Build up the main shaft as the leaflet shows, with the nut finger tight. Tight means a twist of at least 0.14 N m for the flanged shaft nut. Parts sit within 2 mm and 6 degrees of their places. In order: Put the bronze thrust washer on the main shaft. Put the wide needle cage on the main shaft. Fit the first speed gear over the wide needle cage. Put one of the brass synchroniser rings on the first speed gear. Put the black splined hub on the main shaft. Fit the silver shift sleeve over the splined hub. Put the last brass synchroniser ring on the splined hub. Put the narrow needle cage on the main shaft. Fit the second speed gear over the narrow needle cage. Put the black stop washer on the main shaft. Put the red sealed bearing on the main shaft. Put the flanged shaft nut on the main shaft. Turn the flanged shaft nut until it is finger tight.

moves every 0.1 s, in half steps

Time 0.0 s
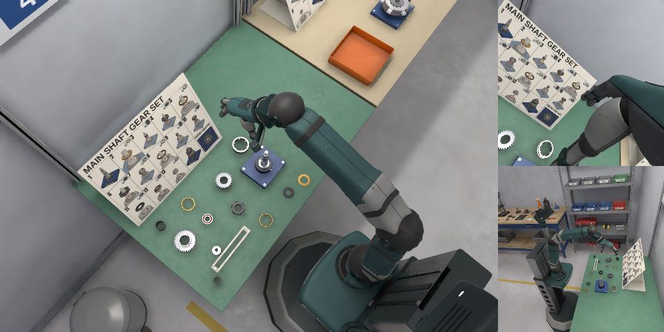C569 R506727365500600499427500568096t515488623i521606624m504606625e593703292

hold
R500498500
R500492500e500492500
R500486500e500484500
R500478500e500476500
R500472500e500470500
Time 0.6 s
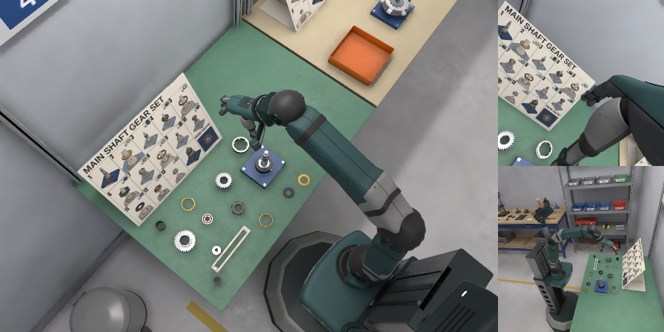C569 R506724365500600499427500568096t515488623i521606624m504606625e593701292

R500464500e500464500
R500458500e500460500
R500452500e498458501
R500448500e497458503
R500450500e499458503
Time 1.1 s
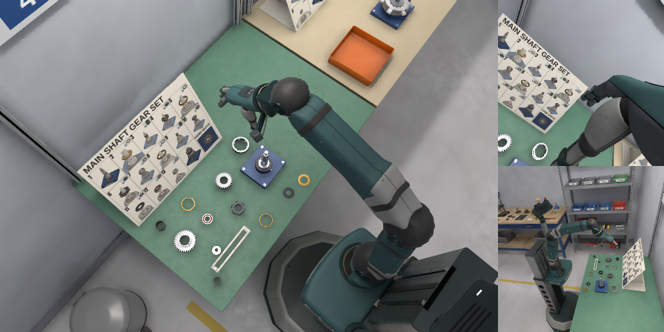C569 R506712365499600499427500568096t515488623i521606624m504606625e592690292

R500458500e500458500
R500460500e500458500
R500460500e500458500
R500458500e500458500
R500456500e500458500
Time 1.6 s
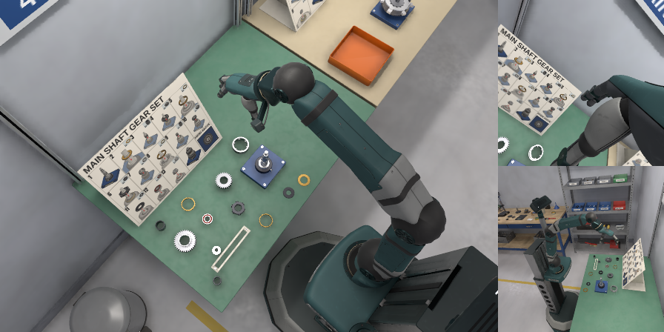C569 R506701365500600499427500568096t515488623i521606624m504606625e592679293

R500456500e500458500
R501458502e500458500
R501458502e500458500
R500458500e500458500
R500460500e502458499
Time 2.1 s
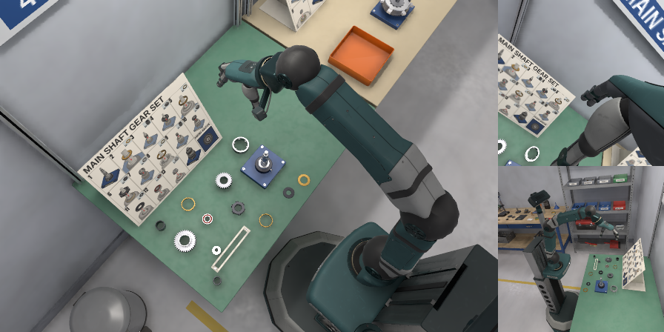C569 R506689365500600499427500568096t515488623i521606624m504606625e592667293

R500458500e500458500
R502458499e500458500
R502458499e500458500
R500460500e500458500
R500458500e500458500
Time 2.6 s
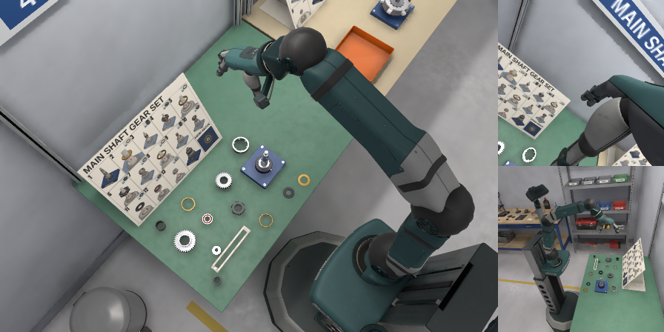C569 R507678365500600499427500568096t515488623i521606624m504606625e592656292

R500458500e500458500
R500460500e500458500
R500458500e500458500
R500456500e500458500
R500460500e500458500
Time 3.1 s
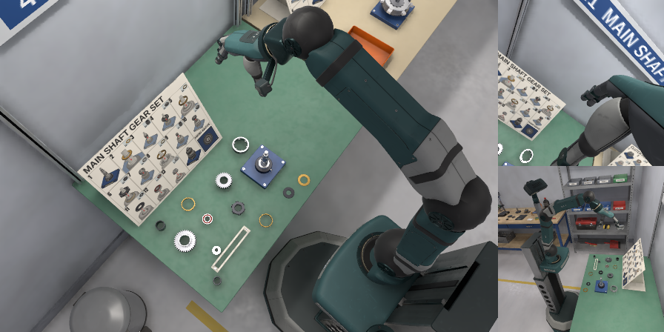C569 R506666365500600499427500568096t515488623i521606624m504606625e592645293

R500460500e500458500
R500458500e500458500
R500456500e500458500
R500458500e500458500
R500460500e500458500
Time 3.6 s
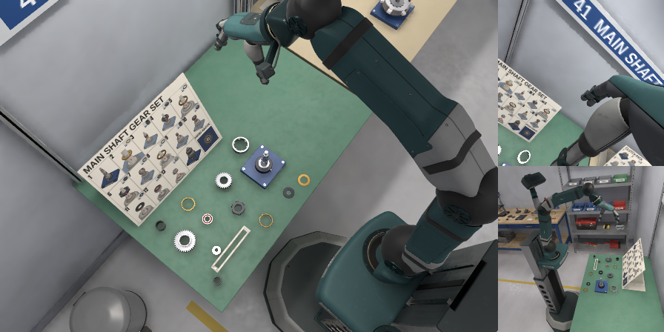C569 R506656365500600499427500568096t515488623i521606624m504606625e592633293

R500460500e500458500
R500458500e500458500
R500458500e500458500
R500458500e500458500
R500462500e502458499
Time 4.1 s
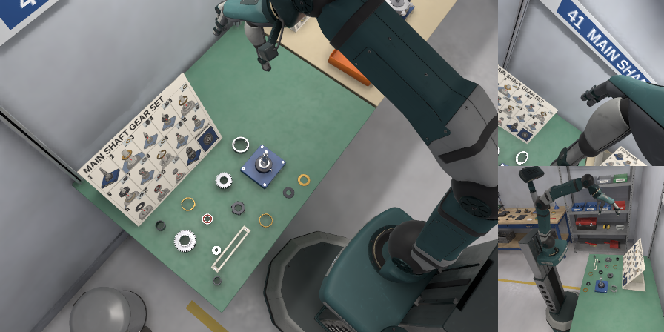C569 R506644365500600499427500568096t515488623i521606624m504606625e592622292

R500466500e503458497
R500474500e503462497
R501482502e502476499
R501488502e500488500
hold
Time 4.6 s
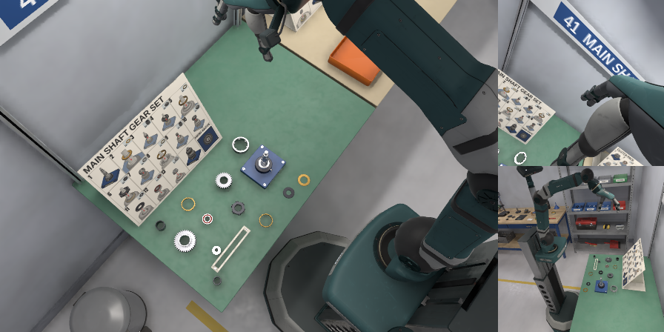C569 R506638365500600499427500568096t515488623i521606624m504606625e593614292

hold
hold
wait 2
Ri499500500m500490500
Ri497500500m500466493
Ri495500500m501446471
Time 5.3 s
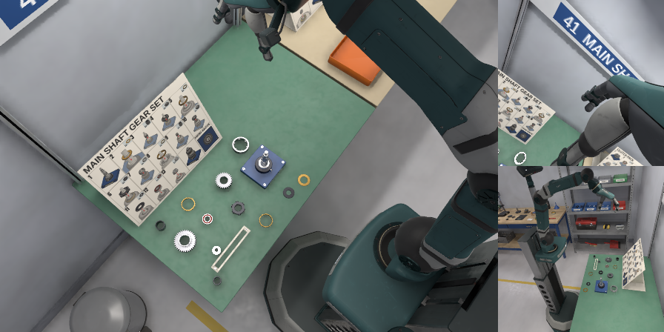C569 R506638365500600499427500568090t515488623i519606624m504581622e593614292

Ri495500500m502452457
Rm502475462
hold
Rm500497492
Rm500499495
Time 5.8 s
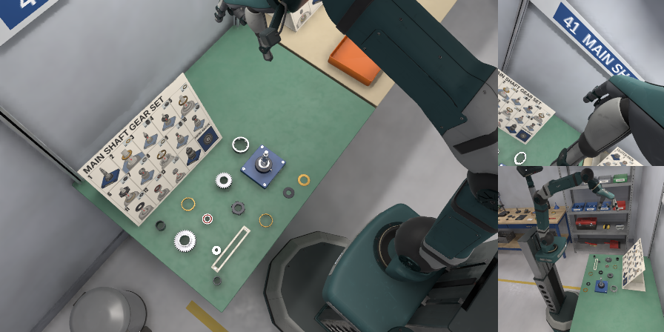C569 R506638365500600499427500568072t515488623i515605624m506543577e593614292

hold
hold
hold
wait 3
R506520500498502501500t500508502i500486502
R513546502498506501500t500512501i500483498
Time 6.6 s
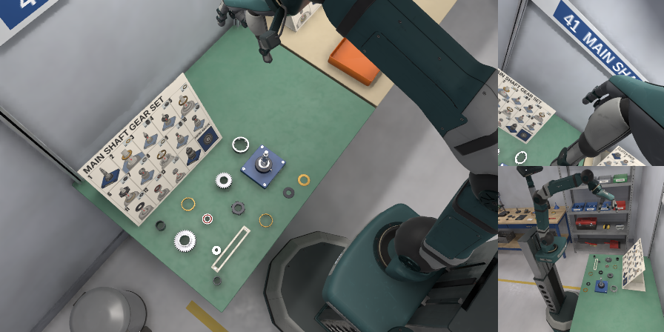C569 R507641365500600499428501569063t515492624i515597625m506543574e593614292

R522570504497508503500t500512501i500485496
R527588504497510503500t500510498i500487484
R529598506497512503500t500509493i500495492
R529602506497512503500t500512485i500497492
R530602507497514503500t501511490i500499500
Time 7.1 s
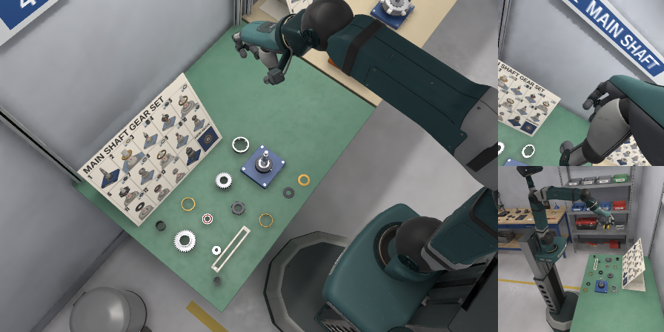C569 R514666366496600496435501576035t516512614i515581612m506543574e599613286

R530602507497514503500t500509501i501490495m500500498
R530602507497514503500t500499500i501498496m500501500
R532602507497514503500t499499497i500501500m500500501
R531602505497514503500t500499492i500504499m500500501
R531602505497514505500
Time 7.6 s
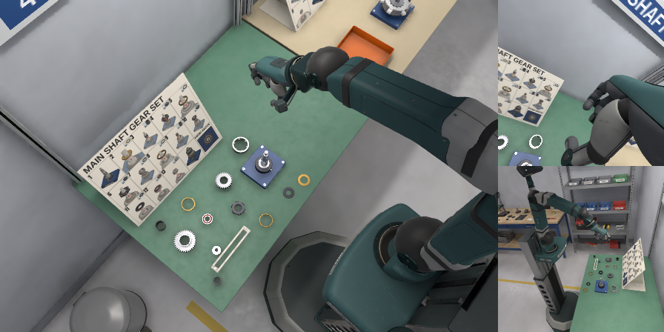C569 R521691367492599493444501583031t516515611i516578610m506544574e600613286

R532602507497514505500
R533602504497514505500
R533600504497516505500
R533600504497516505500
R535602504497516505500
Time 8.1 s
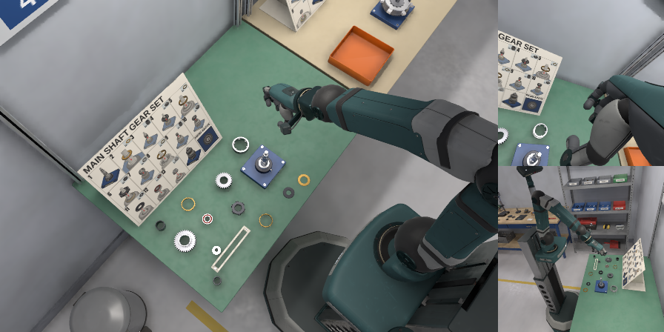C569 R529721368486599492458502591031t516515608i516579608m506544574e595614292

R535602504497516505500
R534602502498516507500
R535602499498516507500
R537600499498516507500
R539600498498516507500
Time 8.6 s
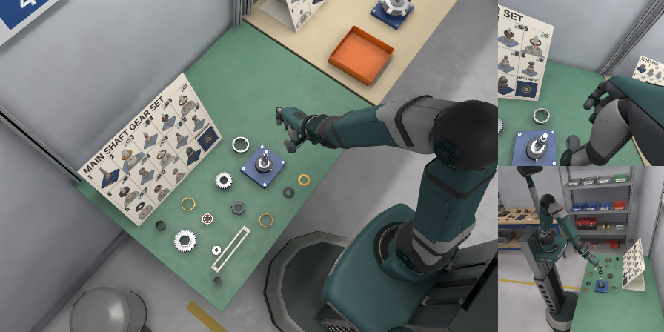C569 R538748368478597492472502596031t516515608i516579608m506544574e585619309

R539600496498518507500
R541600496501518508500
R543598491501518508500
R546596487501518508500
R549596482501520508500
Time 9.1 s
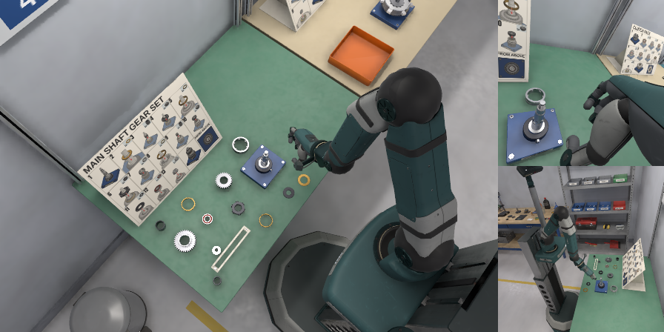C569 R549775365470595496488501599031t516515608i516579608m506544574e574635333

R552594479501520508500
R553590475501520508500
R555586470501520508500
R556582465501522508500
R556576465502520508500
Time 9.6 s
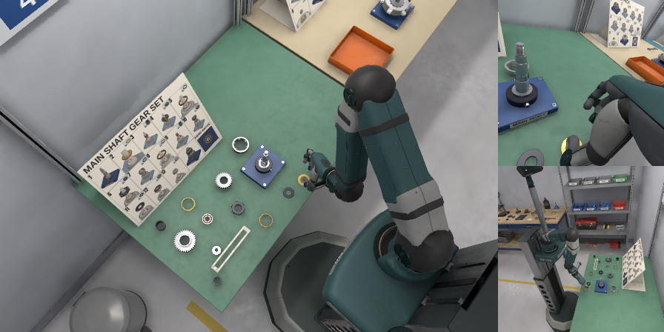C569 R562798357462592502507501600031t516515608i516579608m506544574e571664355

R546560473502516506500
R532542482502512506500
R515520489
R507506496500502500500
hold
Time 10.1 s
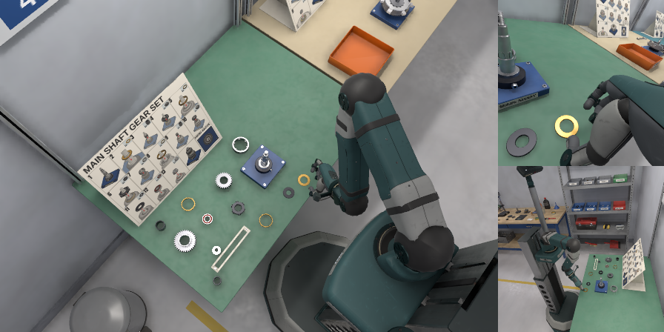C569 R568805354460591506514500599031t516515608i516579608m506544574e573681362

hold
R494510506
R487520511498498501500
R481530514496498501500
R481536514496498499500
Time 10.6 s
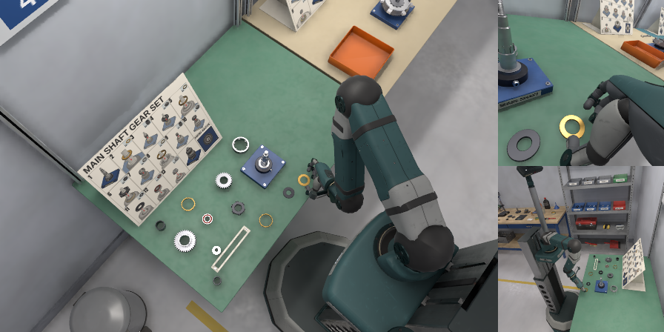C569 R565810356459591504513502599031t516515608i516579608m506544574e572683362

R488534510
R495526504
R500514500500500500500
R500504500
hold
hold
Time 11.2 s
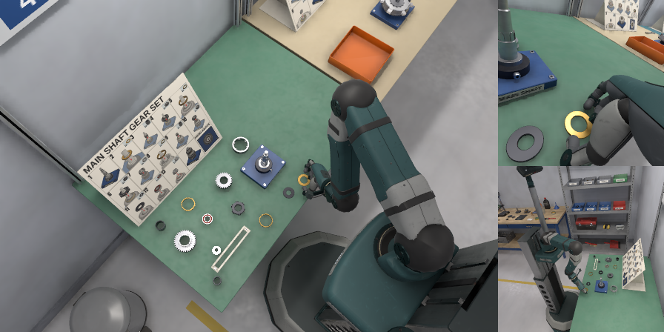C569 R564815357459591503512503599031t516515608i516579608m506544574e571688362

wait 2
R500502500
hold
R501504502
hold
R500504500
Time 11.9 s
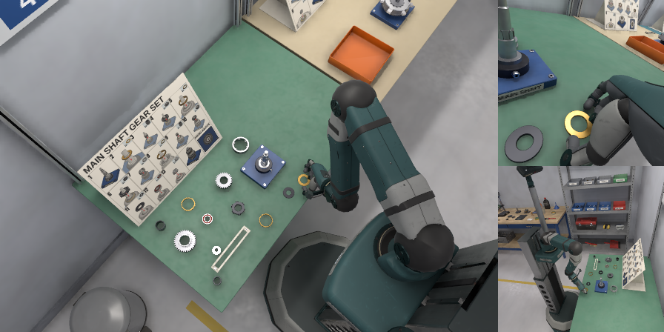C569 R564816357459591503513503599031t516515608i516579608m506544574e571688362

hold
R500504500
hold
R502502499
R500504500
R500506500
R500500500t499500500i499501501
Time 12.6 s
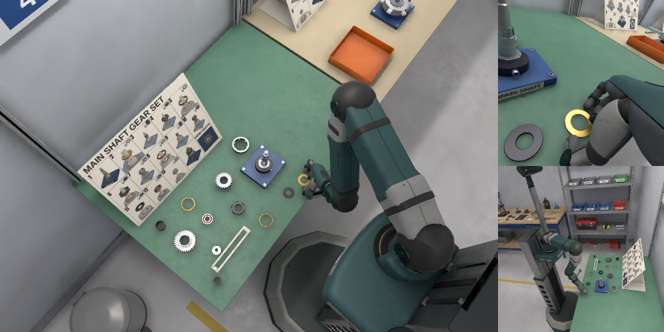C569 R564817357459591503513502599031t517515608i516578607m506544574e571689362

hold
hold
Ri499501501
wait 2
Rt501504499i501496500
R499502498
R499502496t501504499
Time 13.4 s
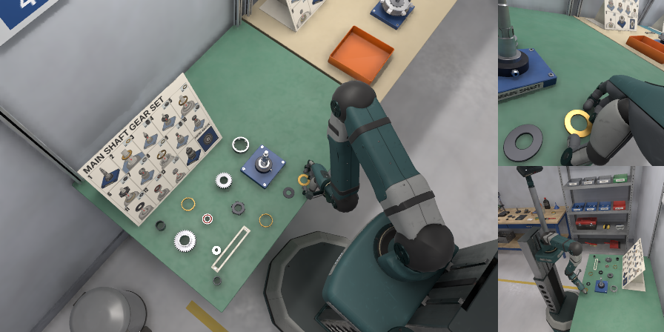C569 R564816357459591503513502599027t516518607i516576608m506544574e571689362

Rt501505500i501495500
Ri500495500
Rt500503500i499500500
Rt499500499i500498499
Rt499502498i500496498m500500498
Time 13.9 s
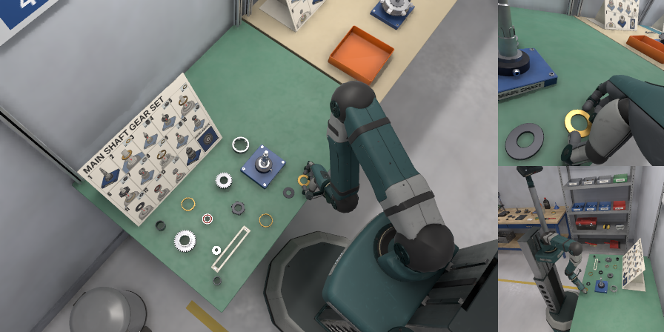C569 R564816357459591503512503599023t517521607i516574608m506544574e571689362

R498502501t500503498i501494498m500500497
R498502501t500503499i500496499m500500497
Rt500504499i501495499m500500497
R500504500t500505499i501494499m500500497
Rm500500497
Rt500506498i501493498m500500497
R498502501500500500500m500500497
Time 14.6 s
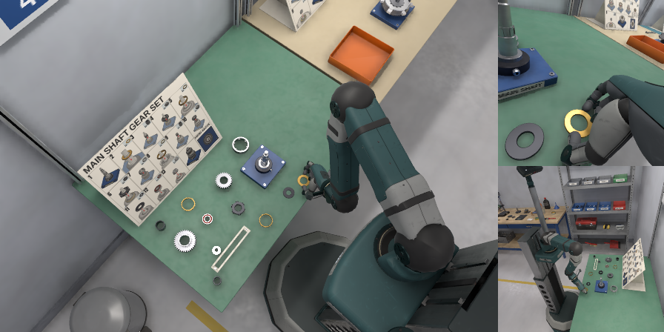C569 R564817357459591503512502599024t517520607i517573607m506544568e570690362

R498500501m500500497
R500486500m500500497
R498468501
R487448504500496500500m500501498
R471436509500492500500
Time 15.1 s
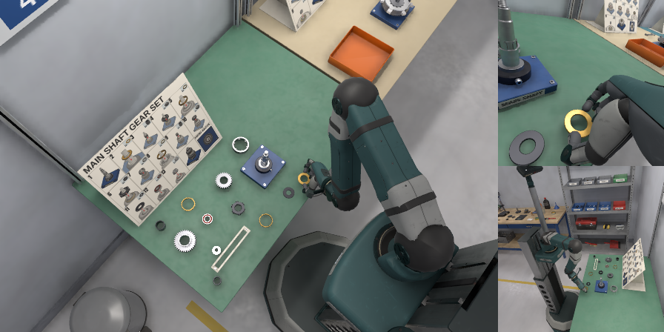C569 R563810357459591502511502599024t517520607i517573608m506544564e570683361

R453426517501490502500
R436422524501488502500
R431420526501486502500
R431418528500486500500
R439416534500490500500
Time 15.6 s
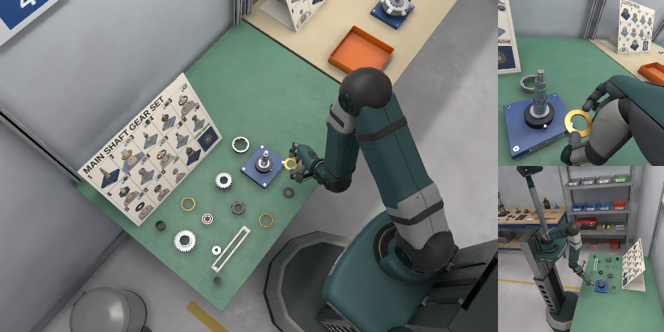C569 R547790364458591498500502600024t517520607i517573608m506545563e566655347

R443418539500492500500
R430440531499488498500
R420468519499484498500
R435500506499486498500
R464520499500492500500
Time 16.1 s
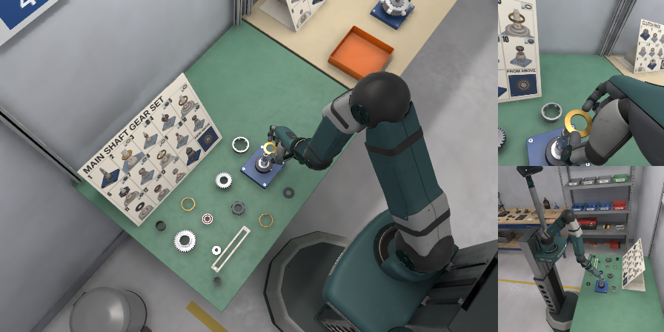C569 R530777370460591493489503599024t517520607i517573608m506545563e565643336

R487518498
hold
hold
R499500498
hold
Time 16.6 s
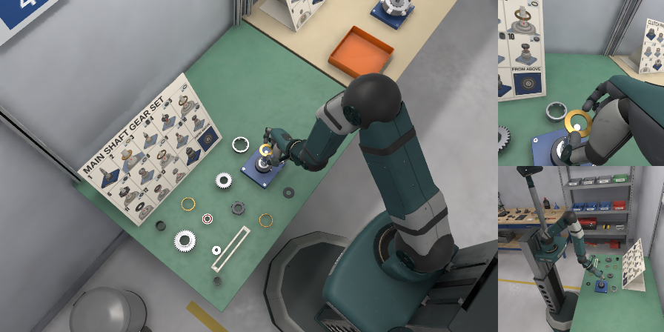C569 R528780370460591493487502599024t517520607i517573608m506545563e563645337

hold
R501512496502498499500
R502526493504496501500
R501538496504496501500
R499542498
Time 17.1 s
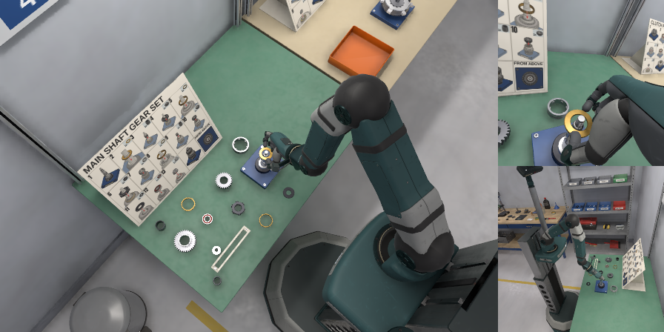C569 R528786369460591494485500599024t517520607i517573608m506545563e560650340

R500544500
R500540500
R502536499
R501528502500500500500
R503516501
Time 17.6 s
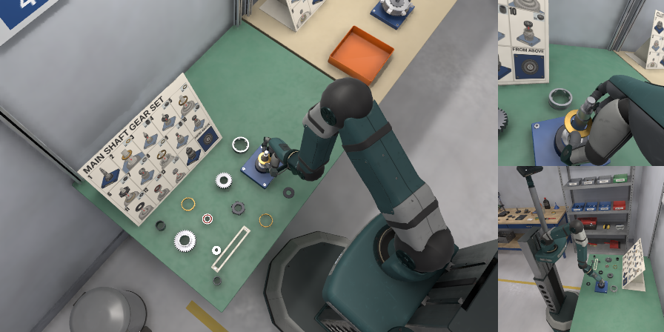C569 R528795369460591494485500599024t517520607i517573608m506545563e557660344

R504506501
R503502501
R499502503
R496500501
R497500499
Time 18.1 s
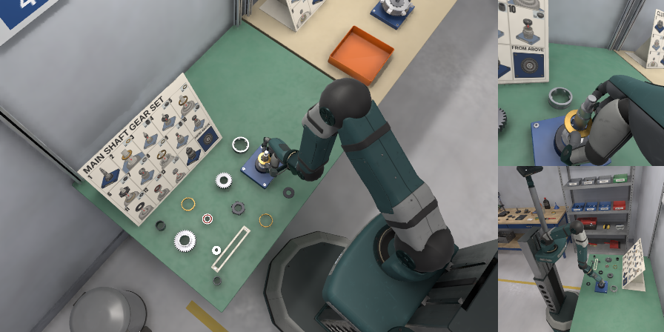C569 R528796369460591494485500599024t517520607i517573608m506545563e556661345

hold
R499502498
R501502497
R503502497
R504502499
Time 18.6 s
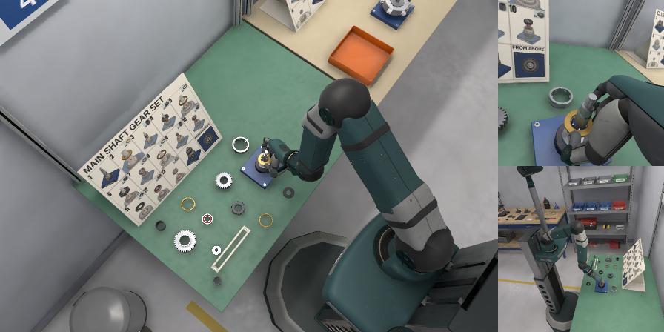C569 R528796369460591494485500599024t517520606i517573608m506545563e556661345

R504502501
R502502499
R498502501
R498504501501502502500
R500506500499504503500
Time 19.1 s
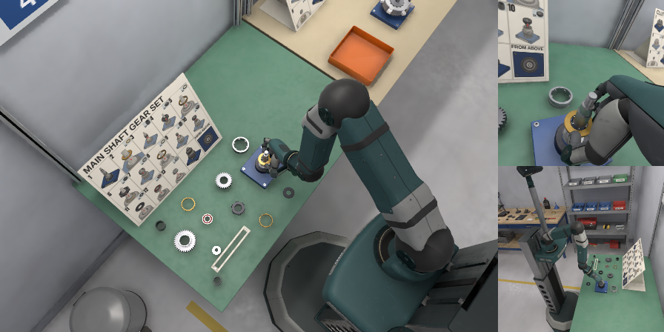C569 R528797369459591494486500599024t517520606i517573608m506545563e556662345

R500506500499504504500
R500504500499504504500
R500502500499504504500
R502502499499504504500
R502502499500504506500
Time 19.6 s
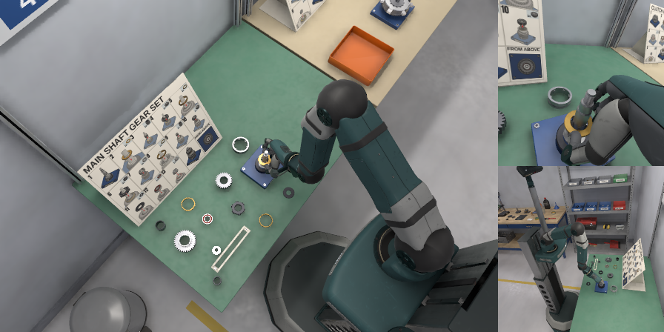C569 R528798369455589495490500600024t517520606i517573608m506545563e556664346

R500502500500504506500t499505499
R500502500499504504500
R500502500499504504500
R500502500499504504500
R500502500499504504500
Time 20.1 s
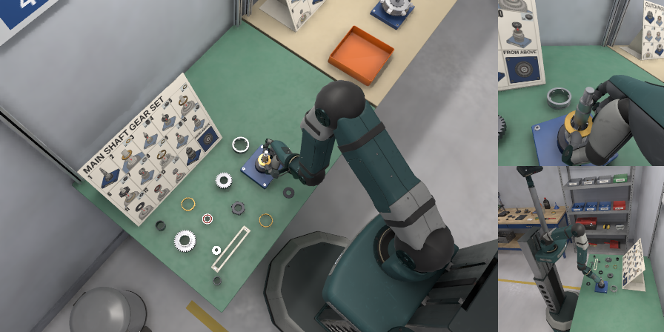C569 R528798369451587497494500600024t516520607i517573608m506545563e555666347

R502502499500504506500
R502502499500504506500
R500502500499504504500
R500502500499504504500
R502502499499504504500
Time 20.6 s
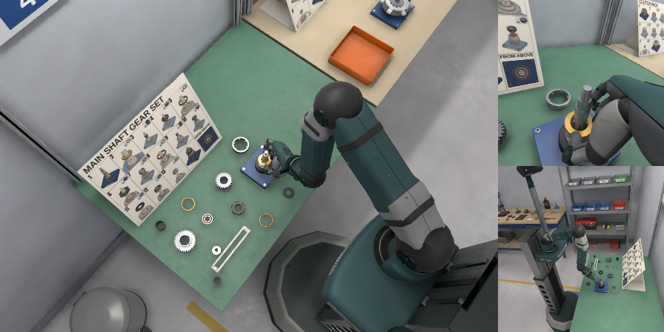C569 R528799369447585499498500600024t516520607i517573608m506545563e555668347

R502502499499504504500
R500502500502504506500
R500502500502504506500
R500502500499504504500
R502504499499504504500
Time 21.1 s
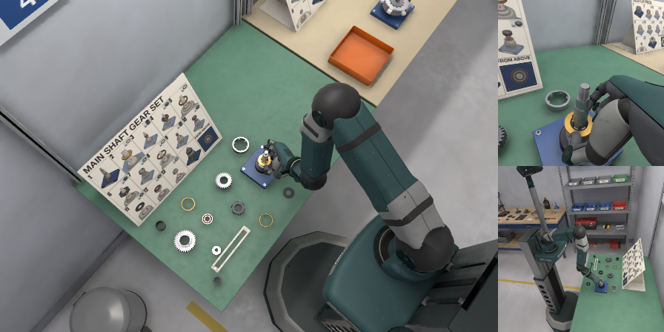C569 R528799369443582501501500600024t516520607i517573608m506545563e555670348

R502504499501504504500
R500502500502504506500
R499502498500504506500
R499504498499504504500
R500504500499504504500
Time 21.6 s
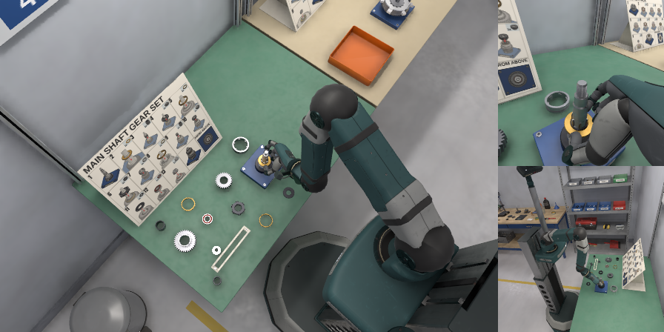C569 R528800369439579503505500600024t515520607i517573608m506545563e554672349

R502504499502504506500
R502504499502504506500
R500506500500504506500
R499506498501504508500
R499506498501504508500
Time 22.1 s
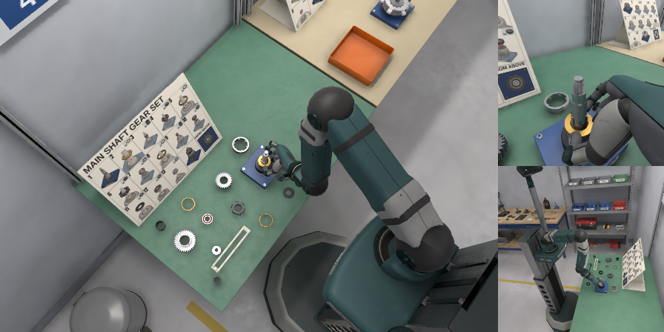C569 R528801369435576505508500600024t516520607i517573608m506545563e554676350

R502506499500504506500
R502508499500504506500
R502514499502504508500
R502516499502504508500
R500518500
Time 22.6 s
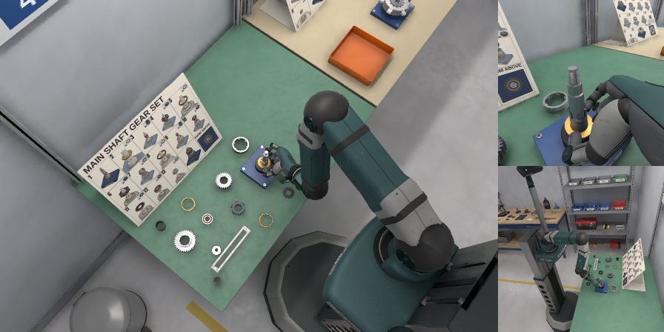C569 R528804369430571509512500599019t516523606i517569606m506545563e553682351

R500516500t501506498i501493498
R500510500t501504499i500496500
hold
Rt500502500
Rt500503500i501496500
R500500500
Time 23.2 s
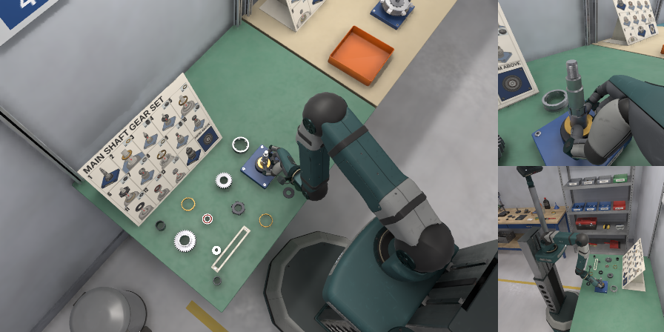C569 R528805369430571509512500599011t518529605i518565606m506545563e553685351

Rt500504500i501495500
hold
Rt500504499i501494498
Ri501495498
R498504501t500501499i500498499
Rt500499500i500501500
R498504501t499497500i499503500
Rt499494502i499505501
Rt498486503i498514501m500499504
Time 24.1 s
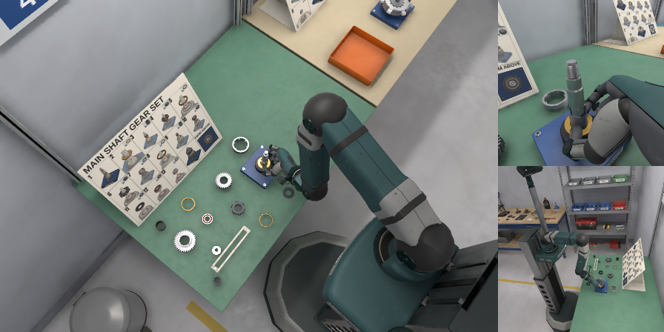C569 R528805369430571509512499599016t518526606i518567607m506545563e553685351

Rt498487502i498516501m500499507
Rt496487501i497515500m500498507
Rt498495499i499505500m500500506
Rt500500499i500498500m500500504
Rt501503499m500501503
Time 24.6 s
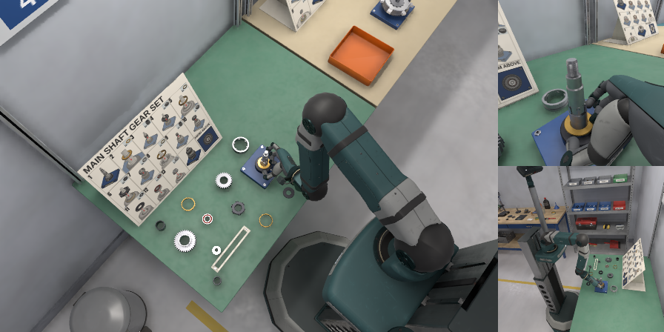C569 R528806369430571509512500599033t516514607i516581608m506543573e553685351

R506490498i500497500
R512478498500502500500t500501500
R524466497500506500500
R534460495500508500500
R532464496500506500500
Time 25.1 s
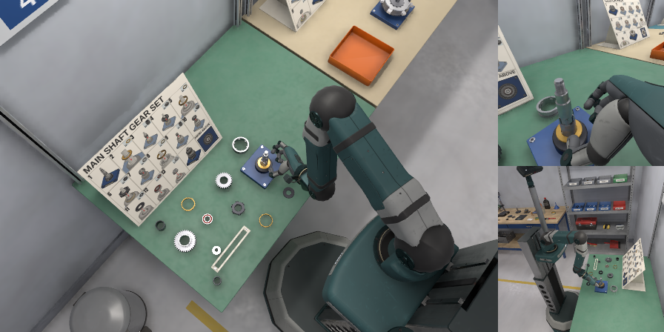C569 R533799368430571511515500599031t516515607i516579608m506544574e555679352

R526476496500506500500
R514488498
hold
R500498500
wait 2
Rt501499502i500502504
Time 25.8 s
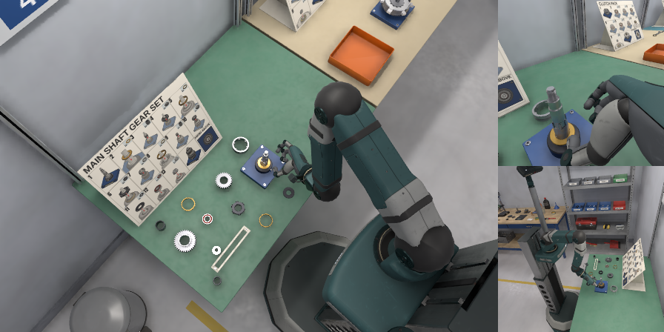C569 R537796368431571512518500598031t516515607i516579608m506544574e558676352

Rt502493510i499509512
Rt502484516i499519516
Rt498477512i500519511
Rt499481505i501514503
Rt499489501i501507500
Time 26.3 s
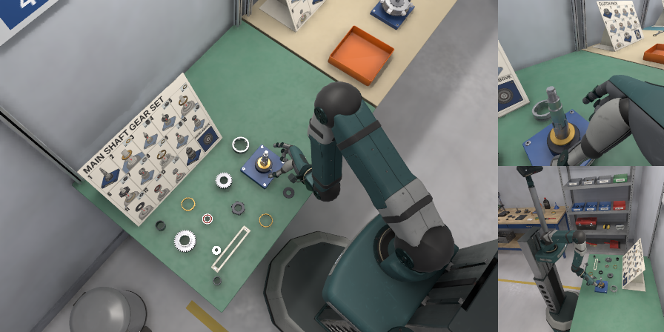C569 R537796368431571513518500598068t516491623i515603624m506544574e558676352

Rt499495500
hold
hold
hold
hold
R506500479499498498500t500506501i500497501
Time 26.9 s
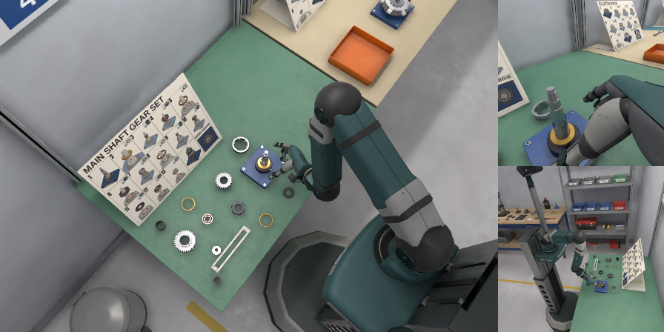C569 R537796368431571512517500598072t515488623i515606624m506544574e558676352

R511502455499494496500t500516502i500489502
R508502426498488494500t500515501i500484501
R498502408500480494500t500512500i500487500
R473504408499472492500t500510500i500489500
R445504419499466492500t500513500i500487500
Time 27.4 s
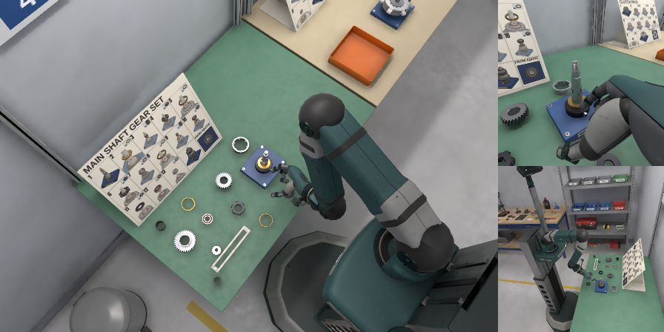C569 R535797347434575500500500600041t515509625i515585625m506544574e549679347

R422502432499464492500t500502500i500498500
R407502445499464492500t500505500i500496500m500500499
R398502457499466492500t500502500i500495500m500500501
R394500462501468491500i500495500m500500501
R392500465502470493500t500503500i500496500
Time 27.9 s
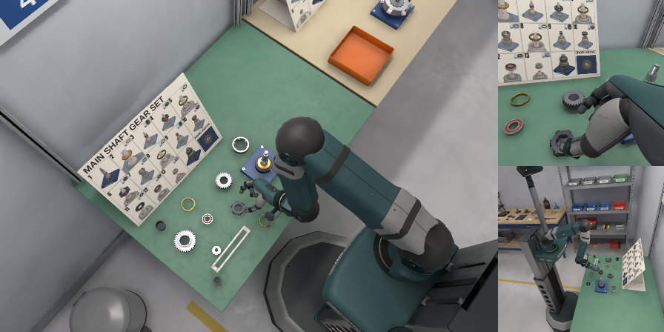C569 R510798334443580481469500595031t515515625i515577625m506544575e536672330

R391500467504472492500t500500499i500499500
R390500470504472492500t500504499i500495499m500500499
R392498469504474492500t500502500i500499500m500500499
R392498471504476492500t500503500i500497500
R391500474504478492500t500501500i500501500
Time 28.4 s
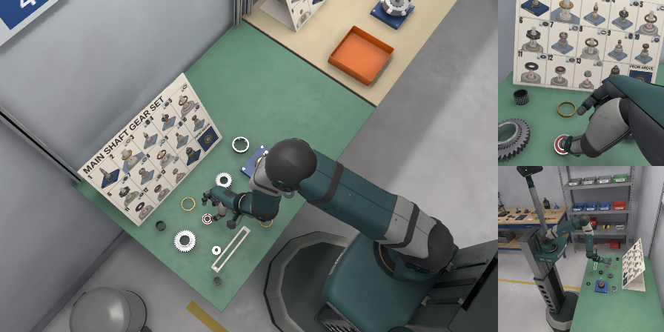C569 R481798326455585472447500585025t515518624i516574625m506544574e530667316

R392500476506478492500m500500501
R393500475506480492500
R396500476506482494500
R402500476506482494500
R421500481505486494500
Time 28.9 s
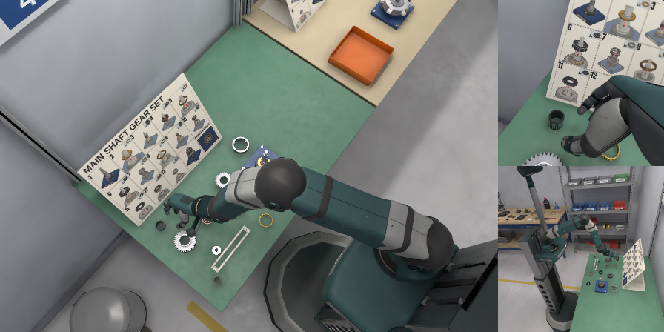C569 R454799319467589469433500574026t515519624i516575625m506544575e525671307

R446498488503490497500
R473500494
hold
hold
hold
hold
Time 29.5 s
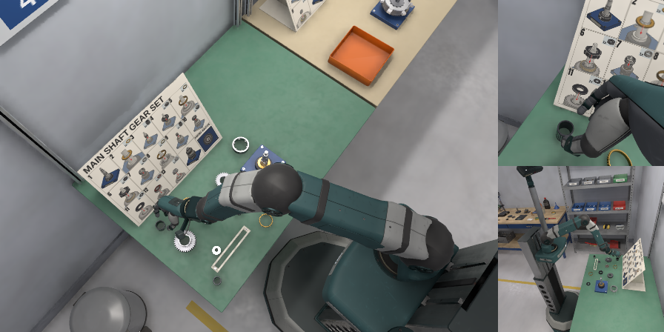C569 R448799318468590469430500572026t515519624i516575625m506544575e524673305

R491512499
R480526498500498500500
R480538496
R484540497
R493536498
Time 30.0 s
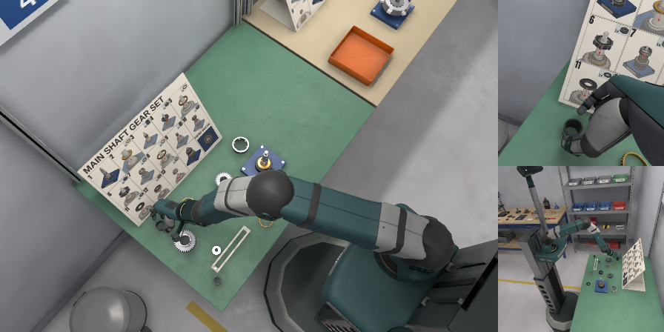C569 R444807317469590469430500571026t515519624i516575625m506544575e522681305

R498528501
R502516499
R500504500
hold
Rt500504500i500496500
hold
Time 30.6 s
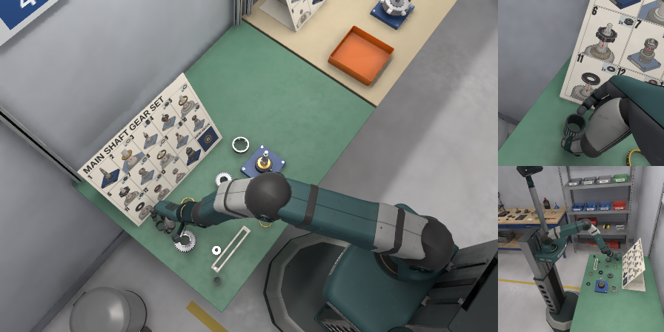C569 R444810317469590469430500571025t515519624i516575625m506544575e521685305

Rt500504500
Rt499503500i499496500
Rt499503500
Rt500503500i500496500
Rt500503500i500496500
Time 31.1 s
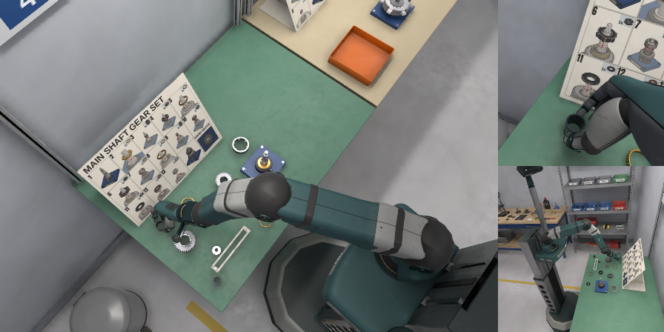C569 R444810317469590469430500571017t515525624i515569625m506544575e521685305

Rt500504500i500498500
Rt500502499i500497499m500500499
Rt501506499i501494499m500500497
Rt501509498i501490498
Rm500500497
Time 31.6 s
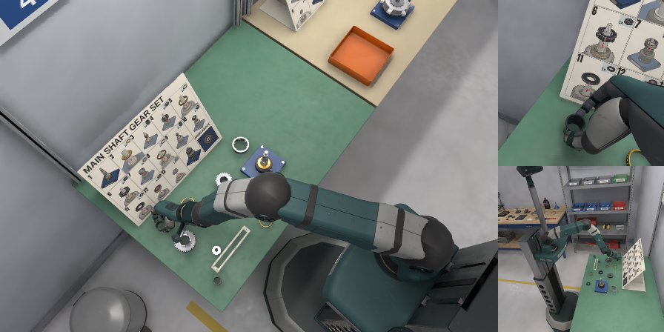C569 R444810317469590469430500571015t515526624i515567625m506544572e521685305

Rt501510498i501490498m500500497
Rm500500497
Rt501511498m500500497
Rm500500497
hold
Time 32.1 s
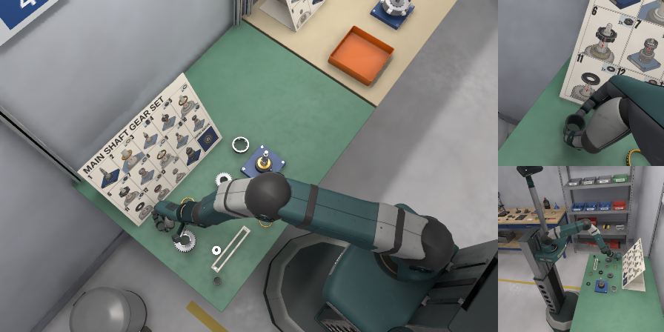C569 R444810317469590469430500571014t515526624i515567626m506544567e521685305

R500498500m500500497
R500484500
R503468501m500500497
R518450511500502500500
R538440521500504500500
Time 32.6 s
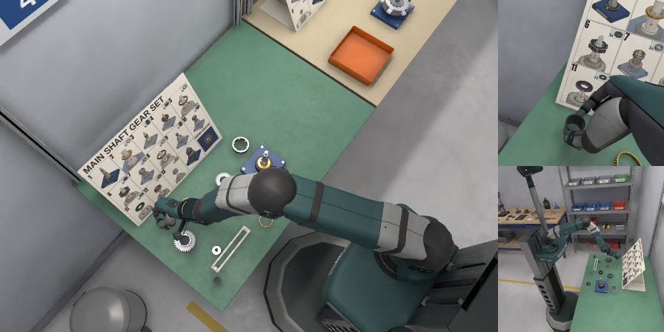C569 R447802319468590470431500572014t515526624i515567626m506544563e522679305

R555438533500508500500
R568442542500510500500
R575446545500512500500
R578450547499514498500
R580456548499514498500
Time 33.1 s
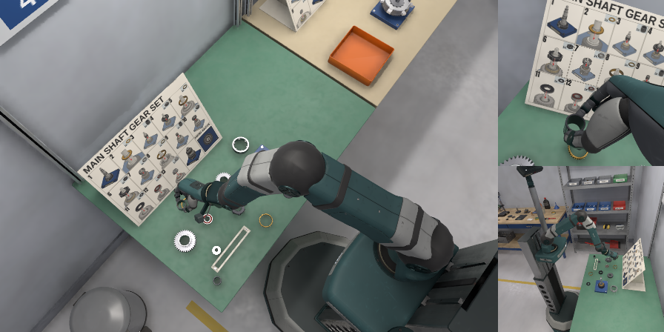C569 R466787330465590473439500579014t515527624i515567626m506544563e531660311

R583460549500516500500
R585464551500516500500
R584468553499518498500
R584470553499518498500
R586470553500520500500
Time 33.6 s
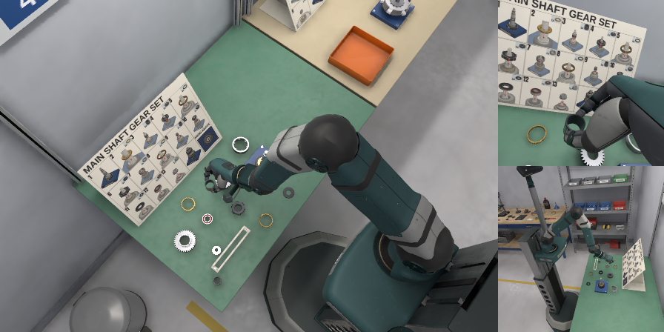C569 R488778343461590479452500588014t515527624i515567626m506544563e543648318

R586470553500520500500
R586472553499520498500
R586474554499522498500
R586478554500522500500
R588484554500524500500
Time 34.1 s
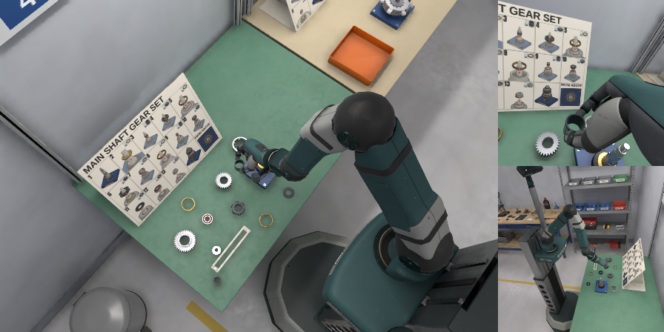C569 R510771357458590487471500596014t515527624i515567626m506544563e556639324

R591490555500524500500
R586494554500524500500
R581502550500522500500
R558514536499516498500
R532522521500508500500
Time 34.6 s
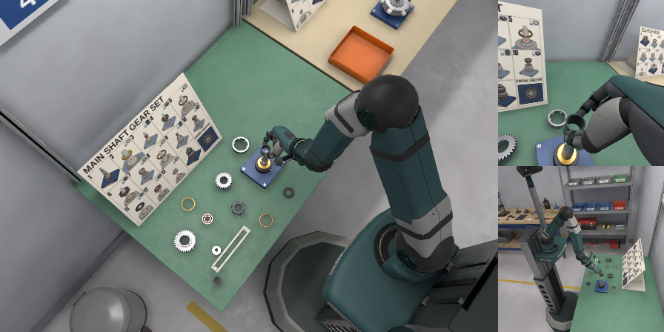C569 R529771368456590495489500599014t515527624i515567626m506544563e566638331

R513516508
hold
R503500501500500500500
hold
R501500502
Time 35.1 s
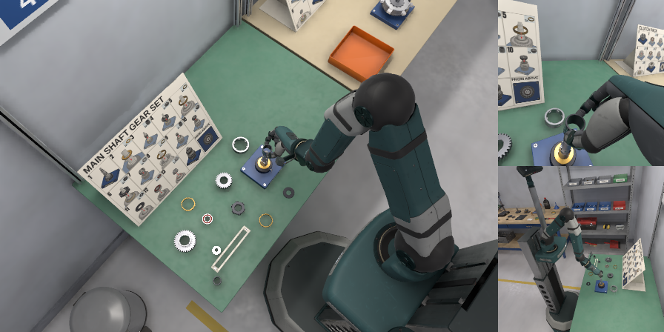C569 R530773369456590496490500599014t515527624i515567626m506544563e566640333

hold
R501506502
R499520503
R499530503
R498534501
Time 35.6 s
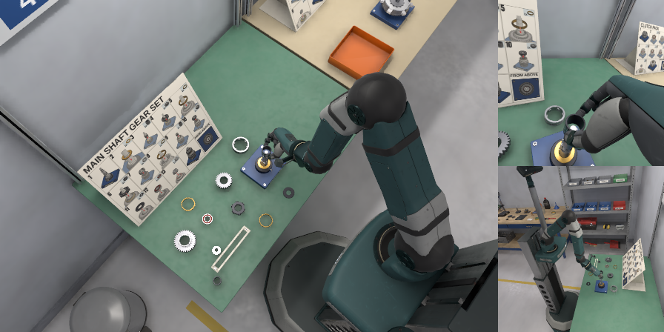C569 R530777369456590496490500600014t515527624i515567626m506544563e564643336

R500534500
R502534499
R502532499
R501532502
R501534502
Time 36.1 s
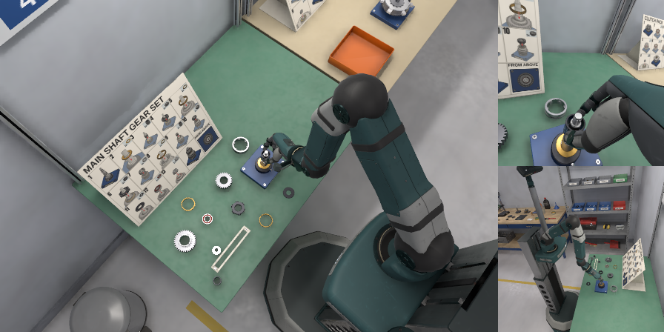C569 R530787369456590496490500599014t515527624i515567626m506544563e560652341

R500534500
R500532500
R500532500
R502530499
R501526502t500510498i502489497m500501499
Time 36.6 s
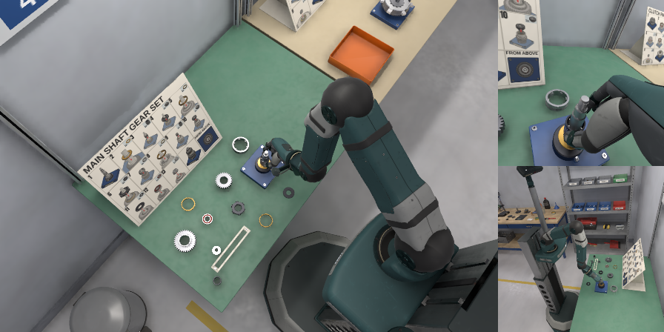C569 R530795369456590496490500599014t515526624i515567626m506544563e557661345

R501520502
R500518500
R500514500
hold
hold
hold
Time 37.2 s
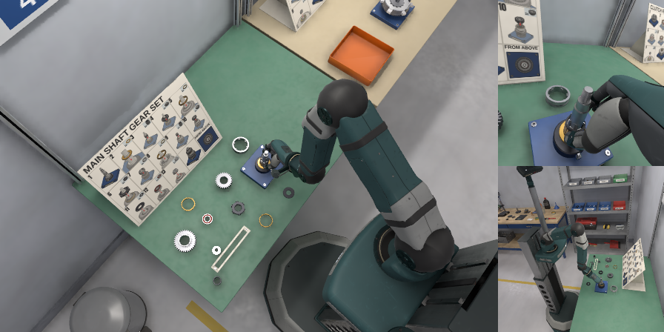C569 R530798369456590496490500599015t514526624i516566625m506545562e556665347

Rt501508498i500493498
Rt500503499i500498499
Rt500499500i500501500
Rt500497500i501503500
Rt500495500i501504500
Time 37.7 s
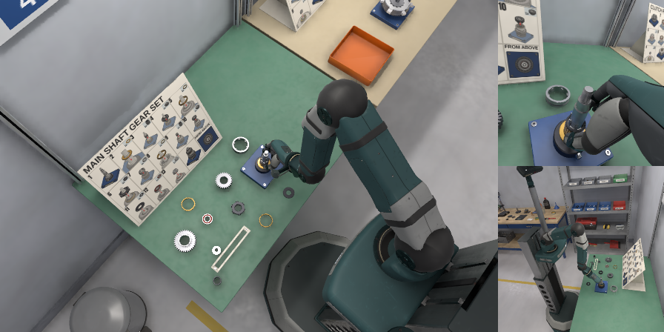C569 R530799369456590496490500599018t514524624i516569625m506545562e556665347

Rt500493500i500507500m500499505
Rt501496500i500505500m500498507
Ri499502500m500498508
Rm500500506
Rm500501505
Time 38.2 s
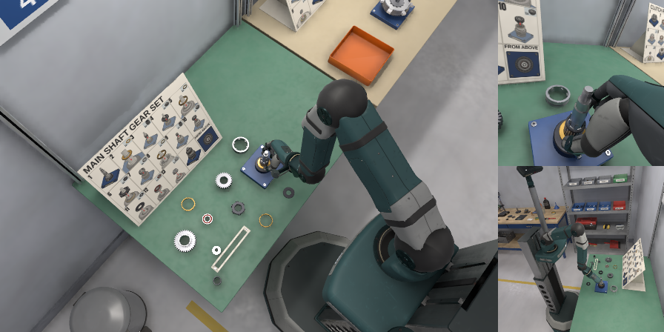C569 R530799369456590496490500599025t515519624i515574625m506543572e556665347

hold
hold
R511482501500502500500
R521460502500504500500
R527440500500504500500
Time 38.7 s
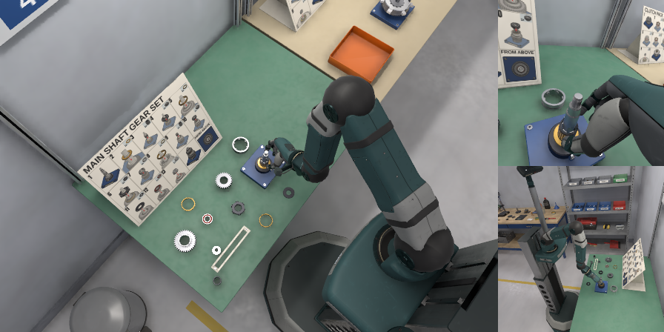C569 R532793369456590497492500600025t515519624i515574625m506544574e558661346

R521432493
R483434480500492500500
R443446466500482500500t500494500i500506500
R421472449500476500500t500482500i500518500
R417498436500474500500t500480500i500521500
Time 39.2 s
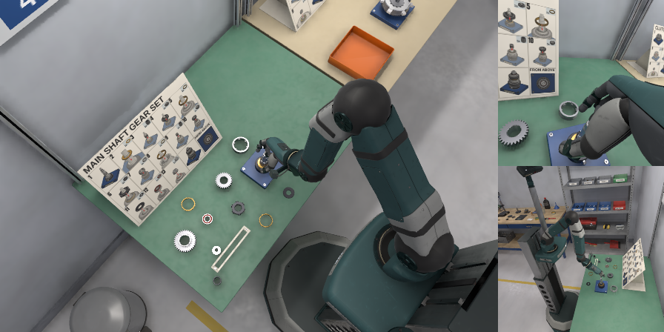C569 R522780361457590492480499598042t515508625i515586626m506544574e559646335

R423518428500472500500t500485500
R428530424500474500500
R431538421499474503500
R430538419499476503500
R432532419499476503500
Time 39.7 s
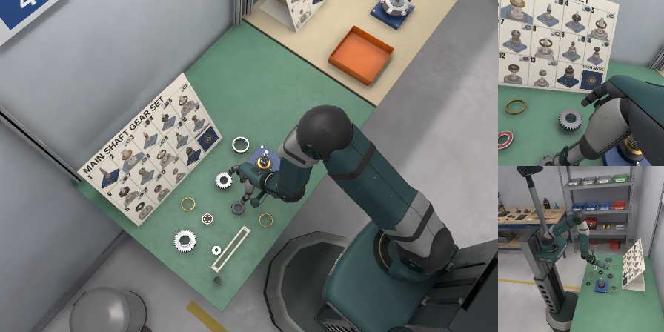C569 R504789341460590482457499590058t515497625i515596625m506544574e543654326

R432528419499476503500
R430526419497478503500
R427524420497478503500
R423522424497480503500
R424526425497482503500
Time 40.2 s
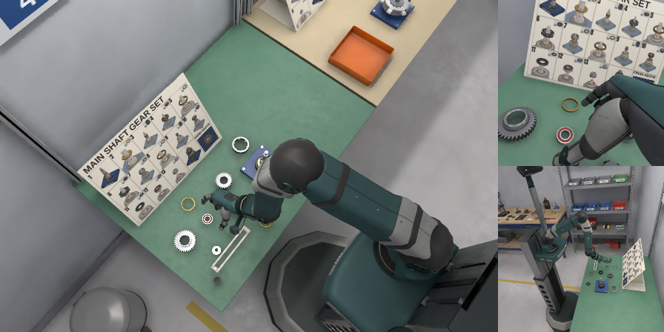C569 R485795320463588472440500580058t515497625i515596625m506544574e531662313

R427528429497484505500
R431528434497486505500
R446524448497488503500
R463518463
R481508481498496501500
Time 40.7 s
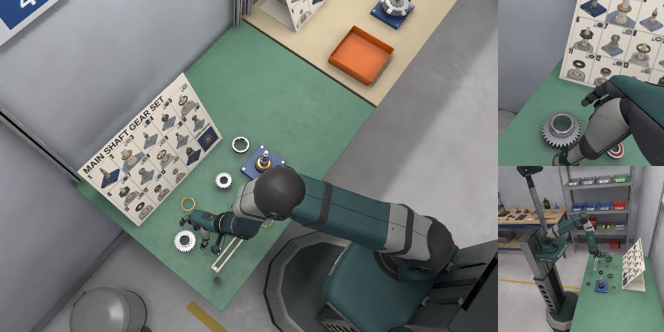C569 R471802307464587466432500573058t515497625i515596625m506544574e524670303

hold
hold
hold
R487510498
R475522493501498502500
R474534491
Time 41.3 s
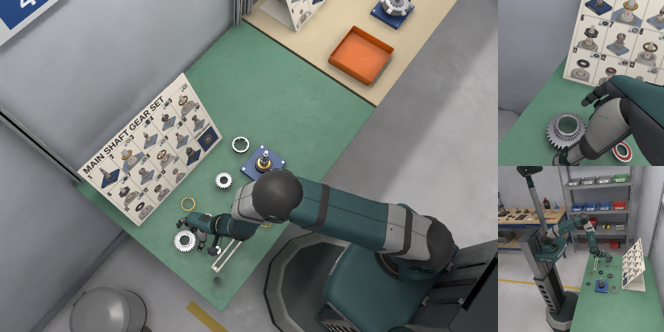C569 R468804306464587466431500573058t515497625i515596625m506544574e523673302

R481540493500498500500
R491538497
R498528501
R501514502
R501504502
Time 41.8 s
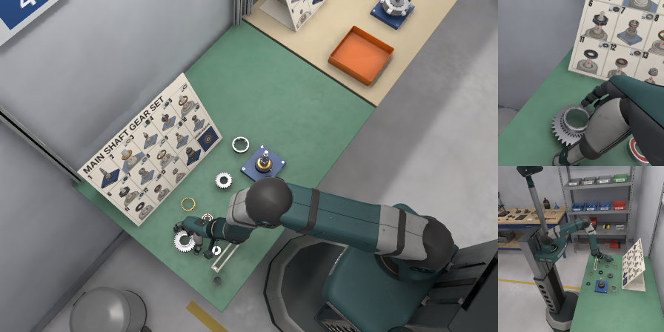C569 R465812305464587465430500572058t515497625i515596625m506544574e521681301

hold
Rt500504500i500495500
hold
Rt500504500i500495500
Rt500504500i500495500
Ri500495500
Rt500503500i500499500
Rt500504500
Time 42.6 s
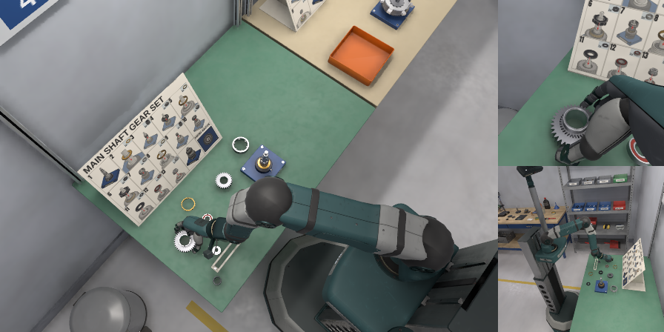C569 R465812305464587465431500572047t515505625i515589625m506544574e521681301

hold
Rt500503500
Rt500505500i500492500
Rt501517499i501480499m500500497
Rt502529497i503469497
Rt502532496i503468496m500500497
Rt502533494i503467494m500500497
Rm500500497
Rm500500497
Rt502533495m500500497
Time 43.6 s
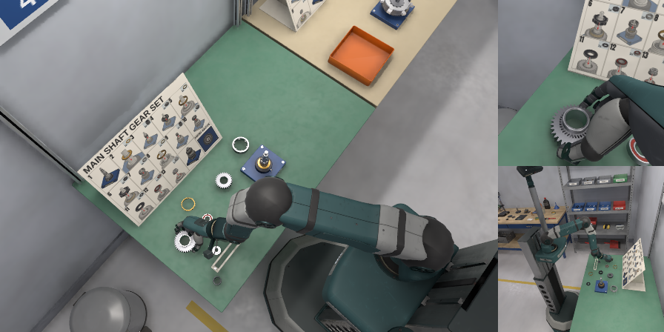C569 R465812305464587465431500572043t515507624i516586625m506544568e521681301

hold
Rm500500497
R500496500
R500484500
R503466501m500501498
R515446514501504502500
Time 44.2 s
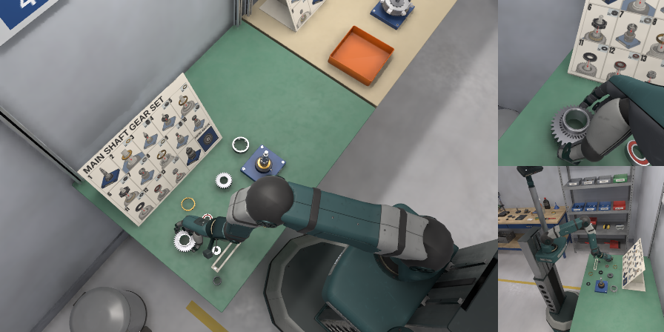C569 R465809305464587465431500572043t514507624i515586625m506544564e521678301

R531436530501508502500
R548434546500512500500
R560438557500514500500
R565442561500516500500
R567446565500518500500t504534495
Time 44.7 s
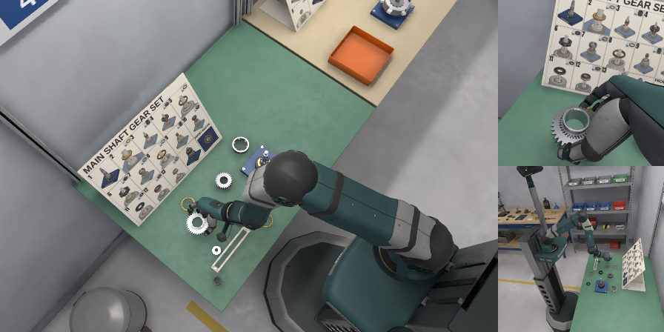C569 R478793317460586470439499579044t514507624i515586625m506545563e530662308

R570452568499520498500
R570458570499522498500
R570462570500522500500
R573462571500522500500
R573464571500524500500
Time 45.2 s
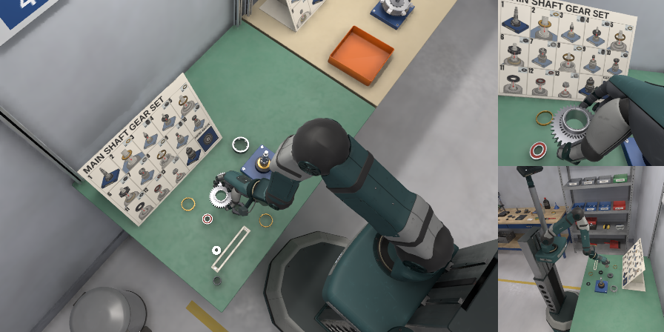C569 R496781335455587478456500590044t515507624i515586625m506545563e542650319

R573464571500524500500
R573466573500524500500
R574468575500526500500
R576476575500526500500
R578482574500526500500
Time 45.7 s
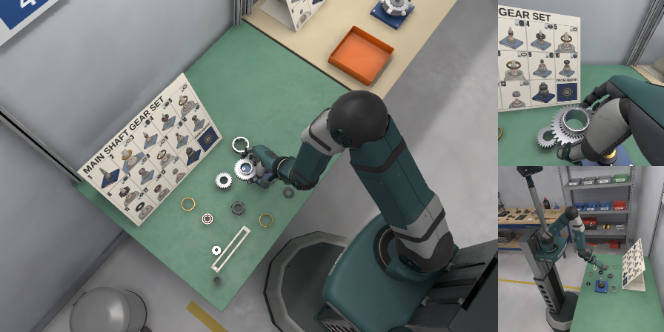C569 R515773354451586489478500598044t515507624i515586625m506545563e556642327

R576490575500526500500
R570498570500524500500
R551512549500518500500
R530520528500510500500t505534495
R512516513
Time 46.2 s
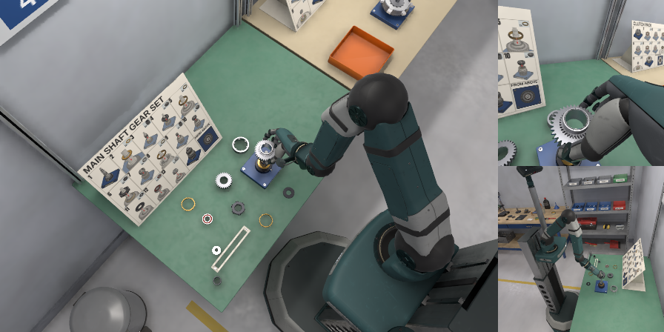C569 R529774369449586498496500600044t515507624i515586625m506545563e564643336

hold
hold
hold
R502514499
R501532497
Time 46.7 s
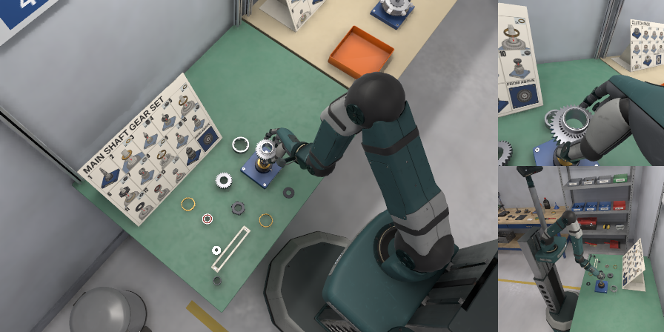C569 R530776369450586498496500600044t517507625i515586625m506545563e564645337

R501542497
R500544500
R500546500
R502546499
R502542499t502534494
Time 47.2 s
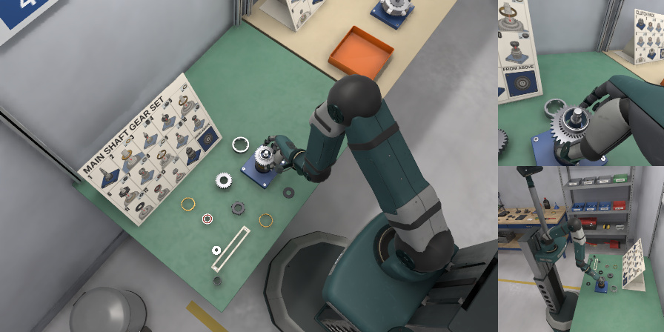C569 R530788369450586498496500600044t517507625i515586625m506545563e559657344

R502536499
R502528499501502502500
R502520499
R502512499499504504500
R504508499500506506500
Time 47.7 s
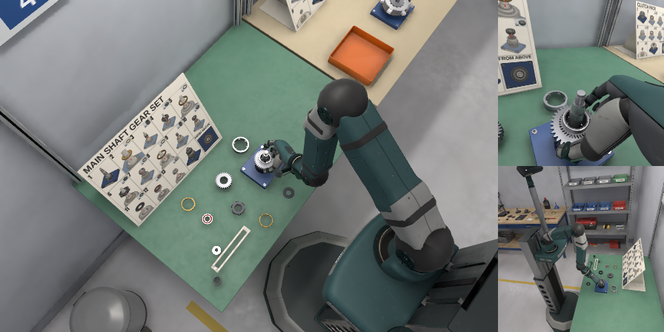C569 R530796369448585499498500600043t516507624i515586625m506545563e556665347

R504506499500506506500
R502504499500504506500
R502504499
R502504499
R502502499500500500500
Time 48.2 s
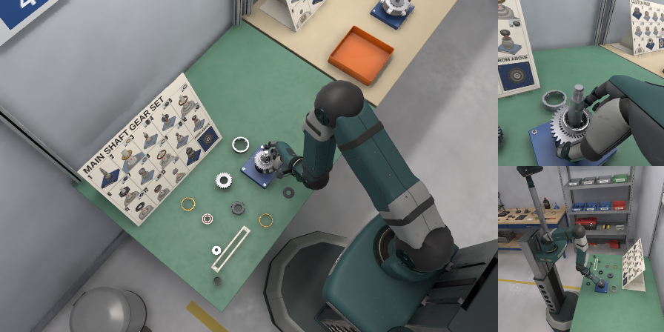C569 R530798369445583501501500600043t516507624i515586625m506545563e556669348

Rt501533495
R500500500
R497500499499498498500
R496498499501496496500
R494498502500494494500
R496500501499494492500
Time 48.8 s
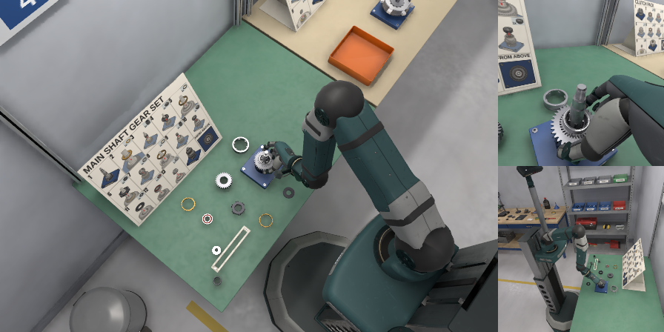C569 R530798369447585499499500600043t515507624i515586625m506545563e556668348

R498500501500494494500
R498502501500494494500
R498504501501496496500
R500506500
R502508499501502502500
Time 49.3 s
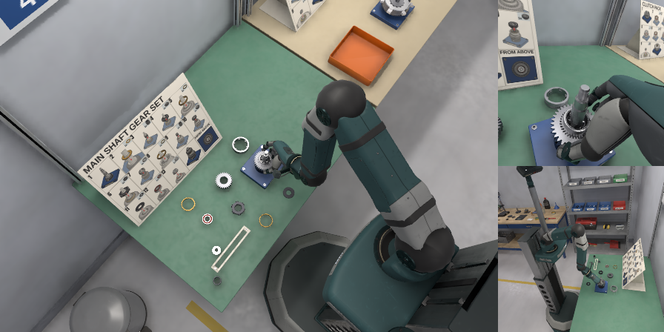C569 R530799369451587498495500600044t516507624i515586625m506545563e556667347

R502512499
R502514499498502501500
R502516499
hold
R500516500
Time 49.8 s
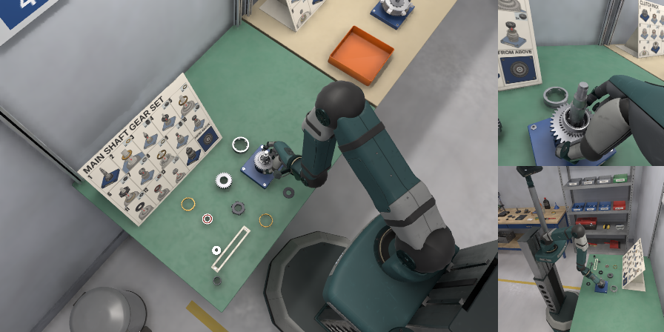C569 R530799369450586498496500600044t517507624i516586625m506545563e556668348

hold
hold
hold
R502504499
R501498497
R501498497498502501500
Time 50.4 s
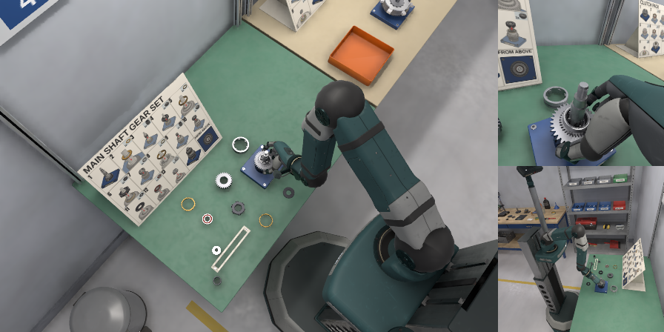C569 R530799369450587498496500600043t517507624i516586625m506545563e556667348

R504498499499504504500
R504500499500504506500
R504500499499504504500
R504500499499504504500
R504500499499504504500
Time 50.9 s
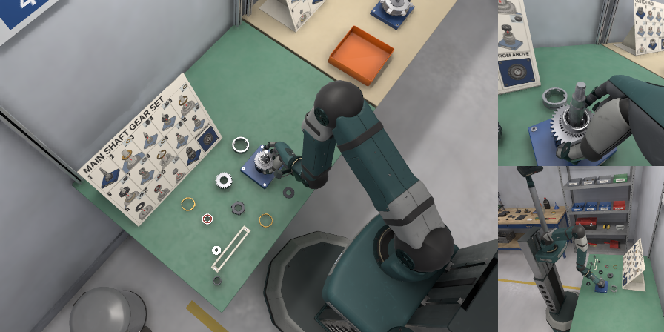C569 R530799369446584500500500600043t516507624i516586625m506545563e556669348

R504502499
R502504499
R502504499
hold
R499504498
R497504499499498498500
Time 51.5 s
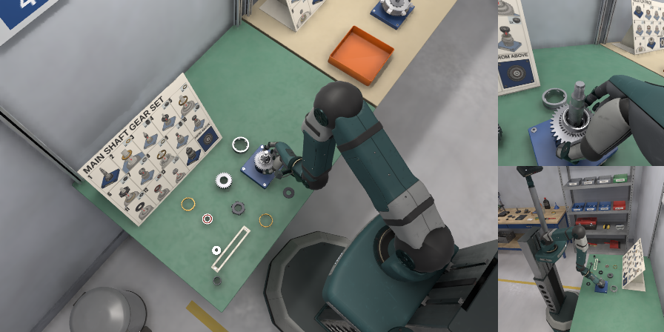C569 R530799369445584500501500600043t516507624i516586625m506545563e556669349

R497504499501496496500
R496504499500494494500
R496506499499494492500
R497506499499494492500
R497508499500494494500
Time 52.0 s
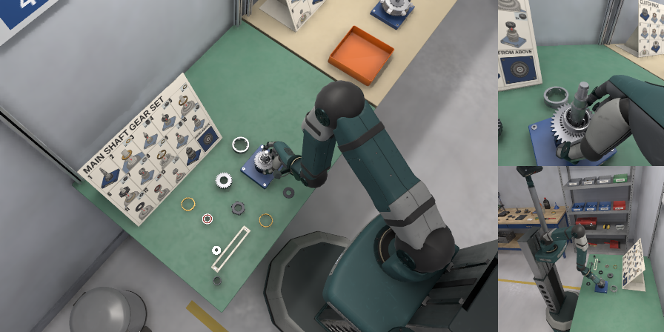C569 R530799369450587498496500600043t516507624i515586625m506545563e556668348

R498510501501496496500
R500512500499500498500
R499514498498502501500
R501518497t498534495
R502520499
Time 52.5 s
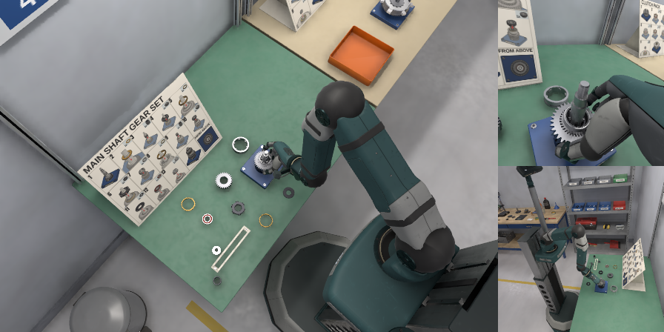C569 R530800369450587498496500600043t518507624i516586625m506545563e556668348

R500520500
hold
R501514497
hold
hold
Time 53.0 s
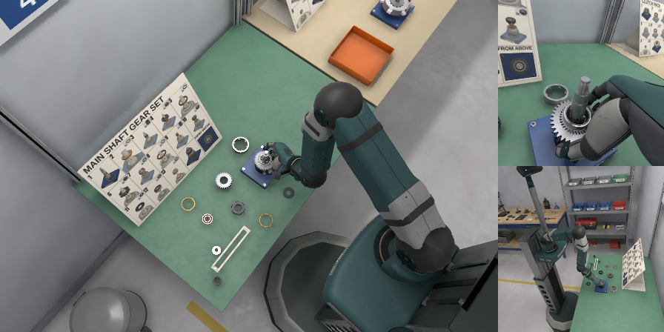C569 R530802369451587498496500600042t517508625i516585625m506545563e555670349

R500508500500500500500
hold
R500498500
hold
hold
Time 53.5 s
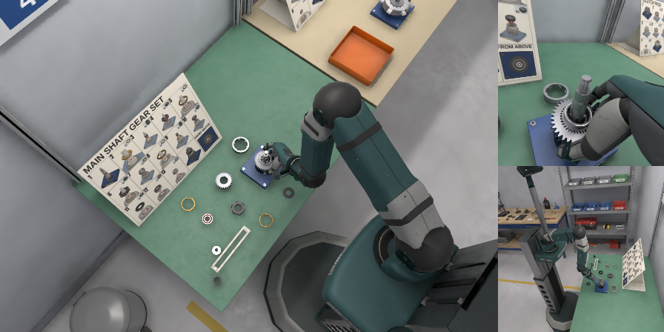C569 R530802369451587498496500600042t515508625i516584625m506545563e555670349

hold
R502498499
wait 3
Rt502531495i502471495
R499504498t500515499i500486499
R499508498t500499500i500501500
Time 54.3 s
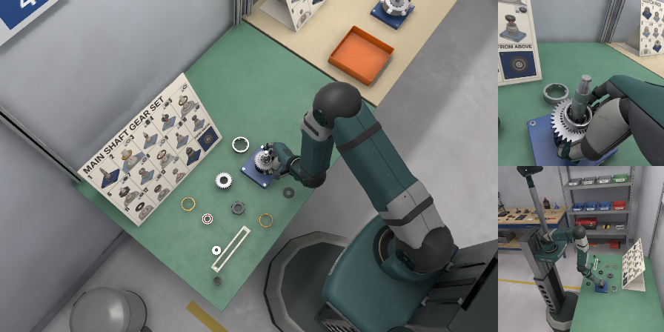C569 R530802369451587498496500600042t515508625i516585625m506545563e555670349

R501502497499502503500t500498500i500502500
R501498497499504504500t499496500i500504500
R499494498500504506500t499492500i500509500m500499503
R499490498500504506500t500492500i500509500m500499505
R499488498500504506500t500496500i499504500m500498509
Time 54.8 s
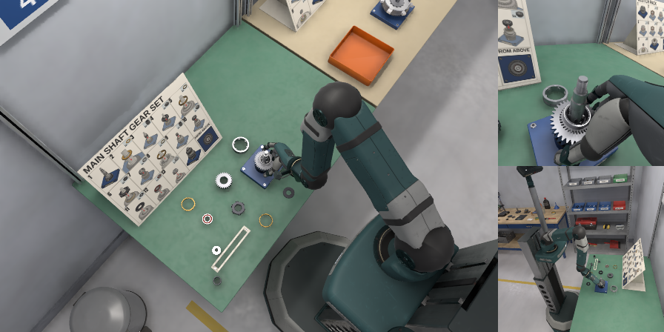C569 R530801369447585499498500600055t515499625i516595625m506544565e555670349

R500488500500504506500
Rt500501500m500500506
Rt500501500
hold
hold
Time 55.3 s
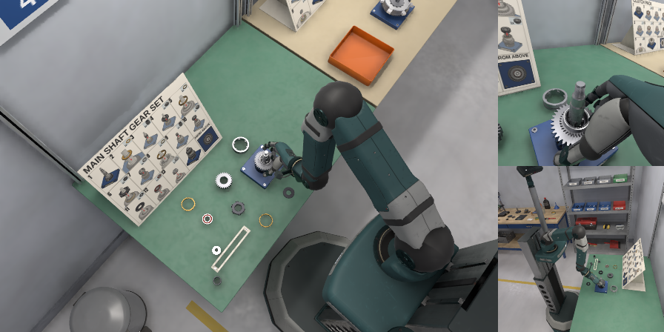C569 R530799369445584500500500600055t515499625i515595625m506543574e555669349

R500496500t500504500i500494500
R501492502
Rt500504500i500494500
Rt500504500i500494501
Ri500494501
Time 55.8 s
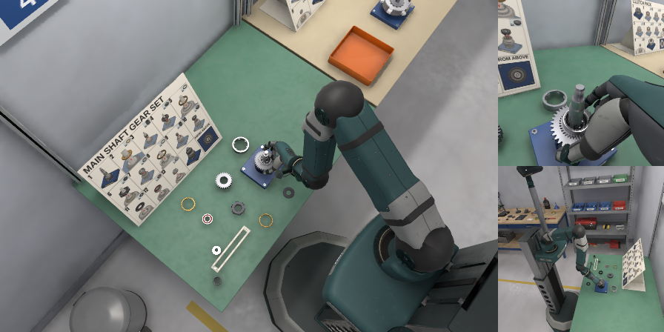C569 R530798369445584500500500600046t515504625i515588626m506543574e556668348

R500500500499500498500t500504500i500499500
R500498500499498498500t500505500i500494500
R498498501501496496500t501518500i502482499m500500497
R496498501500494494500t502529497i503470496
R496498499500494494500t502532496i503468495m500500497
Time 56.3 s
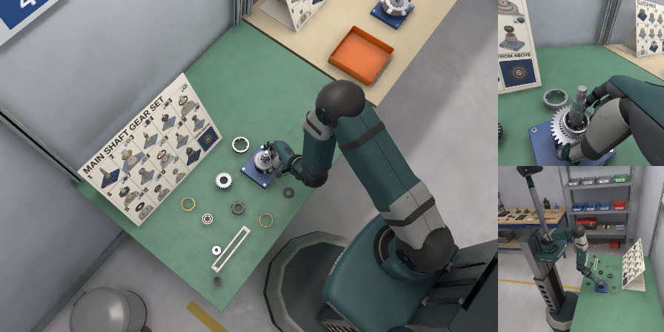C569 R530798369449586499497500600043t514506625i515585626m506543571e556667348

R496500499500494494500t502533495i502468494m500500497
R496500501501496496500t503532495i503467494m500500497
Rm500500497
R498500501499498498500m500500497
hold
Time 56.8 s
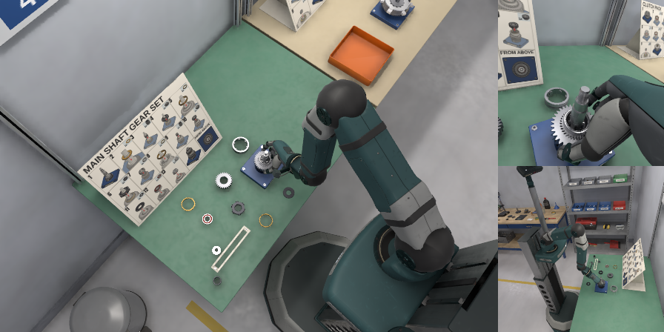C569 R530798369451587497494500600043t514507624i515586626m506543567e556666347

R498500501500500500500m500500497
hold
R498502501
Rt504532495m500501498
R498504501
R498506501
R498508501
R498510501
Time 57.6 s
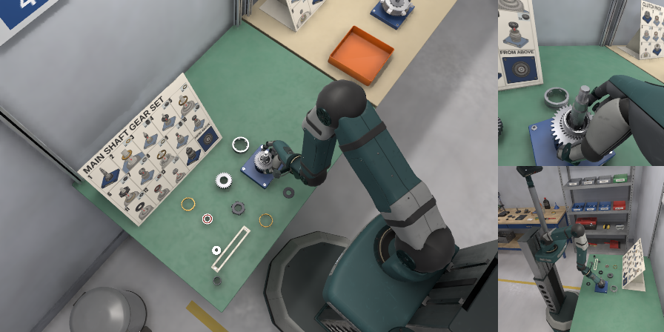C569 R530798369451587498495500600044t515506624i516585626m506544563e556666347

R500512500
R500514500498502501500
R500516500
R498500501500500500500
hold
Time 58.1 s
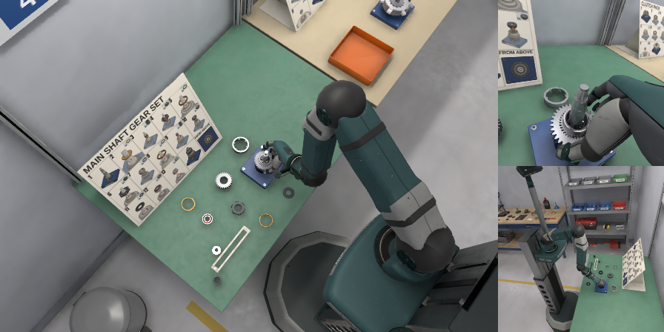C569 R530799369450587498495500600044t516506624i516585626m506544563e556667348

hold
Rt505533495i502469494m500501500
hold
hold
R496500499498496494500
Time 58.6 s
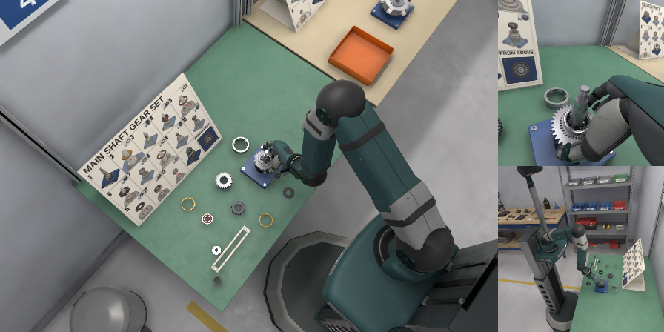C569 R530798369451587498495499600044t515506624i515585625m506545563e556667347

R494498500499492490500
R494498502500490487500
R492500502500488487500
R492500501501490489500
R494500502500492494500
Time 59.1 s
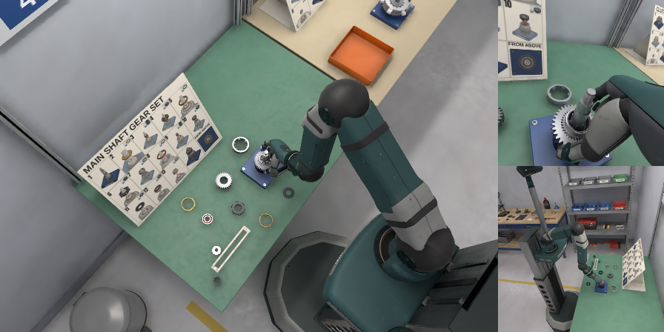C569 R529798369460591494486501599044t515506624i513585625m506545563e556663346

R494502502501496496500
hold
Rt503533496
hold
hold
R496500499500498500500
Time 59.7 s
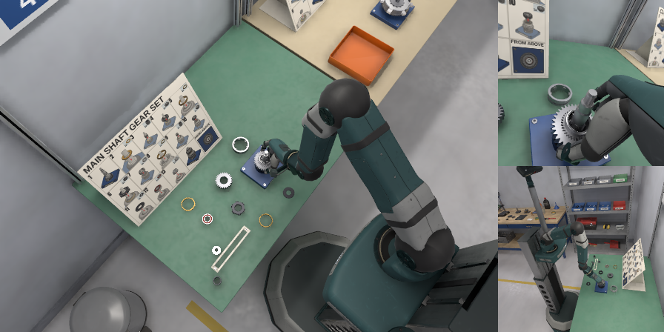C569 R529798369462592493484501599044t515506624i513585625m506545563e556663346

R496498499
R496498499499498498500
hold
hold
hold
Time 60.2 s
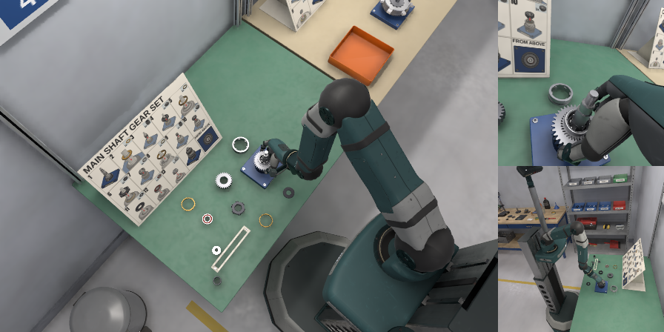C569 R529798369463593493483501599044t514506624i514585625m506545563e556662345

R497500499501500502500
R500502500501502502500
R502504499
R502508499
R502508499
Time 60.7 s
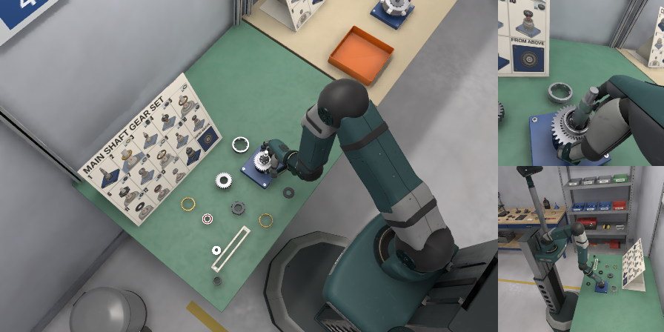C569 R529799369462592493484501599044t515506625i514585625m506545563e556663346

R502508499
R502508499
R502508499
Rt502532495
hold
R500502500
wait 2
Rt502528498i503472497
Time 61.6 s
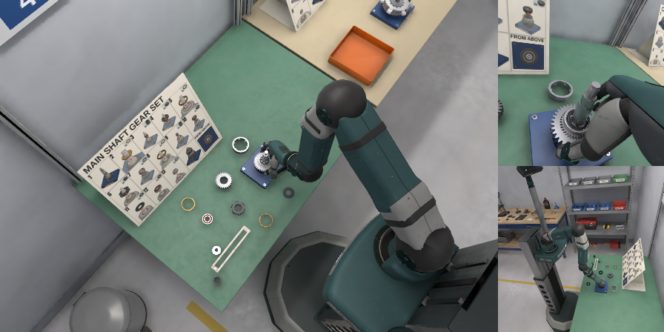C569 R529801369462592493484501599044t516506625i514586625m506545563e556665347

Rt501517500i502485501m500499501
Rt501503502i501501502m500499505
Rt500489500i500515499m500500506
Rt500484498i500515498m500500506
Rt498485497m500500506
Rt499490498i501507499m500499505
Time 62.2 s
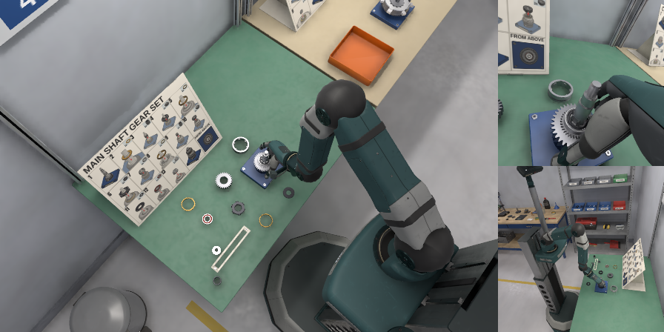C569 R529801369462592493484501599062t516495625i515600625m506544570e556666347

Rt499495499i500504499
hold
Ri500501500m500500501
hold
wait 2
R511482501500502500500
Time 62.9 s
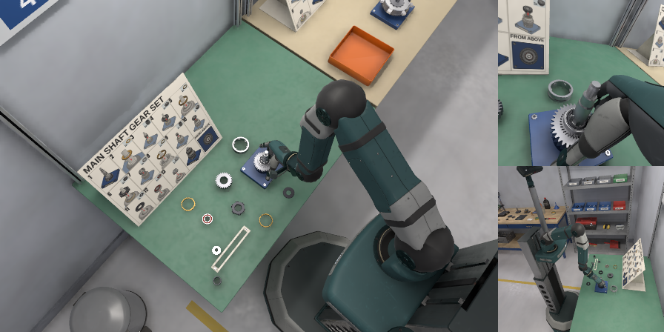C569 R529801369462592493484501599072t515488623i515606624m506544574e556665347

R521460502500506500500
R532442500501508502500
R530430495501508502500
R496428480499500504500
R457434463499490504500t500510502i500495502
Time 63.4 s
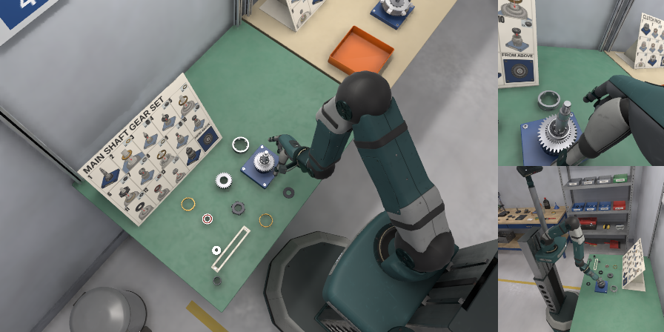C569 R534786368460591495489500599072t515488623i515606624m506544574e562651341

R427458454499484504500t500516501i500489502
R413484452498480507500t500514499i500489501
R407508452498480507500t500510494i500488496
R405524452498480507500t500510488i500490491
R408534454498482507500t500509487i500489486
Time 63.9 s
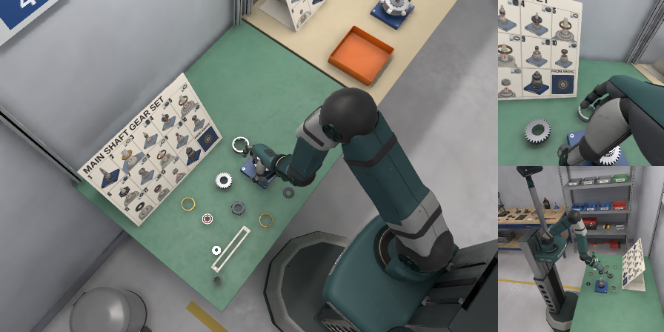C569 R515782357457590488474500596045t515506621i515589623m506544574e551649331

R408538454498482507500t500508499i500493498m500500499
R410540455498484507500t500500499i500498495m499500500
R413542456497484505500t500502496i500498499m500500499
R413546458497486505500t501509492i501492496m500500498
R413548458498486507500t501515493i502486497m500500497
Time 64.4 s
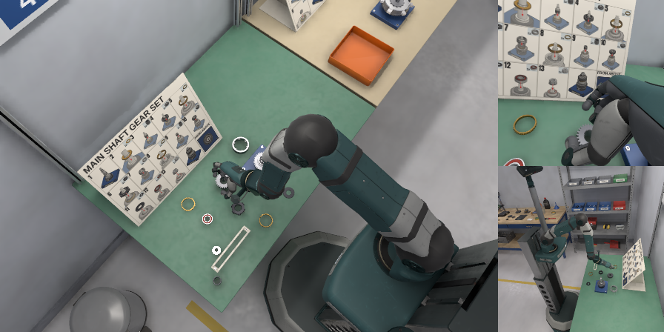C569 R489793344455587479458500591028t516517610i516578613m506544573e537662324

R416550459498488507500t500498501i500501499m500500501
R423550463497490505500t500499500i500500496m500500499
R443540472499492503500t499490501i498509498m500500502
R460526481499494503500i499506499
R480512490
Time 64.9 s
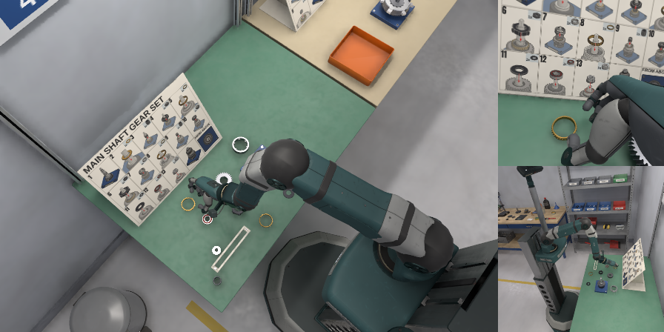C569 R471804336454585474450500587030t515516609i516578610m506544573e528675318

hold
R500500500
hold
R498502501
R485510500500498500500
R475522500
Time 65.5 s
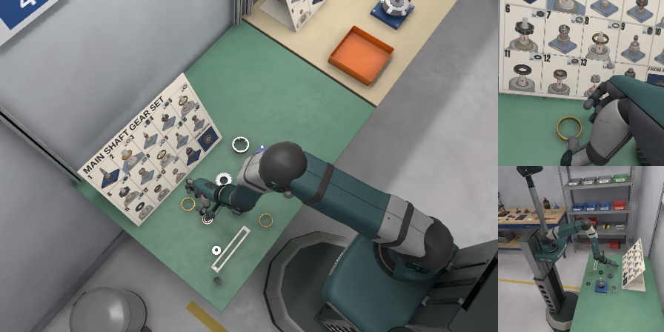C569 R469806335454585473450500586033t515514609i515580610m506544574e527677318

R474534498500498500500
R479540498500498500500
R489536499
R498528501
R500516500
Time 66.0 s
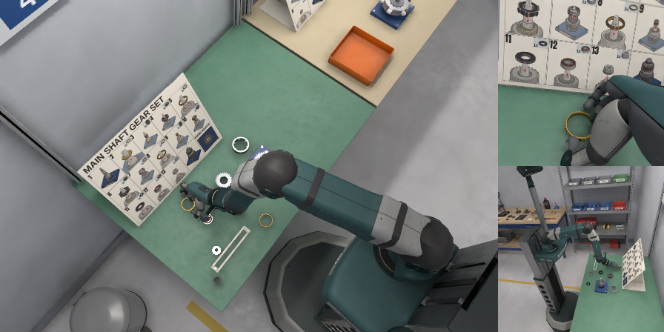C569 R464815335455585472448500586033t515514609i515580610m506544574e525687317

R500504500
hold
Rt501504498i501495498
hold
Rt501504498
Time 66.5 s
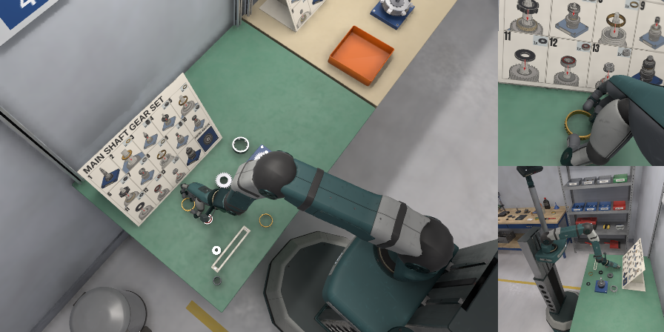C569 R464816335454585473448500586028t516517607i516576608m506544574e525687317

Ri501494499
Ri500498499
Rt500503499i500497499m500500499
Rt500505499i500497499m500500497
Rt500506499i501495499
Rm500500497
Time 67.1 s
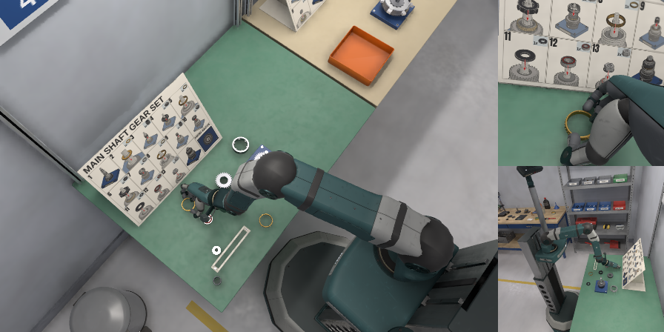C569 R464815335454585473448500586026t517518607i516575608m506544571e525687317

Rt500507498i501494498m500500497
Rm500500497
R500498500
R500486500m500500497
R501470502
R513452507i501493498m500500497
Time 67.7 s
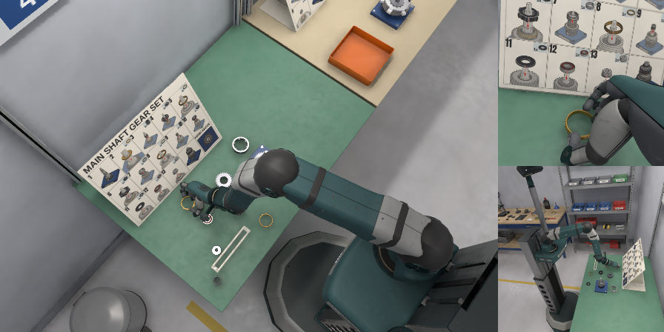C569 R465811335454585473449500586026t517519607i516575608m506544566e525684317

R530442514500504500500
R548438525500508500500m500501497
R563440535500512500500
R573442538500514500500
R575446539500514500500
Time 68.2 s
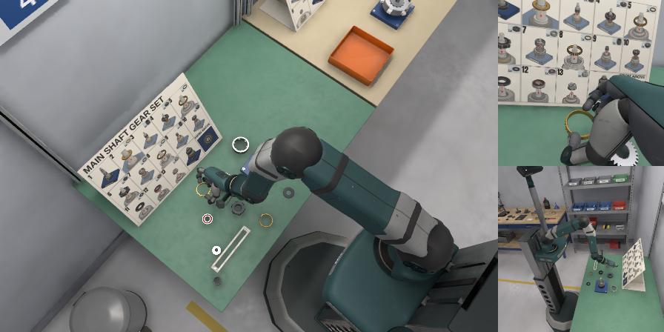C569 R480795343452585478457499590026t517519607i516575608m506545563e533667322

R576450541500516500500
R578454542499516498500
R578456542499518498500
R580458542500518500500
R581458544500520500500
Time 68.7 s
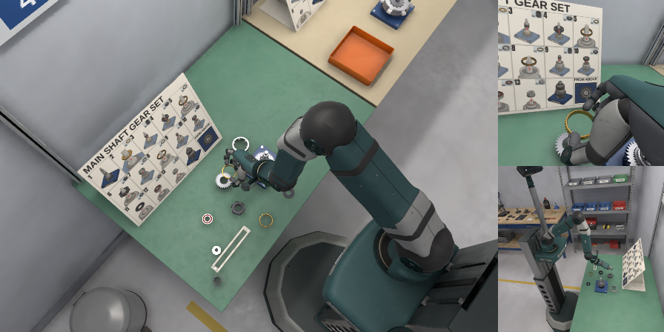C569 R501783354449585486472500596026t517519607i516575608m506545563e545654328

R581460544500520500500
R583466545500520500500
R585474544500522500500
R583484545500522500500
R577496543500522500500
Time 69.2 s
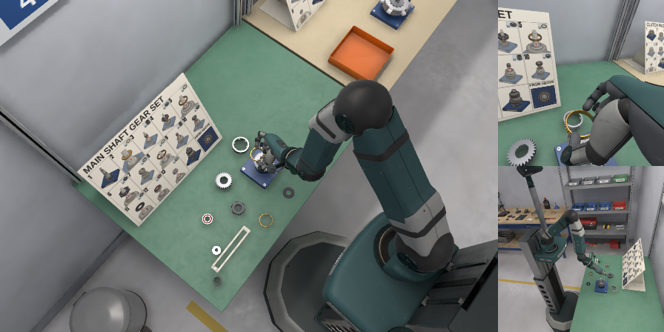C569 R522776365447585496492500600026t517519607i516575608m506545563e559645334

R554512531500514500500
R528522516500508500500
R511516507
R505506503
hold
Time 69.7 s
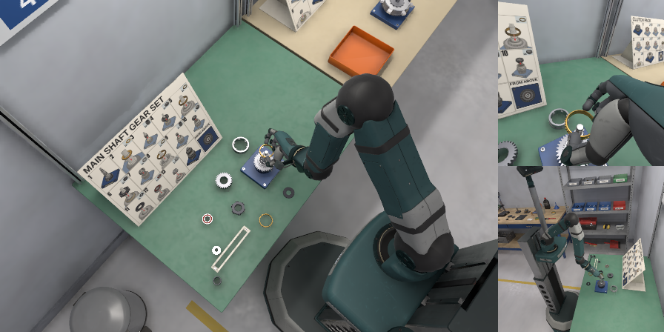C569 R528779369447584499498500600026t517519607i516575608m506545563e561648338

R503500501
hold
hold
R498512501
R499526503
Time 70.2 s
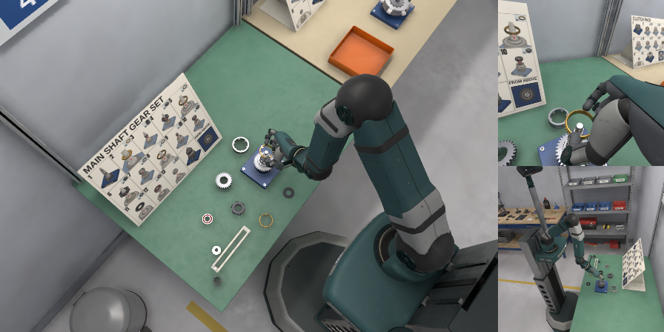C569 R528780369447585499498500600026t517519607i516575608m506545563e561649339

R499532503499500498500
R501532502
R500532500
R502532499
R502532499
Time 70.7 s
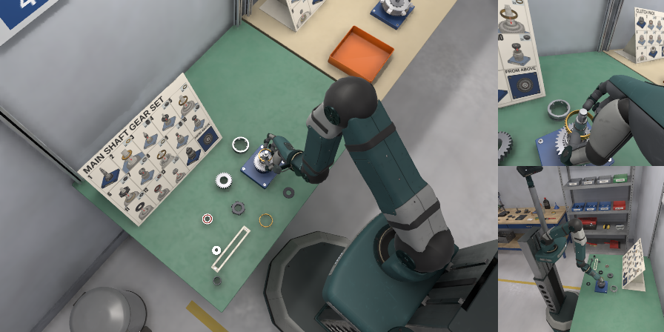C569 R528789369447585498497500600026t517519607i516575608m506545563e558657343

R500532500
R500532500
R500530500
R500526500
R500522500
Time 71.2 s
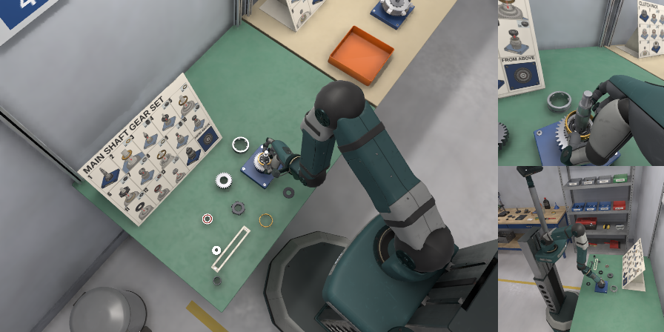C569 R528797369447585498497500600026t517519607i516575608m506545563e555666347

R501518502
R502516499
hold
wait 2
R500502500t499503499i500496499
Rt500500499i500499500
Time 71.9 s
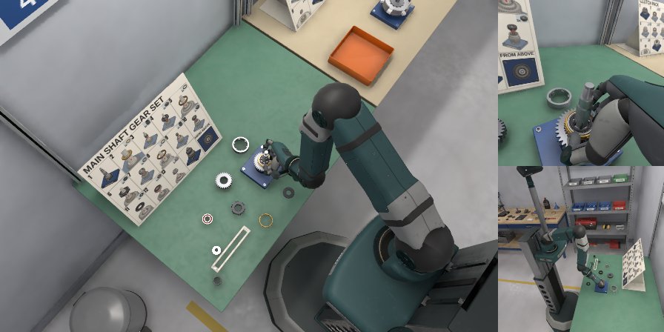C569 R528800369447585499497500600026t517519607i517575608m506545563e554669348

R500500500500500500500t500498500i500502500
Rt500497501i500504500
Rt499497502
Rt499498501i499502501m500499503
Rm500499506
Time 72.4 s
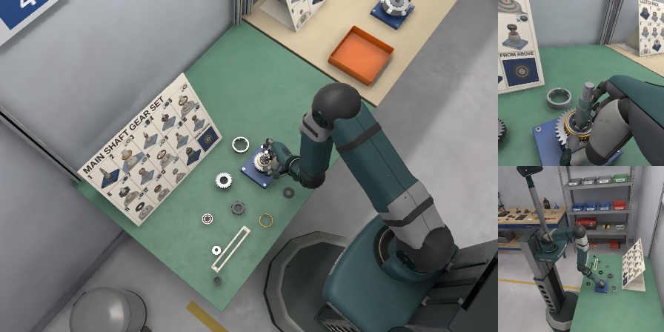C569 R528800369447585499497500600031t516515608i516579608m506544564e554669348

Rm500500506
R503494501m500500506
R509482501500502500500m500500506
R521468500500504500500
R534460500500506500500
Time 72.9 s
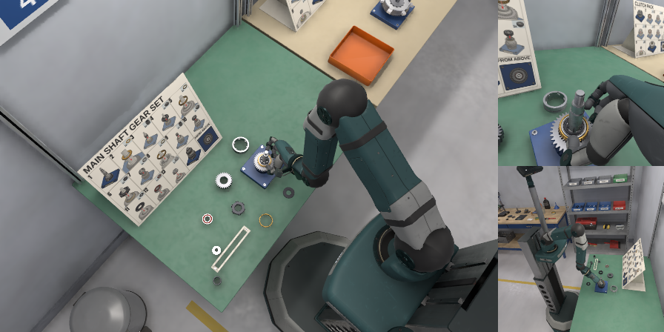C569 R531795369447585500499500600031t516515608i516579609m506544574e556665347

R535464499500508500500
R530474501500506500500
R519484500500504500500
hold
hold
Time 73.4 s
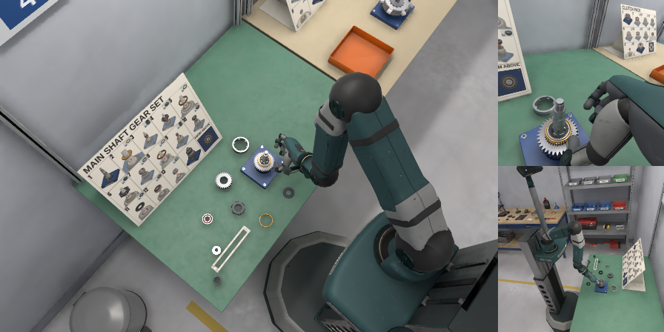C569 R536790369447585502504500600031t516515608i516579609m506544574e561659347

hold
Rt500499501i500501502
Rt501496507i499506509
Rt501487514i499516515
Rt499479514i500520512
Rt499479507i501515505
Rt499487501i501506501
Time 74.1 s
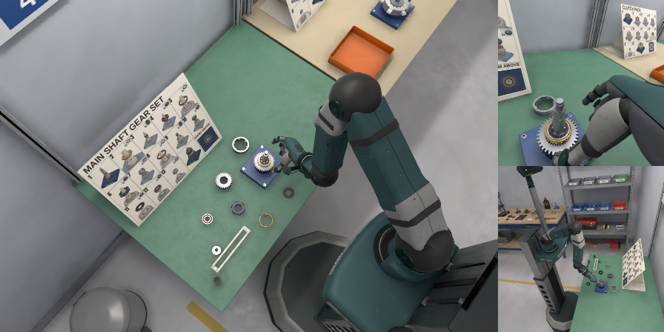C569 R536790369447585502504500600059t516497624i515599624m506544574e561659347

Ri500504500
Rt499497500
hold
Ri500501500
hold
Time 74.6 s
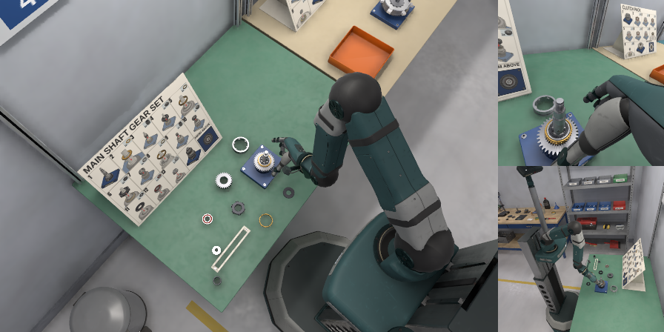C569 R536790369447585502504500600072t515487623i515606624m506544574e561659347

hold
R490480495501494497500t500514502i500489502
R477458486500488494500i500488502
R462440472501478489500t500513501i500488500
R452434461502470485500
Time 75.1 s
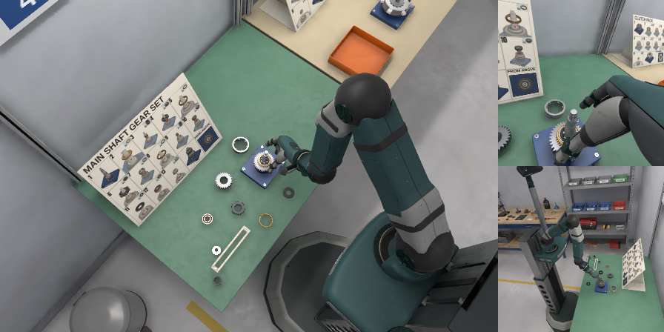C569 R531781365452588497492499600049t515503627i515589627m506544574e561650341

R452452446502466485500i500498498
R456478434502466485500t500503498i500494499
R459508429504464486500t500507499i500495500
R458530427504464486500t500504500i500495500
R458552427505464488500t500504500
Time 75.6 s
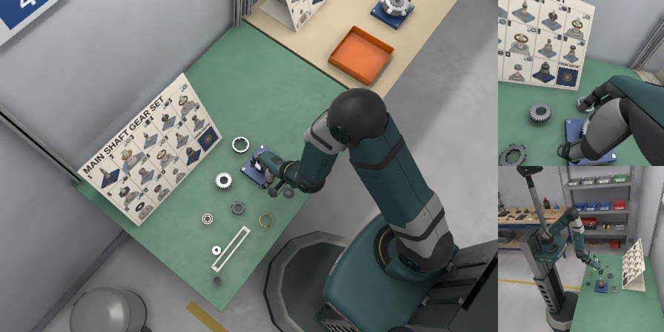C569 R522779349467593488463499593040t515509624i515584625m506544574e555644328

R457564430505464488500t500503500i500495500
R458574434505466490500t500502500i500499500
R460574441506470492500t500503500i500496500
R469560455504476492500t500501500i500501500
R479542467503484495500t500499500
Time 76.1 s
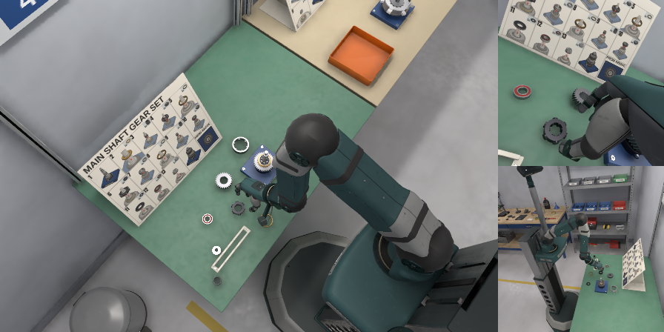C569 R512799333481597484437500578035t515512624i515580625m506544574e539660325

R490522482501492497500t500499500
R496508493i500501500
R499500498500500500500i500501500
hold
hold
R500500500
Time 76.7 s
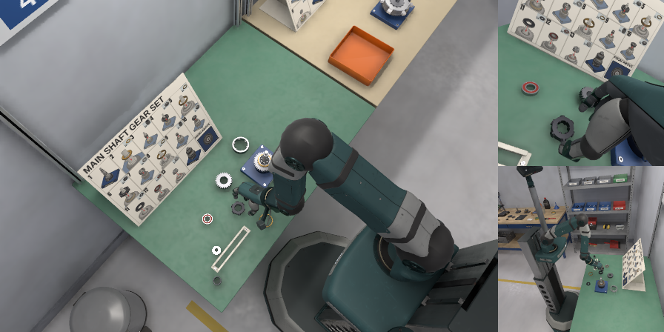C569 R511800332481597484435500576037t515511624i515582625m506544574e536662324

R496508501
R486522502500498500500
R482534502
R485544500500498500500
R490542501
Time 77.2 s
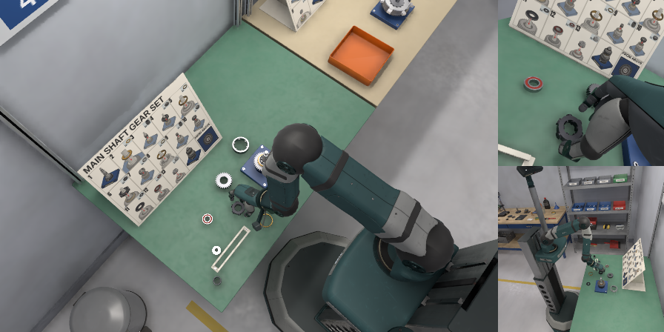C569 R508808332482597484434500575037t515511624i515582625m506544574e534669324

R496534501
R498520501
R500508500
hold
Rt500505500i500495500
hold
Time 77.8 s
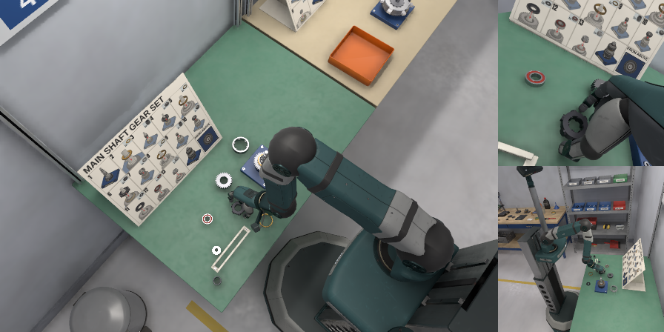C569 R507812332482597484434500575035t515512624i515581625m506544574e532674325

Rt500505500i500495500
Rt500504500i500495500
Rt500504500i500495500
Rt500504500i500495500
Rt500504500i500498500
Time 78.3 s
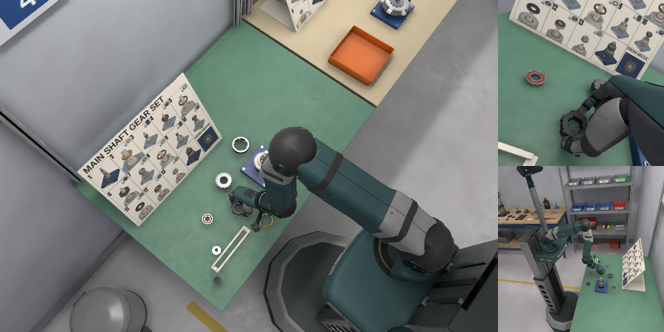C569 R507812332482597484434500575025t515519625i515574626m506544574e532674325

Rt500499500
Rt500504499i500494499
Rt500509498i501489498m500500497
Rt501513498i502486497
Rt501513498m500500497
Rt501514498i501487497m500500497
Rm500500497
R500500500499502503500m500500497
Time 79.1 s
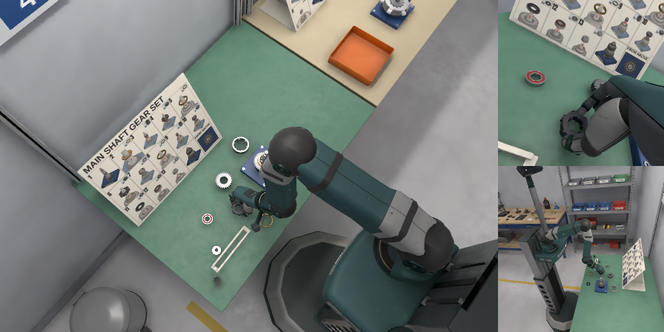C569 R507812332482597484434500575023t515520624i515572625m506544569e532674325

R503502501494510508500m500500497
R505502503490520514500
R505504503486524517500m500500497
R504504501487524519500
R504504501489522518500
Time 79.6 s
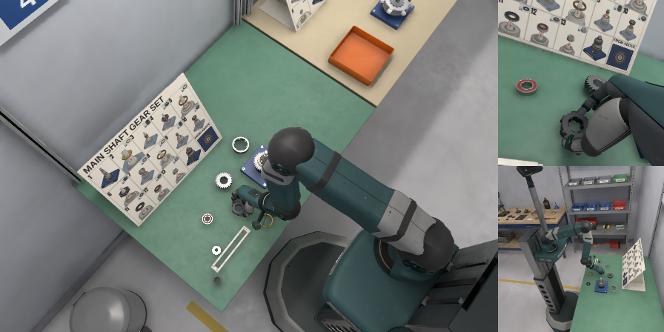C569 R507812332467592480447500585023t515520624i515572625m506544565e532678326

R506504500489522518500m500501498
R504504501490520520500
R504504501492520521500
R504504501492518521500
R506506500492516521500
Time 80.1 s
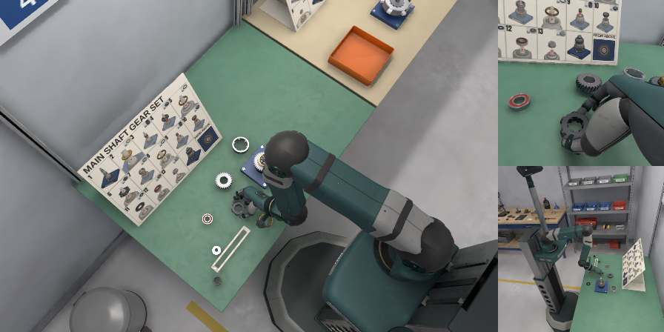C569 R508812332448583479463500593023t515520624i515571625m506545563e531685328

R504506501494516521500
R504504501493514519500
R503504501495508512500
R501502502t500510498i502490498
Rt500503500i500497500
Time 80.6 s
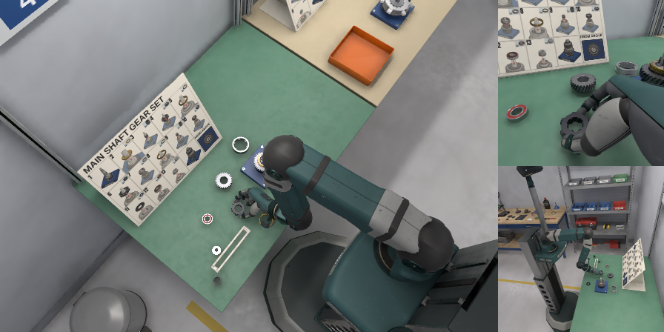C569 R508812332436574481472500596023t516520624i515571625m506545563e530691329

Rt500499500i500501500
Rt500497500i500503500
Ri500503500
hold
Rt499506500i500496500m500499512
hold
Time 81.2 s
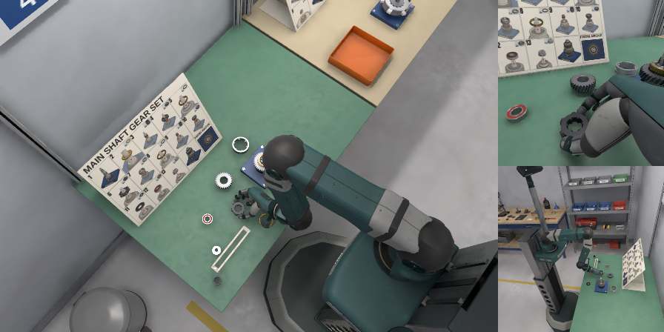C569 R508813332436574481472500596026t516518625i515574625m506544565e530691329

Rt499501500i500495500
Rt499504499i500496499m500500502
Rt500510498i501491498m500500497
Rt500515497i501488497
Rt500510499i501492499m500500497
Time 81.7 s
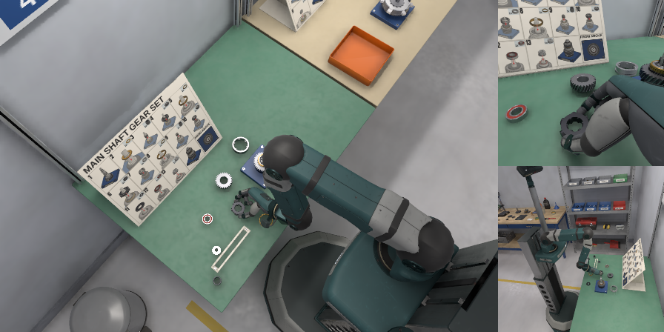C569 R508813332436574481472500596023t516520624i515572625m506544572e530691329

Rt499505499i500496499m500500497
Rm500500497
Rm500500497
Rm500500497
R502500499
Rm500501498
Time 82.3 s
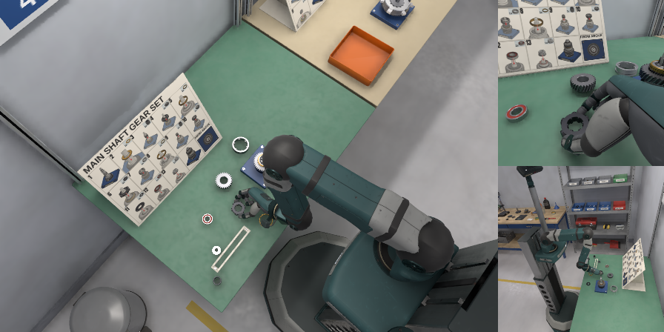C569 R508813332436574481472500596023t516520624i515573625m506544566e530691329

hold
hold
R501486502
R501470504
R507452508501502502500
R512440517501506502500
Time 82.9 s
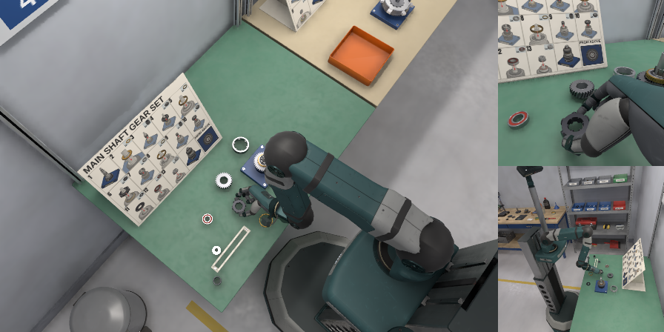C569 R508808332436574482473500596024t515520624i515573625m506545565e531685329

R519430534500510500500t501507499i501493499
R525426547500514500500t501508499i501492499m500500499
R531426551500516500500t501510499i501491499m500500498
R531426553500516500500t502511498i502490498
R533426557500518500500t502512498i502488498
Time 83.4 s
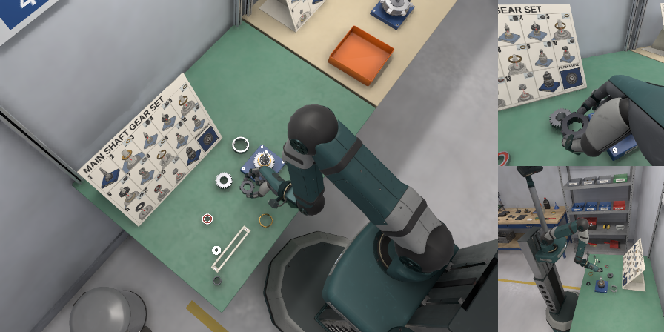C569 R515787345434574490485500599023t515520624i515572625m506545564e542664334

R535430558500518500500t502512498
R539440563500520500500
R543450568500520500500
R546468572500522500500
R546488567500520500500
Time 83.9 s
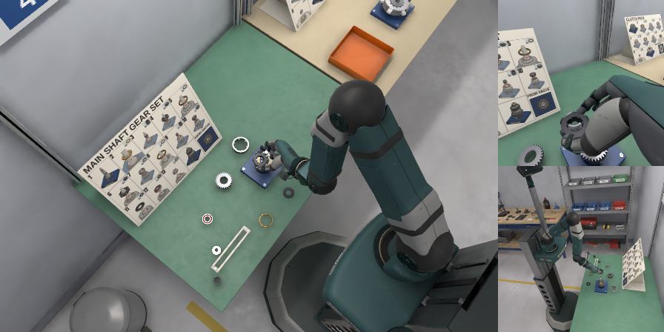C569 R526773362433574503504500600023t516520624i516572625m506545563e559648337

R533510546500514500500
R518522524
R507516510502502499500
hold
R503500501
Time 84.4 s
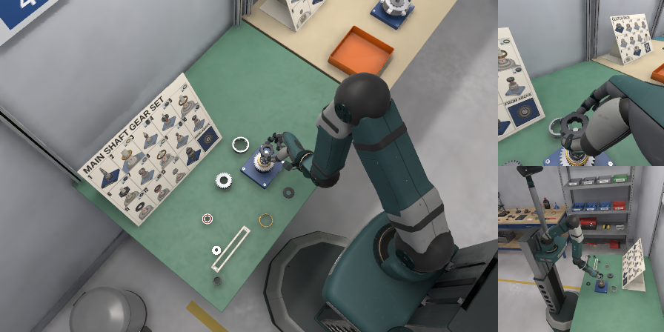C569 R530776369433574507510500599023t516521624i516572625m506545563e561651341

hold
R500502500
R501512502
R499524503
R499530503498500501500
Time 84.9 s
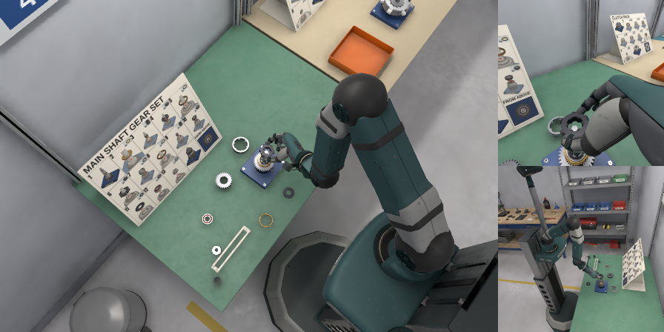C569 R530778369433574508511499599023t516521624i516572625m506545563e560654343

R500532500
R502530499
R502528499500500500500
R500524500
R500520500
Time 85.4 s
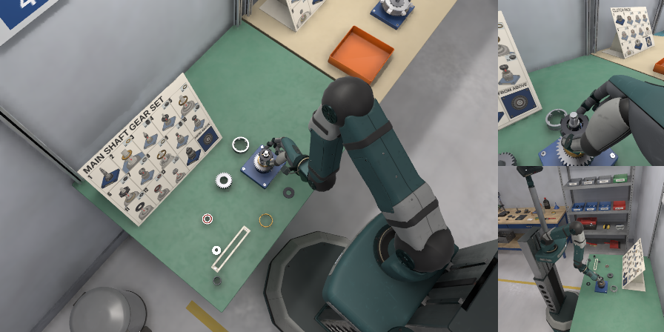C569 R530786369433574507511500599023t516521624i516572625m506545563e558662346

R500518500
R500516500
R500516500
R502516499
R502516499
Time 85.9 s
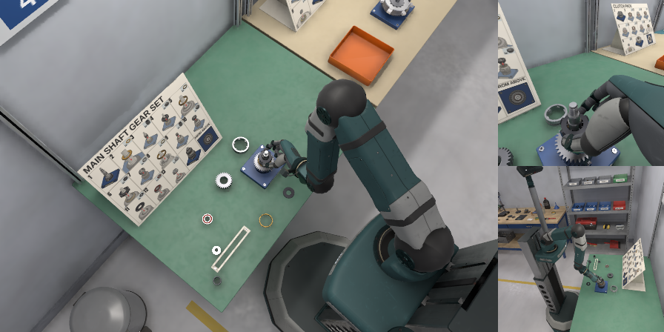C569 R530791369433574507511500599023t516521624i516572625m506545563e556667348

R500516500
R500516500
R500516500
hold
hold
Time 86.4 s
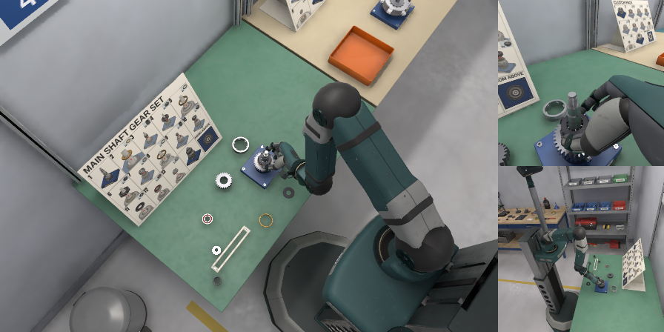C569 R530795369433574507511500599023t516520624i516572625m506545563e555671349

hold
R500502500t501509498i500491498
Rt500503500i500497500
Rt500499500i500501500
Rt500497500i501503500
Rt500495500i501505500
Rt499492500i500508500m500499505
Rt499495500m500500506
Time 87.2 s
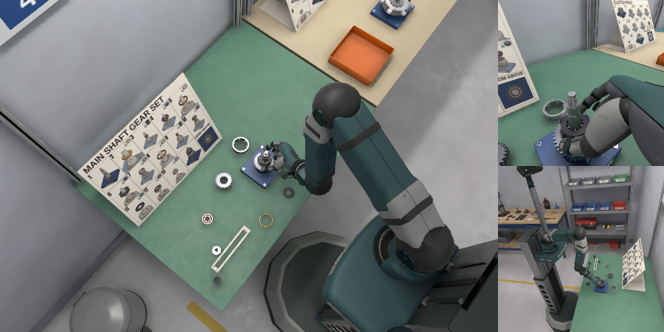C569 R530795369433574507511500599034t516513624i516579625m506544566e555671349

Rm500500506
Rt499500500i499501500m500500506
hold
Rm500500503
hold
Rm500500501
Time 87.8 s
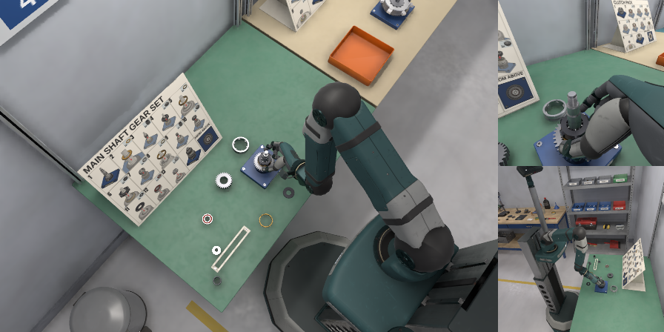C569 R530795369433574507511500599036t515512624i515582625m506544574e555671349

R503496501
R512480498500502500500
R522460497500504500500
R530442497497506497500
R529432497493504492500
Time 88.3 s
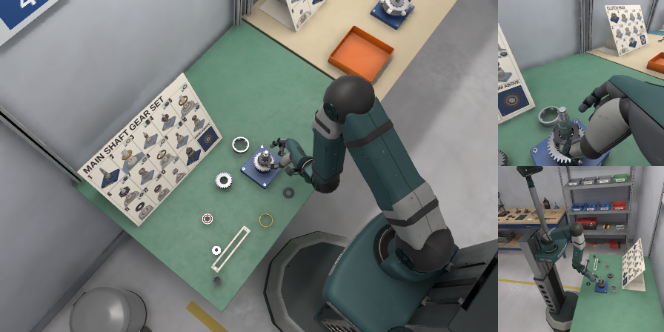C569 R534787369434575508514501599035t515512624i515582625m506544574e559663348

R497434503486494483500
R462444512482486476500t500506500i500494500
R442462523481480474500t500512500i500488500
R439484532481480474500i500488500
R442508537483480472500t500510500i500494500
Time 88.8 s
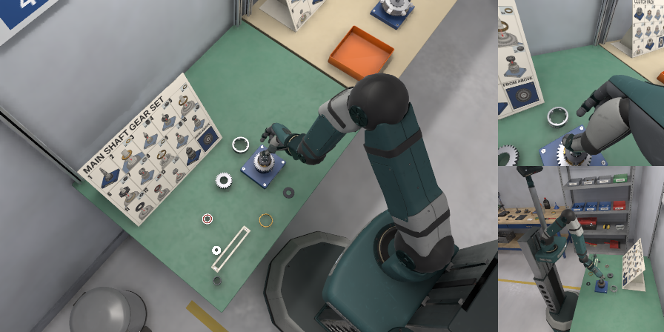C569 R525776373453587488502515599019t515523625i515570626m506544574e564642335

R449530539485478471500t500503500i500495500
R460550538487476473500t500503500
R471562534490476474500t500503499i500494499
R482568529490474476500t500501500i500499500
R491566524493474477500t500501500
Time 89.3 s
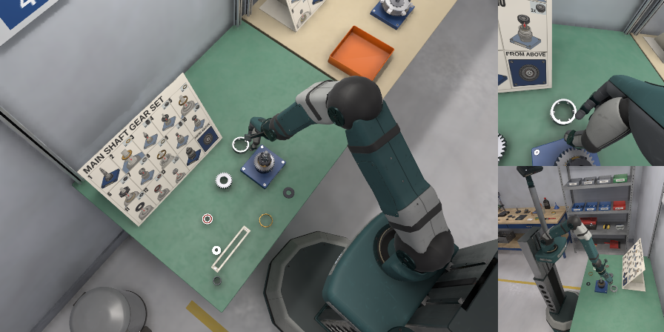C569 R517792381480593469484528595013t515527624i515566625m506544574e558653341

R497550518495478485500i500501500
R500534513499484490500
R500516506
R501504502499498498500
hold
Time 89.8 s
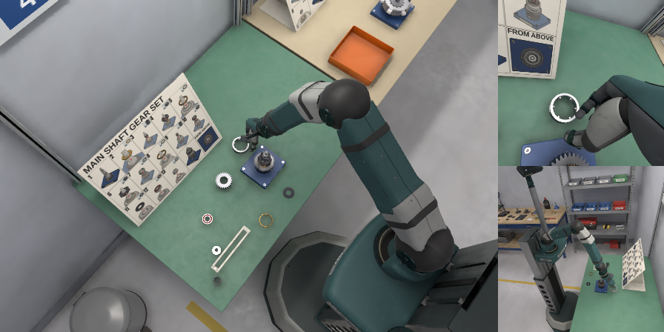C569 R517798383490594466477531592013t515527624i515566625m506544574e556661344

hold
R490512509
R479524521
R474536525
R478542522500498500500
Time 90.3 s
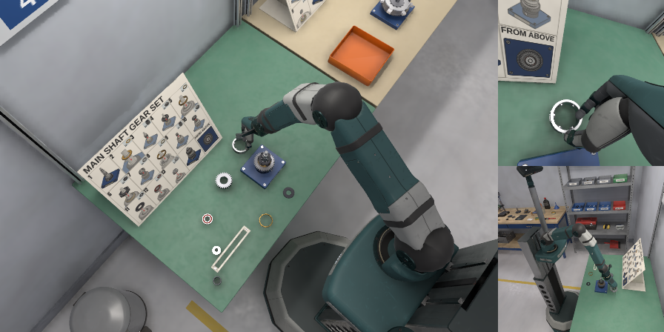C569 R513804387490593466477531592013t515527624i515566625m506544574e554667346

R487538512
R495528506
R502516514503502501500
R507506523501504502500
R510502531500506500500
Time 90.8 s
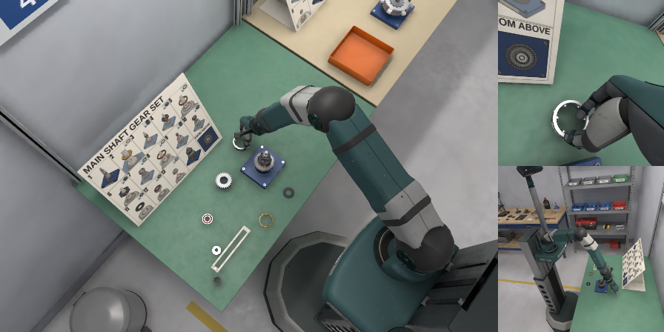C569 R513809392489594467478531593012t515527624i515565625m506544574e553674349

R508500533500506500500
R508500531500506500500i499502501
R508500531i499503501
R510500531500504500500
R510500531500506500500
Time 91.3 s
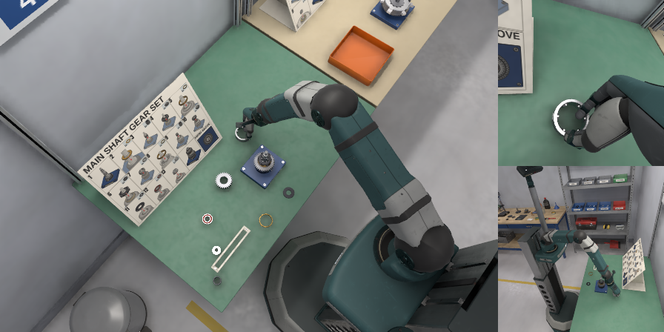C569 R515809400488594467483531594013t515527624i515567626m506544574e556676351

R507496529
R506492525500504500500
R504484513
R503478503502500499500t500495500i500505500
R501480497506492500500t500483500i500518499
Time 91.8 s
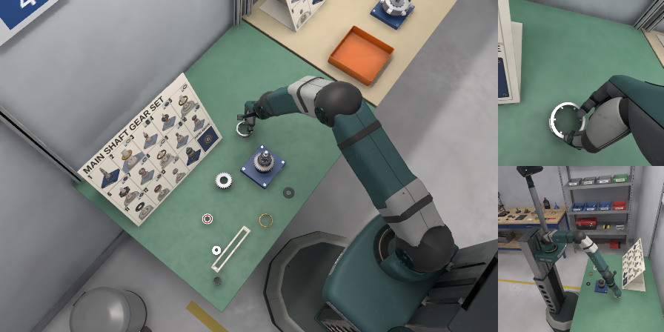C569 R516805404487594468484530594018t515525625i515570626m506544574e558675352

R499486496511486501500t500477500i500522499
R498490494517482501500
R499486492524478503500
R499484490528478504500
R499484490529480506500
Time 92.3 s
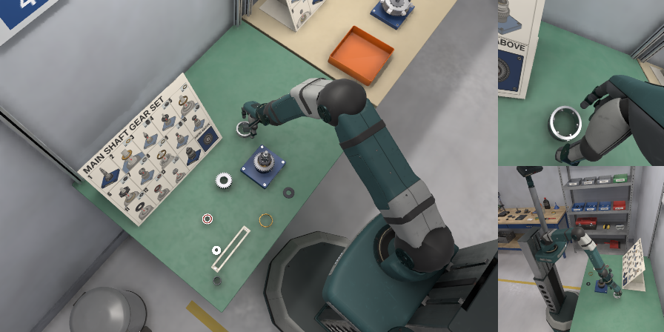C569 R516801403489598485466510593049t515504624i515590625m506544574e558670351

R499488492523486505500
R499492492516492505500
R499496496509496503500
hold
R500500500
hold
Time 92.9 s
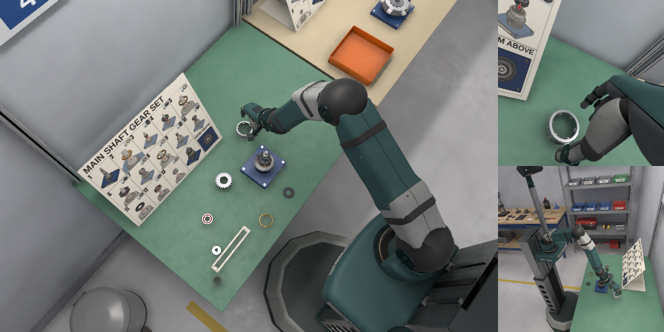C569 R516800402487599495460499592049t515503624i515590625m506544574e558668350

hold
R494514506499502503500
R489530512497506503500
R489544512497506503500
R492544509499504504500
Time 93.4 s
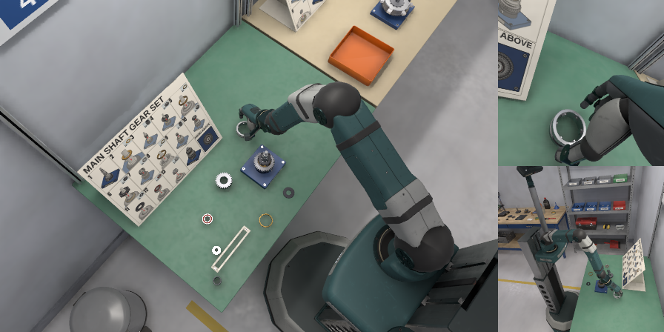C569 R514806404485599493463501593049t515503624i515590625m506544574e557674351

R497538503
R500528500
R500516500500500500500
hold
hold
R502500499t500505500i500493500
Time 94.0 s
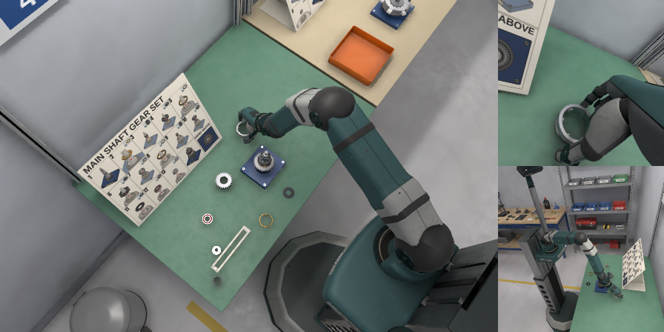C569 R513812404484598494464500593049t515503624i515590625m506544574e556680352

hold
Ri500494500
Rt500504500i500494500
Rt500504500i500494500
Ri500499500
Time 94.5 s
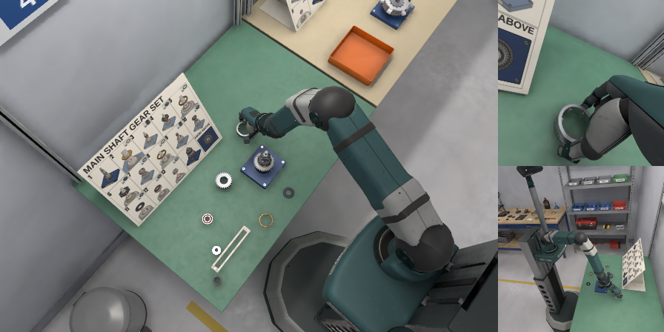C569 R513812404484598494464500593039t515509624i515581625m506544574e556680352

Rt500504500
Rt500502500i501497500
Rt500507500i501491500m500500498
Rt500511499i501486499m500500497
Rt501512499m500500497
Rt501514498i501486498m500500497
Rm500500497
Rm500500497
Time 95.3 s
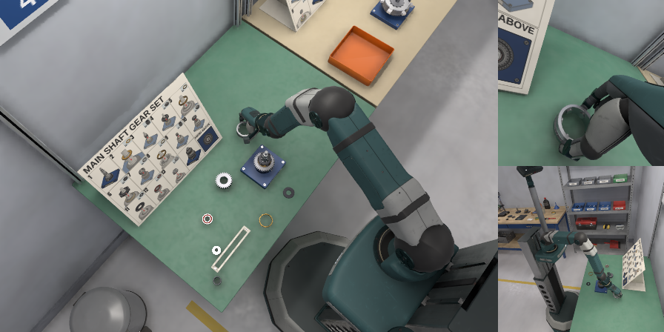C569 R513812404484598494464500593034t515513624i515578625m506544570e556680352

R500500500500502500500m500500497
R502500499498510507500
R504500501496520514500m500500497
R504502501495522518500
R502502499495522518500m500500497
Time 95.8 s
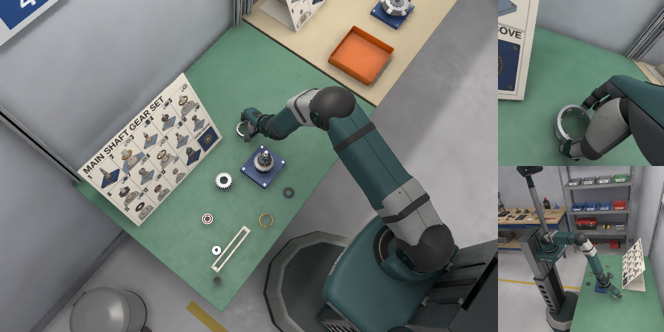C569 R513812405474596494475499597034t515513624i515578625m506544565e556681353

R504502499495522518500
R504502499495522518500
R504502499497520518500
R504502499497518518500
R504502499500518519500
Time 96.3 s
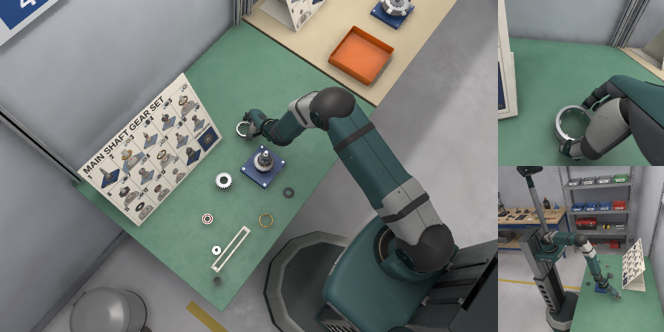C569 R514812404459591497492500600034t515513624i515578625m506544563e556682354

R504502499499516517500
R502500499499510511500
Rt501510500i501490499m500501499
Rt500503500i500497500m500501500
Rt500499500i500501500m500499500
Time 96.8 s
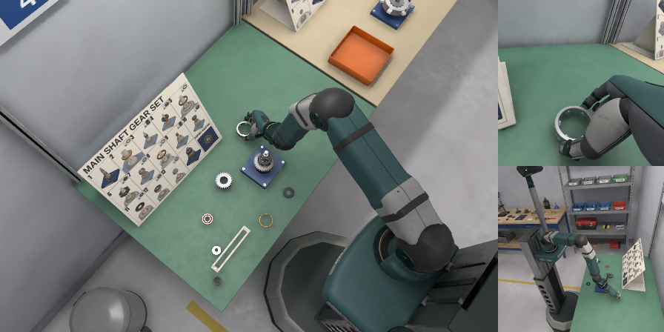C569 R514812404450587501501500600035t515512624i515578625m506545563e557684354

Rt500497500i500503500m500499501
Ri500503500
hold
Rt500506500i500495500m500500511
Ri500495500
Rt500501500i500495500
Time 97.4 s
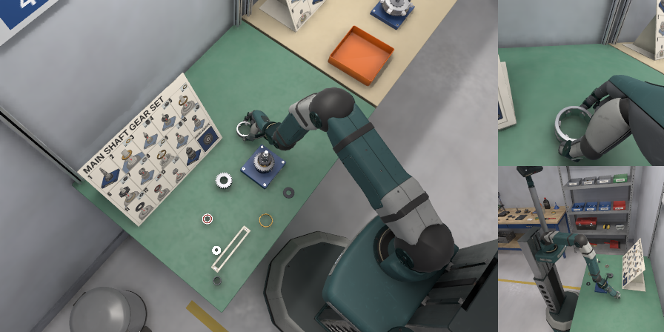C569 R514812404450587500501500600035t515511624i515580625m506543572e557684354

Rt501504500m500500502
Rt501510499i501491499m500500497
Rt501515498i501487498
Rm500500497
Rt501515498i502486498m500500497
Rt501514499m500500497
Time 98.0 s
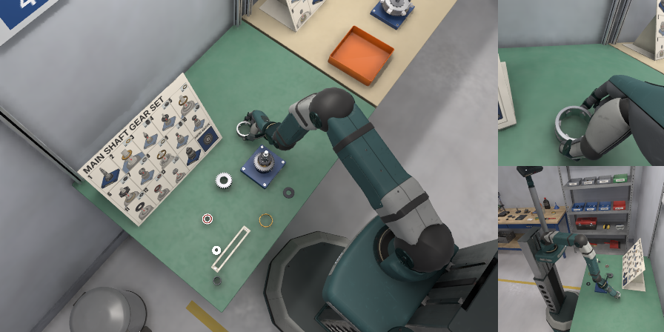C569 R514812404450587501501500600033t515513624i515578625m506544570e557684354

Rm500500497
hold
Ri501486498m500500497
hold
R500496500m500500497
R502482499
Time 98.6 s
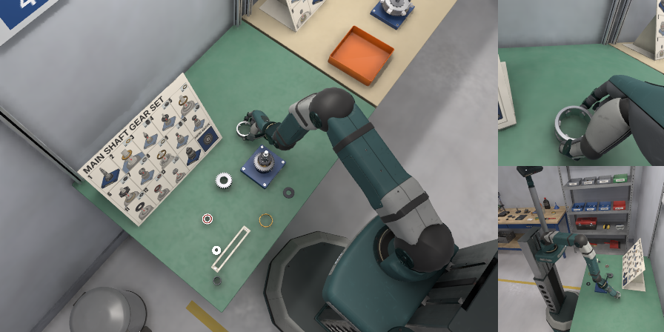C569 R514812404450587500501500600033t515513624i516578625m506544565e557684354

R501464497
R507444487m500501499
R509428476
R515416460500498500500
R519410448
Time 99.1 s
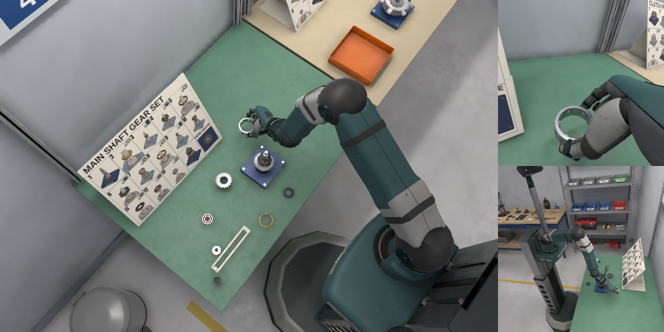C569 R516796400450587501501500600034t515513624i516578625m506545563e559668350

R521410441500498500500
R522412436498496501500
R526420431
R532432423499496498500
R538456415500496500500
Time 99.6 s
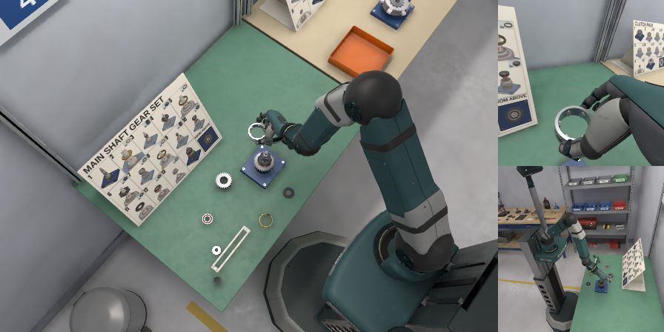C569 R524774382450587499498500600034t515513624i516578625m506545563e565645338

R538482415500496500500
R527508439
R513522467
R504518486
hold
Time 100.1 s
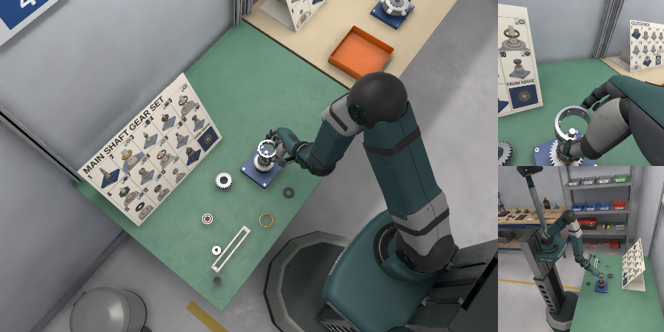C569 R530775369450586498496500600034t515513624i516578625m506545563e564643336

R499500498
hold
R498502501
R498512501
R498524501
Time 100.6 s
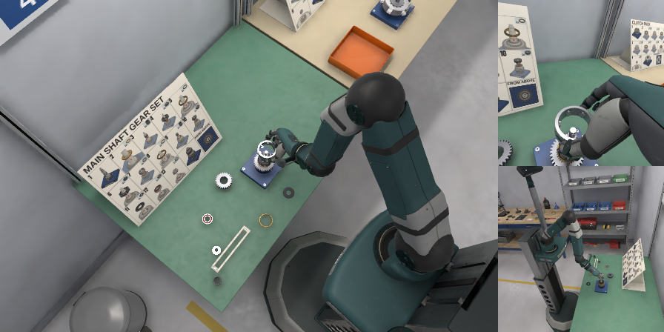C569 R530776369450586498496500600034t515513624i516578625m506545563e564644337

R498532501
R500534500
R501532502500500500500
R500532500
R502532499
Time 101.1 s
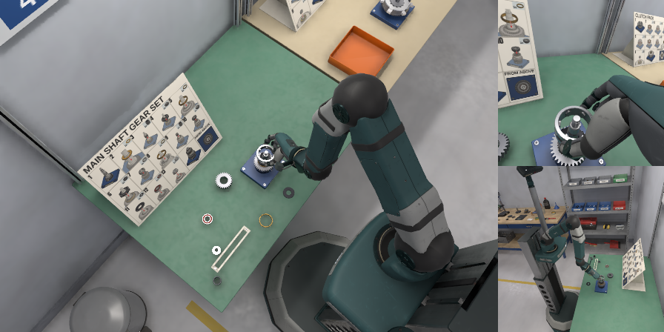C569 R530785369450586498496500600034t515513624i516578625m506545563e560653342

R502530499
R502528499
R500524500
R500520500
R500518500
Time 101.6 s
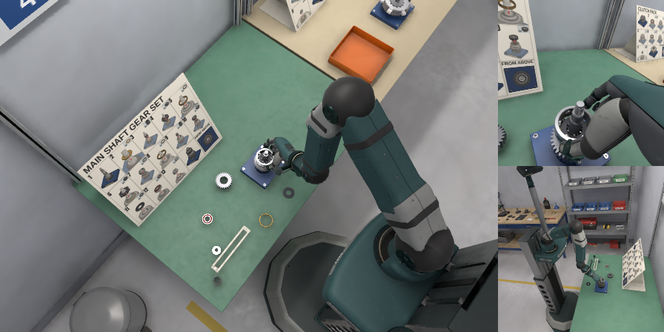C569 R530792369450587498496500600034t515513624i516578625m506545563e558660345

R502518499
R500514500
R500508500
hold
hold
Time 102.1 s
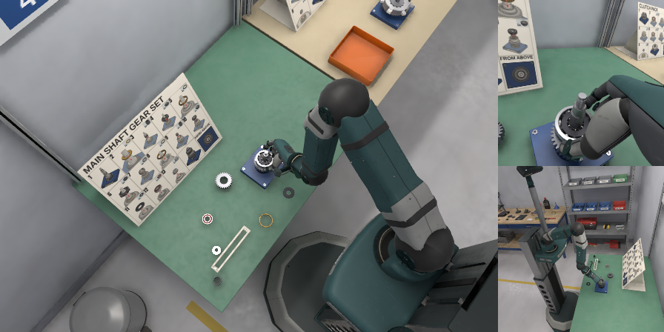C569 R530795369450586498496500600034t515513624i516578625m506545563e557664346

Rt502514498i500487498m500501499
Rt502510500i500492500m500501500
Rt501499502i500504502m500499503
Rt500487501i500519500m500498507
R500502500t499477498i500524498m500500507
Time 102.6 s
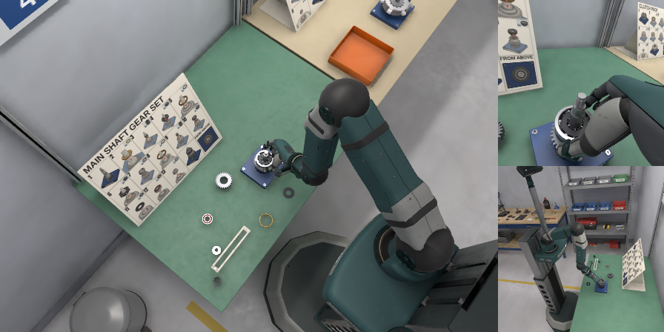C569 R530795369450586498496500600047t516505626i515591627m506543568e557663346

Ri500518498m500500506
Rt500487498i501509498m500500505
Ri500503499
Ri500503499
hold
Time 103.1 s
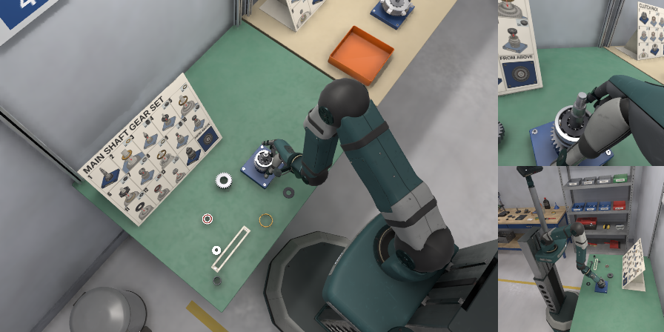C569 R530796369450586498496500600071t515488623i515605624m506544574e557664347

hold
hold
R511480501500502500500
R525462498500506500500
R546458486500508500500
R559468469501510502500
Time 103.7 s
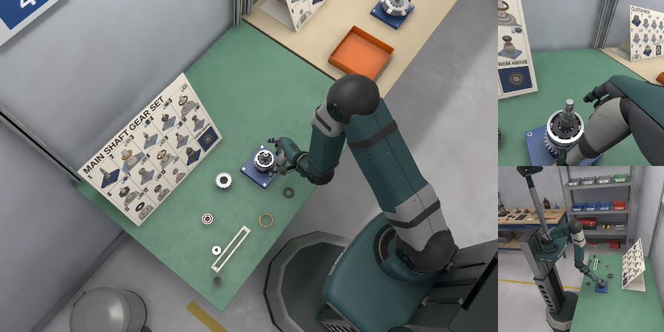C569 R535789368450586500500500600072t515488623i515606624m506544574e560658346

R553494441
R539520416499498503500t500510502i500494502
R515536403499490503500t500516501i500488502
R496540401501482502500t500515499i500488501
R478538404500474500500t499510494i500489497
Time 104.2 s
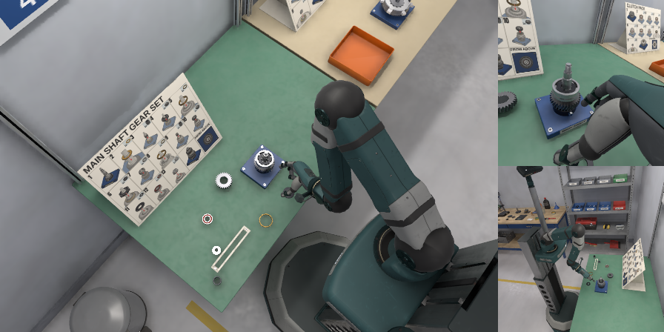C569 R543794347448585497495500600051t516503624i515594626m506544574e554669347

R466532406499468498500t500510488i500490490
R466534406499466498500t500509488i500489488
R472538410499468498500t500504499i500496498
R480534429499474498500t500499498i500499495
R486526450500482500500t500501496i500500499
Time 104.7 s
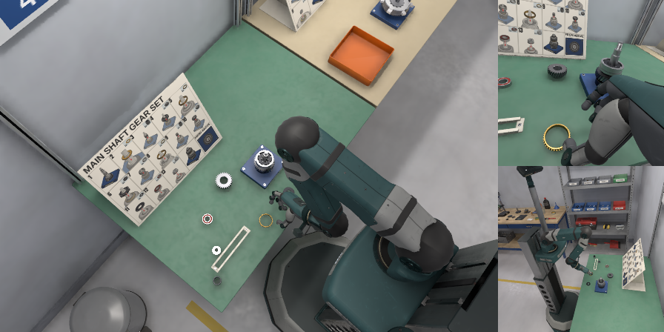C569 R536803324453587484468500595035t515513615i515582617m506544574e536684335

R492514473500490500500t500505494i500496498m500500499
Rt500508496i501493500m500500497
Rt500498501i500501500m500500501
Rt500499502i500500499m499500500
Rt500502501i500497498m500500497
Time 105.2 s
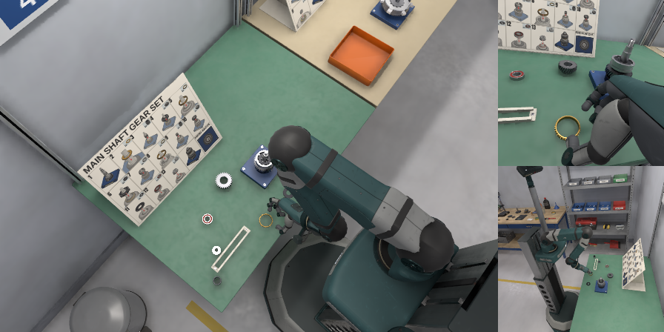C569 R535805320454587482464500593030t515516610i516578614m506544573e533687332

Rt500506499i501493498m500500497
R498502501t500497499i500503498m500500502
R488510502500498500500t500497499i500504500m500500503
R475522502500496500500t500494499i499506499m500500503
R473534502500494500500t500499500i500500499m500500501
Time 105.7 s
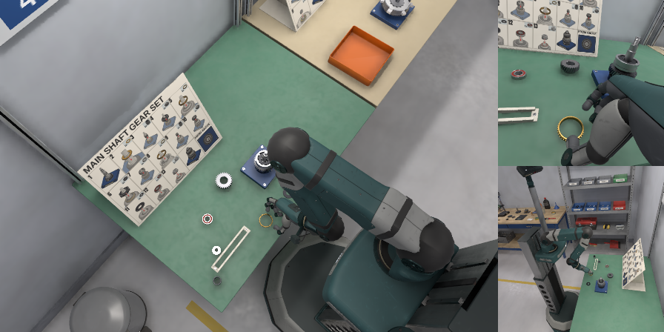C569 R532807321454587481462500593031t515515610i516579612m506544573e532688331

R479540500t500503500i500496499m500500497
R488536502500498500500t500499499i500500498m500500501
R496528501m500500501
R500516500i500503499
Rt500499500
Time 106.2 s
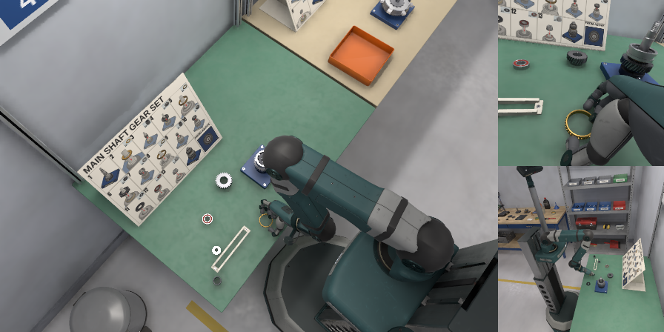C569 R529815321454587480460500592032t515514609i515579610m506544574e531695330

hold
Rt501505498i501495498
hold
hold
Rt500503499i500495500
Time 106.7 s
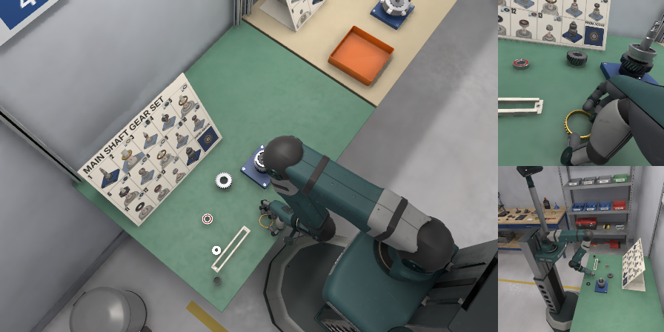C569 R529815321454587480460500592026t516518607i516575608m506544574e531695330

Rt500501499i500498499
Rt500503499i500497499m500500498
Rt500504499m500500497
Rt500505499i500496499m500500497
Ri501495499m500500497
Rt500506499m500500497
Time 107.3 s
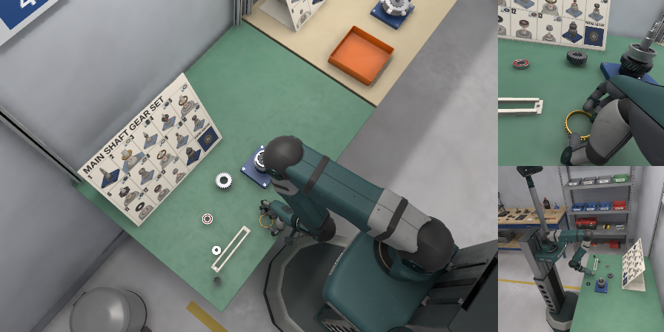C569 R529815321454587480460500592026t516518607i516575607m506544570e531695330

Ri501494498m500500497
hold
Rm500500497
R500498500
R500484500m500500497
R499466503
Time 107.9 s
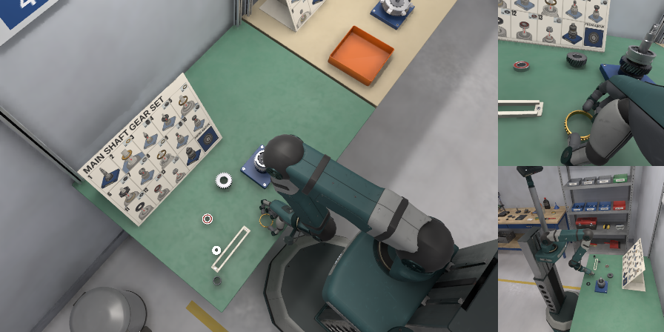C569 R529813321454587480460500592026t516518607i517575607m506544565e531693330

R497450516500504500500m500501498
R494440533500508500500
R490434554502512499500
R486430567502514499500
R484428574500516500500
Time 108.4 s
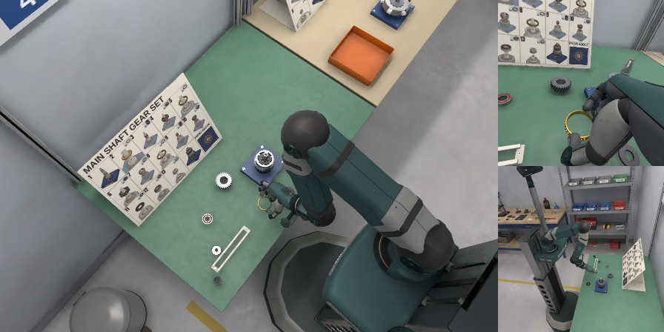C569 R527796333453587485469500595026t516518607i517574607m506545563e538672333

R487428578500516500500
R489430579502514499500
R492434580502514499500
R493436584500516500500
R498442587500516500500
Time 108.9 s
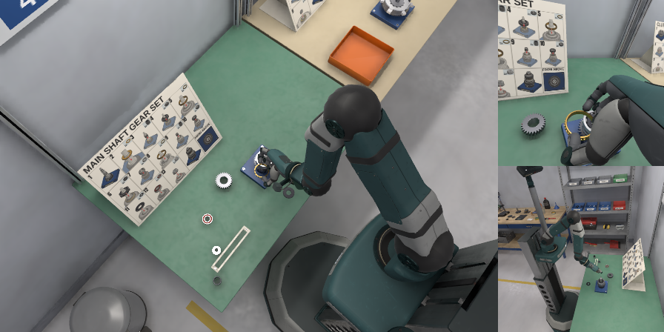C569 R523778355451587492483500599026t516518607i517574607m506545563e555648333

R514462584500518500500
R527488578500518500500
R523512552500514500500
R514524525
R509518508
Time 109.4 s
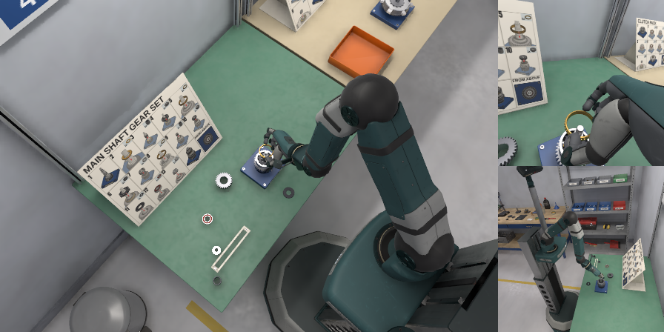C569 R528778368450587497494500600026t516518607i517574607m506545563e562646337

hold
hold
hold
hold
hold
R501514502
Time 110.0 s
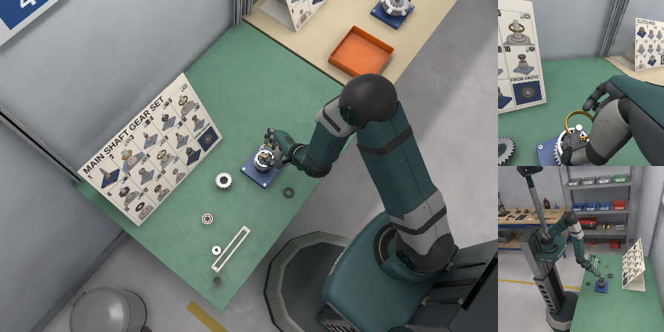C569 R528778369450587497494500600026t516518607i517574607m506545563e562646338

R499526503
R499530503
R500530500501502502500
R500530500
R500528500500500500500
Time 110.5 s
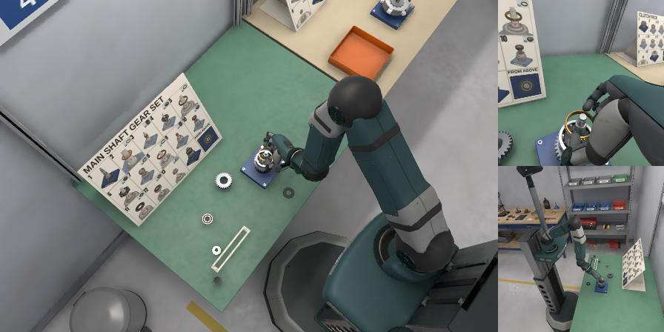C569 R528787369450586498495500600026t516518607i517574607m506545563e559654342

R500528500
R500528500
R502524499
R503518501
R501516502
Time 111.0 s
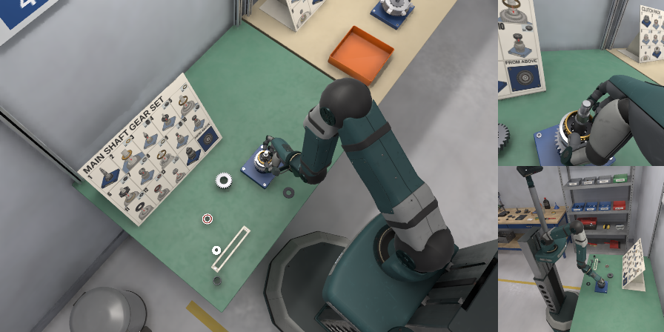C569 R528793369450587497495500600026t516518607i517574607m506545563e557661345

R500514500
R500510500
hold
hold
R500500500
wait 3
Rt500504499i500497500
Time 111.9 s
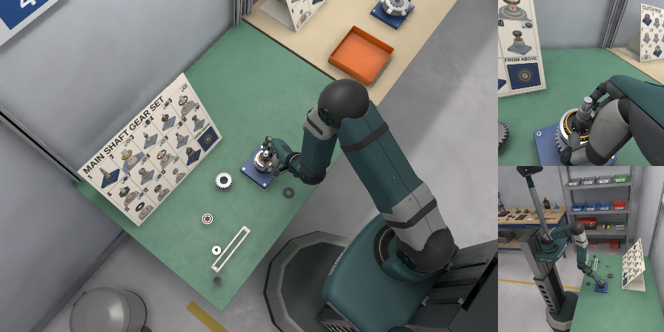C569 R528795369450587497495500600026t516518607i517574607m506545563e556663345

Rt500501500i500499500
R500502500t500498500i500502500
Rt500496502i500504500
hold
hold
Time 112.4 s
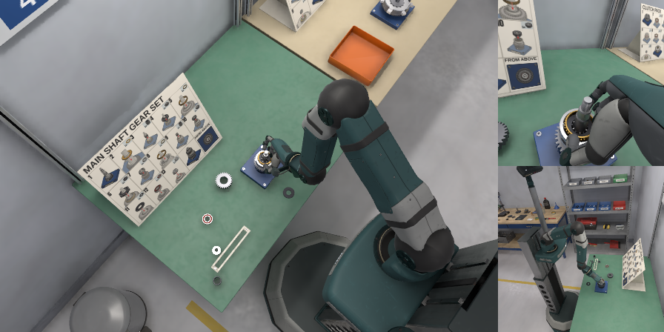C569 R528795369450587497495500600031t517516608i516578607m506545563e556663345

Rt499498501
hold
R503498501t498498501
R509486501500502500500t498497501
R519472500500504500500
R532462500500506500500t500500499m500499504
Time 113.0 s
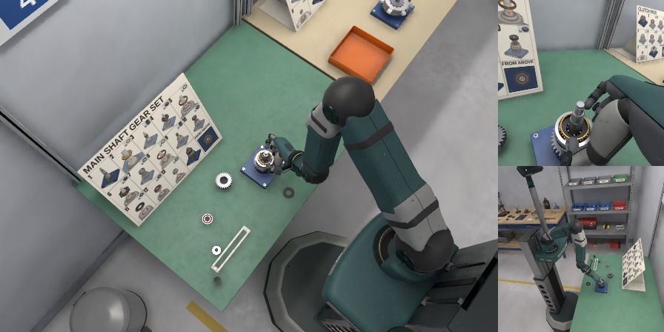C569 R530790369450587498497500600033t515513609i516578607m506545563e558660345

R536462501500508500500i499500501m500500506
R530470503500508500500t500502499m500500506
R521480502m500500506
R511492501500502500500m500499505
hold
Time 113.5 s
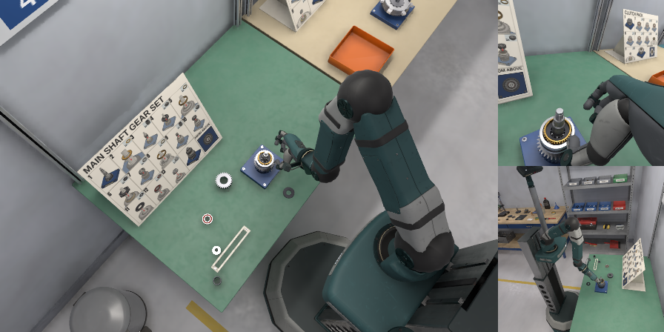C569 R536785369450587501501500600031t515515608i516579608m506543573e563653344

hold
R500500500m500500501
Ri500501501
Rt501497506i499505508
Rt503488513i499515514
Rt499480515i499522513
Rt497479509i501516507
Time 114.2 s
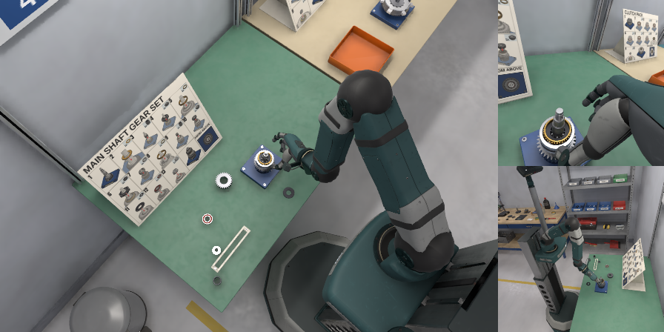C569 R536785370450587501501500600058t516499623i514600624m506543574e563653344

Rt499485502
Rt500493499i501503499
Rt500497499i500503499
hold
Rt500499500
hold
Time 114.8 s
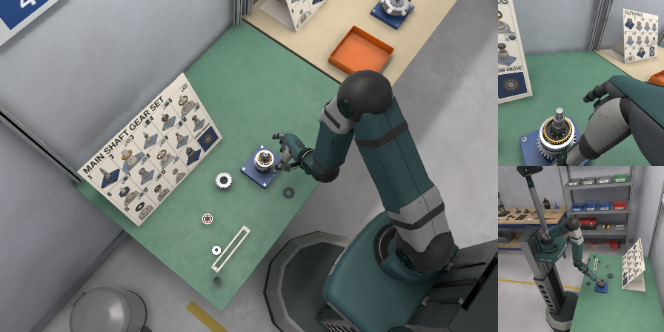C569 R536785369450587501501500600072t515488623i515606623m506543574e563653344

hold
hold
hold
hold
R484490490500494500500t500513501i500482502
R468478479500490500500
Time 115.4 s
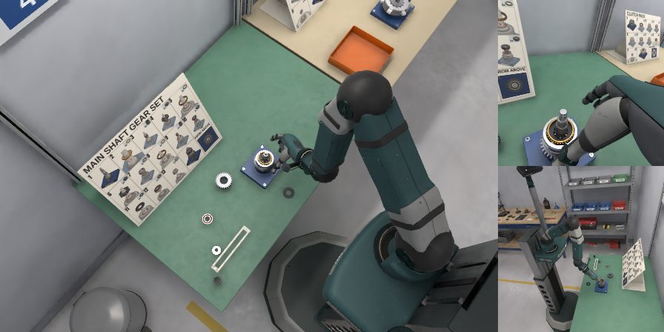C569 R534783368450587499499500600061t515493624i515595625m506543574e563652343

R451468463500482500500t500512501i500486501
R438466448501476497500t500506499i500489500
R436478430501474497500t500505499i500489500
R442492416500474500500t500509500i500489500
R448506409500472500500t500511500i500495500
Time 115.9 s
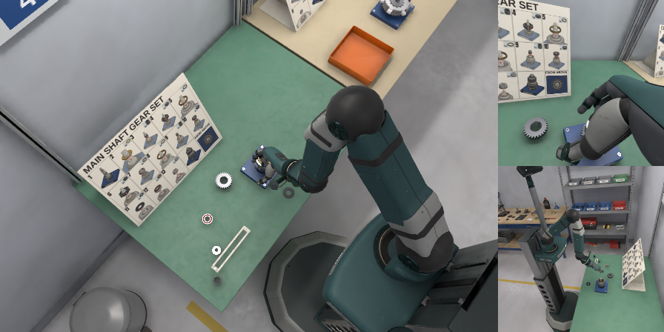C569 R520778351452587489477499597037t515508625i515577626m506543574e555646331

R453514406500472500500t500510500i500495500
R460522401500472500500t500509500
R463524403498474501500t500499499i500496499
R465524402498474501500t500503499i500493499m500500498
R467524401498472501500t500501500i500499500m500501500
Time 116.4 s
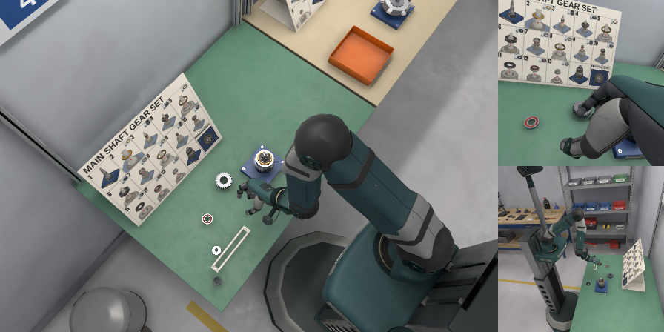C569 R510784326457587478453500588025t515516624i515570625m506543573e541651320

R469526403500472500500t500506500i500497500m500500499
R469528403499472503500t500503500i500503500m500500501
R469528401499472503500
R471528402498472501500
R471530402498472501500
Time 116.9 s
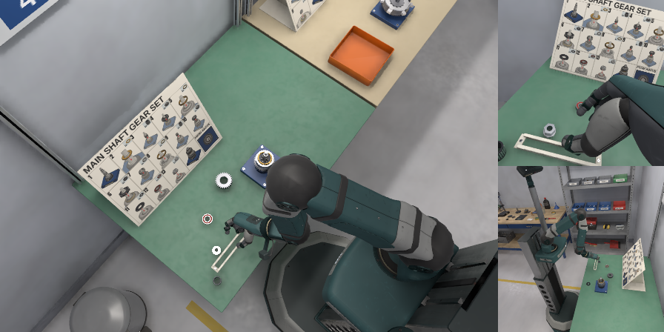C569 R503791303463587468434499575023t515520624i515573625m506543574e529660304

R473530402498474501500
R472528406498474501500
R476526411498476501500
R482520428498482501500
R486514450498488501500
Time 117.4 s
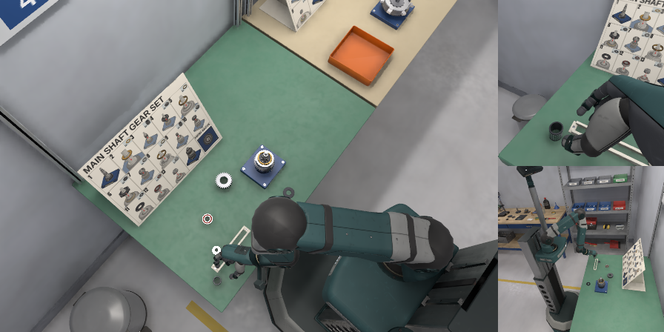C569 R497798279471587460419500558023t515520624i515573625m506543574e523667287

R493508473
R499502490500498500500
hold
hold
R487510493500498500500
R477522486500496500500
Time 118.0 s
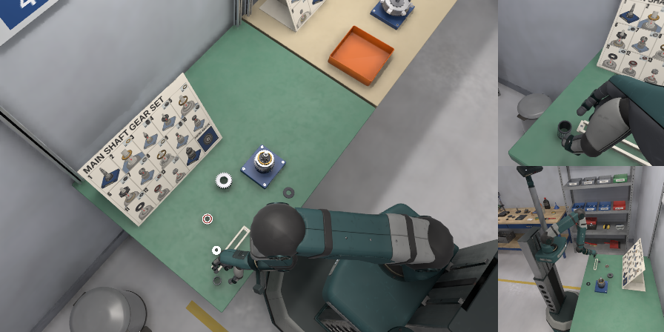C569 R495800276472587459417500556023t515520624i515573625m506543574e522669284

R477534486
R482542491500498500500
R490538495
R497528499
R501514502
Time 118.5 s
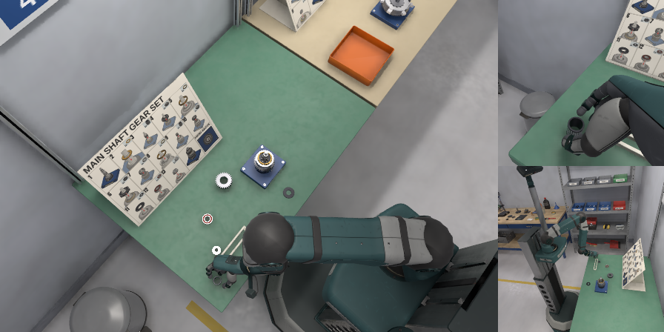C569 R491809273473587458416500555023t515520624i515573625m506543574e520678282

R501504502
hold
Rt500504500i500496500
hold
Rt500504500i500496500
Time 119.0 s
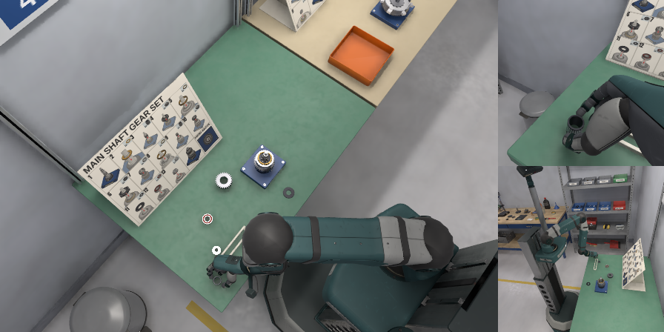C569 R491810274473587458416500555019t515523624i515570625m506543574e519678282

Rt500504500i500496500
Ri500496500
Rt500504500i500496500
Rt500504500i500496500
Rt500504500i500496500
Rt500502499i500497499
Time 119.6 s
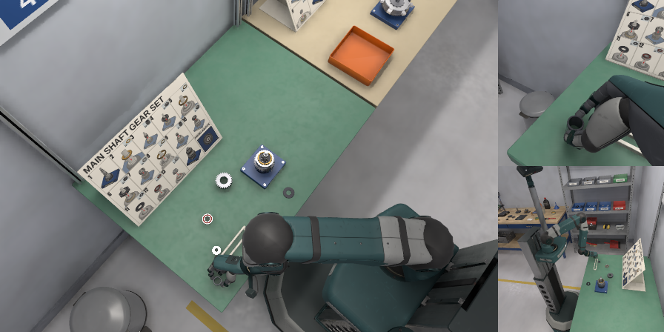C569 R491810274473587458416500555012t515527625i515565626m506543574e519678283

Rt500506498i501494498m500500498
Rt500509497i501491497m500500497
Rm500500497
Rt501510498i501491498m500500497
Rt501509498m500500497
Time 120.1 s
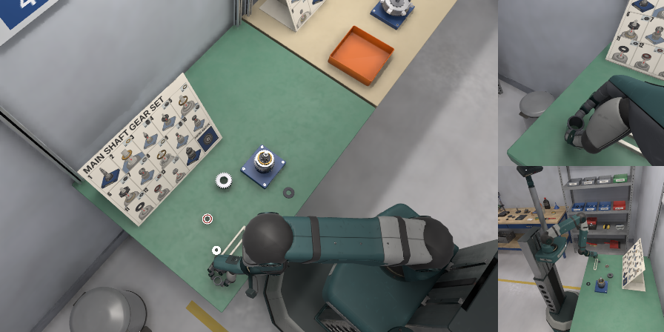C569 R491810274473587458416500555011t515528624i515564625m506544571e519678283

Rm500500497
Rm500500497
hold
R500498500m500500497
R500484500
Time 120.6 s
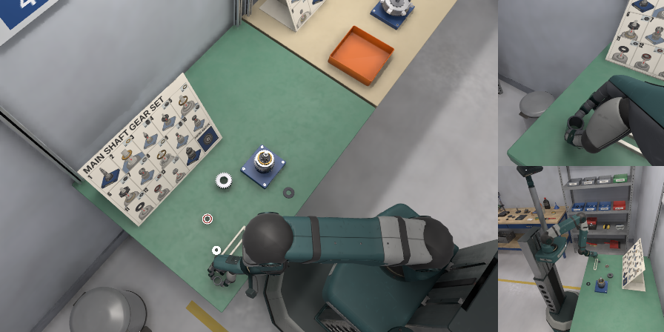C569 R491809274473587458416500555011t515528624i515564625m506544566e519678283

R501466504m500500497
R509450520500504500500
R517438541500510500500
R524438562500516500500m500501499
R529442577500520500500
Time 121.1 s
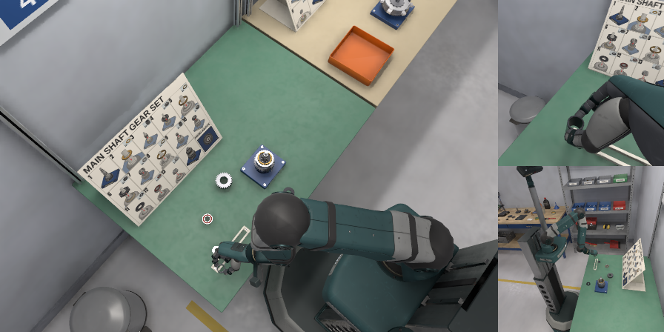C569 R495795284469587461422500562011t515528624i515564625m507544563e524665288

R531446585500524500500
R532450588500526500500
R535458592500526500500
R536464594502526499500
R536466595502528499500
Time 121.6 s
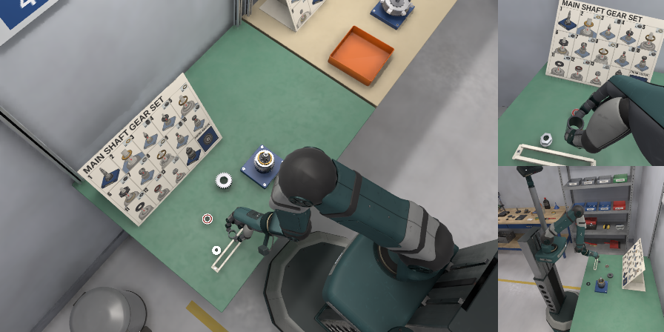C569 R504783308461587469438500579011t515528624i515564625m507545563e534652304

R536468595500528500500
R536470595500528500500
R536472595500528500500
R539472597500528500500
R541472596500528500500
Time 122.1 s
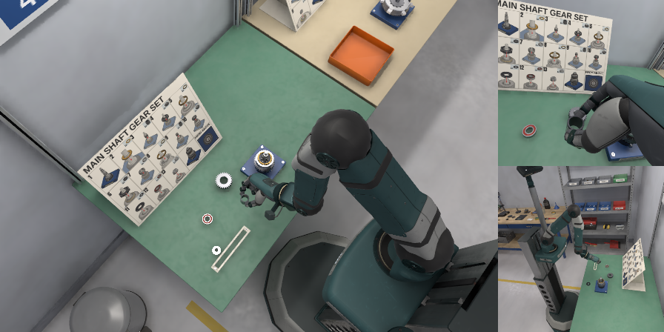C569 R513775332454587481461500592011t515528624i515564625m507545563e547643318

R543474596500528500500
R543476597500528500500
R546482599502528499500
R548488598502526499500
R547494594500526500500
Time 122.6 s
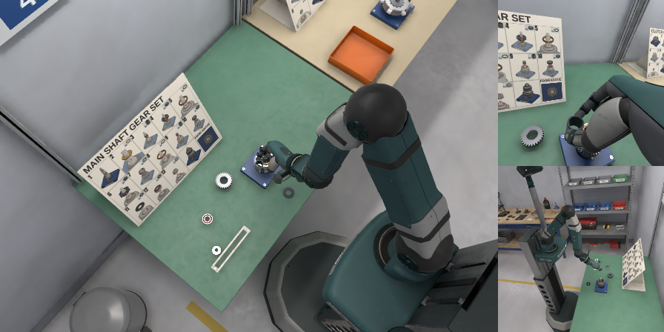C569 R523770355450586492483500599011t515528624i515564625m507545563e561638327

R542500587500524500500
R532512561500516500500
R519522534502508499500
R509516516
R504506507
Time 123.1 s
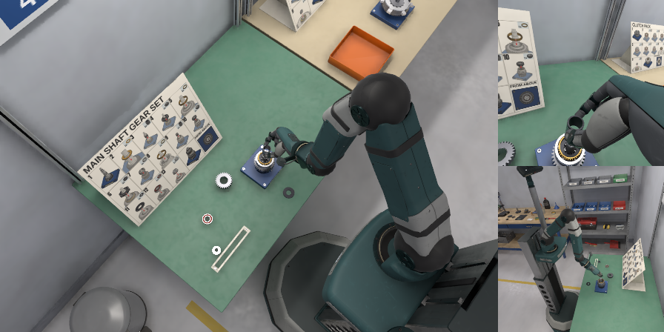C569 R529773369450586498496500600011t515528624i515564625m507545563e565641334

hold
hold
R500512500
R499526503
R499530503
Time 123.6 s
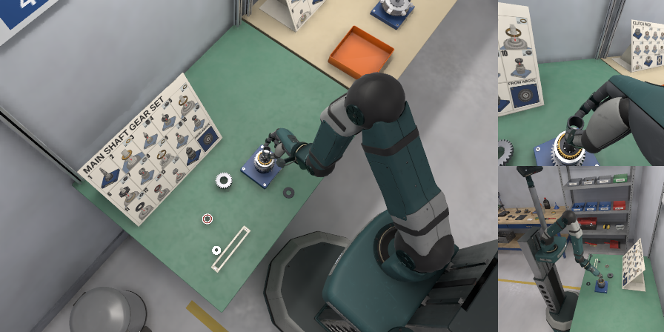C569 R529776369450587498496500600011t515528624i515564625m507545563e564644336

R501530502
R502530499
R500530500
R500528500
R500528500
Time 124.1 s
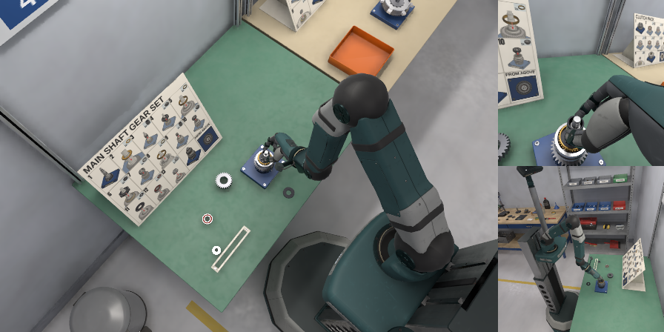C569 R529784369450587498496500600011t515528624i515564625m507545563e560652341

R502524499
R500518500
R500514500
R500514500
R500510500
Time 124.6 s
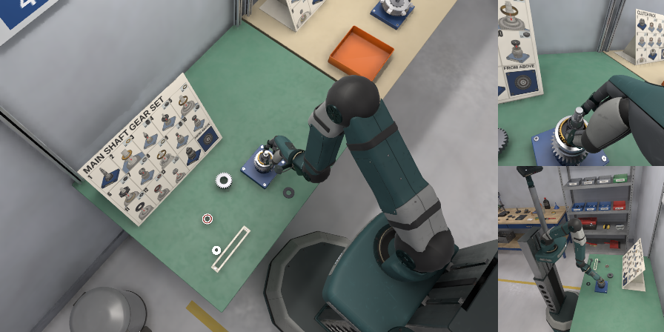C569 R529789369450587498496499600011t515528624i515564625m507545563e559657344

hold
hold
Rt500506499i501493498
R500502500497500499500t500502500i500498500
Rt500499500i500501500
R500500500500500500500t500497500i500503500
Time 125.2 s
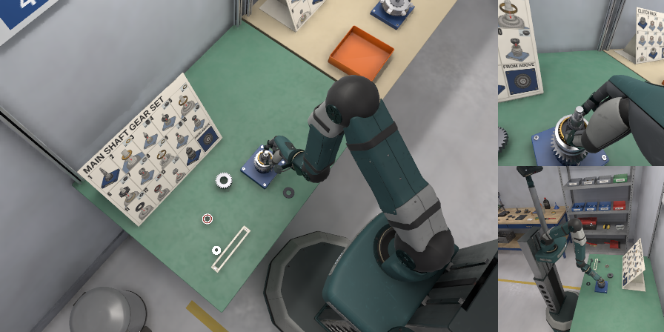C569 R530789369450587497496500600013t515528624i515565626m507545563e558657344

Rt500495500i500505500
Rt500494500i500507500m500499505
Rt500496500i500505500m500498507
Ri500502500m500499508
Rm500500506
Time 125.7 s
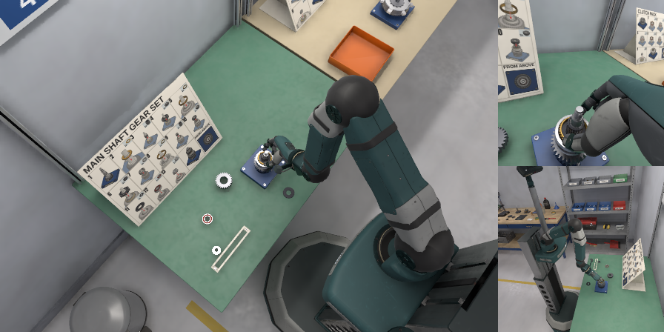C569 R529789369450587498496500600021t515522624i515572625m507543570e558657344

Rm500501504
hold
hold
R510482499500502500500m500500501
R519464500500504500500
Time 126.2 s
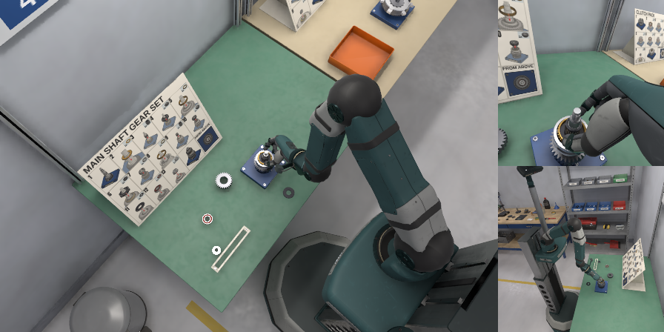C569 R531787369450587498497500600022t515521624i515572625m507544574e559656343

R527454500500506500500
R522454497
R479468492499492498500
R432490484499482498500t500494500i500506500
R408510475499476498500t500483500i500517500
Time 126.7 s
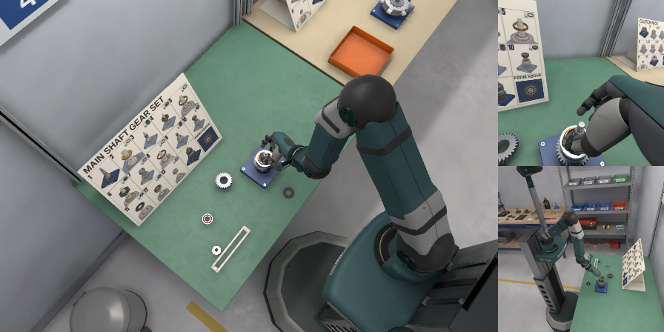C569 R525779367451587495490500600027t515518624i515576626m507544574e561647337

R410524468499476498500
R421540464500478500500
R431554461501482502500
R438564463499486503500
R445566467499488503500
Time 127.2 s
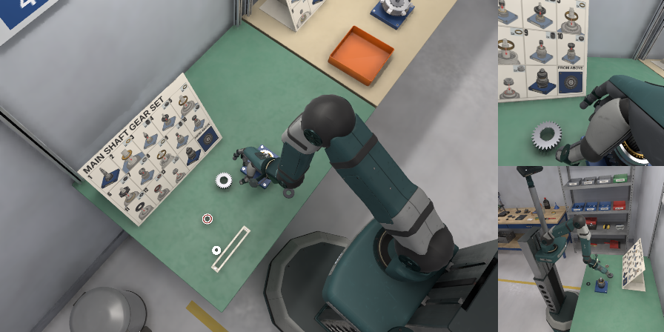C569 R506792357453587487474501596047t515504624i515589625m507544574e547658334

R461554475499492503500
R476538483501494502500
R489518491
hold
R499500498
hold
R498502501
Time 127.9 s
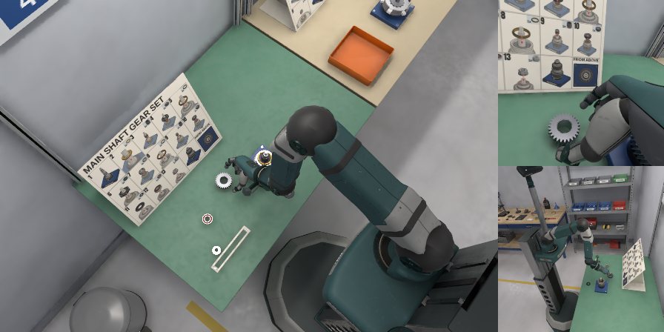C569 R501799354452587485470500595047t515504624i515589625m507544574e540667333

R488512502500500500500
R476522503500498500500
R474534504500498500500
R480540502500498500500
R490536501
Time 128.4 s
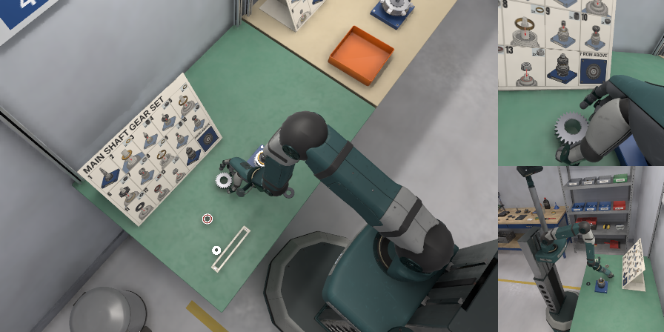C569 R496806355453587484468500595047t515504624i515589625m507544574e538674333

R496528501
R501516502
hold
hold
Rt500506500i500495500
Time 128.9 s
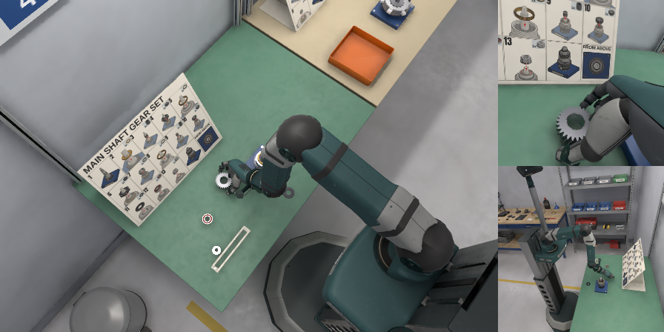C569 R496810355453587484468500595047t515504624i515589625m507544574e537678334

hold
Rt500506500i500495500
Rt500505500i500495500
Rt500505500i500495500
Ri500499500
Rt500499500
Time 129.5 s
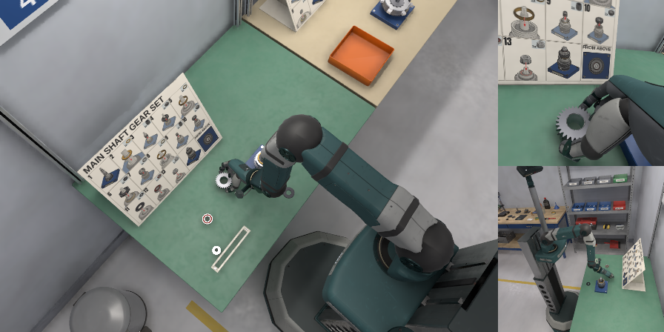C569 R496810355453587484468500595036t515512624i515583625m507544574e537678334

Rt501508499i501490499m500500499
Rt501519498i501480497m500500497
Rt502526495i502473495
Rm500500497
Rt502527494i503473494m500500497
Rm500500497
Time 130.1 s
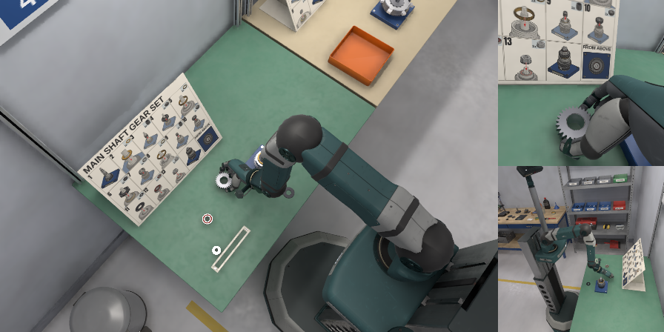C569 R496810355453587484468500595033t515514624i515580625m507544570e537678334

Rm500500497
hold
Rm500500497
hold
R500496500m500500497
R500482500
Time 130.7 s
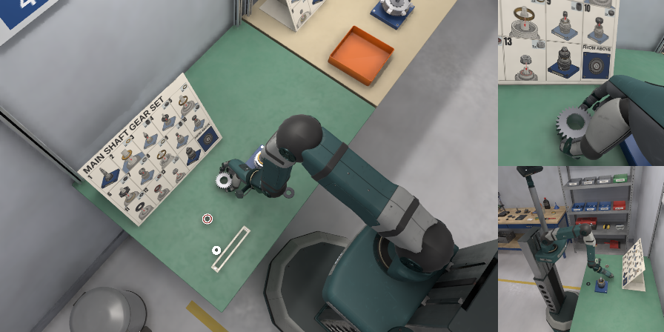C569 R496810355453587484468500595033t515515624i515580625m507544564e537678334

R501464502
R512444505500502500500t501527494m500501499
R524428509500504500500
R538416515500508500500
R548410520499510498500
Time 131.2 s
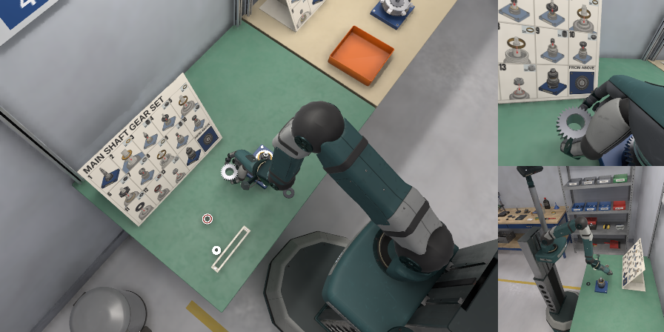C569 R502792358452587486472500596033t514515624i515580625m507545563e543663333

R555408520499510498500
R560410523500512500500
R567418525500516500500
R572430530500518500500
R582454533500520500500
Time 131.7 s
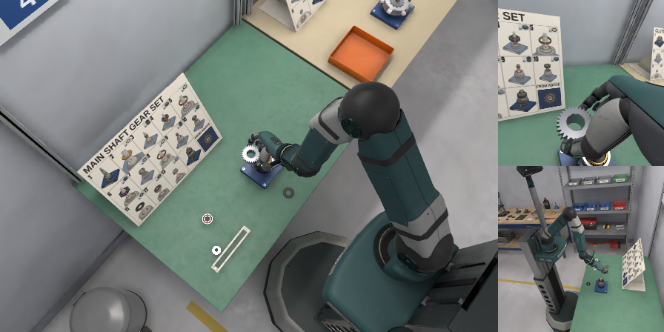C569 R519771365451587493486500599033t514515624i515580625m507545563e560641330

R582482533500522500500
R560508523500516500500
R531522513500508500500
R513518507
R505506503500502500500t504527494
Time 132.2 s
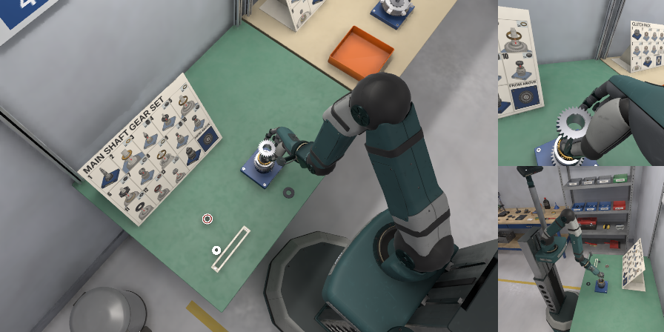C569 R530773369450587498496500600033t514515624i515580625m507545563e565641335

hold
hold
R498512501
R498524501
R500530500
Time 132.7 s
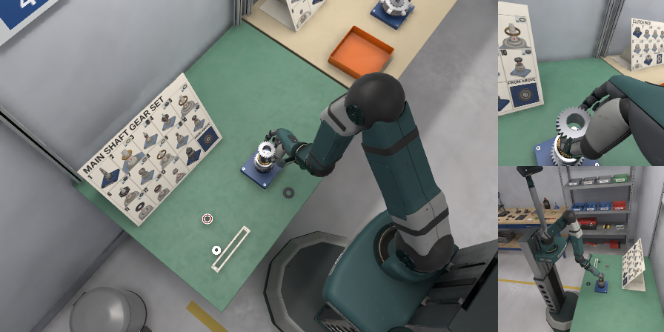C569 R530776369450587498496500600033t515515624i515580625m507545563e564644336

R501528502
R500528500
R500528500
R500528500
R502528499
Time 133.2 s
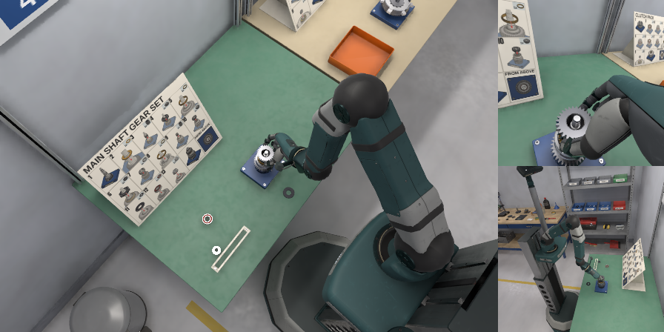C569 R530785369450587498496500600033t515515624i515580625m507545563e560652341

R502522499
R500518500
R500514500
R500514500
R500508500
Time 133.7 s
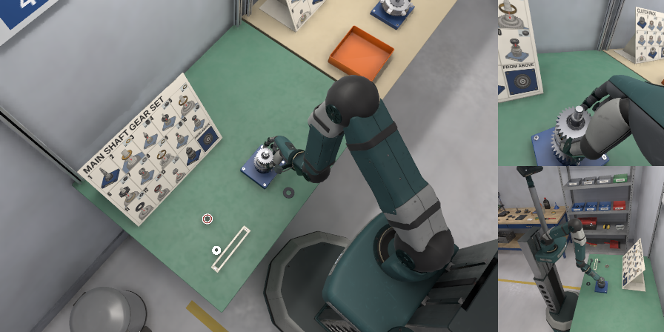C569 R530789369450586498496500600033t515514624i515580625m507545563e559657344

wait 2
Rt500523496i502477496
Rt500521497i502481498
Rt500506501i501497502m500499503
Rt500488502i500515501m500499507
R500502500t500480500i500522498m500498508
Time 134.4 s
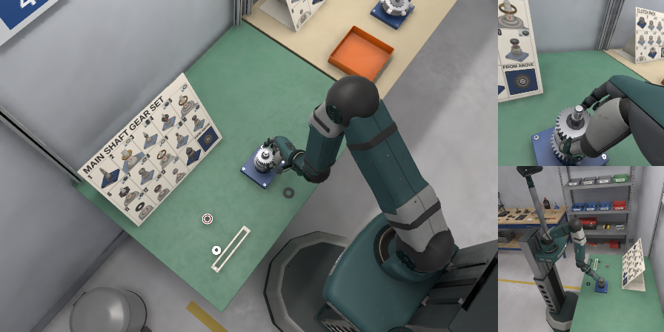C569 R530789369450586498496500600037t515512626i515584627m507544566e558657344

Rt500477498i500519498m500499507
Rt500484497i500510498m500500505
Rt500491498i500505499
hold
hold
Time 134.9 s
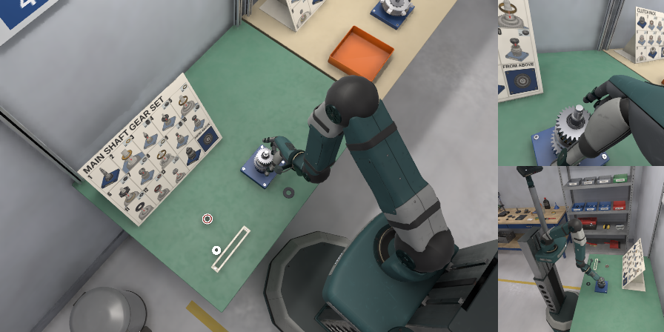C569 R530789369450586498496500600071t515488623i515605624m507543574e558657344

R511482501
R523464499500504500500
R542460493500508500500
R557472482499508498500
R556510464501504496500
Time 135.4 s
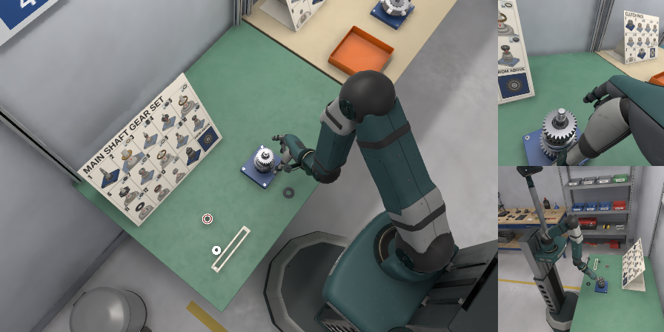C569 R538782367450587500501500600071t515488623i515605624m507543574e564650342

R548546445500498494500t500510501i500495501
R540564435500494494500t500516500i500488501
R540566433500494494500t500515499i500487501
R540564435500494494500t500511493i500491498
R538562440500494494500t500512486i500491489
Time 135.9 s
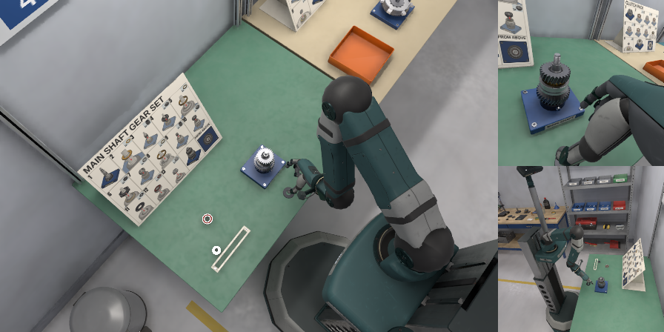C569 R550797351455590499497500600046t515506622i515590625m507543574e559670351

R527550454501494496500t501510485i501489482
R518534469t500506498i500495497m500500499
R510518484499498498500t500499499i500500496m500501500
R505506494t499501498i500498498
Rt500507495i501491494m500500498
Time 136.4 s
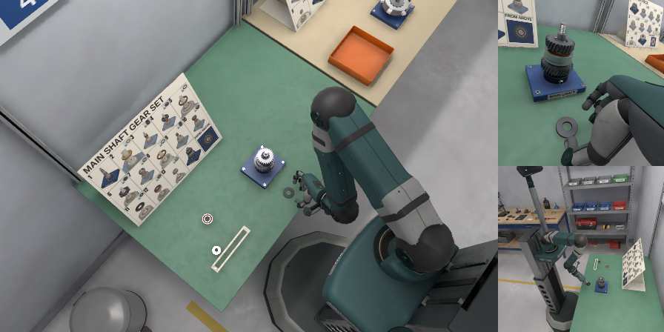C569 R554805343458591498494500600032t516515611i516580613m507544574e557683354

Rt500501496i500499495m499500500
Rt500501500i500499499m500500499
Rt500496499i500504498m500500501
R498502501i500502499m500500501
R492510502t500498499
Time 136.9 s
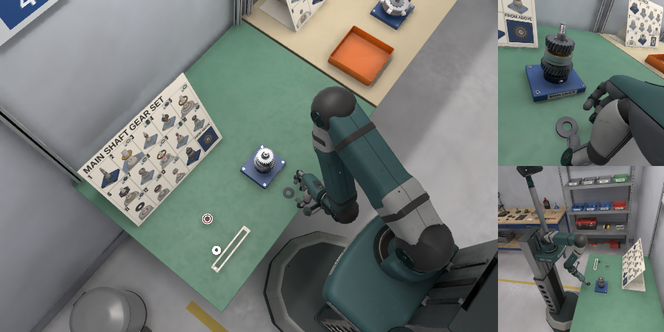C569 R554806343458591497494500600030t516516607i516578608m506544574e557683354

R485522507498498501500
R480532509496498499500
R480538509496498499500
R487534506
R495526504
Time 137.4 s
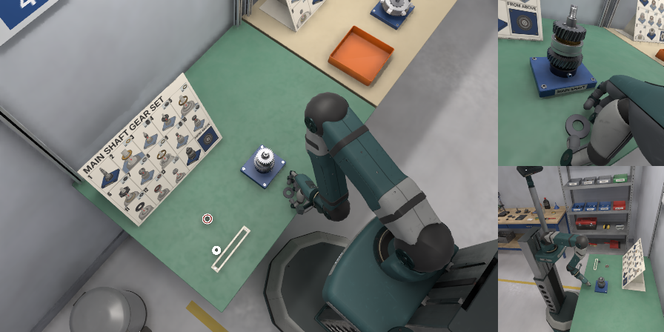C569 R550814345458591494492503600031t516515607i516578608m506544574e554688353

R500514500
hold
hold
hold
R501502502
hold
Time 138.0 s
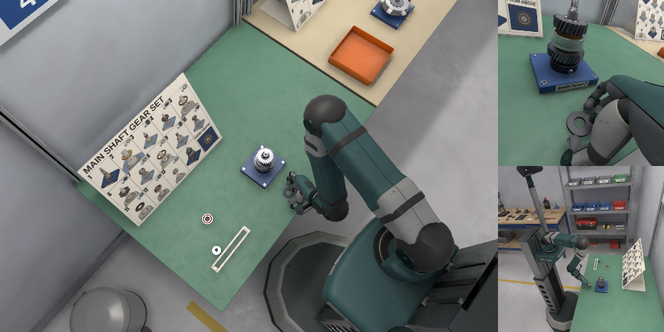C569 R550816345458591494492503600031t516515607i516578608m506544574e554690353

R500504500
R500504500
R500504500
hold
R500504500
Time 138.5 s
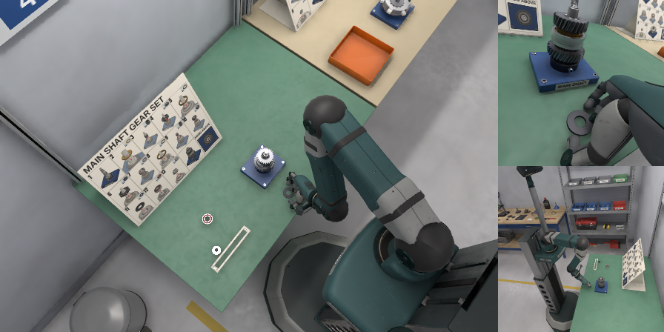C569 R550816345458591495492502600031t516515607i516578607m506544574e554691353

hold
R500500500
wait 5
Rt501502499i500498500
Rt501505499i500495500
R499500498
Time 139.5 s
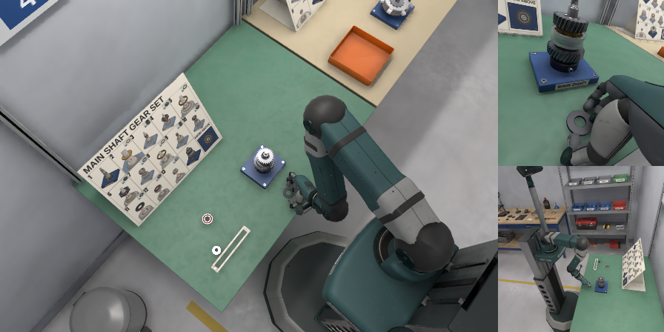C569 R550816345458591495492503600026t517518606i516575607m506544574e554691354

R499500498500498500500t500505500i500495500
Ri500495500
Ri500495500
Rt501502500i501495500
Rt500499499i500499499
R498502501t500502499i501497499m500500498
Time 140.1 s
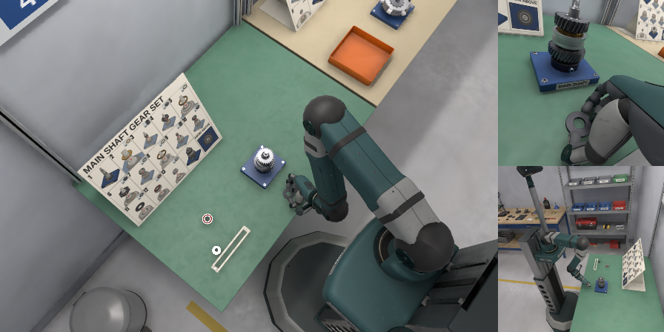C569 R550816345458591494492502600021t517520606i517570608m506544574e554691353

R498504501t500505498i501496498m500500497
Rm500500497
Rt500506498i501493498m500500497
Rm500500497
Rm500500497
hold
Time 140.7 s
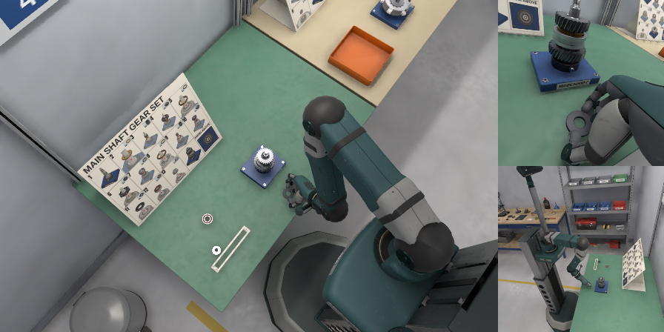C569 R550817345458591494492502600021t517521607i517570607m506544568e554691353

Rm500500497
R500492500
R501474502m500500497
R498452507501502502500
R494434514m500501498
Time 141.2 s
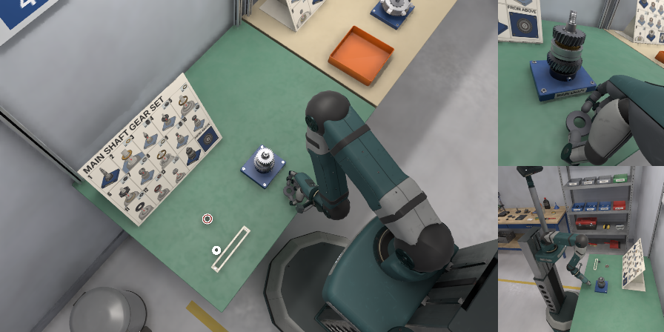C569 R549809346458590495492502600021t517522607i517571608m506544564e555686353

R488420529500502500500
R484410541500504500500
R478406549
R473410553500504500500
R464416560500502500500
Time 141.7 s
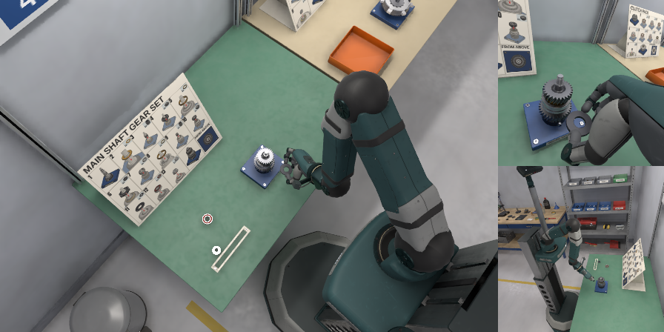C569 R544786358457590496495502600021t517522607i517571608m506545564e562655345

R455424563500500500500
R442444554500494500500
R429472539499488498500
R440500521499490498500
R466520506500494500500
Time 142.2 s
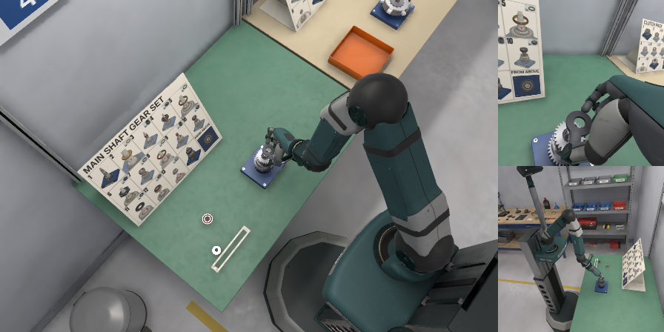C569 R529778369458591493489503599021t517522607i517571608m506545564e564642335

R487522500
hold
hold
R502510499504498501500
R503520501
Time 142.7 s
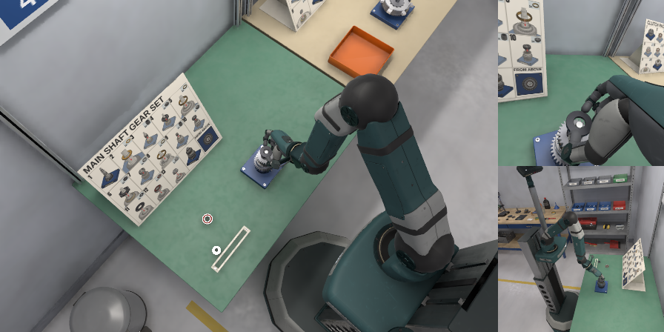C569 R528781369458591494487501599021t517522607i517571608m506545564e562646337

R501528502503498501500
R501528502
R502526499
R502520499500500500500
R500518500
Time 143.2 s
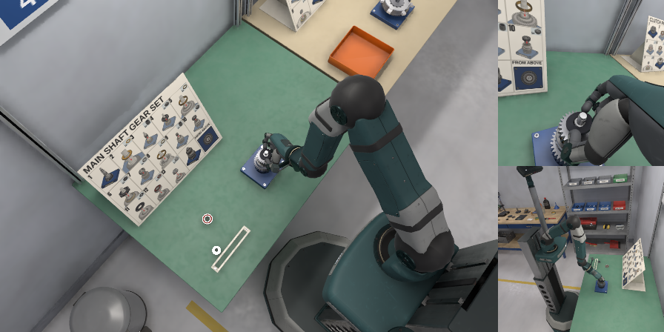C569 R528787369458590495487500599021t518522606i517571608m506545564e559653341

R500518500
R500514500
Rt498504500m500500499
hold
hold
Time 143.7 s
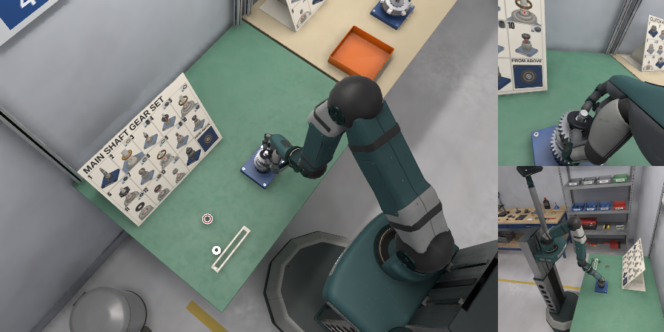C569 R528789369458591495487499599017t516525606i518568607m506545563e559654342

R499504498t500504499
R500496494497500499500t501503499i500495499
hold
hold
hold
R499500498
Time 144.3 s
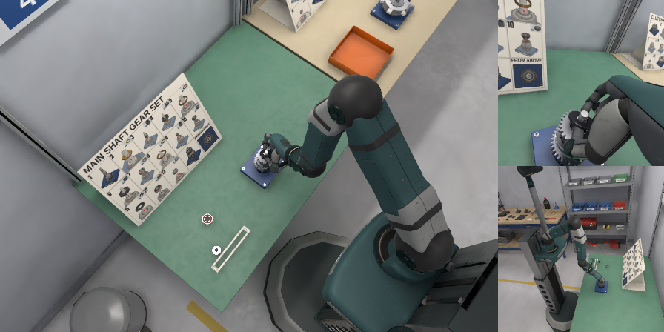C569 R528789369458591494487501599014t517528605i517568608m506545563e559654342

hold
hold
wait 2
R499500498
hold
hold
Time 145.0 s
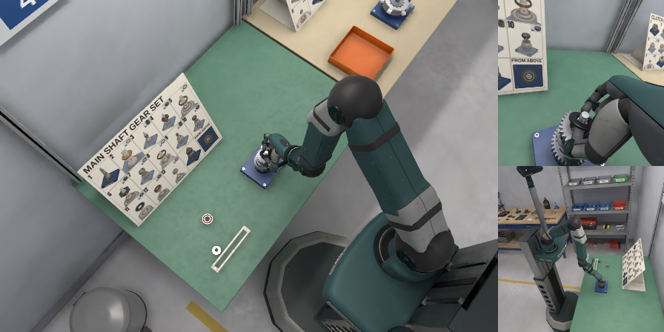C569 R528789370458591494487501599013t517528605i517567607m506545563e559654342

hold
hold
Rt500499501i501496499m500500501
Rt499495502i500502500m500499505
R503498497t498490503i499509500m500499509
Rt498489502i498511500m500501508
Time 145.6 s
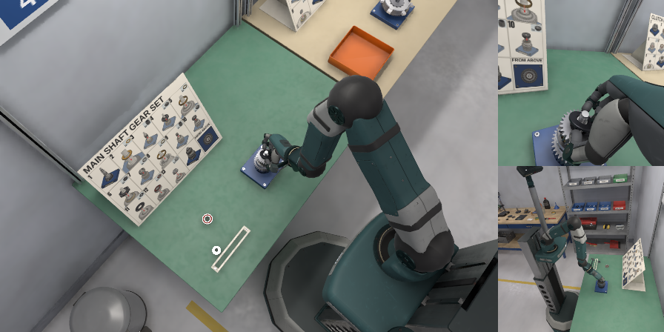C569 R528788369458591494487501599023t516521608i517573607m506544570e559654342

Rt499493500i499509500m500500506
Ri499504500
Rt501499499i500501500m500499502
hold
R500500500
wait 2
R500490500501504504500
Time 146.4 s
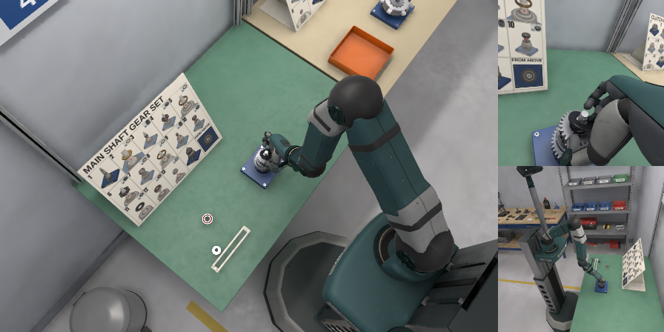C569 R528788369458591494487501599030t516516607i516579607m506543574e559654342

R502478499500506506500
R501472502500506506500
R501474508500506506500
R500484515499506504500
R499496517
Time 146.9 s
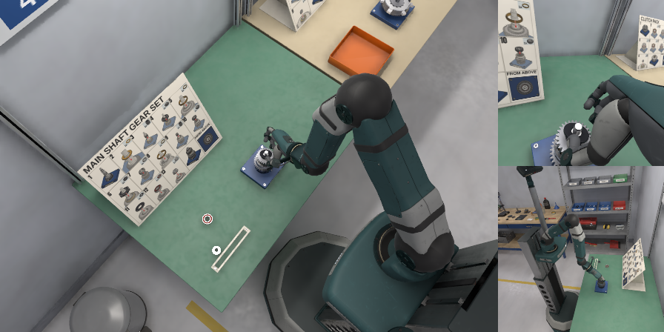C569 R528783371453588497493500600030t516516607i516579607m506543574e561650340

R499500511500502500500
R499500504
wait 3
R500502500
R500504500
R500506500
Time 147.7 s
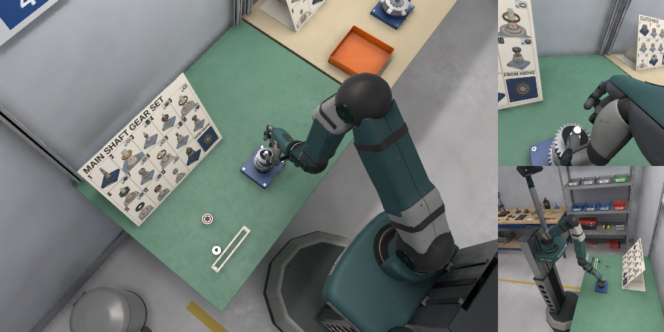C569 R528783373453588497494500600030t516516607i516579607m506543574e561650341

R499506498
R501504497
R501504497
R501506497
R499506498
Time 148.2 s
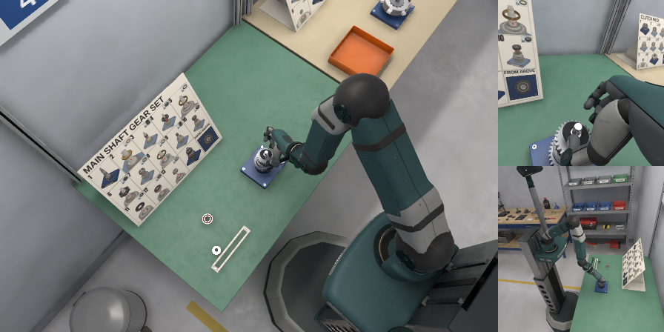C569 R528784372453588497493500600030t516516607i516579607m506543574e561652341

R499504498
R499504498502498499500
R499504498
R499504498500500500500
hold
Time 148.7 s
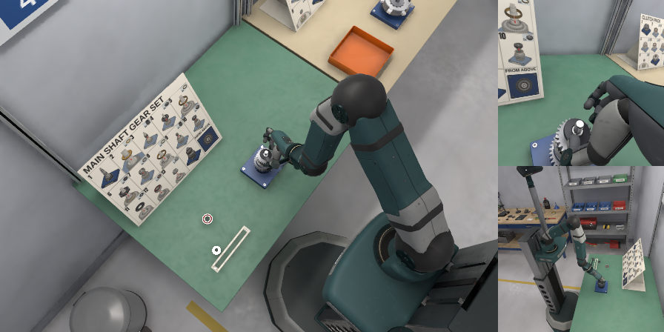C569 R528785372453588497492500600030t516516607i516579607m506543574e560653342

hold
hold
R510482499500502500500
R516464497
R502458487500498500500
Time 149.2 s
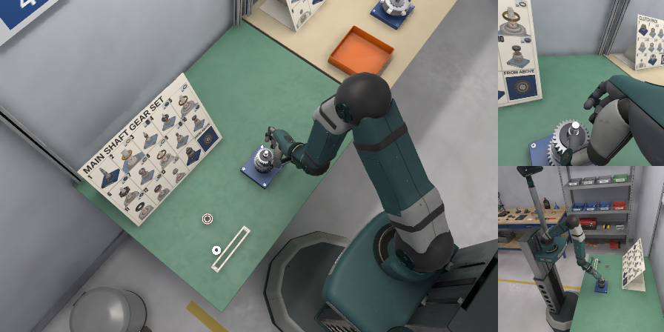C569 R529782371453588497494500600030t516516607i516579607m506543574e562649340

R479464473500492500500t500501500i500499500
R449480457501484502500
R429498447501478502500i500499500
R424516438498476501500
R428528432498478501500
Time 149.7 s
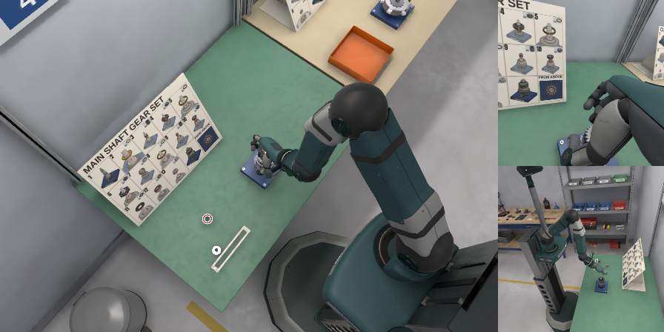C569 R517779360454588490479500598029t516517607i516578607m506543574e555646332

R434536431499478503500
R438540429501478502500
R439544427499478503500
R441546426499478503500
R444548428499480503500
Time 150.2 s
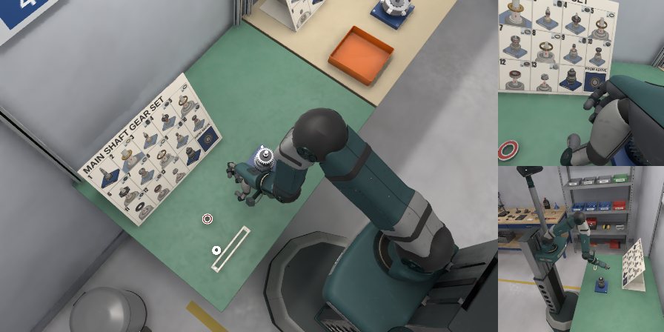C569 R500790341456588481460500592029t516517607i516578607m506543574e540657325

R446552429499480503500
R449556432499482503500
R455554439499484503500
R466542452498488501500
R477530465500492500500
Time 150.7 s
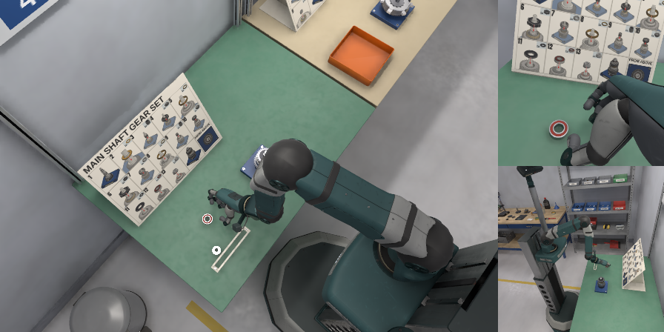C569 R488803325458587473446500584029t516517607i516578607m506543574e528671316

R488516483
R496504493500498500500
hold
hold
R487510500
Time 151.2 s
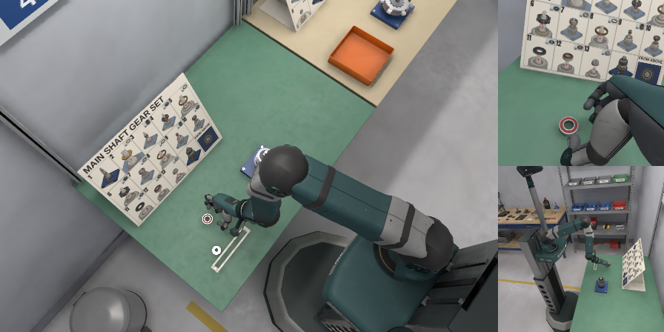C569 R486805322459587472444500583029t516517607i516578607m506543574e527673315

R474524498501498502500
R472536496
R479540498500498500500
R489536499
R498528501
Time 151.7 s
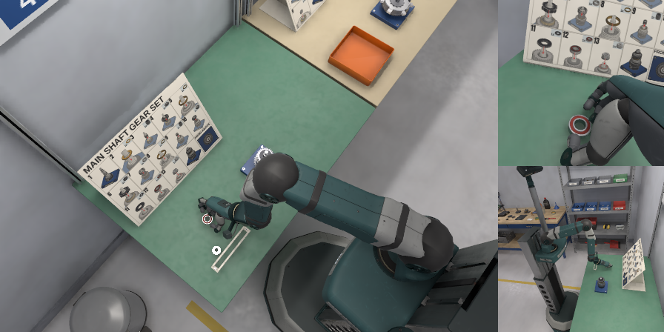C569 R481814322459587471443500582029t516517607i516578607m506543574e524682314

R500514500
hold
hold
R501500502t501506499i501495500
hold
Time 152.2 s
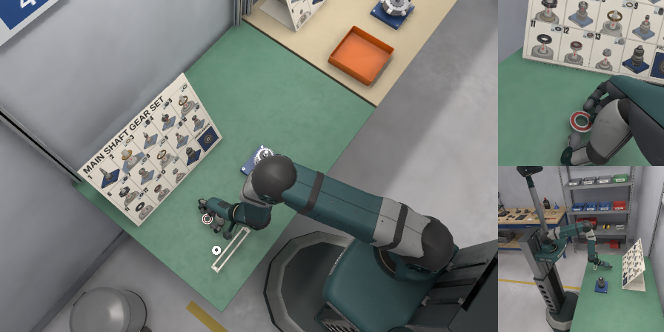C569 R481816322459586471443500582025t516520606i516575607m506543574e524684314

Ri501495500
Rt500502500i500495500
Ri500495500
Ri500495500
Rt500498500i500499500
Rt500501499i500498499m500500499
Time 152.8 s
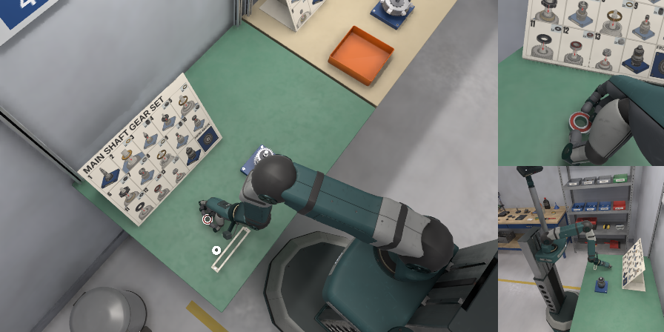C569 R481816322459586471443500582020t517522606i517569608m506543574e524684314

Rt500504499i501496498m500500497
hold
Rt501505499i501494498m500500497
Rm500500497
Rt500505499m500500497
R500498500m500500497
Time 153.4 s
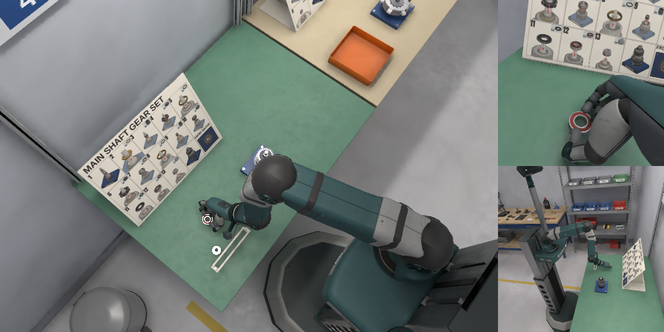C569 R481816322459586471443500582017t517524607i517568607m506544569e524684314

R500484500m500500497
R503466501
R513448515500504500500t500505498m500500497
R525438532500508500500
R538434549500512500500
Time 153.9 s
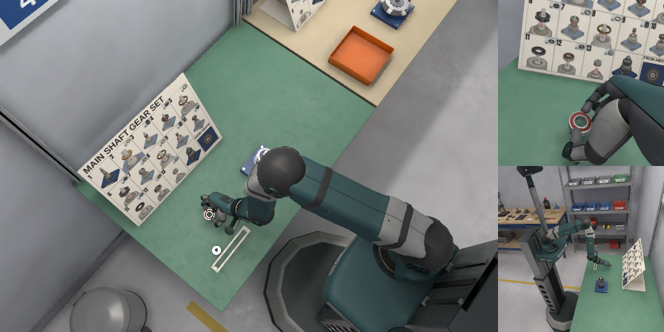C569 R483806325458587473445500584017t517524607i517568607m506544565e527674316

R546436561500516500500m500501498
R553438567500520500500
R556440570500520500500
R558444572499522498500
R561448573499522498500
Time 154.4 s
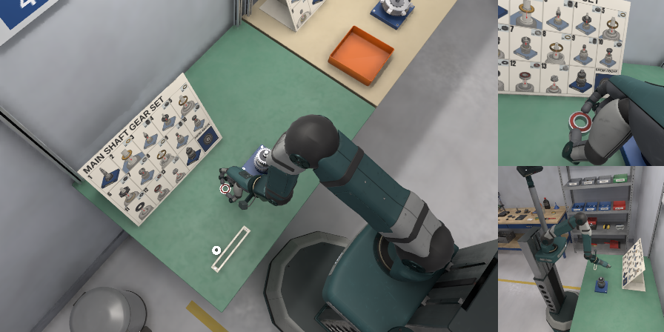C569 R497789343454587481461500592018t517524607i517568607m506545563e540657325

R561450573500522500500
R563452574502522499500
R568456571500524500500
R576464566500524500500
R584478559500524500500
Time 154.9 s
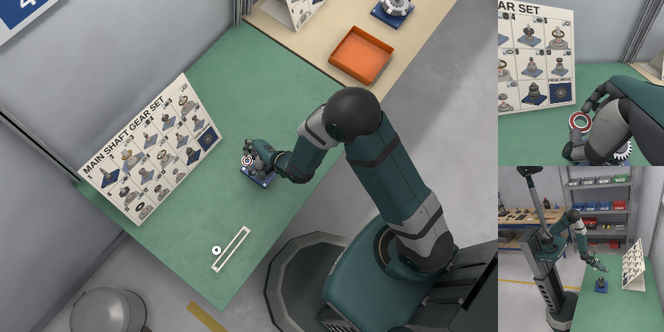C569 R514777361451586491482500598018t517524607i517568607m506545563e555646331

R585492549500524500500
R562508531500516500500
R536522516500508500500
R515518508500504500500
hold
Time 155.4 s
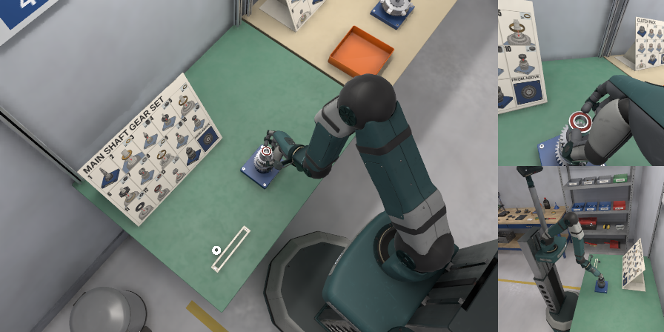C569 R528779368450586497495500600018t517524607i517568607m506545563e561647338

hold
hold
R501510504
R502522506
R501526504500500500500
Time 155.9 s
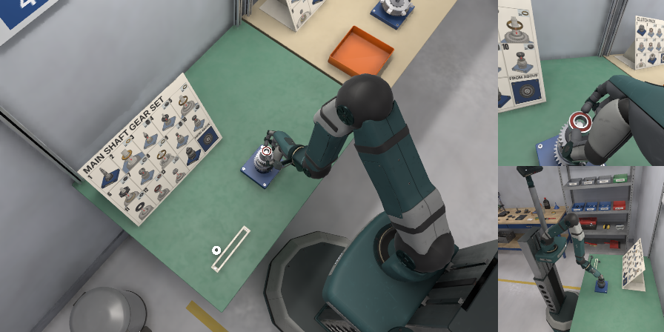C569 R528781369450587497495500600018t517524607i517568607m506545563e561649339

R501522502
R500514500
hold
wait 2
R502500499
R502504499
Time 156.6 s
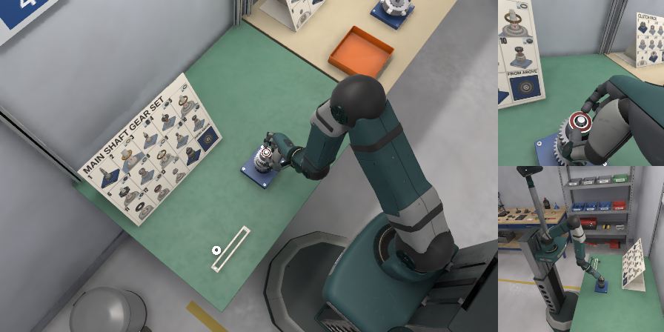C569 R528784369450587498495500600018t517524607i517568607m506545563e559652341

R500506500
R500508500
R500508500
R500508500
R500508500
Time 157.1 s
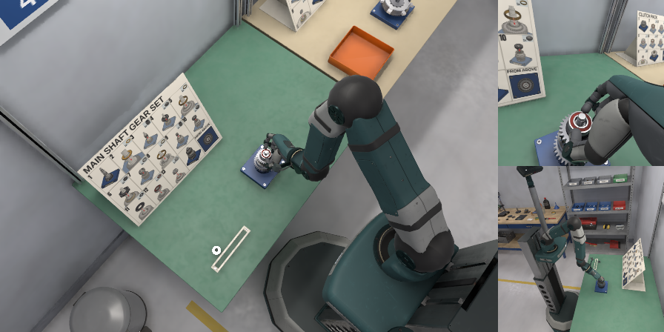C569 R528786369450587498495500600018t517524607i517568607m506545563e559655342

R500508500
hold
hold
hold
Rt500503499i501497500
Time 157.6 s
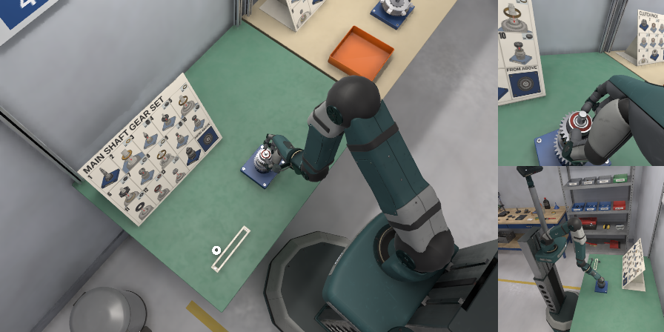C569 R528788369450587497495500600018t517524607i517568608m506545563e558656343

Rt500500499i500499500
Rt500498500i500502500
R501502502t499495500i499504499
Rt498493501i499508499m500499503
R500500500t498494500m500499506
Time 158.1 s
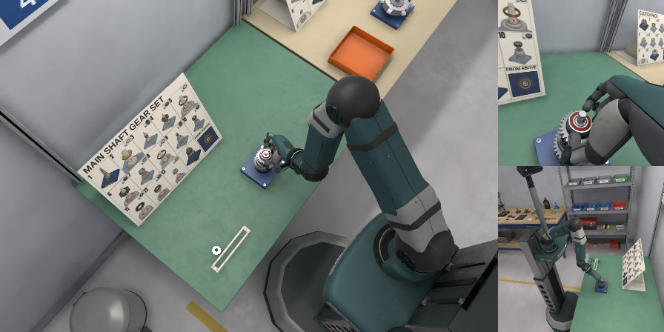C569 R528788369450587498495500600026t516518607i516575607m506544564e558656343

Rt500498500i500503500m500500506
Rm500500506
R504492501m500500506
R511480501500502500500
R521470500500504500500
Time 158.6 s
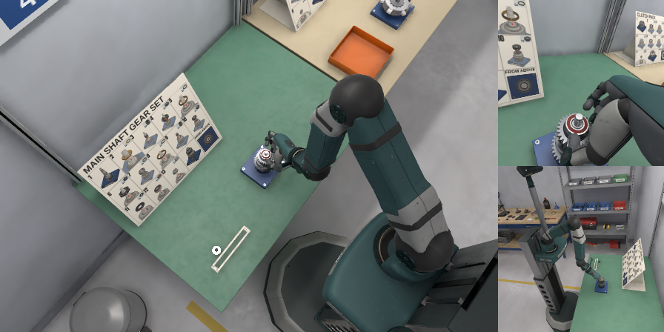C569 R530785369450587498496500600028t516517607i517576607m506544574e559654342

R532462500500506500500
R534464502500508500500
R530472501500506500500
R519484500500504500500
hold
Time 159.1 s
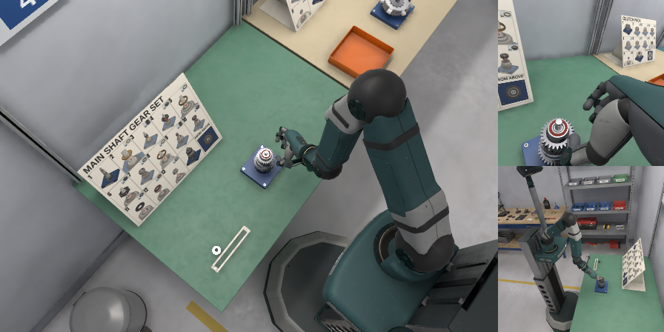C569 R536778370450586501501500600028t516517607i517576607m506544574e566646340

R503500501
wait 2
Rt500500501i499501503
Rt501496508i498507510
Rt501486515i498518516
Rt498477515i500523513
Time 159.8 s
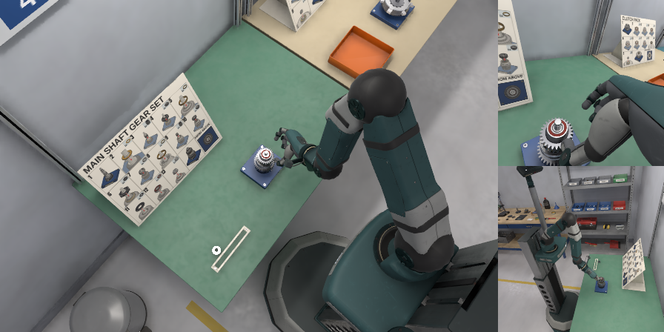C569 R537778370450587501501500600038t517512616i514586619m506544574e566646340

Rt498477508
Rt499486501
Rt500494499i500504499
Rt500497499
Ri500503499
hold
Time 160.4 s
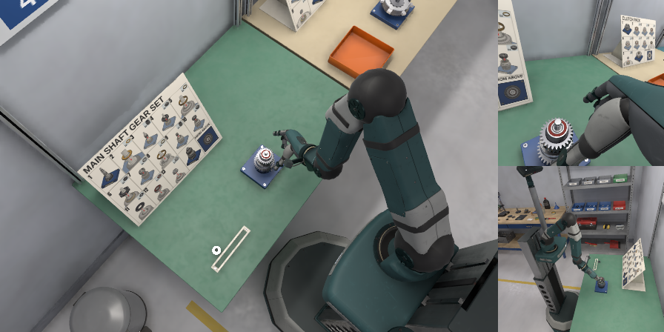C569 R537778370450587501501500600072t515488623i515605624m506544574e566646340

hold
R484498488497494499500t500517502i500489502
R462498474495488497500
R441500458494480494500t500514501i500486501
R429502443491474492500t500510500i500489500
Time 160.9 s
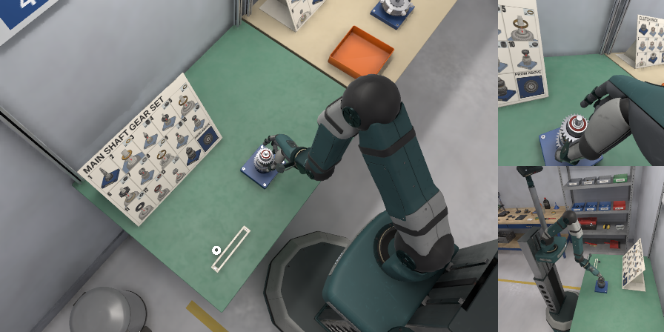C569 R528778363453588492490503599047t515505625i515591626m506544574e562645336

R429506428491472490500t500510499i500490499
R435514420491474490500t500512500i500490500
R443520413491474492500t500511500i500488500
R450526409491474492500t500510500i500488500
R455528405491474490500t500509500i500488500
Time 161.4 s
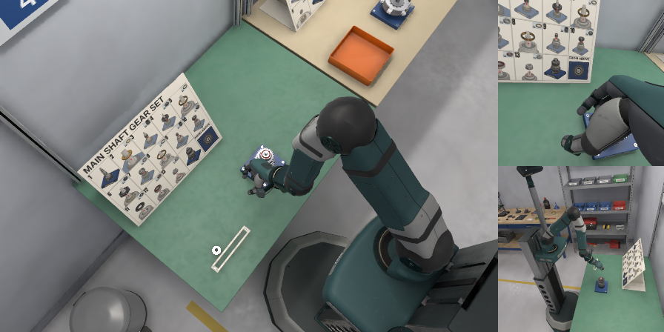C569 R513783341465590475467513594022t515521625i515573626m506544574e550645325

R459528404491476490500t500509500i500488500
R461530403491476492500t500509500i500494500
R463532403491476492500t500504500i500495500
R467532401491476490500t500500499i500497499
R467530401491478492500t500504498i501493498m500500499
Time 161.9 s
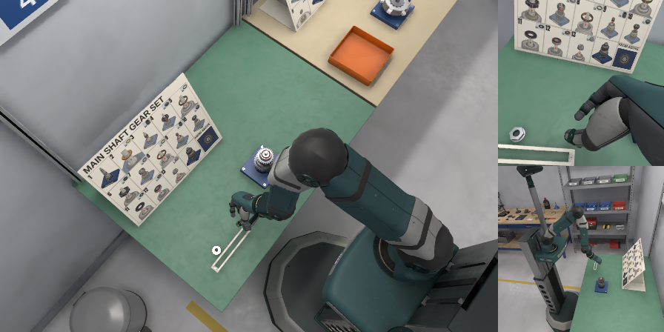C569 R504791315480590462449523583009t515529624i516562625m506544574e538650312

R469530403493480492500t499500500i500499500m500500501
R471530408493480492500t500503500i500497500m500499500
R477522428494486494500t500506499i500495499m500500497
R484514449496490495500t501510497i501491497m500500497
R491508471t500499501i500504501m500500501
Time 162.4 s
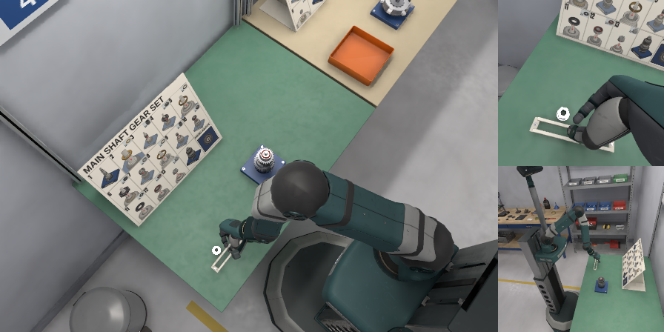C569 R499797297491589456440530574000t516537622i517554623m506543571e531655300

Ri499507502m500500502
Rm500500502
Rm500500501
Rt500499500
hold
R498502501
R489510497500498500500
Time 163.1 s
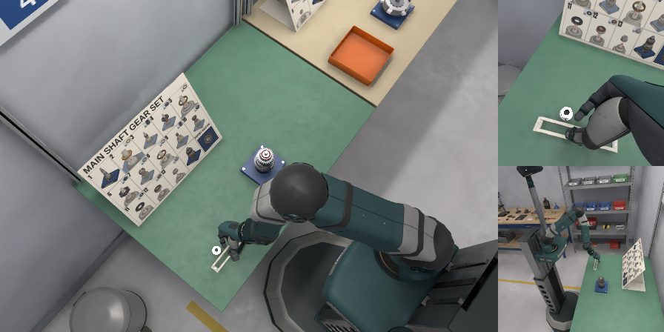C569 R498798296491589456440531574006t515531625i516562626m506543574e530655299

R477522495
R471536494500498500500
R475544495500498500500
R485538498
R494528502
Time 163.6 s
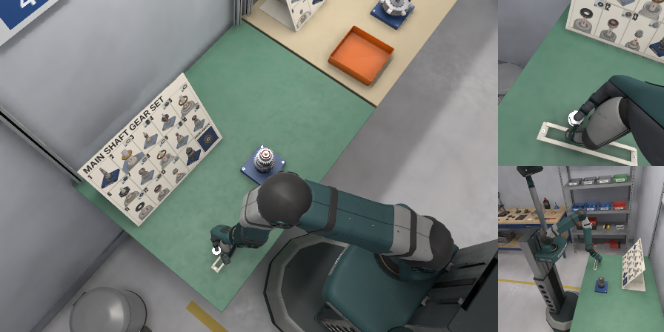C569 R492807295492589455439531573006t515531625i516562626m506543574e525664298

R493514511501502502500
R485504519501504502500
R484496524500504500500
R486492521500504500500
R492482513
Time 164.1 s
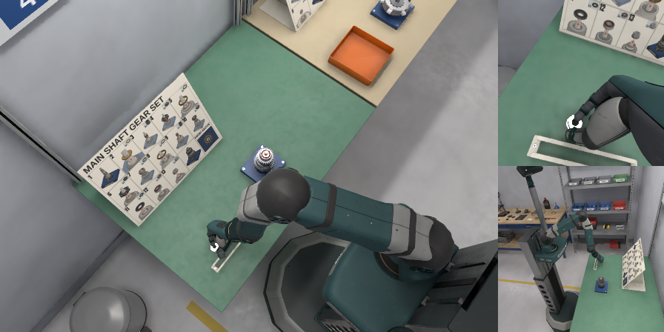C569 R489807299490589456441530575006t515531625i516562626m506543574e525666300

R499476503500500500500t500495500i500506500
R500482500504494499500t500490500i500510500
R498492501506486498500
R498494501510478499500
R498494501515472500500
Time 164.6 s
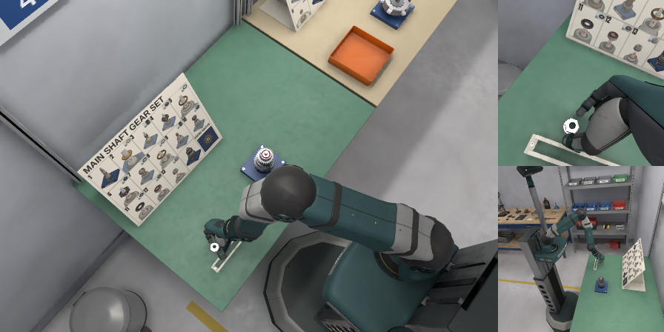C569 R489804300496592460432527569021t515522624i516572626m506543574e527662300

R498494501515470500500
R497494499516468499500
R497492499517468501500
R497492499517470501500
R497492499518470503500
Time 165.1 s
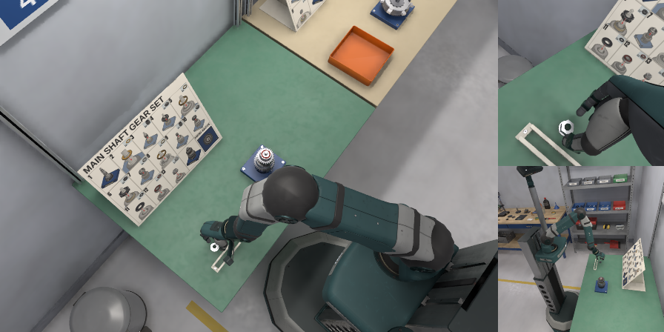C569 R489802300505596473416518552021t515522624i516572626m506543574e528660299

R500492500518470505500
R500492500518470505500
R499492498519472507500
R499494498518472509500
R502494499518474509500
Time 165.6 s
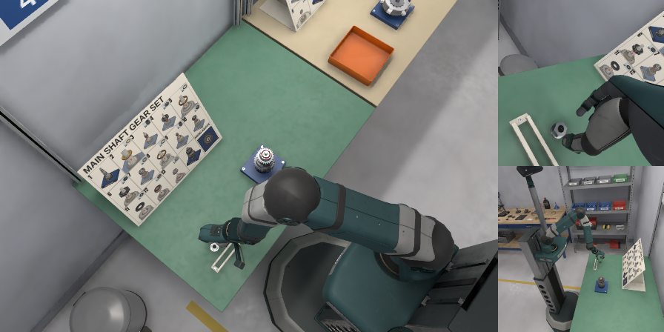C569 R488800301503600494404505527021t515522624i516572626m506543574e528659298

R502494499514480506500
R500496500510488505500
R500498500505494503500
hold
hold
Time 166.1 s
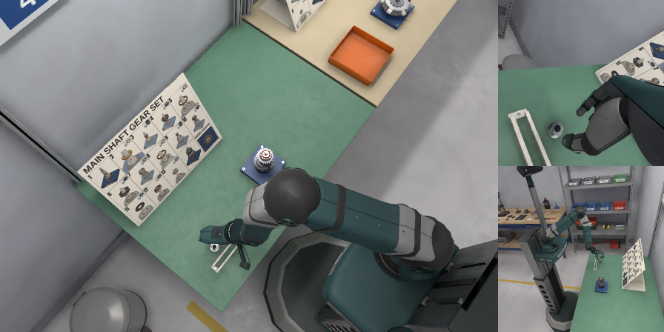C569 R488800301501600500402501519021t515522624i516572626m506543574e528659298

R501500497504494501500
R502500493508488499500
R505502490512482498500
R507502489516476499500
R507502487519472500500
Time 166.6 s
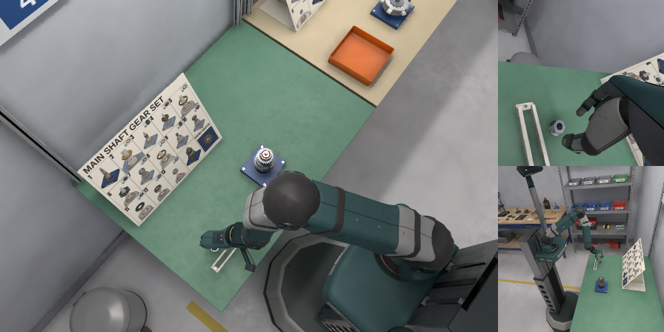C569 R490800300500599511400500503021t515522624i516572626m506543574e527659296

R508500485519470500500
R508500485519470500500
R507502487518472503500
R507502489513478502500
R504500492509486501500
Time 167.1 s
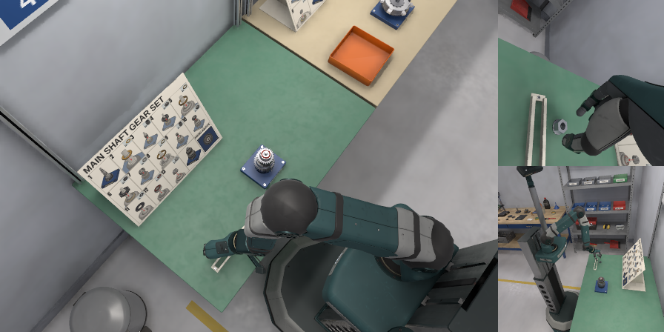C569 R491800297495597526402500479021t515522624i516572626m506543574e527660293

R501500496504492501500
hold
R500500500
hold
R501502502
R492512507500502500500
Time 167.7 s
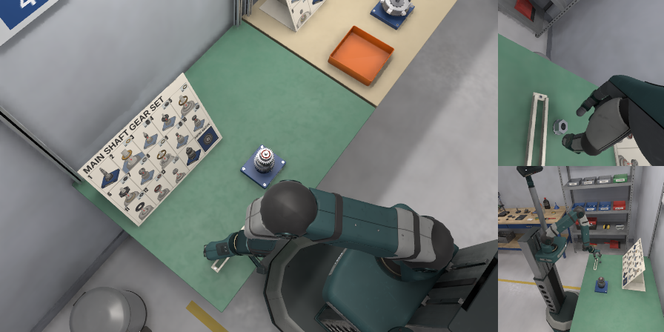C569 R491801297494596527403500477021t515522624i516572626m506543574e526660292

R485526511
R485540511500502500500
R488544508
R493538504
R499528503
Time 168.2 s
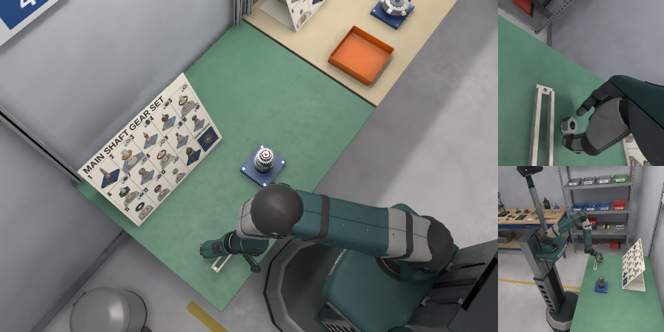C569 R488811299495596527402501478021t515522624i516572626m506543574e523670294

R503516501
R500504500
hold
Rt500506500i500495500
hold
Rt500506500i500495500
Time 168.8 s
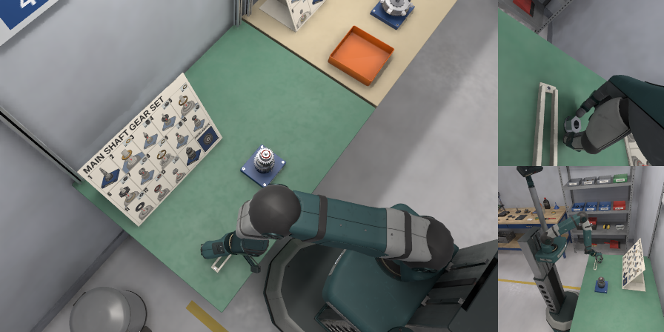C569 R488812299494596527402500478015t515526625i516568626m506543574e522672294

Rt500505500i500494500
Rt500504500i500495500
Rt500504500i500494500
Rt500502499i500497499
Rt500506498i500493498m500500498
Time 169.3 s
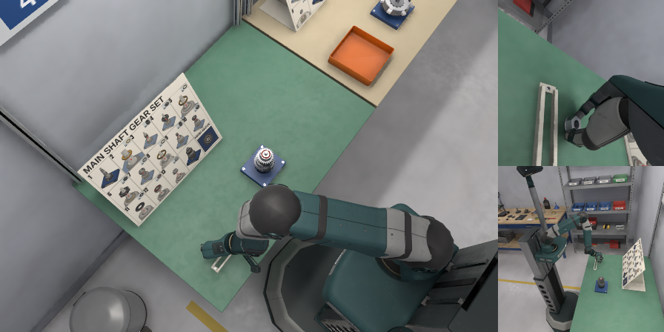C569 R488812299494596527402500478009t515529625i515564626m506543574e522672294

Rt500510497i501490497m500500497
Rt501511497i502490497m500500497
Rt501511497i502489497m500500497
Rm500500497
Rm500500497
Rm500500497
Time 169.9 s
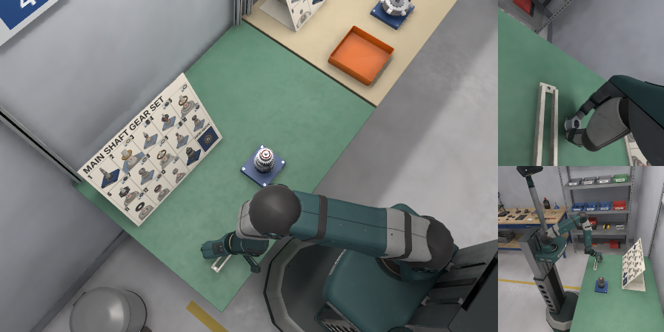C569 R488812299494596527402500478008t515530624i516563626m507544568e522672294

hold
Rm500500497
hold
R500498500m500500497
R500484500
R503466503501502502500
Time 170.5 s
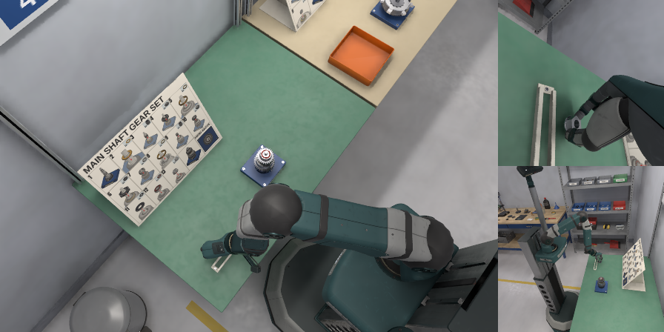C569 R488809299494596527402500479008t515530624i516563626m507544564e522671294

R510448520501506502500m500501499
R522438537500510500500
R533436557500516500500
R541438571500520500500
R546444580500522500500
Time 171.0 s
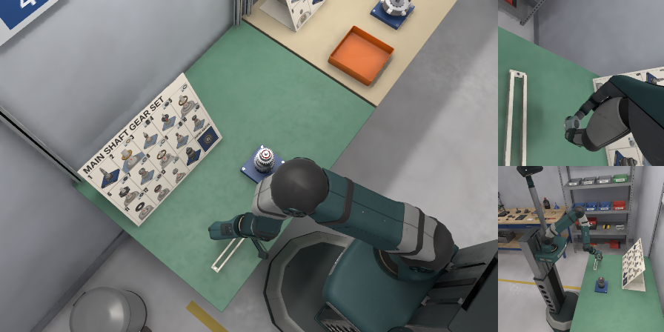C569 R496793312497596527400499492008t515530624i516563626m507545563e531655301

R547448584499524498500
R549452587499524498500
R549454589502526499500
R550456591502526499500
R552458591502526499500
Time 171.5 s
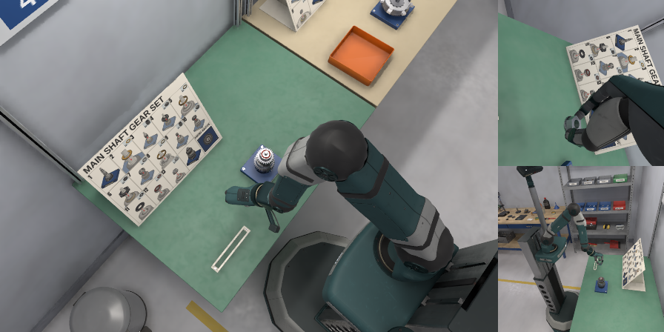C569 R509781334503596527401499515008t515530624i516563626m507545563e544643313

R552460591502526499500
R552462593499528498500
R555468594499528498500
R555474594502528499500
R555484594502526499500
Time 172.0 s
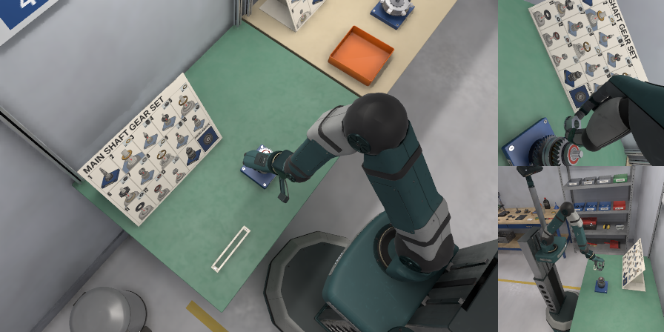C569 R522772357510596525408499539008t515530624i516563626m507545563e559635321

R551494589500524500500
R538510566500518500500
R522520537
R509516516502502499500
R504506507
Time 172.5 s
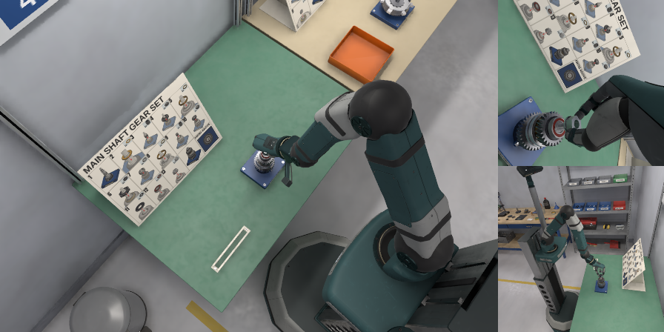C569 R529775368513596524413499549008t515530624i516563626m507545563e563638329

R503502503500500500500
hold
hold
R500504500
R499510498
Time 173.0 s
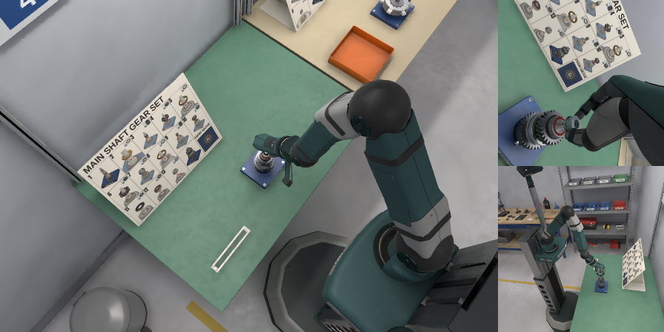C569 R529776369513596524413500549008t515530624i516563626m507545563e563638329

R500514500
R500514500
R500512500
R500512500
R500508500
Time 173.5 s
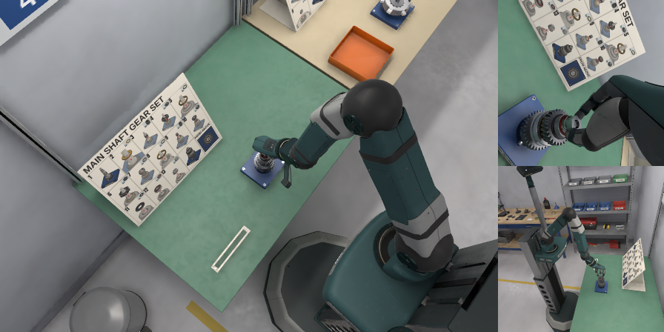C569 R529779369513596524413500549008t515531624i516563626m507545563e561641331

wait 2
Rt500505499i501494498
Rt501500500i500499500
Rt500498500i500502500
Rt500496500i500504500
Rt500496500
Rt500498500
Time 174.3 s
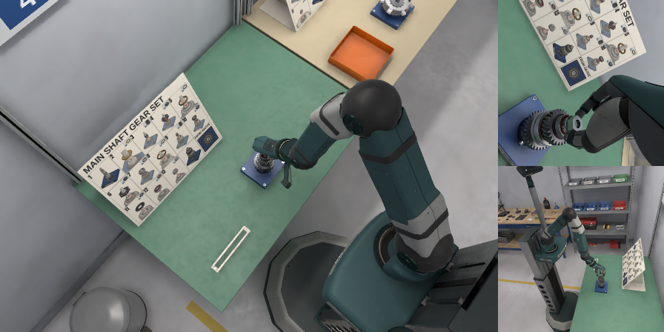C569 R529779368513596524413500549014t515527624i515567626m507545563e561641331

Rt500499500i500502500m500499505
Rm500500506
Rt500499500m500500506
hold
Rm500500502
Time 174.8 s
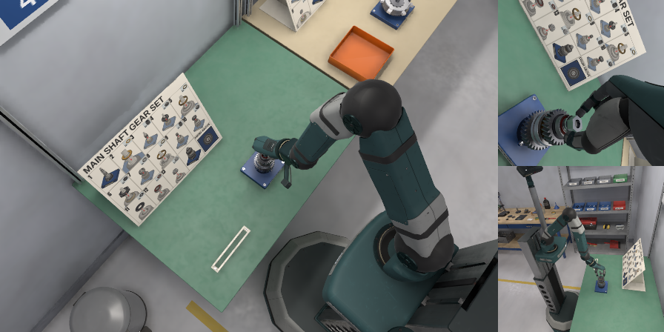C569 R529779369513596524413500549016t515526624i515569626m507544570e561641331

Rm500500502
hold
R500500500496506501500m499500502
R501498502489514506500m499500502
R501498502486522509500
R498498501484524509500m500500502
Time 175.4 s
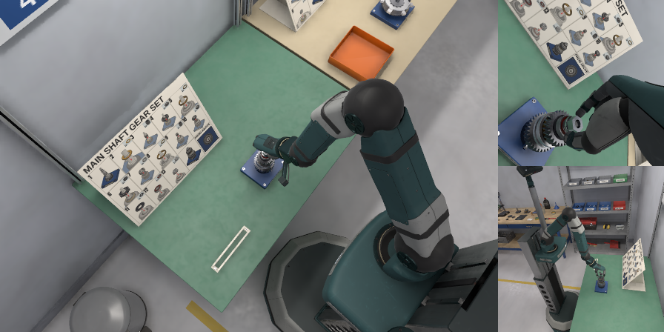C569 R529779368511598515419500558016t515526624i516569626m506544573e561641331

R496498499485524511500
R495500497487524512500
R494500495487524512500
R492500494487524512500
R498500488490518509500
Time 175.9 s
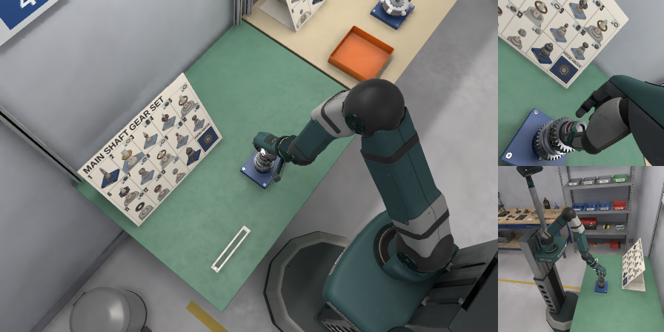C569 R527779367501600501433500575016t515526624i516569626m506544574e562641331

R512502477495508506500
R518500484499504503500
R514500504500504500500
R514502519499504498500i499497499
R521502521499506498500i499496499
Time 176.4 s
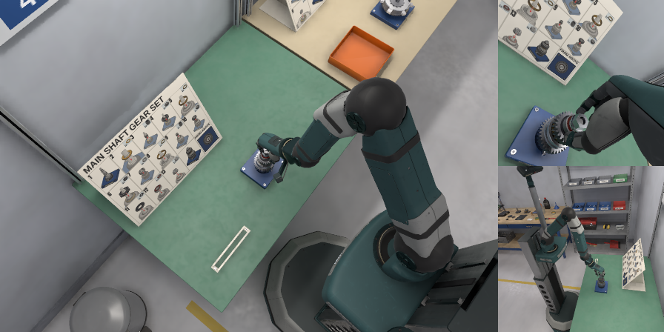C569 R530779366500600500437500578018t515525624i516572626m506544574e563640332

R528500514500508500500i499495499
R530500507500506500500i499493499
R514500517499504498500i500491498
R484502536i501491498
R470502537i501494499
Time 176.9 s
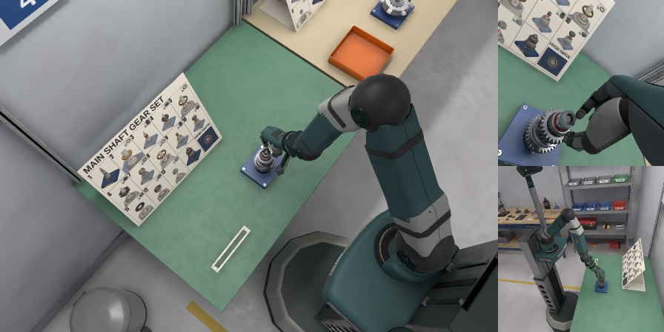C569 R531779372500600499440501580014t515525624i515565624m506544574e564641334

R478500509500496500500i500501500
R485498486502494499500i500503501
R483498480503494501500t502503500
R477500486500494500500
R473500494500494500500t504505500
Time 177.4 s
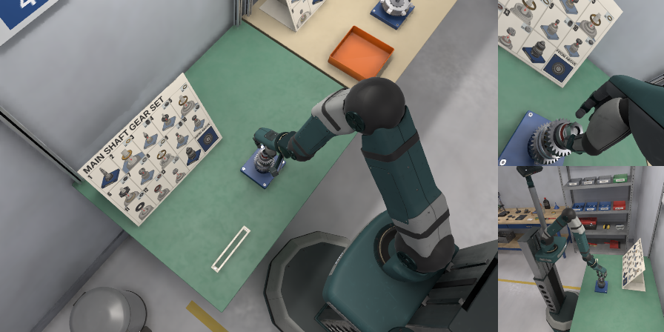C569 R526779370501600500436501577020t513521625i515568625m506544574e562642333

R489500485
R518502463t503508499
R532502463t501506499
R524500490500502500500t499500500
R515500514500506500500t499498500
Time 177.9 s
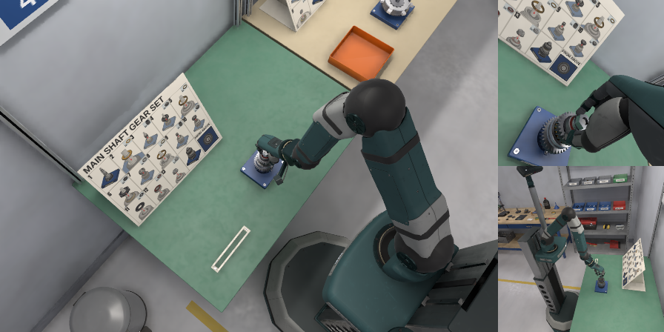C569 R529779365500600500436500576015t516528624i516571626m506544574e562641331

R519500521498508501500
R528500516499508498500i499496499
R532500509499506498500i499494499
R514502517i499492499
R482502537500502500500i500491499
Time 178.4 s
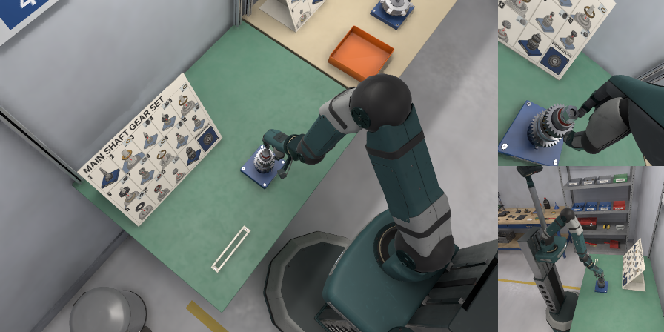C569 R533780370500600500440500580016t516526624i515568625m506544574e565641334

R470500537500500500500
R478500511500498500500i501500500
R486498488500496500500i500502500
R483500478500494500500i500503500
R476500484500492500500t502504500
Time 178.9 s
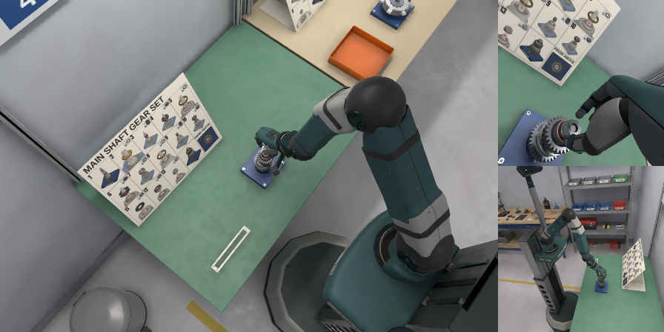C569 R527780370500600499437501578019t513522625i515568625m506544574e563642333

R473500494500494500500
R489500485501496502500t504506499
R518500463t504509499
R532500463500500500500
R524500490500502500500t499500500
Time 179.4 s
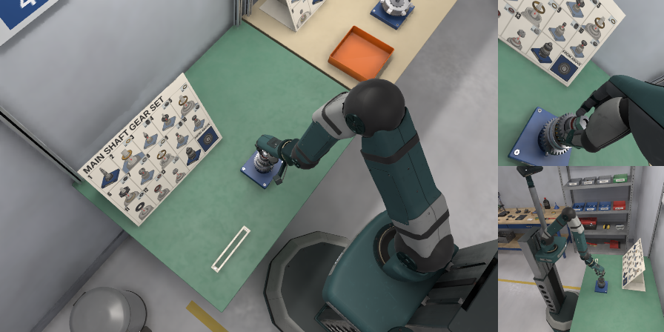C569 R529779364500600500435500576015t517528624i515572626m506544574e562641331

R515502514500506500500
R519502521500508500500t498497500i499496500
R526500517499508498500i499495500
R530500507499506498500t500499500i500493499
R513500515i500491499
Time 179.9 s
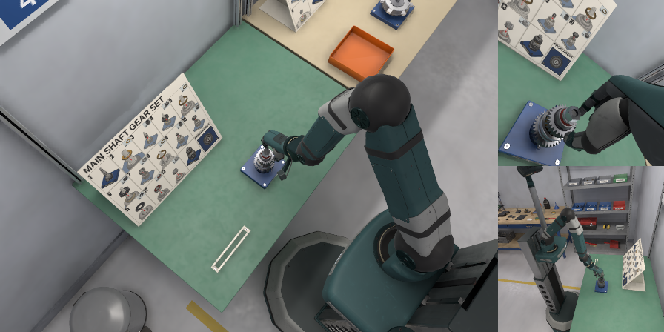C569 R533780368500600500440500580018t515525624i515572626m506544574e564641333

R482502537500502500500
R470500537i500493499
R478500511500498500500i500500499
R488498487500494500500i500503500
R483500480500494500500t502503500
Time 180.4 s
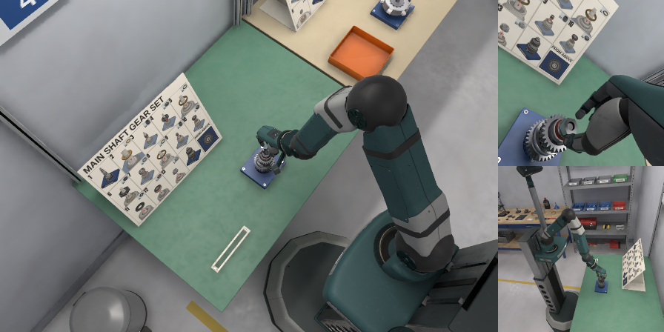C569 R528780371500600500438500578018t514523625i515566625m506544574e563642334

R476500484500494500500t502504500
R473500494500494500500
R489500485t503506499
R518500463500498500500t503508499
R530500463500500500500t502506499
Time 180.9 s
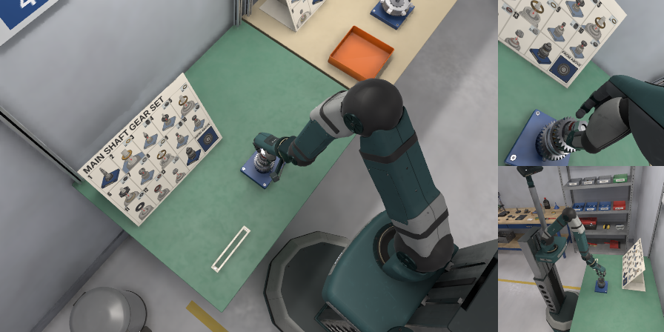C569 R528780365501600500435501576014t516527624i515568625m506544574e561641332

R522500491500502500500t500501500
R517502514500506500500t499498500
R521502521500508500500
R528502516500508500500i499496499
R530500509500506500500i500493499
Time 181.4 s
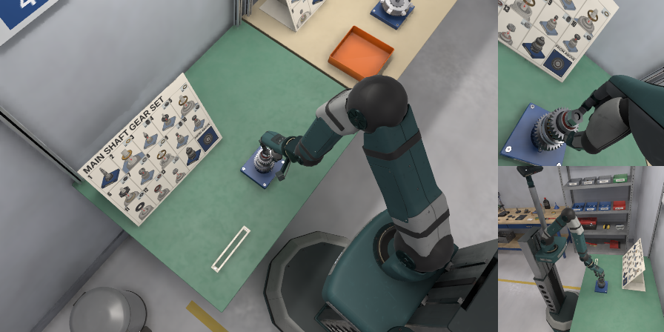C569 R532780368500600500439500579018t515526624i515574626m506544574e563641333

R514500517499504498500i500492499
R482500537i501491499
R470500537
R478500511500498500500i500500499
R486500488500496500500i500503500
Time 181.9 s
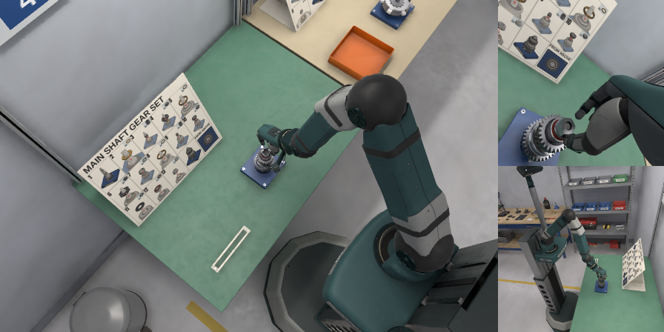C569 R529780373500600500439501579017t513523624i516566625m506544574e564642334

R483500478500494500500
R476500484500494500500
R475500493501494502500t504505500
R478500496
R487500500500498500500t504508499
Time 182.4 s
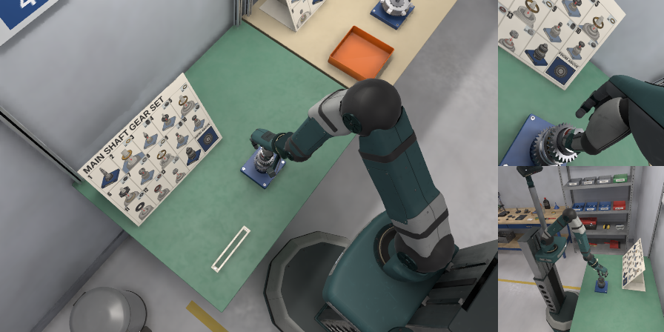C569 R524780369500600500435500576020t516522625i516568625m506544574e561642332

Rt502509499
hold
Rt498505499
R510498499501502502500t497503499
R530498497501504502500t496502499
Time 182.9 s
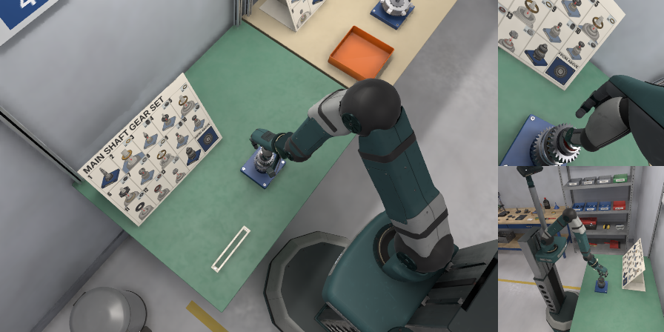C569 R525780369500600500436500577011t520530624i516568625m506544574e561642332

R536500495500506500500t495500500
R522500497t493499500
Rt493499500
R500500500t498498500
Rt501497500
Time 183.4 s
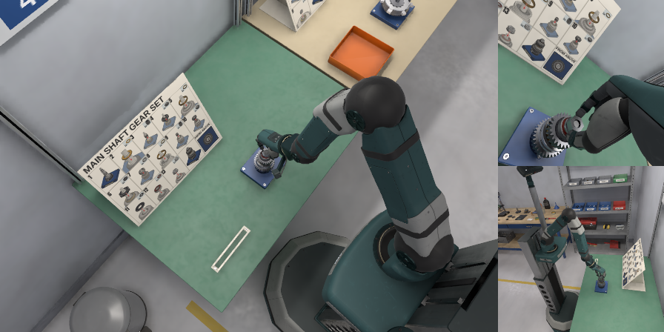C569 R529780369500600500438500578014t513527624i516568625m506544574e563641333

R496500495500498500500
R486500488502494499500
R487500479502492499500
R504500472
R515500483500500500500
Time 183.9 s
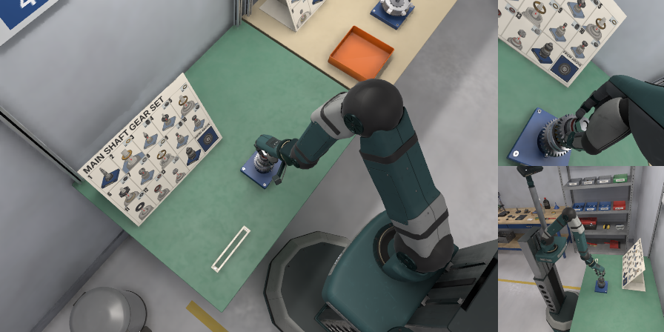C569 R528780364500600501435500576016t515526624i516569625m506544574e561641331

R514500504500504500500
R514500517498506501500i499498500
R521500521498508501500
R527500519500508500500i498496500
R530502509500506500500i499494499
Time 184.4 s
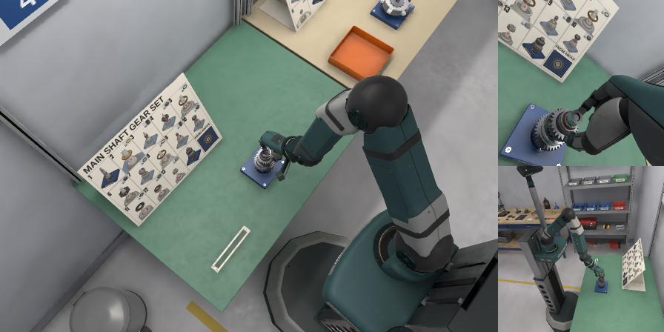C569 R532780368500600500439499579018t515526624i514573626m506544574e563641333

R514502517499504498500i500492499
R485500538i500491499
R470498537500500500500i500493499
R478500509500498500500i500500499
R486500488500496500500i500503500
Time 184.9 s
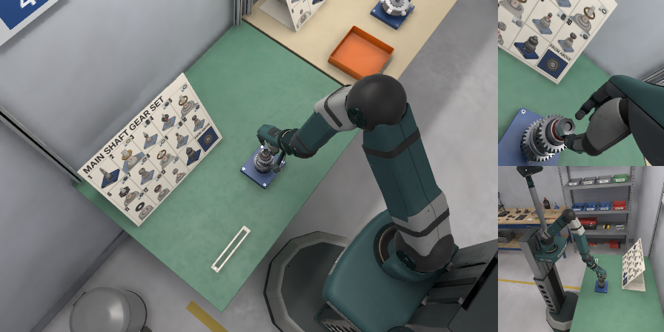C569 R529780373500600500439500579017t513523624i515565625m506544574e563642334

R483500480500494500500t503503500
R478500484501494502500
R474500491501494502500t504505500
R489500485t505506500
R516500465500498500500t504508500
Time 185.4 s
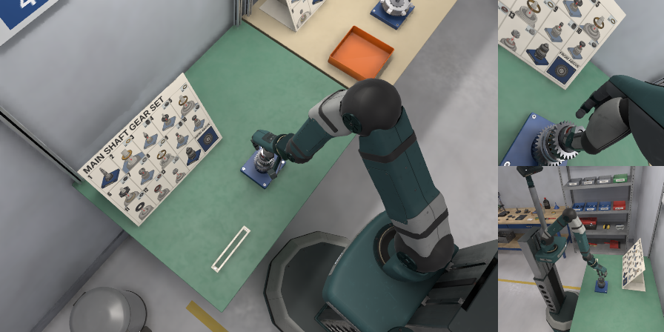C569 R526780368500600500435500576016t516525625i515568625m506544574e561642332

R531500465
R524500490500502500500t499500500
R514500512500506500500t498498500
R519502521500508500500
R526502517500508500500i500496499
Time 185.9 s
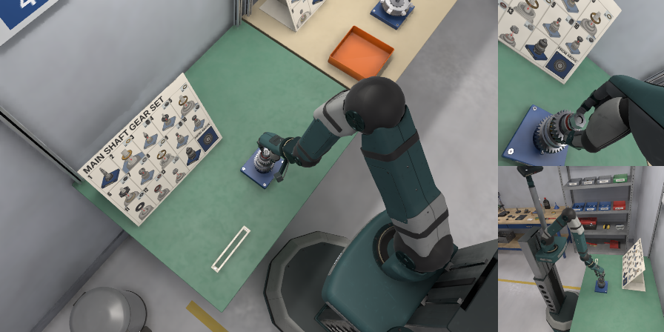C569 R531780367500600500438499578017t516526625i515573626m506544574e563641333

R530500509500506500500i500494499
R514500517499504498500i500492499
R484500536i500491499
R470500537500500500500t500499500
R478500511500498500500i499500500
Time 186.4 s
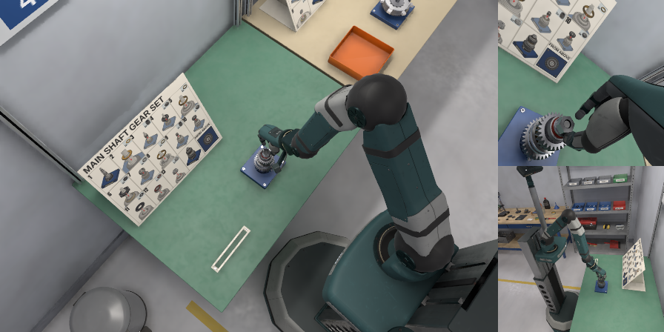C569 R529780373500600500439500580016t514523625i515565625m506544574e564642335

R486498488500496500500i500503500
R483498478500494500500t502503499
R476500484501494502500
R473500494501494502500t504505499
R489500485t504507499
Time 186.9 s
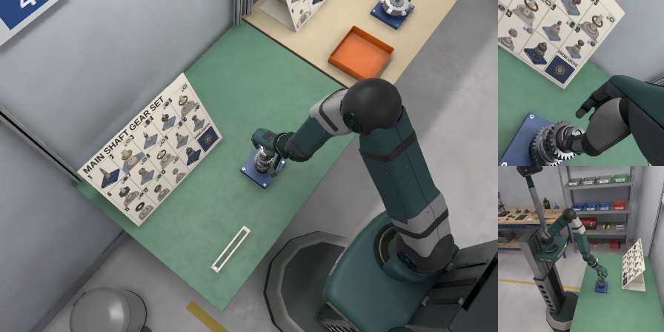C569 R525780370500600500435500576021t515521625i515568625m506544574e561642333

R518500463500496500500
R530500463500500500500t501506499
R522500491t499500500
R515502514500506500500t499498501
R521502521500508500500
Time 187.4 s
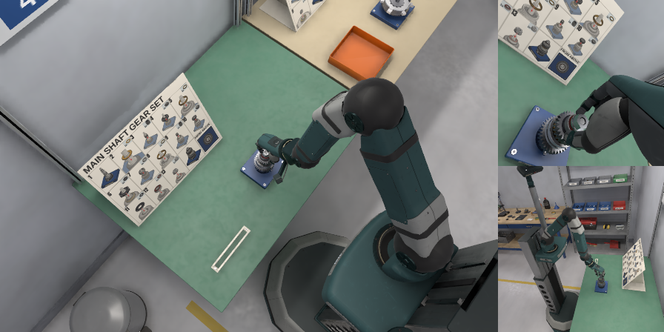C569 R530780366500600500437500578017t516526624i516572626m506544574e562641332

R526500517500508500500i499496500
R530500509500506500500i499494500
R514500517499504498500i500492499
R482500537i500491499
R470500537500500500500i500493499
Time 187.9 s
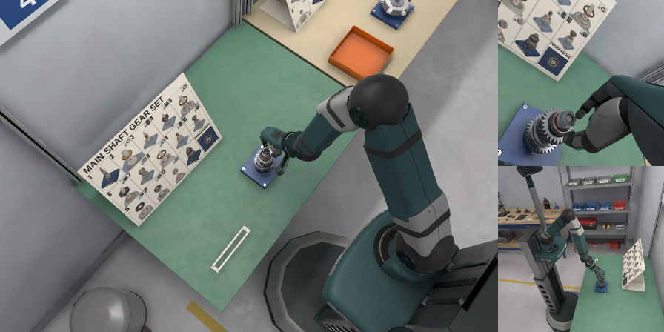C569 R531780373500600500440500580015t515525625i515566625m506544574e564642334

R478500509500498500500i500500499
R486498488500496500500i500503500
R483498480500494500500
R476500484502494499500t503503499
R472500492503494501500t504505499
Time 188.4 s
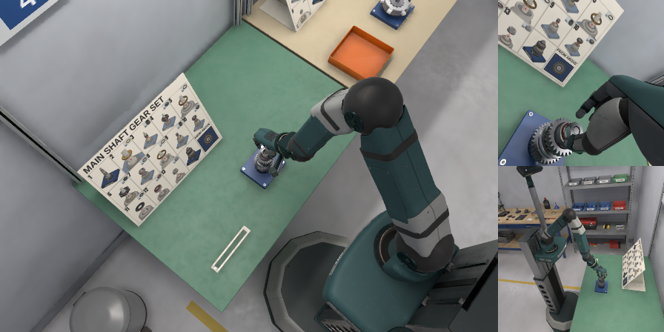C569 R526780370500600500436500577021t513520625i515568625m506544574e562642333

R489500485501496502500
R518500463500498500500t504508499
R531500465500500500500t502506499
R522500491500502500500t499500500
R515502514500506500500
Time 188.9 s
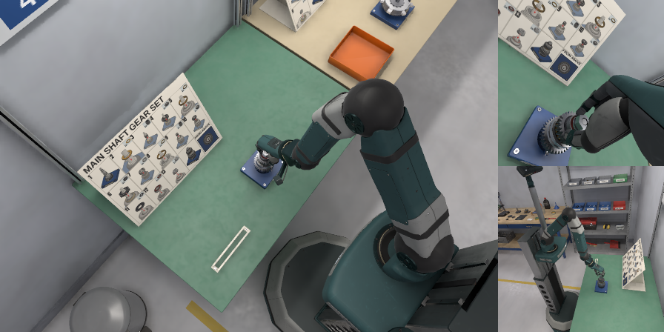C569 R529780365500600501436500576015t516527624i515571626m506544574e561641332

R519502521500508500500
R526500517500508500500t499498500i499496499
R530500507499506498500i500494499
R514500517499504498500i500493499
R484500536i501492499
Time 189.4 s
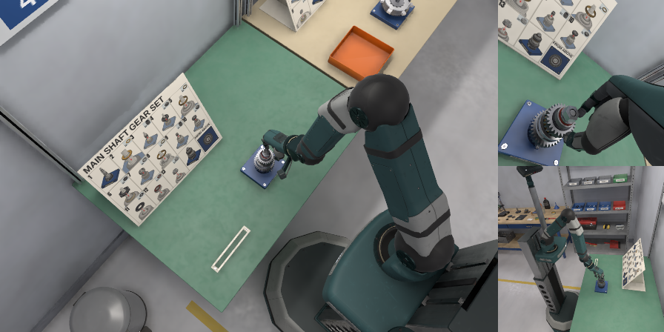C569 R533780370500600500440500580016t515525624i515568625m506544574e564641334

R470500537500500500500
R478500511500498500500i499500500
R486498488500496500500i499502500
R483498478500494500500t502503500i500502500
R476500484500494500500
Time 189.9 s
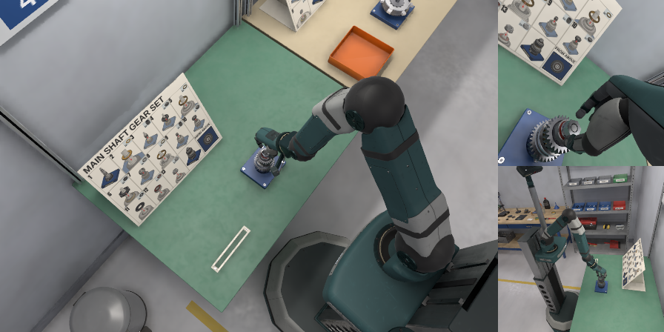C569 R527780370501600500437501577019t512522624i515567625m506544574e562642334

R473500494501494502500t504505500
R489500497501498502500t504507500
R520500496500504500500
R532500496t502508499
R520500498
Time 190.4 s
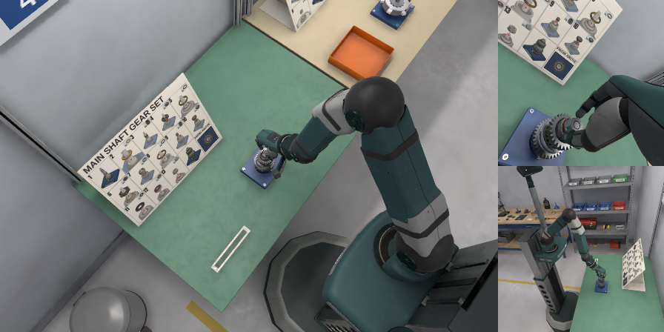C569 R529780369500600500437500578013t517528624i515568625m506544574e562642333

R506500498t499501499
Rt498498500
Rt498497500
R494500495
R484500488501496502500
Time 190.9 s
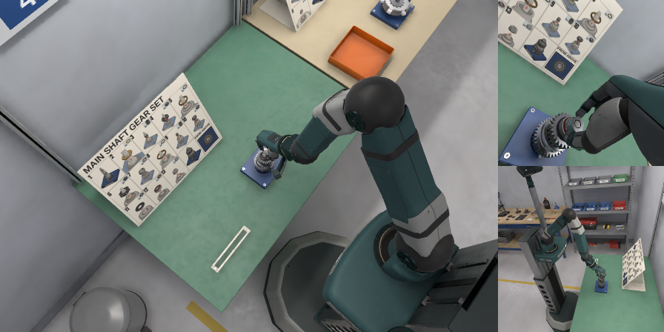C569 R528780368500600500437500577015t515526624i515568625m506544574e562642333

R487500479501494502500t500499500
R504502472
R515502483500500500500
R515500502500504500500
R514500517500506500500
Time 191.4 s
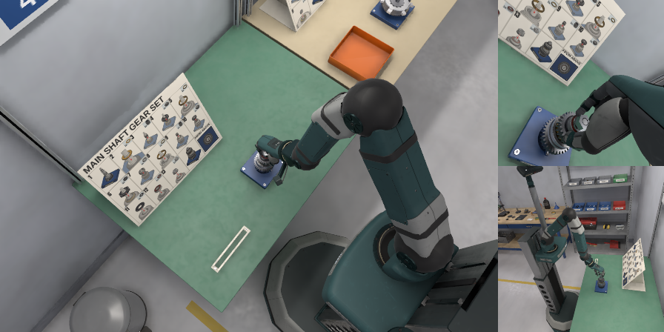C569 R529780365499600501436499577017t515526624i516571626m506544574e561641332

R521500521499508498500
R528500516499508498500i499496500
R530500509500506500500
R514500517500504500500i499492499
R482500537i500491498
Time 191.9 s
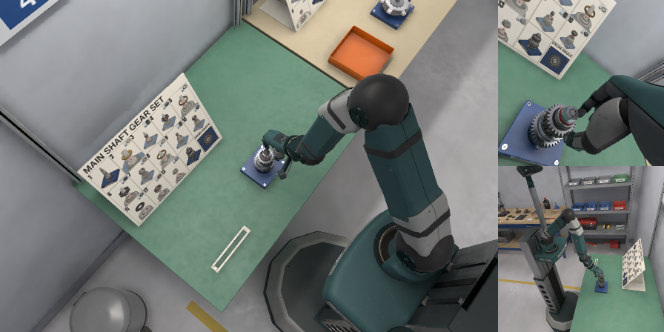C569 R533780370500600500440500580016t515525624i515568626m506544574e564641334

R470500537i500493499
R478500511500498500500i501500500
R486498488500494500500i500503500
R483500480500494500500t502503500i500503500
R476500484500494500500
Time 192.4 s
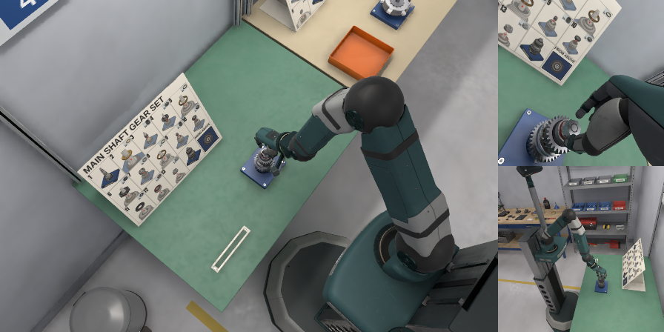C569 R527781370500600500437500578019t512522625i515568625m506544574e562642334

R473500494501494502500t504505500
R489498485
R518500463500498500500t504508499
R531500465500500500500t502506499
R522500491500502500500t499500500
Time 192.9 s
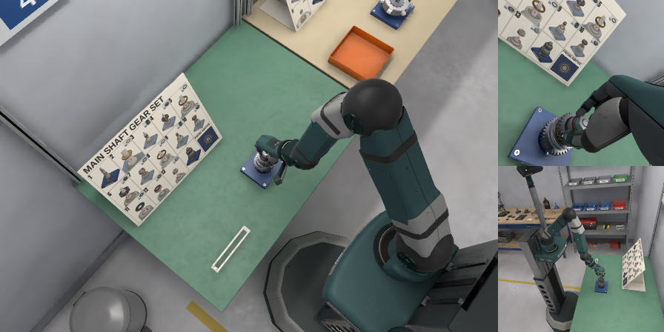C569 R529780364500600500435500576015t517528624i515571626m506544574e561641332

R515502514500504500500i500499500
R519502521500506500500
R528500516500508500500i499496500
R530500507500508500500i499494499
R513500515t500499500
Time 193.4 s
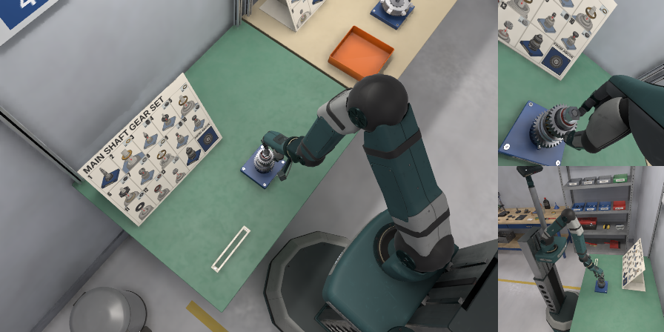C569 R533781368499600501440499580017t515526624i514572626m506544574e564641334

R482500537i501492499
R470500537i501494499
R480500510500498500500i500499500
R486498488500496500500i500502500
R481500481500494500500
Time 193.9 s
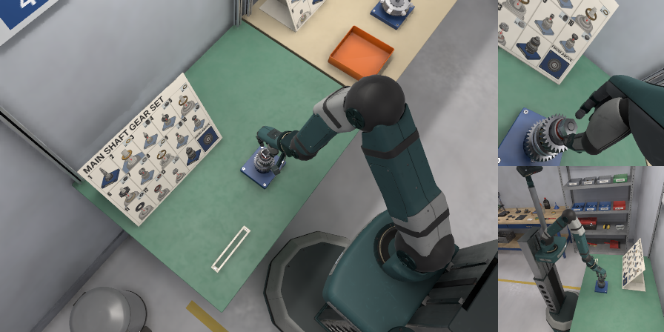C569 R528781371500600500438500579018t513522625i515567625m506544574e563643334

R476500484500494500500t502504499i500502500
R473500494500494500500t504505499
R489500485t504507499
R518500463501498502500
R531500465t502506499
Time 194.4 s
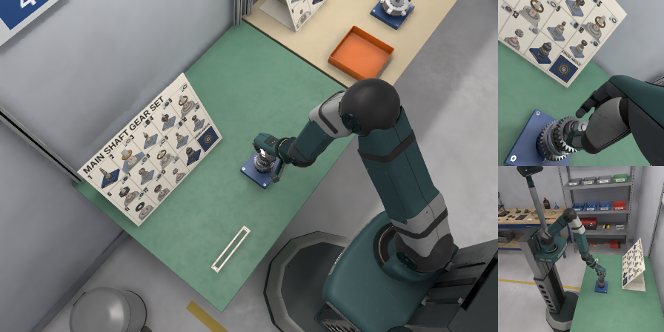C569 R528781365500600500435500576014t516527624i516568625m506544574e561642332

R522500491500502500500t499500500
R515502514499504498500t499498500
R519502521499506498500i499497500
R526500515500508500500t499498501i499496500
R530500507500508500500i499494499
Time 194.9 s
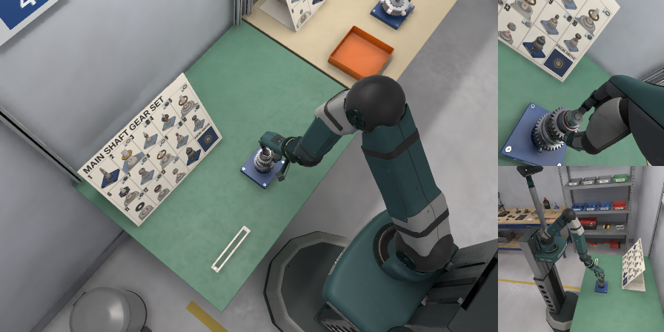C569 R532781368500600501439499579019t515525624i515573626m506544574e563642334

R514500517500506500500i500492499
R484500536i500491499
R470500537500500500500
R478500511499496498500i500501500
R486500488500494500500
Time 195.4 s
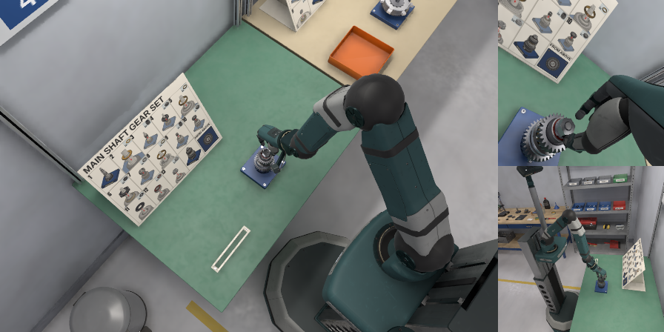C569 R529781373500600500439500579017t513523625i515566625m506544574e563643335

R483500480500494500500t502503499i500503500
R476500484500494500500t503504499
R472498492500494500500t504505499
R489498485t505507499
R518500463501498502500t504509499
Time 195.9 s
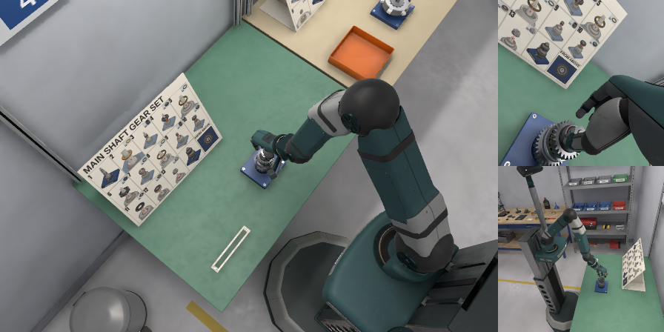C569 R526781368500600500435500576016t516525624i515568625m506544574e561643333

R531500465501500502500t502507499
R522500491500504500500t499500500
R515502514500506500500t498498500
R519502521499506498500i500497500
R528502516499508498500t499498500
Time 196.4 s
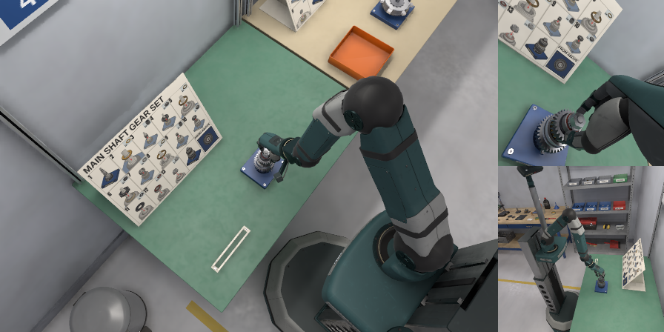C569 R531781367500600500438500578017t515526624i515573626m506544574e562642333

R530500507500508500500i500494499
R513500515
R482500537i500492498
R470500537i500494499
R478500511500498500500i500499500
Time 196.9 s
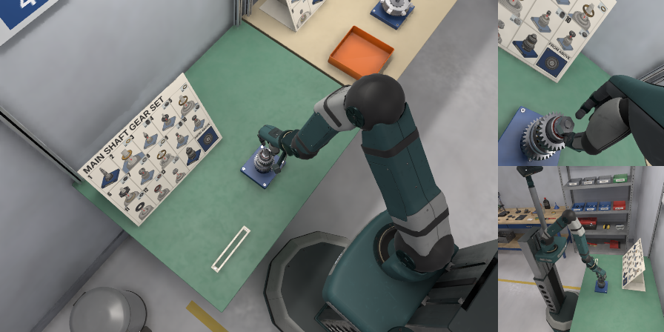C569 R529781373500600500440500580017t514523624i515566625m506544574e563643335

R486500488500494500500i500502501
R483500480500494500500t502503500
R476500484500494500500t503504500
R472498492500494500500t505505500
R488498495t505507500
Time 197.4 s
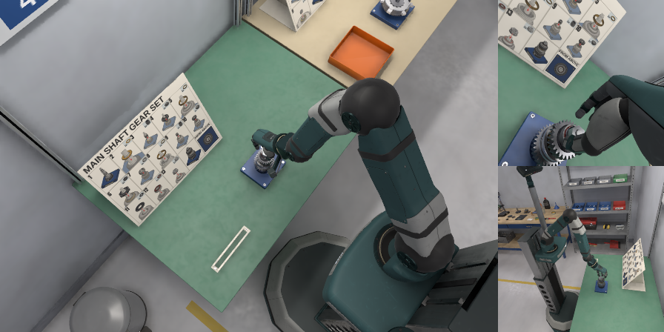C569 R525781370500600500435500576021t515520625i515568626m506544574e561643333

R520500496501504502500
R532500496501506502500t502509499
Rt500506499
Rt499500500
Rt498497500
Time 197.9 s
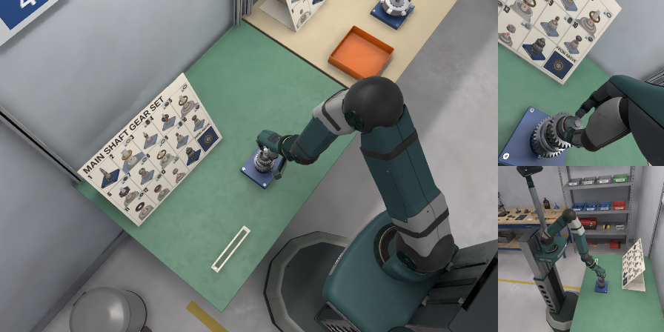C569 R529781369500600500438499578013t517528624i515568626m506544574e562642334

hold
R503500501498502501500t499497500i500501500
R503500501497506503500t499498500
R503500501495510506500
R503500501494514508500
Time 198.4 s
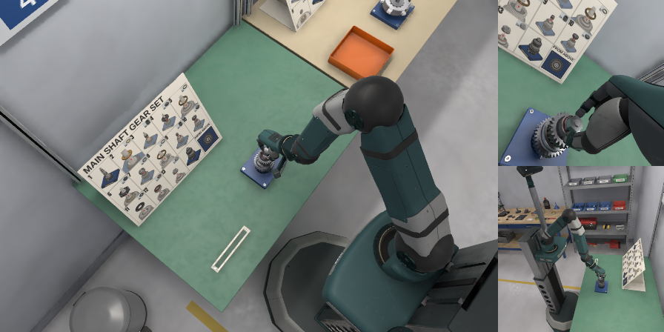C569 R529781369498600498441500581016t515525624i516569626m506544574e562642334

R503500501494512508500
R502500499495510506500
R500500500497508505500
R501500502499504503500
hold
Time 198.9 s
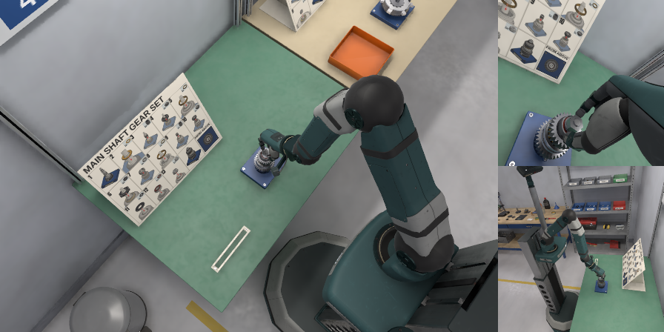C569 R529781369493600495448500585017t515525624i516569626m506544574e563643334

hold
Rt500505500i500494500
hold
Rt500505500i500494500
Rt500504500i500498499
Rt500499500i500497499
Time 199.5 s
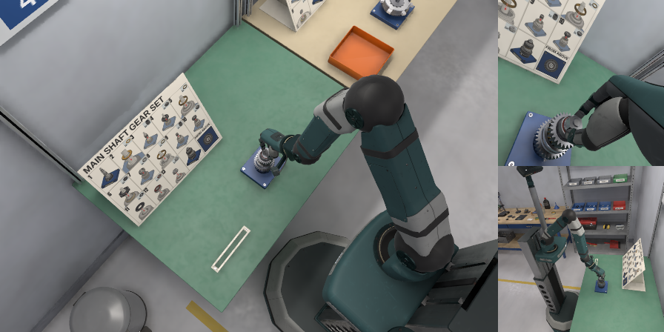C569 R529781369493600496448500585008t516530624i516562625m506544574e563643334

Rt501510497i502486496m500500499
Rt502522492i504476491m500500497
Rt503530488i506469486
Ri505470486m500500497
Rm500500497
R502498499497506503500m500500497
R504498499493518511500m500500497
R504500499493526517500
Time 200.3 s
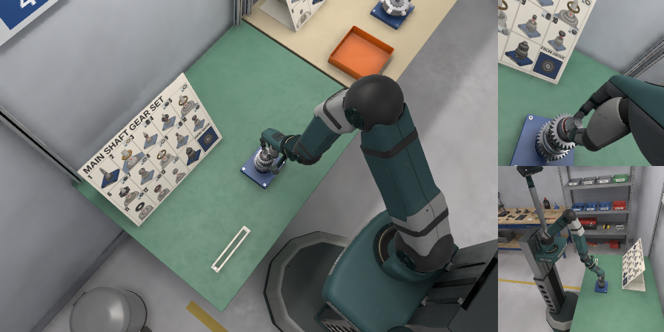C569 R529781369487599493455500589007t514531624i516562625m506544568e563643335

R506500500491528519500m500500497
R506500500491526519500
R506500500493526519500t506528488m500500497
R506500500494524521500
R508500499496524520500t508528488m500501497
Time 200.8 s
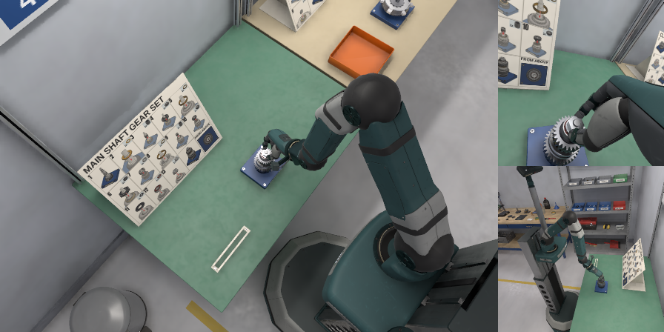C569 R529781369468594493478500597006t511532623i516562625m506544564e563645337

R508500499496522520500
R506500500496522520500
R508502498498520520500
R508502498498520521500
R508502498498518521500t510528488
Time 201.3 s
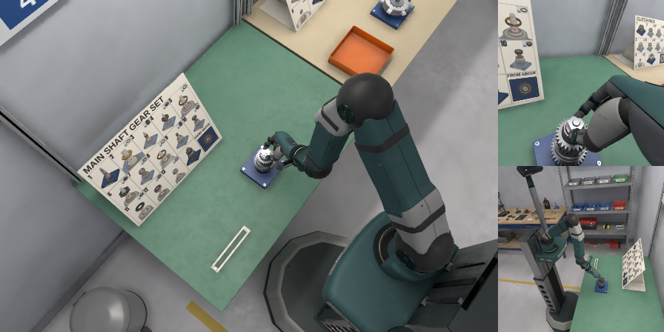C569 R529781369449586498496500600006t511533623i516562626m506545562e561649339

R508502499500518521500
R508502499500516521500t511527489
R506502498500514521500
R506502498501512516500
hold
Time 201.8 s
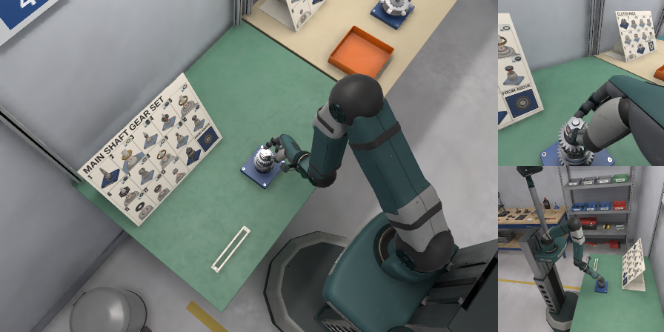C569 R530781369436577505508500600007t511533623i516563626m506545562e559655343

Rt512527489
hold
hold
R504500501t507514496i502484495
Rt499500500i500500501
Rt500498500i500502500
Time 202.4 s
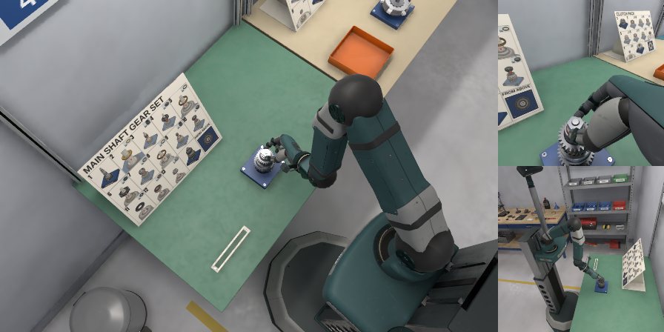C569 R530781369436577505508500600008t511532623i516564626m506545562e559655343

Rt500496500i500503499
Rt501493500i500505499m500500502
R503500501t502493501i499505499m500499506
Rt503496501i499503500
Ri499500500m500500506
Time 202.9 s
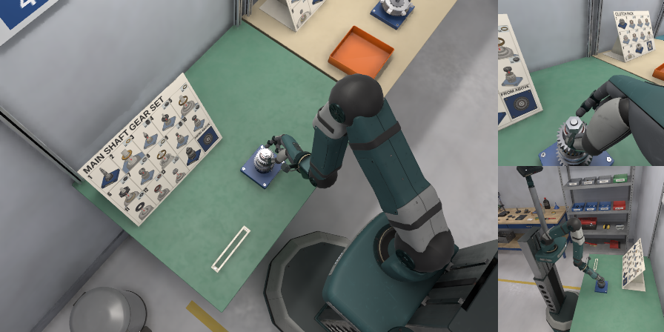C569 R530781369436577506509500600018t513524624i515570625m506544567e560655343

Rm500500506
Rm500500502
Rm500500502
Rm500500502
hold
Rt501500500
R500500500499498496500m500500501
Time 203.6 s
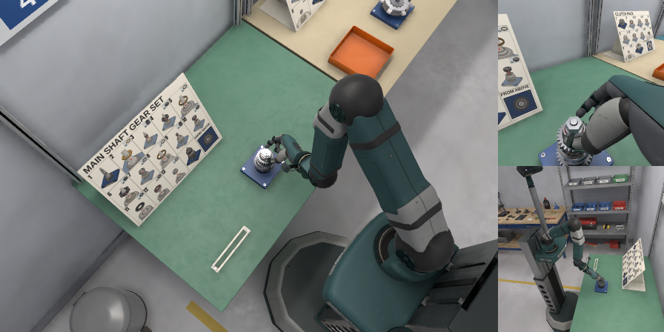C569 R530781369436577505509500600018t515524624i515570626m506544574e560655343

R501498502499494492500
R499498503500490485500
R496498501499484477500
R494496502500478473500
R494496502502476472500
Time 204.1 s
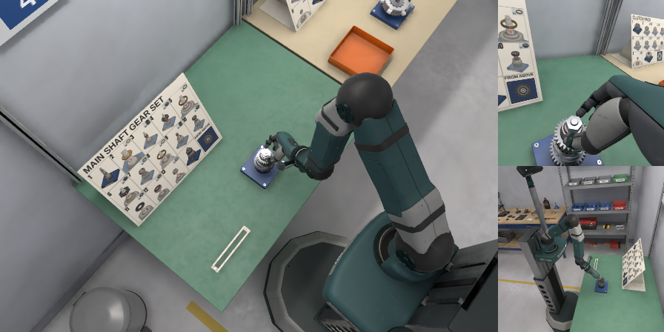C569 R530781369451587498495500600018t515524624i515570626m506544574e561650340

R494496502502476472500
R494496502502474474500
R496498501505474475500
R496498501505474477500
R494498502505472477500
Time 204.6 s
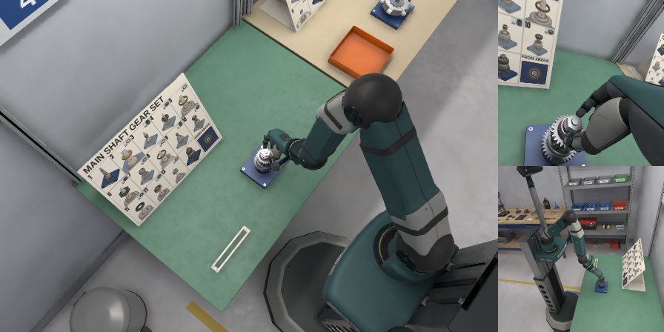C569 R530781369474596492471500596018t515524624i515570626m506544574e563645337

R496498499508472479500
R496498499509472481500
R496498499509470481500
R495500497510470480500
R495500497511470482500
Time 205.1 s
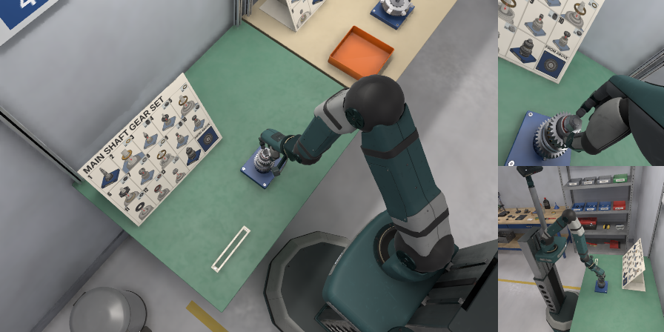C569 R530781369494600496446500584018t515524624i515570626m506544574e563643334

R495500497512470484500
R497500497512470484500
R497500497512472486500
R497500497515472487500
R499500496517470486500
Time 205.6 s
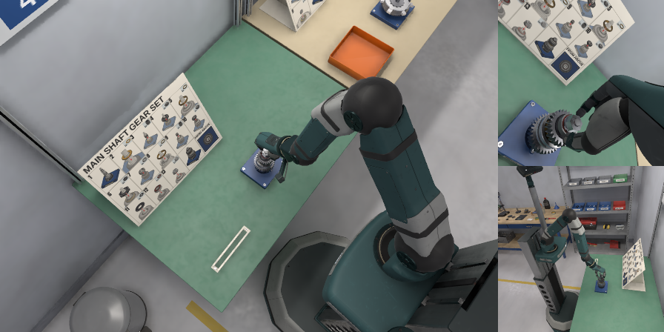C569 R529781369508599509425500566018t515524624i515570626m506544574e562642333

R499500496517470486500
R497500497517472486500
R498502494517472488500
R498502494520472490500
R501500496520474490500
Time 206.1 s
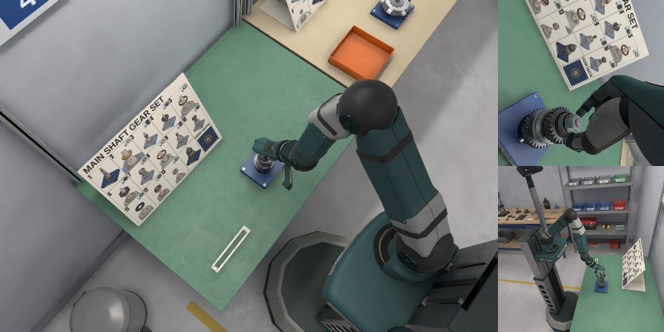C569 R529781369514595529410500544018t515524624i515570626m506544574e560643332

R501500496517478493500
R499500496513484494500
R499502498508490498500
R500502500504496499500
hold
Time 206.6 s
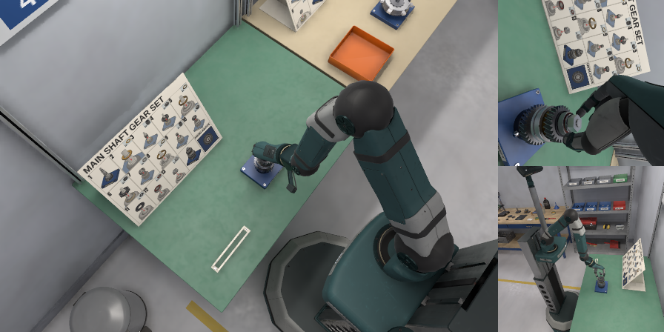C569 R529781369514591539406500534018t515524624i515570626m506544574e559644333

hold
Rt500505500i500494500
hold
Rt500505500i500494500
Rt500504500i500499500
Rt500504500
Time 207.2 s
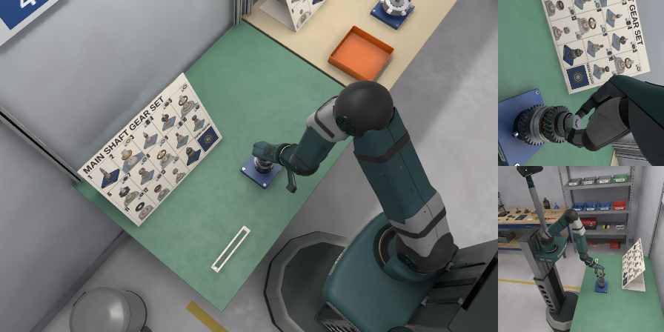C569 R529781369514591539406500534010t515530624i515566626m506544574e558644333

Rt500504500
Rt500504499i501492498
Rt501515495i503481494m500500498
Rt503525489i505471488m500500497
Rt503529487i505469486m500500497
Rm500500497
Rt503528488i504470486m500500497
R501500497496504501500m500500497
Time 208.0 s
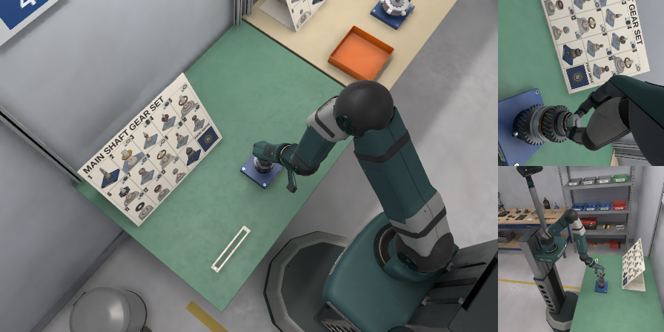C569 R529781369514591539406500534006t516533624i517563625m507544570e559644333

R500498500489514504500m500500497
R501498502481520506500
R501498504482524508500t504528488m500500497
R501498504482526510500
R503498503482526510500t506528488m500500497
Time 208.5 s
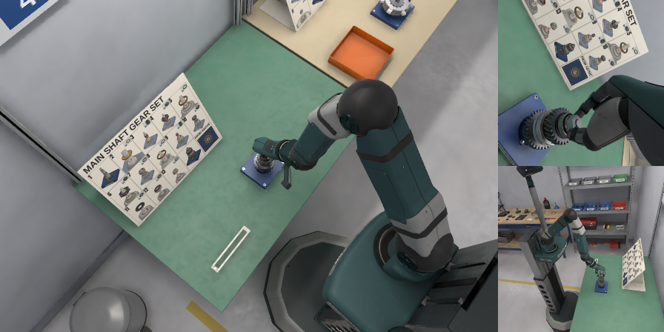C569 R529781369513597523414499550006t512533624i517563625m507544565e560643333

R504498505482526510500
R504498505483528512500t509529488i504470487m500501498
R506498505485530513500
R506498505485530513500
R508498506485530513500t513530487i504471487
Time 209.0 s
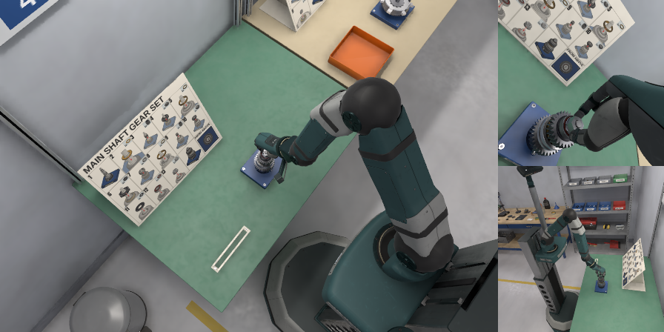C569 R529781369505600506429499571007t509532623i516562625m507545563e561642333

R508498506486530515500
R508498504489524512500
Rt516530487
R507498502498504501500
Rt518530487i503471487
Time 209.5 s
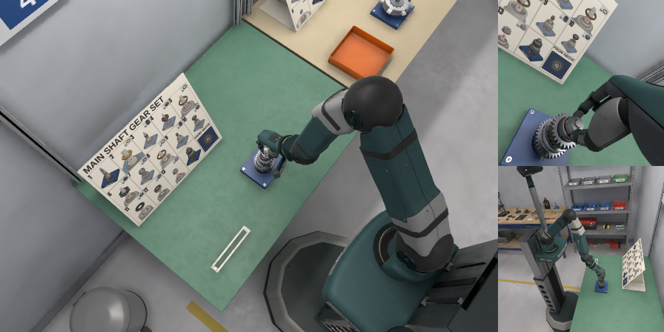C569 R529781369497600498441500581006t508533623i518562625m507545563e562642334

R505498503500502500500
hold
hold
R508498504t510516495i501485495
Rt501500500i501500500
Rt500498500i500502500
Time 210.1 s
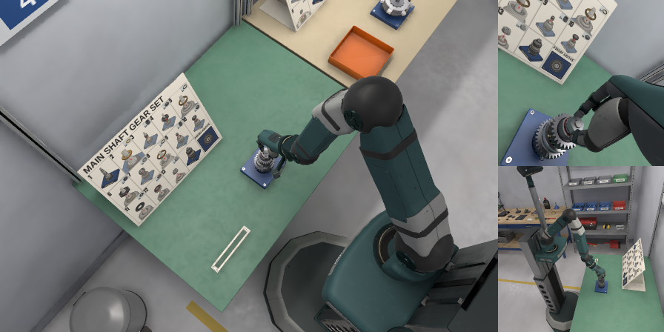C569 R529781369497600498441500581009t508531624i517564626m507545563e562642334

Rt500496500i500504500
Rt502492500i499506499m500499503
R504500501t504493500i499505499m500499506
Rt505496501i499503500
R501496502t504500500i499499500m500500506
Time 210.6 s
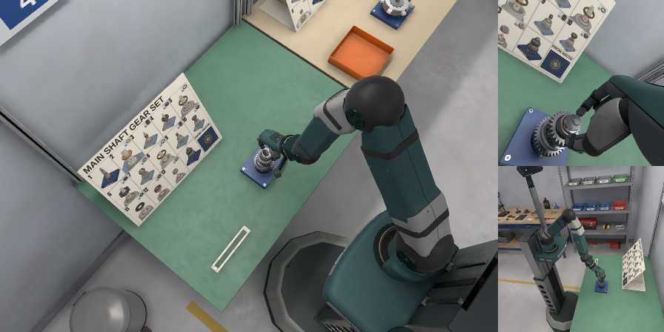C569 R530781369497600498442500581019t513523624i516571625m507544568e563642334

R501480502t503501500m500500506
R503464501499502503500t502493500i500506500
R510466505496514508500t501482500i500517500
R519480513493524511500i500516500
R524488517492530513500
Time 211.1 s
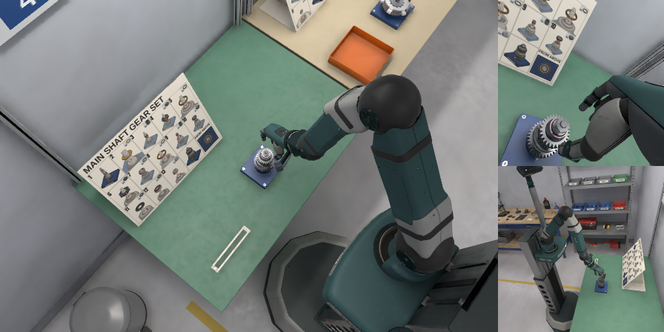C569 R532774371491599495452500588041t515509624i515585625m507544574e567637331

R525490519492532515500t500496500
R526488517493532517500
R528488516493532517500
R528490516495530518500
R529490518497530518500
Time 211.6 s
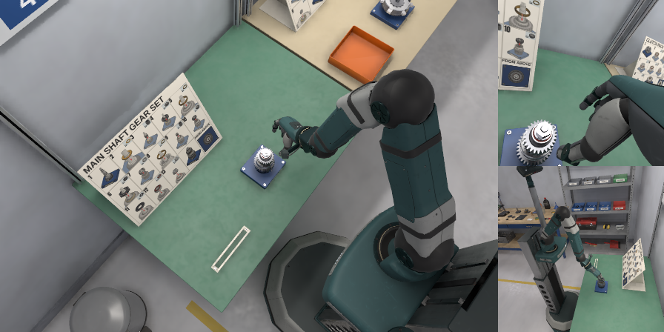C569 R538771375473596495480500598045t515506624i515587625m507544574e572636333

R529490518497530518500
R529488518498530520500
R531488518500530521500
R530490516500528519500
R523492514500520515500
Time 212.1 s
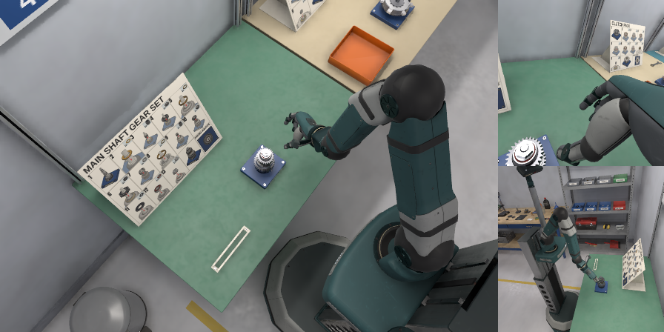C569 R545768380456590503506500600045t515506624i515587625m507544574e576635335

R516494510501514510500
hold
hold
R503500501
hold
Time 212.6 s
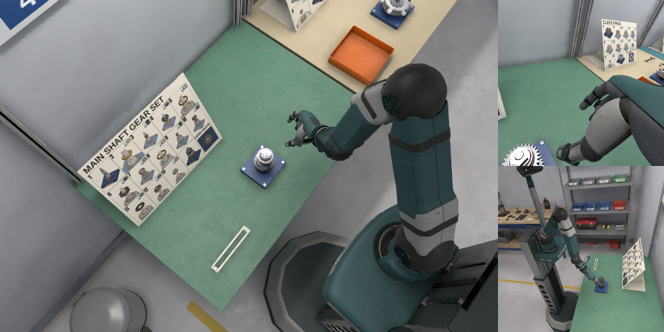C569 R546767381454588505511500599045t515506624i515587625m507544574e577636335

hold
hold
hold
hold
hold
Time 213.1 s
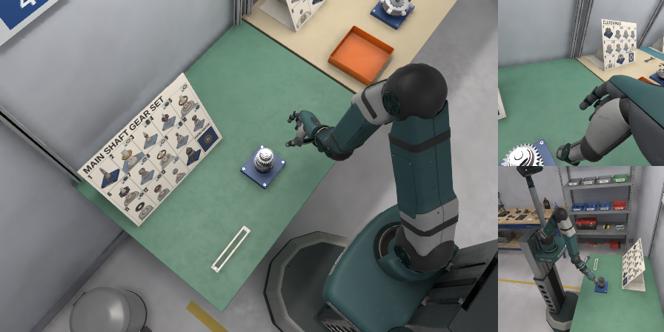C569 R546767381454588505511500599045t515506624i515587625m507544574e577636335

hold
hold
hold
hold
hold
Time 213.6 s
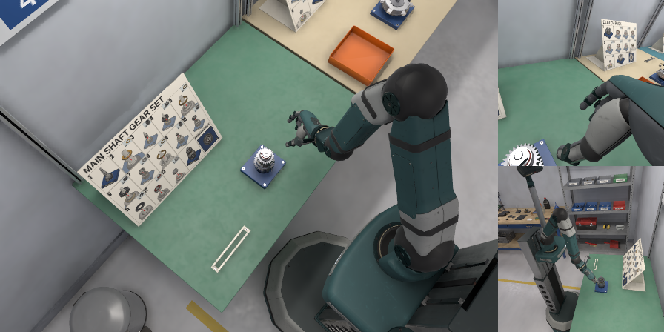C569 R546767381454588505511500599045t515506624i515587625m507544574e577636335

done
